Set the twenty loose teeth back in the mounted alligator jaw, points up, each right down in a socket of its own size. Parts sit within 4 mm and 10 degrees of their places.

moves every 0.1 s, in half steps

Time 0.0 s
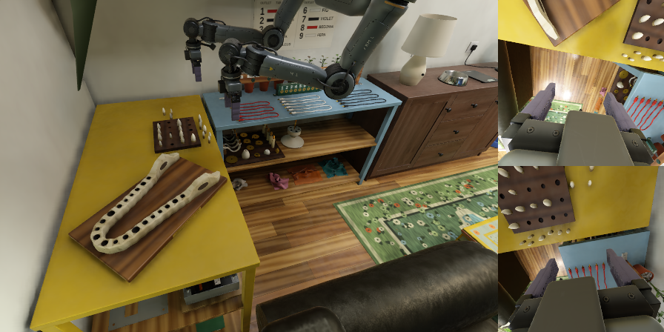C540 R444618556500600500470500595094e534572562 L492614461500600500470500595094e581576451

hold
hold
R501500502 B500500501
hold
R500500502
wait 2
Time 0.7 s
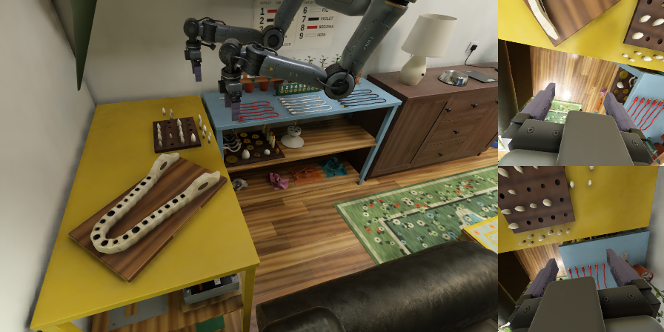C540 R444618556500600500470500595094e534572562 L492614461500600500470500595094e581576451

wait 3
R500502500 L500502500
R500512500e500512500 L500512500e500512500
R500526500e500526500 L500526500e500526500
R502538500e500538500 L502538500e500538500
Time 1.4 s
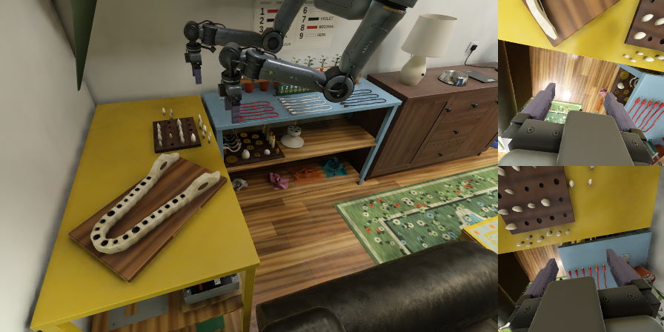C540 R444622556500600500470500595094e534575562 L492618461500600500470500595094e581579451

R500546500e500542500 L500546500e502542500
R500552500e500544500 L500552500e502544500
R500546500e500542500 L500546500e500542500
R500542500e500542500 L500542500e500542500
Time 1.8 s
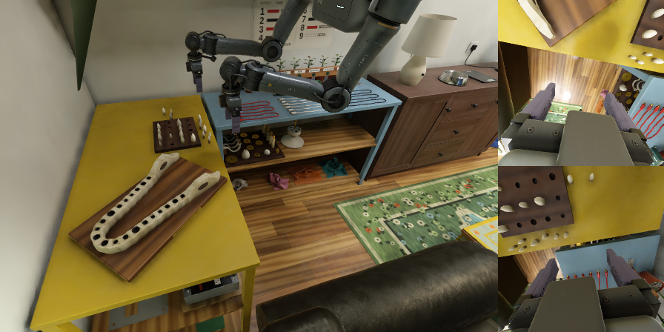C540 R444633556500600500470500595094e534584562 L492628461500600500470500595094e581588451

R500542500e500542500 L500542500e500542500
R500542500e500542500 L500542500e500542500
R500540500e500540500 L500540500e500540500
R500540500e500540500 L500540500e500540500
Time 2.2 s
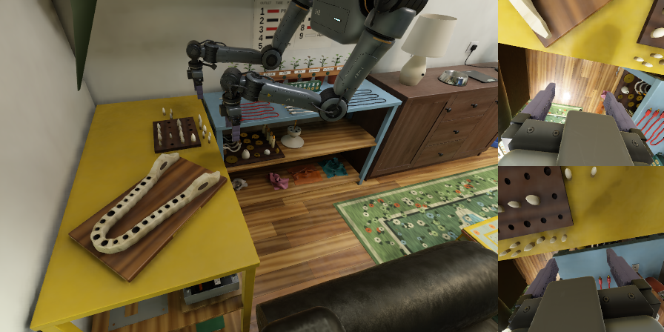C540 R444642556500600500470500595094e534593562 L492638461500600500470500595094e581597451

R500540500e500540500 L500540500e500540500
R500538500e500540500 L500538500e500540500
R500540500e500540500 L500538500e500540500
R500536500e500540500 L498534500e498540500
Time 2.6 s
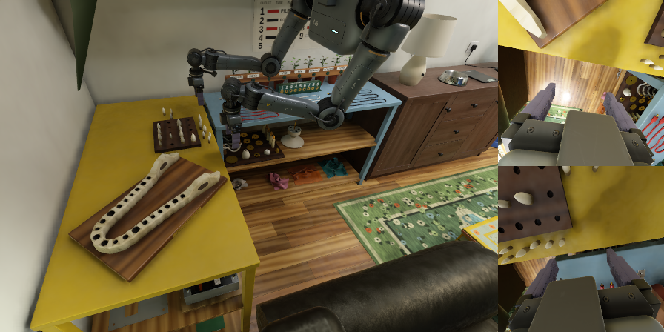C540 R444651556500600500470500595094e534602562 L492646461500600500470500595094e581606451

R500524500e500538500 L500524500e498538500
R500510500 L500510500
hold
hold
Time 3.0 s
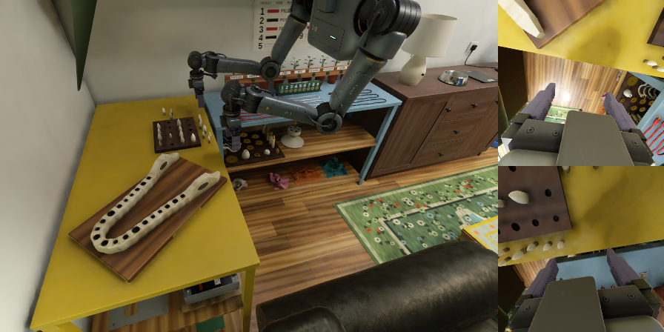C540 R444653556500600500470500595094e534607562 L492648461500600500470500595094e581611451

hold
hold
R500502492500516500460
R499504485500530500460
R500504482500536500460
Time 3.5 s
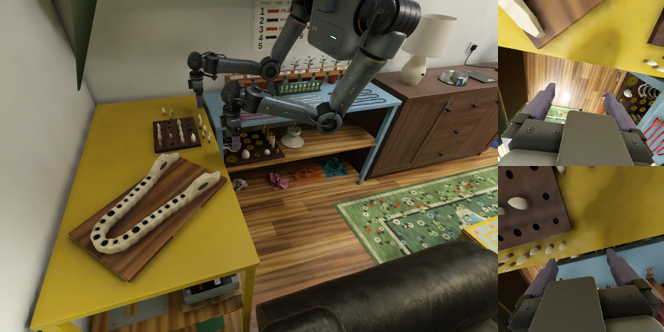C540 R444653554500600500481500598094e534607562 L492648461500600500470500595094e581611451

R502506484500536500500
R502506484500536500460
R500504484500536500461
R500504484500534500500
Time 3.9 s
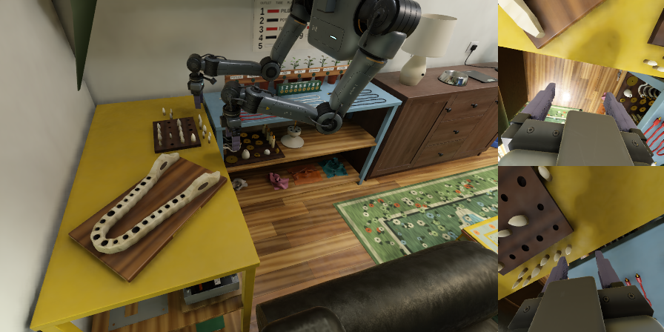C540 R444654551500600500509500600054e534607562 L492648461500600500470500595094e581611451

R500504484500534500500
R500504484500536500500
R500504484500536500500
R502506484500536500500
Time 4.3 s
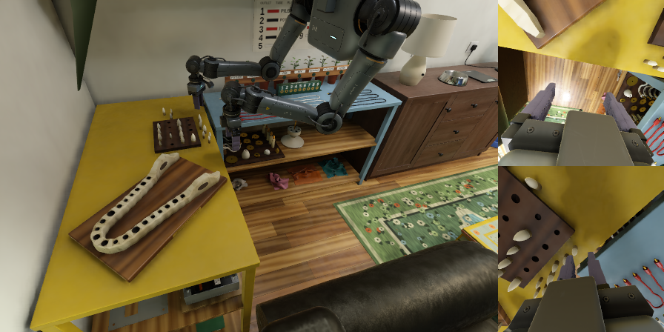C540 R444655547500600500535500594027e533606561 L492648461500600500470500595094e581611451

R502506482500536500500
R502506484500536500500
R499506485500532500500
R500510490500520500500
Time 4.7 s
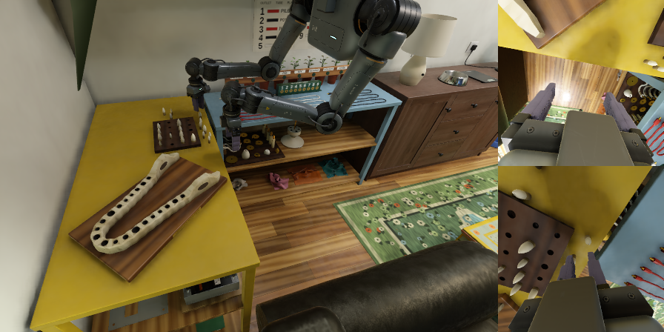C540 R444656544500600500559500581027e532606560 L492648461500600500470500595094e581611451

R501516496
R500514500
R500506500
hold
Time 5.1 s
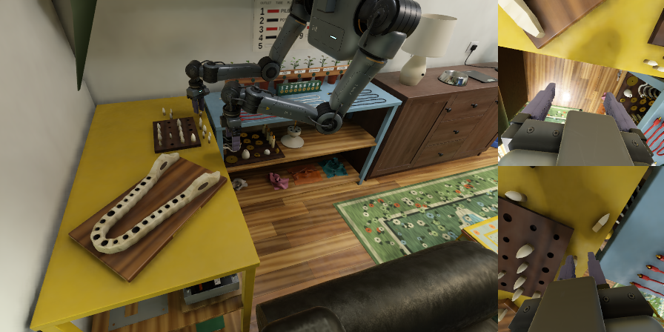C540 R444659543500600500561500579027e532606559 L492648461500600500470500595094e581611451

hold
hold
R504496482500504500500
R510490467500510500500
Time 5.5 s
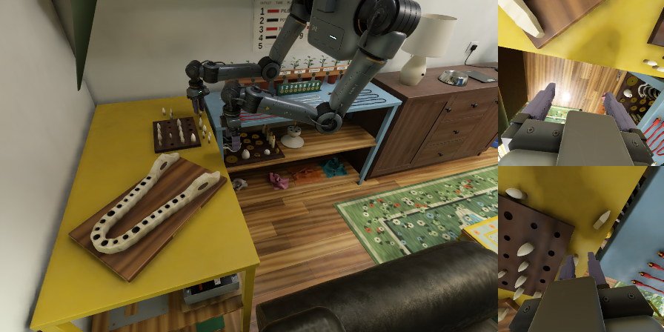C540 R445658541500600500563500578027e532606559 L492648461500600500470500595094e581611451

R511488460500512500500
R511492463500510500500
R507502479500506500500
R501512494
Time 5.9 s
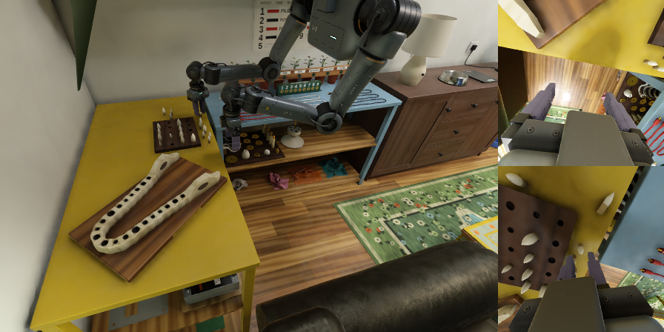C540 R447658534500600500568500574027e533606557 L492648461500600500470500595094e581611451

R500512500
R500506500
hold
R500502500
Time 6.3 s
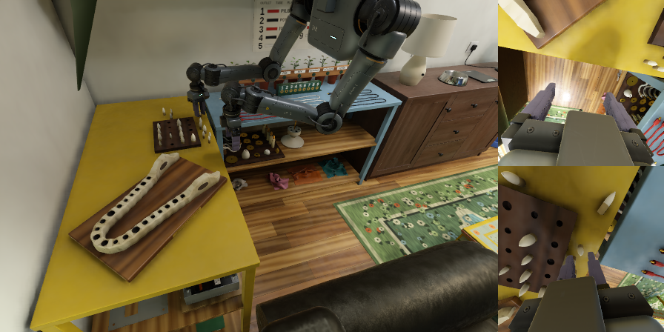C540 R447659534500600500567500574027e533606556 L492648461500600500470500595094e581611451

hold
hold
R500522500
R500544500
R500548500
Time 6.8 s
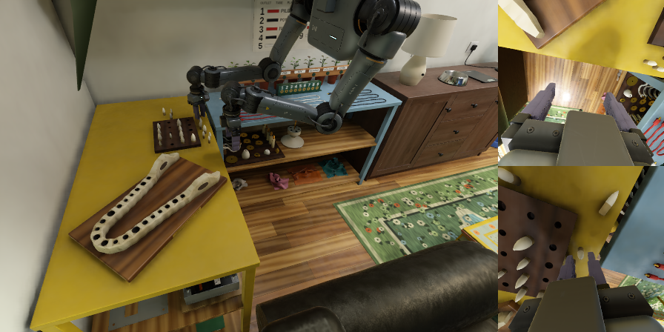C540 R447664535500600500567500574027e533606555 L492648461500600500470500595094e581611451

R498538500
R498522501
hold
hold
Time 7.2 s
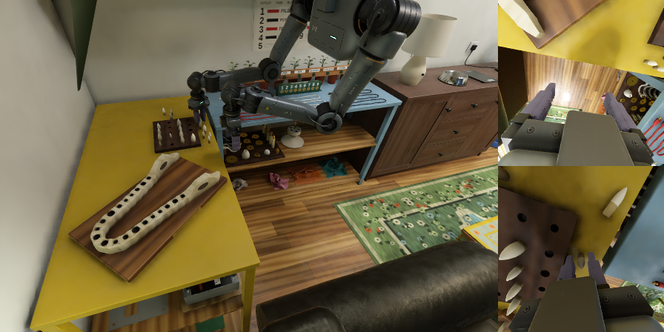C540 R447669535500600500567500574027e533606553 L492648461500600500470500595094e581611451

hold
R500500500500500500473
hold
hold
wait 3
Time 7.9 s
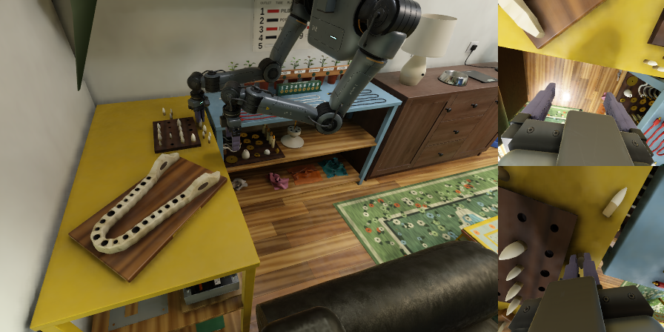C540 R447669535500600500567500574013e533606554 L492648461500600500470500595094e581611451

hold
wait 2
Re504504507
hold
Re506504512
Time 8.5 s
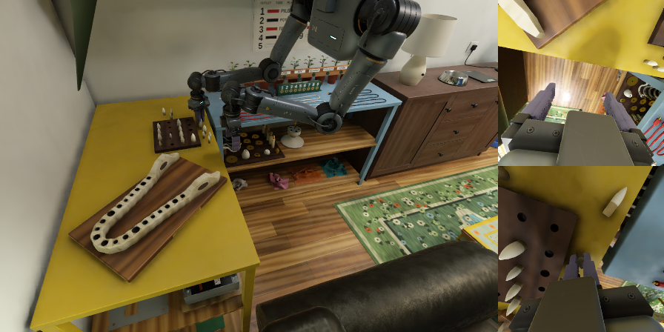C540 R447669535500600500567500574013e534606555 L492649461500600500470500595094e581611451

hold
hold
Re500502508
R500482500
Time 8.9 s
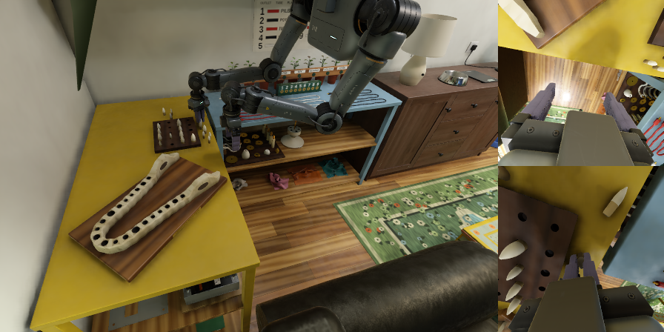C540 R447669534500600500567500574013e534607556 L492649461500600500470500595094e581611451

R499454504
R497440512500492500500
R495446532500478500500
R492454554500470498500
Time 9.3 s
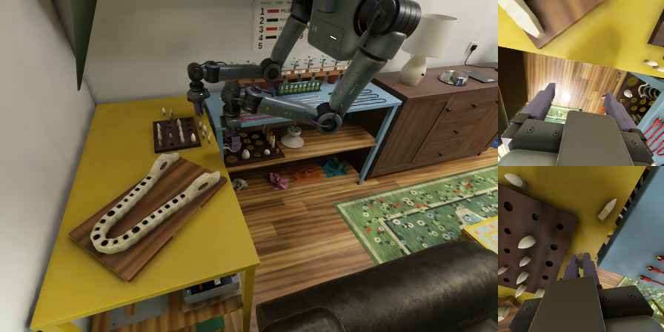C540 R446658538499600500561500579013e535607557 L492648460500600500470500595094e581611451

R489462563500468498500
R487466565500466500500
R487466565500466500500
R487466565500468500500
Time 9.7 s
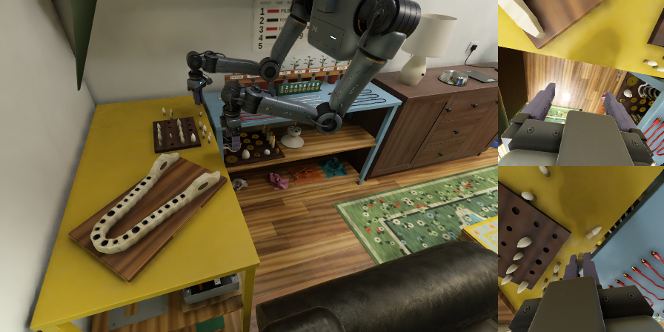C540 R443650552500600500540500592013e533606560 L492648461500600500470500595094e581611451

R487466565500468500500
R487468563502468500500
R490470561502470499500e476488505
R494478544500478498500e479488501
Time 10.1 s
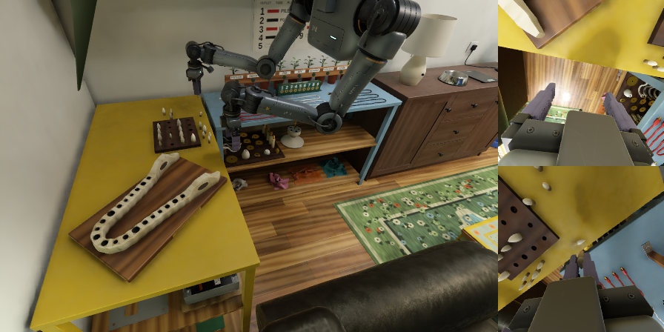C540 R441643566500600500516500599013e528604561 L492649461500600500470500595094e581611451

R496490518500490500500
R500498502
hold
hold
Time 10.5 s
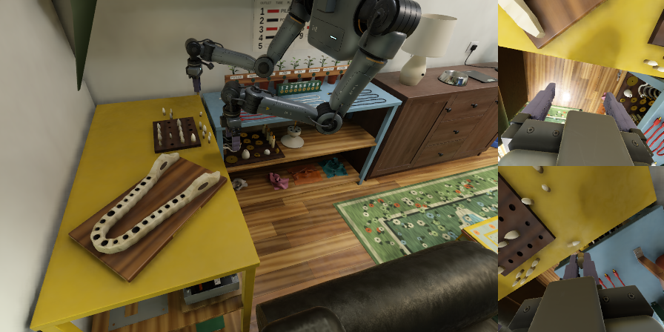C540 R440642568500600500512500599013e527604562 L492649461500600500470500595094e581611451

B500500503
B501501510
B503501519
B504502529
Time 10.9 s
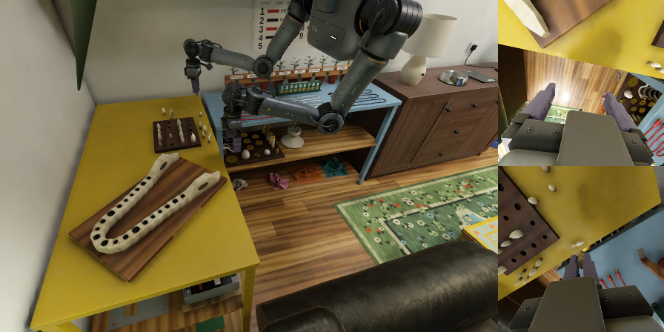C540 R438642563500600500509500600013e526604559 L494649457500600500467500594094e582611450

B505503539
B505503548
B506503555
B507504562
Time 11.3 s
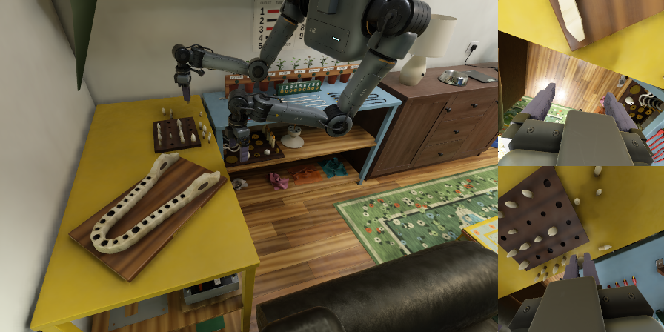C540 R431642538500600500495500600013e517604546 L500649441500600500454500589094e589611446

B508505567
B509505572
B509505576
B509505578
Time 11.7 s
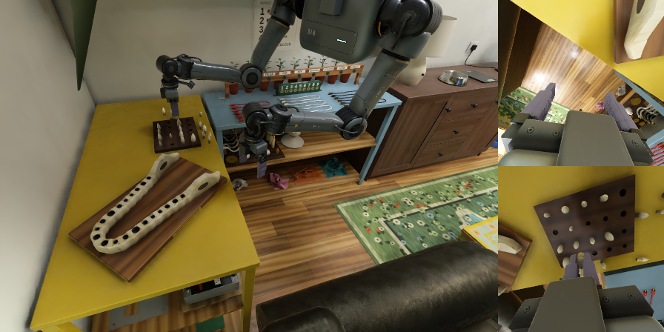C540 R425642498500600500473500596013e508604525 L514648418500600500436500577094e600611443

B510505580
B510506579
B509506578
B509505575
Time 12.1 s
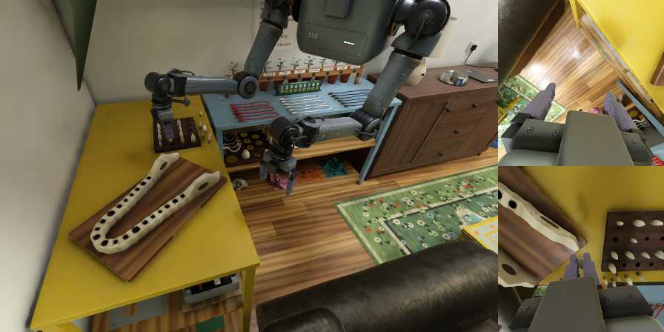C540 R430641453500600500451500587013e504604499 L535648397499600500419500559094e613611442

L501502502 B508505572
B508504566
B507504560
B506504553
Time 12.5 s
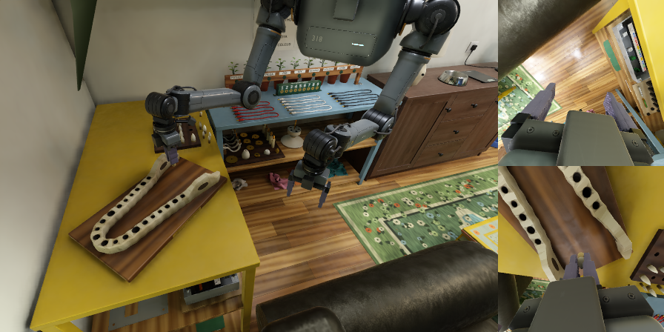C540 R443642417500600500434499575013e506604477 L557649384500600500409500541094e624611443

B505503545
B505502537
B504501528
B502501518
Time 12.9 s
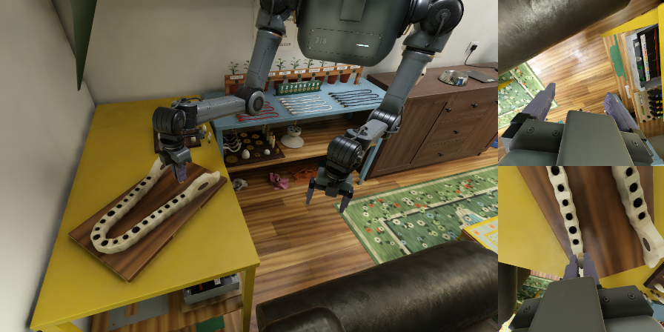C540 R453642398500600500426500567013e508604465 L571649378500600500405500530094e630611445

B501501508
hold
hold
hold
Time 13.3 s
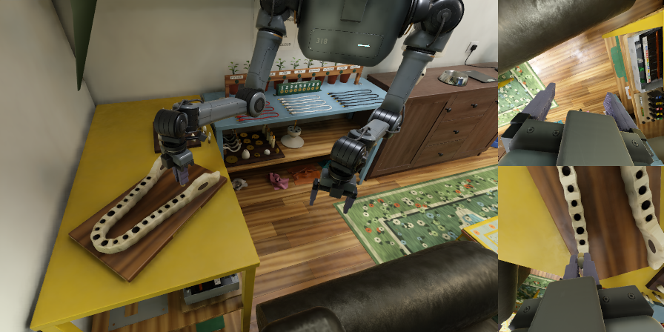C540 R454642396500600500425500566013e509604464 L572649378500600500404500529094e631611445

hold
hold
R492512498
R484524496500502500500
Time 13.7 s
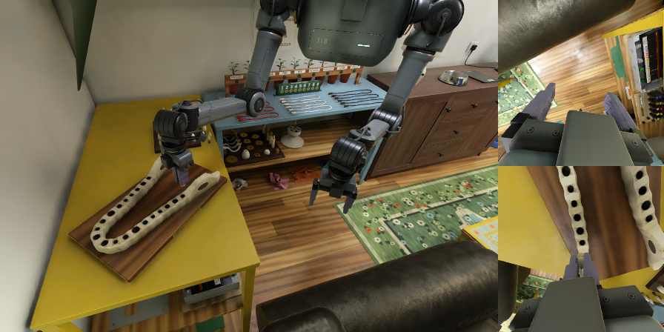C540 R454643395500600500425500566013e508604464 L572649378500600500404500529094e631611445

R486524499
R496518501
R502514500
hold
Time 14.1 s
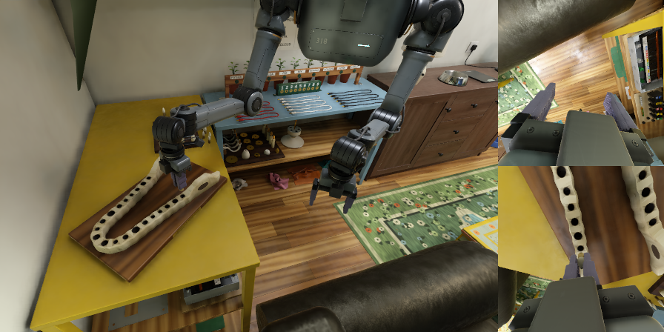C540 R452647395500600500425500567013e507603465 L572649378500600500404500529094e631611445

R498502500
hold
hold
hold
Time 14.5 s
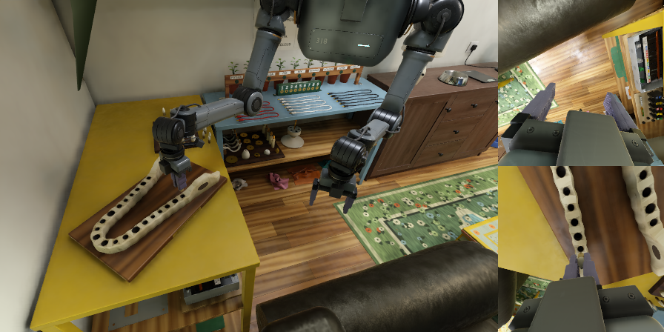C540 R452647395500600500425500567013e507603465 L572649378500600500404500529094e631611445

R500518498
R499536498
R500542502
R500536502
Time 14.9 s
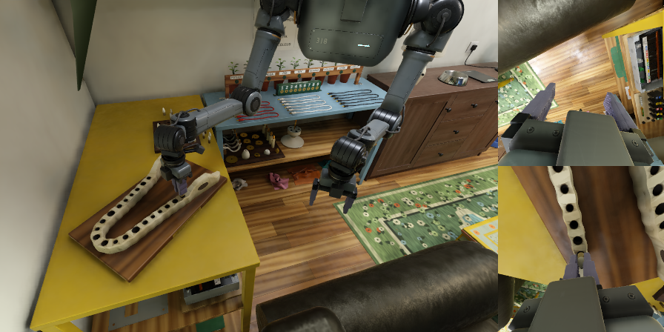C540 R452654395500600500426500567013e505604466 L572649378500600500404500529094e631611445

R500530500
R500526500
R500514500
hold
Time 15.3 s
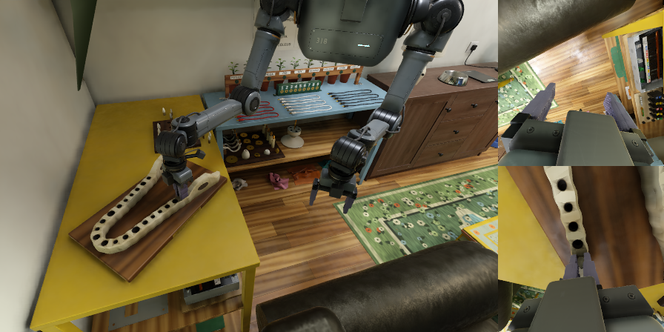C540 R452659395500600500425500567013e504604467 L572649378500600500404500529094e631611445

hold
R500500500500500500517
hold
hold
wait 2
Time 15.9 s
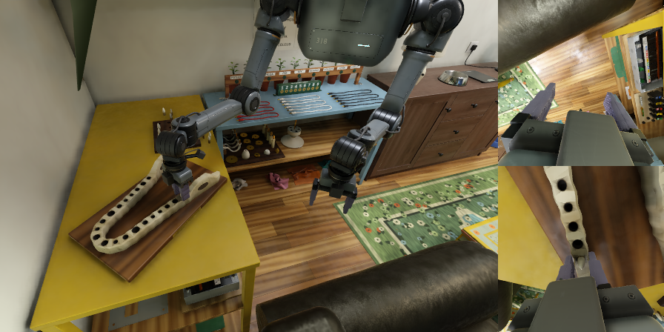C540 R452659395500600500425500567030e504604467 L572649378500600500404500529094e631611445

hold
R500494500
R498470500
R499444498
R500430498
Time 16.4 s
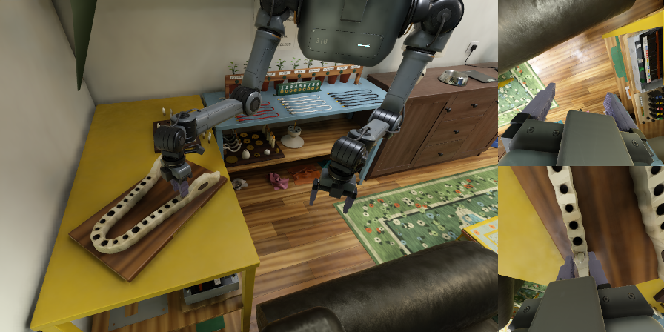C540 R452652395500600500426500567030e506604466 L572649378500600500404500529094e631611445

R502434500
R500460502
hold
hold
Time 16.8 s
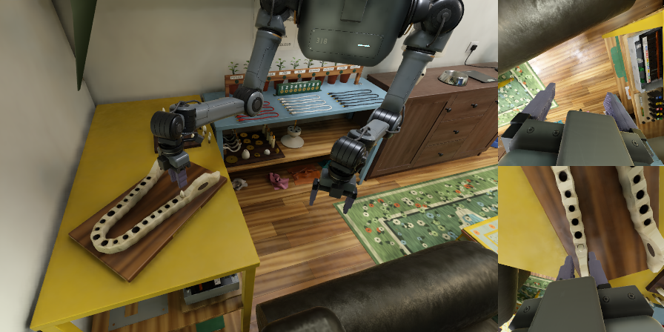C540 R452643395500600500426500567030e507603464 L572649378500600500404500529094e631611445

hold
B501500500
B507503506
B518510516
R504498493 B530517526
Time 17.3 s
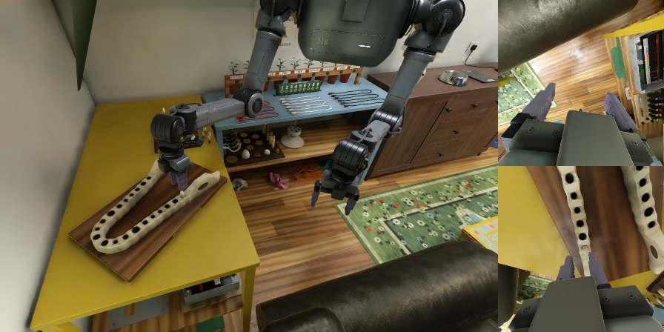C540 R454643390500600500424499565030e508603458 L575649375500600500404500527094e632611442

B540524535
B547528542
B551530545
B550529544
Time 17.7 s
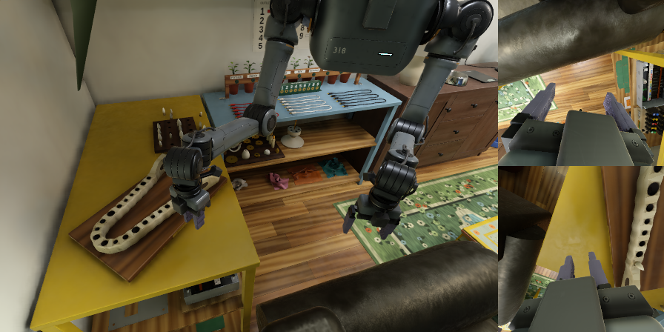C540 R474643351500600500417500555030e519603426 L596649350500600500401500515094e644611426

B547526541
B540522535
B530517527
B518510516
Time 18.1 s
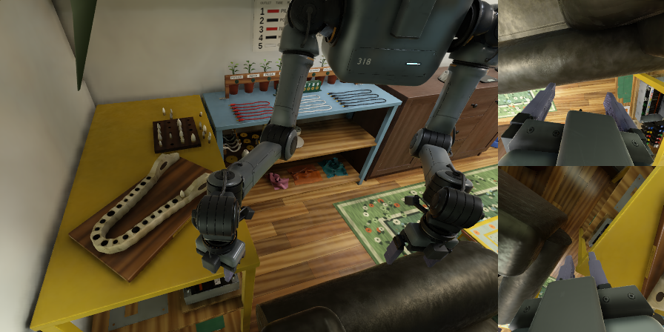C540 R495643318500600500411500546030e531603399 L616648331500600500400500504094e655611412

hold
hold
hold
hold
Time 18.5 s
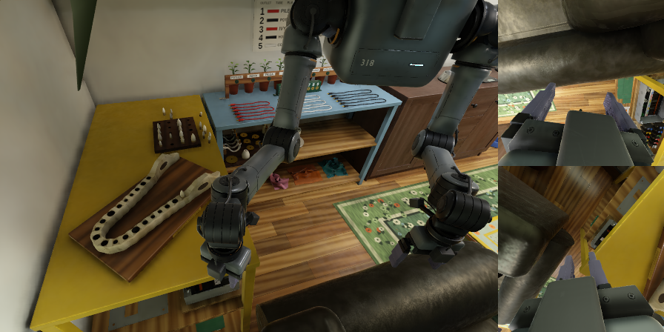C540 R496643317500600500411499545030e532603397 L617649331500600500400500504094e656611411

hold
hold
hold
hold
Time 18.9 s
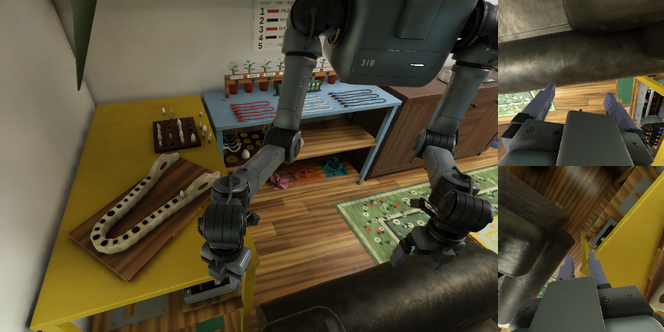C540 R497643316500600500411500545030e532603397 L617649330500600500400500504094e657611411

hold
R500498500 L500498500
R500486500e500486500 L500486500e500486500
R500470500e500470500 L500470500e500468500
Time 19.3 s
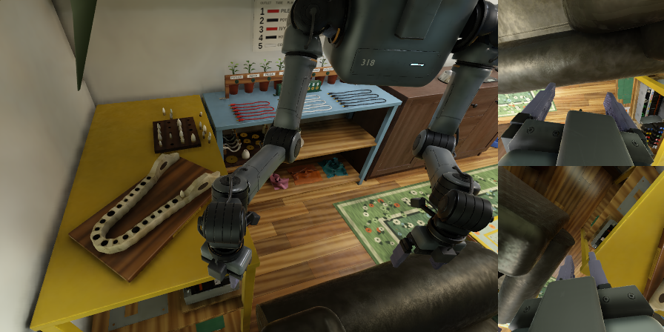C540 R497642316500600500411500545030e532602396 L618647331500600500400500504094e657610410

R500460498e500458500 L500460498e500458500
R500460500e500458500 L500460500e500458500
R500468500e500466500 L500470502e500466500
L500486500
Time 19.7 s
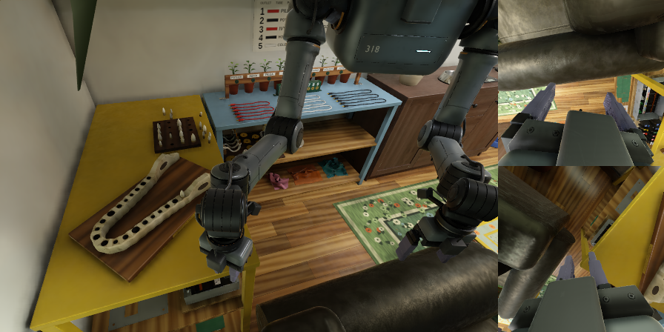C540 R497633316500600500411500545030e532593396 L618639330500600500400500504094e657601411

hold
hold
hold
R500498500
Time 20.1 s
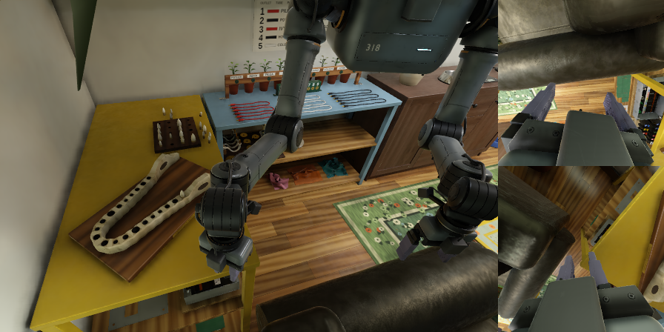C540 R497633316500600500411500545030e532593396 L618639330500600500400500504094e657601410

R499498504500502500500
R483502527500510500500
R465506553500522500500
R452510575500530500500
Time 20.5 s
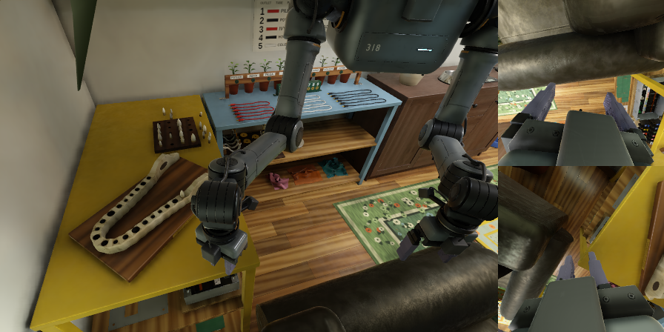C540 R493634322500600500415500553030e533595400 L618639330500600500400500504094e657601410

R448510584500534500500 L500500502
R445510588500536500500
R443510587500536500500
R443510587502536500500
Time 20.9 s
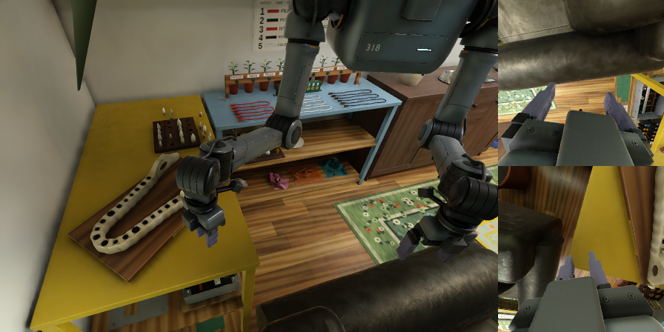C540 R481636341500600500432500573030e534600411 L618639330500600500400500504094e657601411

R445508588502536500500
R445508588500536500500
R447510588500536500500
R449510589500534500500
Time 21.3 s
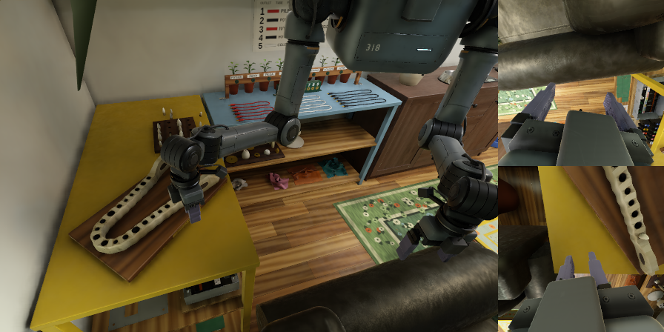C540 R469638360500600500455500589030e534602419 L618639330500600500400500504094e657601411

R449510589502534500500
R450510591502536500500
R452508593500536500500
R457510595500536500500
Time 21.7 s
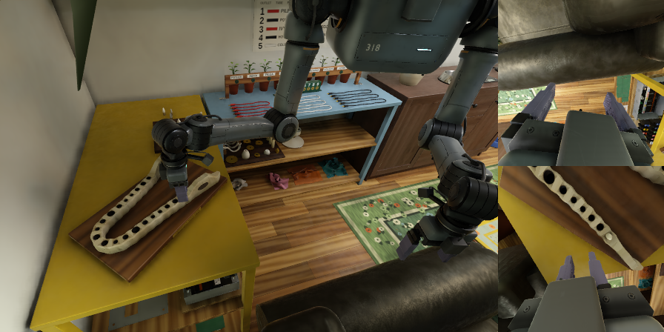C540 R458640380501600500480500598030e534603425 L618639330500600500400500504094e657601411

R460510593502536500500
R461510596502536500500
R463508596500536502500e498500516
R467508599500536502500
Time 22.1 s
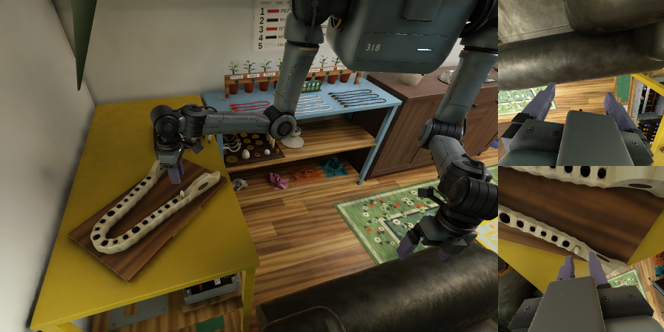C540 R449642401500600500508500600030e533604430 L618639330500600500400500504094e657601411

R471510598502534500500
R471510600502534500500
R473508600500536500500
R476510601500536500500
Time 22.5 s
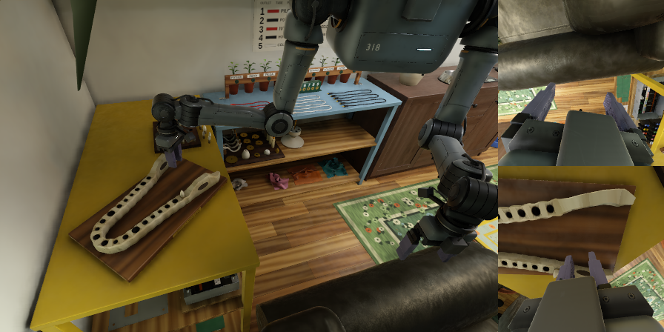C540 R443644423500600499534500594030e531604434 L618639330500600500400500504094e657601411

R480510602502536500500
R482508603502536500500
R484508603500536500500
R485510601500536500500
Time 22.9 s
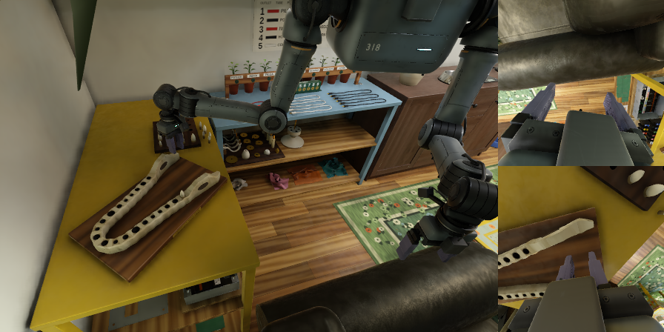C540 R439646446500600499558500581030e528603439 L618639330500600500400500504094e657601411

R487510602502536500500
R486508604502536500500
R484508603502534500500
R484508603500534500500
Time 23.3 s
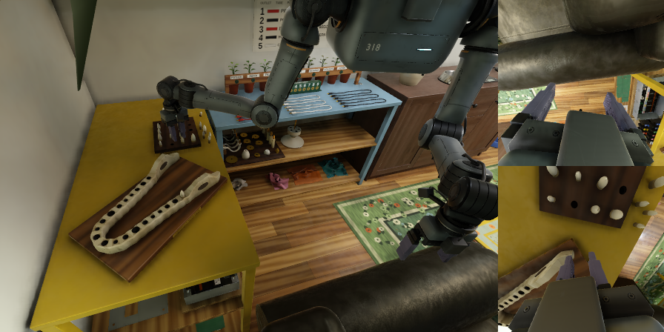C540 R435648468500600500578500562030e522601445 L618639330500600500400500504094e657601411

R485510599500536500500
R488522586502534500500
R491534566502528500500
R496534536502516500500
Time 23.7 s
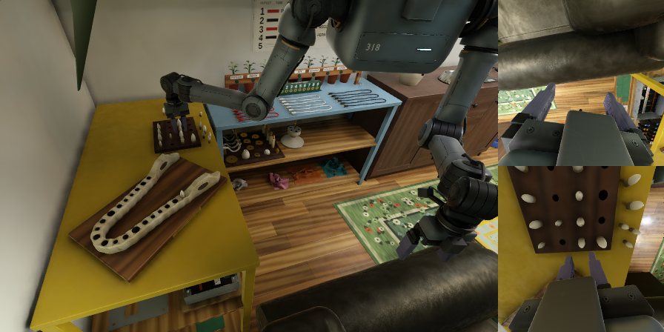C540 R433653487501600499591500541030e515598451 L618639330500600500400500504094e657601411

R500524510
R502514499
R500508498500500500500
hold
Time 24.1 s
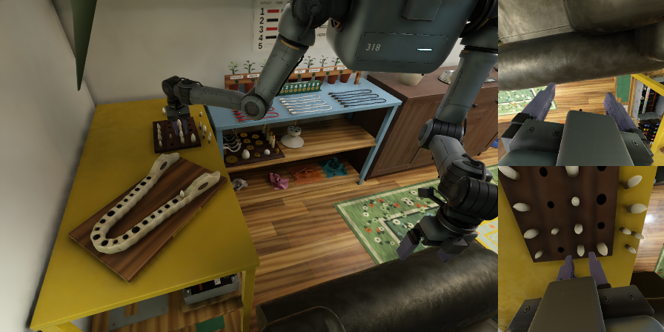C540 R433657488500600500592500539030e515598451 L618639330500600500400500504094e657601411

hold
hold
hold
R500526500
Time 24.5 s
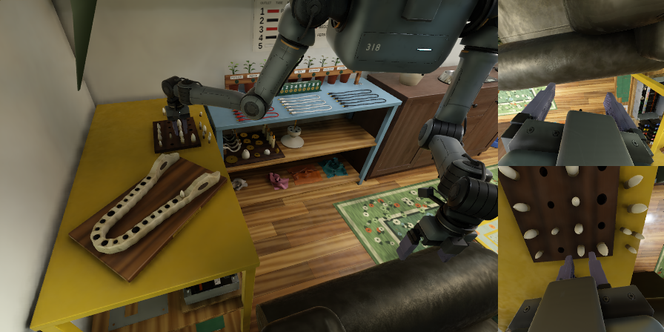C540 R432657489500600500592500539030e515598451 L618639330500600500400500504094e657601411

R500550500
R500552498
R499540498
R498522500
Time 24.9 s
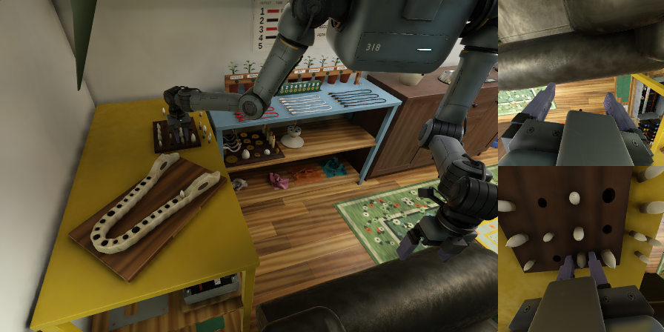C540 R432668488501600500592499539030e513598451 L618639330500600500400500504094e657601411

hold
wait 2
R500500500500500500470
R500500500
hold
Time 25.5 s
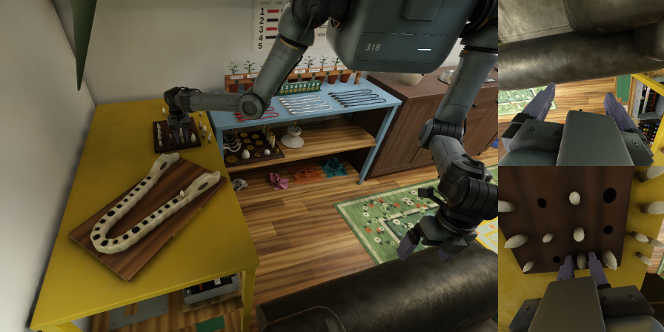C540 R432668488500600500592500539025e513598451 L618639330500600500400500504094e657601411

hold
hold
hold
R500496500
R500472500
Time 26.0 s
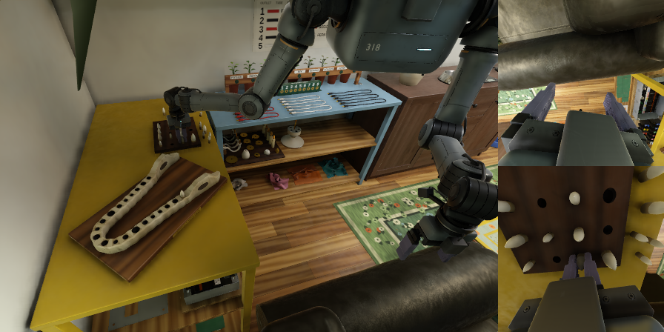C540 R432668488500600500592500539016e513598451 L618639330500600500400500504094e657601411

R497444495500502500500
R483436476500508500500
R466442451500516500500
R451460429500518500500
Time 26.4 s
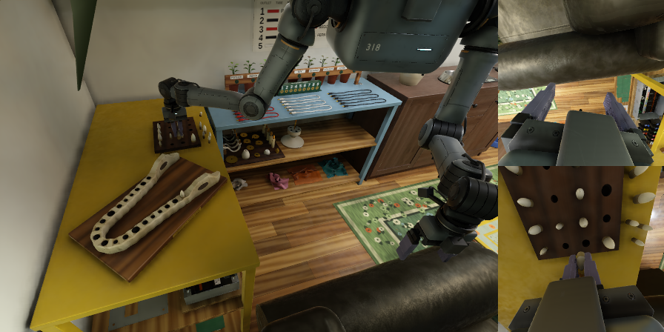C540 R429655483500600500594500533016e513598450 L618639330500600500400500504094e657601411

R444476415500520500500
R445484411498520500500
R449484410498520500500
R456484408500520500500
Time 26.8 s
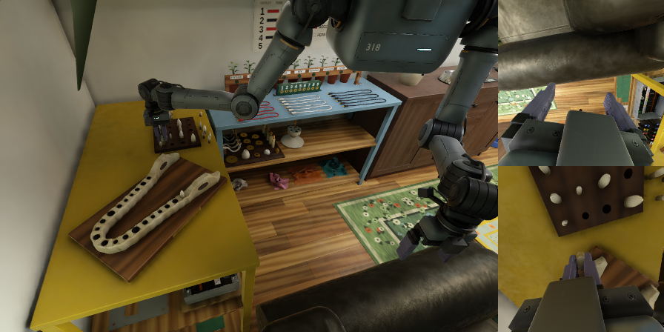C540 R417651464500600500598500519016e505594445 L618639330500600500400500504094e657601411

R463484403500520500500
R474484400500520500500
R483484397500518502500
R495486396500518502500
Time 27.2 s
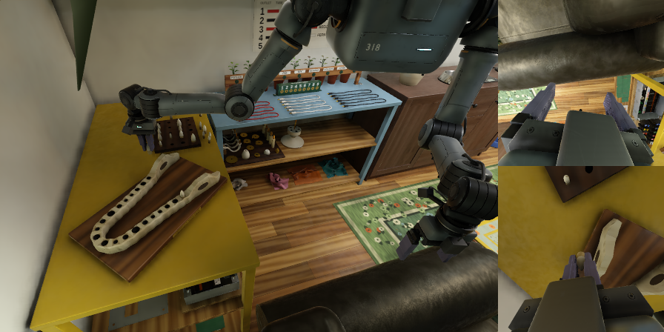C540 R411647442500600500600500504016e500592438 L618639330500600500400500504094e657601411

R504486396498520500500
R509486397498520500500
R511486398500520500500e505500470
R511496408500518500500e505500470
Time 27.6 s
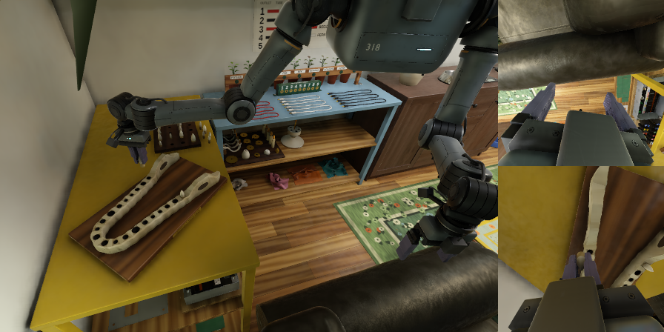C540 R413644419500600500599500488016e500592431 L618639330500600500400500504094e657601411

R509508428498514500500
R505514460498508500500
R501514488
R502512500
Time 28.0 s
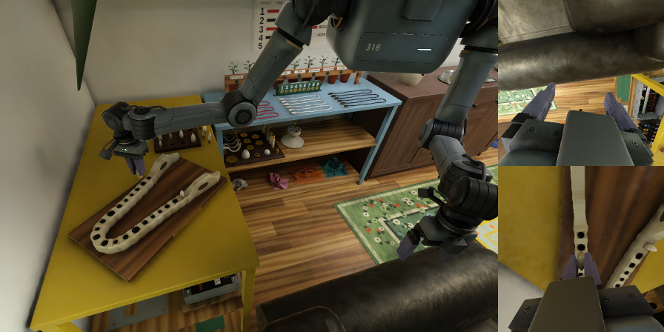C540 R414646409500600500598500481016e500591427 L618639330500600500400500504094e657601411

R500508502
hold
hold
hold
hold
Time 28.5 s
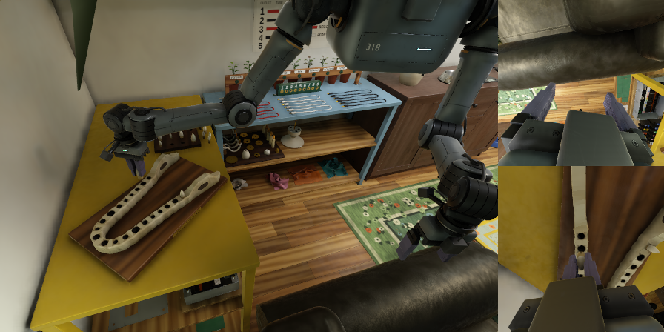C540 R414647409500600500598500482016e500591426 L618639330500600500400500504094e657601411

R502518500
R502538499
R502542499
R500536500
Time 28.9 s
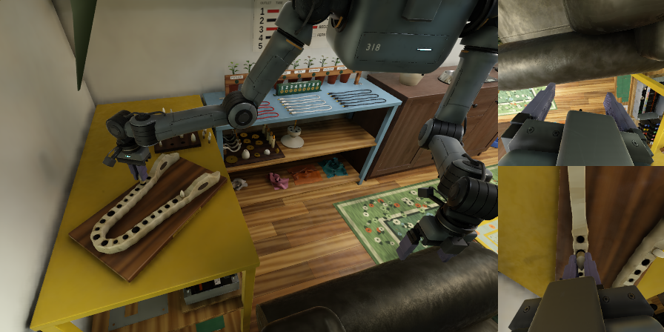C540 R414654409500600500598500482016e500591424 L618639330500600500400500504094e657601411

R498530501
R500524500
R500512498
hold
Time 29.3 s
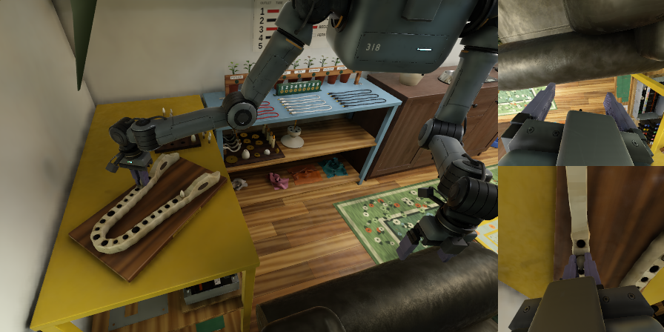C540 R414659409500600500598500482016e500591423 L618639330500600500400500504094e657601411

hold
R500502500500500500518
hold
hold
hold
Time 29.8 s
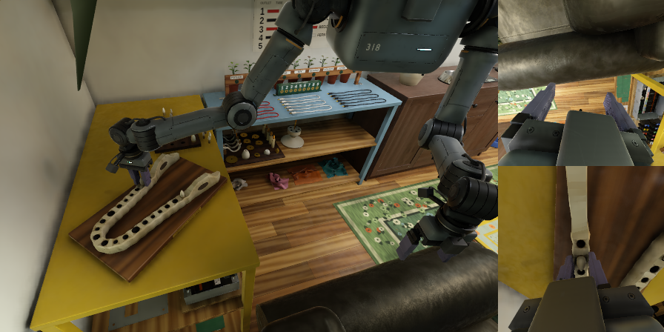C540 R414659409500600500598500482034e500590423 L618639330500600500400500504094e657601411

hold
hold
R500494500
R500470502
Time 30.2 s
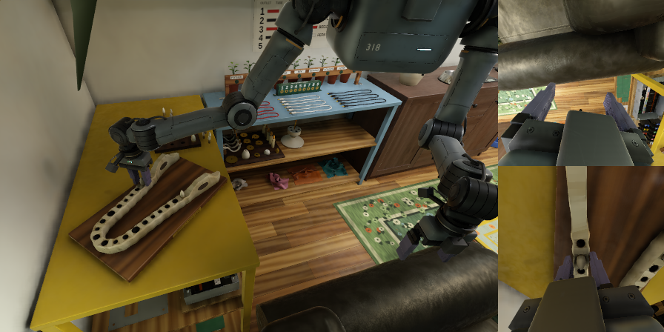C540 R414658409500600500598500482034e500591423 L618639330500600500400500504094e657601411

R502448509
R512448538
R527464570
R536484593
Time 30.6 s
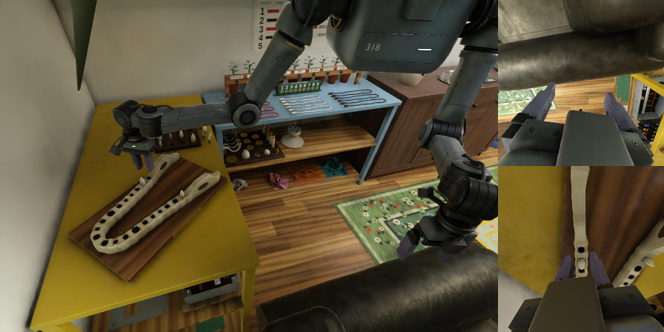C540 R418648420499600500598500482034e504594431 L618639330500600500400500504094e657601410

R538498601
R540502604
R540502604
R537502605
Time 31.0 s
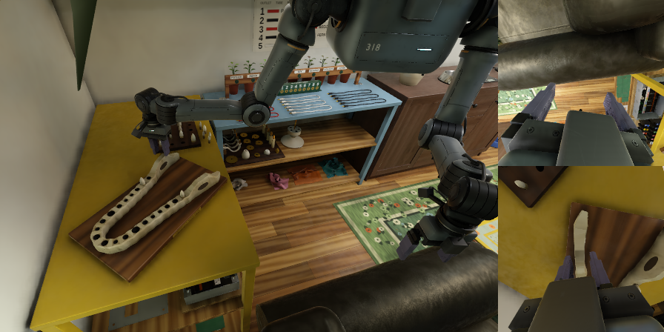C540 R426648442500600499598500482034e513598441 L618639330500600500400500504094e657601411

R537502605
R538502601
R540502602
R540502604
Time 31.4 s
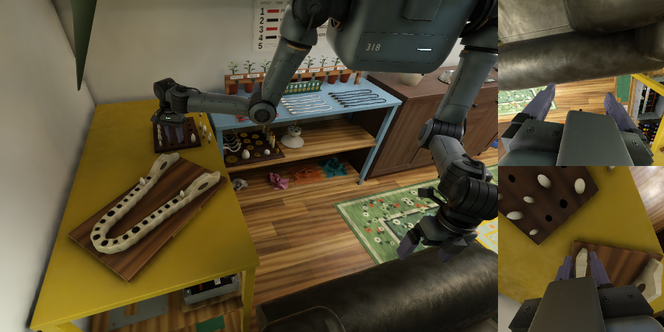C540 R435648465500600499598500482034e520601447 L618639330500600500400500504094e657601411

R538502603
R536502603
R537506599
R530524581
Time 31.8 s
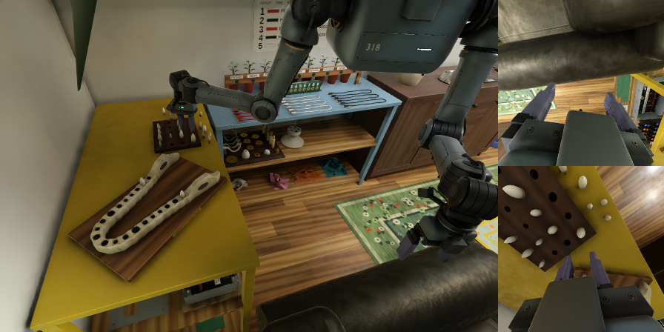C540 R442650487500600499598500482034e523601452 L618639330500600500400500504094e657601411

R522540556
R510536527
R503524507
R500512500
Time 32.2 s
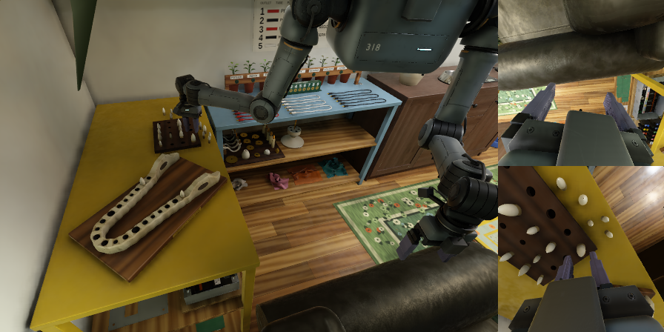C540 R445656492500600499598500482034e523601451 L618639330500600500400500504094e657601411

R500506500
hold
hold
hold
R500526498
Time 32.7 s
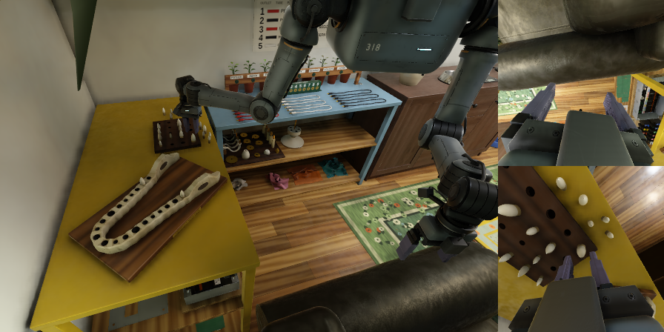C540 R445657492500600500598500482034e523601451 L618639330500600500400500504094e657601411

R500550498
R499552498
R498540500
R500522500
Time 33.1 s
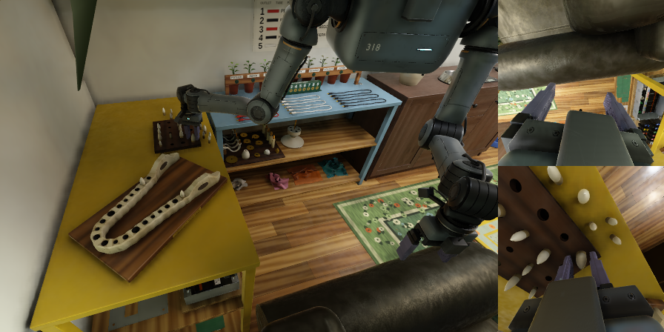C540 R444667492500600499598500482034e520601448 L618639330500600500400500504094e657601411

hold
hold
R500500500
R498500500500500500466
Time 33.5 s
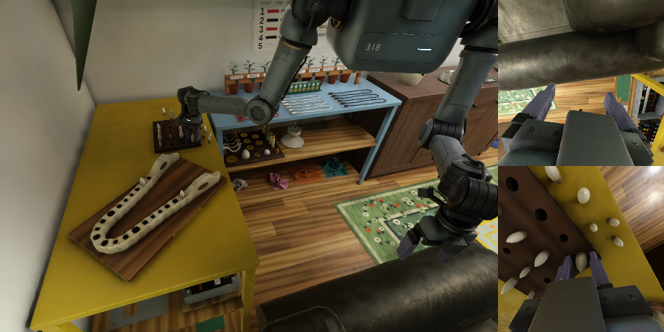C540 R445668492500600500598500482034e520601447 L618639330500600500400500504094e657601411

hold
hold
hold
hold
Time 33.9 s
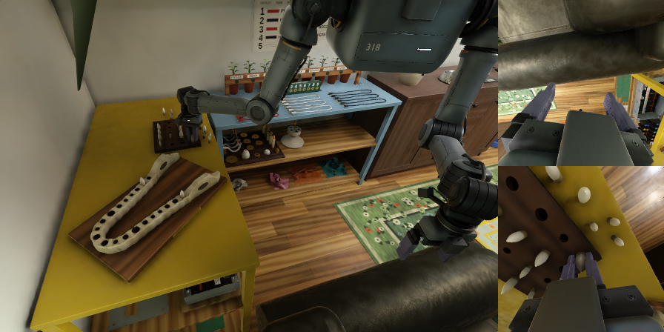C540 R444668492500600500598500482020e520601447 L618639330500600500400500504094e657601411

hold
R500496500
R500472500
R501442502
R500416502500502500500
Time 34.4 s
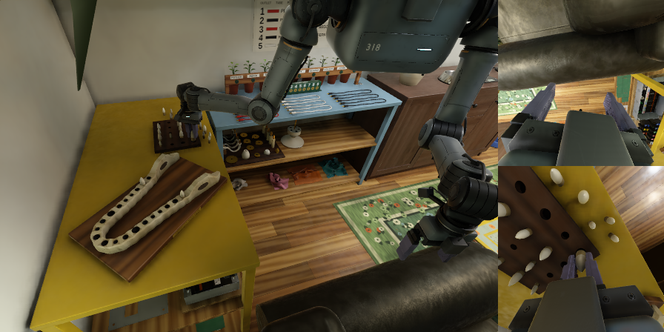C540 R445661492500600500598500482020e522601449 L618639330500600500400500504094e657601411

R499404496500506500500
R495418468500506498500
R490440438499506498500e512502509
R485470412498506500500
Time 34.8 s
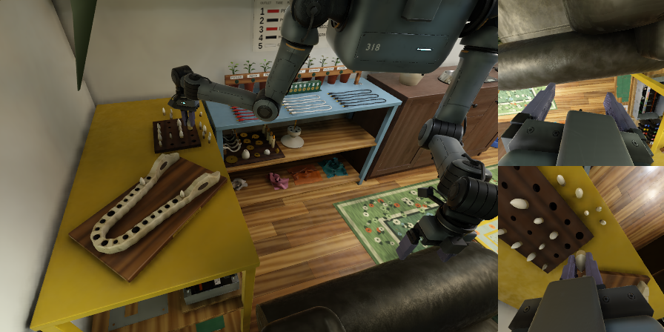C540 R443644486500600501597500477020e525601454 L618639331500600500400500504094e657601411

R485492398498506500500
R484500394500506500500
R482500393500506500500
R483500395498506500500
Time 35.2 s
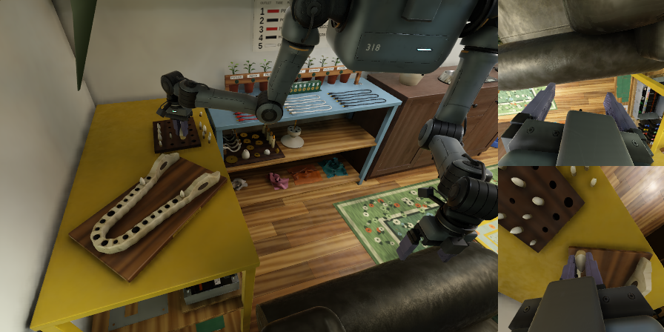C540 R440643463500600501596500473020e526602451 L618639330500600500400500504094e657601410

R483498395498506500500
R481498395500506500500
R481500395500506502500
R483500395498506501500
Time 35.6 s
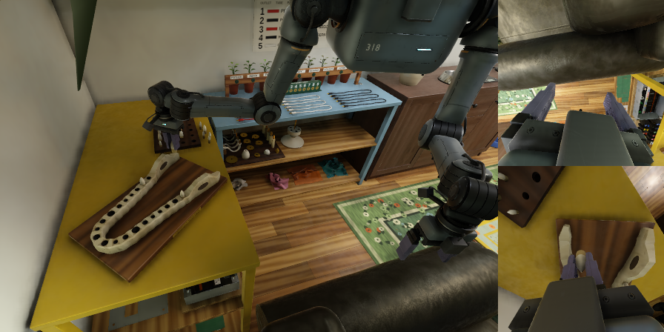C540 R436643440500600501595500468020e522601448 L618639330500600500400500504094e657601410

R484500394498506500500
R483500395500506500500
R484500394500506500500
R484500394500506500500
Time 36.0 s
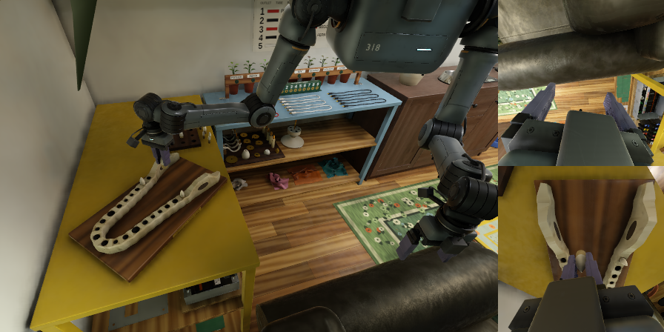C540 R433643416500600500593500464020e515600440 L618639330500600500400500504094e657601411

R481498395498506500500
R483498395498506501500
R483498395500506502500
R483500395500506500500
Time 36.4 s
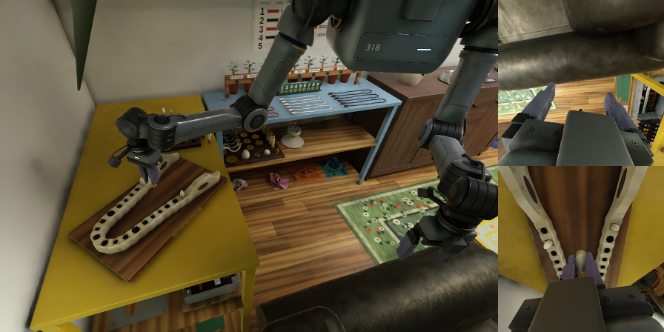C540 R429643393500600500591500460020e508596428 L618639330500600500400500504094e657601411

R481498395500506500500
R484498394498506501500
R485500398498506501500
R486508410500506500500
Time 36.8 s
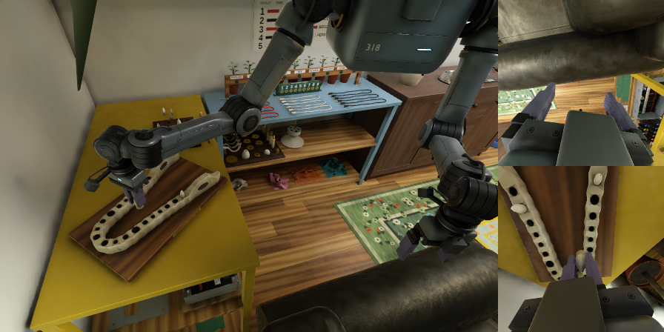C540 R425643370500600500589500455020e501588411 L618639330500600500400500504094e657601411

R488514427500504500500
R493516457
R499518485
R500514500
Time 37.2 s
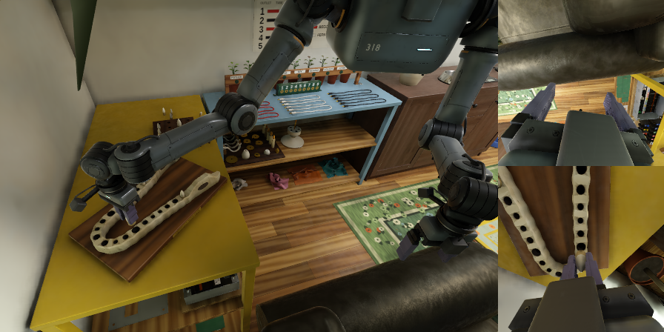C540 R424646360500600500589500454020e499582402 L618639330500600500400500504094e657601411

R501508502
hold
hold
hold
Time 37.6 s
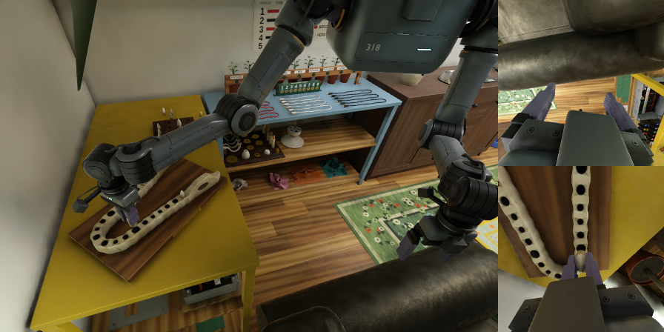C540 R424647360500600500589500454020e499582402 L618639330500600500400500504094e657601411

R500518500
R500538498
R500542498
R500536500
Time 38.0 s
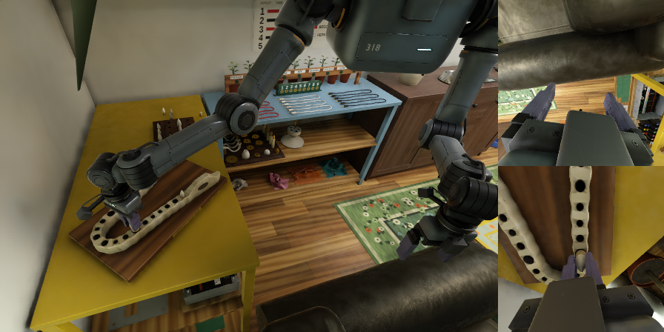C540 R424655360501600500589499454020e499581400 L618639330500600500400500504094e657601411

R498528501
R500524500
hold
R500504500
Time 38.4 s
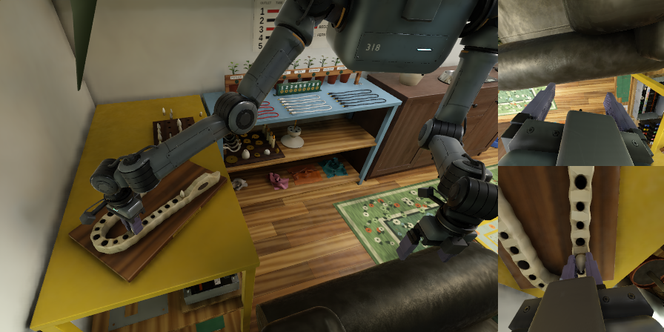C540 R424659360500600500589500454020e499580399 L618639330500600500400500504094e657601411

hold
hold
R500502500500500500510
R500502500500500500509
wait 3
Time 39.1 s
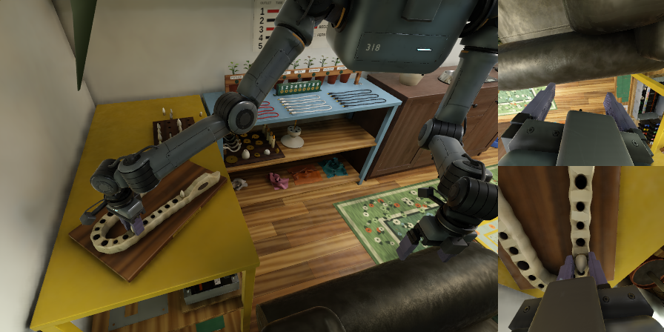C540 R424659360501600500589499454029e498579399 L618639330500600500400500504094e657601411

hold
R500482500
R500456500e509516514
R502444519
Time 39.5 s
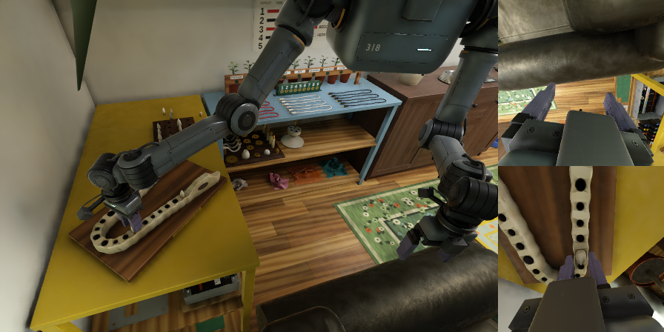C540 R424652360500600500589500454029e499581400 L618639330500600500400500504094e657601411

R508450553500498500500
R514468581500496500500
R518490599500496498500
R516500606500496498500
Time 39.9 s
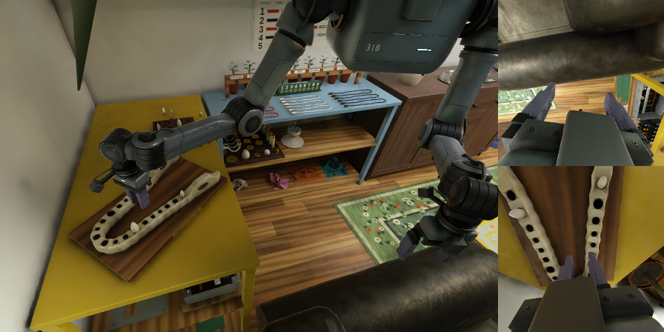C540 R427647378500600499590500456029e504590414 L618639330500600500400500504094e657601410

R516502608500494500500
R516504608502494500500
R516504608502496499500
R516502606500496498500
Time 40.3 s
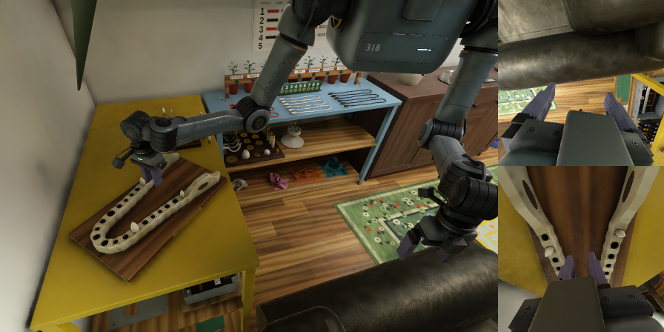C540 R430647402500600500591500459029e510597430 L618639330500600500400500504094e657601410

R514502606500496498500
R514504606500496500500
R516504606500496500500
R517504605502494499500
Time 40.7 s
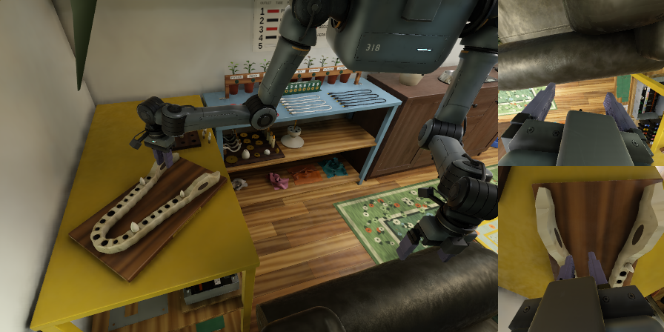C540 R433648425500600499593500463029e518600440 L618639330500600500400500504094e657601411

R516502606502494499500e532506530
R514500606500496500500e530506521
R517504605500496500500 L500500500
R516504606502496500500
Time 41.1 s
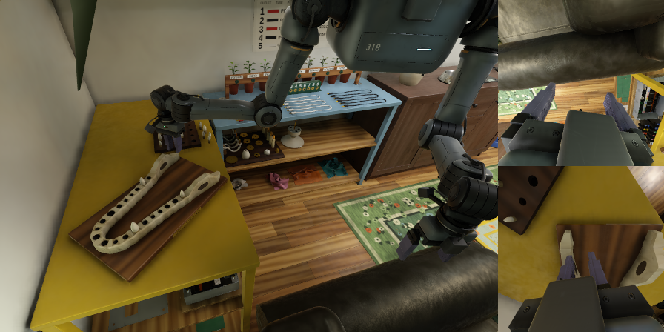C540 R437648449500600499594500466029e524602445 L618639330500600500400500504094e657601411

R514502606502496500500
R515502604500496500500
R517502605500496500500
R516502606500496500500
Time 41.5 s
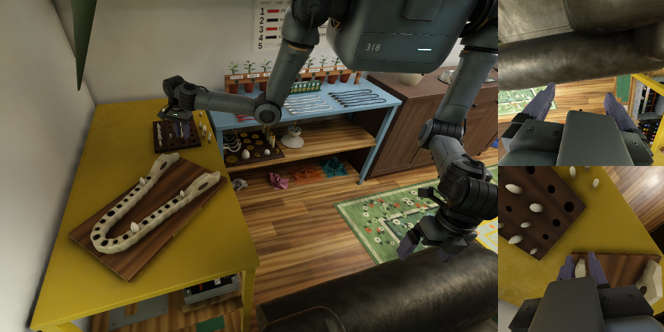C540 R440649472500600499595500469029e525602449 L618639330500600500400500504094e657601411

R516502606502494500500
R514500606502494500500
R514502606
R514502606500496500500
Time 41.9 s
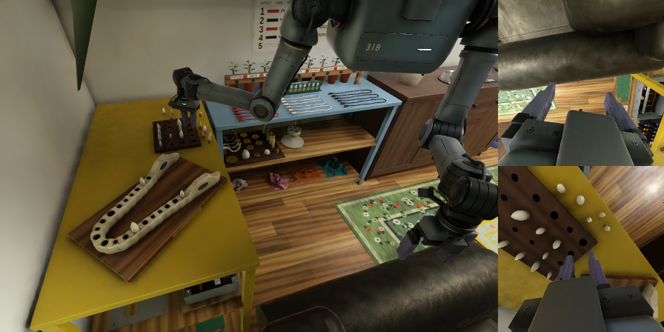C540 R443649495500600499596500473029e522600453 L618639330500600500400500504094e657601411

R514500606500494500500
R514500606
R517504605502496500500
R514518590
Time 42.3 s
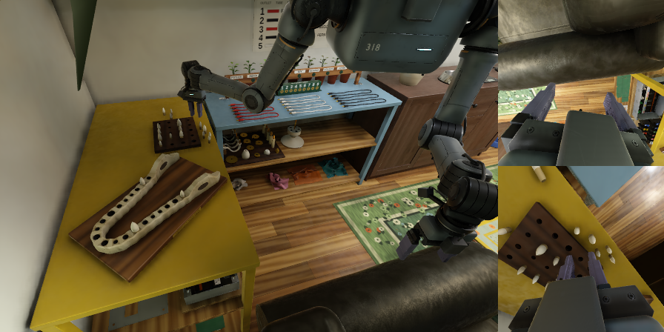C540 R447650518500600499597500476029e517597461 L618639330500600500400500504094e657601411

R510540564502496499500
R506546534
R503534513
R500520502
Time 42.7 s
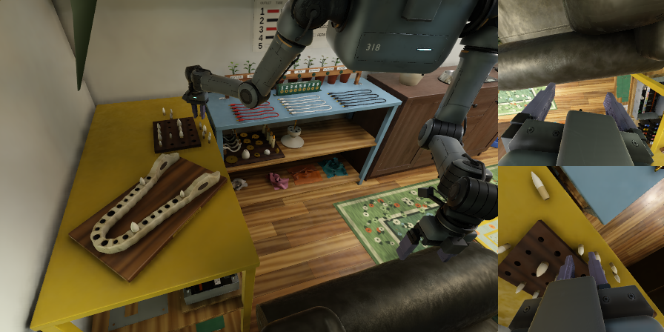C540 R448658525501600500597499478029e513594464 L618639330500600500400500504094e657601411

R498510500
hold
hold
hold
R500524498
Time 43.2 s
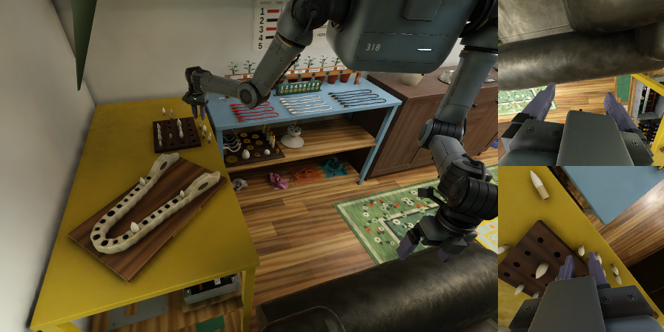C540 R448659525500600500597500478029e513594464 L618639330500600500400500504094e657601411

R500546498
R500550498
R500538500
R500520500
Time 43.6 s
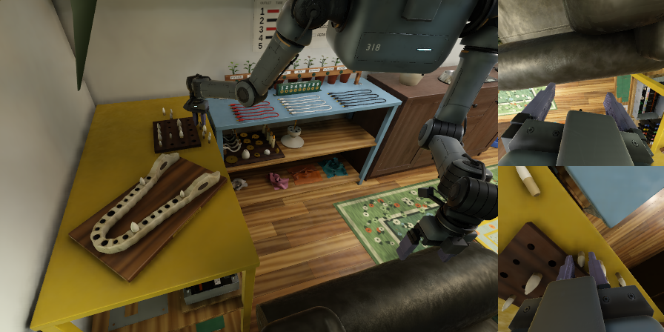C540 R448669525501600500597499478029e510593464 L618639330500600500400500504094e657601411

hold
hold
R500500500
R500500500500500502471
hold
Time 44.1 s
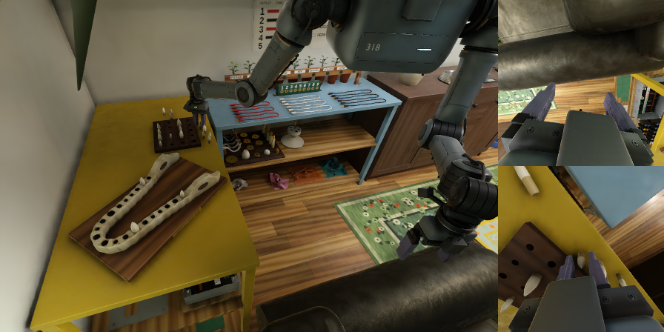C540 R448669525500600500597500478029e510593464 L618639330500600500400500504094e657601411

R500500500
hold
hold
hold
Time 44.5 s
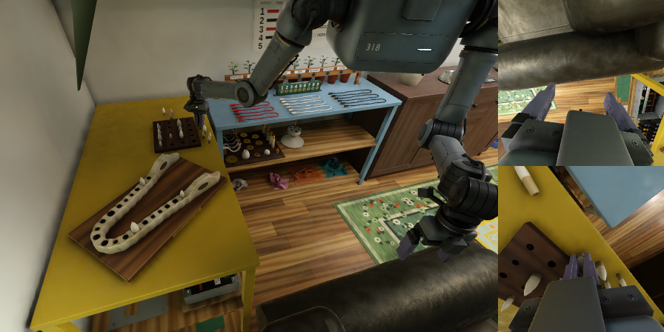C540 R448669525500600500597500478013e510593464 L618639330500600500400500504094e657601411

R500496500
R500472500
R500442500500496498500
R500418500500484498500
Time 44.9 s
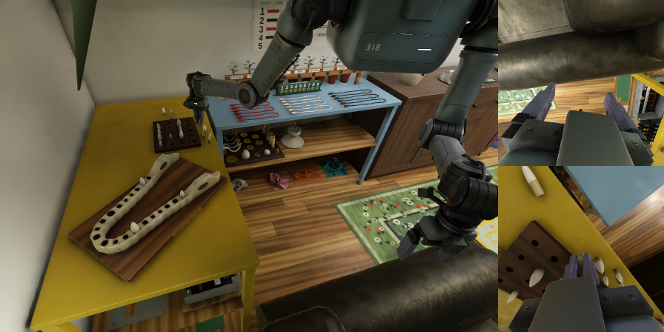C540 R448663525500600500598500479013e512594463 L618639330500600500400500504094e657601411

R499408496498470500500
R494418472498464500500
R490438444498464500500
R486468417498462500500
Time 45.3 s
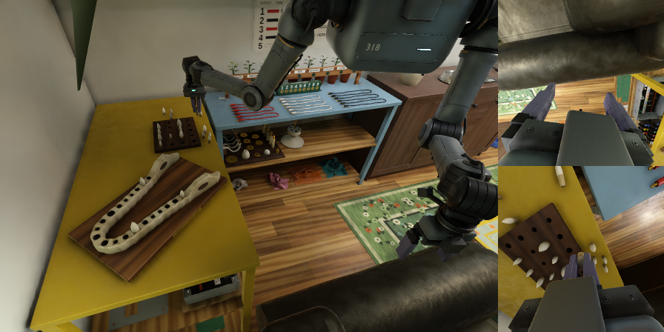C540 R446645519500600500600500503013e517596462 L618639331500600500400500504094e657601411

R486490402500462498500
R483500397500462498500
R483500397498464500500
R482498399498464501500
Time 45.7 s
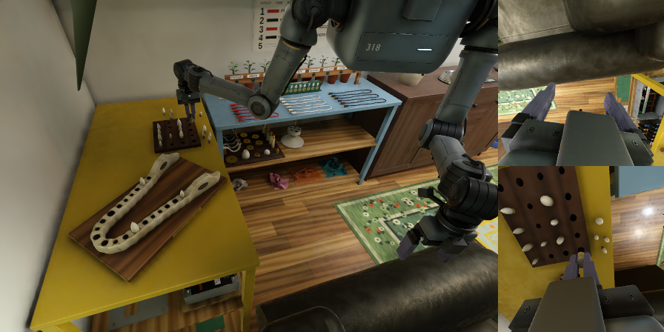C540 R443644497500600501595499531013e522600454 L618639330500600500400500504094e657601410

R480498399498462500500
R483500397498462500500
R482498399500464500500
R483498397500464500500e504504464
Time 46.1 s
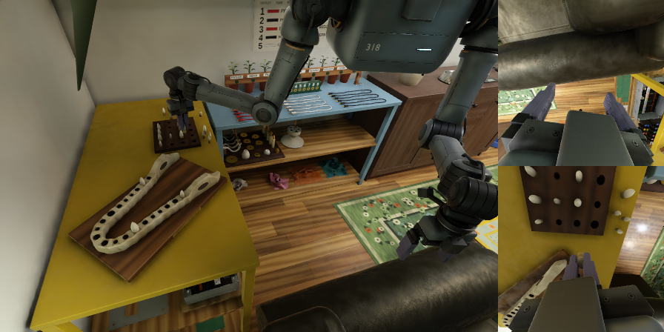C540 R439643475500600500583500557013e524602448 L618639330500600500400500504094e657601411

R482500399498464500500e500504465
R482500399498464500500e499502471
R482498399500462500500
R482498399500462502500
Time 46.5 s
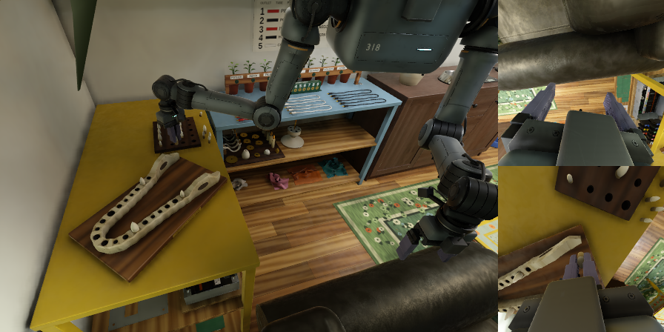C540 R435643452500600501563499577013e524602441 L618639330500600500400500504094e657601411

R482498399498464500500
R483498397498464500500
R481498397500464500500
R482498399500464500500
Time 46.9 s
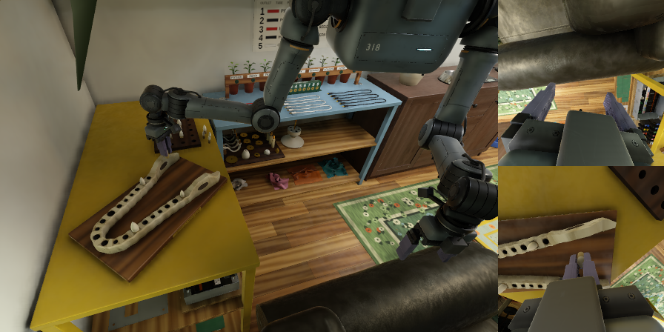C540 R432643430500600501540499592013e521601436 L618639330500600500400500504094e657601411

R482498399498462500500
R482498399498462501500
R482498399498464501500
R482498399500464500500
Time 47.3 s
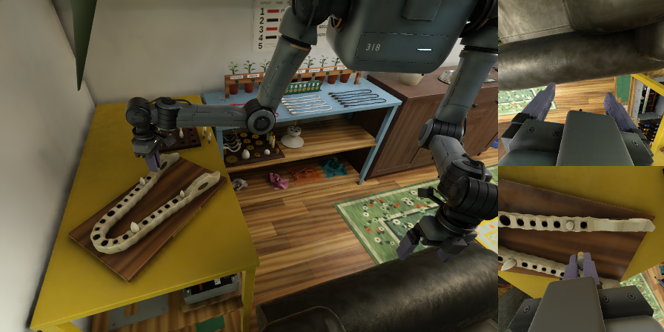C540 R428642408500600500512500599013e515599429 L618639330500600500400500504094e657601411

R483496397500464500500
R482496399498464500500
R482498399498464500500
R482498399500464502500
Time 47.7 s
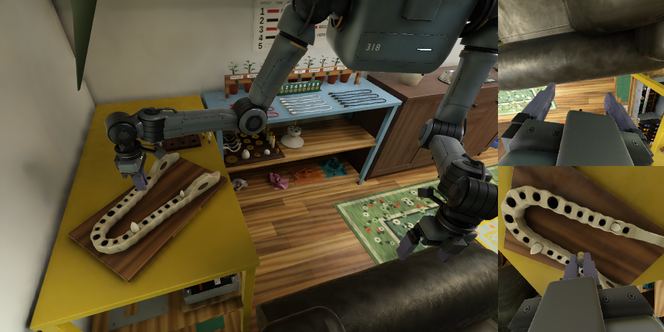C540 R424642385501600500484500599013e507594421 L618639330500600500400500504094e657601411

R482498399500462502500
R482498399498462500500
R482500399498464500500
R484510412498468500500
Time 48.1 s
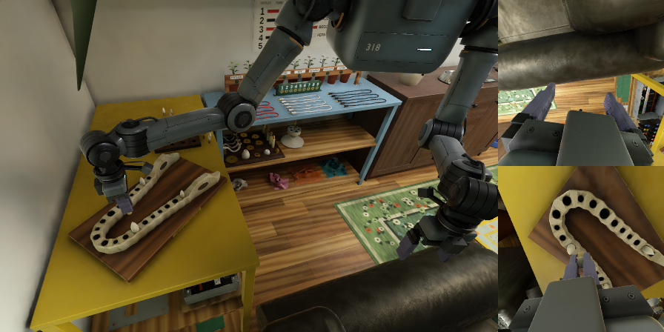C540 R420642363500600500457500590013e497584410 L618639330500600500400500504094e657601411

R487522431498472501500
R495524462498482501500
R499520487
R500514500500500500500
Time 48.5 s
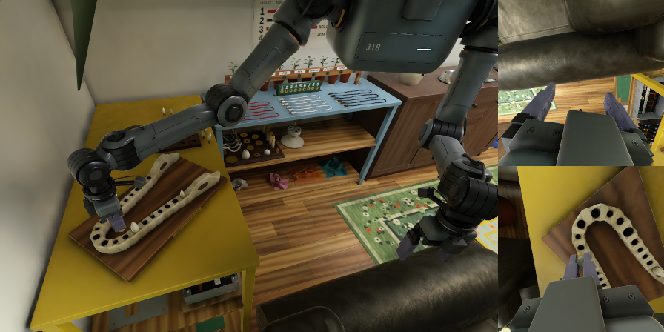C540 R419646354500600500445500584013e491577405 L618639330500600500400500504094e657601411

R501508502
R500502500
hold
hold
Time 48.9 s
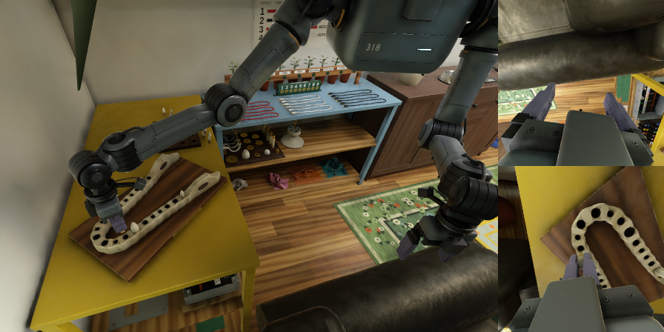C540 R419647354500600500445500584013e491577405 L618639330500600500400500504094e657601411

R500520500
R500538498
R500540498
R500534500
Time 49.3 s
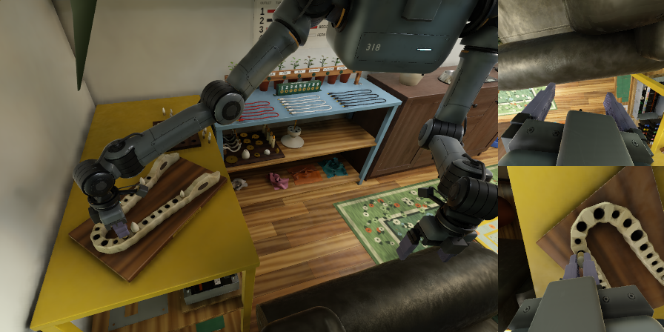C540 R419654354500600500445500584013e489575404 L618639330500600500400500504094e657601411

R500530500
R500526500
R500514500
hold
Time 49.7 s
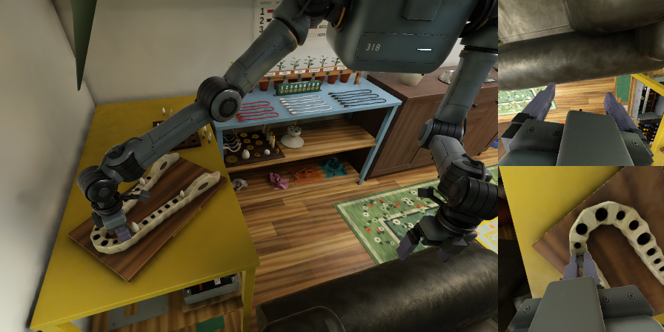C540 R419659354500600500445500584013e488572403 L618639330500600500400500504094e657601411

hold
hold
R500500500500500500511
hold
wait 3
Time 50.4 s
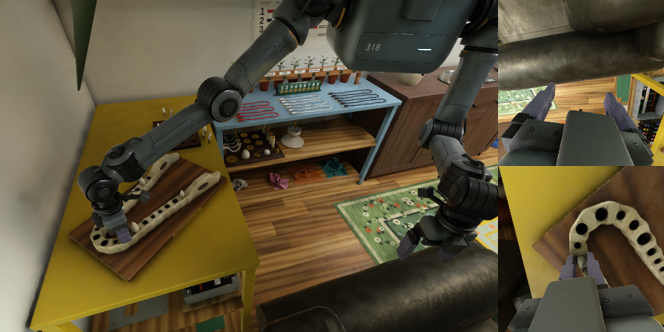C540 R419659354500600500445500584024e488572403 L618639330500600500400500504094e657601411

hold
R500484500
R500456500
R505444515500506500500
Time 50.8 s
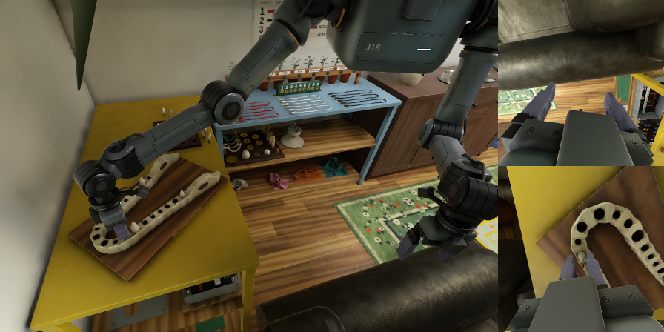C540 R419652354500600500446500584024e490575404 L618639330500600500400500504094e657601411

R512446546500518500500
R521466579500528498500
R524490600500532498500
R525504606500532500500
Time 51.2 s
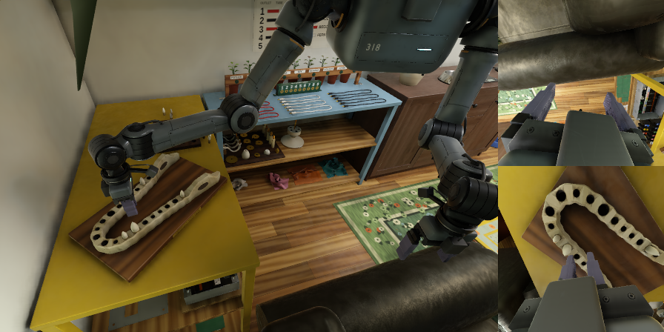C540 R423646371500600499464501593024e500588414 L618639330500600500400500504094e657601410

R526508609502530500500
R527508607502530499500
R527508607500532498500
R527508607500532498500
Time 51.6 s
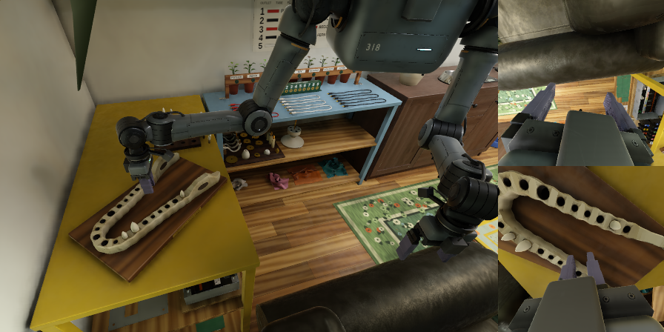C540 R429648395500600499487501599024e512597424 L618639330500600500400500504094e657601411

R528510607502530500500
R529508605502530500500
R529508605500530498500
R529508603500530498500
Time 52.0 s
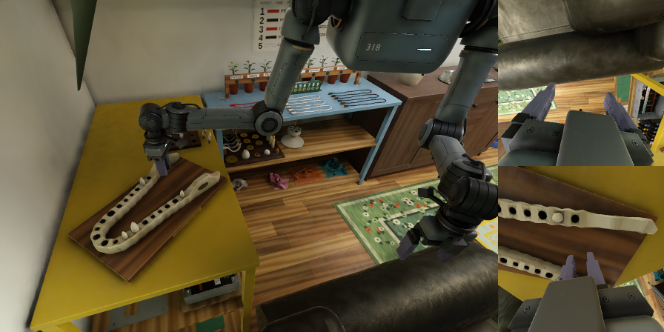C540 R435649418500600499510501600024e523602432 L618639330500600500400500504094e657601411

R531506604502530500500
R534506602502530500500e540508515
R534508602500530500500e535506510
R534508600500530500500
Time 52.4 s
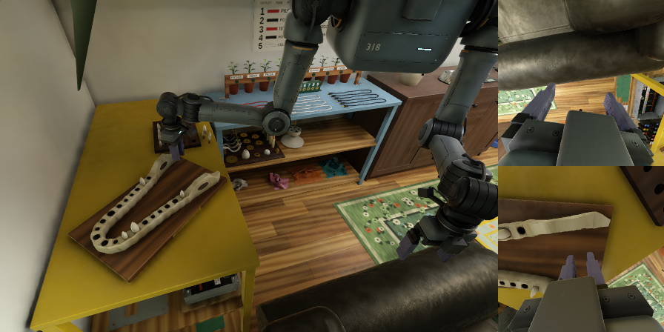C540 R442651440500600499532501595024e531604436 L618639330500600500400500504094e657601411

R536506603500530498500
R538506603500532498500
R538506601502530500500
R540508600502530500500
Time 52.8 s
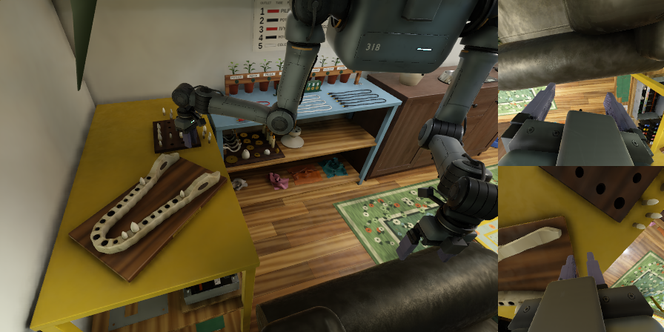C540 R450652463500600500553500585024e537604438 L618639330500600500400500504094e657601411

R539506599500530500500
R538506601500530500500
R538506601502530499500
R536510593502530499500
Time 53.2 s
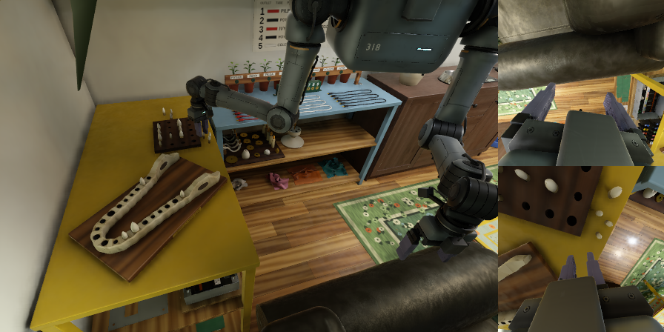C540 R459654485500600500571500570024e538604441 L618639330500600500400500504094e657601411

R530516581500526500500
R522520556500518500500
R509520525
R501516504
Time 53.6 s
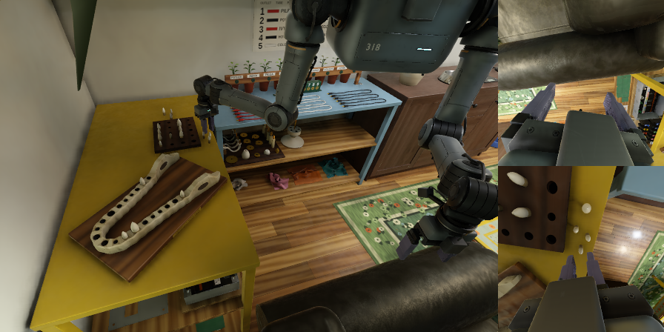C540 R462658495500600499578500562024e537604443 L618639330500600500400500504094e657601411

R500510498
hold
hold
hold
R500524498
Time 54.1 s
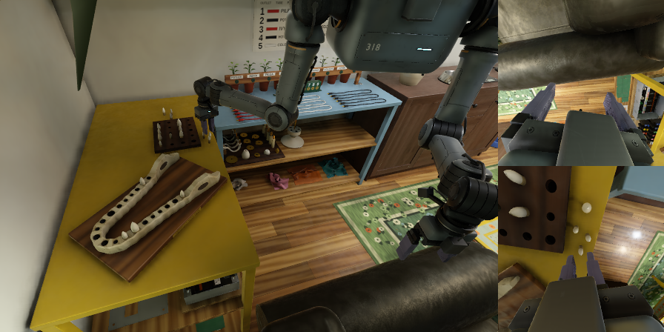C540 R463659495500600500578500562024e537604443 L618639330500600500400500504094e657601411

R500546498
R501550496
R500538498
R500520500
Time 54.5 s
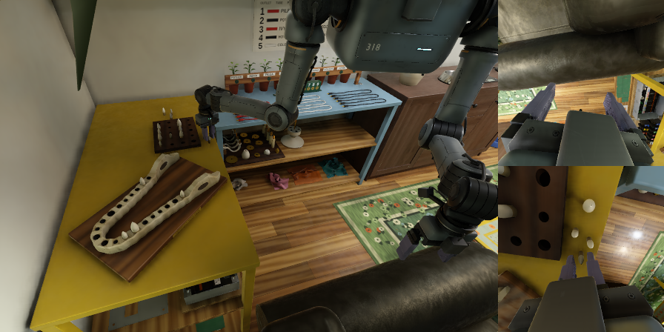C540 R463668494500600500578500562024e537604443 L618639330500600500400500504094e657601411

R500506500
hold
hold
R500500500500500500476
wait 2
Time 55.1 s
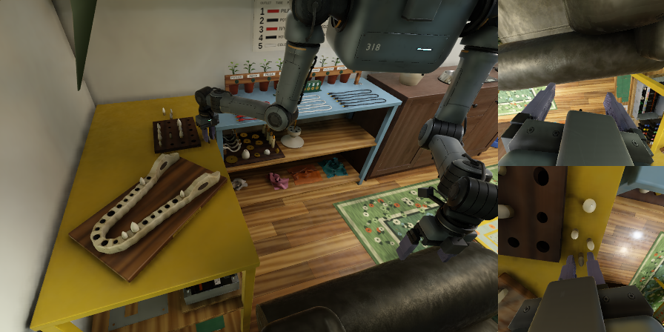C540 R463669494500600500578500562020e537604443 L618639330500600500400500504094e657601411

hold
hold
hold
R500484500
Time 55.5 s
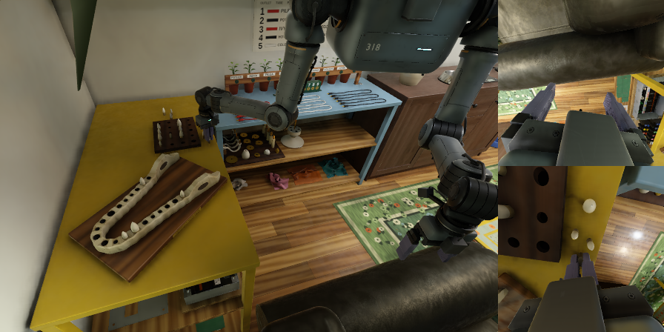C540 R463669494500600500578500562010e537604444 L618639330500600500400500504094e657601411

R500456500
R490446479500508500500
R476454443500518500500
R465468414500524498500
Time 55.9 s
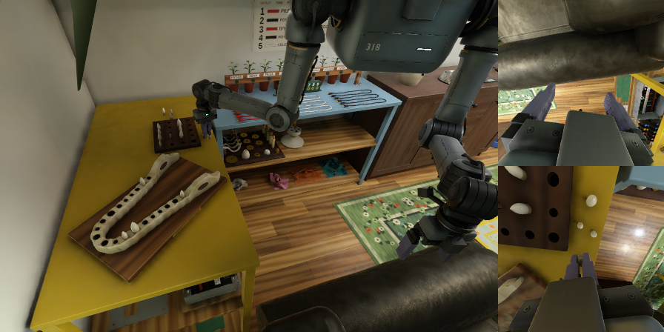C540 R460659489500600500582500557010e538604442 L618639331500600500400500504094e657601411

R461480403500528500500
R457484402500528500500
R458486400498528500500
R458486400498528500500
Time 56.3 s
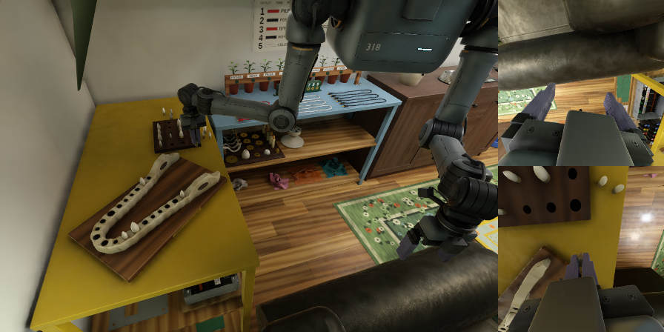C540 R451655467500600500592499538010e538604443 L618639330500600500400500504094e657601411

R460486398498528501500
R462486397500528502500
R467486396500528500500
R469486396500528500500
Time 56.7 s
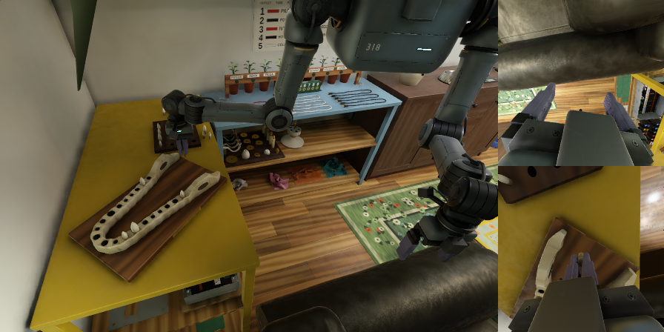C540 R443652444500600500599500517010e532604443 L618639330500600500400500504094e657601411

R471486397498528500500
R475486394498528500500e466496478
R480486393500528500500e467494474
R484486392500528500500e465490473
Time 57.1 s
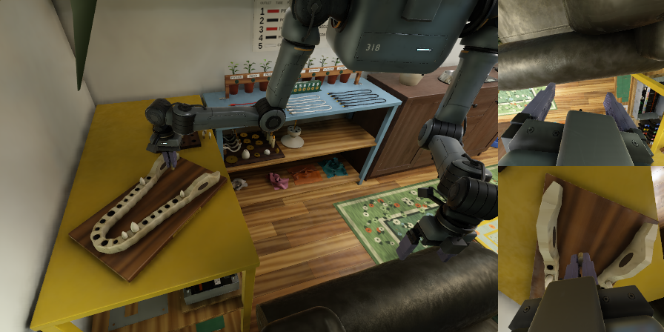C540 R438649421501600501600499496010e524602439 L618639330500600500400500504094e657601411

R484484392498528501500e462488471
R486484392498528501500e461488464
R490486393500528500500
R492486391500528500500
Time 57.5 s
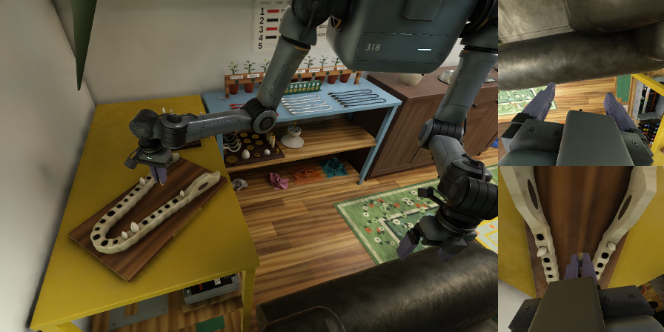C540 R435646398500600500597500474010e516599432 L618639330500600500400500504094e657601411

R490486391500528500500
R491490397498526500500
R492498412498522500500
R496508439500516502500
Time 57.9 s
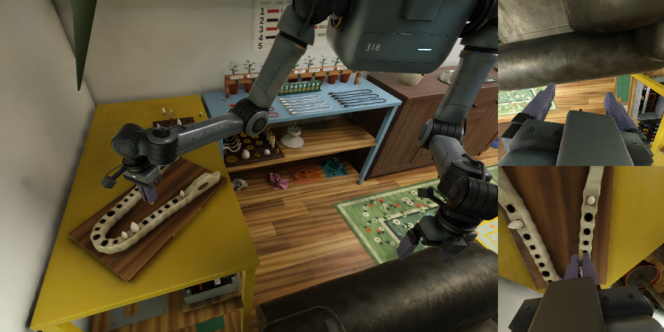C540 R433644375501600500590499456010e508594419 L617639330500600500400500504094e657601411

R498514473500508502500
R501516496
R501512502
hold
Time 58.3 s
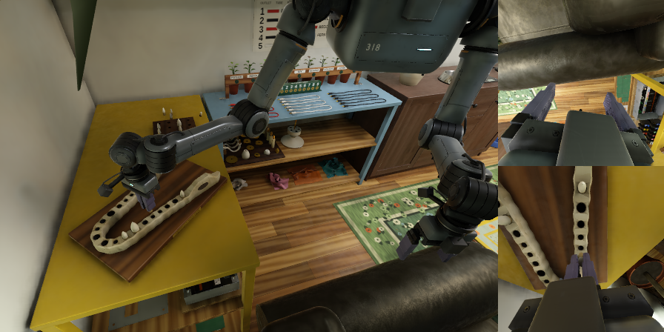C540 R433647372500600500588500453010e508593416 L618639330500600500400500504094e657601411

hold
R500500500
hold
hold
R500518500
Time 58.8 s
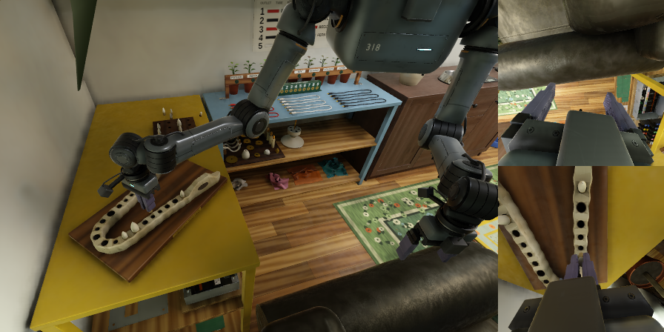C540 R433648372500600500588500453010e508593416 L618639330500600500400500504094e657601411

R501538502
R501542502
R500536502
R500530500
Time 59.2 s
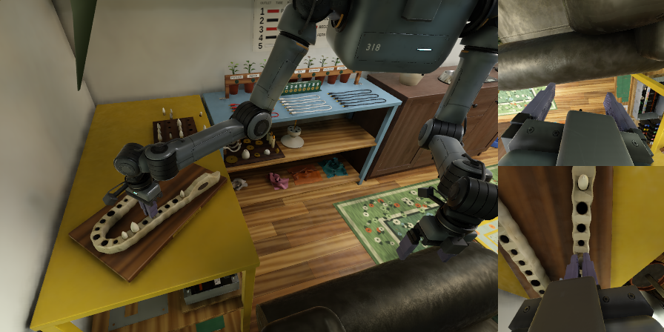C540 R433656372500600500588500453010e510593413 L618639330500600500400500504094e657601411

R500524498
hold
R500504500
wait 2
R500500500500500500514
hold
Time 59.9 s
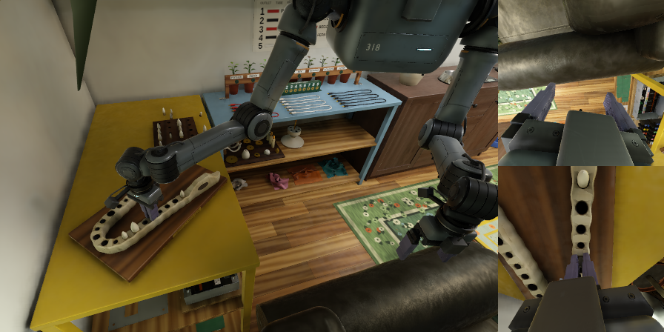C540 R433659372500600500588500453010e511593412 L618639330500600500400500504094e657601411

hold
hold
hold
hold
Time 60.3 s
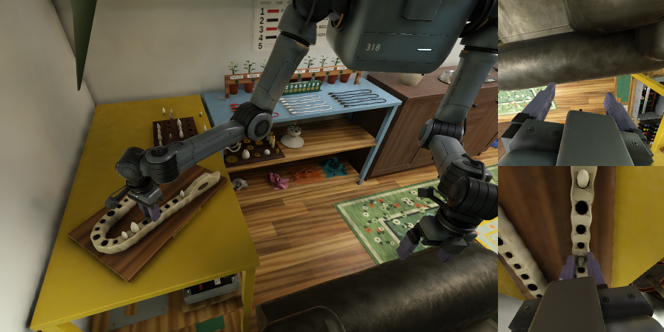C540 R433659372500600500588500453024e511593412 L618639330500600500400500504094e657601411

R500486500
R500458500
R501446521500492500500
R507456557500480500500
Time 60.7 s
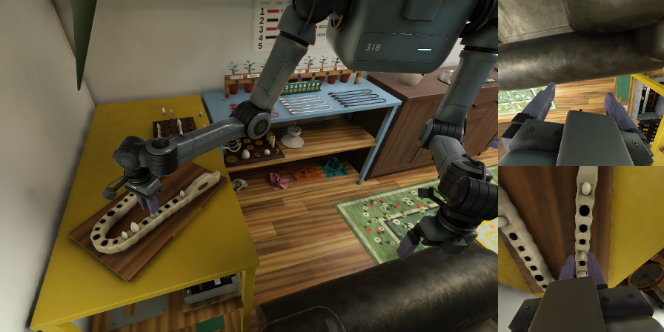C540 R433650375499600500590500457024e510594416 L617638330500600500400500504094e657601411

R515478588500472498500
R517496603500470498500
R515504604500468500500
R514506606500468500500
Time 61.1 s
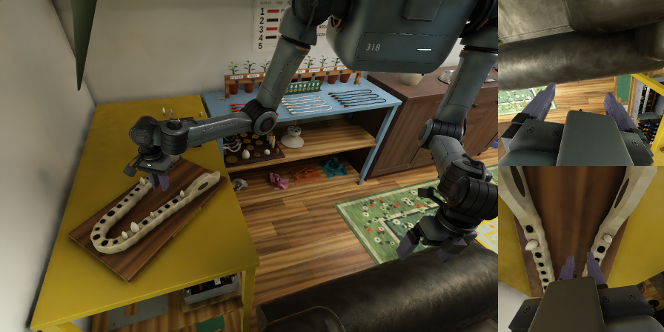C540 R437649397500600499598500479024e517600430 L618639330500600500400500504094e657601411

R516506606500470498500
R519506605502470499500
R519506605502470500500
R519506605500468500500e546510521
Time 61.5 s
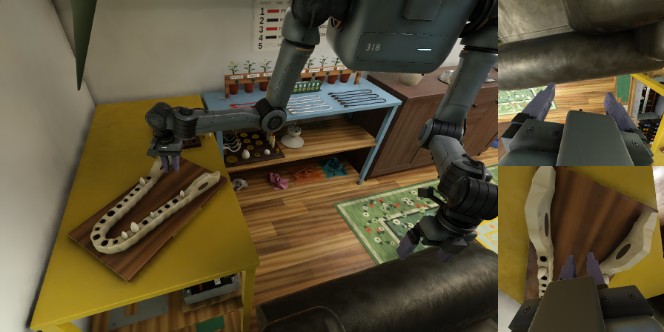C540 R441650421500600500600500502024e526603439 L618639330500600500400500504094e657601411

R519506603500468500500
R521506603500470500500
R521506603502470500500
R524506602502470500500
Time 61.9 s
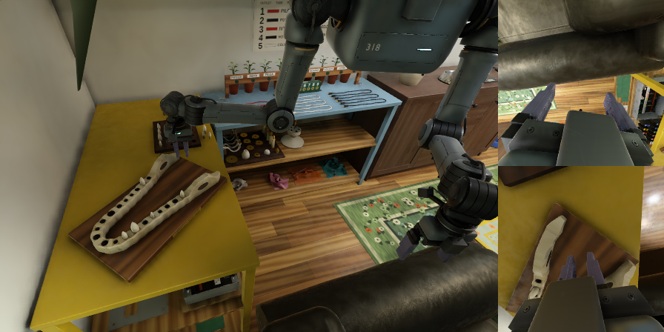C540 R445651443500600500597500526024e534604442 L618639330500600500400500504094e657601411

R525506602500470500500
R527506603500470498500
R528506601502468499500
R528506601502468500500
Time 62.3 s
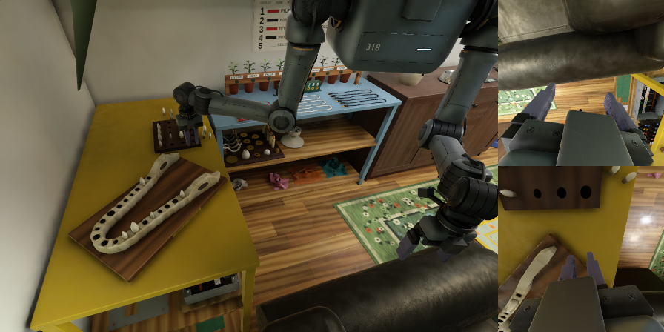C540 R451652466500600500588500548024e538604442 L618639330500600500400500504094e657601411

R530506601500470500500
R532506602500470500500
R530504601500470500500
R530506601502470500500
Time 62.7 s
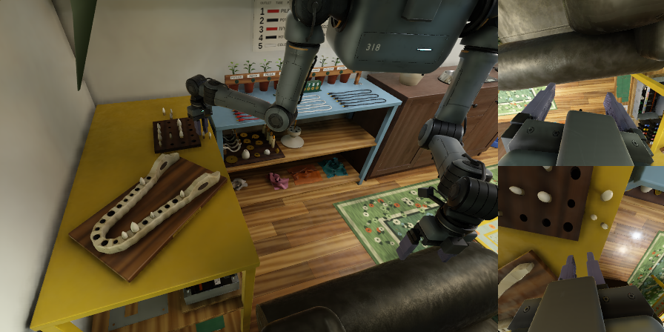C540 R458654488500600499574501567024e536604443 L618639330500600500400500504094e657601411

R527508595502470500500
R527516580500474498500
R516518555500482500500
R507518524502492500500
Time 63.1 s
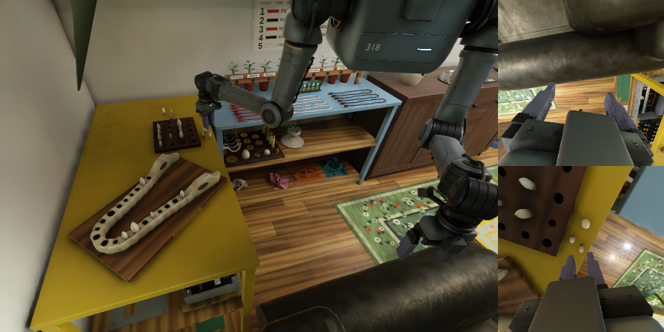C540 R462657504500600499562501578024e533604447 L618639331500600500400500504094e657601411

R501516502
R500510498
R500504500500500500500
hold
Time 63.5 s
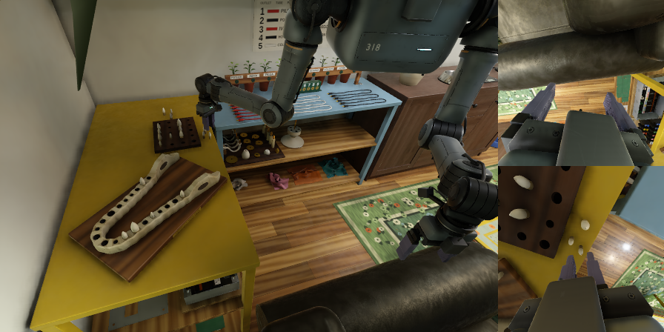C540 R462659504500600500562500579024e533604447 L618639330500600500400500504094e657601411

hold
hold
R500524500
R500546500
R500548500
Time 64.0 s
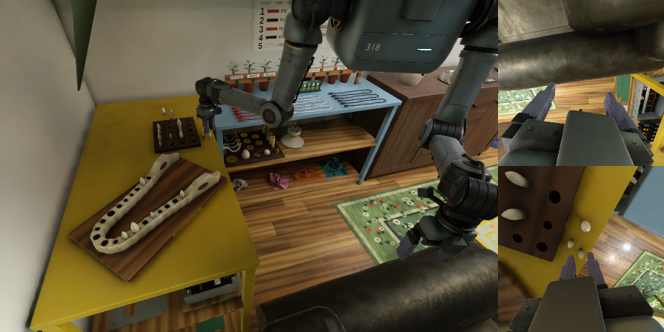C540 R462664503500600500562500579024e533603447 L618639330500600500400500504094e657601411

R500536500
R500520500
hold
hold
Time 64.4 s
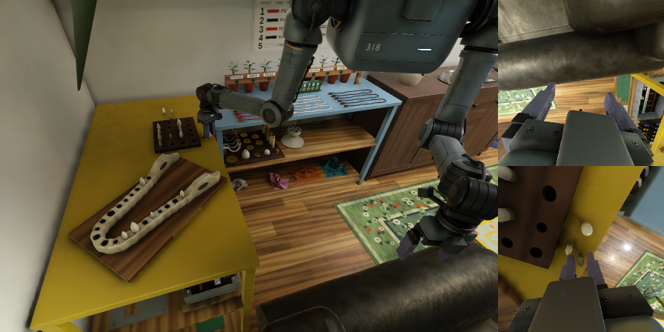C540 R463669503500600500562500579024e533603448 L618639330500600500400500504094e657601411

hold
R500500500500500500476
hold
hold
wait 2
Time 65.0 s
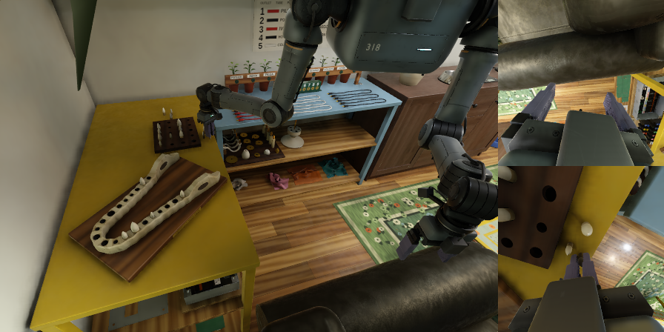C540 R463669503500600500562500579010e533603448 L618639330500600500400500504094e657601411

hold
R500484502
R500456502
R490446479500508500500
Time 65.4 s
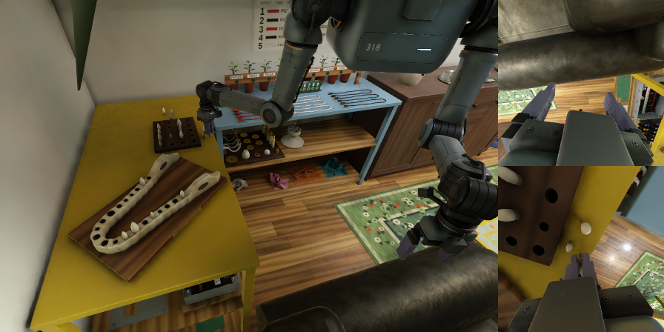C540 R462665504500600500562500579010e533603447 L618639330500600500400500504094e657601411

R479454440500522500500
R468468408500530500500
R464480397500534500500
R462486399498534500500
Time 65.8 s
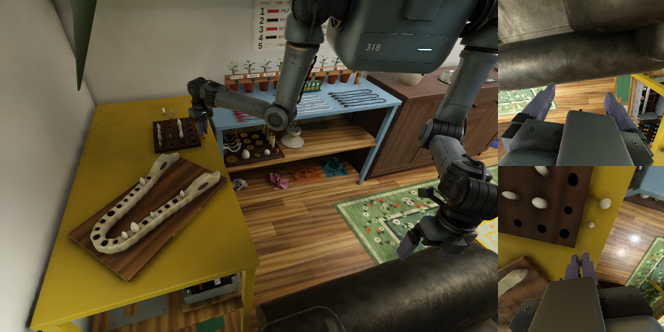C540 R456657486500600501577500564010e536604444 L618639330500600500400500504094e657601410

R462486399498534500500
R460486396500534500500
R463486395500534500500
R467486394498534500500
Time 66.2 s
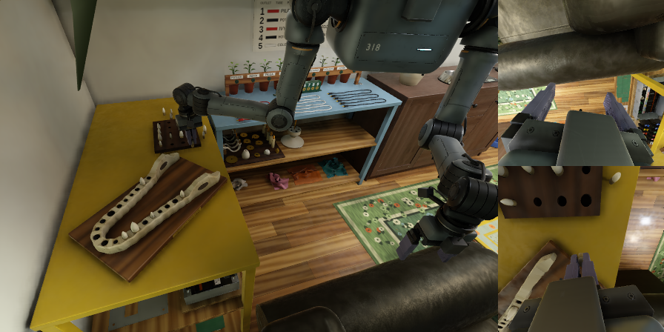C540 R448654464500600501591499542010e536604444 L618639330500600500400500504094e657601410

R470486392498534500500e484498488
R473488393500534500500
R478486392500534502500
R480486393498534501500
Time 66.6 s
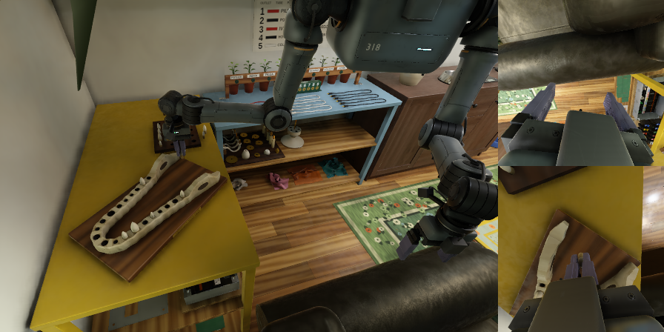C540 R442651440500600501598500517010e532604442 L618639330500600500400500504094e657601411

R482486391498534500500
R485486390500534500500
R488486391500534500500
R493486390498534500500
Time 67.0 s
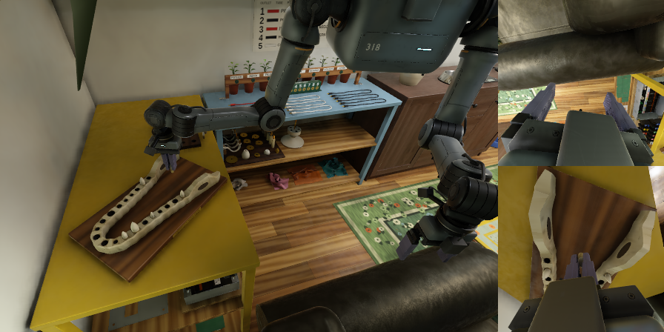C540 R439648416500600501600500491010e524602440 L618639330500600500400500504094e657601411

R495486388498534500500
R495484390500534500500
R495484390500534500500
R493490396498532501500
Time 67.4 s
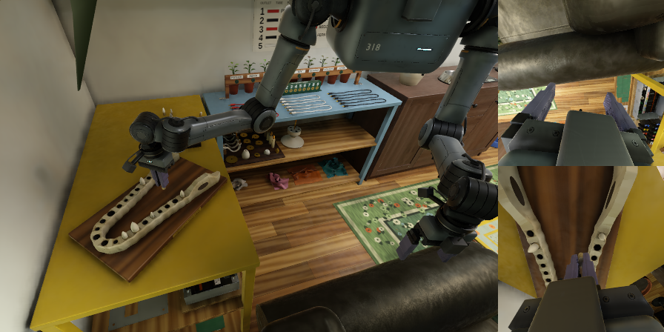C540 R438645392500600501594500465010e515599431 L618639330500600500400500504094e657601411

R495500408498530501500
R498510438500520500500
R500514473500508500500
R499514496
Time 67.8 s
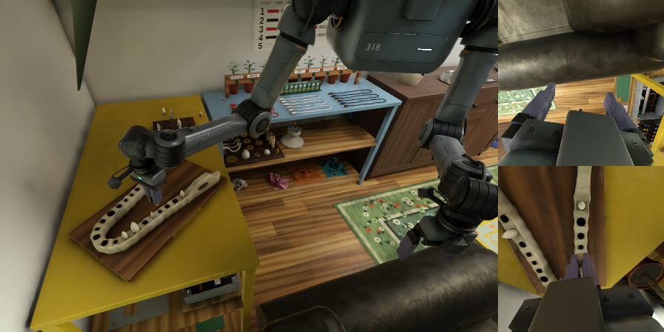C540 R437646377500600500587500452010e511596422 L618639330500600500400500504094e657601411

R501510502
R500504500500500500500
hold
hold
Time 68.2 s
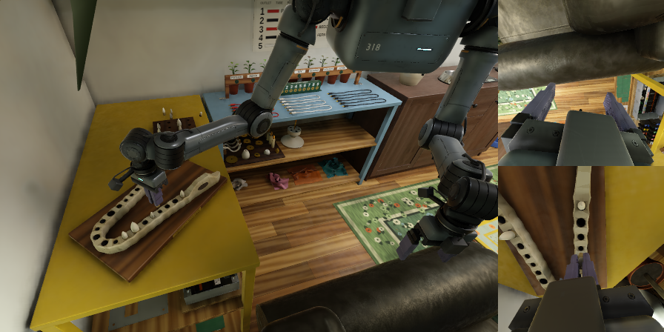C540 R437647378500600500587500451010e512596422 L618639330500600500400500504094e657601411

hold
R500520500
R500538500
R502542500
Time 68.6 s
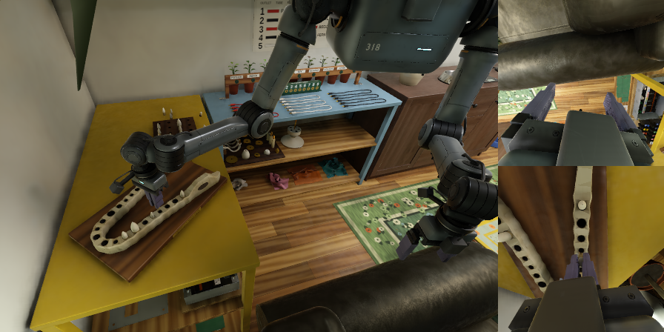C540 R437651378500600500587500451010e513596420 L618639330500600500400500504094e657601411

R502536500
R502530500
R500524500
R500514498
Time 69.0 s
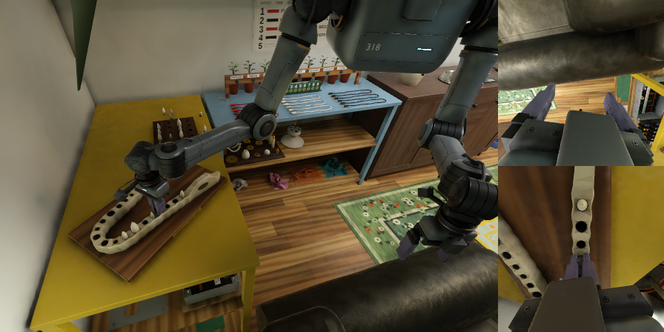C540 R437658378500600500587500451010e515596417 L618639330500600500400500504094e657601411

hold
hold
R500502500500500500520
hold
hold
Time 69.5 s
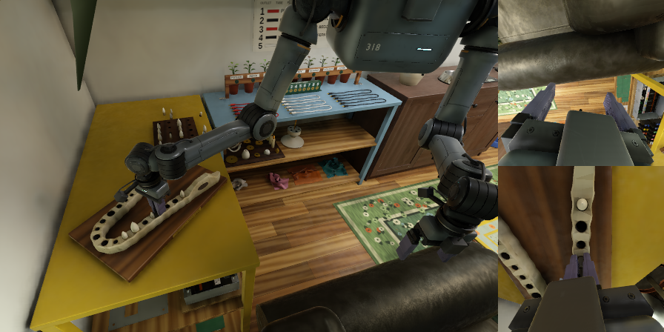C540 R437659378500600500587500451019e514596417 L618639330500600500400500504094e657601411

hold
hold
hold
R500496500
R500472500
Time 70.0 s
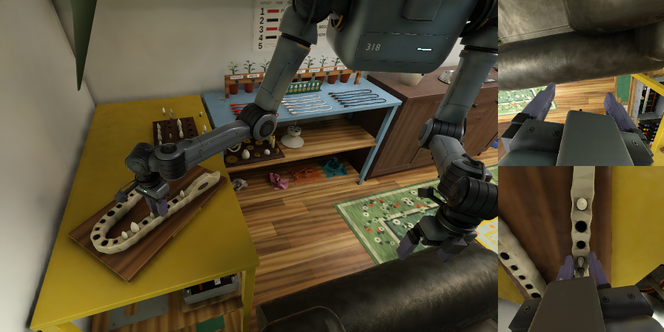C540 R437659378500600500587500451030e515596417 L618639330500600500400500504094e657601411

R500446508
R503448540
R509466576
R514488600
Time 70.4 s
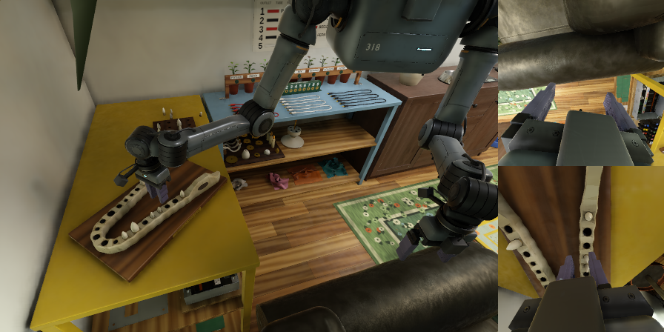C540 R438649386500600500587500451030e514598427 L617639330500600500400500504094e657601411

R514500608
R514506608
R514506608e545514545
R515506610e544512539
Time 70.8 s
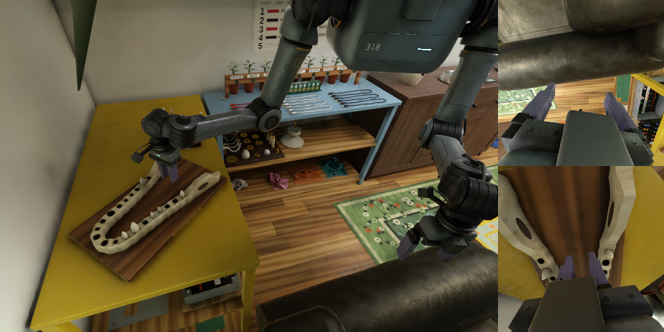C540 R441649410500600500587500451030e523602439 L618639330500600500400500504094e657601411

R515506610
R514506608
R512506608
R514506608
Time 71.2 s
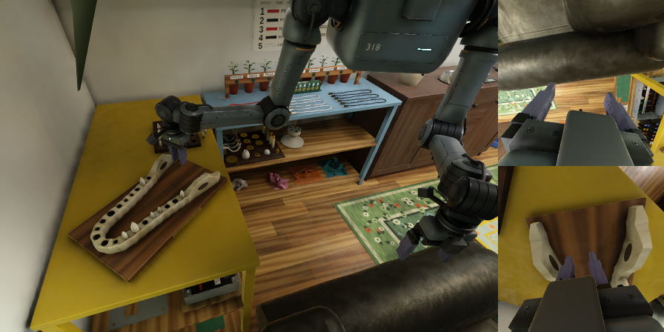C540 R444650434500600500587500451030e530603445 L618639330500600500400500504094e657601411

R514506608
R513506610
R513506610
R514506608
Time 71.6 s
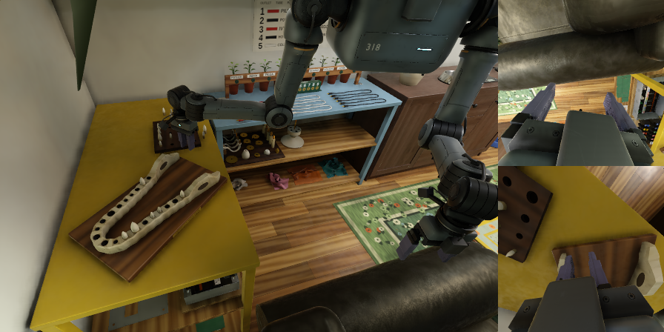C540 R447652458500600500587500451030e534604447 L618639330500600500400500504094e657601411

R512506608
R512504608
R512504608
R514506608
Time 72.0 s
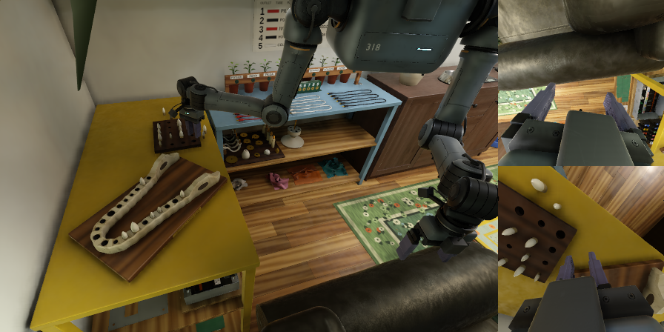C540 R450653482500600500587500451030e532603449 L618639330500600500400500504094e657601411

R515506610
R513504610
R512506606
R511512593
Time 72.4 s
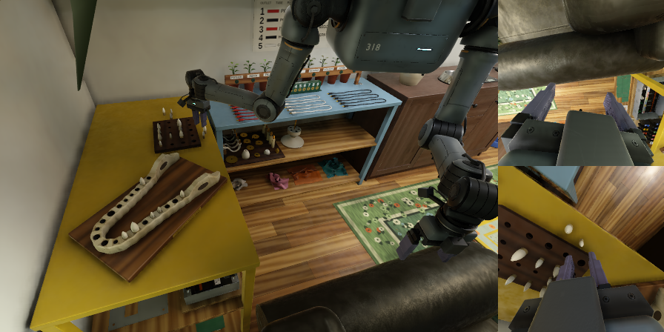C540 R453654505500600499587500451030e525601454 L618639330500600500400500504094e657601411

R509518576
R506518545
R503516513
R500512498
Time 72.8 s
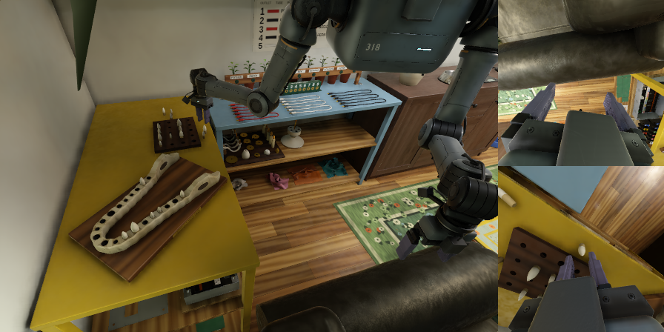C540 R454658516500600500587500452030e521599457 L618639330500600500400500504094e657601411

R500508498
hold
hold
hold
hold
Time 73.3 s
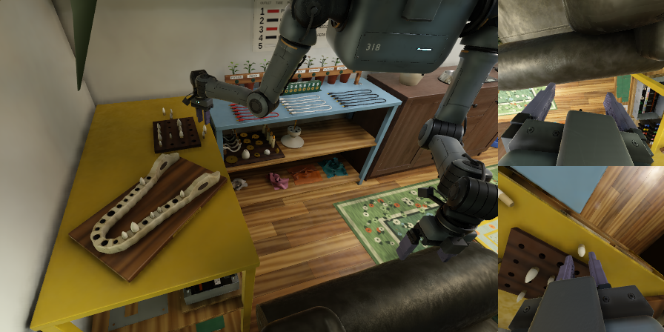C540 R454659516500600500587500451030e521599457 L618639330500600500400500504094e657601411

R500524500
R500546500
R502548499
R500538500
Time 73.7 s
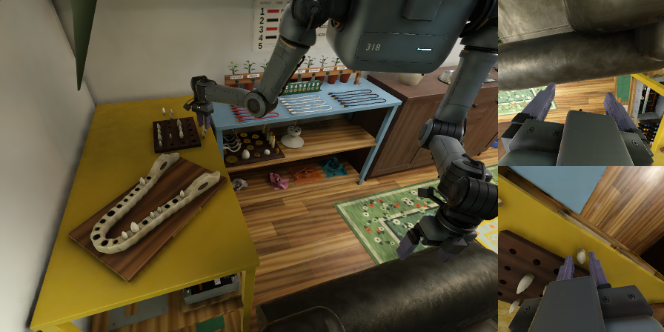C540 R455666516500600500587500451030e519599456 L618639330500600500400500504094e657601411

R500522500
hold
hold
R500500500500500500470
hold
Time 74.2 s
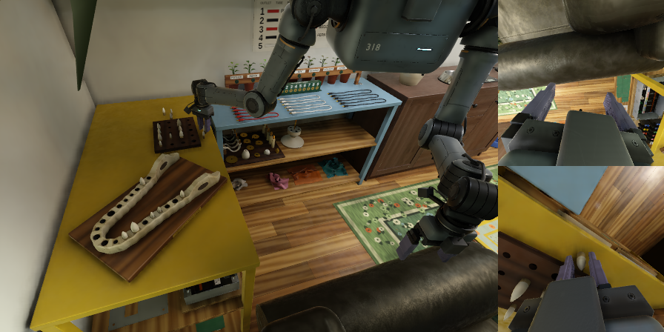C540 R455669516500600500587500451030e518599455 L618639330500600500400500504094e657601411

hold
hold
hold
hold
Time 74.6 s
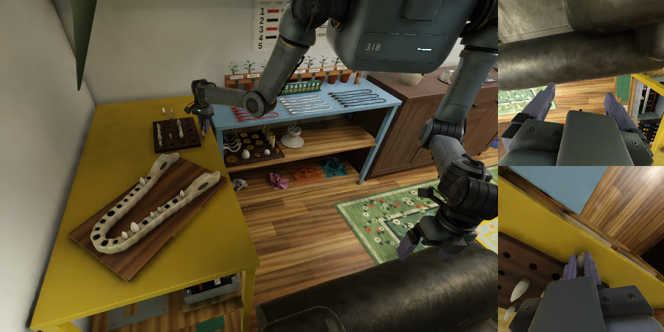C540 R455669516500600500587500451016e518599455 L618639330500600500400500504094e657601411

R500494500
R500470500
R499446496
R495438468
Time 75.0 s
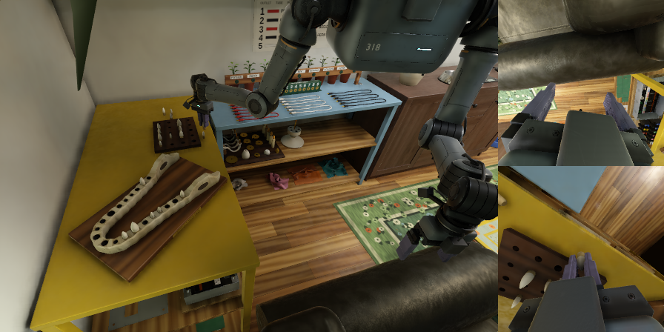C540 R454661515500600500587500451016e520599456 L618639330500600500400500504094e657601411

R490444436
R489464407
R486482394498502500500
R485490390
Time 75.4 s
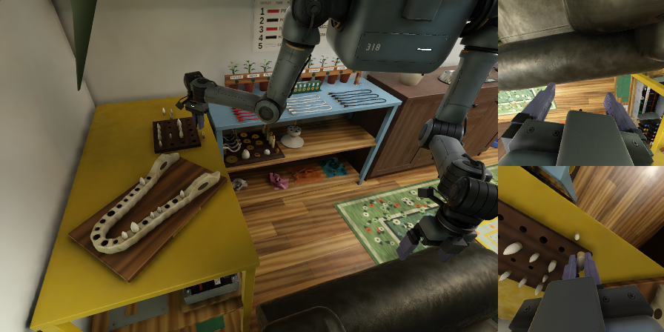C540 R452654495500600500587500451016e528602452 L618639330500600500400500504094e657601411

R485490388
R485488388
R487490390e520506486
R487488390500502500500e515504487
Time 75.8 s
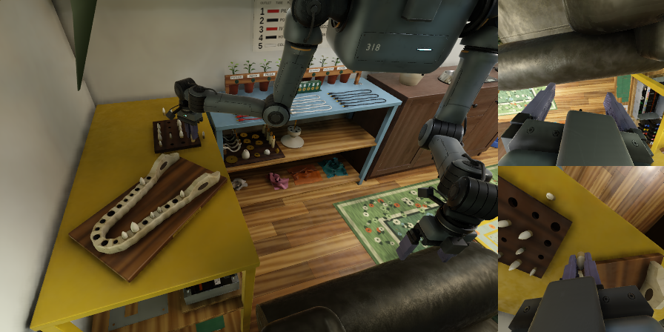C540 R449651470500600500587500450016e533603449 L618639330500600500400500504094e657601410

R489488389e508502494
R490488391
R492490391
R493488390
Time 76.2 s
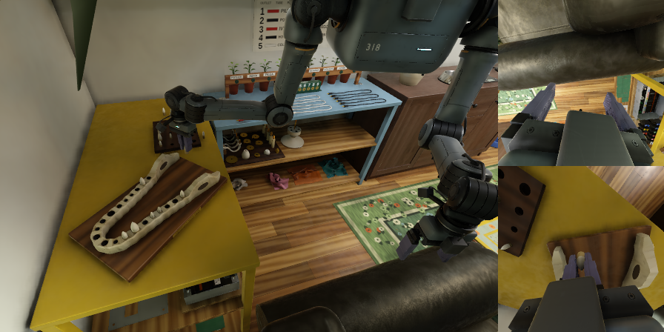C540 R447649446500600501586500450016e534603449 L618639330500600500400500504094e657601410

R495488388498502500500
R497488388
R499488389
R499488389
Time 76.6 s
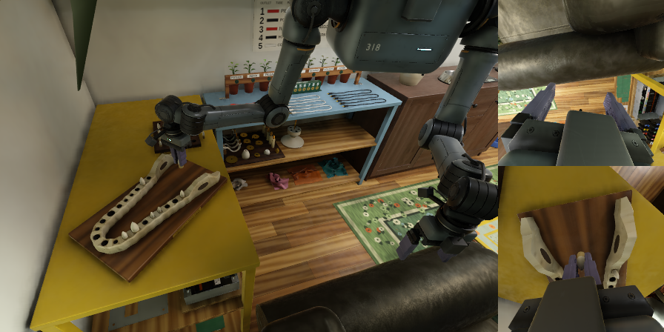C540 R446646421500600500586500449016e529603447 L618639330500600500400500504094e657601411

R501488389
R501488389
R503490392498502500500
R502498402
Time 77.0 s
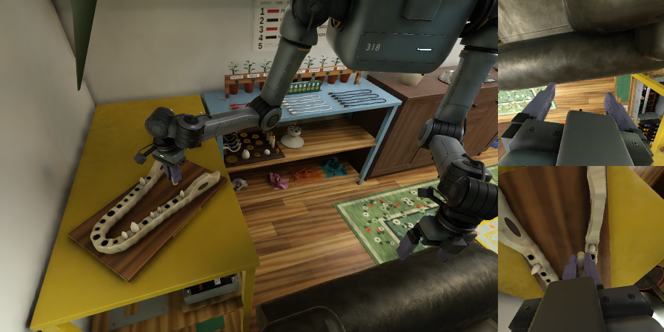C540 R447644397500600500586500448016e522602441 L618639330500600500400500504094e657601411

R500506420
R500512455
R501514486
R501514502
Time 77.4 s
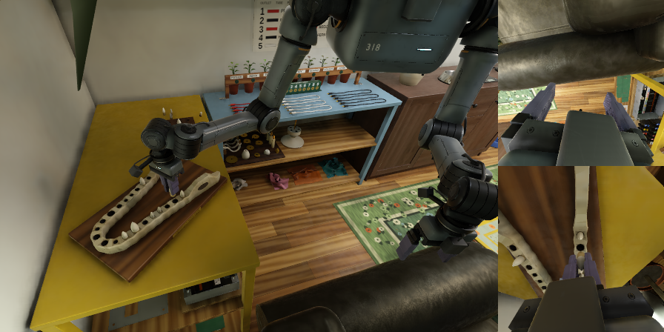C540 R447647389500600500586499448016e520601434 L618639330500600500400500504094e657601411

R500508502
hold
hold
hold
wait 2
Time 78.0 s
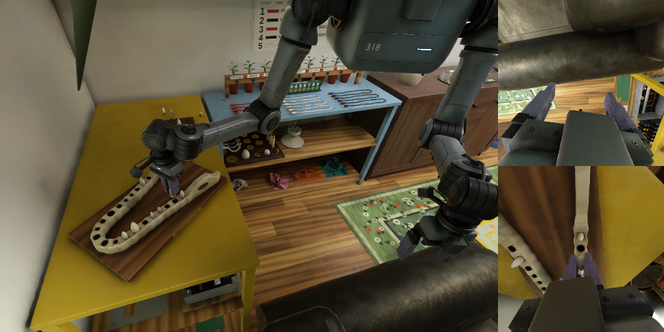C540 R447647389500600499586499448016e520601434 L618639330500600500400500504094e657601411

R501518502
R501538502
R504542501
R502536500
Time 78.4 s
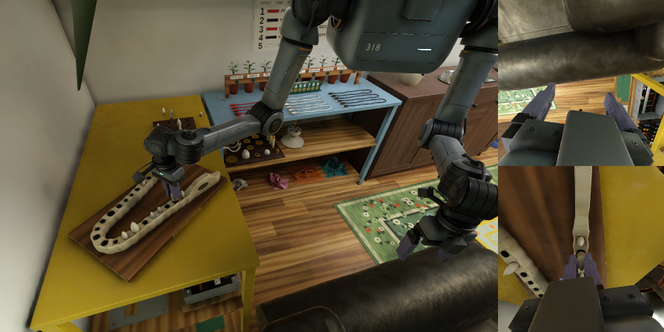C540 R447654389501600499586499448016e523602431 L618639330500600500400500504094e657601411

R500530502
R500526500
R500514500
hold
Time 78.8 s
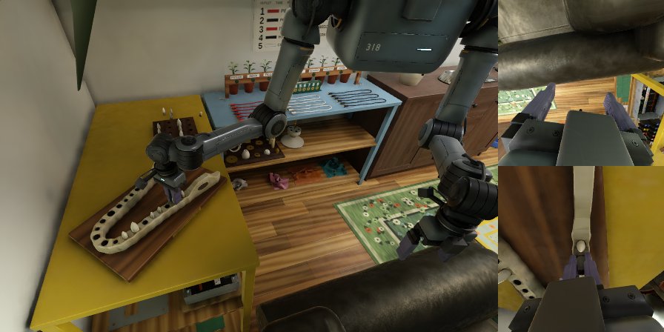C540 R447659389500600499586499448016e524602428 L618639330500600500400500504094e657601411

hold
R500500500502500500510
R500500500502500500509
R500500500500500500500
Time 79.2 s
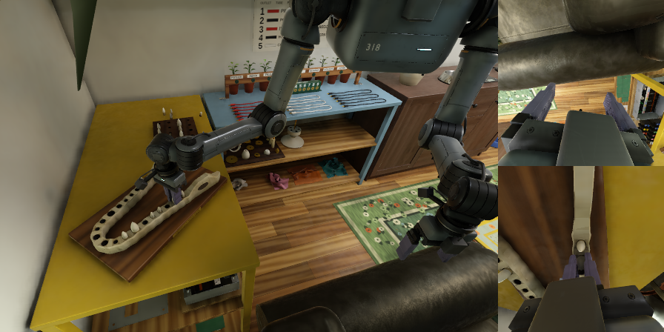C540 R447659389500600500586500448016e524602429 L618639330500600500400500504094e657601411

hold
hold
R500500500
R500484500
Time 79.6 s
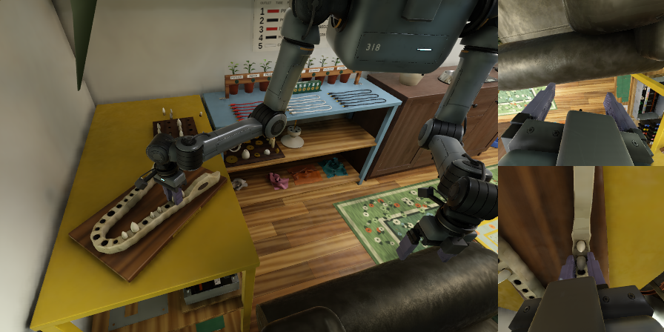C540 R447658389500600500586500448025e524602429 L618639330500600500400500504094e657601411

R500458500
R497446522
R499456559500498500500
R499478592
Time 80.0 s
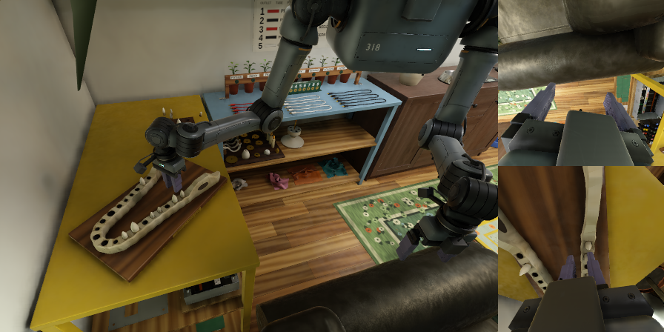C540 R447649398500600500586500449025e522602437 L617639330500600500400500504094e657601411

R500496607
R499506609500498500500
R497508608500496500500
R499508611e531504517
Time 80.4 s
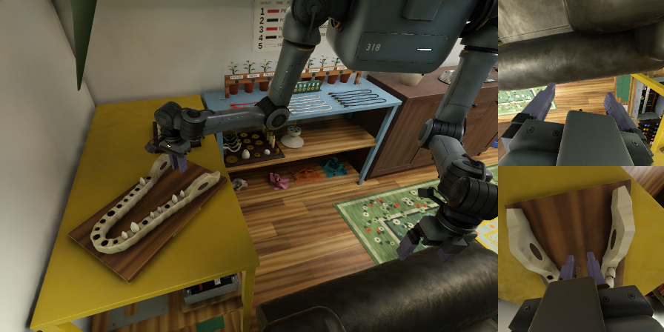C540 R447650422500600499587500450025e529603444 L618639330500600500400500504094e657601411

R499506611e528504513
R501506609502498500500
R503506610502496500500
R507508610
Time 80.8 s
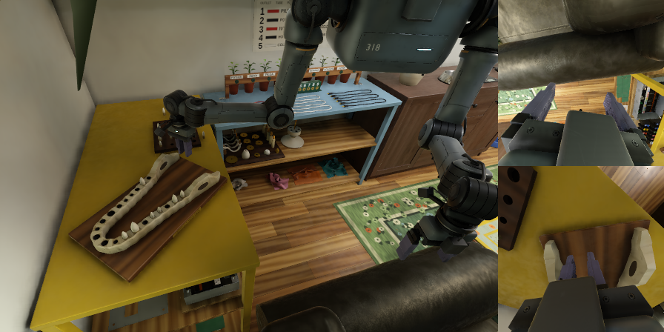C540 R447651446500600500588500452025e534604447 L618639330500600500400500504094e657601411

R510508609500498500500
R510506607
R512506608502498499500
R513506610
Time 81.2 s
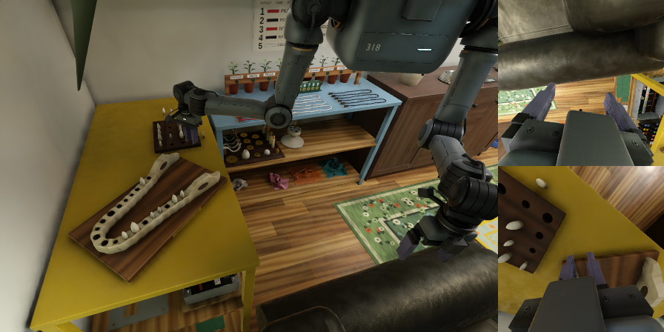C540 R449652470500600500589500453025e534604448 L618639330500600500400500504094e657601411

R515506610500498500500
R516506608
R516506606502498500500
R516510600502496500500
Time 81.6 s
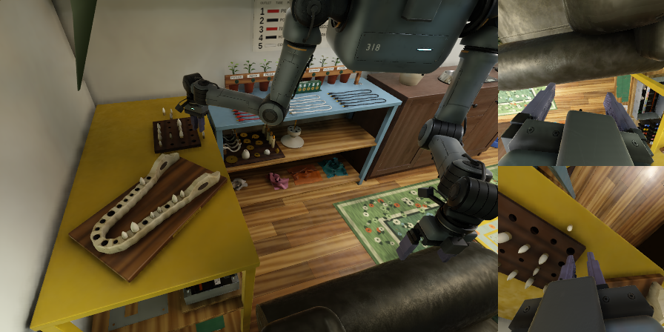C540 R453654494500600500589500455025e531603450 L618639330500600500400500504094e657601411

R513516587
R509520560
R504518526
R501514506
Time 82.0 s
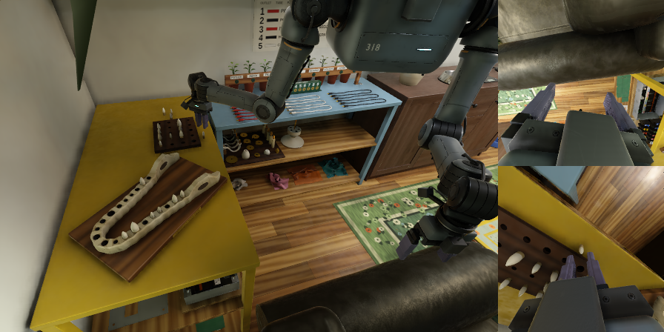C540 R455658504500600499590500456025e526602452 L618639330500600500400500504094e657601411

R500510500
R500504500
hold
hold
R500524498
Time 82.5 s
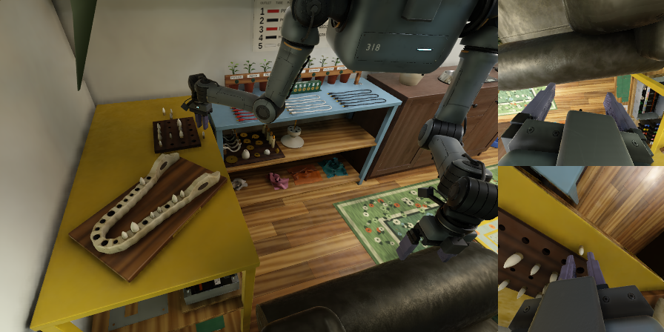C540 R455659505500600500590500456025e526602452 L618639330500600500400500504094e657601411

R500546498
R500550498
R500538500
R500520500
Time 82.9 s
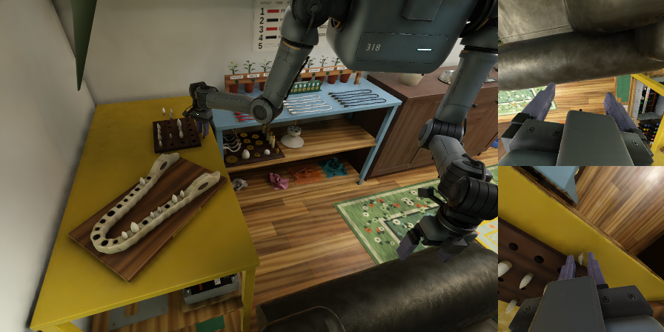C540 R455668504500600500590500456025e524601450 L618639330500600500400500504094e657601411

hold
hold
R500500500
R500500500500500500475
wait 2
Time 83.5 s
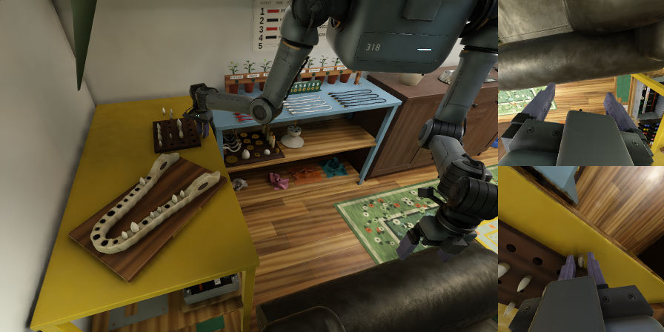C540 R455669504500600500590500456025e523601449 L618639330500600500400500504094e657601411

hold
hold
hold
R500496500
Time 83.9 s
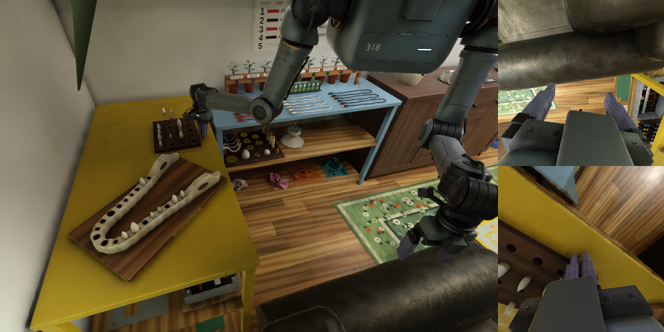C540 R455669504500600500590500456010e523601449 L618639330500600500400500504094e657601411

R500472500
R495446497
R469448474
R441462451
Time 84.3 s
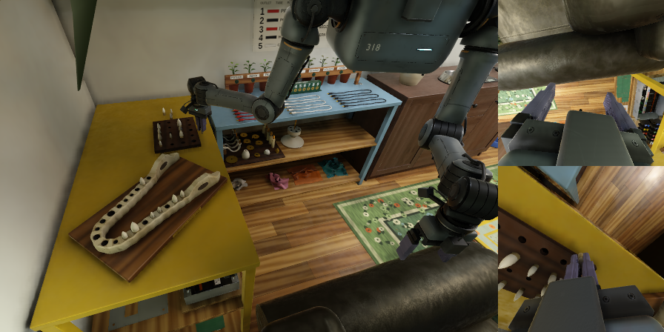C540 R452661502500600500590500456010e525601451 L618639331500600500400500504094e657601411

R425474435500498500500
R422482430
R422488430
R422488430
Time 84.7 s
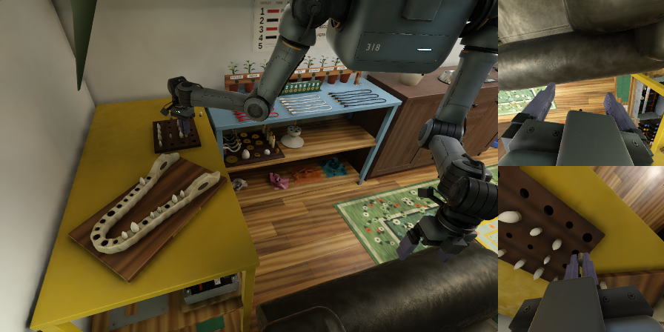C540 R436656487500600500590500456010e516599451 L618639330500600500400500504094e657601411

R422486429500498500500
R425486427
R430488422
R435488417
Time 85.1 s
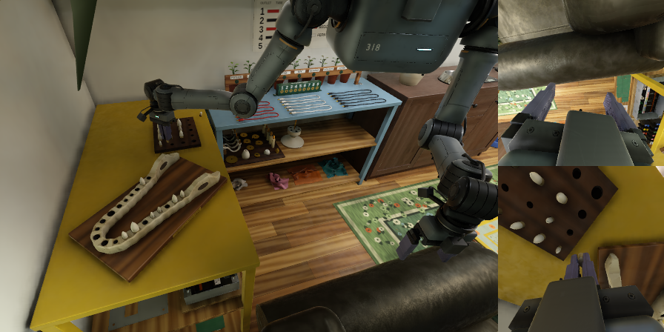C540 R419653471501600500590500457010e503593446 L618639330500600500400500504094e657601411

R442486413
R450486406500498502500
R459486402
R468486400e478484464
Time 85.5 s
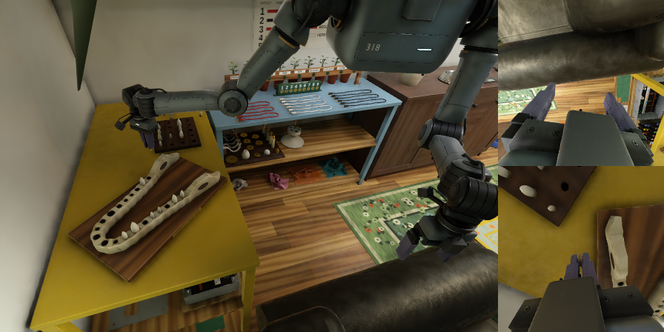C540 R408651451500600501591500458010e494588439 L618639330500600500400500504094e657601411

R476486400498498500500e486488464
R485486398
R494488394
R498488393
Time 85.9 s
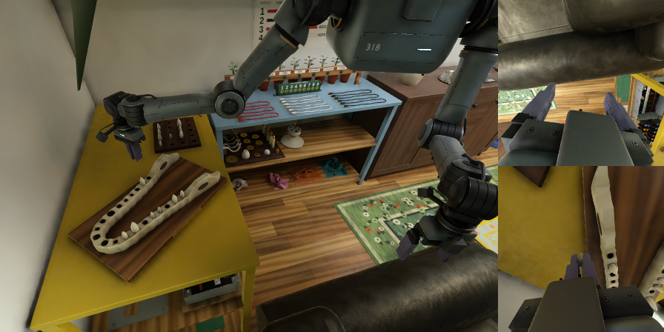C540 R404648428500600500591500459010e492586430 L618639330500600500400500504094e657601411

R502488396
R504486396500498500500
R506488395
R506490397
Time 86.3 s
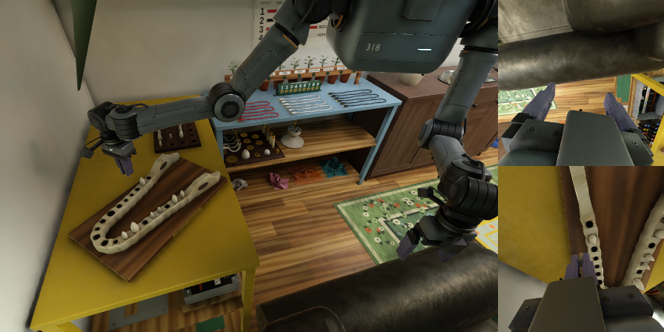C540 R405645405500600500591500459010e490583420 L618639330500600500400500504094e657601411

R503496408
R501504426
R502512457
R501516486
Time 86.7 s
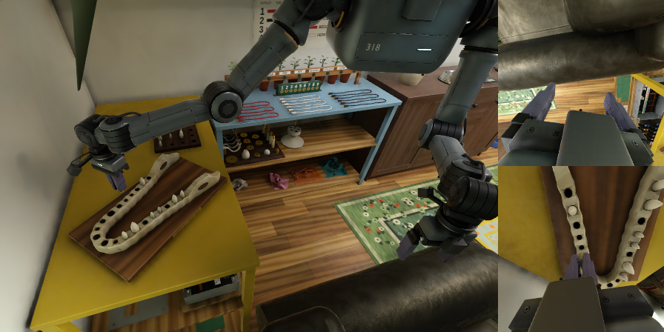C540 R406645389500600500591500459010e489578412 L618639330500600500400500504094e657601411

R502514500
R500508502
hold
R500500500
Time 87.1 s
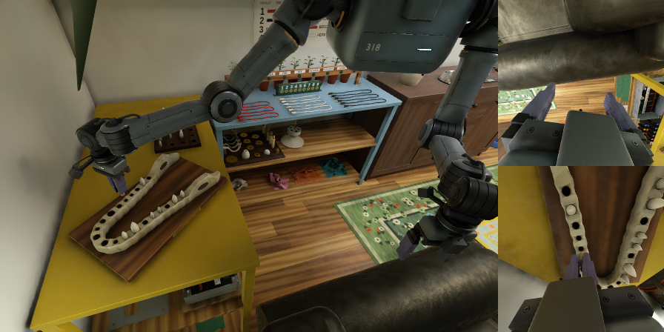C540 R406647389500600500591500459010e489578411 L618639330500600500400500504094e657601411

hold
hold
R502518500
R502536500
R502542499
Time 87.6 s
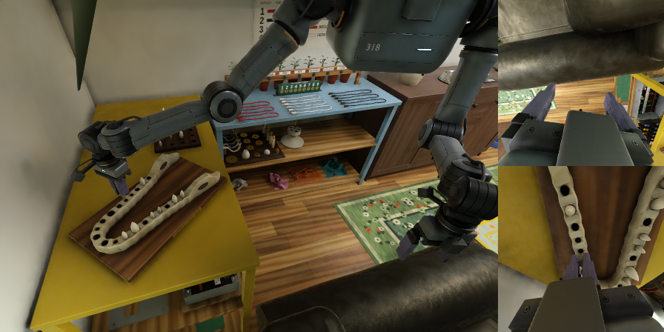C540 R406651389501600500591500459010e488577411 L618639330500600500400500504094e657601411

R500536500
R498530500
R500526500
R500512500
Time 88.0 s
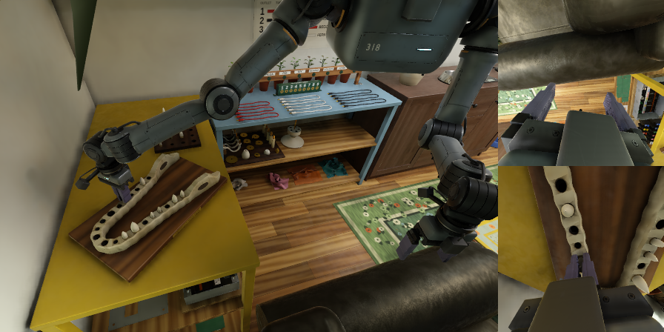C540 R406658389500600500591500460010e486575410 L618639330500600500400500504094e657601411

hold
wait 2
R500502500500500500517
hold
hold
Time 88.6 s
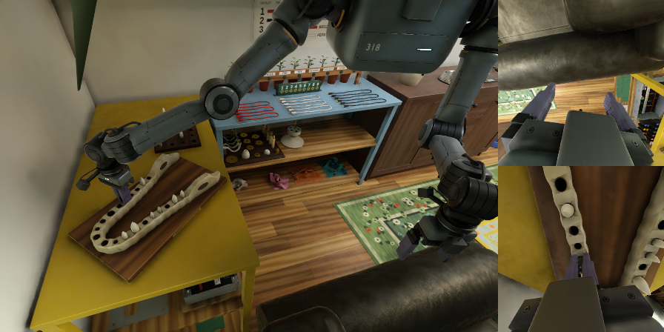C540 R406659389500600500591500459010e487575410 L618639330500600500400500504094e657601411

hold
R500500500
hold
R500494500
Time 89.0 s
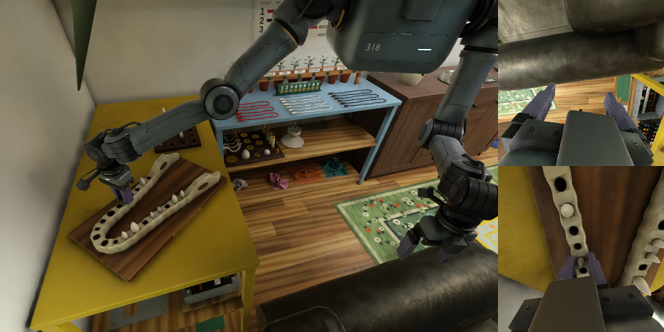C540 R406659389500600500591500460027e487575410 L618639330500600500400500504094e657601411

R500470502
R500448502500496500500
R502450500500484500500
R506462501500472500500
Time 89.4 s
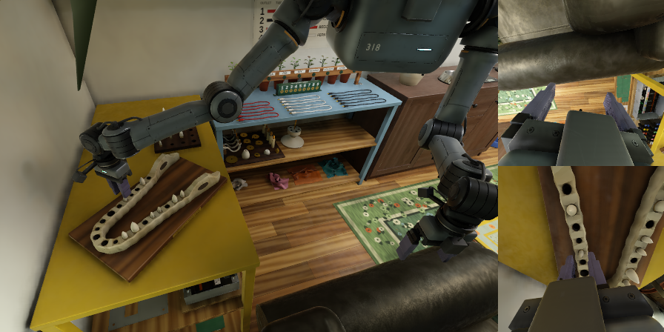C540 R406650389500600500593500464027e489578411 L618639330500600500400500504094e657601411

R513472507500464500500
R518478512500464500500
R523486516500464498500
R525492516500464498500
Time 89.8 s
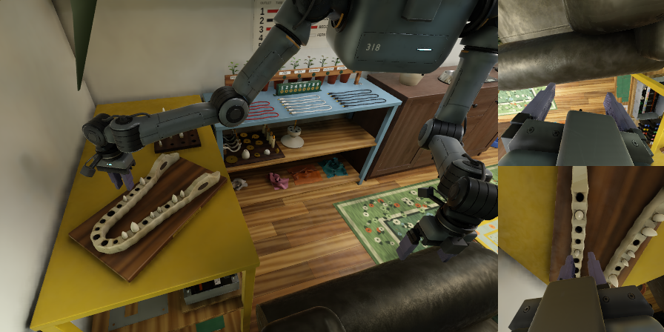C540 R410645391500600500600500491027e494584416 L618639330500600500400500504094e657601410

R527496517500464500500
R527498517500464500500
R527498518500464498500
R527498518500466498500
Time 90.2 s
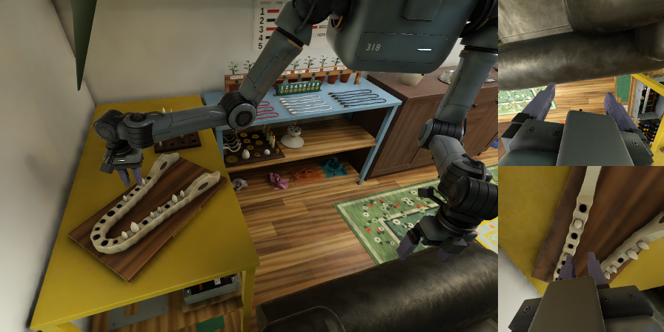C540 R416644395500600500598500518027e500590422 L618639330500600500400500504094e657601410

R527498518500466500500
R527500517500464500500
R527498517500464500500
R527498518500466500500
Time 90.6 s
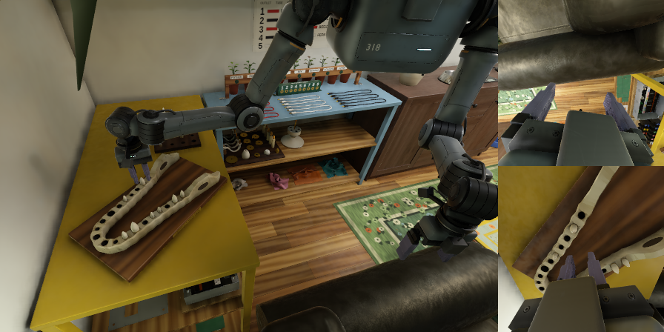C540 R421644399500600500590500544027e506595427 L618639330500600500400500504094e657601411

R527498518500466500500
R527498517500464498500
R527498517500464498500
R525498516500468500500
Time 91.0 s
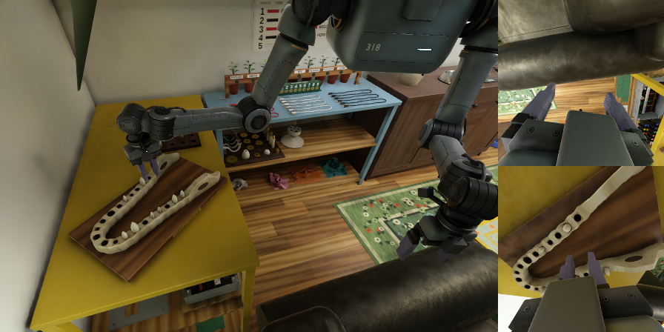C540 R427643403500600500575500567027e512598431 L618639330500600500400500504094e657601411

R516500510500480500500
R505500503
hold
hold
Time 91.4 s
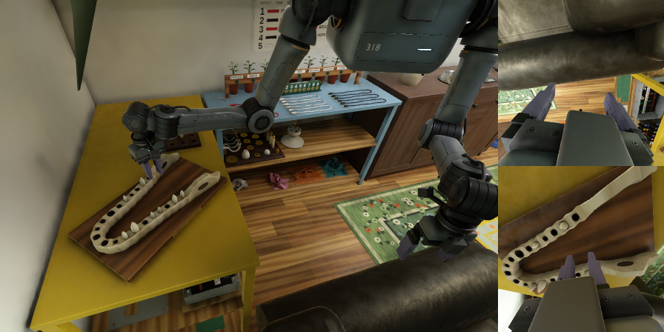C540 R429643404500600500568500573027e514599432 L618639330500600500400500504094e657601411

hold
B498498494
B495496483
B492493471
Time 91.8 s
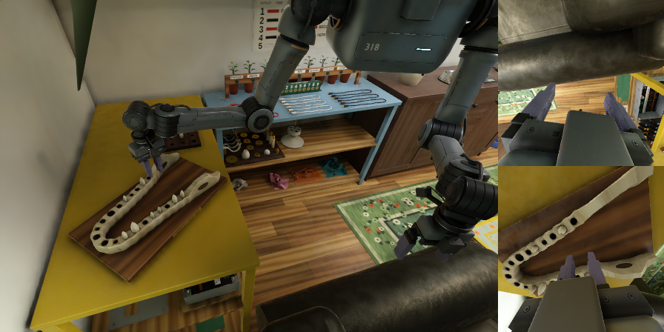C540 R428643409500600500570500571027e513599435 L615638331500600500400500506094e655601410

B489491460
B485491451
R500500502 B482491442
B479490435
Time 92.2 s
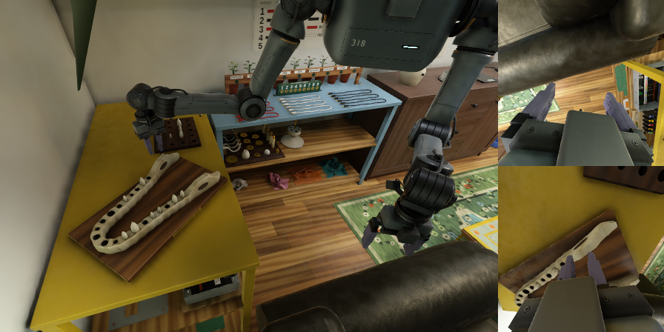C540 R421643442500600500580500560027e509599455 L594638337500600500402500520094e646601410

B478488429
B477486425
B477484423
B478482424
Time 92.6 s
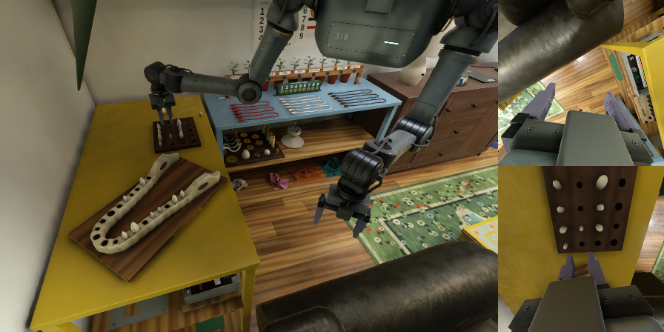C540 R419643494500600500591500541027e509599487 L565639354500600500409500542094e632601413

B479482425
B481483429
B482485434
B484486442
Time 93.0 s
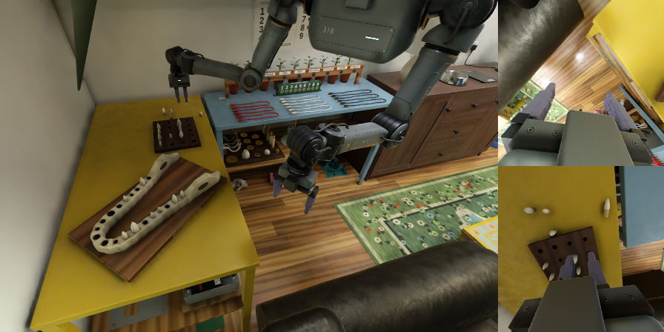C540 R427643544500600500598500520027e513599517 L539639375500600500420500561094e617601418

B486488451
B489490460
B492493470
B496496482
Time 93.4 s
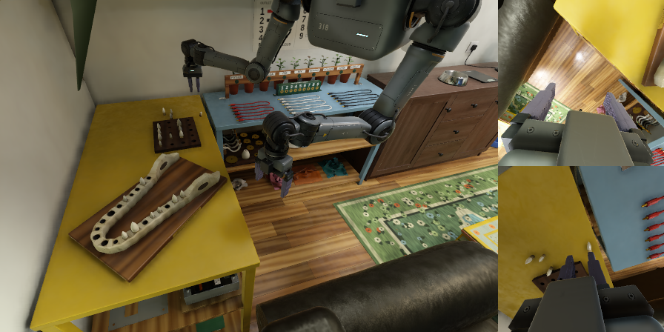C540 R437643572500600500600500507027e518599534 L526639390500600500429500570094e609601423

hold
hold
hold
hold
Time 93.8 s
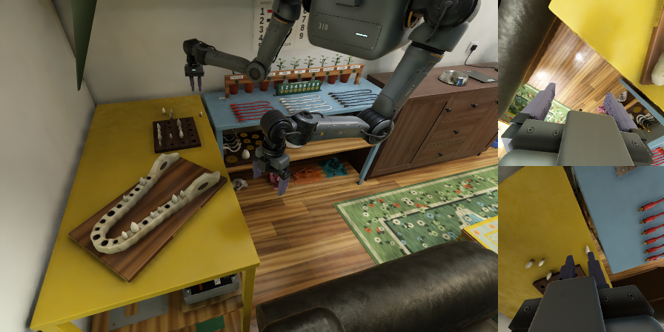C540 R438643573500600500600500506027e519599535 L525639391500600500429500571094e608601423

hold
hold
hold
R504512491486500499500
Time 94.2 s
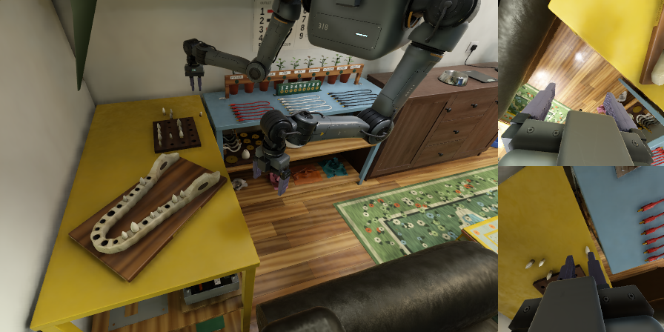C540 R438643573500600499600500506027e519599536 L525639391500600500429500571094e608601423

R506526481472502498500
R507530477466502498500
R507528477466500498500
R509528478466500498500
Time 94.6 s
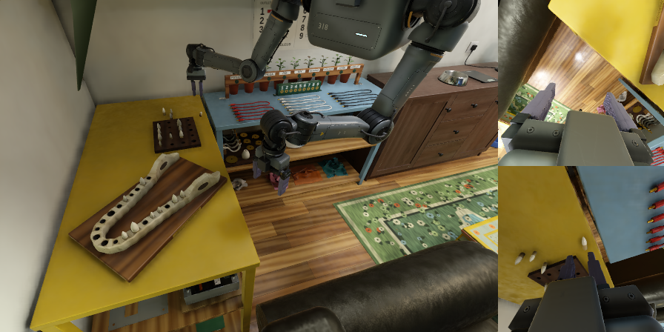C540 R440650569502596473600500506027e512597529 L525639391500600500429500571094e608601423

R509528478466502498500
R507526477467502499500
R507526479467502499500
R509526479466500498500
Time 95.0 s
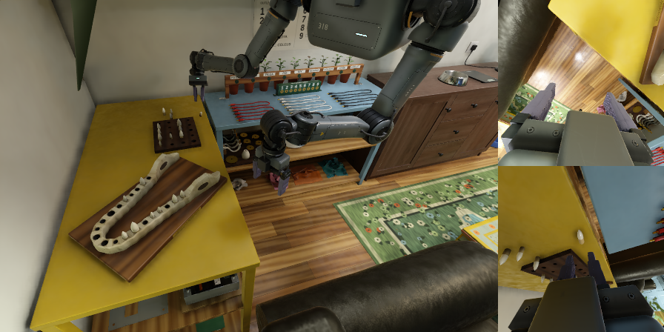C540 R442656563502586449600500504027e505594528 L525639391500600500429500571094e608601423

R508526481466500498500
R504526484467502499500
R503526488469502499500
R502522492482500500500
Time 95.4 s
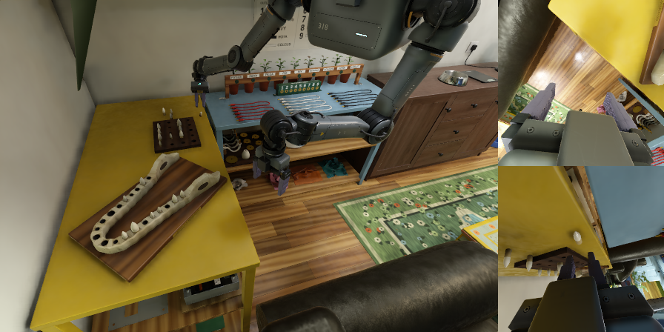C540 R443662560503571430600500504027e498588536 L525639391500600500429500571094e608601423

R500518498494500501500
R500514498
R500508500
hold
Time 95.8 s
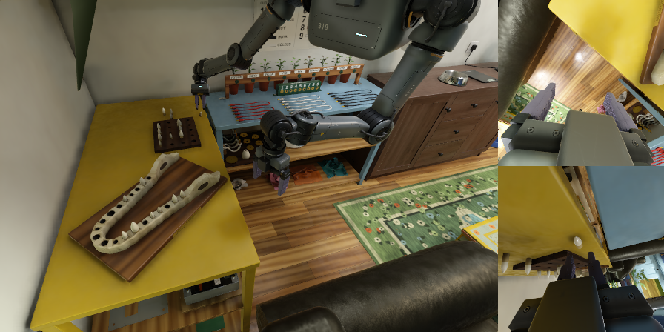C540 R443664560503570429600500504027e497587539 L525639391500600500429500571094e608601423

hold
hold
hold
R500518500
R498536500
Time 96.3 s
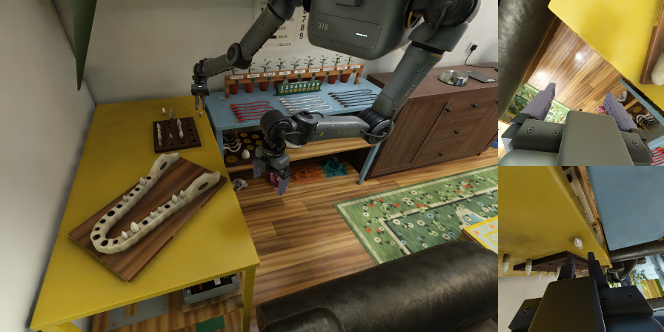C540 R443666560503571429600500504027e497586540 L525639391500600500429500571094e608601423

R500536500
R500526500
R500514500
hold
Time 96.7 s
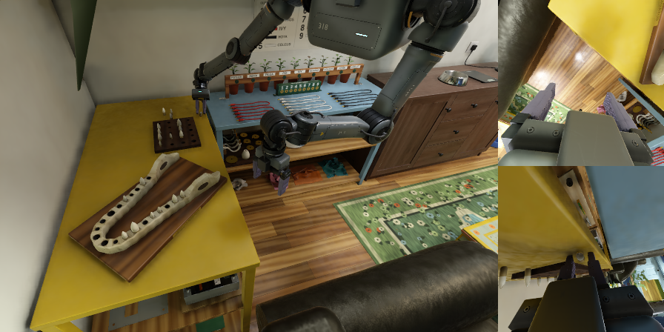C540 R443671560503570429600500504027e496583546 L525639391500600500429500571094e608601423

hold
R500502500
hold
hold
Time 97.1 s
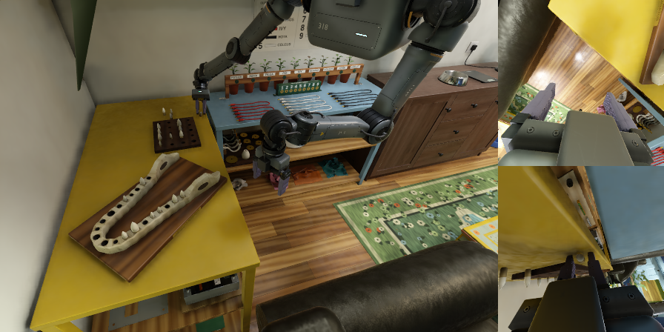C540 R443672560503571429600500504027e496583546 L525639391500600500429500571094e608601423

R500498500500500500473
hold
hold
hold
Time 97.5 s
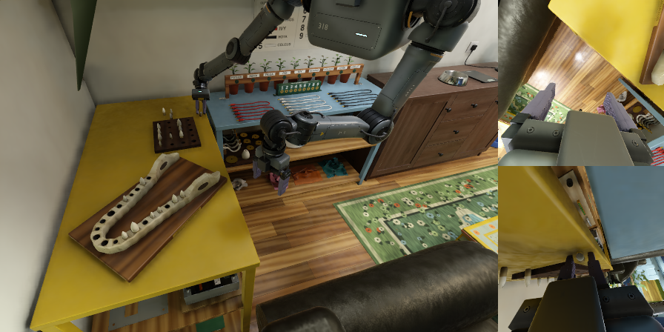C540 R443672560503571429600500504022e496583546 L525639391500600500429500571094e608601423

hold
hold
hold
R500494502
R500486502504500499500
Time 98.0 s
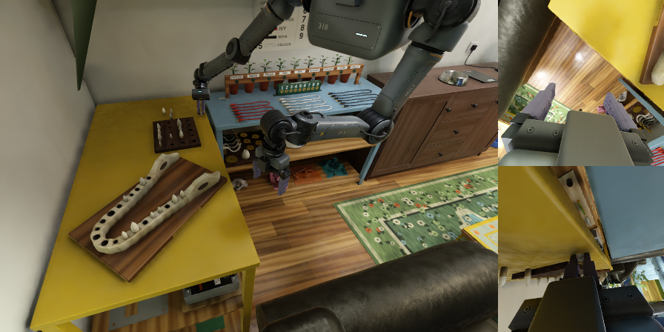C540 R443671560503571429600500504013e496583546 L525639391500600500429500571094e608601423

R500484500516500500500
R501484496529500500500
R502482492534500502500
R499482496537500500500
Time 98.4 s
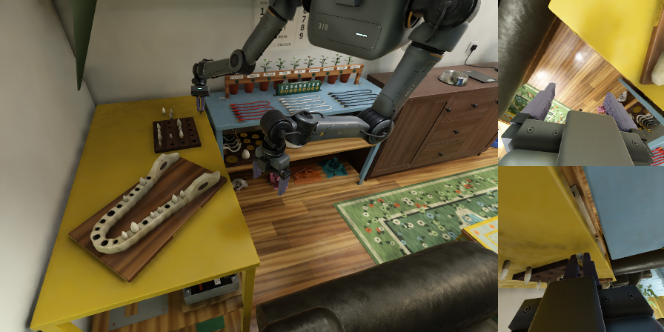C540 R443667560502583444600500503013e502592530 L525639391500600500429500571094e608601423

R499486498537500500500
R500488498537500500500
R501490496536500502500
R500492498538500503500
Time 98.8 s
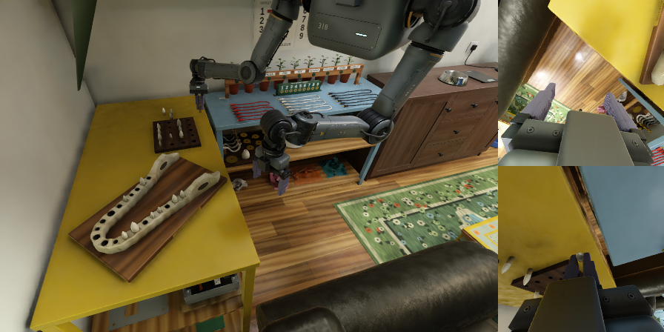C540 R443664559501595469600500504013e513598522 L525639391500600500429500571094e608601423

R500494498537500500500
R500496498537500500500
R498498500536500502500
R499500498536500502500
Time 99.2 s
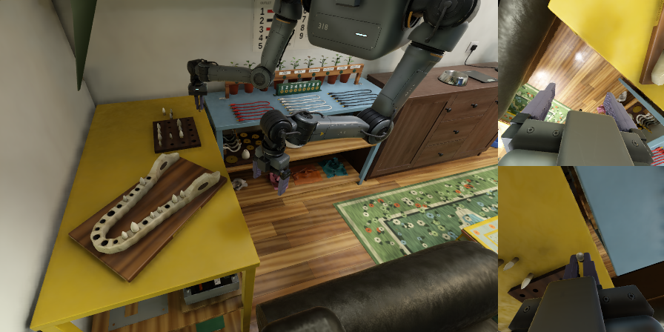C540 R443663559500600498600500503013e525602525 L525639391500600500429500571094e608601423

R500500498536500502500
R500502498537498500500
R500504498537498500500
R498506500536500502500
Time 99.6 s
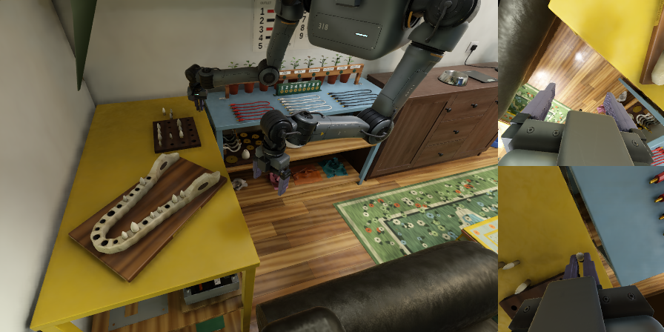C540 R443663558499596526600500504013e531601538 L525639391500600500429500571094e608601423

R500510500536500502500
R500512498537500500500
R500512498537500500500
R500514500534500502500
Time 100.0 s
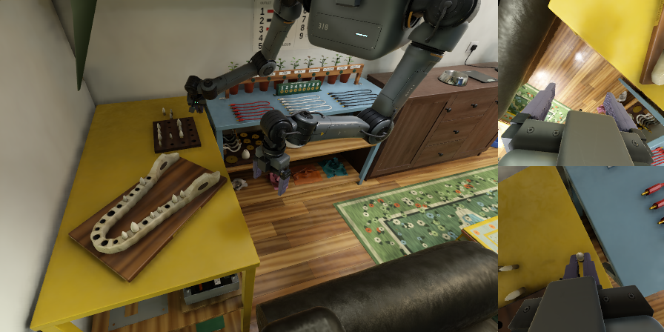C540 R443666558498585552600500504013e524596551 L525639391500600500429500571094e608601423

R502520500534500502500
R501522502535500500500
R500516502522500501500
R498512500
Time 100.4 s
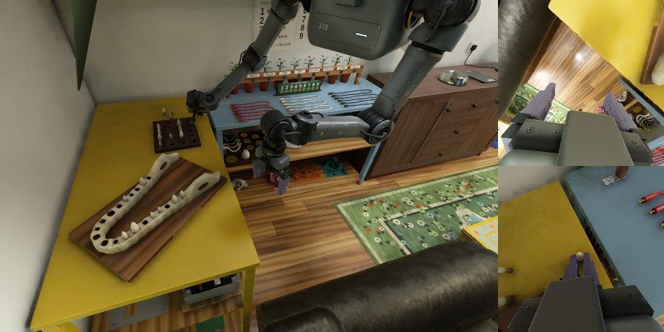C540 R443670559497571571600500504013e514592550 L525639391500600500429500571094e609601423

hold
hold
hold
R502504499499500498514
hold
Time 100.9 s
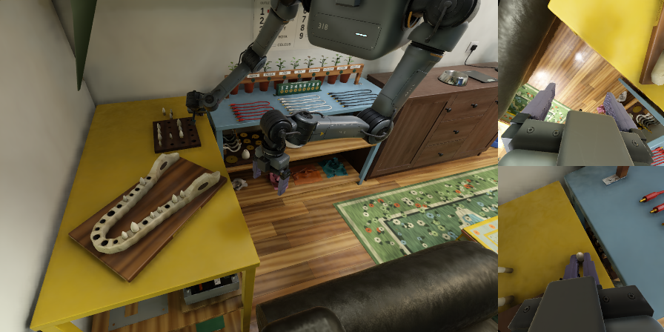C540 R443670559497570571600500504013e514593550 L525639391500600500429500571094e608601423

hold
hold
hold
hold
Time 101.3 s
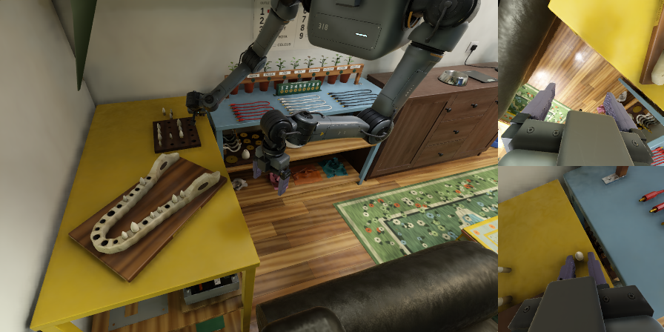C540 R443671559498571571600500504027e514593549 L525639391500600500429500571094e608601423

R500500500492500500500
R500500500478500499500
R500498500469500499500
R500496502467500501500
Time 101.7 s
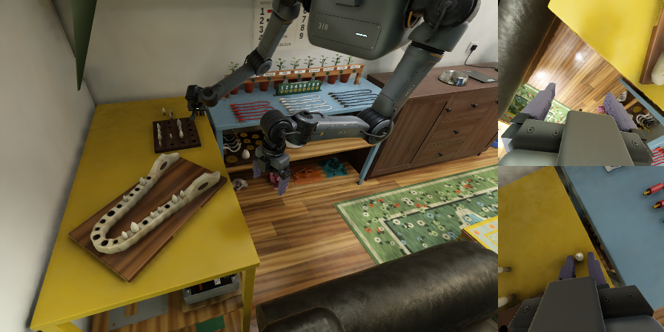C540 R443670558498582557600500504027e520595549 L525639391500600500429500571094e608601423

R500496502465500500500
R501496504466500498500
R499496504467500499500
R498496501467500501500
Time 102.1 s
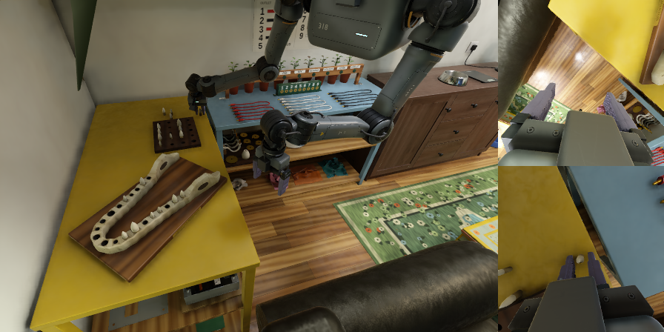C540 R443670559499594534600500504027e529600542 L525639391500600500429500571094e608601423

R500496502467500501500
R501496502466500498500
R500496502466500498500
R500496502467500499500
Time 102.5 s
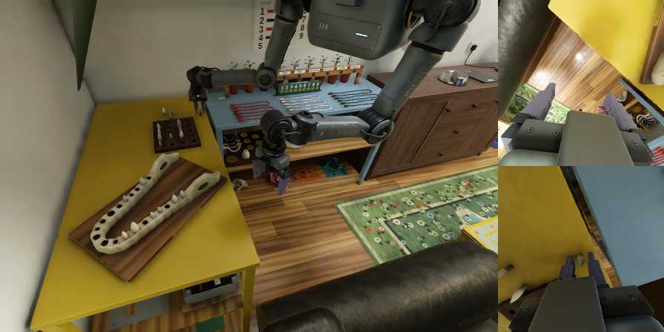C540 R443669560500600508600500504027e528602529 L525639391500600500429500571094e608601423

R500500502475500500500
R500502500488500499500
R502504500
hold
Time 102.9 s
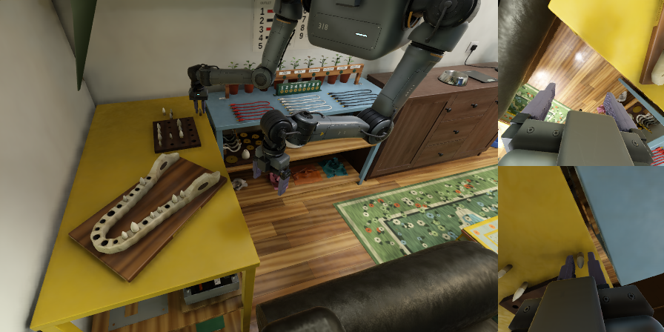C540 R443669560500600500600500504027e525602525 L525639391500600500429500571094e608601423

hold
R498498500
hold
R500500500500500500473
hold
R500500500
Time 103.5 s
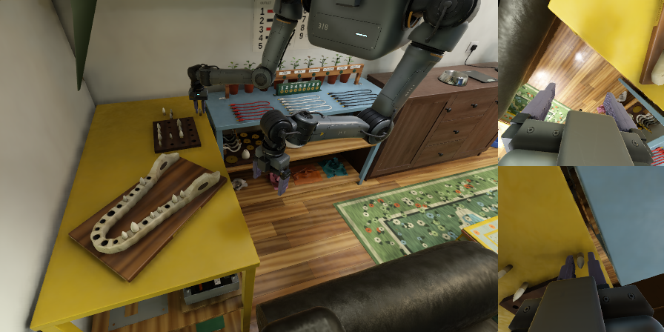C540 R443669560500600500600500504027e525602525 L525639391500600500429500571094e608601423

hold
hold
hold
hold
hold
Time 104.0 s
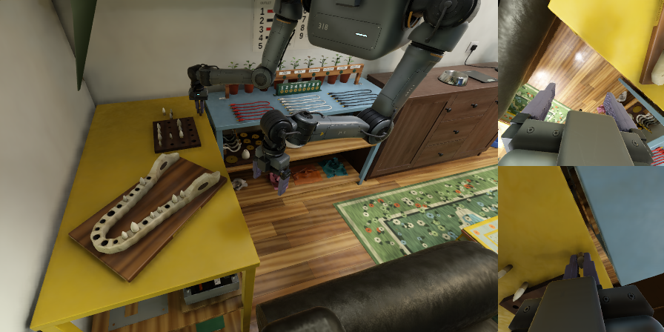C540 R443669560500600500600500504013e525602525 L525639391500600500429500571094e608601423

R500484500
R500456500
R496444491500492500500
R487450476500478500500
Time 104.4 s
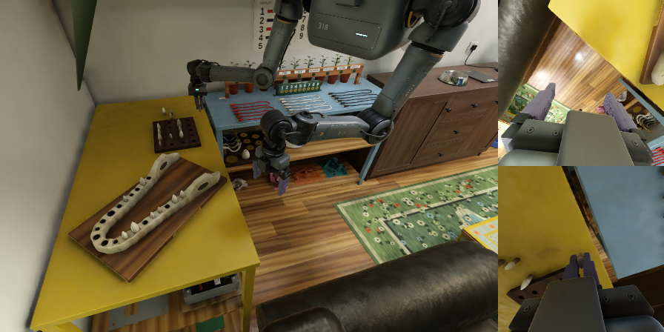C540 R442661559500600500600500506013e526602526 L525639391500600500429500571094e608601423

R480460462500468500500
R474468453500464500500
R473472449498464500500
R473474449498466500500
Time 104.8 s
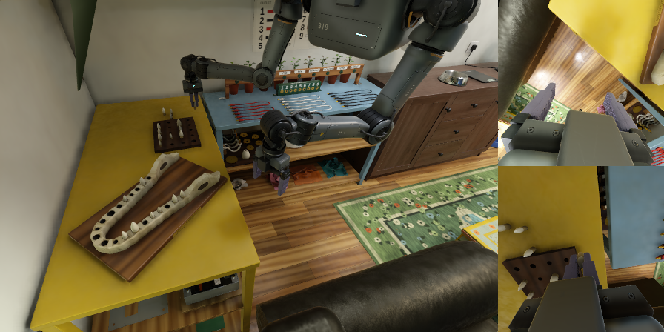C540 R437654549500600500595500532013e525602526 L525639391500600500429500571094e608601423

R473474449500466500500
R473474449500464500500
R471474448500464500500
R471474448500466500500
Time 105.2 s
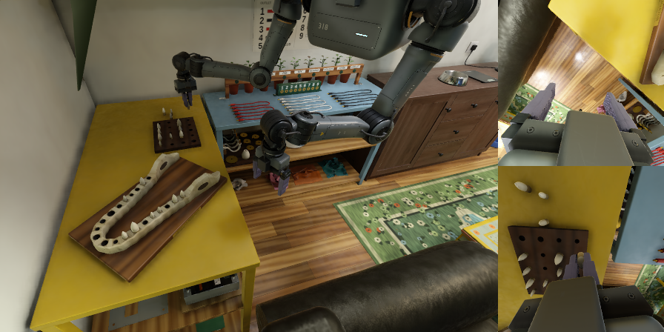C540 R431648538500600500583500556013e521601525 L525639391500600500429500571094e608601423

R473474449500466500500
R475474449498464500500
R473474450498464500500
R471474450500466500500
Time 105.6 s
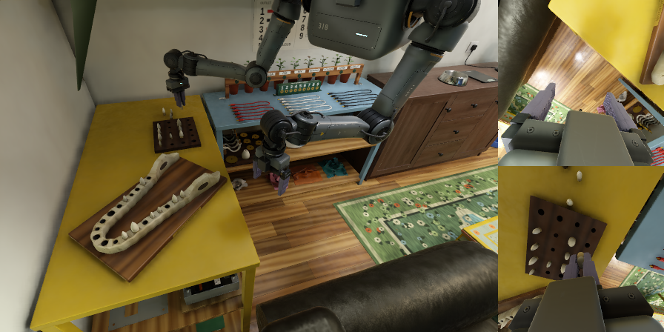C540 R426642527500600500565500576013e515599522 L525639391500600500429500571094e608601423

R473474449500466500500
R473474449500464500500
R473474449500464500500
R473472449500466500500
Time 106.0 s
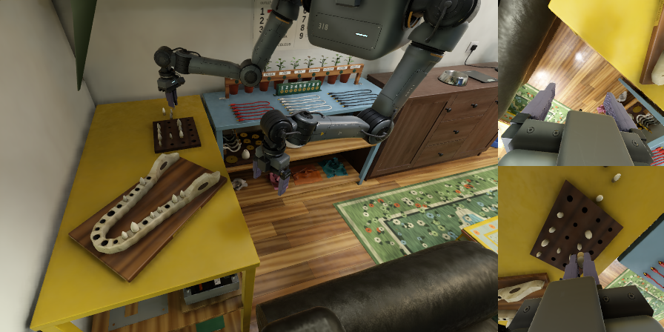C540 R419636515500600500542500591013e509596518 L525639391500600500429500571094e609601423

R473474449498466500500
R473474449498464500500
R473474450500464500500
R473474450500466502500
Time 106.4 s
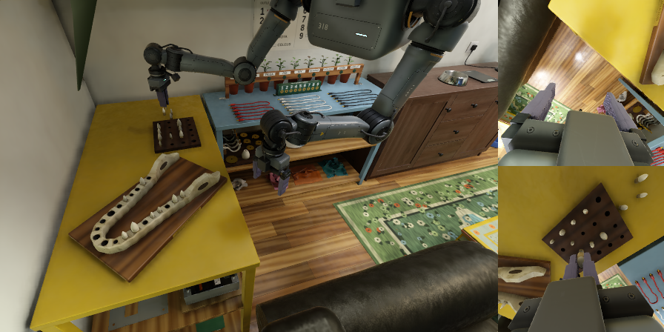C540 R413631504500600500517500599013e502592514 L525639391500600500429500571094e609601423

R480480462500474500500
R490490481500488500500
hold
hold
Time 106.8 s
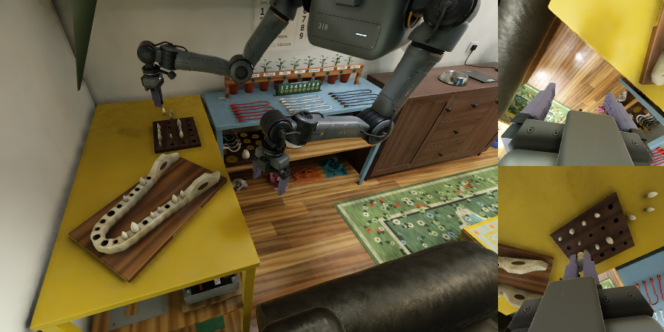C540 R411628499500600500505500600013e499590511 L525639391500600500429500571094e608601423

hold
B500500503
B499499511
B498497523
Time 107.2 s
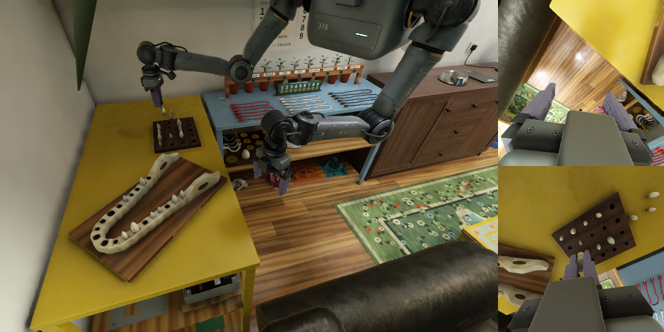C540 R410628497500600500504500600013e498590510 L526639390500600500429500570094e609601423

B497496535
B496495545
B495494554
B494492563
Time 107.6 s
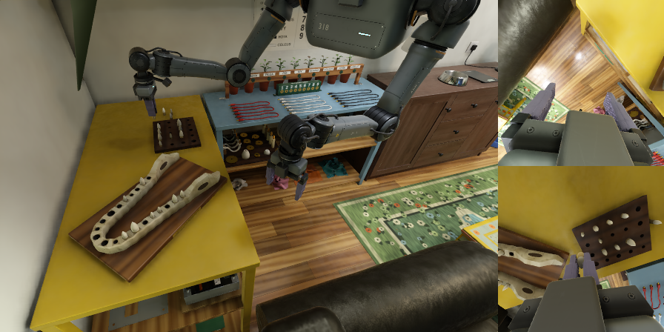C540 R410628475500600500491500600013e495590500 L539639385500600500420500560094e617601428

B494491569
B493491573
B493491576
B493491577
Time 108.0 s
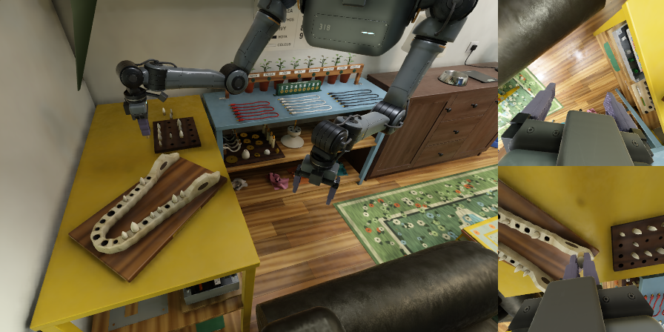C540 R415628439500600500469500595013e493590482 L561639379500600500409500541094e627601439

B494491576
B494492572
B494492566
B494493560
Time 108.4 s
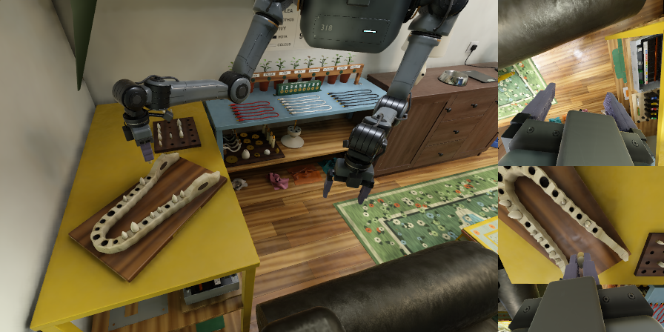C540 R429628404500600500449500586013e495590464 L584639378500600500402500520094e635601451

R500500502 B495494552
B497495542
B498496531
B498498519
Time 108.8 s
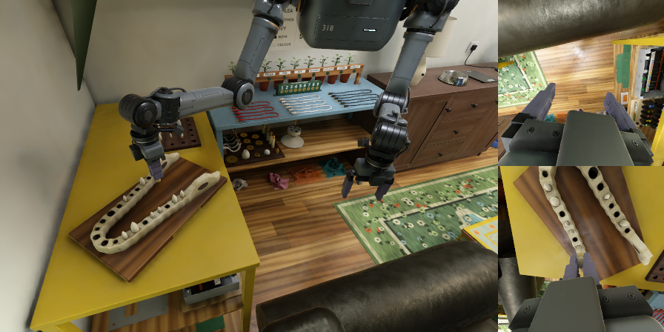C540 R440628386500600500438500578013e498590453 L597639380500600500400500506094e638601460

hold
hold
hold
hold
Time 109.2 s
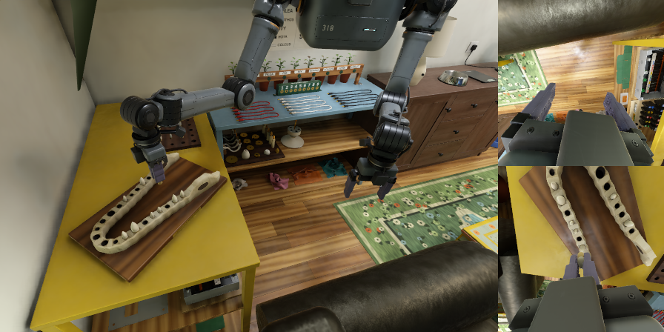C540 R441628384500600500437500578013e498590452 L598639381500600500400500505094e639601460

hold
hold
R500504500 L500504500
R500518500e500518500 L500518500e500518500
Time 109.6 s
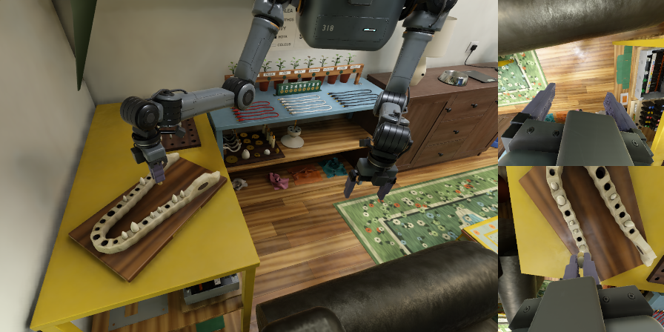C540 R441629384500600500437500578013e498590452 L598639381500600500400500505094e639601460

R500534500e500536500 L500534500e500536500
R501546502e500544500 L501546502e500544500
R500548500e500542502 L500548500e500542502
R500548500e500542502 L500548500e500542500
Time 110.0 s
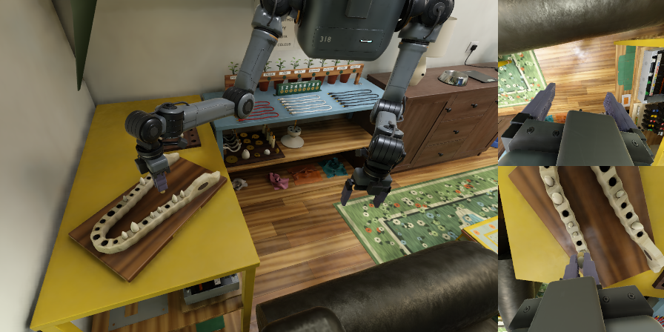C540 R441639384500600500437500578013e498599453 L599650381500600500400500505094e639609461

R500538500e500540500 L500538500e500542500
R500522500e500532498 L500522500e499534498
hold
hold
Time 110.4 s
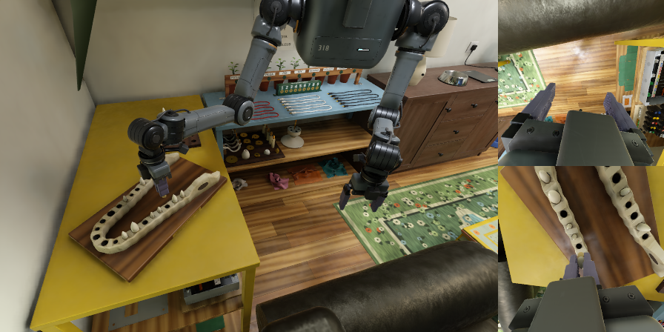C540 R441643384500600500437500577013e498606452 L599653381500600500400500505094e639616460

hold
hold
hold
R504508499
R507516496
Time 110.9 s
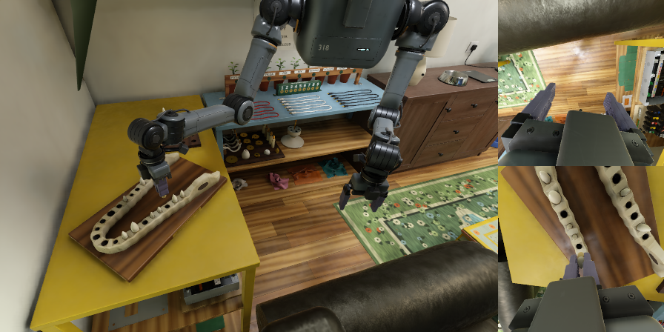C540 R441644384500600500437500578013e499605453 L598654381500600500400500505094e639616460

R507520497
R502518499
R500514500
hold
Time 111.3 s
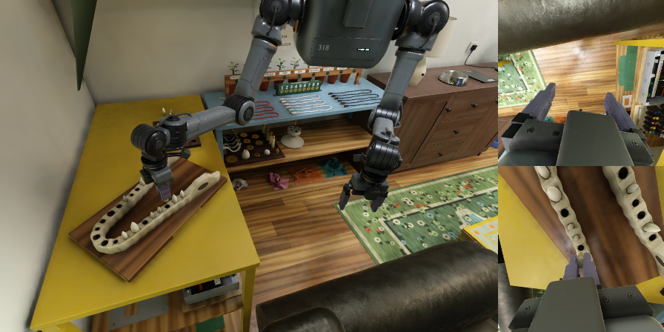C540 R442647384500600500437500577013e499606453 L599654381500600500400500505094e639616460

R500502500
hold
hold
hold
R498520500
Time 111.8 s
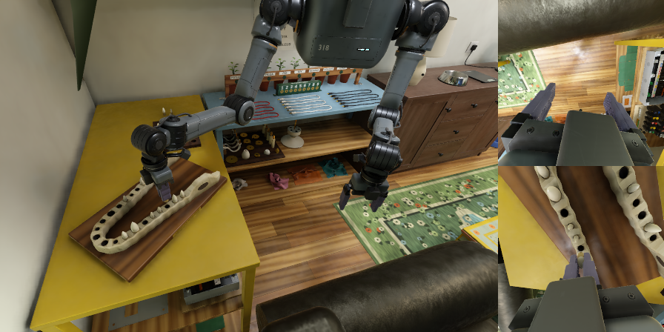C540 R442648383500600500437500577013e499606453 L599654381500600500400500505094e639616460

R496538499
R498542500
R498536500
R500530500
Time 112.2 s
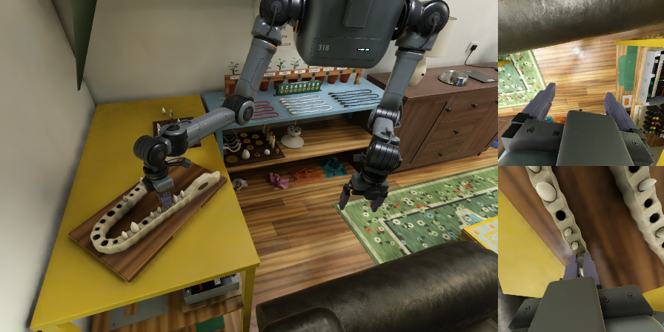C540 R442657383500600500437500578013e499606454 L599654381500600500400500505094e639616460

R500522500
R500512500
hold
hold
R500502500500498500514
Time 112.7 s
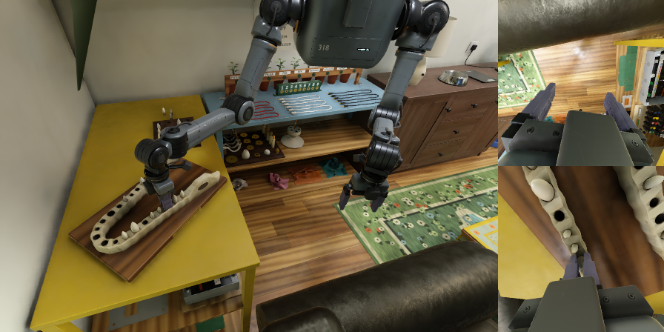C540 R442659383500600500437500578013e499606454 L599654381500600500400500505094e639616460

hold
hold
hold
hold
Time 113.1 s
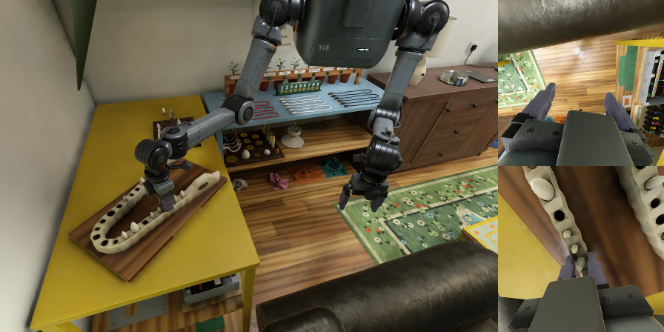C540 R442659383500600500436500577027e499606454 L599654381500600500400500505094e639616460

hold
R500484500
R500456500
R491442514500508500500
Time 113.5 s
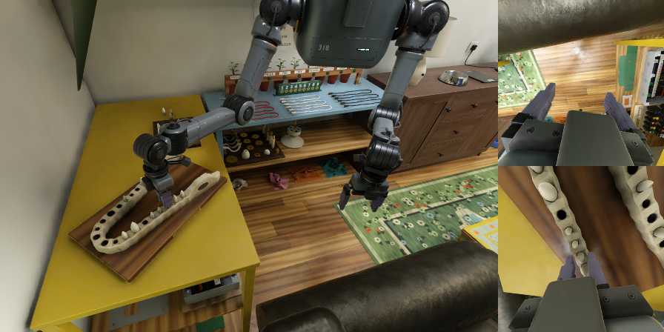C540 R442653384500600500437500577027e499606454 L599654381500600500400500505094e639616460

R474444539500524500500
R457464568500534500500
R448488584500534500500
R444504590500534498500
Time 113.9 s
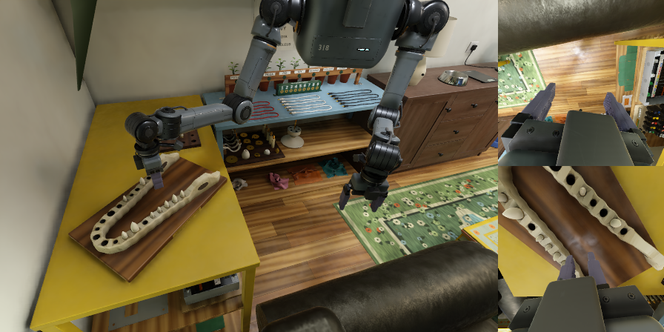C540 R432647399500600499457501590027e497608459 L598654381500600500400500505094e639616461

R442506591502536499500
R440504591502536500500
R442504591500536500500
R443506594500536500500
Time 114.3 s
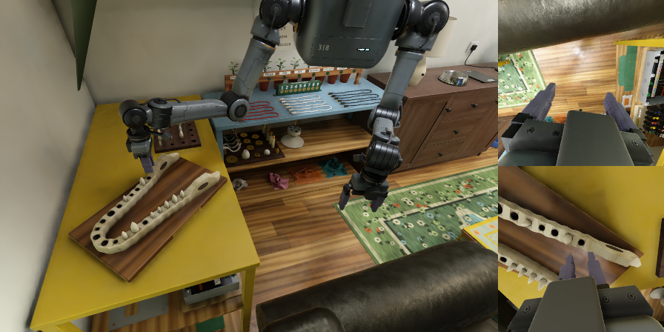C540 R419648419501600499483501599027e494609467 L598654381500600500400500505094e639616461

R445506594502536500500
R447506595502534500500
R453506598500534500500
R458506599500536500500
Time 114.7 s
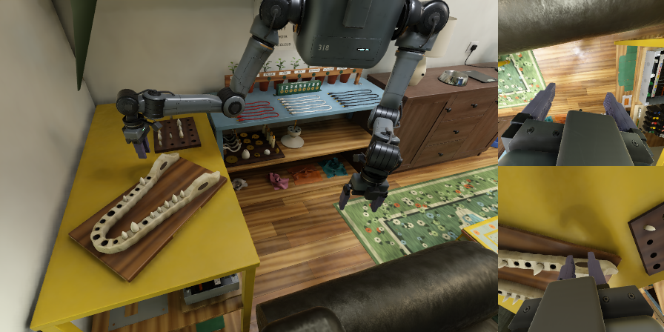C540 R408649440501600499510501599027e490610474 L598654381500600500400500505094e639616461

R462506602501536502500
R468506603501534502500
R474506605500536500500
R477506606500536500500
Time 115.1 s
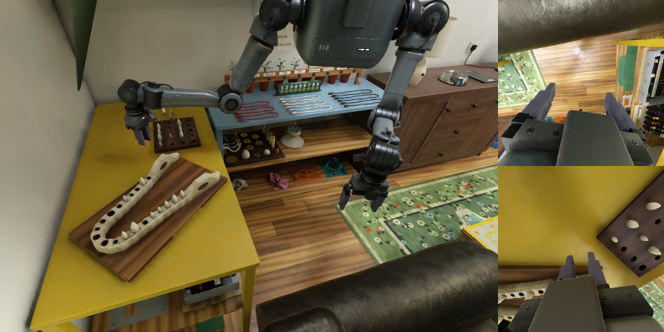C540 R401650463500600499537501593027e488610482 L599654381500600500400500505094e639616461

R483506607502534500500
R489506608502536500500
R495506608500536500500
R502504607500536500500
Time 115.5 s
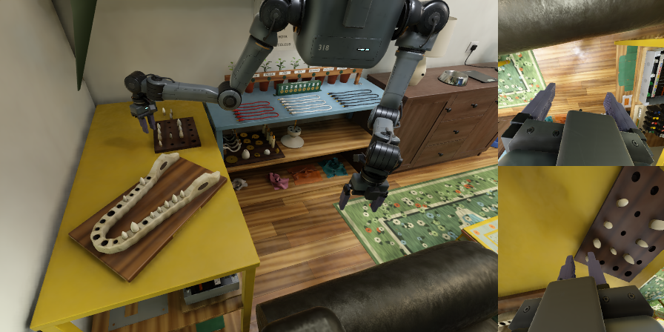C540 R399652487500600499561501580027e488610490 L598654381500600500400500505094e639616461

R506504606502534500500
R510506607502534500500
R512506608500536500500
R514506608500536498500
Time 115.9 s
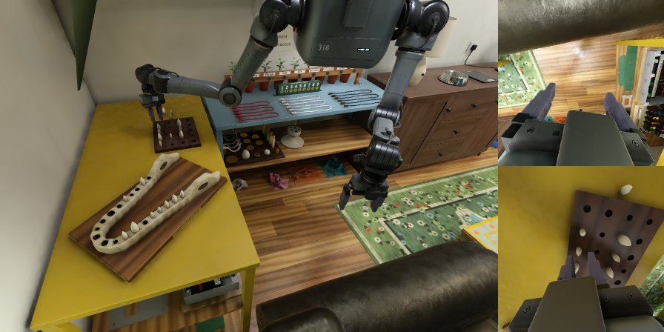C540 R401653511500600499580501560027e489610497 L599654381500600500400500505094e639616461

R514506608502534499500
R514506608502536500500
R514506608500536500500
R514510600500534500500
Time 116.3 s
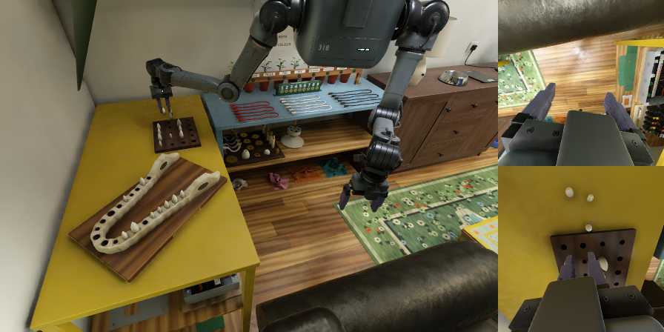C540 R404654534500600499593500537027e489609505 L599654381500600500400500505094e639616461

R509514584502528500500
R507520559502520500500
R504520526500510500500
R501514504
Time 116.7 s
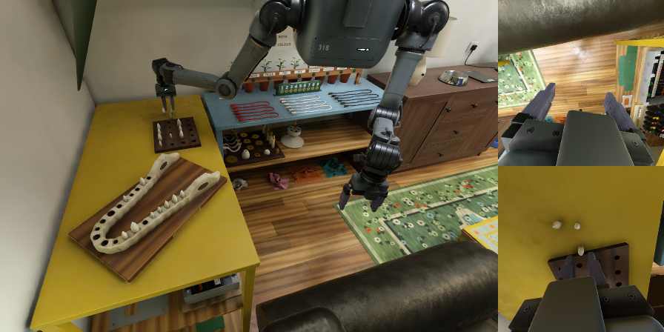C540 R406658545500600499597500525027e487607508 L599654381500600500400500505094e639616461

R499508498
R500504500
R500502500
hold
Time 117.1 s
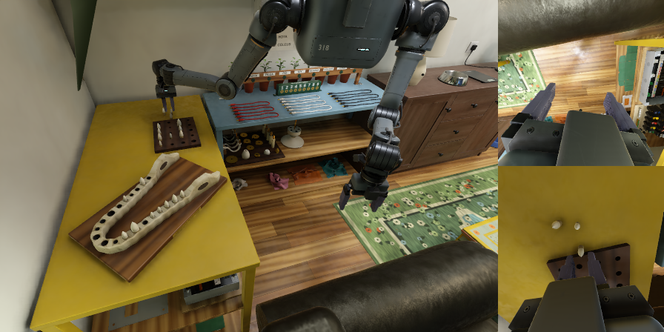C540 R406659545500600499597500525027e487607508 L599654381500600500400500505094e639616461

hold
hold
R500522500
R500544500
R502548499
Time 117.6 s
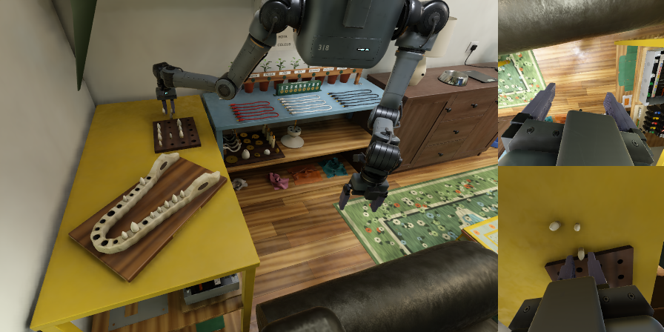C540 R406664545500600499597500525027e486607507 L599654381500600500400500505094e639616460

R500538498
R500522498
R500506500
hold
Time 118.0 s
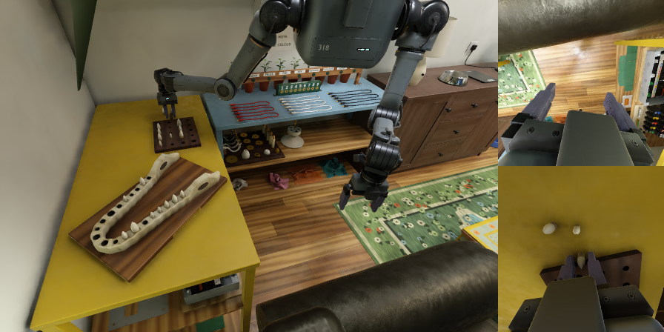C540 R406669544500600499597500525027e486607506 L599654381500600500400500505094e639616460

hold
hold
R500500500502500500473
hold
R500500500500500500500
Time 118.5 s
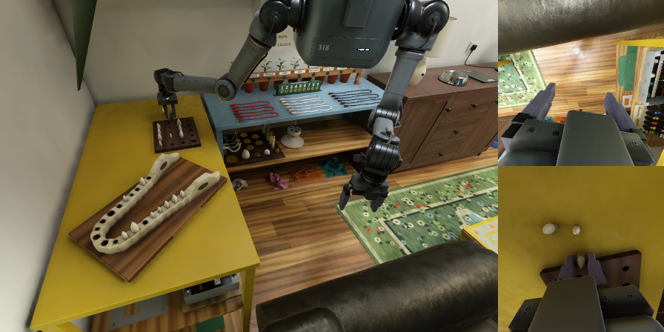C540 R406669544500600500597500525027e486607506 L599654381500600500400500505094e639616460

hold
hold
hold
R500496500
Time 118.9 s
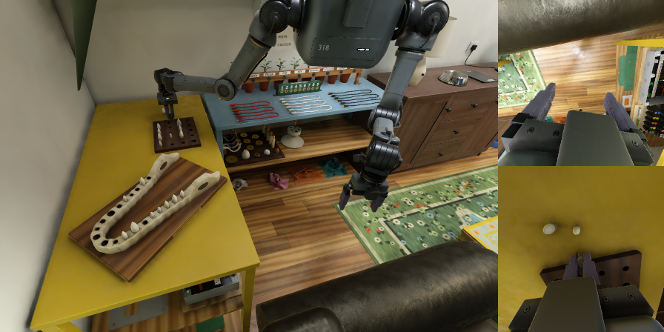C540 R406669544500600500597500525013e486607506 L599654381500600500400500505094e639616460

R500472500
R499444496500498500500
R494434472500486500500
R489438442500472498500
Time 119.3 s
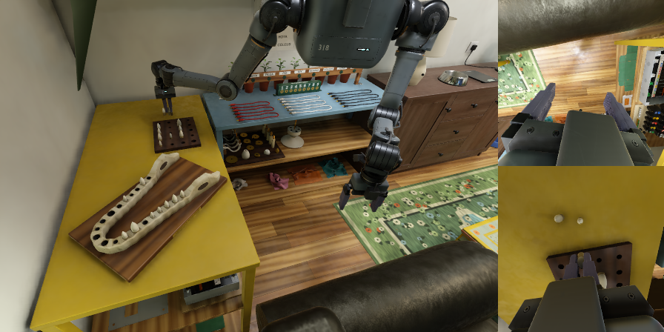C540 R405657540499600500595500532013e488608507 L598654381500600500400500505094e639616460

R484460412499466498500
R479482397498466500500
R478490390500466500500
R478490390500466500500
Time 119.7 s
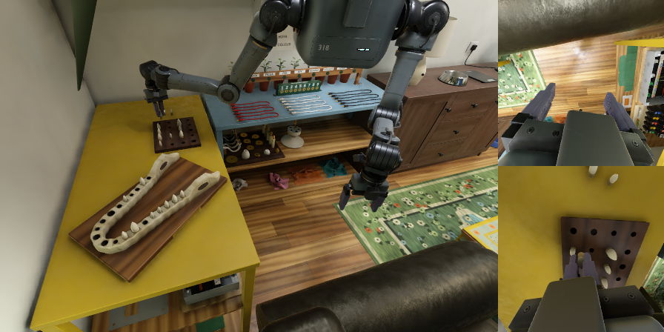C540 R401653518500600501583499556013e488609502 L599654381500600500400500505094e639616460

R478490390498466500500
R478490390498466500500
R478490390498466500500
R481490389500466500500
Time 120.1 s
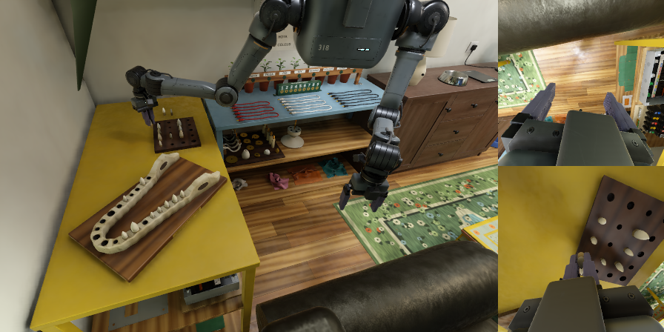C540 R396651494501600500566499575013e485608494 L599654381500600500400500505094e639616460

R485490390500466502500
R488492391498466501500
R495490390498466500500
R499488389500464500500
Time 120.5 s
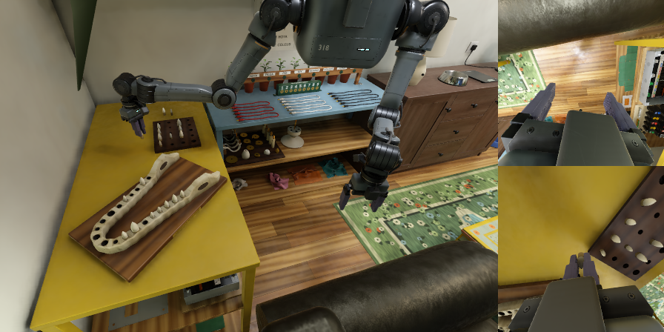C540 R394648469500600500544500590013e482607485 L599654381500600500400500505094e639616460

R503490388500466500500
R509492389498466500500
R513490390498466500500
R517488391498466500500
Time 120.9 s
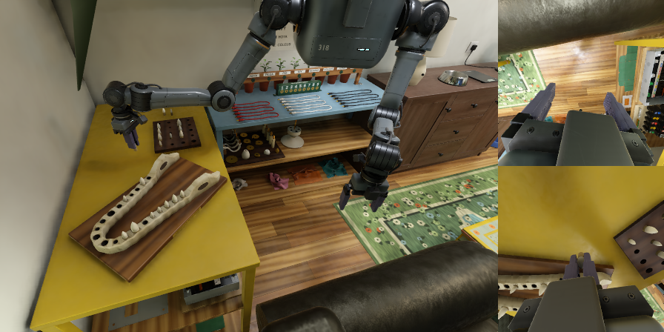C540 R396646445500600500519500598013e481604476 L599654381500600500400500505094e639616460

R523490390500466500500
R529490392500466500500
R535490395498466500500
R539490396498466500500
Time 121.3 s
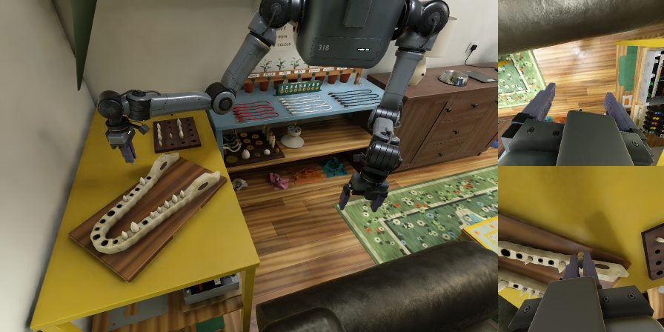C540 R403644421500600500493500600013e481602466 L599654381500600500400500505094e639616460

R542490397498466500500
R546490400500466500500
R548492400500466500500
R548492400498466500500
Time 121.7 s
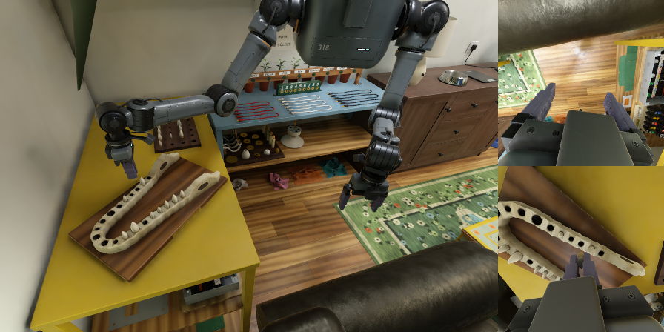C540 R414642399500600501467500594013e483599456 L599654381500600500400500505094e639616460

R548490398498466500500
R548490400500466500500
R548490400500466500500
R547494404498466500500
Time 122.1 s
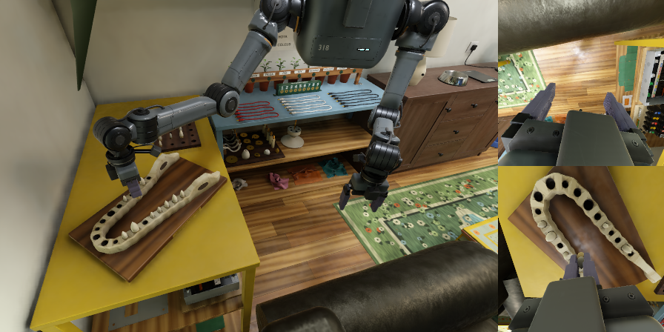C540 R424640377500600501444499583013e485593445 L599654381500600500400500505094e639616460

R539516423498468500500
R527536445498474500500
R515536473500486500500
R504524493
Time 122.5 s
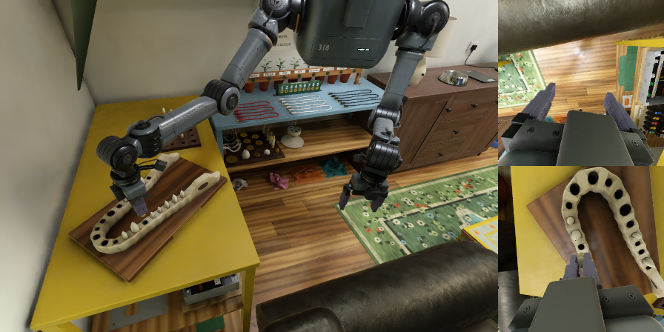C540 R429646367500600501432500573013e485587438 L599654381500600500400500505094e639616460

R498514500
hold
R500502500
hold
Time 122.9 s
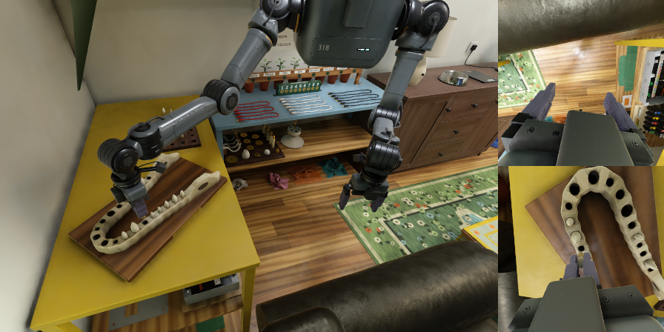C540 R429647367500600500432500573013e485587438 L599654381500600500400500505094e639616460

hold
hold
R498518500
R498536501
R498540501
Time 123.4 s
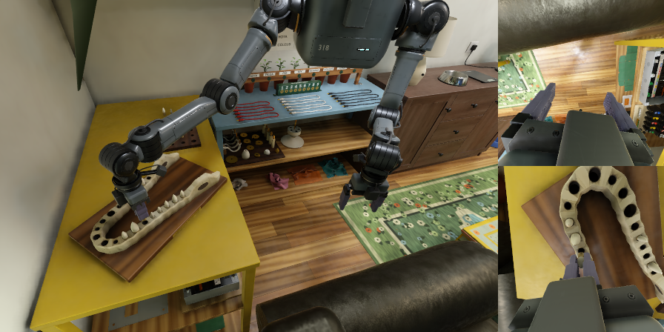C540 R429651367500600500432500573013e485586437 L598654381500600500400500505094e639616461

R498536500
R498530500
R500524500
R502512500
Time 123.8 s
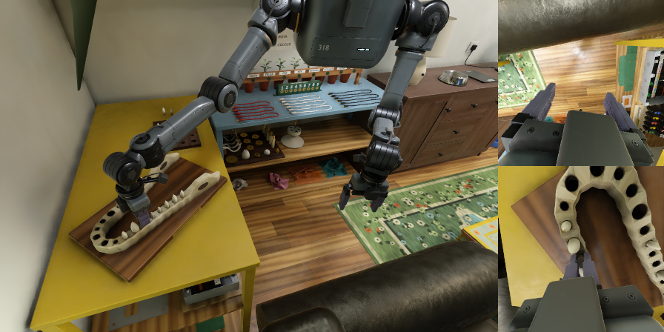C540 R429658367500600500432500573013e484584436 L598654381500600500400500505094e639616460

R500504500
hold
hold
R500502500500500500511
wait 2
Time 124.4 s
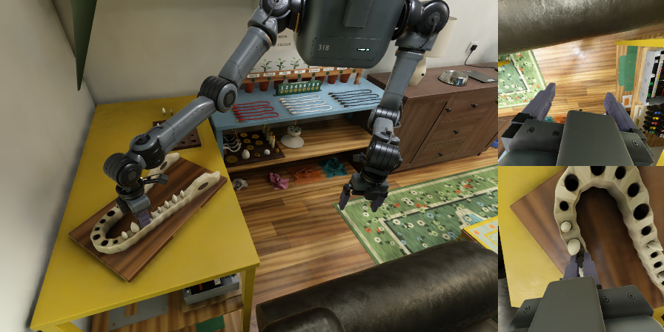C540 R429659367500600500432500573013e483584436 L598654381500600500400500505094e639616460

hold
hold
hold
R500494500
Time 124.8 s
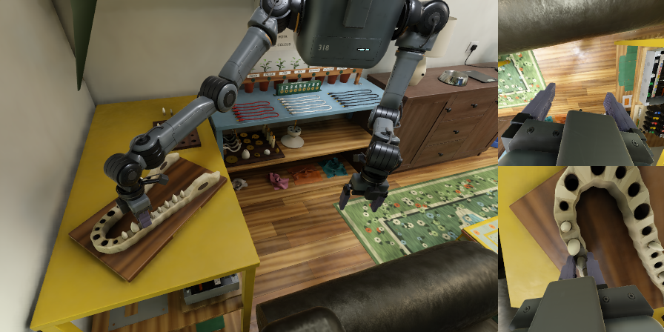C540 R429659367500600500432500573024e483584436 L599654381500600500400500505094e639616460

R500470500
R499448506500502500500
R488446532500512500500
R476458566500526500500
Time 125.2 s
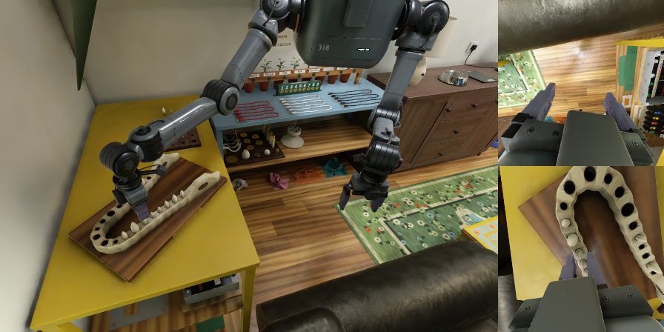C540 R428650369500600500435500576024e485589439 L599654381500600500400500505094e639616460

R469480591500532500500
R466498601500534500500
R465504605500534498500
R463504604500532498500
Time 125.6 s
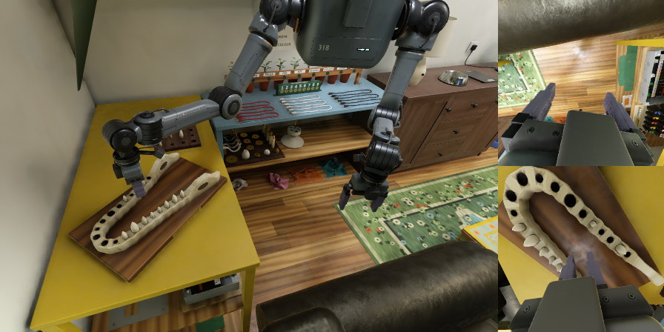C540 R421647390500600499455501589024e487599452 L599654381500600500400500505094e639616460

R461504604502532500500
R464506602502534500500
R466506603500534500500
R466504603500532500500
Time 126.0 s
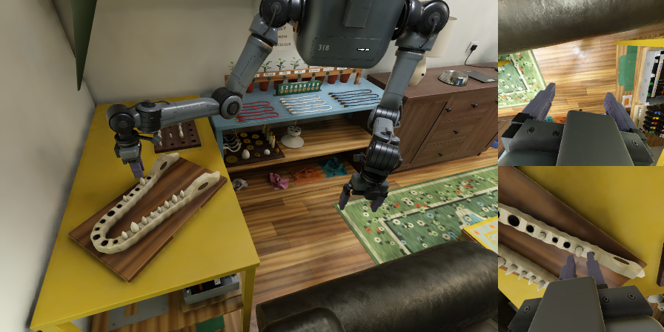C540 R413648413500600499479501598024e487605463 L598654381500600500400500505094e639616461

R468504603502532500500
R470504604502532500500
R472504604500532500500
R476504605500532500500
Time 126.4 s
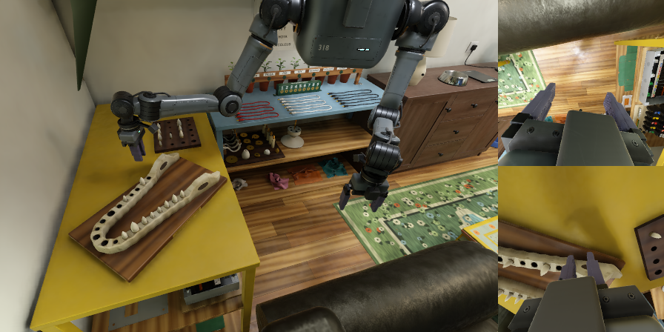C540 R406649436500600499504501600024e487608473 L599654381500600500400500505094e639616461

R477504606502532500500e504510536
R479506606502532500500
R483504607500534500500
R485504607500534500500
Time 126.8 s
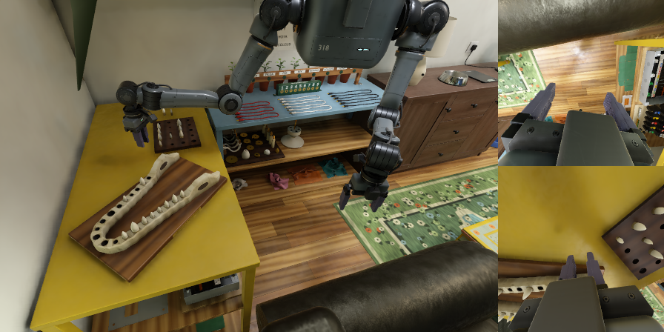C540 R401650460500600499529501596024e488610481 L599654381500600500400500505094e639616461

R490504606502532500500
R492504607502532500500
R494504607500532500500
R495504608500532500500
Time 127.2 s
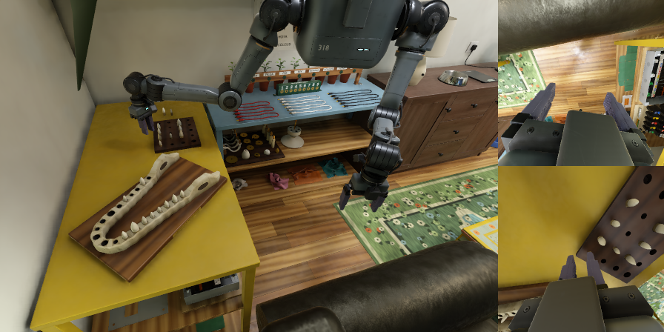C540 R399651483500600499551501586024e488610489 L599654381500600500400500505094e639616461

R499504609502532499500
R501504609502532499500
R504502608500532500500
R506504608500532500500
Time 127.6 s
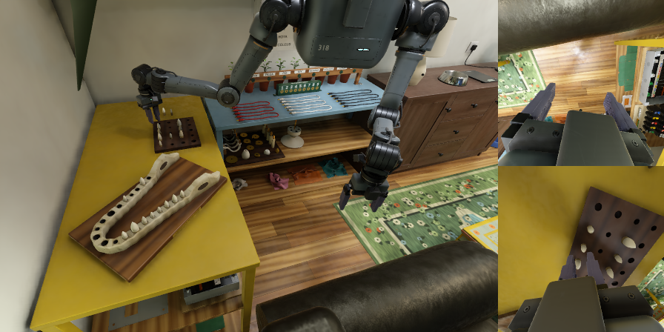C540 R399652507500600499571500571024e488610496 L598654381500600500400500505094e639616461

R508504609502534500500
R508504609502534500500
R508504609500532500500
R508504609500532500500
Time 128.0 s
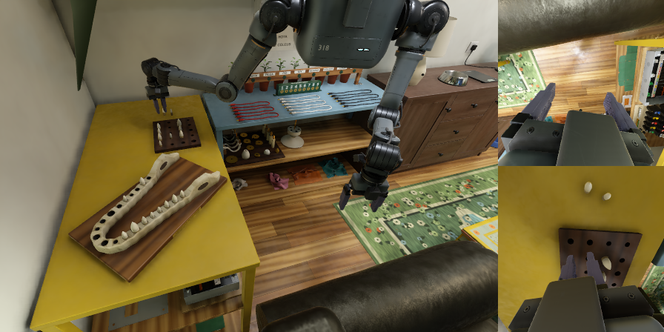C540 R401653531500600499586500551024e486607504 L599654381500600500400500505094e639616461

R508504607502532500500
R509506605502532500500
R507514592502530500500
R504522571502524500500
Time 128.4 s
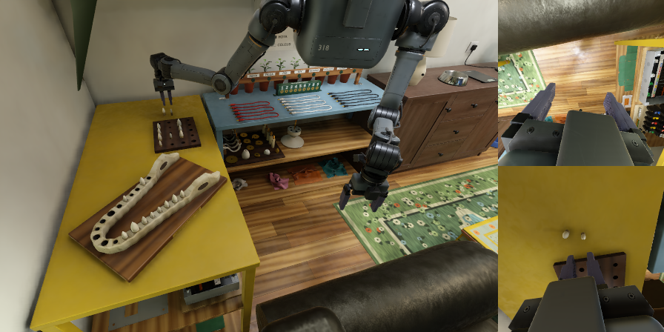C540 R403655554500600500596500528024e482603512 L599654381500600500400500505094e639616461

R502522537500514500500
R501520513
R500512500
R500508498
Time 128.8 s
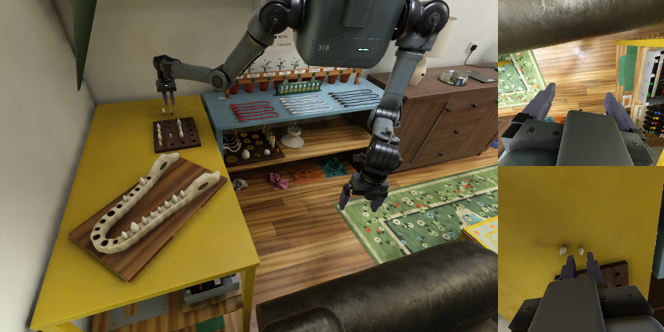C540 R403659559500600499597500522024e480601514 L599654381500600500400500505094e639616461

hold
hold
hold
R500522500
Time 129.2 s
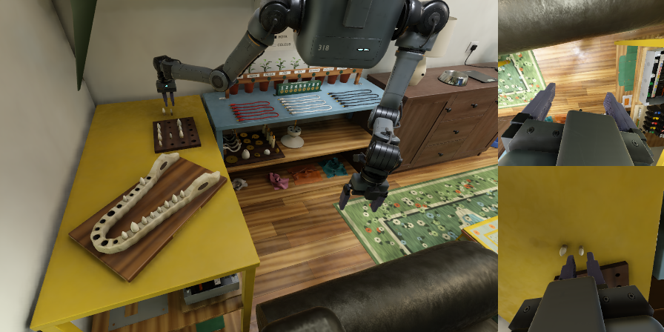C540 R403659559500600500597500523024e480601514 L599654381500600500400500505094e639616460

R500544498
R500548498
R500538500
R500522500
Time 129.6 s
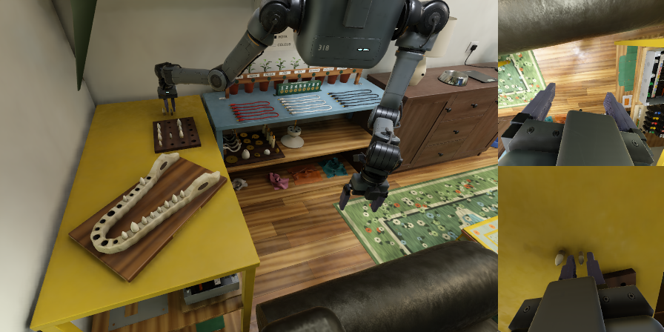C540 R403668558500600499597500523024e479601513 L599654381500600500400500505094e639616460

hold
hold
hold
R500498500500500500476
hold
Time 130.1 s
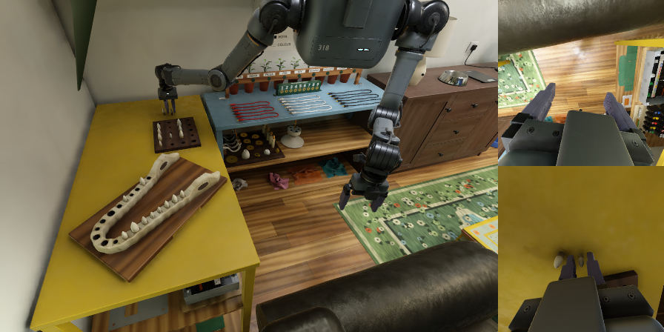C540 R403669558500600500597500523024e479601513 L599654381500600500400500505094e639616460

R500500500
hold
hold
hold
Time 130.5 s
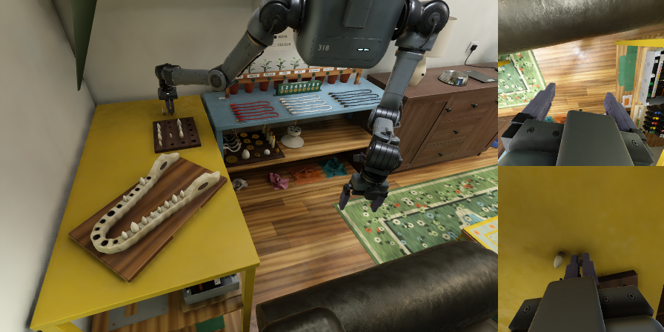C540 R403669558500600500597500523010e479601513 L599654381500600500400500505094e639616460

hold
hold
R500484500
R500456500
R496442481500502500500
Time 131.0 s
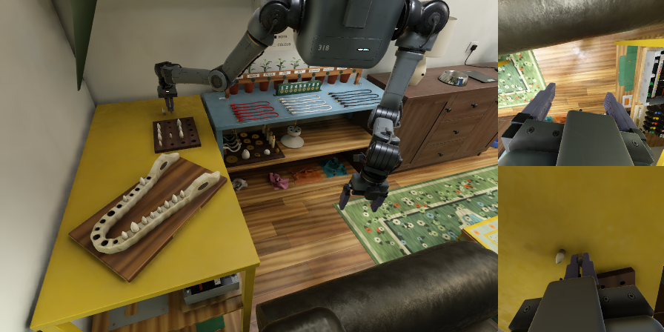C540 R403665558500600500597500523010e480601513 L599654381500600500400500505094e639616460

R492446447500504500500
R489462415500508498500
R485478396500510498500
R484488392498508500500
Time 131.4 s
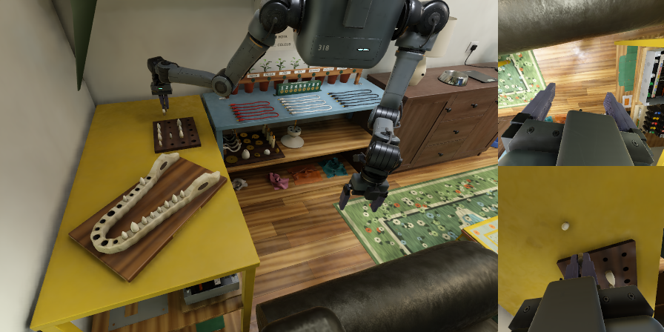C540 R400656542500600501598500517010e483605508 L599654381500600500400500505094e639616460

R482490391498508500500
R485492390498508500500
R485490390500508500500
R485490390500510500500
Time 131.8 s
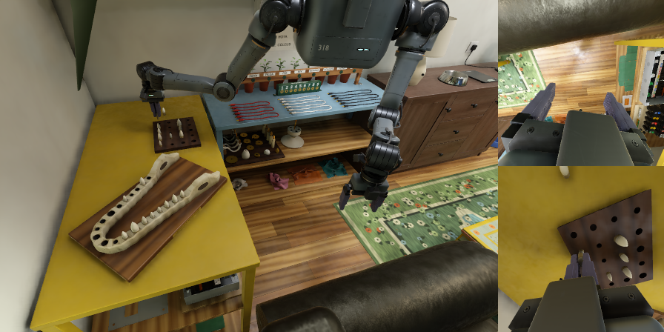C540 R397654518500600500599500511010e483607501 L598654381500600500400500505094e639616460

R485490390498508500500
R489490389498508500500
R493490390500508500500
R495490388500508500500
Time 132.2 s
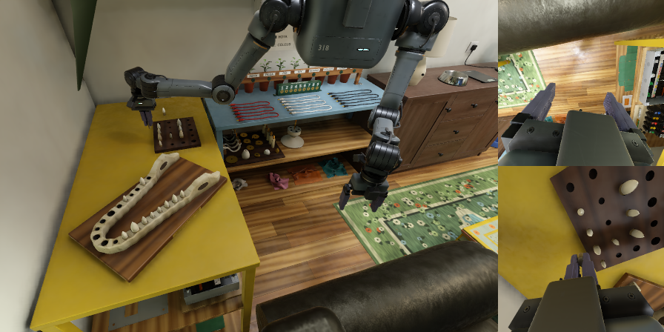C540 R395651493500600501600500505010e481606494 L598654381500600500400500505094e639616460

R499490389498508500500
R501490389498508500500
R505490388500510500500
R507490389500510500500
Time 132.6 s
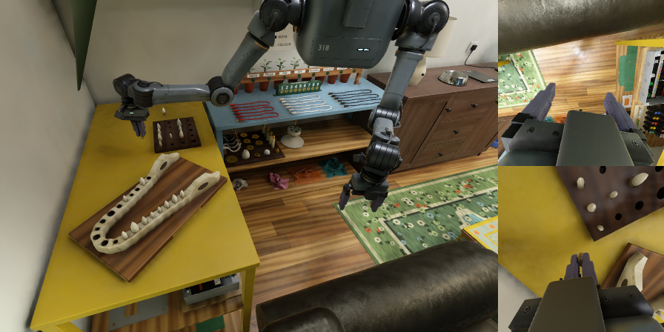C540 R395649469500600501600500498010e479604486 L598654381500600500400500505094e639616460

R509490389498508501500
R513490390498508501500
R517490391500508500500
R520490390500508500500
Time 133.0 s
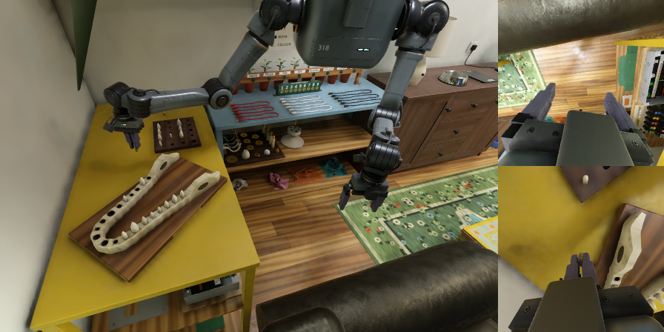C540 R398647444500600500600500491010e477602475 L599654381500600500400500505094e639616460

R521490390498508500500
R523490392498508500500
R525490393500508500500
R525490391500508500500
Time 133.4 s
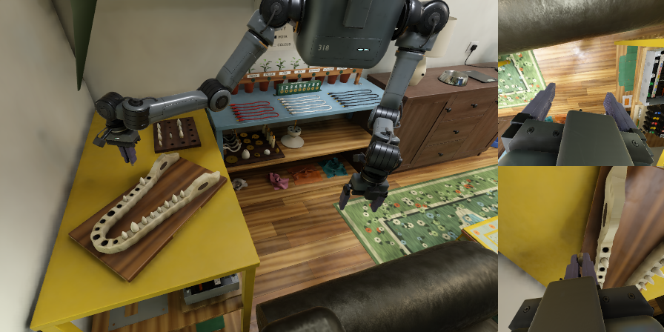C540 R403645420500600500599500485010e477597463 L599654381500600500400500505094e639616460

R523490390500510500500e507470434
R522496398498508500500e509468434
R518508412498506500500e511468437
R514516442500506502500e508474455
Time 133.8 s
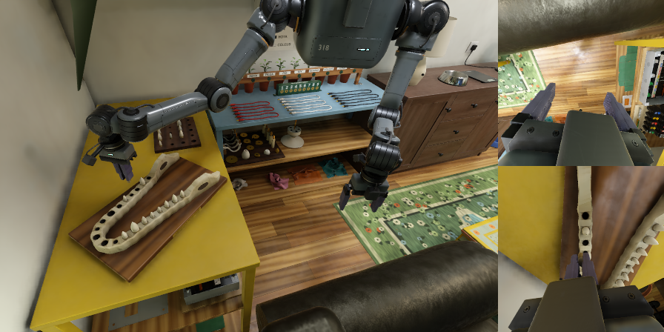C540 R408644398501600500598499479010e478590448 L599654381500600500400500505094e639616460

R506518475500502502500e507488477
R501516496e504498493
R500510502e502502499
R500504500e500502500
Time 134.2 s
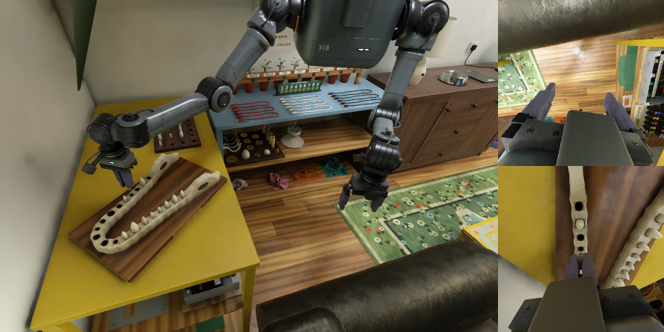C540 R409647395500600500598500478010e479588445 L599654381500600500400500505094e639616460

hold
hold
hold
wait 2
R500520502
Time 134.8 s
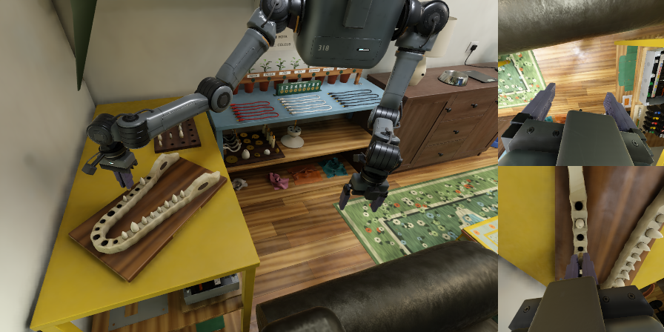C540 R409648395500600500598500478010e479588445 L599654381500600500400500505094e639616460

R500538502
R502540500
R500534500
R498530500
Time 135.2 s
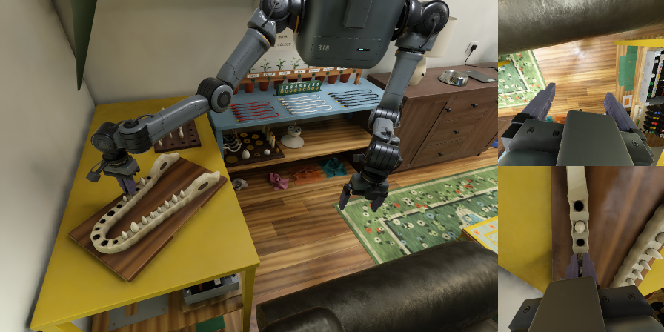C540 R408655395500600500598500478010e480588443 L598654381500600500400500505094e639616460

R501526502
R500514500
hold
L500500500
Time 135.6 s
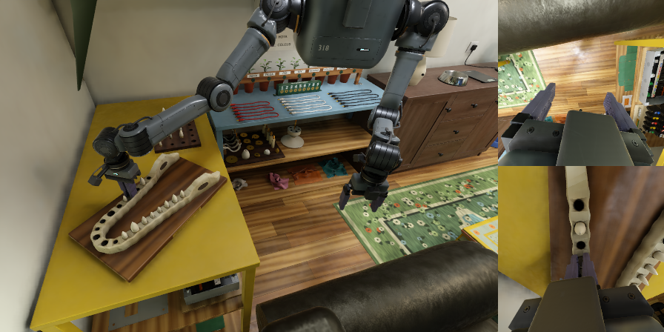C540 R408659395500600500598500478010e480587443 L598654381500600500400500505094e639616460

hold
R501504502500500500517
hold
hold
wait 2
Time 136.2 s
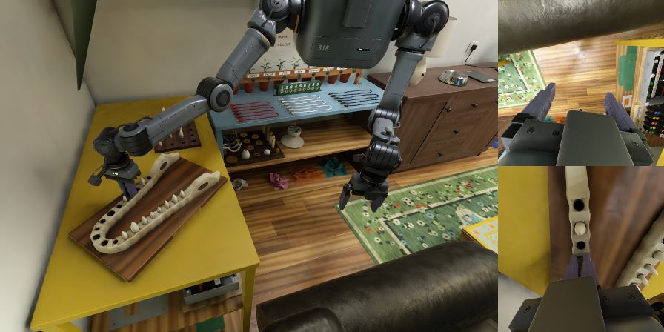C540 R409659395500600500598500478018e480587443 L598654381500600500400500505094e639616460

hold
R498494500
R498470500
R499446506
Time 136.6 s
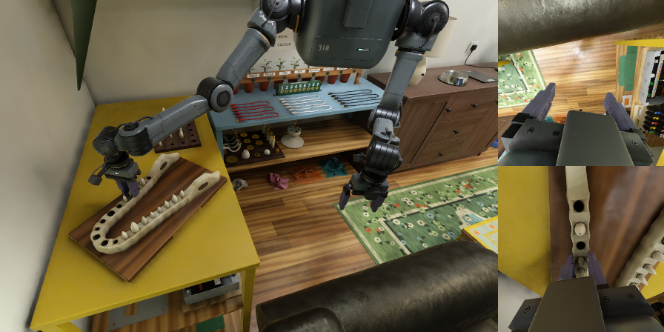C540 R409657395500600500598500478027e480588443 L599654381500600500400500505094e639616460

R494444534500498500500
R488460567500494500500
R485482593500494500500
R484500603500494498500
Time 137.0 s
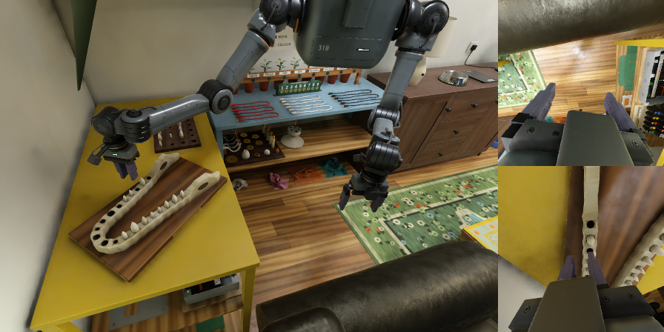C540 R406648408499600500598501481027e479595454 L598654381500600500400500505094e639616460

R482508605500494498500
R482508605500494500500
R484506605500494500500
R484508605502494499500
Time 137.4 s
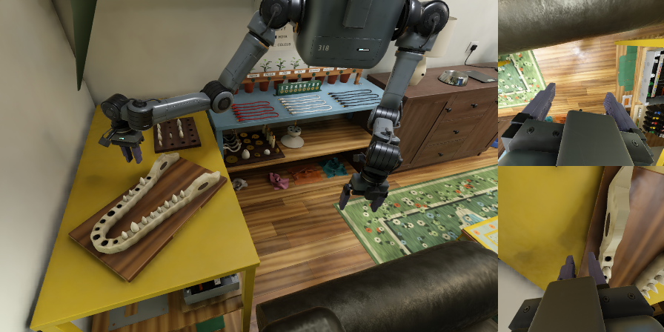C540 R402649431500600499599500486027e479602469 L598654381500600500400500505094e639616460

R484508605502494499500
R486506606500494500500
R490506606500494500500
R492508607502494500500
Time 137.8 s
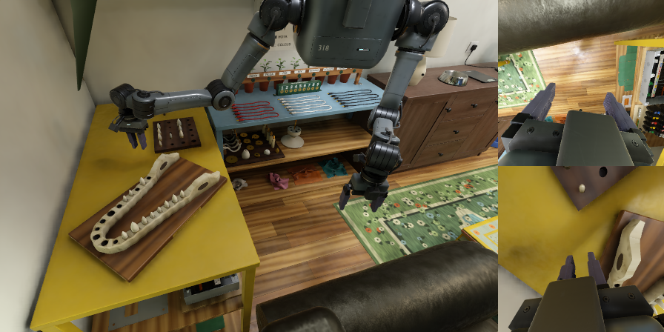C540 R399651454500600499600500490027e480605481 L598654381500600500400500505094e639616460

R492508605502492500500
R494508605500494500500
R494506605500494500500
R496506606502494500500
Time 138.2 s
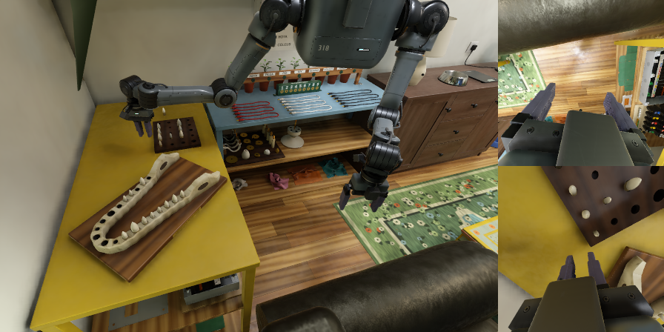C540 R398652478500600499600500496027e483607490 L599654381500600500400500505094e639616460

R498508604502494500500
R500508605500494500500
R500506605500494500500
R498506604502494500500
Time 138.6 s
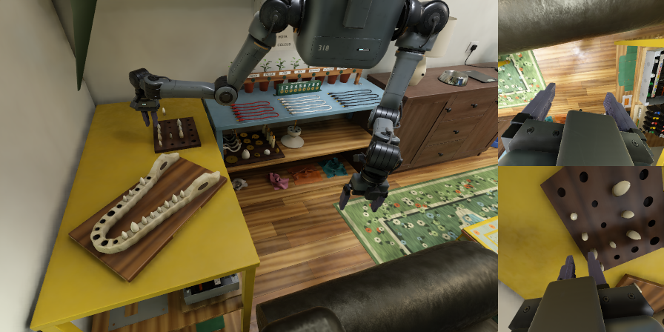C540 R398654501500600499600500500027e484608497 L599654381500600500400500505094e639616460

R500514590502494500500
R500520572500494500500
R499520541
R499518512
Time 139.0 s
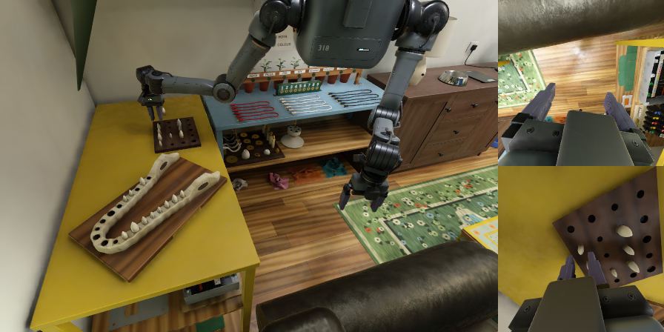C540 R397657517500600499600500504027e483607499 L599654381500600500400500505094e639616460

R500512500
R500508498
hold
R500500500
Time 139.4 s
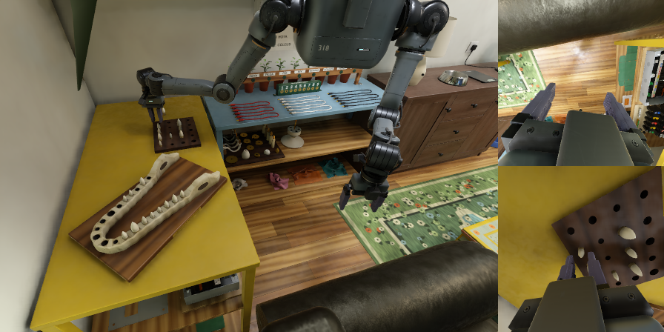C540 R397659517500600500600500504027e483607499 L598654381500600500400500505094e639616460

hold
hold
R500520500
R500540500
R500542498
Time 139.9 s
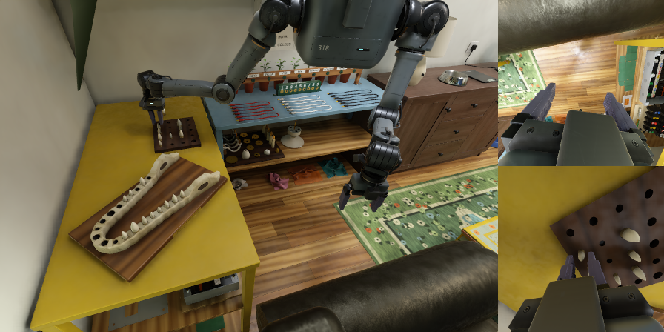C540 R397663517500600500600500504027e483607497 L598654381500600500400500505094e639616460

R500532498
R500518500
hold
hold
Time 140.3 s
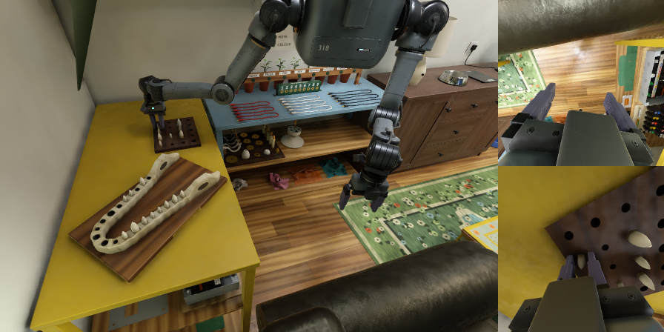C540 R397668516500600500600500504027e483607496 L598654381500600500400500505094e639616460

hold
R500500500500500500473
hold
hold
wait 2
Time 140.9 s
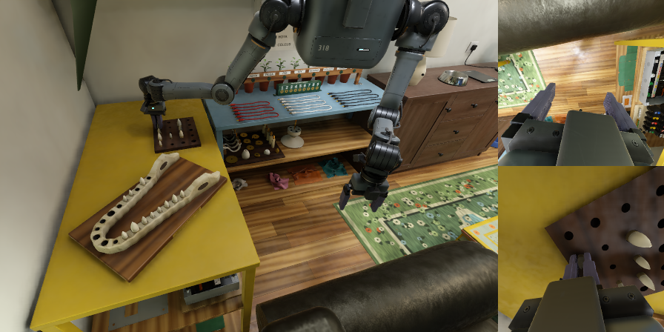C540 R397668516500600500600500504013e483607496 L598654381500600500400500505094e639616460

hold
R500484500
R500458500
R499438487500502500500
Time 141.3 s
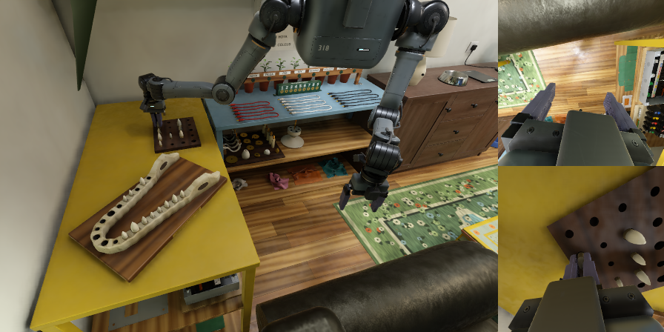C540 R397664516499600500600501504013e483607497 L599654381500600500400500505094e639616460

R497434460500504498500
R495448431500506498500
R494470410500506500500e502502484
R495486398498506500500e500502471
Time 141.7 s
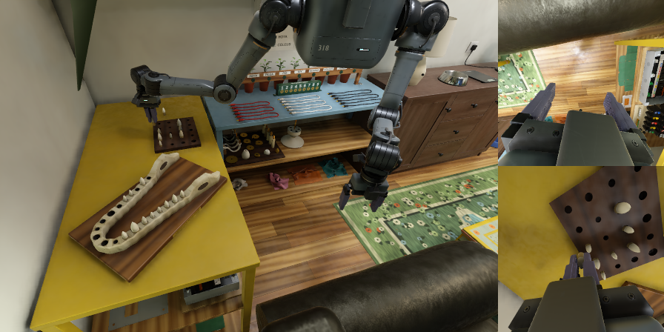C540 R396653503500600500600500500013e483607497 L598654381500600500400500505094e639616460

R495490396498506500500e493498468
R495488398500506500500
R497488399500506500500
R500490395498504500500
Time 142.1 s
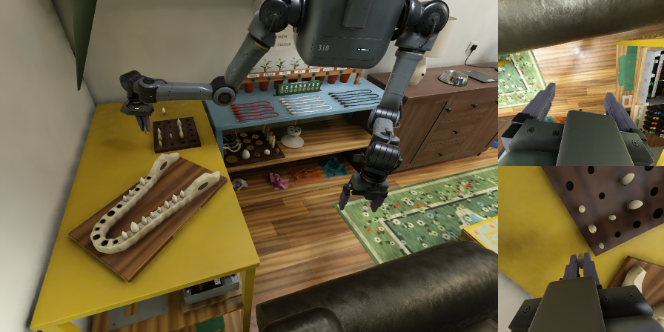C540 R396650480500600501600500496013e481606491 L598654381500600500400500505094e639616460

R502490396498506500500
R506490397500506500500
R509490397500506500500
R513490398498506500500
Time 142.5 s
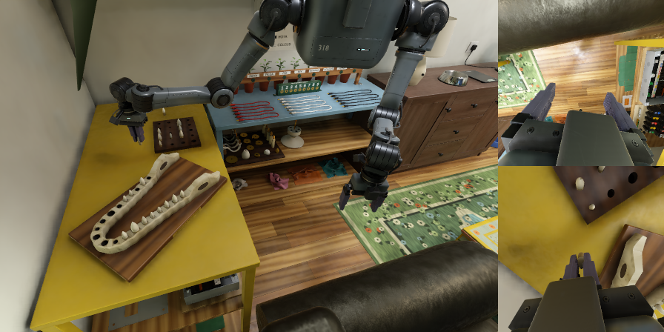C540 R397648458500600501600500491013e479604482 L598654381500600500400500505094e639616460

R517488399498506500500
R519488400500506500500
R523490401500506500500
R525490401
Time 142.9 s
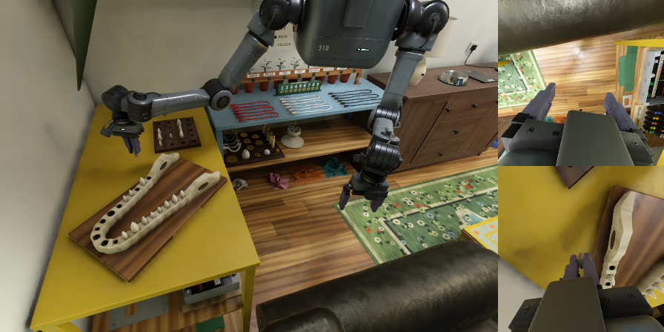C540 R401646435500600500599500487013e478602472 L598654381500600500400500505094e639616460

R529490402498506500500
R529488400498506500500
R529490400500506500500
R527496410500506500500
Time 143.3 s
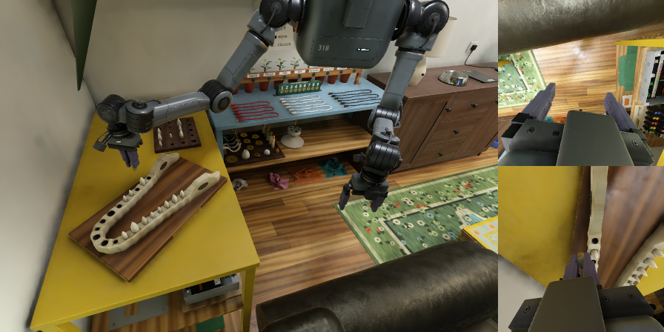C540 R408643413500600500598500482013e478598461 L598654381500600500400500505094e639616460

R522508423
R516516448498504501500
R507518477
R500516498500500500500
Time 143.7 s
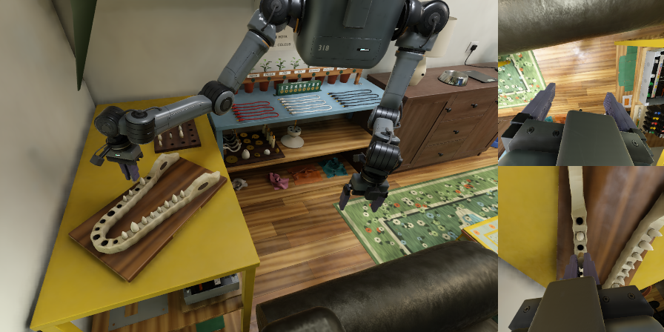C540 R411646402500600500598500479013e480595452 L599654381500600500400500505094e639616460

R500510502
hold
R500502500
hold
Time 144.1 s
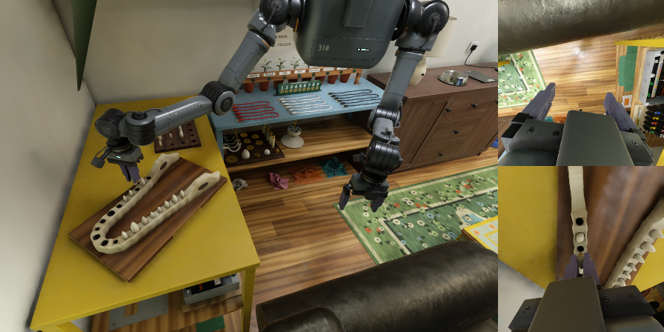C540 R411647402500600500598500480013e481595452 L598654381500600500400500505094e639616460

hold
hold
R500518500
R500536500
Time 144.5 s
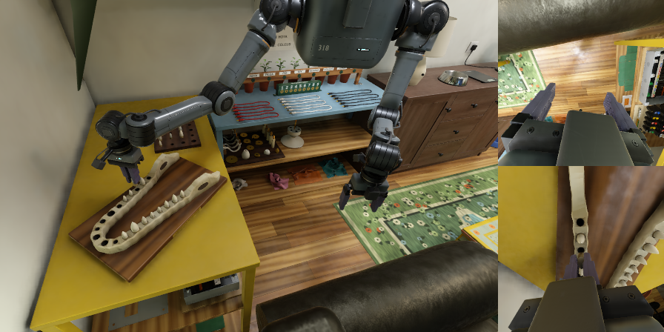C540 R411650402500600500598500480013e481595451 L598654381500600500400500505094e639616460

R500542500
R500536500
R498528500
R500524500
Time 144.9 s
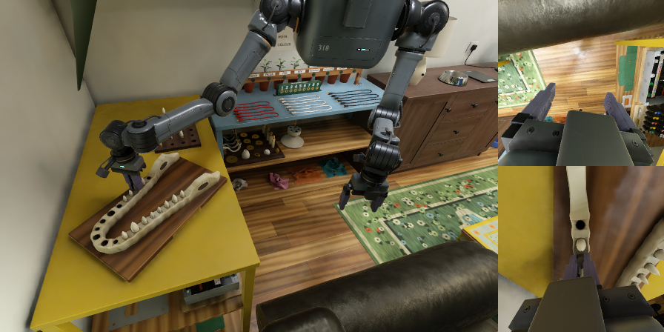C540 R411658402500600500598500480013e483594449 L598654381500600500400500505094e639616460

R500514500
hold
R500502500
hold
R500502500500500500514
hold
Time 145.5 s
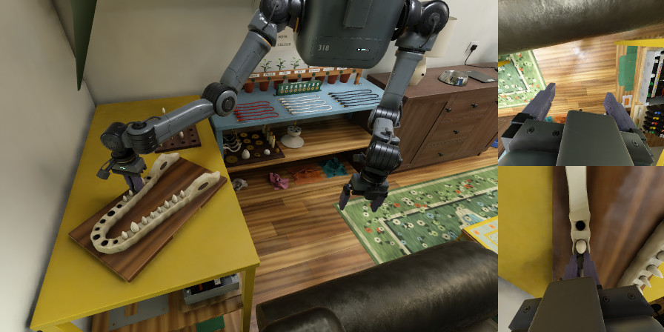C540 R411659402500600500598500480013e483594448 L598654381500600500400500505094e639616460

hold
hold
R500494500
R500470500
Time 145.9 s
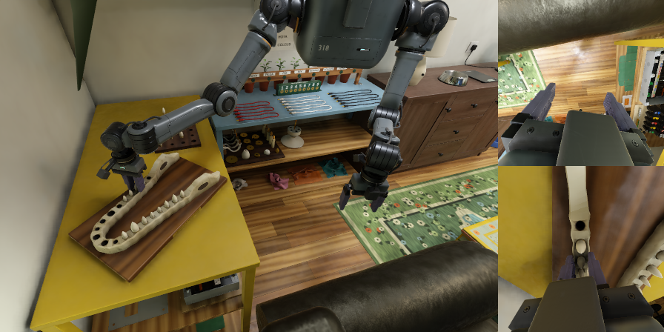C540 R411658402500600500598500480027e483594448 L599654381500600500400500505094e639616460

R498448508
R491450539500494500500
R484466576500490500500
R483486601500488500500
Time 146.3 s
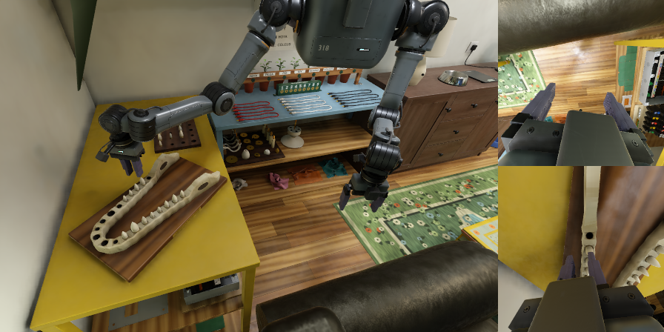C540 R409648413500600500599500485027e481598457 L598654381500600500400500505094e639616460

R481502609500486500500
R479506608500486498500
R479506608500488498500
R483506609502488500500
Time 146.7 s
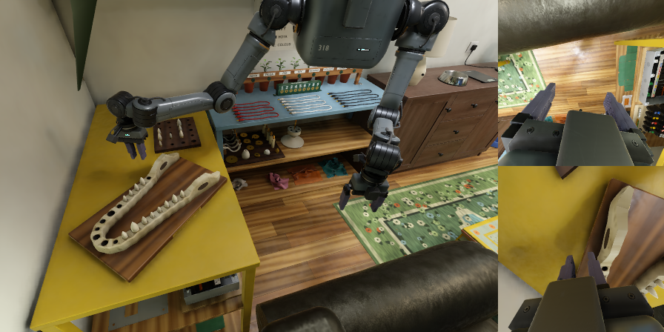C540 R404649437500600499600500495027e481604472 L598654381500600500400500505094e639616460

R487508610502486500500
R489508610500486500500
R489508610500488500500
R491508611502488500500
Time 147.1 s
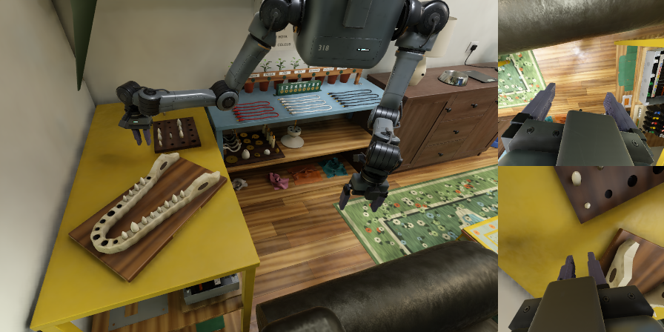C540 R402651461500600499600500505027e484607484 L598654381500600500400500505094e639616460

R495506610502488500500
R497506610500486500500
R499508611500486498500
R501506609502488500500
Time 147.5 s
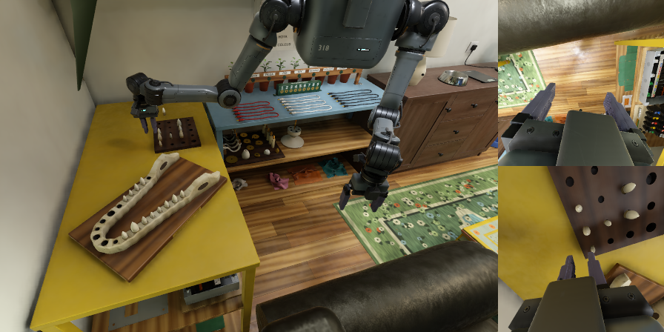C540 R401652486500600500599500515027e487609493 L599654381500600500400500505094e639616460

R500508607502488500500
R501518593500488500500
R502526572500490500500
R501526539
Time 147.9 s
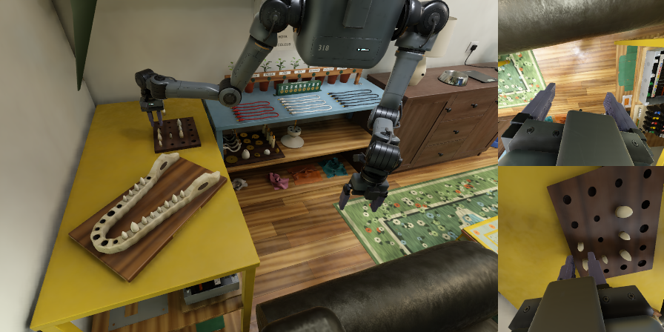C540 R401657504500600499597500523027e489610497 L598654381500600500400500505094e639616460

R499520512
R498512500
R498506500
R500502500
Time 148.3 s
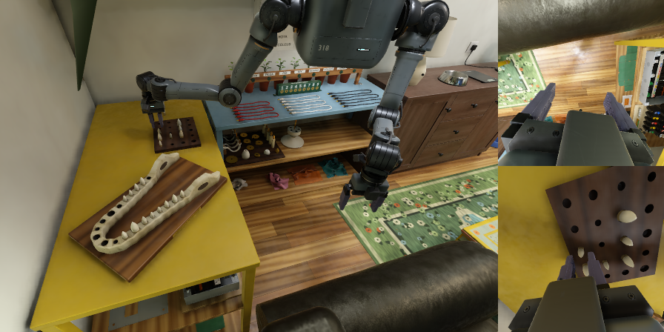C540 R401659505500600500597500523027e489610496 L598654381500600500400500505094e639616460

hold
hold
R500520500
R500540500
R500542498
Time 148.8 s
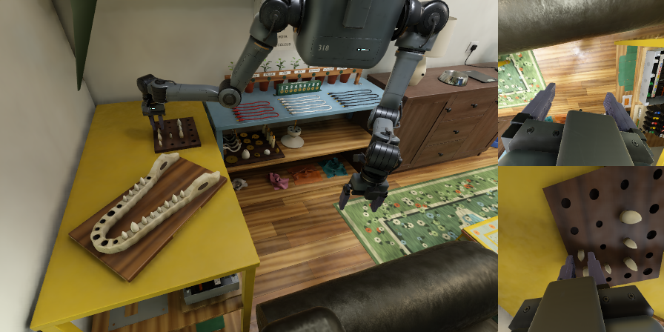C540 R401663505500600500597500523027e489610495 L598654381500600500400500505094e639616460

R500534498
R500518500
R500506502
hold
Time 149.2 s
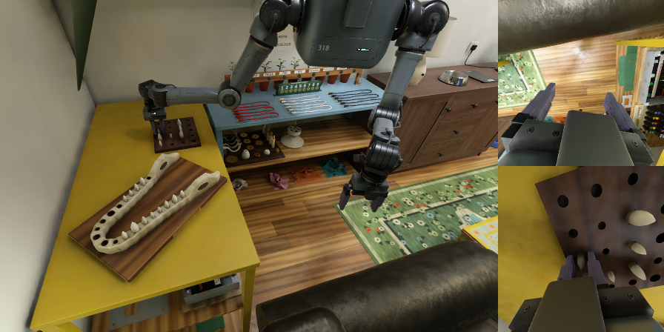C540 R401668505500600500597500523027e489610493 L598654381500600500400500505094e639616460

hold
R500498500500500500473
R500500500
hold
hold
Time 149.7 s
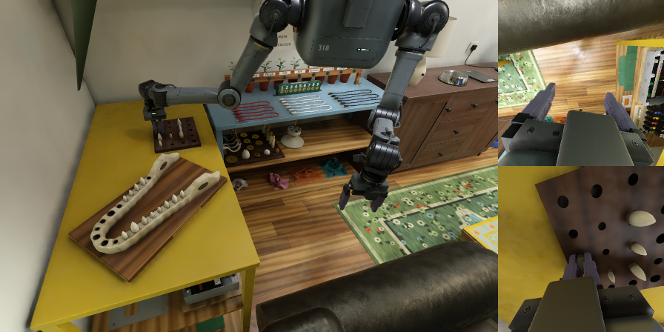C540 R401668505500600500597500523013e488610493 L598654381500600500400500505094e639616460

hold
hold
R500494500
R500470500
R501444496
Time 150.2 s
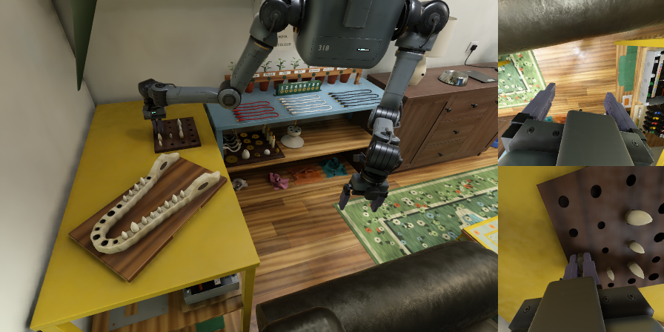C540 R401665504500600500597500523013e489610494 L599654381500600500400500505094e639616460

R501430480500504500500
R502434457500510500500e499498512
R504454429500512498500e499498498
R507478409499512498500
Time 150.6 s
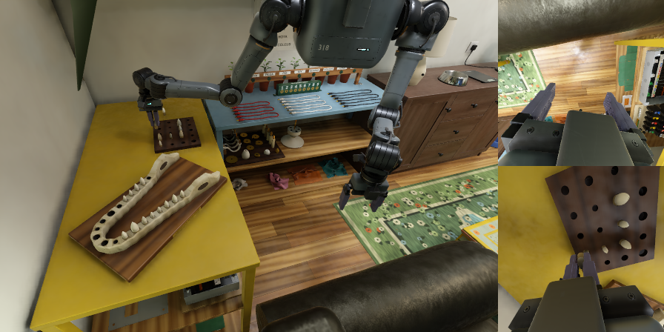C540 R402652496500600501599500517013e489610497 L598654381500600500400500505094e639616460

R507488401498512500500
R507490401500512500500
R507490401500512500500
R509490399498512500500
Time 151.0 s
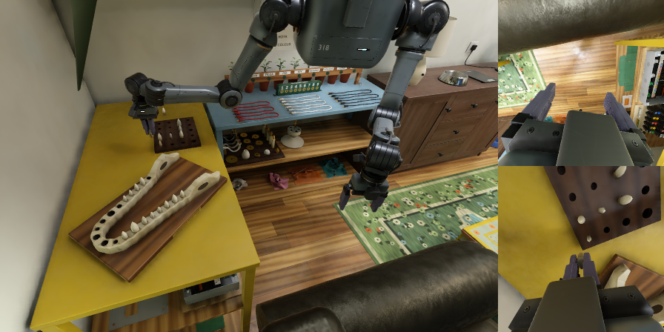C540 R403650474500600501600500508013e487609492 L598654381500600500400500505094e639616460

R513490400498512500500
R516488403500512500500
R518488404500512500500
R520490404498512500500
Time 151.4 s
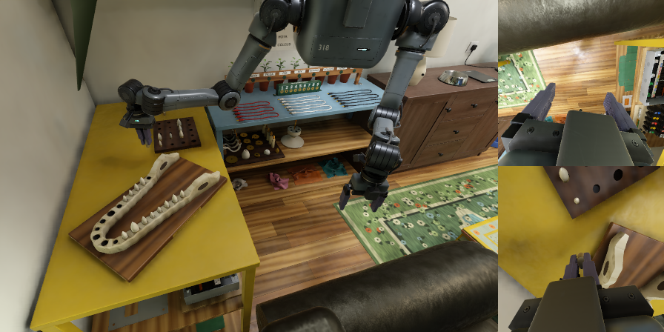C540 R407647452500600501600500499013e485608485 L598654381500600500400500505094e639616460

R525490403498512500500
R527488404500512500500
R527488404500512500500
R526492405500512500500
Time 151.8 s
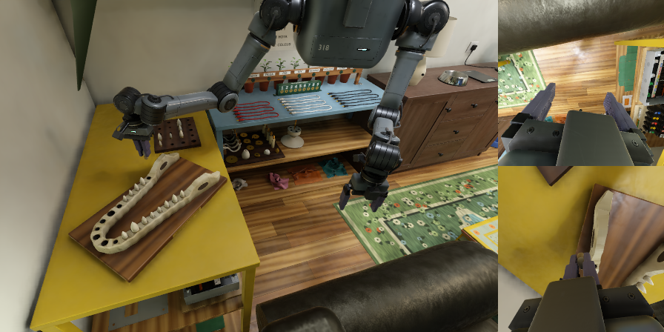C540 R413645431500600501599500489013e483606476 L598654381500600500400500505094e639616460

R523498417498512500500
R519506435498510500500
R513514464
R505516489
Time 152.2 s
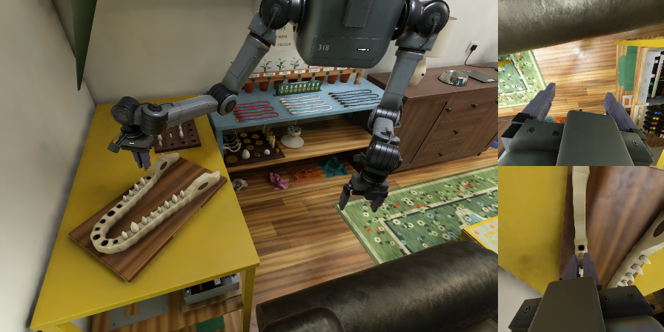C540 R417646417501600500598499482013e483604468 L598654381500600500400500505094e639616460

R500512500
R500508502
hold
hold
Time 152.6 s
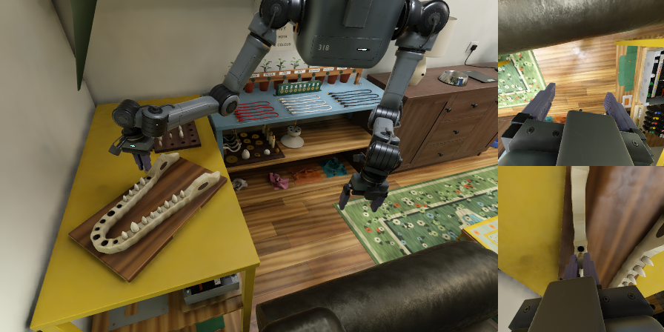C540 R417648417500600500598499482013e484604467 L598654381500600500400500505094e639616460

hold
R500518500
R500536500
R502542500
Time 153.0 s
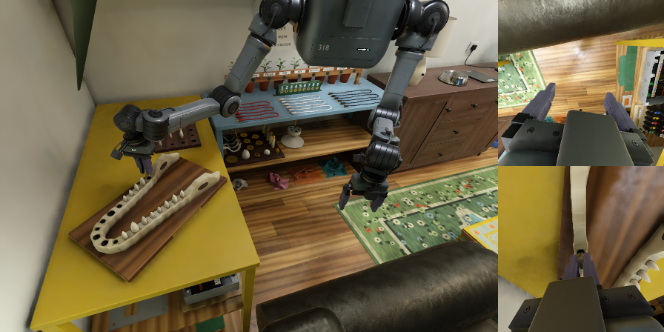C540 R417653417501600500598499482013e486605466 L598654381500600500400500505094e639616460

R500536500
R500530500
R500524500
R500514500
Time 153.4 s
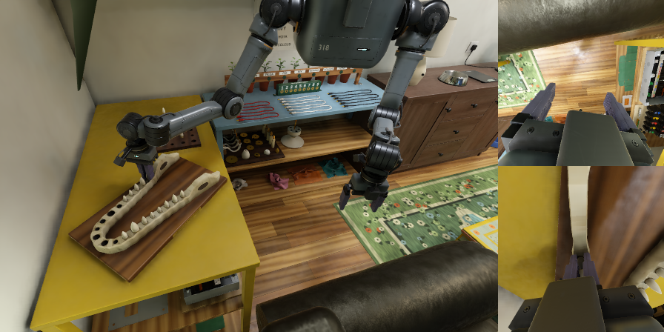C540 R417659417501600500598499482013e488605463 L599654381500600500400500505094e639616460

hold
hold
R500502500500500502514
hold
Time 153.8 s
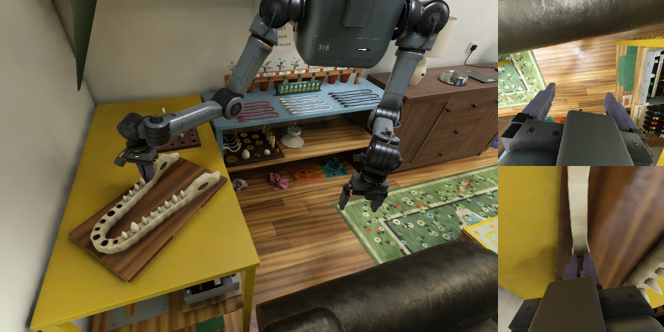C540 R417659417500600500598500482013e489605463 L598654381500600500400500505094e639616460

hold
hold
hold
hold
R500484500
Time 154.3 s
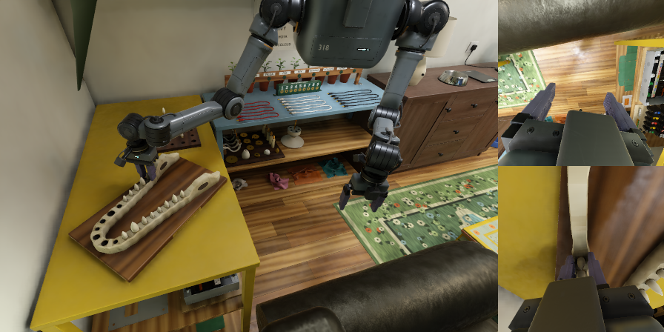C540 R417659417500600500598500482027e489605463 L598654381500600500400500505094e639616460

R500456500
R494444519
R481456553
R475476582
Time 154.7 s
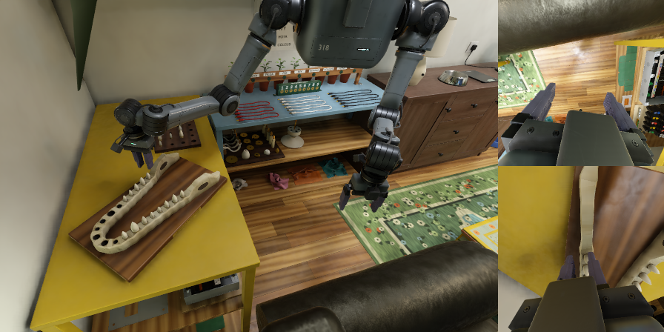C540 R414649424499600500598501482027e485605470 L598654381500600500400500505094e639616460

R472494596
R469504599
R469506599
R468504601
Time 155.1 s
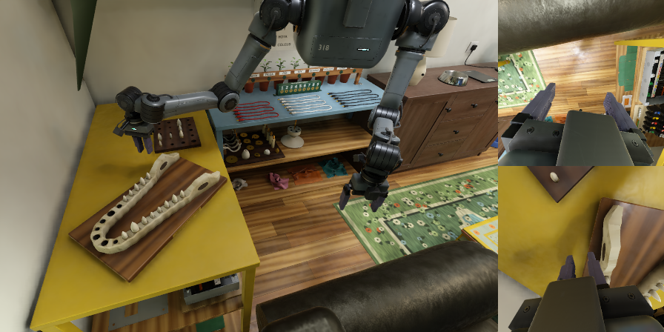C540 R407649446500600499598500482027e484607480 L598654381500600500400500505094e639616460

R470504602
R470506602
R473506600
R474506601
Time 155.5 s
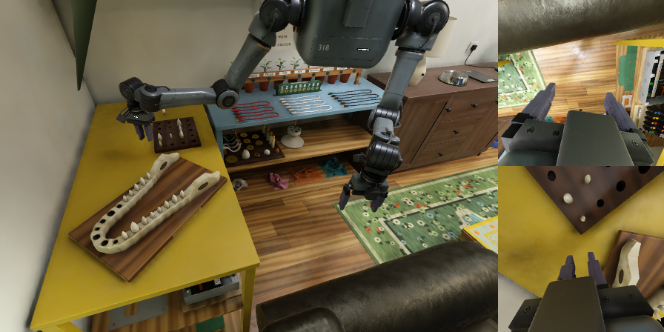C540 R401650468500600499598500482027e484608488 L598654381500600500400500505094e639616460

R476504601
R478504604
R480504604
R484506603
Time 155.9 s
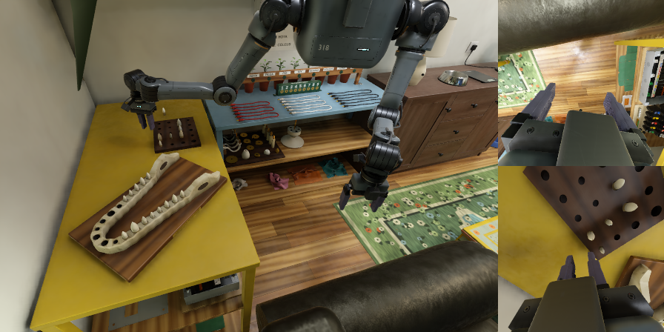C540 R396651491500600499598500482027e483607493 L598654381500600500400500505094e639616460

R487506602
R490504604
R490504604
R492504605
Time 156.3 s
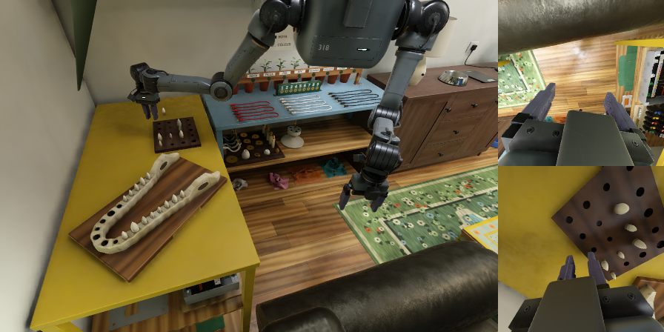C540 R394653514500600499598500482027e480605499 L598654381500600500400500505094e639616460

R494506605
R496504606
R498504604
R496504604
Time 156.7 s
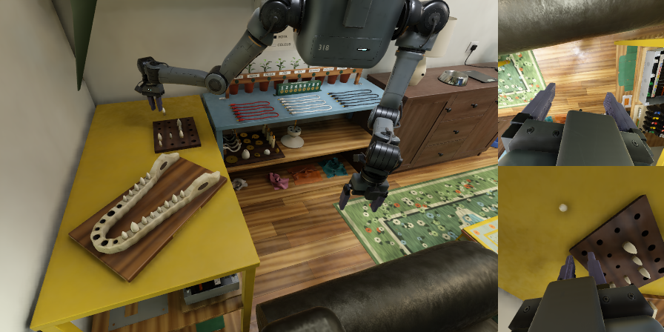C540 R393654537500600499598500482027e476600505 L598654381500600500400500505094e639616460

R496504604
R496508598502500500500
R499514586
R499518557
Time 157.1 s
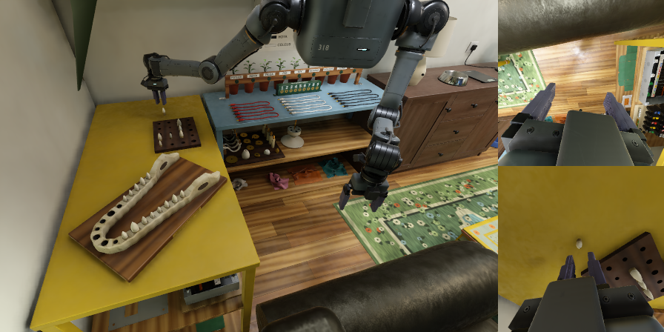C540 R393656557500600499598500482027e470593513 L598654381500600500400500505094e639616460

R498520524
R499516504
R500510498
R500504500
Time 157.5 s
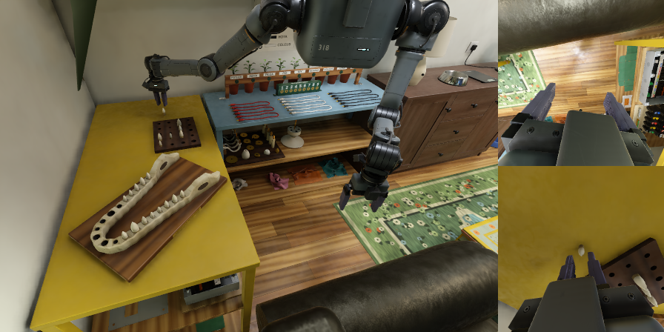C540 R392659558500600500598500482027e469591515 L599654381500600500400500505094e639616460

hold
hold
hold
R500524500
R500546500
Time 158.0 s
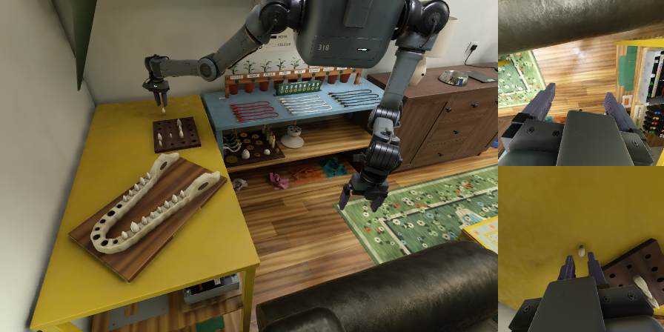C540 R392661559500600500598500482027e468590515 L598654381500600500400500505094e639616460

R502546499
R502536499
R500522500
hold
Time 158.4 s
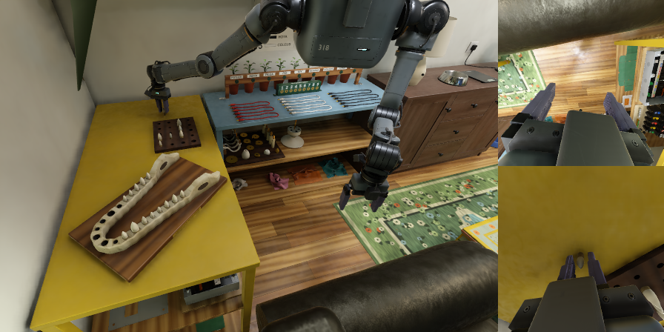C540 R393669558500600500598500482027e467588515 L599654381500600500400500505094e639616460

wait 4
R500500500500500500473
hold
hold
hold
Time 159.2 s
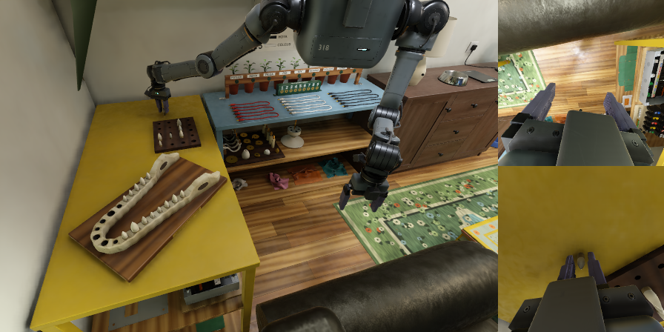C540 R393669558500600500598500482027e467588515 L598654381500600500400500505094e639616460

hold
hold
hold
hold
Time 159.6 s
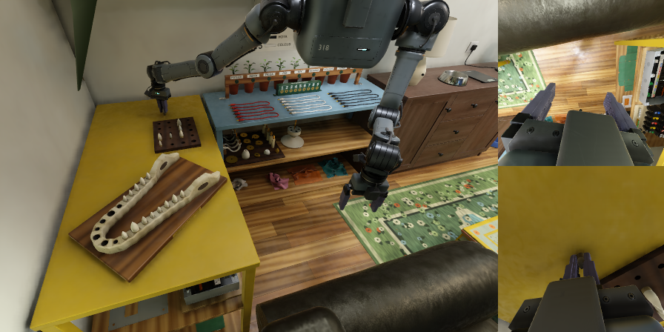C540 R393669558500600500598500482013e467588515 L598654381500600500400500505094e639616460

R500484500
R500456500
R494442480
R487446442
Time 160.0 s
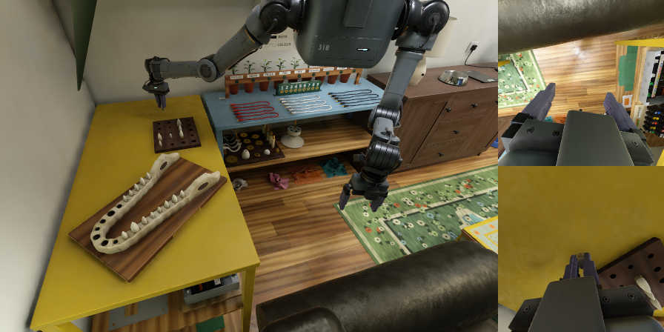C540 R392660555499600500598501482013e469591514 L598654381500600500400500505094e639616460

R480456409
R479466397
R477470394
R477472394
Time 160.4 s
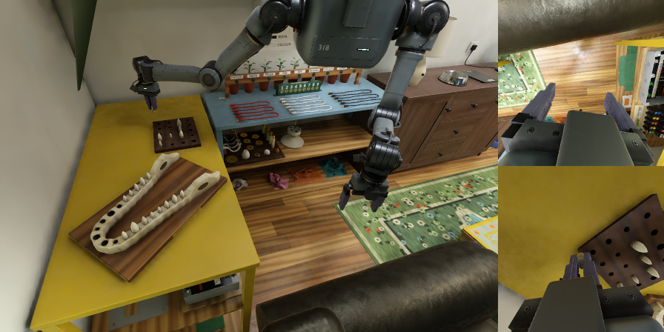C540 R387652533500600500598500482013e470595505 L599654381500600500400500505094e639616460

R477472394
R478472392e495504468
R480470393e493500468
R481472395e490494465
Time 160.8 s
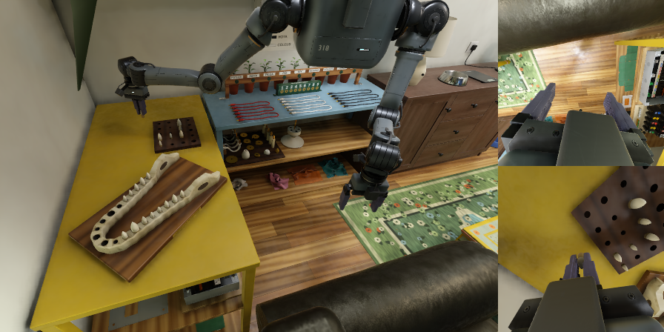C540 R383646509500600500598500482013e469596498 L599654381500600500400500505094e639616460

R481472395e488490462
R484470394
R486470394
R488472392
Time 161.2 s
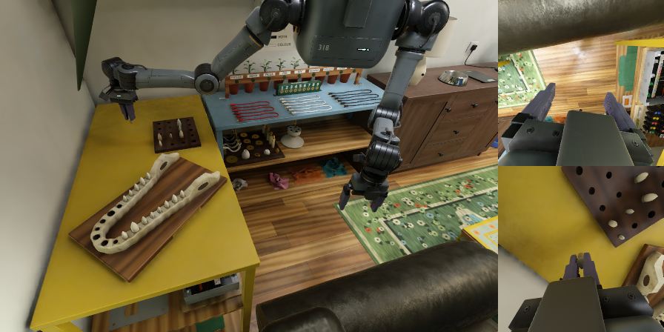C540 R379639486500600500598500482013e466594489 L599654381500600500400500505094e639616460

R490472393
R490472393
R490470393
R492470391
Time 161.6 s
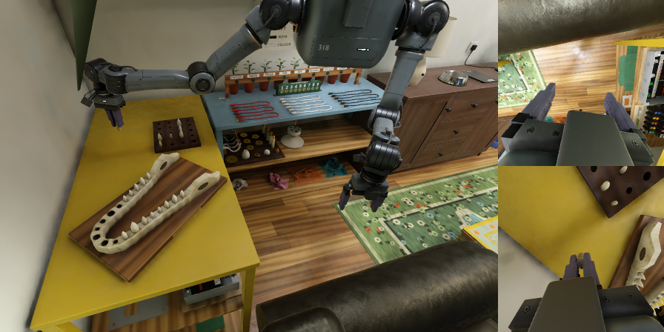C540 R377633462500600500598500482013e463588479 L598654381500600500400500505094e639616460

R494470392
R494472392
R493472398
R495476408
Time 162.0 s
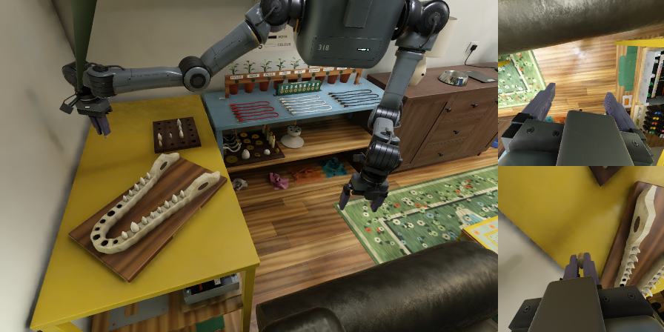C540 R376627439500600500598500482013e460580466 L598654381500600500400500505094e639616460

R497482436
R499492471
hold
hold
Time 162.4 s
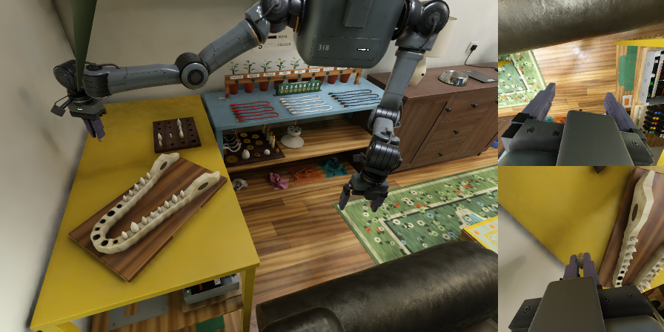C540 R376625433500600500598500482013e459575461 L598654381500600500400500505094e639616460

hold
B503501500
B511504500
B522508500
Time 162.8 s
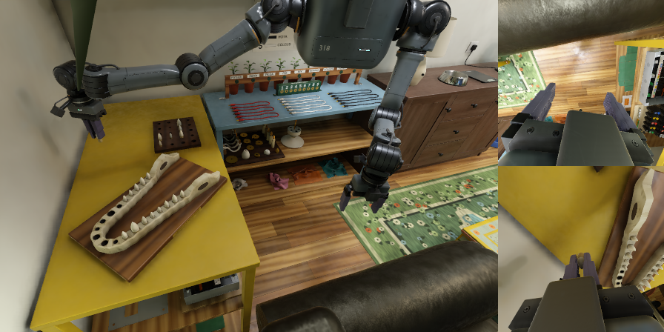C540 R376625431500600500598500482013e459575459 L599654379500600500400500505094e639616459

B534512501
B544515502
B551518502
B557520501
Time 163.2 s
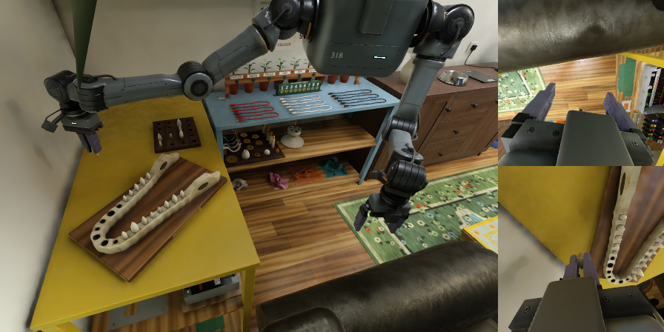C540 R383625409500600500599500483013e465575440 L606654358500600500400500505094e645616441

B560522501
B560522502
B557521502
B552519501
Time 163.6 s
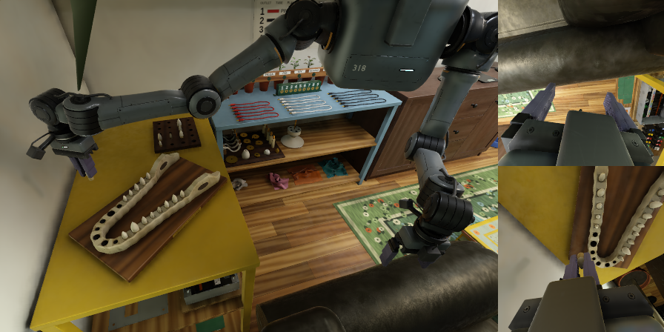C540 R392625381500600500599500483013e473575413 L615653331500600500400500504094e653616414

B545517501
B537513501
B527509501
B515505500
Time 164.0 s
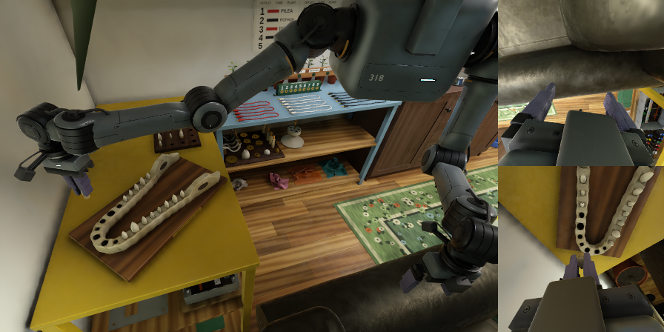C540 R396625365500600500599500484013e479575395 L620653315500600500400500504094e659616397

hold
hold
hold
hold
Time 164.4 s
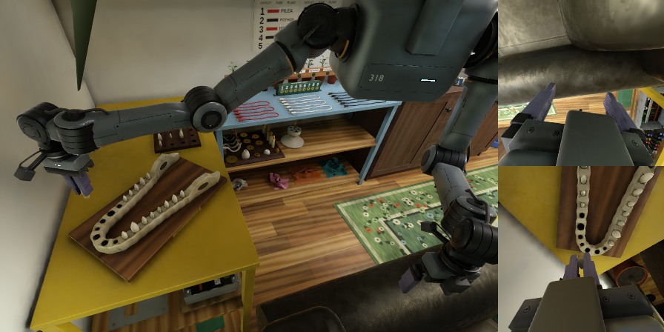C540 R396625366500600500599500483013e479575395 L619654316500600500400500504094e659616396

hold
hold
hold
R500502500 L500502500
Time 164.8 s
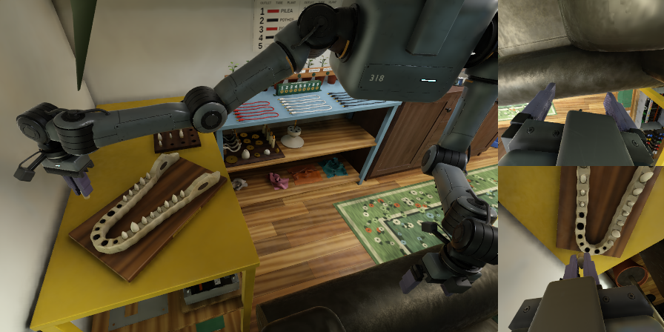C540 R396625366500600500599500483013e479575395 L620654316500600500400500504094e659616396

R500514500e500514500 L500514500e500514500
R500530500e500532500 L500530500e500532500
R502544500e500542500 L501544502e500542500
R500550500e500542498 L500550500e500542502
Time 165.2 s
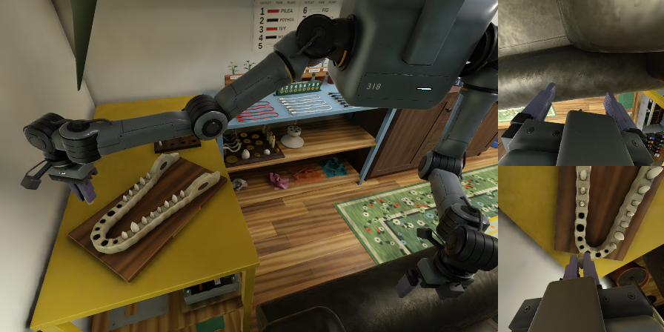C540 R396633366500600500599500483013e479581394 L620661316500600500400500504094e659621396

R500548500e500542498 L500550500e500542500
R500544500e500542500 L500544500e500542500
R500540500e500542500 L500538500e500540500
R500528500e500540502 L500526500e499540498
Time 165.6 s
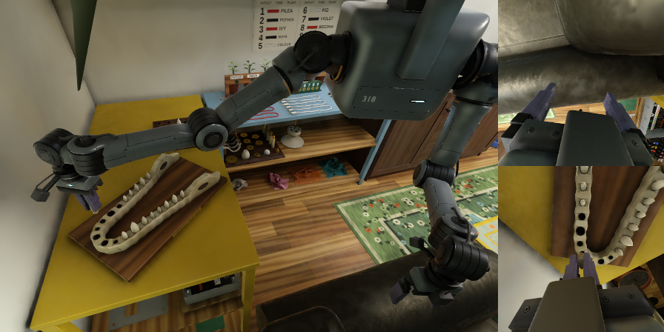C540 R396643366500600500599500483013e479590394 L620671316500600500400500504094e659631396

hold
hold
R498498500 L499500498
hold
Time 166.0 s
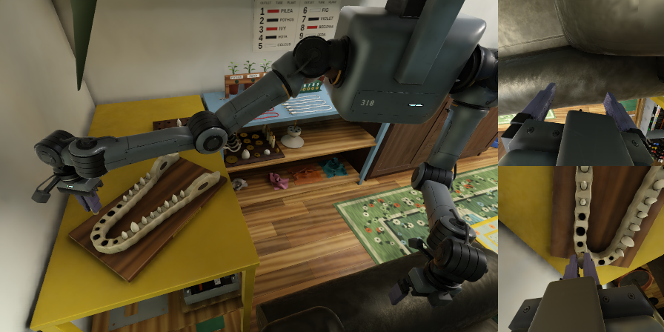C540 R396643366500600500599500483013e479593395 L620671316500600500400500504094e659633396

hold
R501510504
R498516508
R499520506
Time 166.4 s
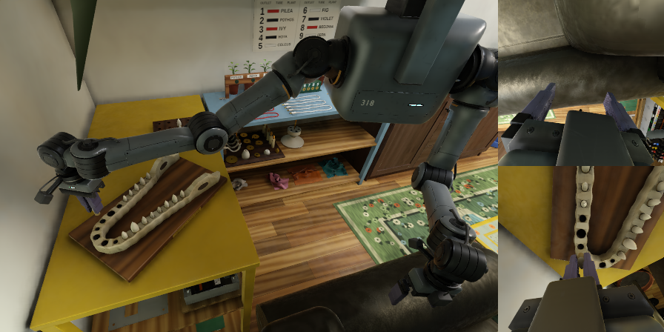C540 R396645367500600500599500483013e479593395 L620671316500600500400500504094e659633396

R500518502
R500512500
R500506500
hold
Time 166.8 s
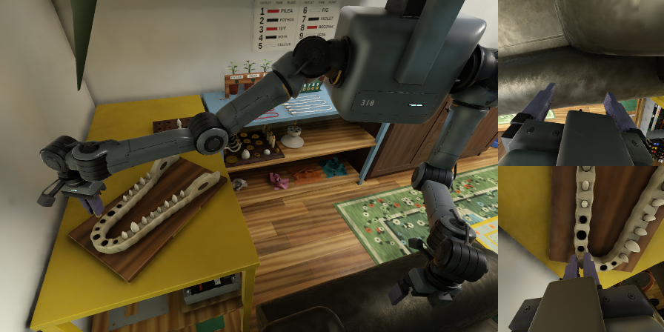C540 R396648367500600500599500483013e479593394 L620671316500600500400500504094e659633396

hold
hold
R500520500
R502538500
R502542500
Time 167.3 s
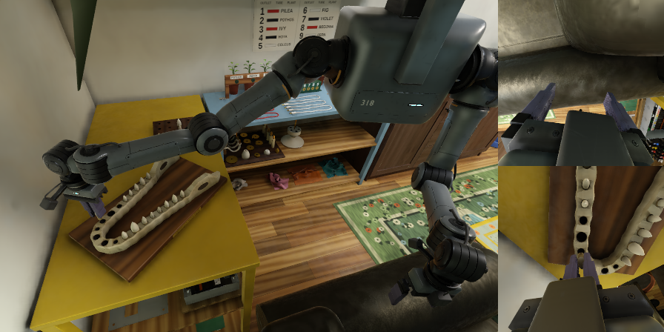C540 R396652367500600500599500484013e480594394 L620671316500600500400500504094e659633396

R500536502
R498528500
R500524500
R500514500
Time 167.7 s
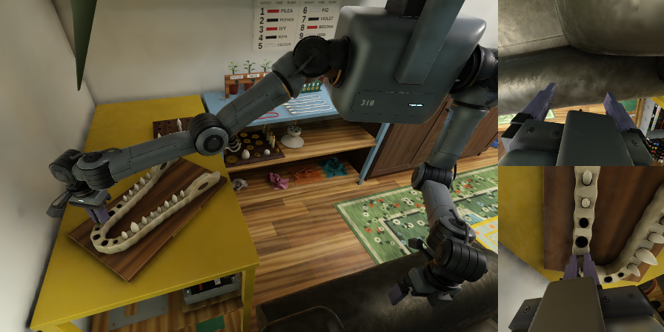C540 R396658367500600500599500484013e480593393 L620671316500600500400500504094e659633396

hold
hold
R500502500500500500511
hold
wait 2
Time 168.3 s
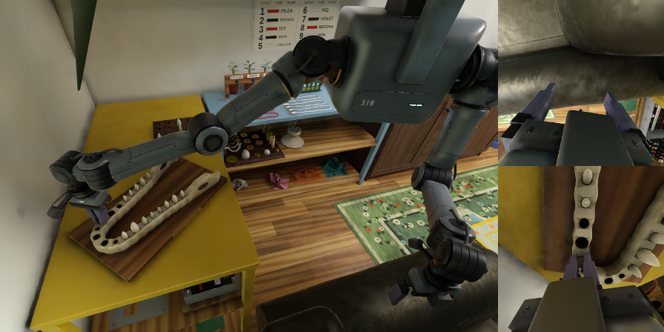C540 R396659367500600500599500483013e480593393 L620671316500600500400500504094e659633396

hold
hold
R500494500
R500470500
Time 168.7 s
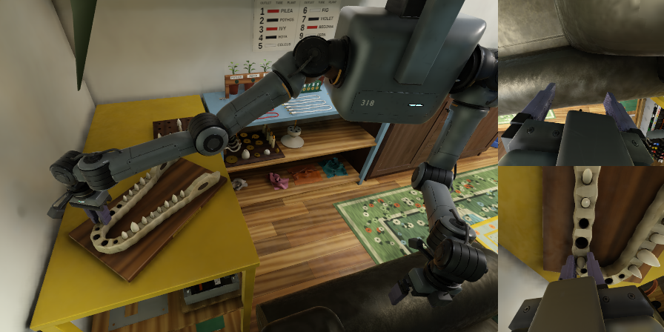C540 R396659367500600500599500483024e480593393 L620671316500600500400500504094e659633396

R501448506
R497450540500496500500
R494466577500490500500
R495486601500488500500
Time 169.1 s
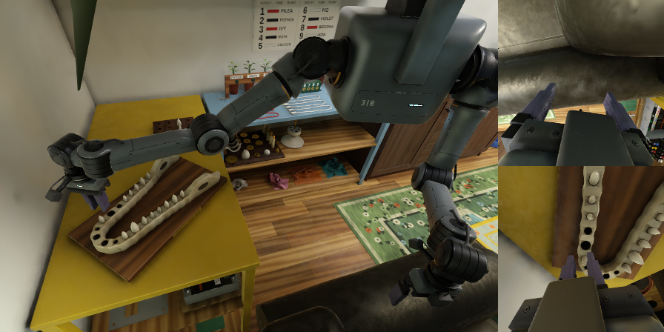C540 R396649376500600500599500487024e480597399 L620671316500600500400500504094e659633396

R495500610500488498500
R495506610500488498500
R493504609502488500500
R497506610502488500500
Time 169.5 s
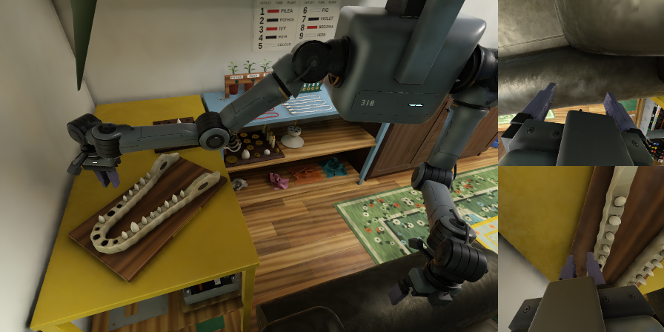C540 R394649400500600500600500496024e480603412 L620671316500600500400500504094e659633396

R501508609500488500500
R506508608500490500500
R508506609502490500500
R512506609502488499500
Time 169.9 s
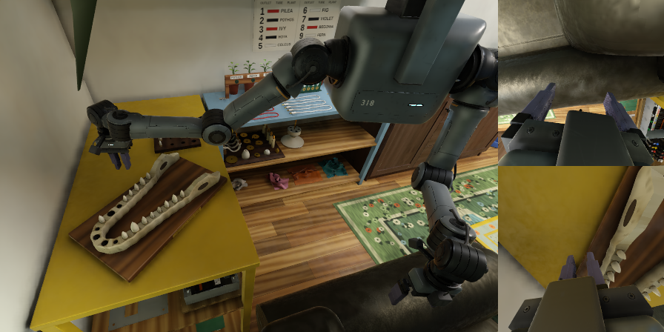C540 R395651424499600500600501505024e482606424 L620671316500600500400500504094e659633396

R516506608500488498500
R520506607500488500500
R525506606502488500500
R528508607502488500500
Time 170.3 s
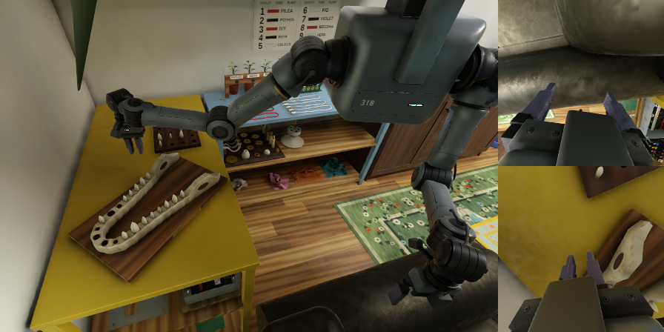C540 R399652448500600500599500514024e486609435 L620671316500600500400500504094e659633396

R529506605500490500500
R531506606500490500500
R530506601502488500500
R528514591502488499500
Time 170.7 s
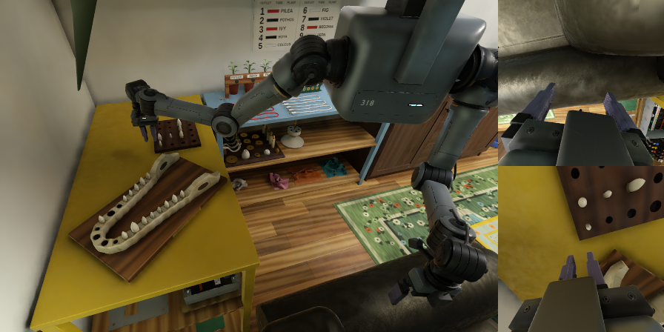C540 R406653471500600500597501523024e490611444 L620671316500600500400500504094e659633396

R522518573500492498500
R511520542500496500500
R503518513
R500514498
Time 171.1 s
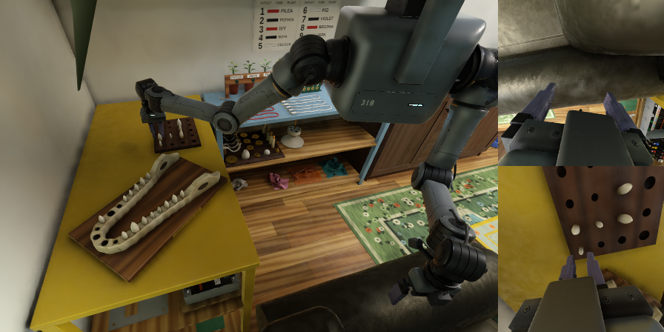C540 R409657481500600500596500527024e491611447 L620671316500600500400500504094e659633396

R500508498
hold
hold
hold
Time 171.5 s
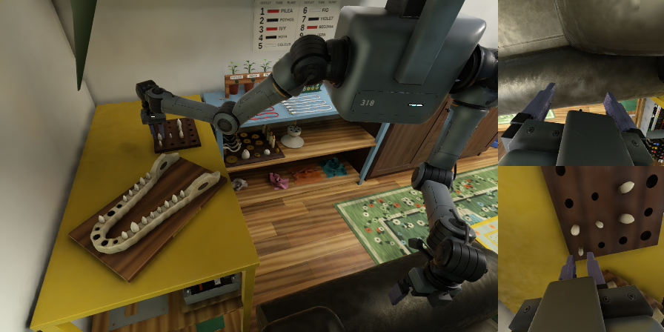C540 R409658481500600500596500527024e491611447 L620671316500600500400500504094e659633396

hold
R500522498
R500544500
R500546498
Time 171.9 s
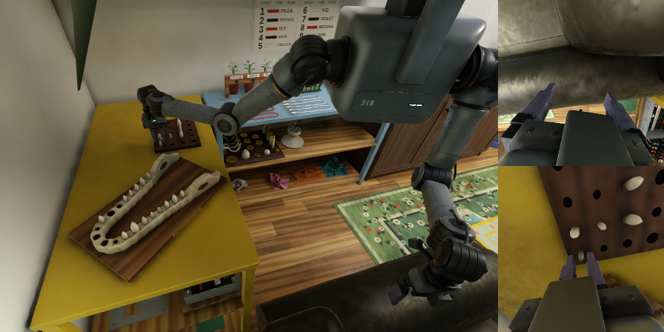C540 R409664481500600500596500527024e491612446 L620671316500600500400500504094e659633396

R500536500
R498520500
hold
hold
hold
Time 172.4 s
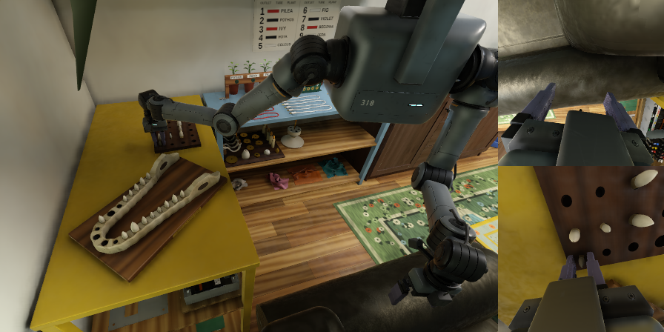C540 R409668481500600500596500527024e490612445 L620671316500600500400500504094e659633396

R502500500500500500476
hold
hold
hold
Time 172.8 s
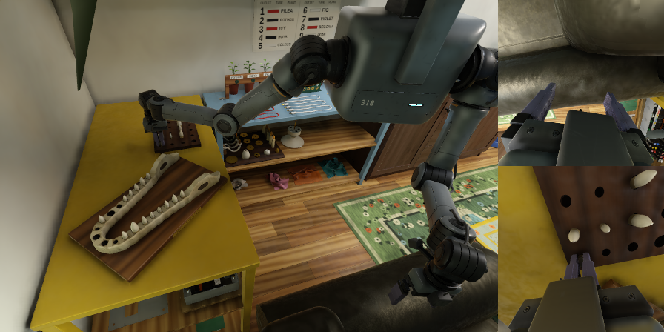C540 R409668481500600500596500527010e491612445 L620671316500600500400500504094e659633396

hold
hold
R500496500
R500472500
R497446495
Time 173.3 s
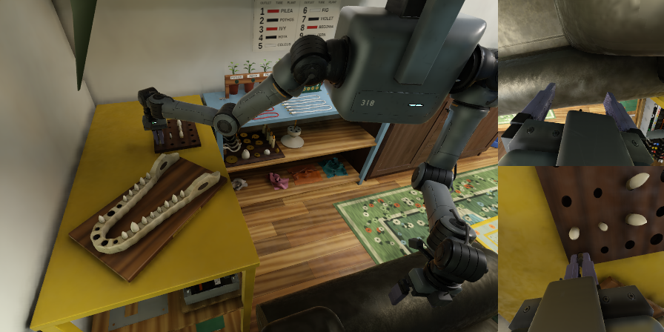C540 R409664481500600500596500527010e491612445 L620671316500600500400500504094e659633396

R488444464
R479456431
R476472408
R472482399
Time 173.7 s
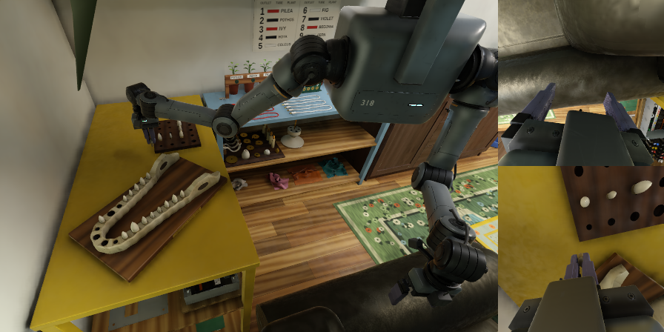C540 R405655465500600500596500527010e490612443 L620671316500600500400500504094e659633396

R470486399
R470486399
R473488397
R475488396
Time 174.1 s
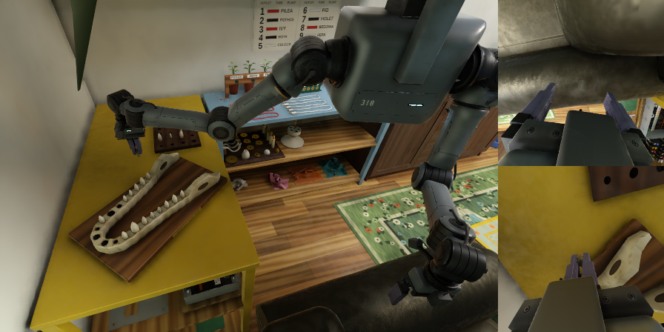C540 R398652442500600500596500527010e486610434 L620671316500600500400500504094e659633396

R479490397
R481488397
R485488396
R488486394500498500500
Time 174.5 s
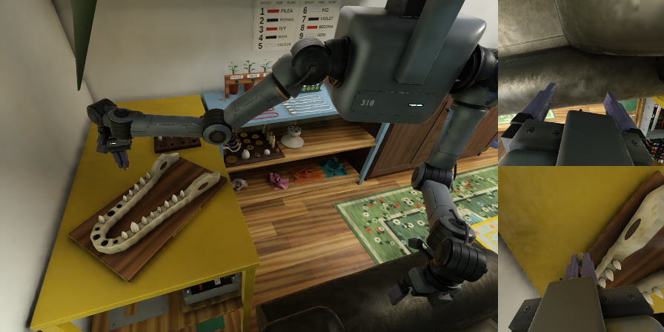C540 R395650419500600501596500527010e482607424 L620671316500600500400500504094e659633396

R491488395
R493488396
R498488395e497488450
R500488393
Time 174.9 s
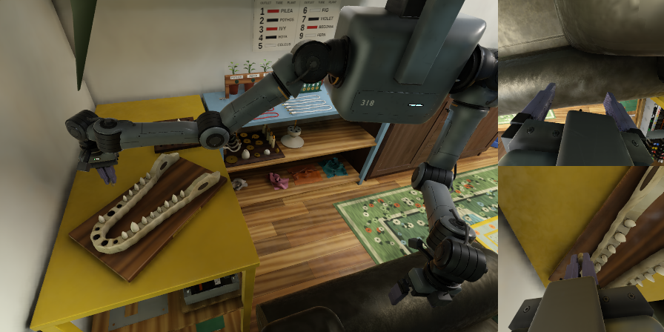C540 R394647396500600501596499527010e480603413 L620671316500600500400500504094e659633396

R504488394
R504486394
R504488394
R504490396
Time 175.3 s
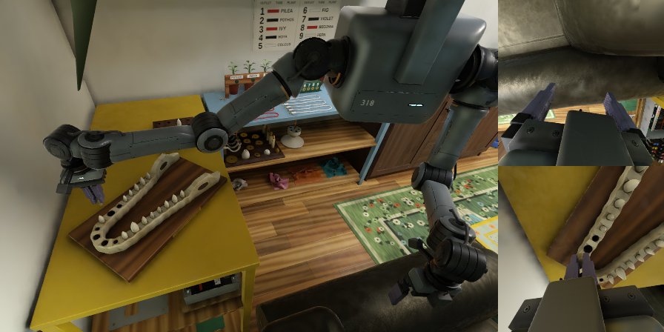C540 R395645373500600501596500528010e479597401 L620671316500600500400500504094e659633396

R505498409
R505506427
R504514458
R501516486
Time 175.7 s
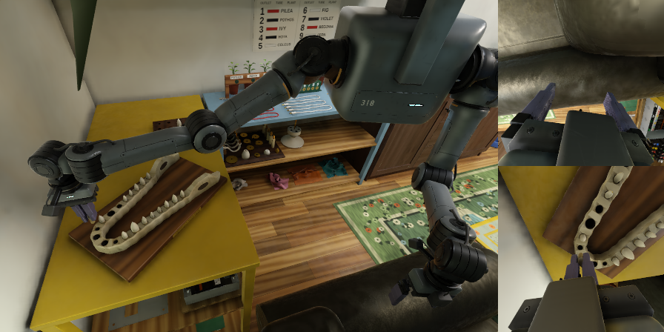C540 R395646360500600501596500527010e479590392 L620671316500600500400500504094e659633396

R500512500
R500506502
hold
hold
hold
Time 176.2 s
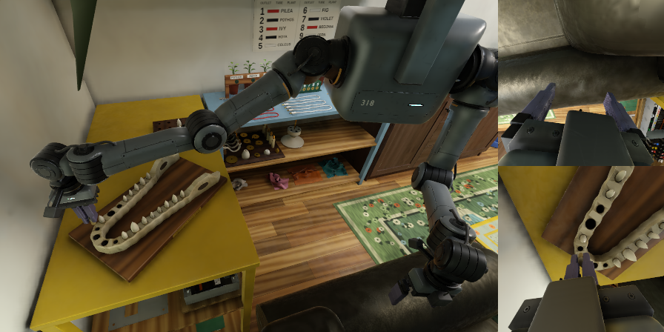C540 R395647360500600500596500528010e479590391 L620671316500600500400500504094e659633396

R498520501
R498538501
R500542500
R500536500
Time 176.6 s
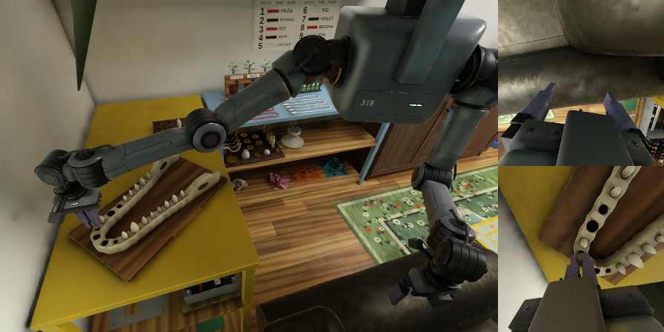C540 R395654360500600501596500528010e478588391 L620671316500600500400500504094e659633396

R500530500
R500524500
R500512500
R500504500
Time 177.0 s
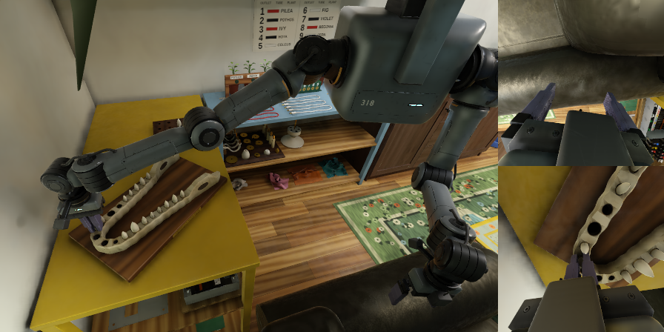C540 R395659360500600500596500528010e478587391 L620671316500600500400500504094e659633396

hold
hold
R500502500500500500520
hold
hold
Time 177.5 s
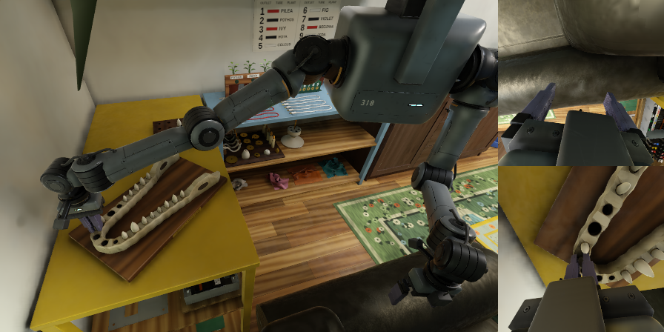C540 R395659360500600500596500528010e478587391 L620671316500600500400500504094e659633396

hold
hold
hold
hold
hold
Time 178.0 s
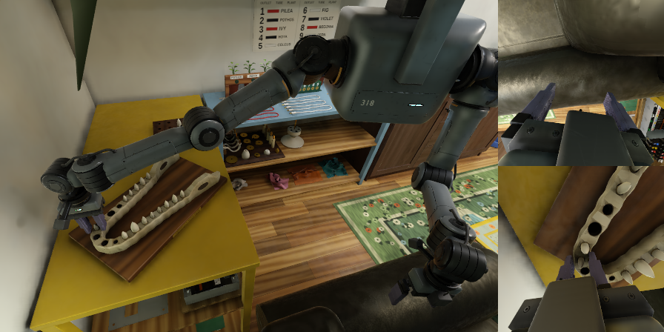C540 R395659360500600500596500528030e478587391 L620671316500600500400500504094e659633396

R500484500
R500456500
R499446520
R497456557500504500500
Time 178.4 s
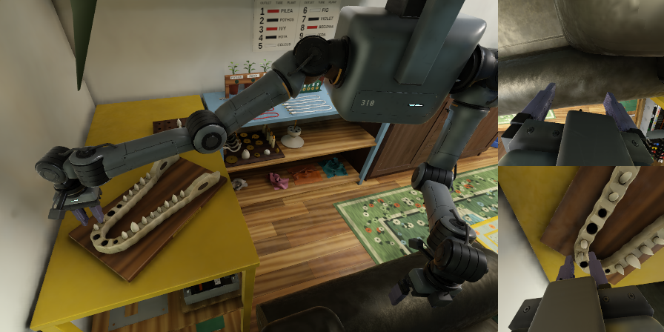C540 R395650363500600500596500527030e479590392 L620671316500600500400500504094e659633396

R498476588500506500500
R498494604500508500500
R497504608500508498500
R495504608500508498500
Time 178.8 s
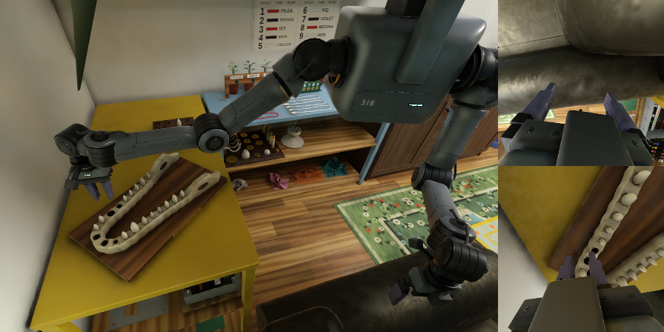C540 R394649386500600500598500522030e480599403 L620671316500600500400500504094e659633396

R495504608500508500500
R499504609502506500500
R502506607502506500500
R504506606500508500500
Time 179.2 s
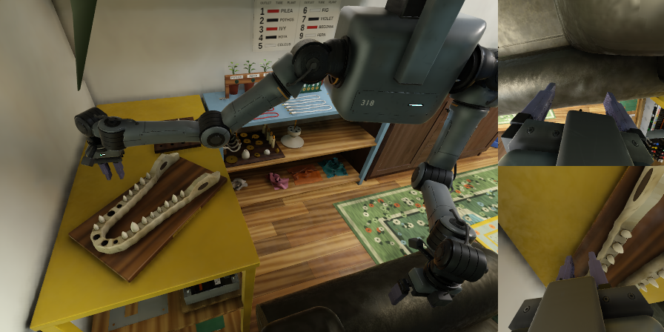C540 R394650409499600499599501516030e481604416 L620671316500600500400500504094e659633396

R508506607500508498500
R514504608502506499500
R519504605502506500500
R523504604500508500500
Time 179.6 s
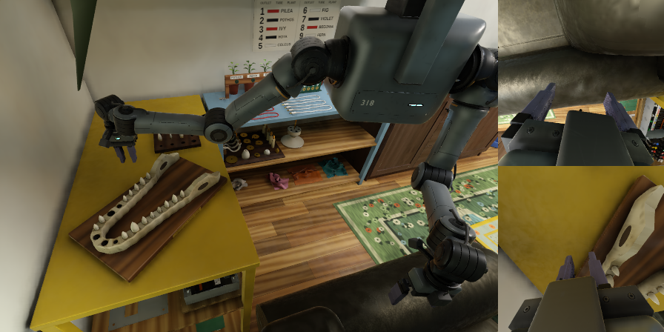C540 R397651433500600500599500511030e483608427 L620671316500600500400500504094e659633396

R527506603500508498500
R532506602502508500500
R536506601502508500500
R543506598500506498500
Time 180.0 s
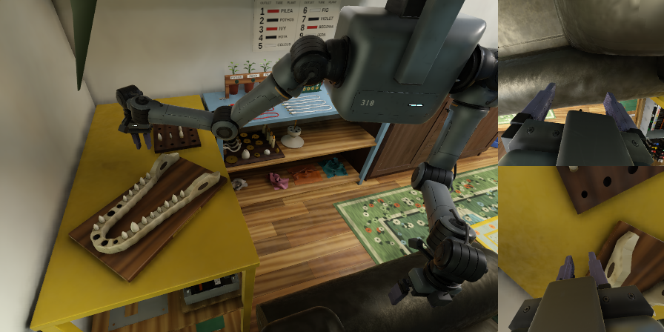C540 R405652455500600500600500505030e488612439 L620671316500600500400500504094e659633396

R545504597500506498500
R548504595502508500500e538522540
R550504594502508500500
R554506593500506500500
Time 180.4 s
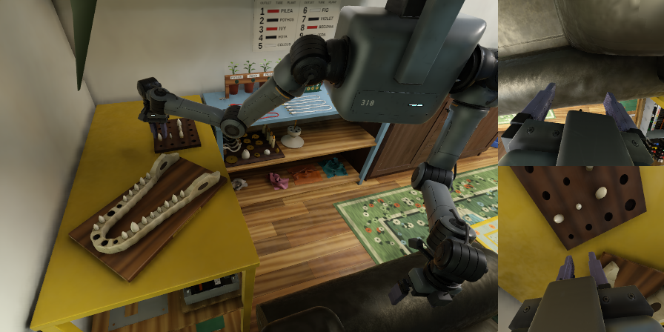C540 R415652476500600500600500500030e496616448 L620671316500600500400500504094e659633396

R552504592500506500500
R552506594500508498500
R548508587500508498500
R541516573500506500500
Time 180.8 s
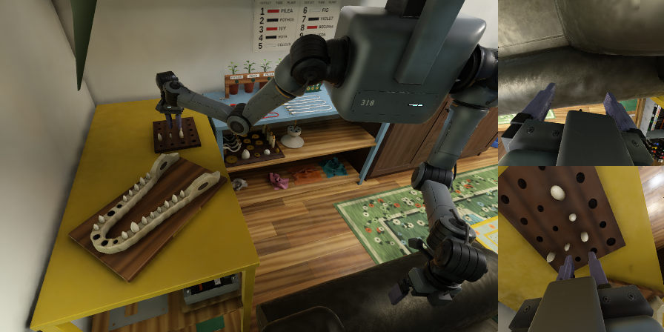C540 R426654496500600500600500494030e502617455 L620671316500600500400500504094e659633396

R529520550
R513520522
R501514504
R499508498
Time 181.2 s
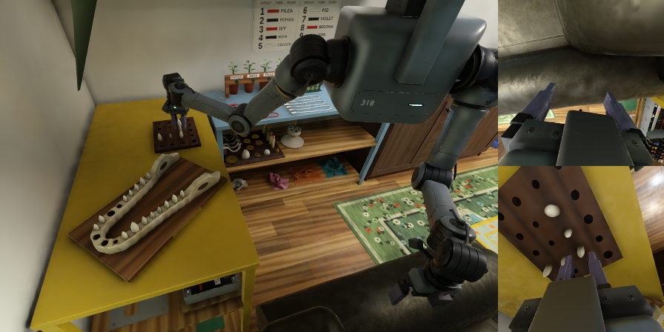C540 R429658501500600500600500494030e504618456 L620671316500600500400500504094e659633396

R498504500
hold
hold
R500500498500502500500
hold
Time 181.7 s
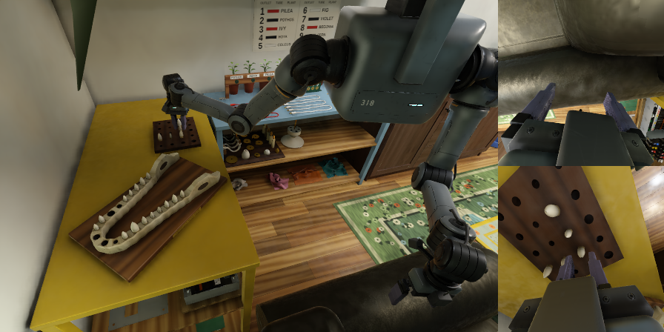C540 R429658500500600500600500493030e504618456 L620671316500600500400500504094e659633396

hold
R500522500
R500544500
R500546498
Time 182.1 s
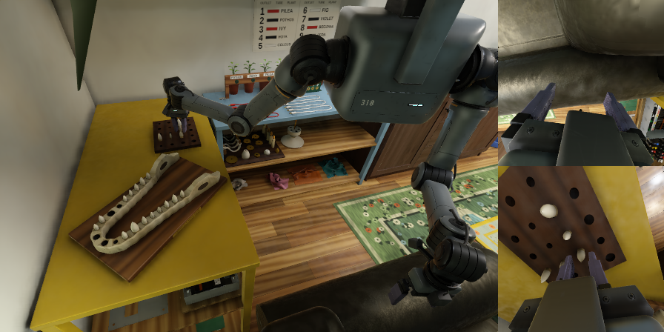C540 R429663500500600500600500493030e503618454 L620671316500600500400500504094e659633396

R499536498
R498520500
R500506500
hold
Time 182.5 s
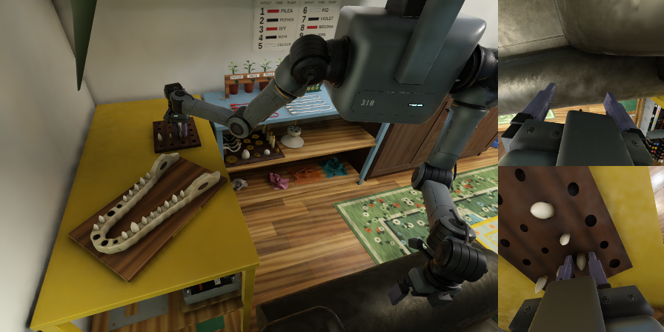C540 R429668500500600500600500493030e503619453 L620671316500600500400500504094e659633396

hold
R500500500500500500470
hold
hold
hold
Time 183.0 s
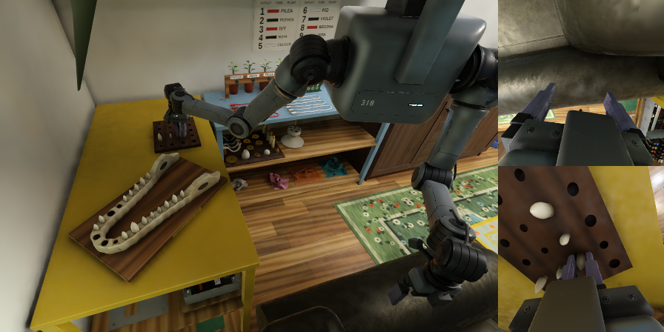C540 R429668500500600500600500493016e503619453 L620671316500600500400500504094e659633396

hold
hold
R500494500
R500470500
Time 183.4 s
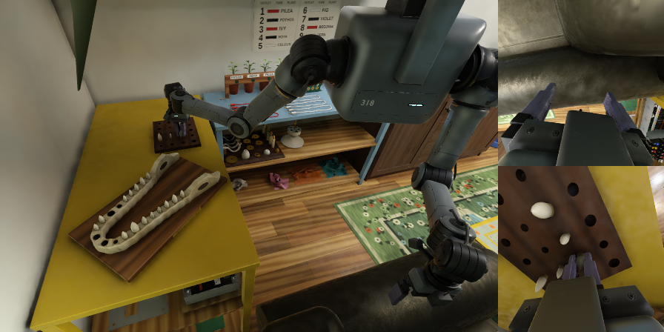C540 R429667500500600500600500493016e503619453 L620671316500600500400500504094e659633396

R497448495500498500500
R479448466500488500500
R461462431500478500500
R449476410500474500500
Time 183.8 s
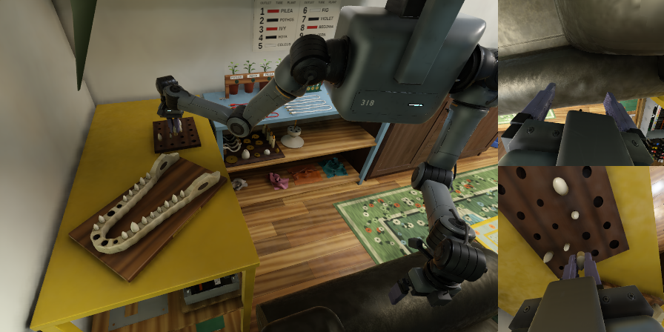C540 R423657490500600500600500504016e502618453 L620671316500600500400500504094e659633396

R446486405500472500500
R446490407500472500500
R446490407498472500500
R446488407498474500500
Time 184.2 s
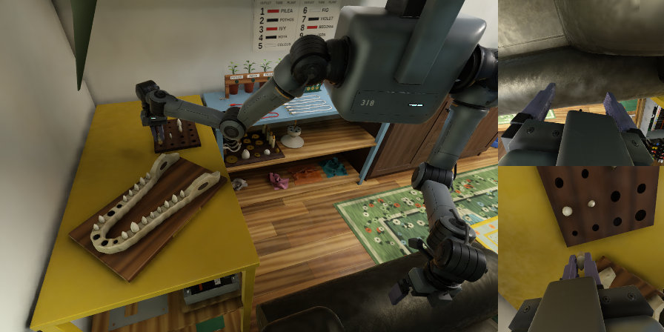C540 R411655470500600500597500525016e496616446 L620671316500600500400500504094e659633396

R446488405500474500500
R450490404500472500500
R455490403500472502500
R460488400500472502500
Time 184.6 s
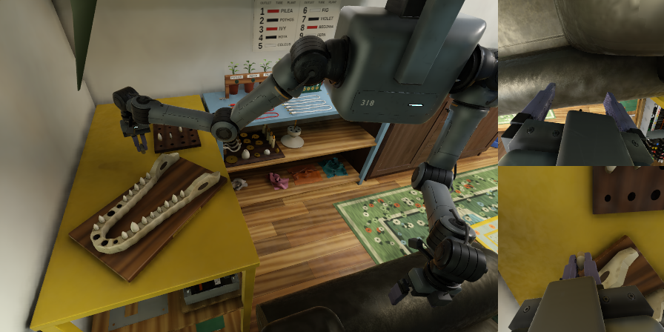C540 R401652448500600501589500545016e488612437 L620671316500600500400500504094e659633396

R464488397498472500500
R471488397498474500500
R477488394500474502500
R486490394500472502500
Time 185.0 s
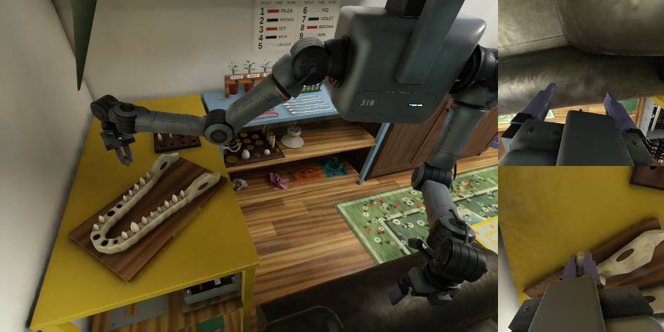C540 R395649425500600501578500562016e484608426 L619671316500600500400500504094e659633396

R492490393498472500500
R496488392498474500500
R502488394500474500500
R510490394500472500500
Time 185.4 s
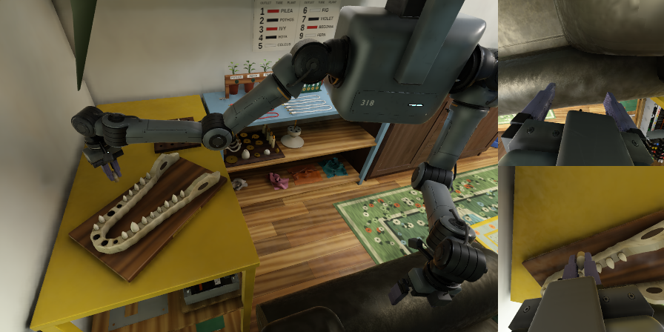C540 R395647402500600501564499577016e482606416 L619671316500600500400500504094e659633396

R517490393498472500500
R519490393498474500500
R521490394498474500500
R523488394500472500500
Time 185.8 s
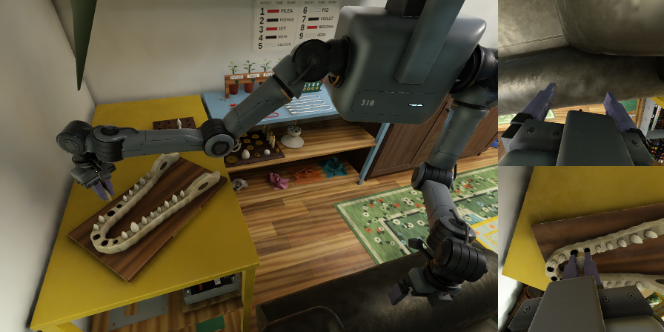C540 R399645378500600500546500589016e484605406 L620671316500600500400500504094e659633396

R524488395500472500500
R524490395498474500500
R524494399498474500500
R518504412498476500500
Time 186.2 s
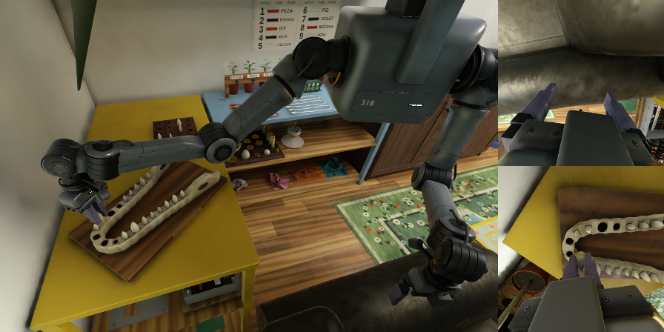C540 R404643355500600500527500596016e485602395 L620671316500600500400500504094e659633396

R514516431500480500500
R509520461500488500500
R503518488
R500514500
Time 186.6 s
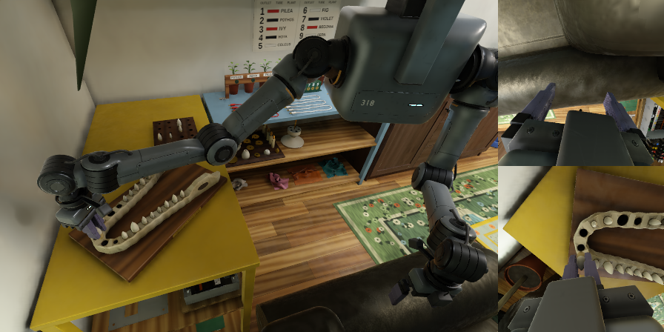C540 R406647348500600500520500598016e485599390 L620671316500600500400500504094e659633396

R500508502
hold
hold
hold
R498518501
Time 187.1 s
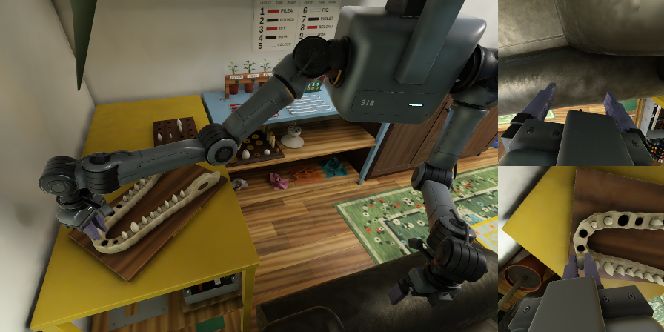C540 R406648348500600500520500598016e486600390 L620671316500600500400500504094e659633396

R498536501
R500540500
R500536500
R500530500
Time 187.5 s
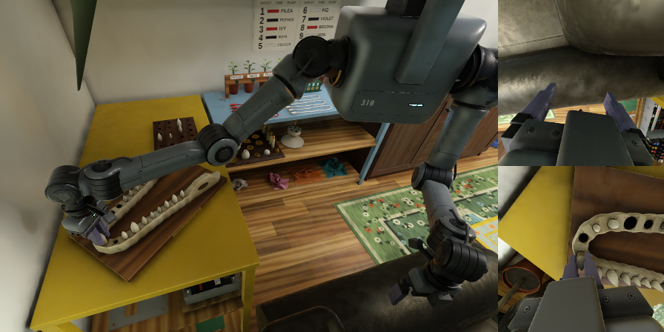C540 R406656349500600500520500598016e486600390 L620671316500600500400500504094e659633396

R500524500
R500514500
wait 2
R500502500500500500510
R500502500500500500509
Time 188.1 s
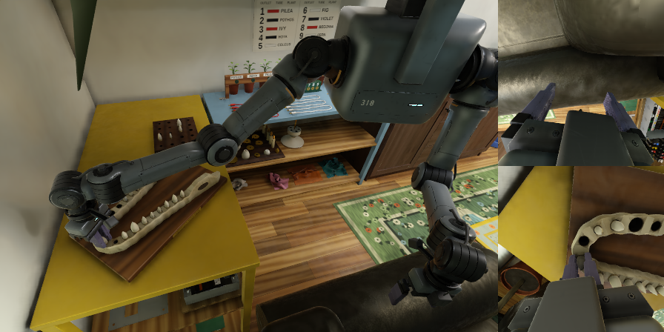C540 R406659349500600500520500598016e486600390 L620671316500600500400500504094e659633396

hold
hold
hold
hold
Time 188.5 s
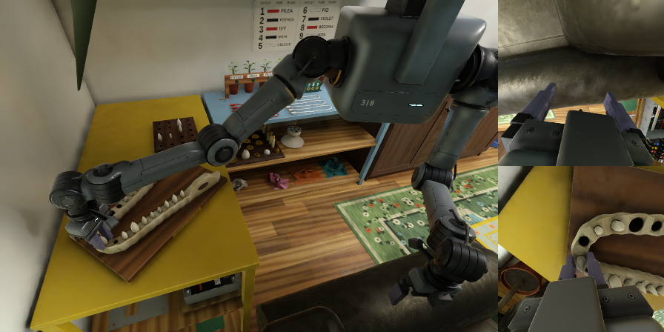C540 R406659349500600500520500598025e486600390 L620671316500600500400500504094e659633396

R500484500
R500456500
R494444519500504500500
R485454556500516500500
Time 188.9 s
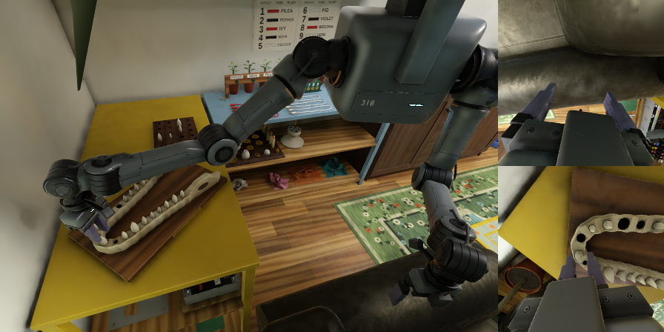C540 R405650352500600500523500597025e486600391 L620671316500600500400500504094e659633396

R477474589500524500500
R476494605500524500500
R475502609500524500500
R473504607500526500500
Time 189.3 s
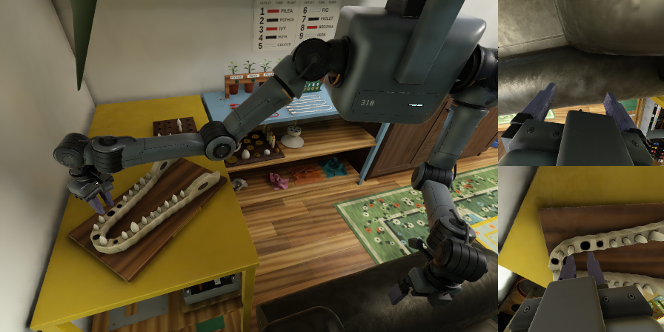C540 R399649374500600499541501591025e484604401 L620671316500600500400500504094e659633396

R473504607500526500500
R475506609502524499500
R479504610502524499500
R481504609500526500500
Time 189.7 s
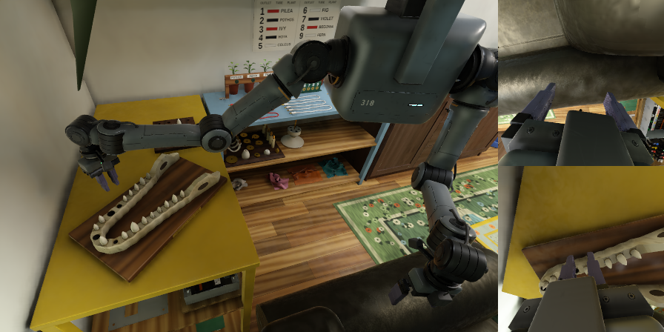C540 R394649398500600500558500582025e482605411 L620671316500600500400500504094e659633396

R487506610500526500500
R495504612502524500500
R501504611502524500500
R505504610502526500500
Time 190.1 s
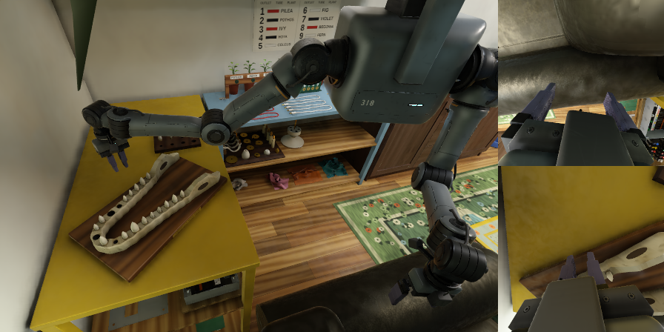C540 R393651423500600499572500569025e481606422 L620671316500600500400500504094e659633396

R512504609502524500500
R517504611500524500500
R524506608500526500500
R530506608502526500500
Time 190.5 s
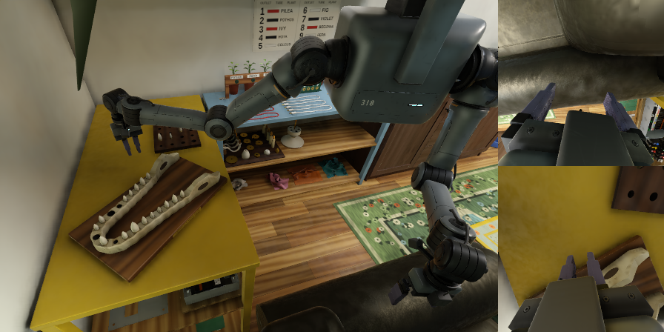C540 R397651447500600499584501554025e484608432 L620671316500600500400500504094e659633396

R535506605502524500500
R540506604500524498500
R542504602500524498500
R542504602502526500500
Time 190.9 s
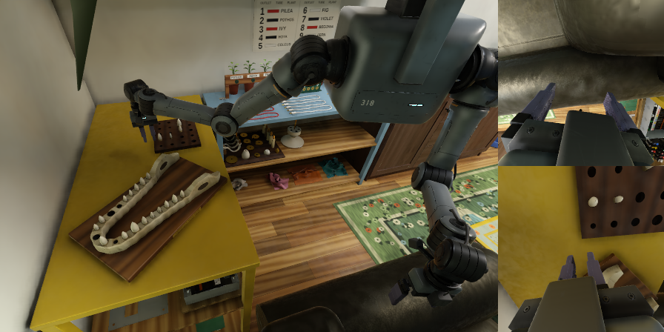C540 R406652470500600500593500537025e489611443 L620671316500600500400500504094e659633396

R544506603502526500500
R546506603500524498500
R542508594500522498500
R534514582500522500500
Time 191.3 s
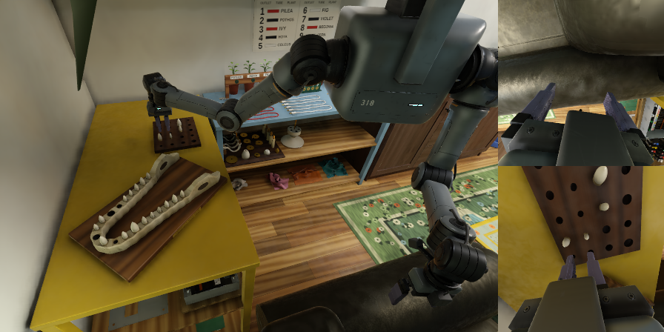C540 R415654491500600500598500520025e493611452 L620671316500600500400500504094e659633396

R524520557502516500500
R511520523
R501516502
R499510498500500500500
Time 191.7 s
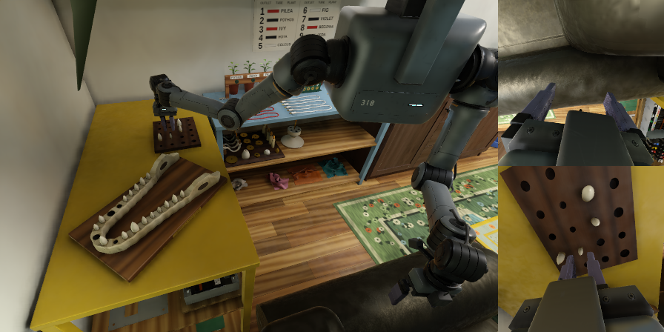C540 R417658496500600500599500515025e494611454 L620671316500600500400500504094e659633396

hold
hold
R500500500
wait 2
R500522500
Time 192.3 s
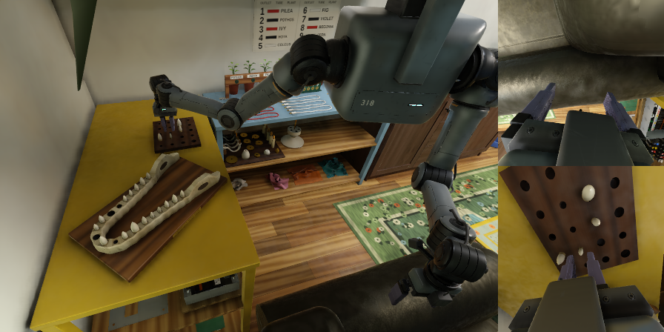C540 R417658496500600500599500515025e494611454 L620671316500600500400500504094e659633396

R500544500
R500546498
R500536498
R500520500
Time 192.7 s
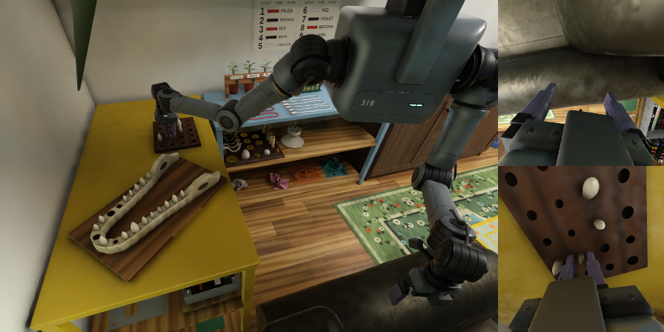C540 R417667496500600500599500515025e493612451 L620671316500600500400500504094e659633396

hold
hold
R500500500
R500502500500500500475
hold
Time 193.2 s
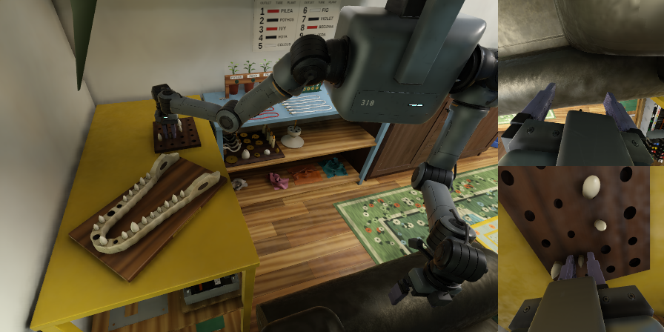C540 R417668496500600500599500515025e493612451 L620671316500600500400500504094e659633396

hold
hold
hold
hold
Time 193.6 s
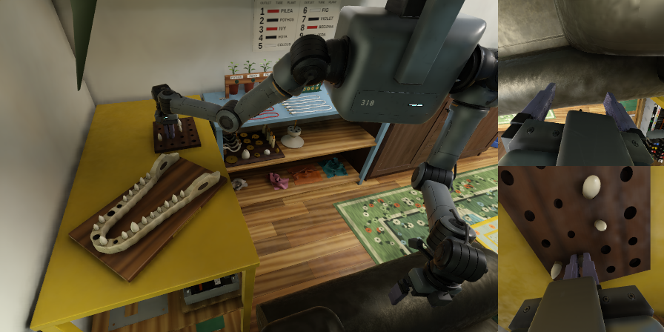C540 R417668496500600500599500515010e493612451 L620671316500600500400500504094e659633396

hold
hold
R500494500
R500470500
R497448493500498500500
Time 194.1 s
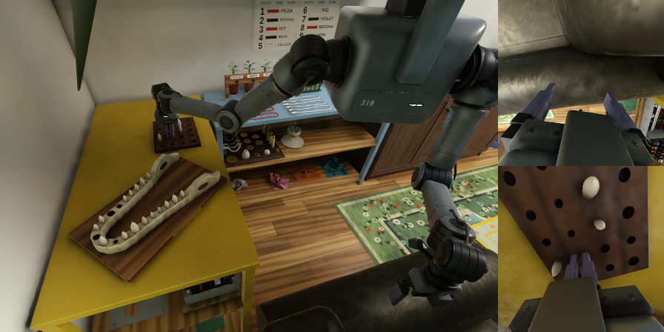C540 R417665496500600500599500515010e494612452 L620671316500600500400500504094e659633396

R482448463500486500500
R466462426498474500500
R457476402498468500500
R456486397500466500500
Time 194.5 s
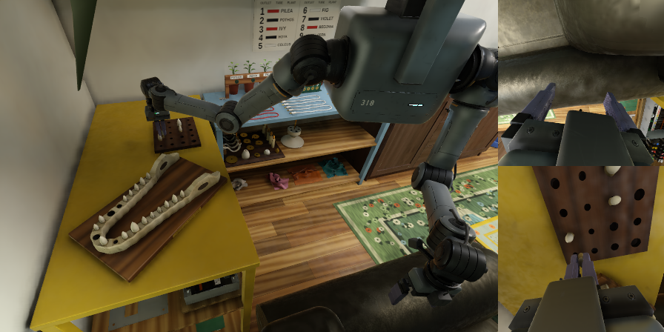C540 R411656483500600500595500531010e492612448 L620671316500600500400500504094e659633396

R456490397500466500500
R454488397500466500500
R454488397500466500500
R456488397498466500500
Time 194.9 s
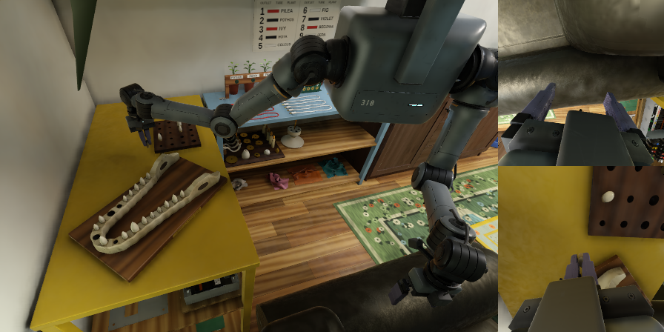C540 R401654460500600501584499554010e487610439 L620671316500600500400500504094e659633396

R462490397498468500500
R469488394500468502500
R476488392500466502500
R483488389498466500500
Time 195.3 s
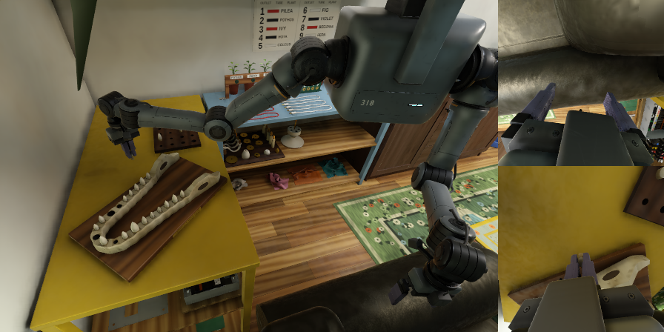C540 R394652437500600501567500574010e483607429 L620671316500600500400500504094e659633396

R490488391498468500500
R497490390498468500500
R505490388498466500500
R512490388500466500500
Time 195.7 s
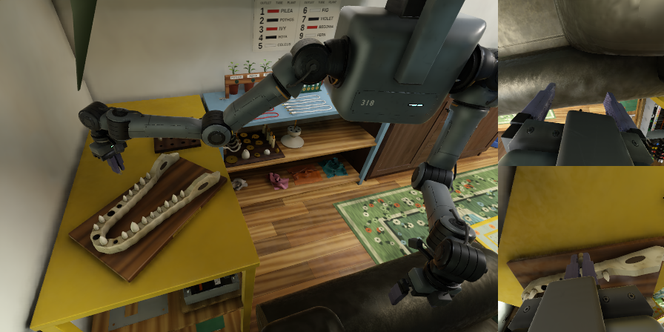C540 R393649412500600500547500588010e482606419 L620671316500600500400500504094e659633396

R520490390500466500500
R527488393498468500500
R533488395498468500500
R535490395498466500500
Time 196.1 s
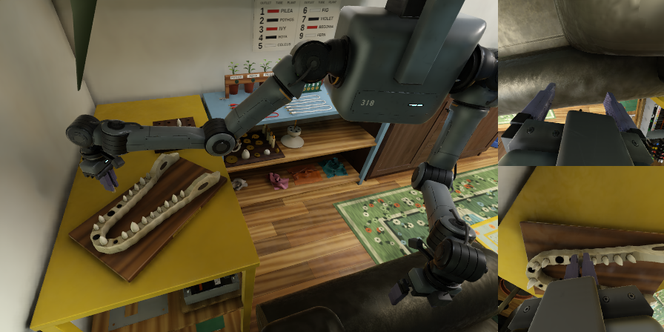C540 R399646388500600500523500597010e485608410 L620671316500600500400500504094e659633396

R539490396500466500500
R539490396500468500500
R539490396498468500500
R538492398499468498500
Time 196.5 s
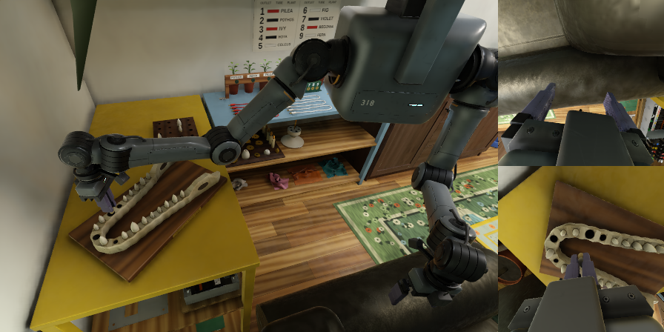C540 R407644365499600500498500600010e489609400 L620671316500600500400500504094e659633396

R535500410500470498500
R527510426500474500500
R516516459498484500500
R505518487
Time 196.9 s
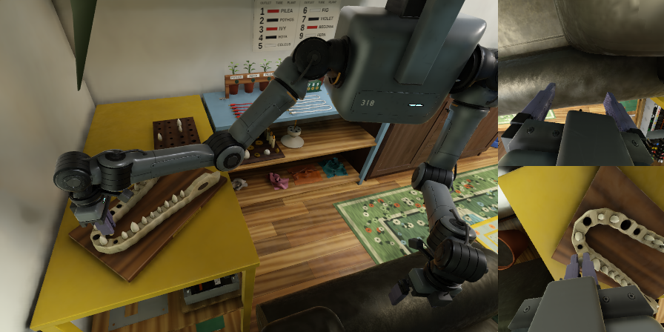C540 R413646349500600500479500598010e491607393 L620671316500600500400500504094e659633396

R500512500
R500506502
hold
hold
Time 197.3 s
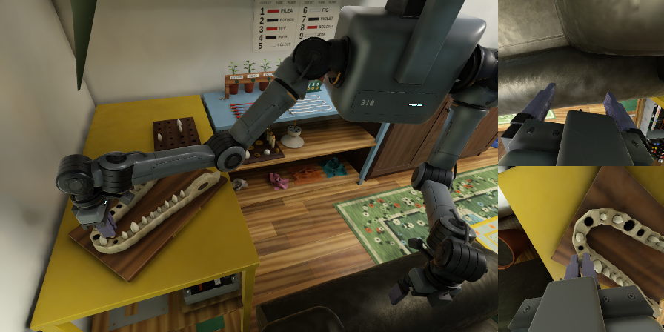C540 R413647349500600500479500598010e491608393 L620671316500600500400500504094e659633396

hold
R498518501
R496538501
R498542500
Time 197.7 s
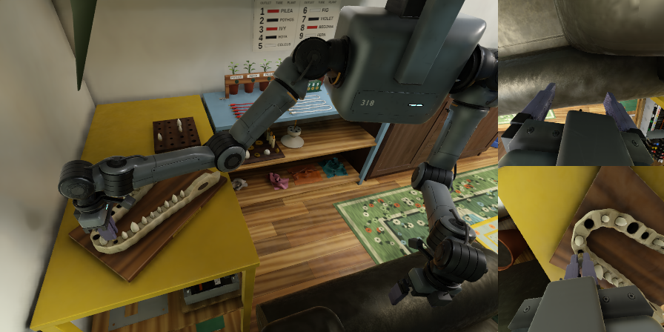C540 R413653350501600500479500598010e491608393 L620671316500600500400500504094e659633396

R500536500
R500530500
R500524500
R500512500
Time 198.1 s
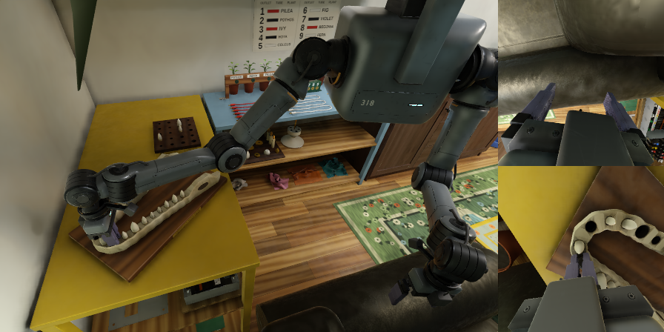C540 R413659350500600500479500598010e492608393 L620671316500600500400500504094e659633396

R500504500
R500500500
hold
R500500500500500500520
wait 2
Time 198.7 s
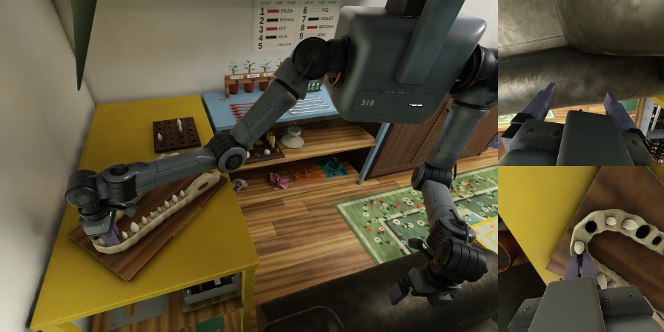C540 R413659350500600500479500598010e492609393 L620671316500600500400500504094e659633396

hold
hold
hold
R500496500
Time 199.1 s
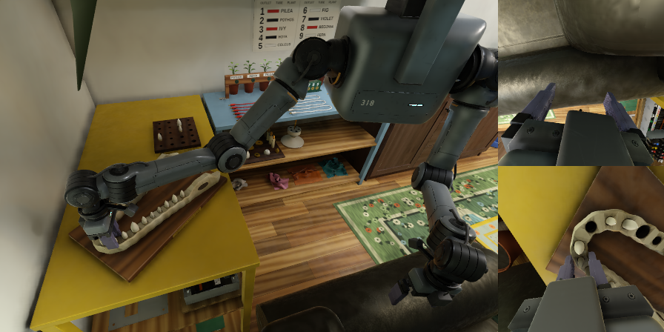C540 R413659350500600500479500598030e492609393 L620671316500600500400500504094e659633396

R500472500
R499446506500502500500
R487448536500512500500
R478466569500524500500
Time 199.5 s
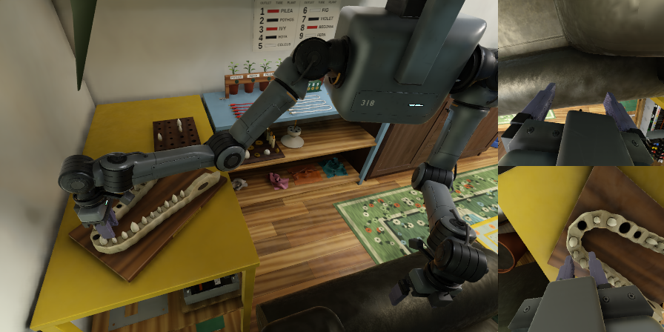C540 R411649355500600500485500599030e491608394 L620671316500600500400500504094e659633396

R470484594500530500500
R466498601500530500500
R466504601502530500500
R468504601502532500500
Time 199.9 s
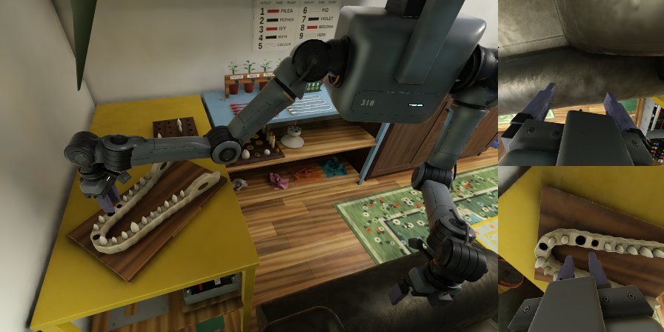C540 R404649377500600500509500600030e489610404 L620671316500600500400500504094e659633396

R468504601500532500500
R470506602500530500500
R472504602502530500500
R476504605502530500500
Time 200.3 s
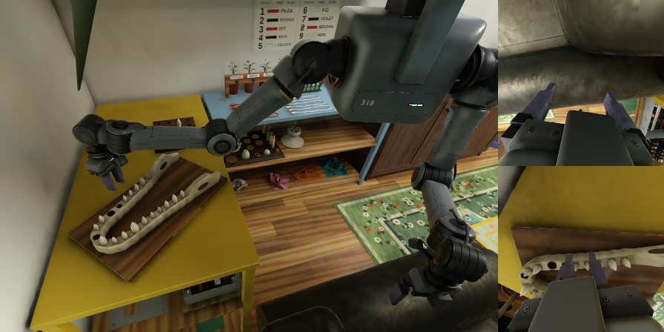C540 R398650399500600500532500595030e485609413 L620671316500600500400500504094e659633396

R482504605500530500500
R486504606500530500500
R490506606502530500500
R496506606502530500500
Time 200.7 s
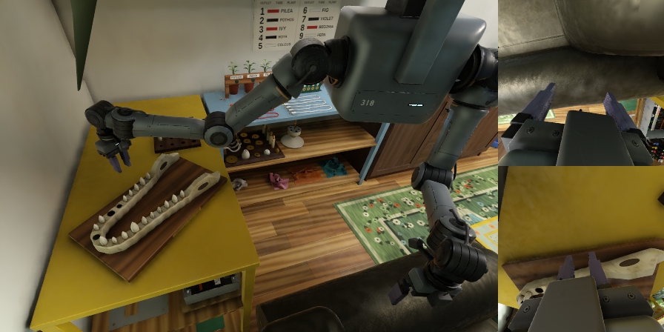C540 R395651422500600500553500585030e484608422 L620671316500600500400500504094e659633396

R502504605502530500500
R504504606500530500500
R509506605500530500500
R514504606502530500500
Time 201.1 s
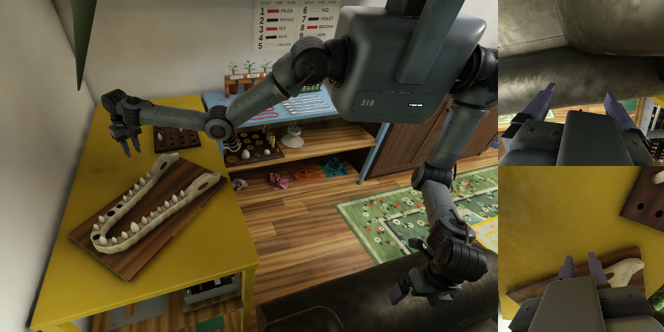C540 R396652446500600499571501571030e484608432 L620671316500600500400500504094e659633396

R519504605502530500500
R523504604502530500500
R525506604500530498500
R523506604500530498500e508496543
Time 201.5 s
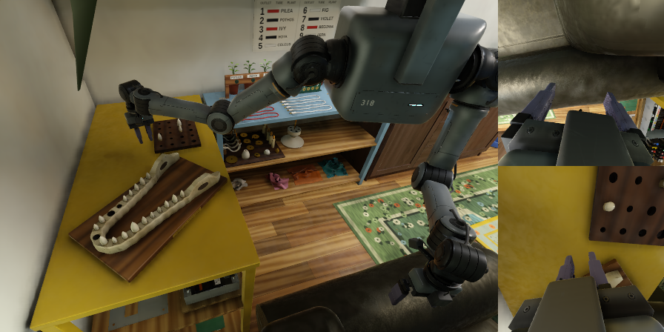C540 R401653469500600499585500552030e485607442 L620671316500600500400500504094e659633396

R524504602502530500500e509494541
R526506600502530500500e505488540
R520510589500528500500e500484535
R514516571500524500500e498484528
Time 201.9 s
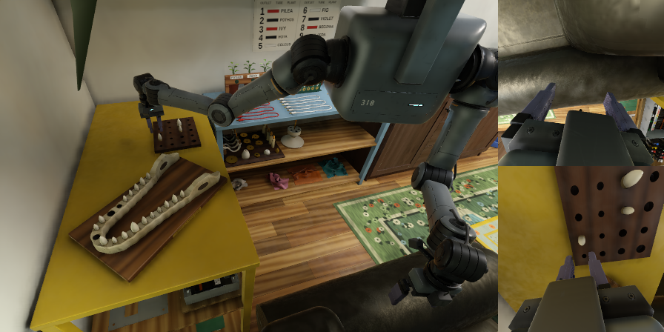C540 R406655490500600499595500533030e486605450 L620671316500600500400500504094e659633396

R509518541
R503518513502504500500
R500514500
R500508498
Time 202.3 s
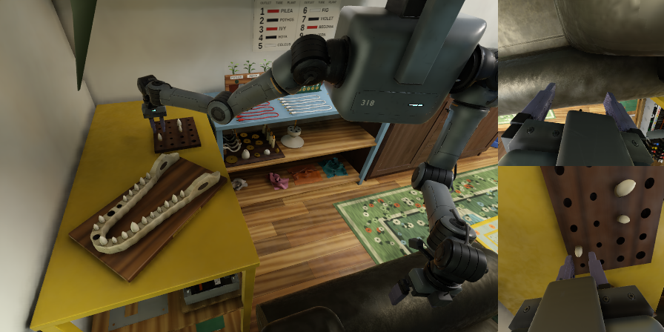C540 R406658493500600500596500529030e486604452 L620671316500600500400500504094e659633396

hold
hold
hold
R494522499
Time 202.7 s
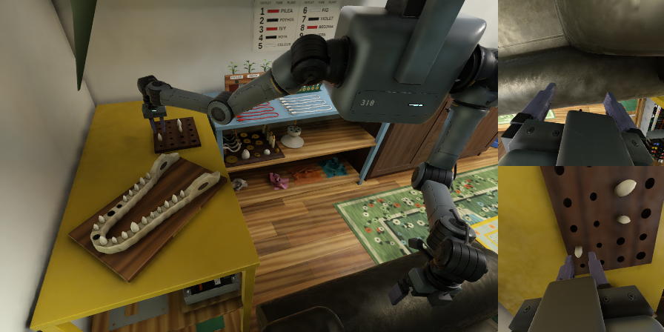C540 R406659493500600500596500529030e486604452 L620671316500600500400500504094e659633396

R490544498
R492546498
R496536499
R500520500
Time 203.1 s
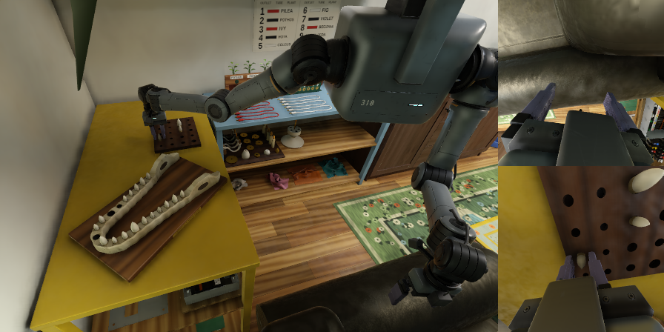C540 R405668493500600500596500529030e484601451 L620671316500600500400500504094e659633396

hold
hold
R500500500500500500470
hold
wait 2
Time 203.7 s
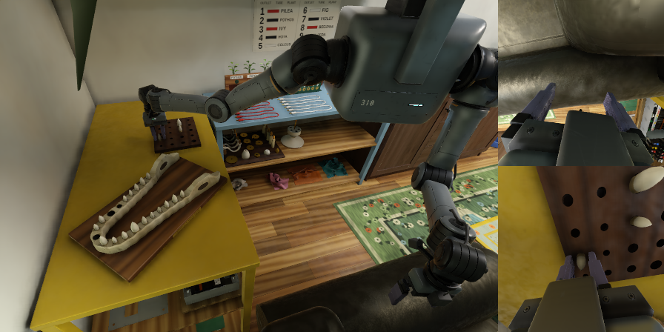C540 R405668492500600500596500529030e484602451 L620671316500600500400500504094e659633396

hold
hold
R500496500
R500472500
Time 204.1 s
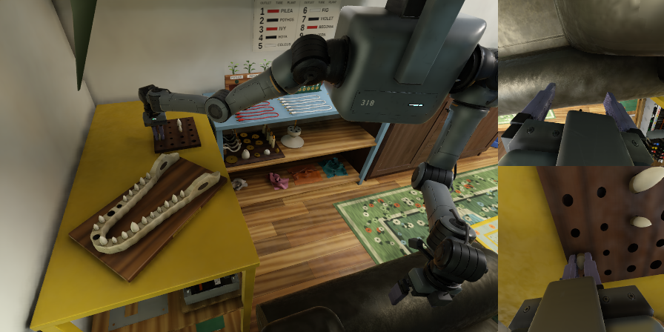C540 R405668493500600500596500529016e484602451 L620671316500600500400500504094e659633396

R499446494
R491446459500496500500
R483462422500490500500
R480476399499488498500
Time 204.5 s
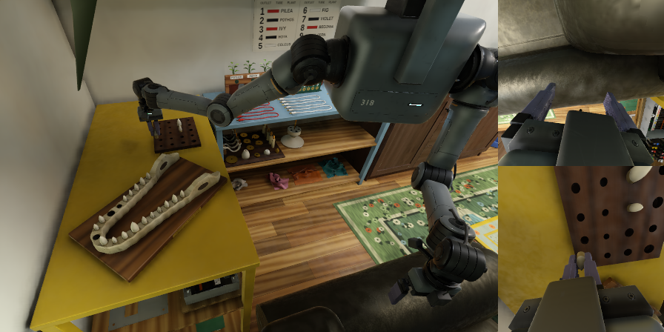C540 R403657484499600501595500533016e485605448 L620671316500600500400500504094e659633396

R480484391499490498500
R478486392500490500500
R478488392500490500500
R480488391498490500500
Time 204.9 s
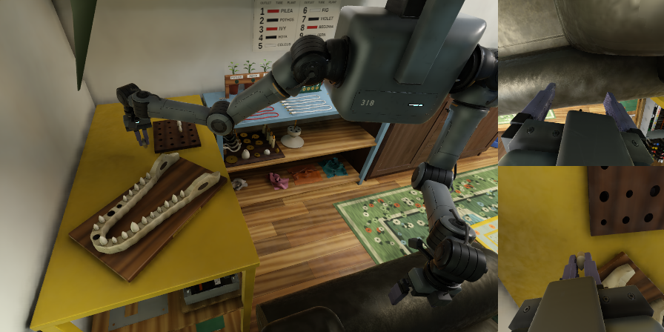C540 R399654460500600501592499540016e485608439 L620671316500600500400500504094e659633396

R480488391498488501500
R482488391498488501500
R486488392498490500500
R488488391500490500500
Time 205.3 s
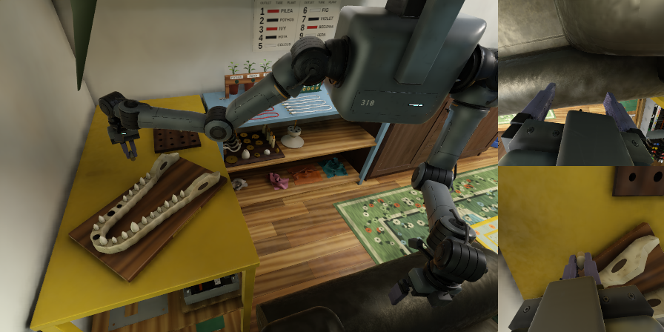C540 R395652436500600500588500547016e483607429 L620671316500600500400500504094e659633396

R491486389500490500500
R495486390498490500500
R497488390498488500500
R499490391500488500500
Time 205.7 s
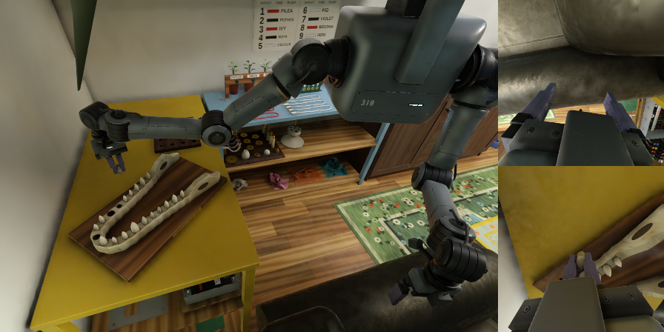C540 R394649412500600500584500555016e482606419 L620671316500600500400500504094e659633396

R503488390500490500500
R505486390498490500500
R507488391498490500500
R509488391498488501500
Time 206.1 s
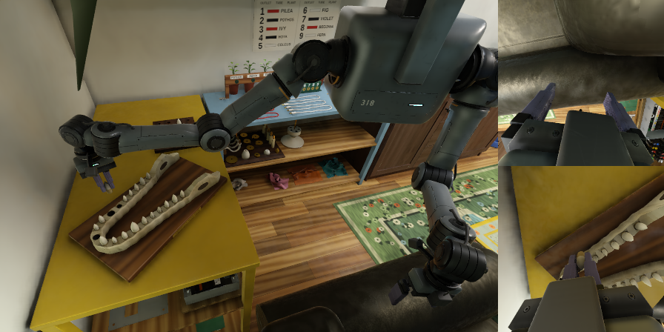C540 R395646388500600501579499561016e481602408 L620671316500600500400500504094e659633396

R509488389500488502500
R509488389500490500500
R508488393498490500500
R508500405498490500500
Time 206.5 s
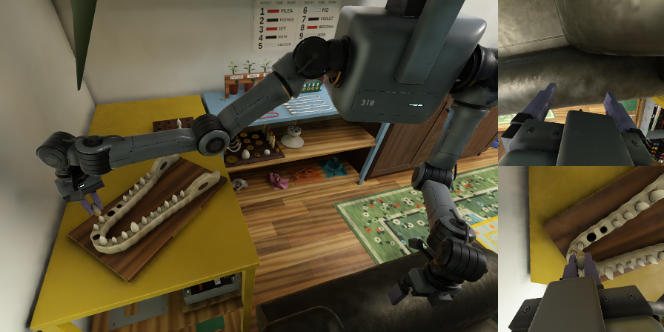C540 R397643363500600501574500567016e480595395 L620671316500600500400500504094e659633396

R507512426498492500500
R504518458
R501518486
R500512500
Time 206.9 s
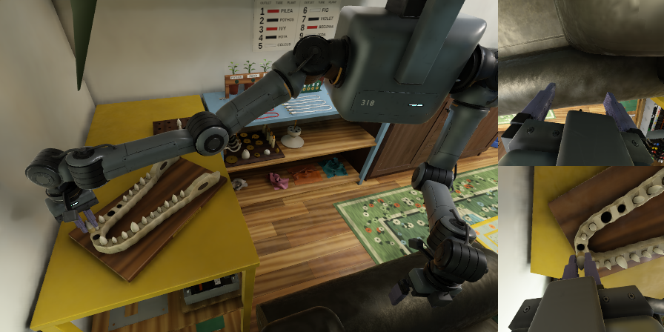C540 R398647353500600500571500570016e480590389 L620671316500600500400500504094e659633396

R500508502
hold
hold
hold
hold
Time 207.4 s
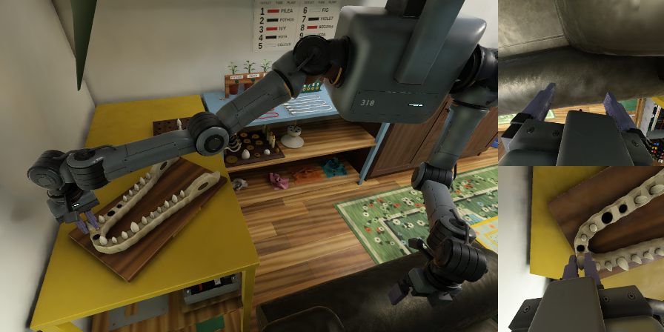C540 R398648353500600500571500570016e480590389 L620671316500600500400500504094e659633396

R500518500
R500536500
R500540500
R500536500
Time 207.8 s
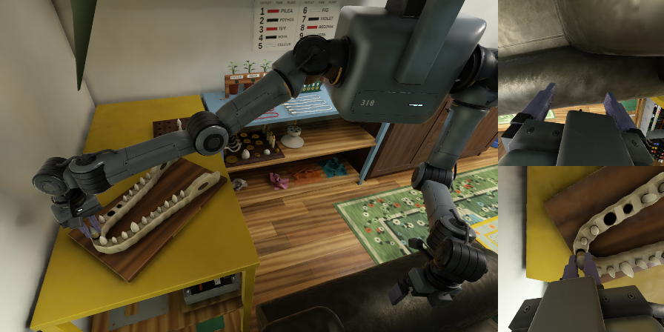C540 R398654353500600500571500570016e480589389 L620671316500600500400500504094e659633396

R500530500
R500524500
R500512500
hold
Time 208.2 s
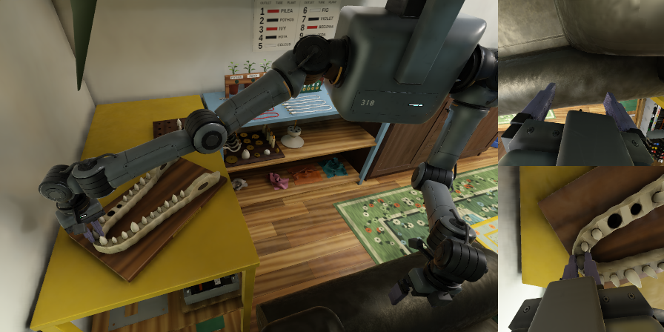C540 R398659353500600500571500570016e479588388 L620671316500600500400500504094e659633396

R500502498
hold
hold
R500502500500498500518
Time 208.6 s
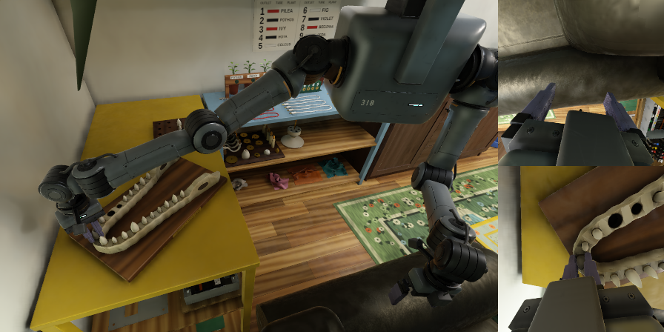C540 R398659353500600500571500570016e479588388 L620671316500600500400500504094e659633396

hold
R500502500500500500500
hold
hold
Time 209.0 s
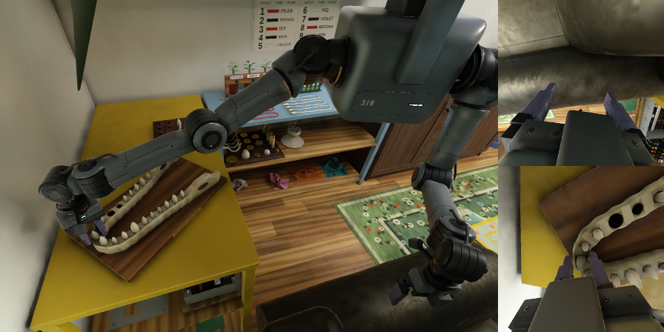C540 R398659353500600500571500570034e479587388 L620671316500600500400500504094e659633396

hold
R500494500
R500470500
R501448506500502500500
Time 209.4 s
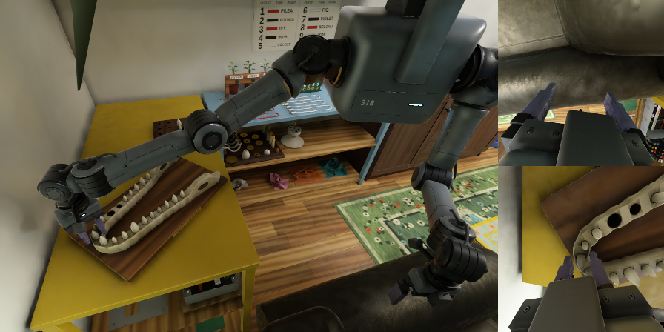C540 R398656353500600500571500570034e479588388 L620671316500600500400500504094e659633396

R501448539500506500500
R501464574500512500500
R504486599500516500500
R503500610502516499500
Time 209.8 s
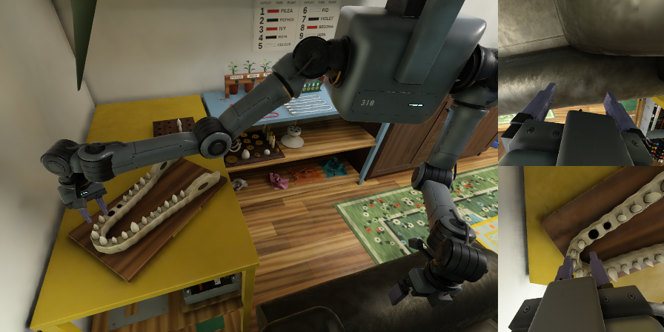C540 R398648367499600499576501565034e482599397 L620671316500600500400500504094e659633396

R503504610502516499500
R501502609500516500500
R503504612500516500500
R503504612500516498500
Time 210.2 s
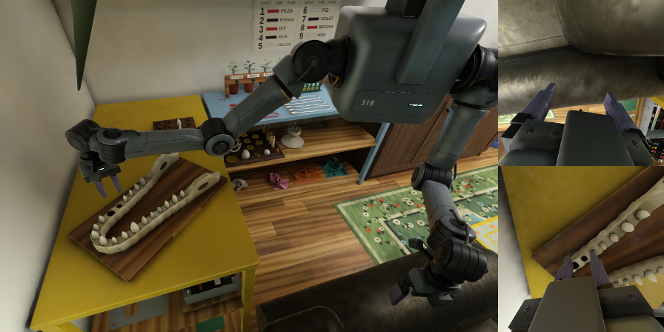C540 R399649391499600499584501555034e484607410 L620671316500600500400500504094e659633396

R503504610502514499500
R504502608502516500500
R508504609500516500500
R510504609500516498500
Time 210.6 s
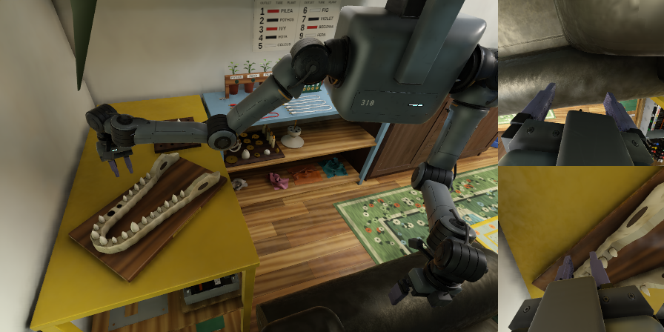C540 R400649415499600499589501545034e486610423 L620671316500600500400500504094e659633396

R510504609502516499500
R510502607502514500500
R512502608500514500500
R516504608500516500500
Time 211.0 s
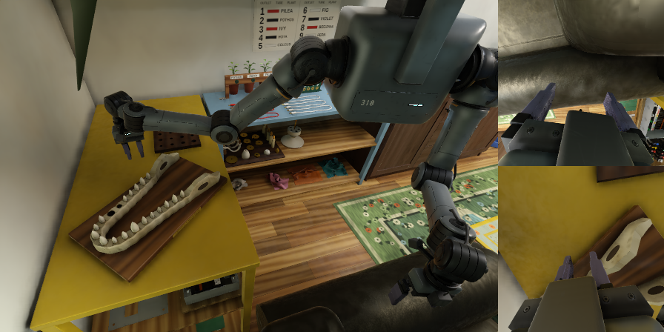C540 R402650439500600499594500534034e488612433 L620671316500600500400500504094e659633396

R518504607502516500500
R518504607502516499500
R519504605502516499500
R521502605500514500500
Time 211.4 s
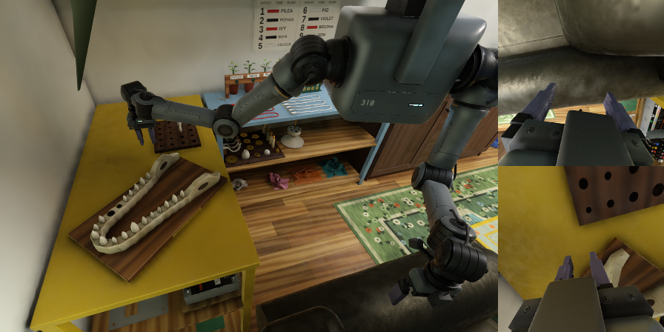C540 R406651462500600500598500522034e490611443 L620671316500600500400500504094e659633396

R523502606500514500500
R525504606502516500500
R527504605502516500500
R527504605500516500500
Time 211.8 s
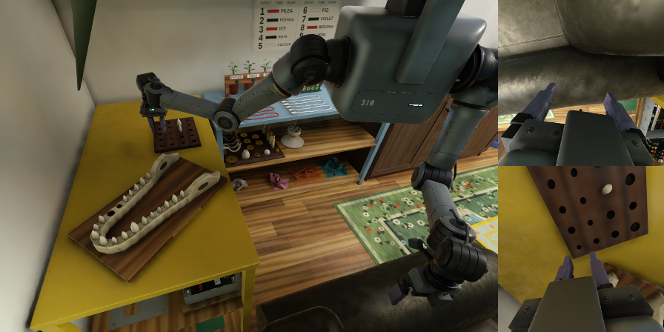C540 R411651486500600500599500511034e491609451 L620671316500600500400500504094e659633396

R527502605500516500500
R525502604502514500500
R527502605502514500500
R527504603502516500500
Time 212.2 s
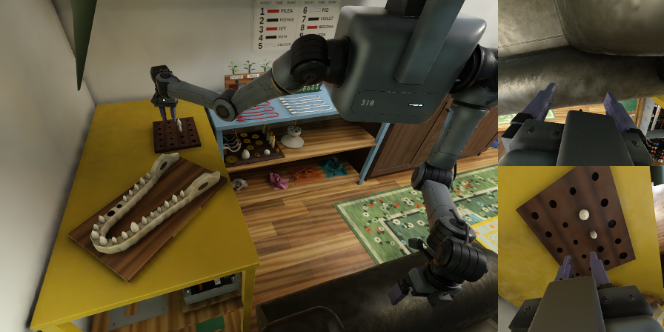C540 R417652509500600499600500499034e490604460 L620671316500600500400500504094e659633396

R524510592502514499500
R518516574500512498500
R509518539
R502516511502502500500
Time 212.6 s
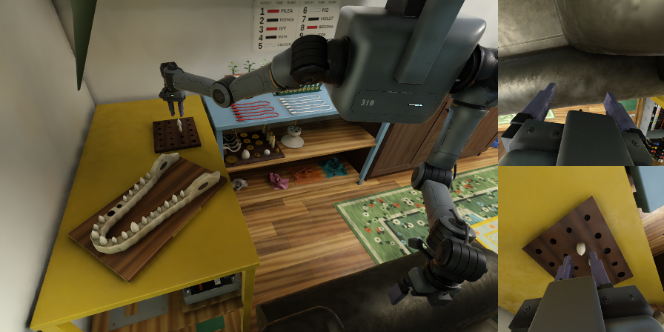C540 R421655524500600499600500491034e488595467 L619671316500600500400500504094e659633396

R500514500
hold
R500502500
hold
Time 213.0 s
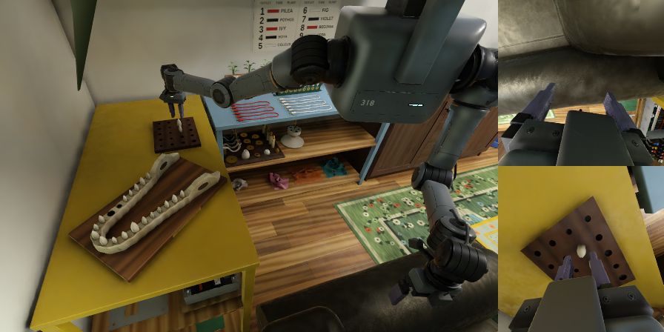C540 R421657524500600500600500491034e488595466 L620671316500600500400500504094e659633396

hold
hold
R500526500
R500550500
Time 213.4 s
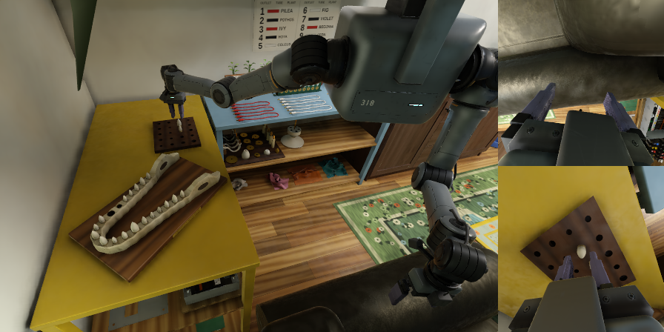C540 R421659524500600500600500491034e488595466 L620671316500600500400500504094e659633396

R500552498
R500540498
R498522500
hold
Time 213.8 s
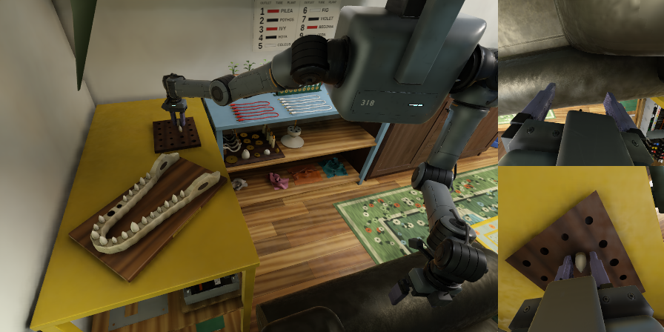C540 R421668524500600500600500491034e487594467 L620671316500600500400500504094e659633396

hold
R500500500
hold
hold
R500500502
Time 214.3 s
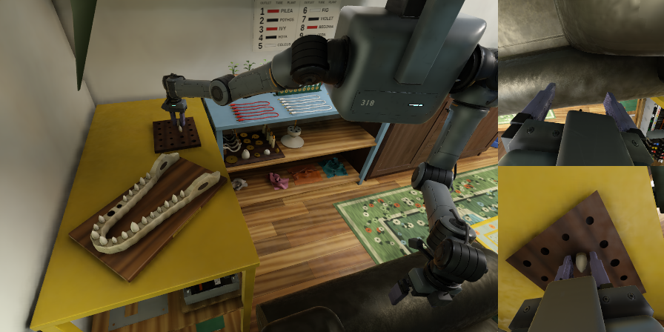C540 R421668524500600500600500491034e487594467 L620671316500600500400500504094e659633396

hold
hold
hold
R502500500500500500466
hold
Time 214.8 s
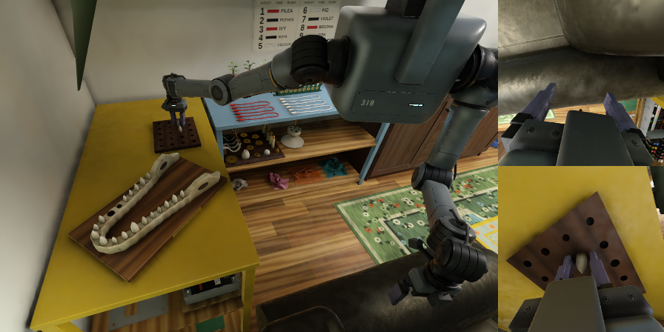C540 R421668524500600500600500491034e487593467 L620671316500600500400500504094e659633396

hold
hold
hold
hold
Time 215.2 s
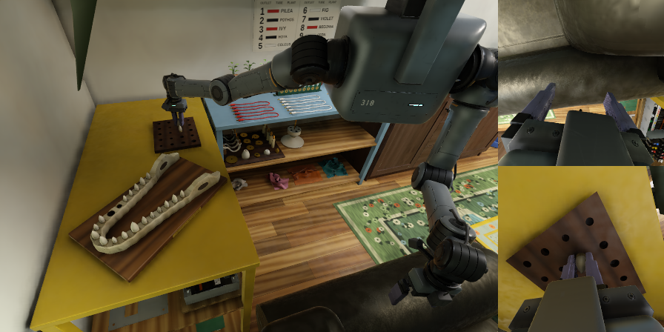C540 R421668524500600500600500491020e487594467 L620671316500600500400500504094e659633396

R500496500
R500472500
R499444496
R491430475500502500500
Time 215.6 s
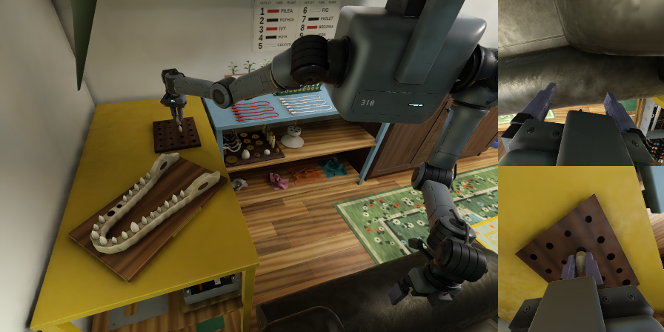C540 R421660523500600501600500491020e488596466 L620671316500600500400500504094e659633396

R485434449
R478456417498502500500
R473482397498504500500
R470494390
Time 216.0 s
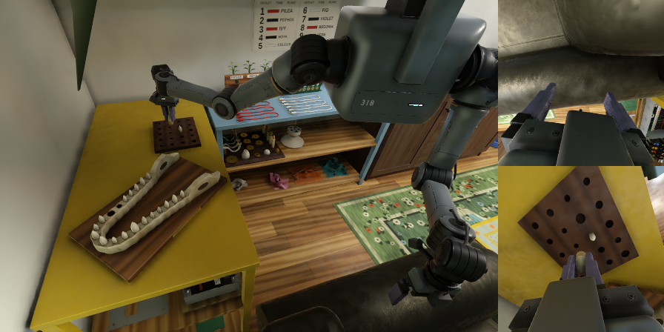C540 R416652505500600500599501488020e489603459 L620671316500600500400500504094e659633396

R468494390498504500500
R468494390
R470494390500504500500
R472494391
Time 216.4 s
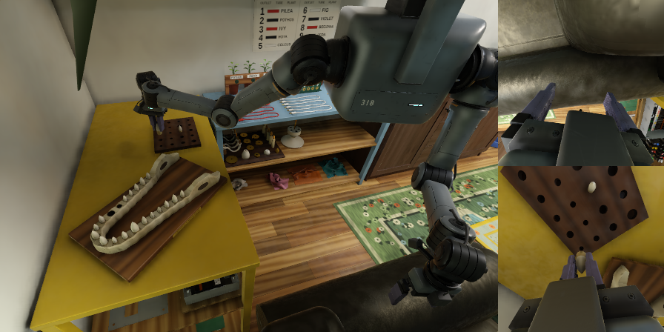C540 R409650481499600501599501486020e489607451 L620671316500600500400500504094e659633396

R474494391498502500500
R476492392498504500500
R478492390
R480492391500502500500
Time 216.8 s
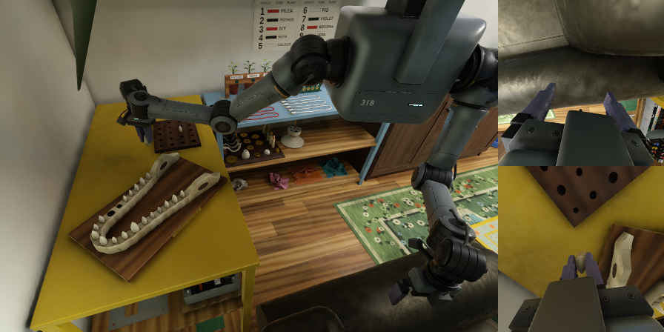C540 R404648457500600501599500484020e487609443 L620671316500600500400500504094e659633396

R483492389498504500500
R485492390498504500500
R487492388
R489494389500502500500
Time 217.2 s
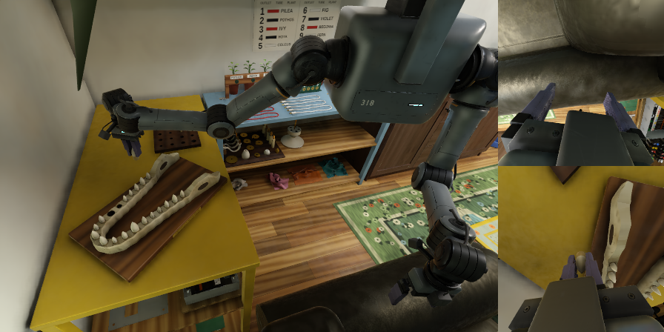C540 R401647432500600501598500482020e484608434 L620671316500600500400500504094e659633396

R493494390500504500500
R495492388
R497492388498502500500
R497492388498504500500
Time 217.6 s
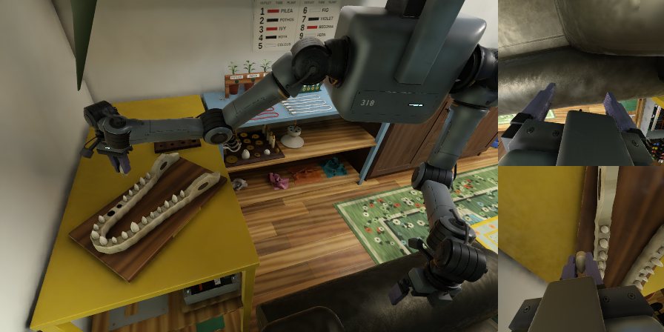C540 R400645408500600501598500479020e482606423 L620671316500600500400500504094e659633396

R497492388
R497492388498502501500
R499494391498504501500
R498500401
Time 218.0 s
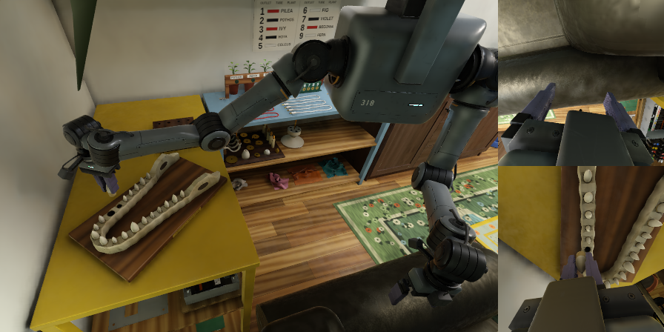C540 R400644383500600500597500476020e480601408 L620671316500600500400500504094e659633396

R498508419500502500500
R500514455
R501516486e507506489
R502514500
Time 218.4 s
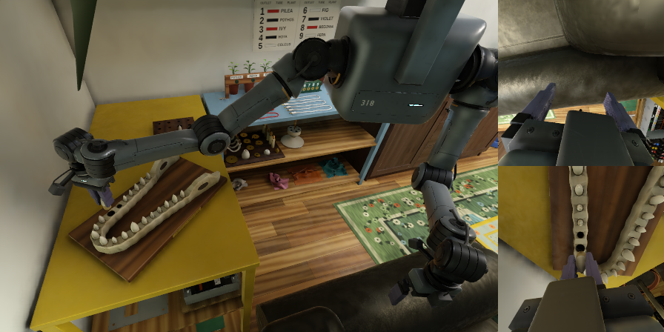C540 R400647375500600500597500476020e480599400 L620671316500600500400500504094e659633396

R500508502
hold
hold
hold
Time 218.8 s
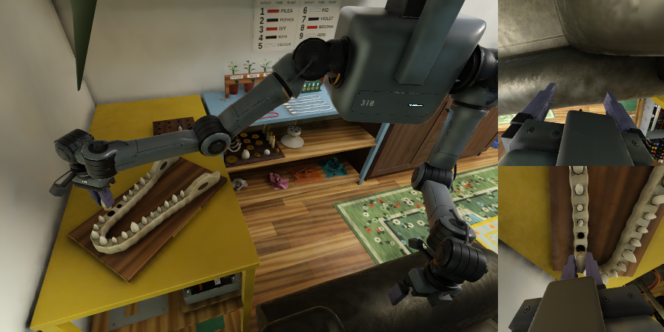C540 R400648375500600500597500476020e481599400 L620671316500600500400500504094e659633396

hold
R500520502
R498538501
R498542500
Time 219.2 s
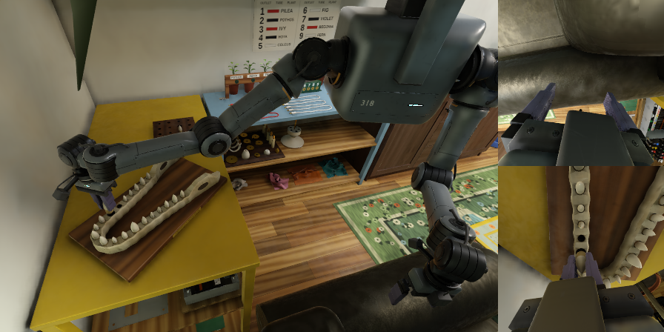C540 R399653375500600500597500476020e481599398 L620671316500600500400500504094e659633396

R498536500
R500528500
R500522500
R500514500
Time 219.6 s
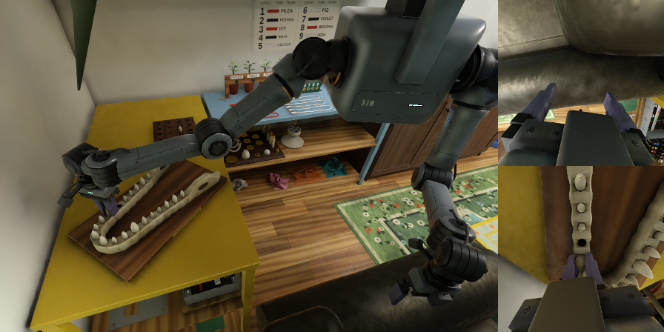C540 R399659375500600500597500476020e482599397 L620671316500600500400500504094e659633396

hold
hold
R500502500500500500510
R502502500500500500509
hold
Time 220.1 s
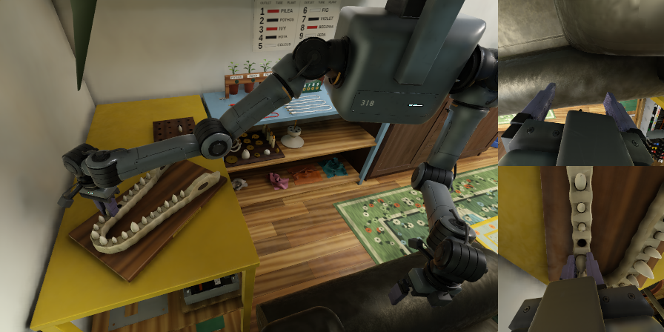C540 R399659375500600500597500476029e482599397 L620671316500600500400500504094e659633396

hold
hold
hold
R498484500
R500456500
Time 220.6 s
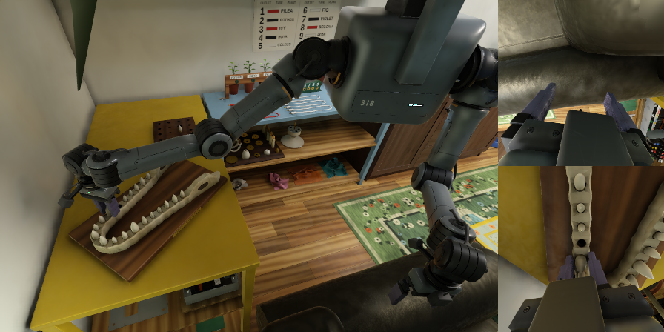C540 R399658375500600500597500476029e482599397 L620671316500600500400500504094e659633396

R497442520500498500500
R494450552500494500500
R492470580500492500500
R492492597500492500500
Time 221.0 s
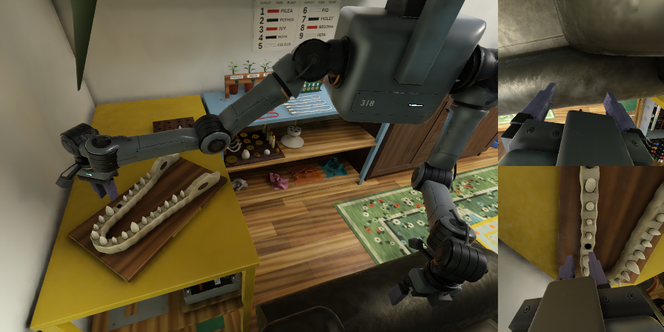C540 R398648385499600500598501479029e480601405 L620671316500600500400500504094e659633396

R492502603500492498500
R490506604500490498500
R490504604500490500500
R492506605500492500500
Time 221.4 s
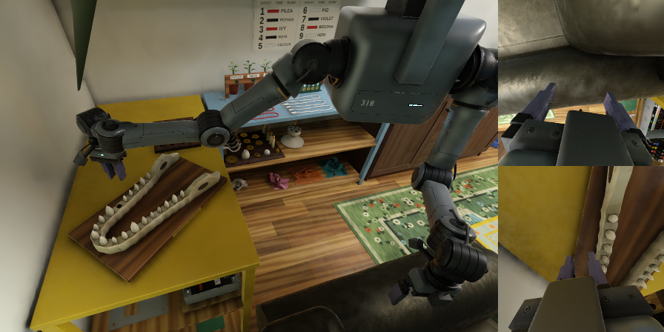C540 R396648408500600499599500486029e480604417 L620671316500600500400500504094e659633396

R494506603502492500500
R498506604502490500500
R503506603500490500500
R507506604500492500500
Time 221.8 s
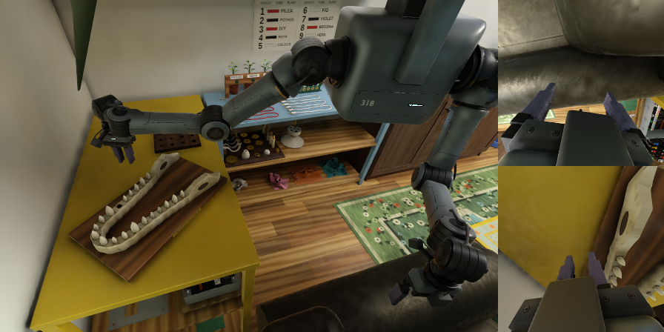C540 R396650431500600499600500493029e481605427 L620671316500600500400500504094e659633396

R512506606502492500500
R517508603502492500500
R522508602502492500500
R526506600502490500500
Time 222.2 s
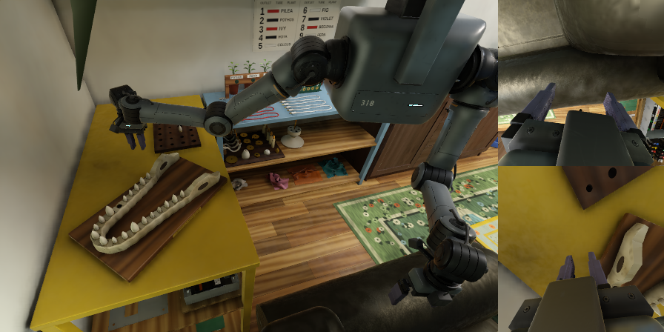C540 R399651454500600500600500499029e483607437 L620671316500600500400500504094e659633396

R530506599500490500500
R535506598500492498500
R539506597502492499500
R544506594502492500500
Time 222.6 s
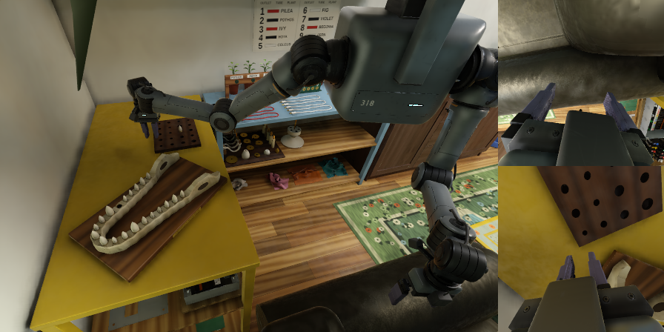C540 R406652476500600500600500507029e488609447 L620671316500600500400500504094e659633396

R548506593500492500500
R548506593500490500500
R546506593500490500500
R546506593500492500500
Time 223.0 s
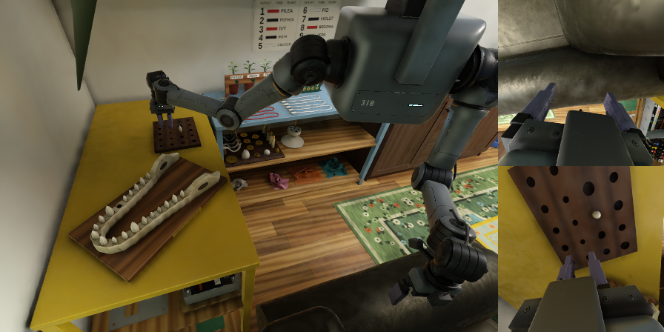C540 R417653496500600499599500514029e493610455 L620671316500600500400500504094e659633396

R544510586502492499500
R539516573502492499500
R526520549
R512520521500498500500
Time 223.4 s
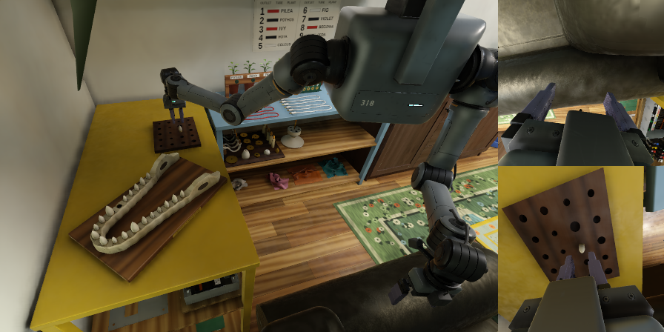C540 R425657512500600500598500519029e496610460 L620671316500600500400500504094e659633396

R501514504
R498510500
hold
hold
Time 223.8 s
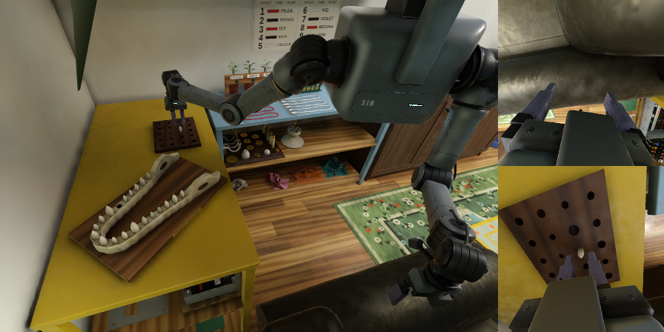C540 R425659513500600500598500519029e496610460 L620671316500600500400500504094e659633396

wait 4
R500500498
hold
hold
hold
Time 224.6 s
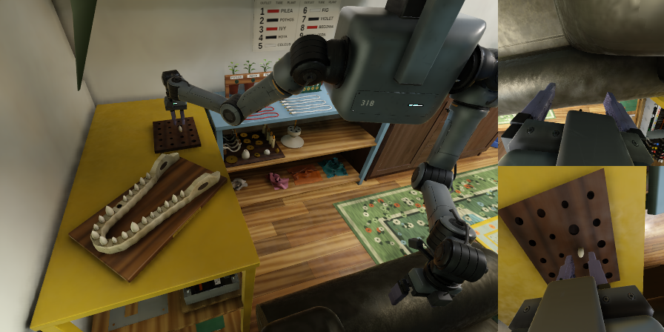C540 R425659512500600500598500519029e496610460 L620671316500600500400500504094e659633396

R499520498
R499540496
R501544496
R500534500
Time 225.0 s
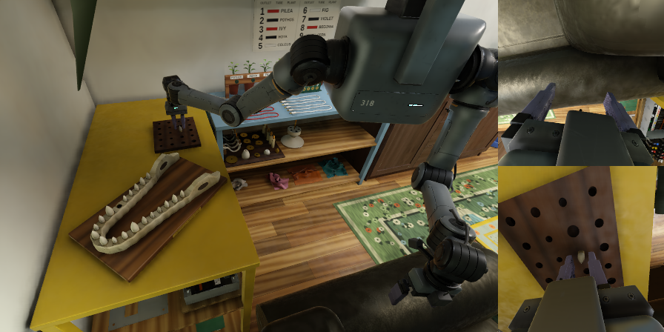C540 R425666512500600500598500519029e496610458 L620671316500600500400500504094e659633396

R500518502
hold
hold
hold
R500500500500500500471
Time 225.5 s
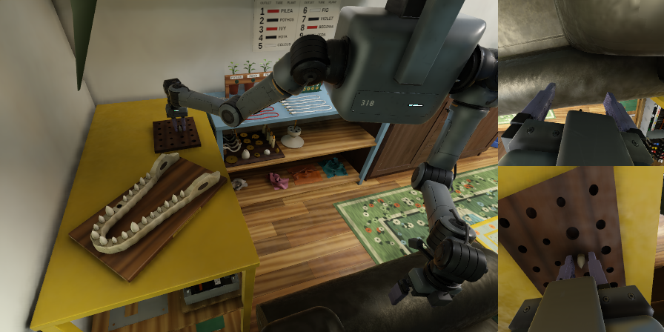C540 R425668512500600500598500519029e495610458 L620671316500600500400500504094e659633396

hold
hold
hold
hold
hold
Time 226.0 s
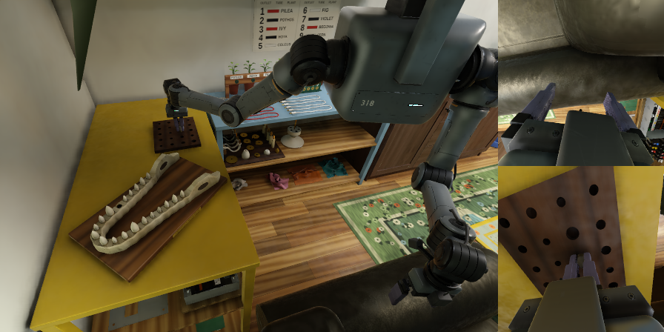C540 R425668512500600500598500519013e495610458 L620671316500600500400500504094e659633396

R500496500
R500472500
R497448493
R481446465500504500500
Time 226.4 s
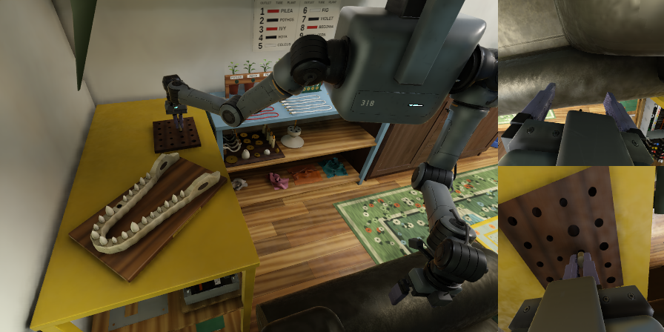C540 R425662511500600500598500519013e496610459 L620671316500600500400500504094e659633396

R464462432500508500500
R455476410500510500500
R452486405498510500500
R452488407498510500500
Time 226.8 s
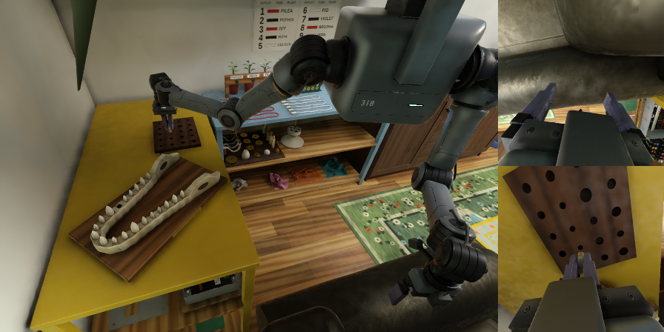C540 R416656494500600500599500512013e493611453 L620671316500600500400500504094e659633396

R452488407500510500500
R455488403500510500500
R457490402498510500500
R461488403498510501500
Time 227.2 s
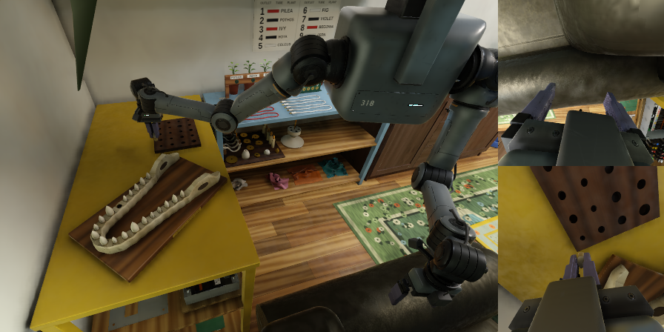C540 R406653473500600500600500504013e488609445 L620671316500600500400500504094e659633396

R465488402500510502500
R472488399500510500500
R477488396500510500500
R481488397498510500500
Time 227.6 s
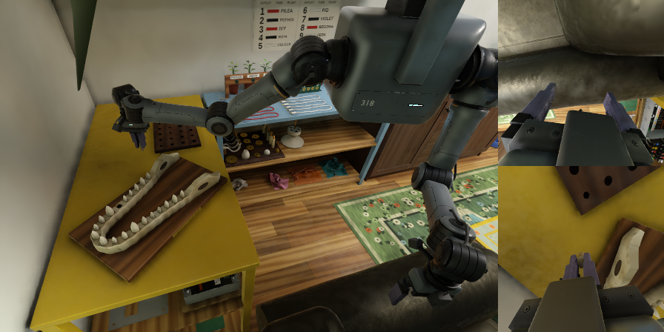C540 R400651451500600501600500497013e484607437 L620671316500600500400500504094e659633396

R487488396498510500500
R493488396500510500500
R500488393500510500500
R505488392498510500500
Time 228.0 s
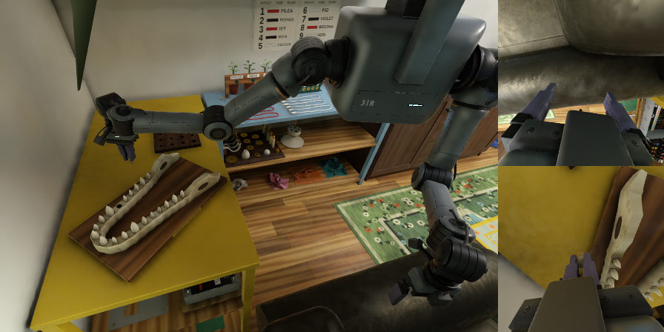C540 R398648427500600501599500489013e482606428 L620671316500600500400500504094e659633396

R508488395498510500500
R512488396498510500500
R512488396500510500500
R512488394500510500500
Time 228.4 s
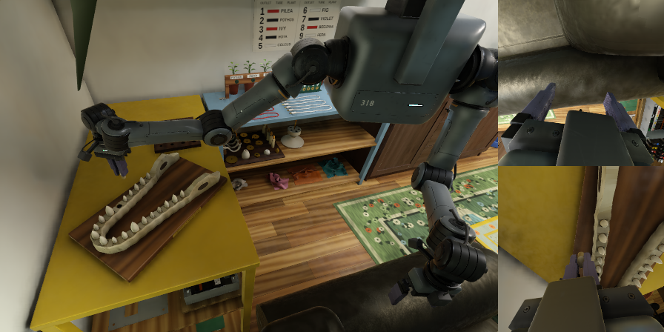C540 R400645404500600501598500481013e481605419 L620671316500600500400500504094e659633396

R512490396498510500500
R513498409498508500500
R511506427500506500500
R506514458500504500500
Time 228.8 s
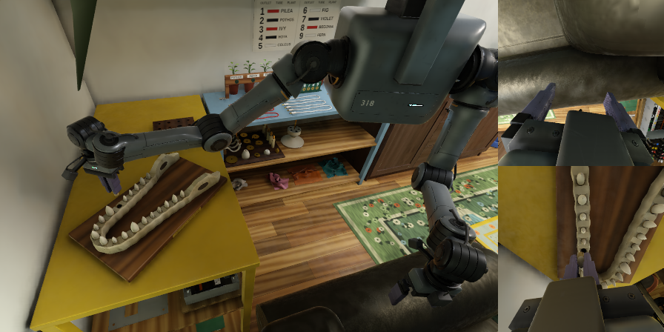C540 R403645384500600501597500475013e481603409 L620671316500600500400500504094e659633396

R501518486
R500514500
hold
hold
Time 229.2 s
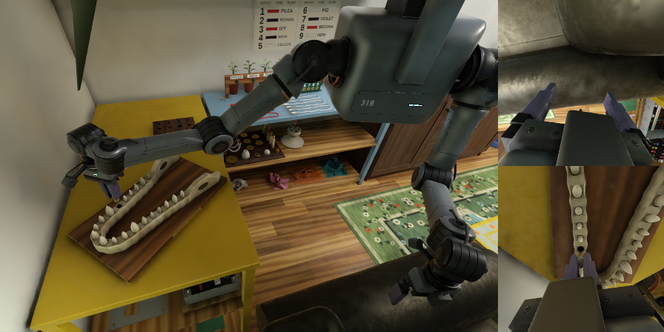C540 R403647382500600500597500474013e482604407 L620671316500600500400500504094e659633396

R500500500
hold
hold
R498518500
R498538500
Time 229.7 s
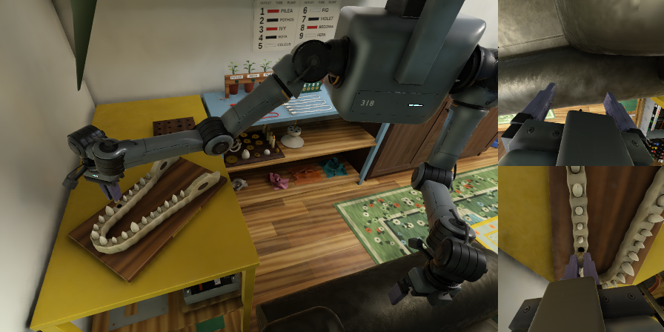C540 R403650382501600500597500474013e482604406 L620671316500600500400500504094e659633396

R500542500
R500536500500500502500
R500530500
R500524500
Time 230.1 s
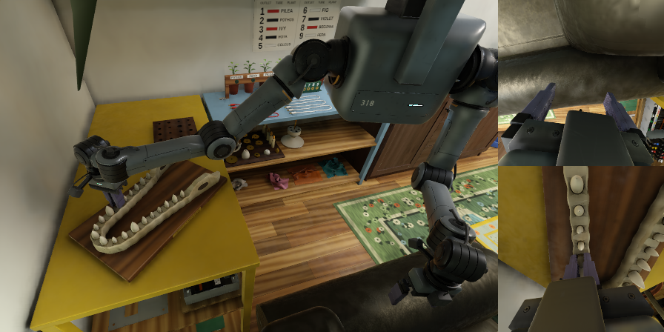C540 R403658382500600500597500474013e484605403 L620671316500600500400500504094e659633396

R500514500
hold
hold
R500502500500500500514
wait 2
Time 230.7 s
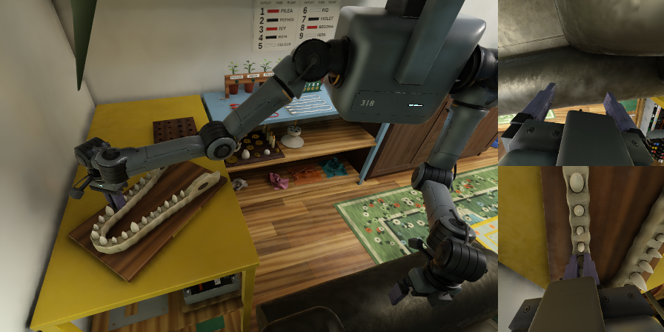C540 R403659382500600500597500474013e485605402 L620671316500600500400500504094e659633396

hold
hold
hold
R500484500
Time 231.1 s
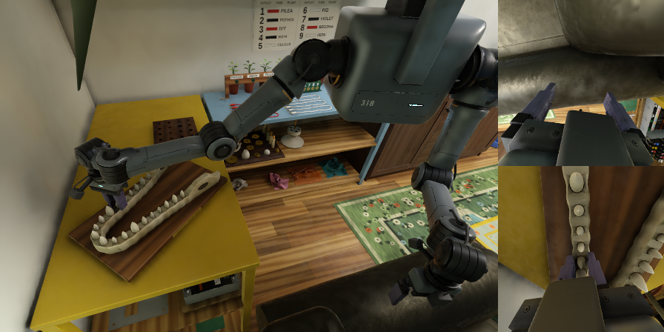C540 R403659382500600500597500474027e485605402 L620671316500600500400500504094e659633396

R500456500
R498432500
R495422495
R488424481
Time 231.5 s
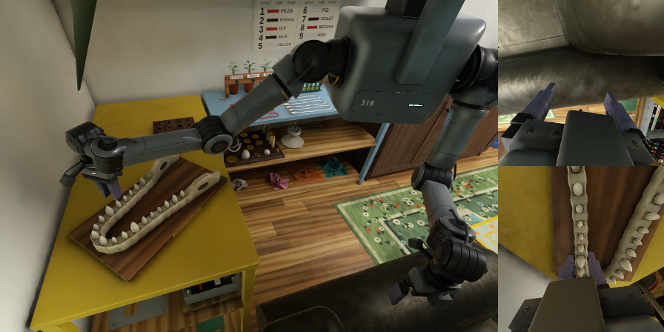C540 R402644382499600500597501474027e482603407 L620671316500600500400500504094e659633396

R480434462
R471446446
R467456437
R468464441
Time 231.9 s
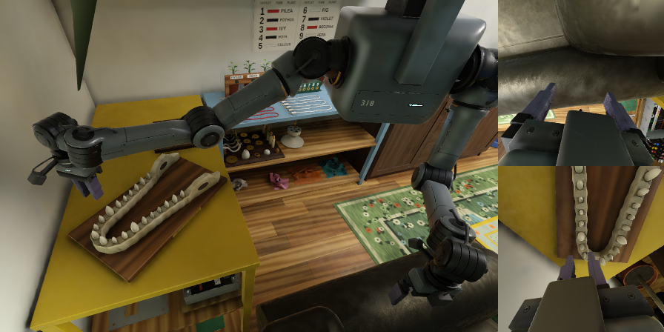C540 R396633369500600500597500474027e476591398 L620671316500600500400500504094e659633396

R473472450
R481482467
R491492484
hold
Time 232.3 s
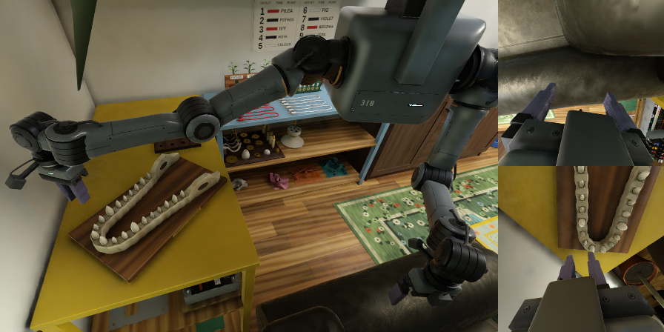C540 R393629364500600500597500474027e475581391 L620671316500600500400500504094e659633396

hold
hold
R500496500 L500496500
R500484500e501490504 L500484500e500482500
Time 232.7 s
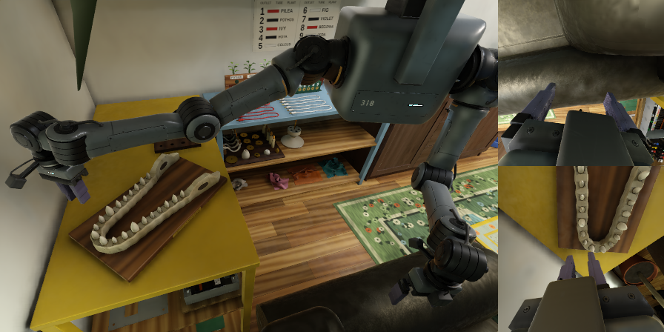C540 R393629364500600500597500474027e475581392 L620671316500600500400500504094e659633396

R500468500e501470502 L500468500e500464500
R500454500e500458500 L498454500e500456500
R500448500e498458501 L498448500e499458498
R500452500e500458502 L500450500e499460498
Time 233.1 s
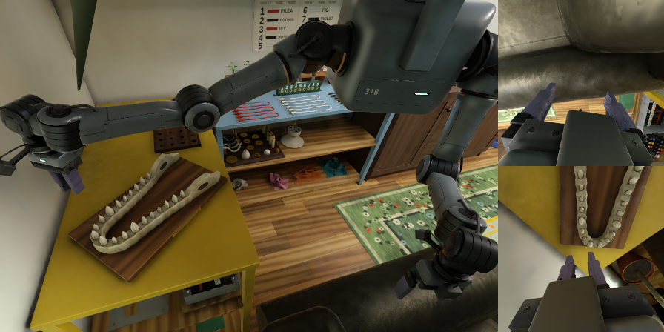C540 R393618364500600500597500474027e475574392 L619660316500600500400500504094e659625396

R500460500e500460500 L500458500e500460500
R500462500e500460500 L500462500e500460500
R500462500e500460500 L500464500e500460500
R500472500e502462499 L500474500e501460502
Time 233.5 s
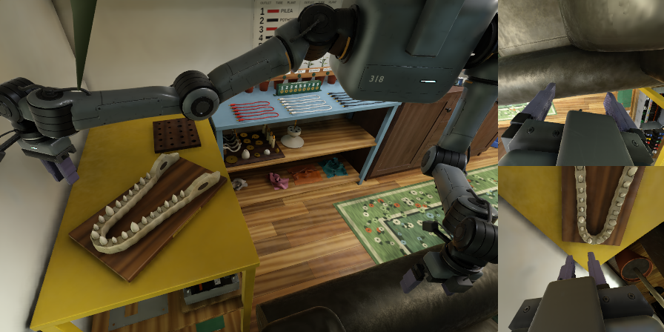C540 R393610364500600500597500474027e475565392 L619652316500600500400500504094e659616396

hold
hold
L501500502
hold
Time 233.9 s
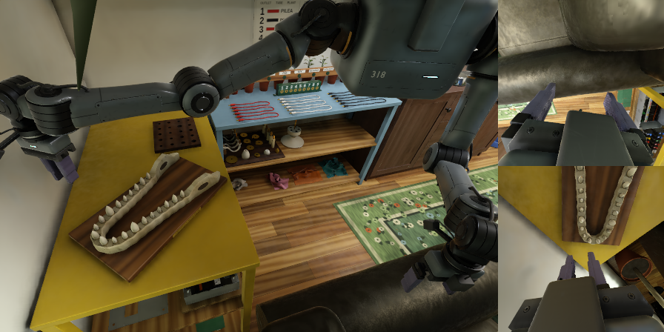C540 R393610364500600500597500474027e475562392 L620651316500600500400500504094e659613396

hold
hold
hold
hold
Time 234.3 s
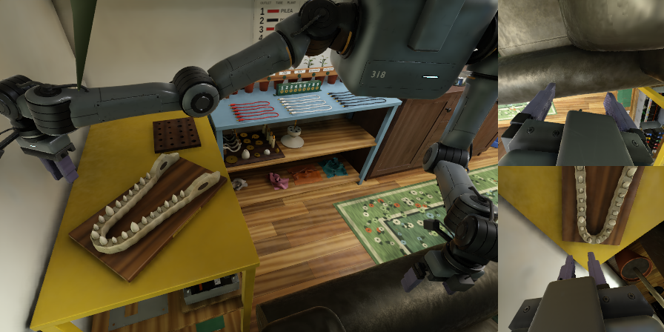C540 R393610364500600500597500474027e475562392 L620651316500600500400500504094e659613396

hold
hold
hold
hold
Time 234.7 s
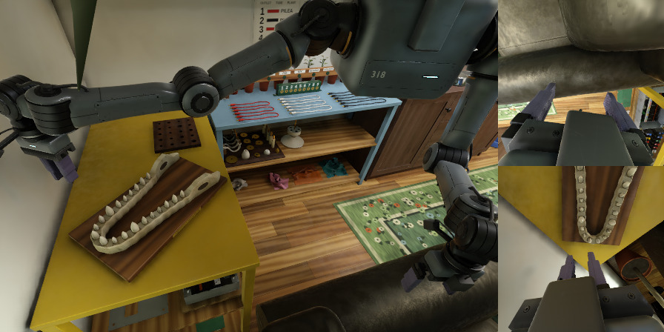C540 R393610364500600500597500474027e475562392 L620651316500600500400500504094e659613396

done
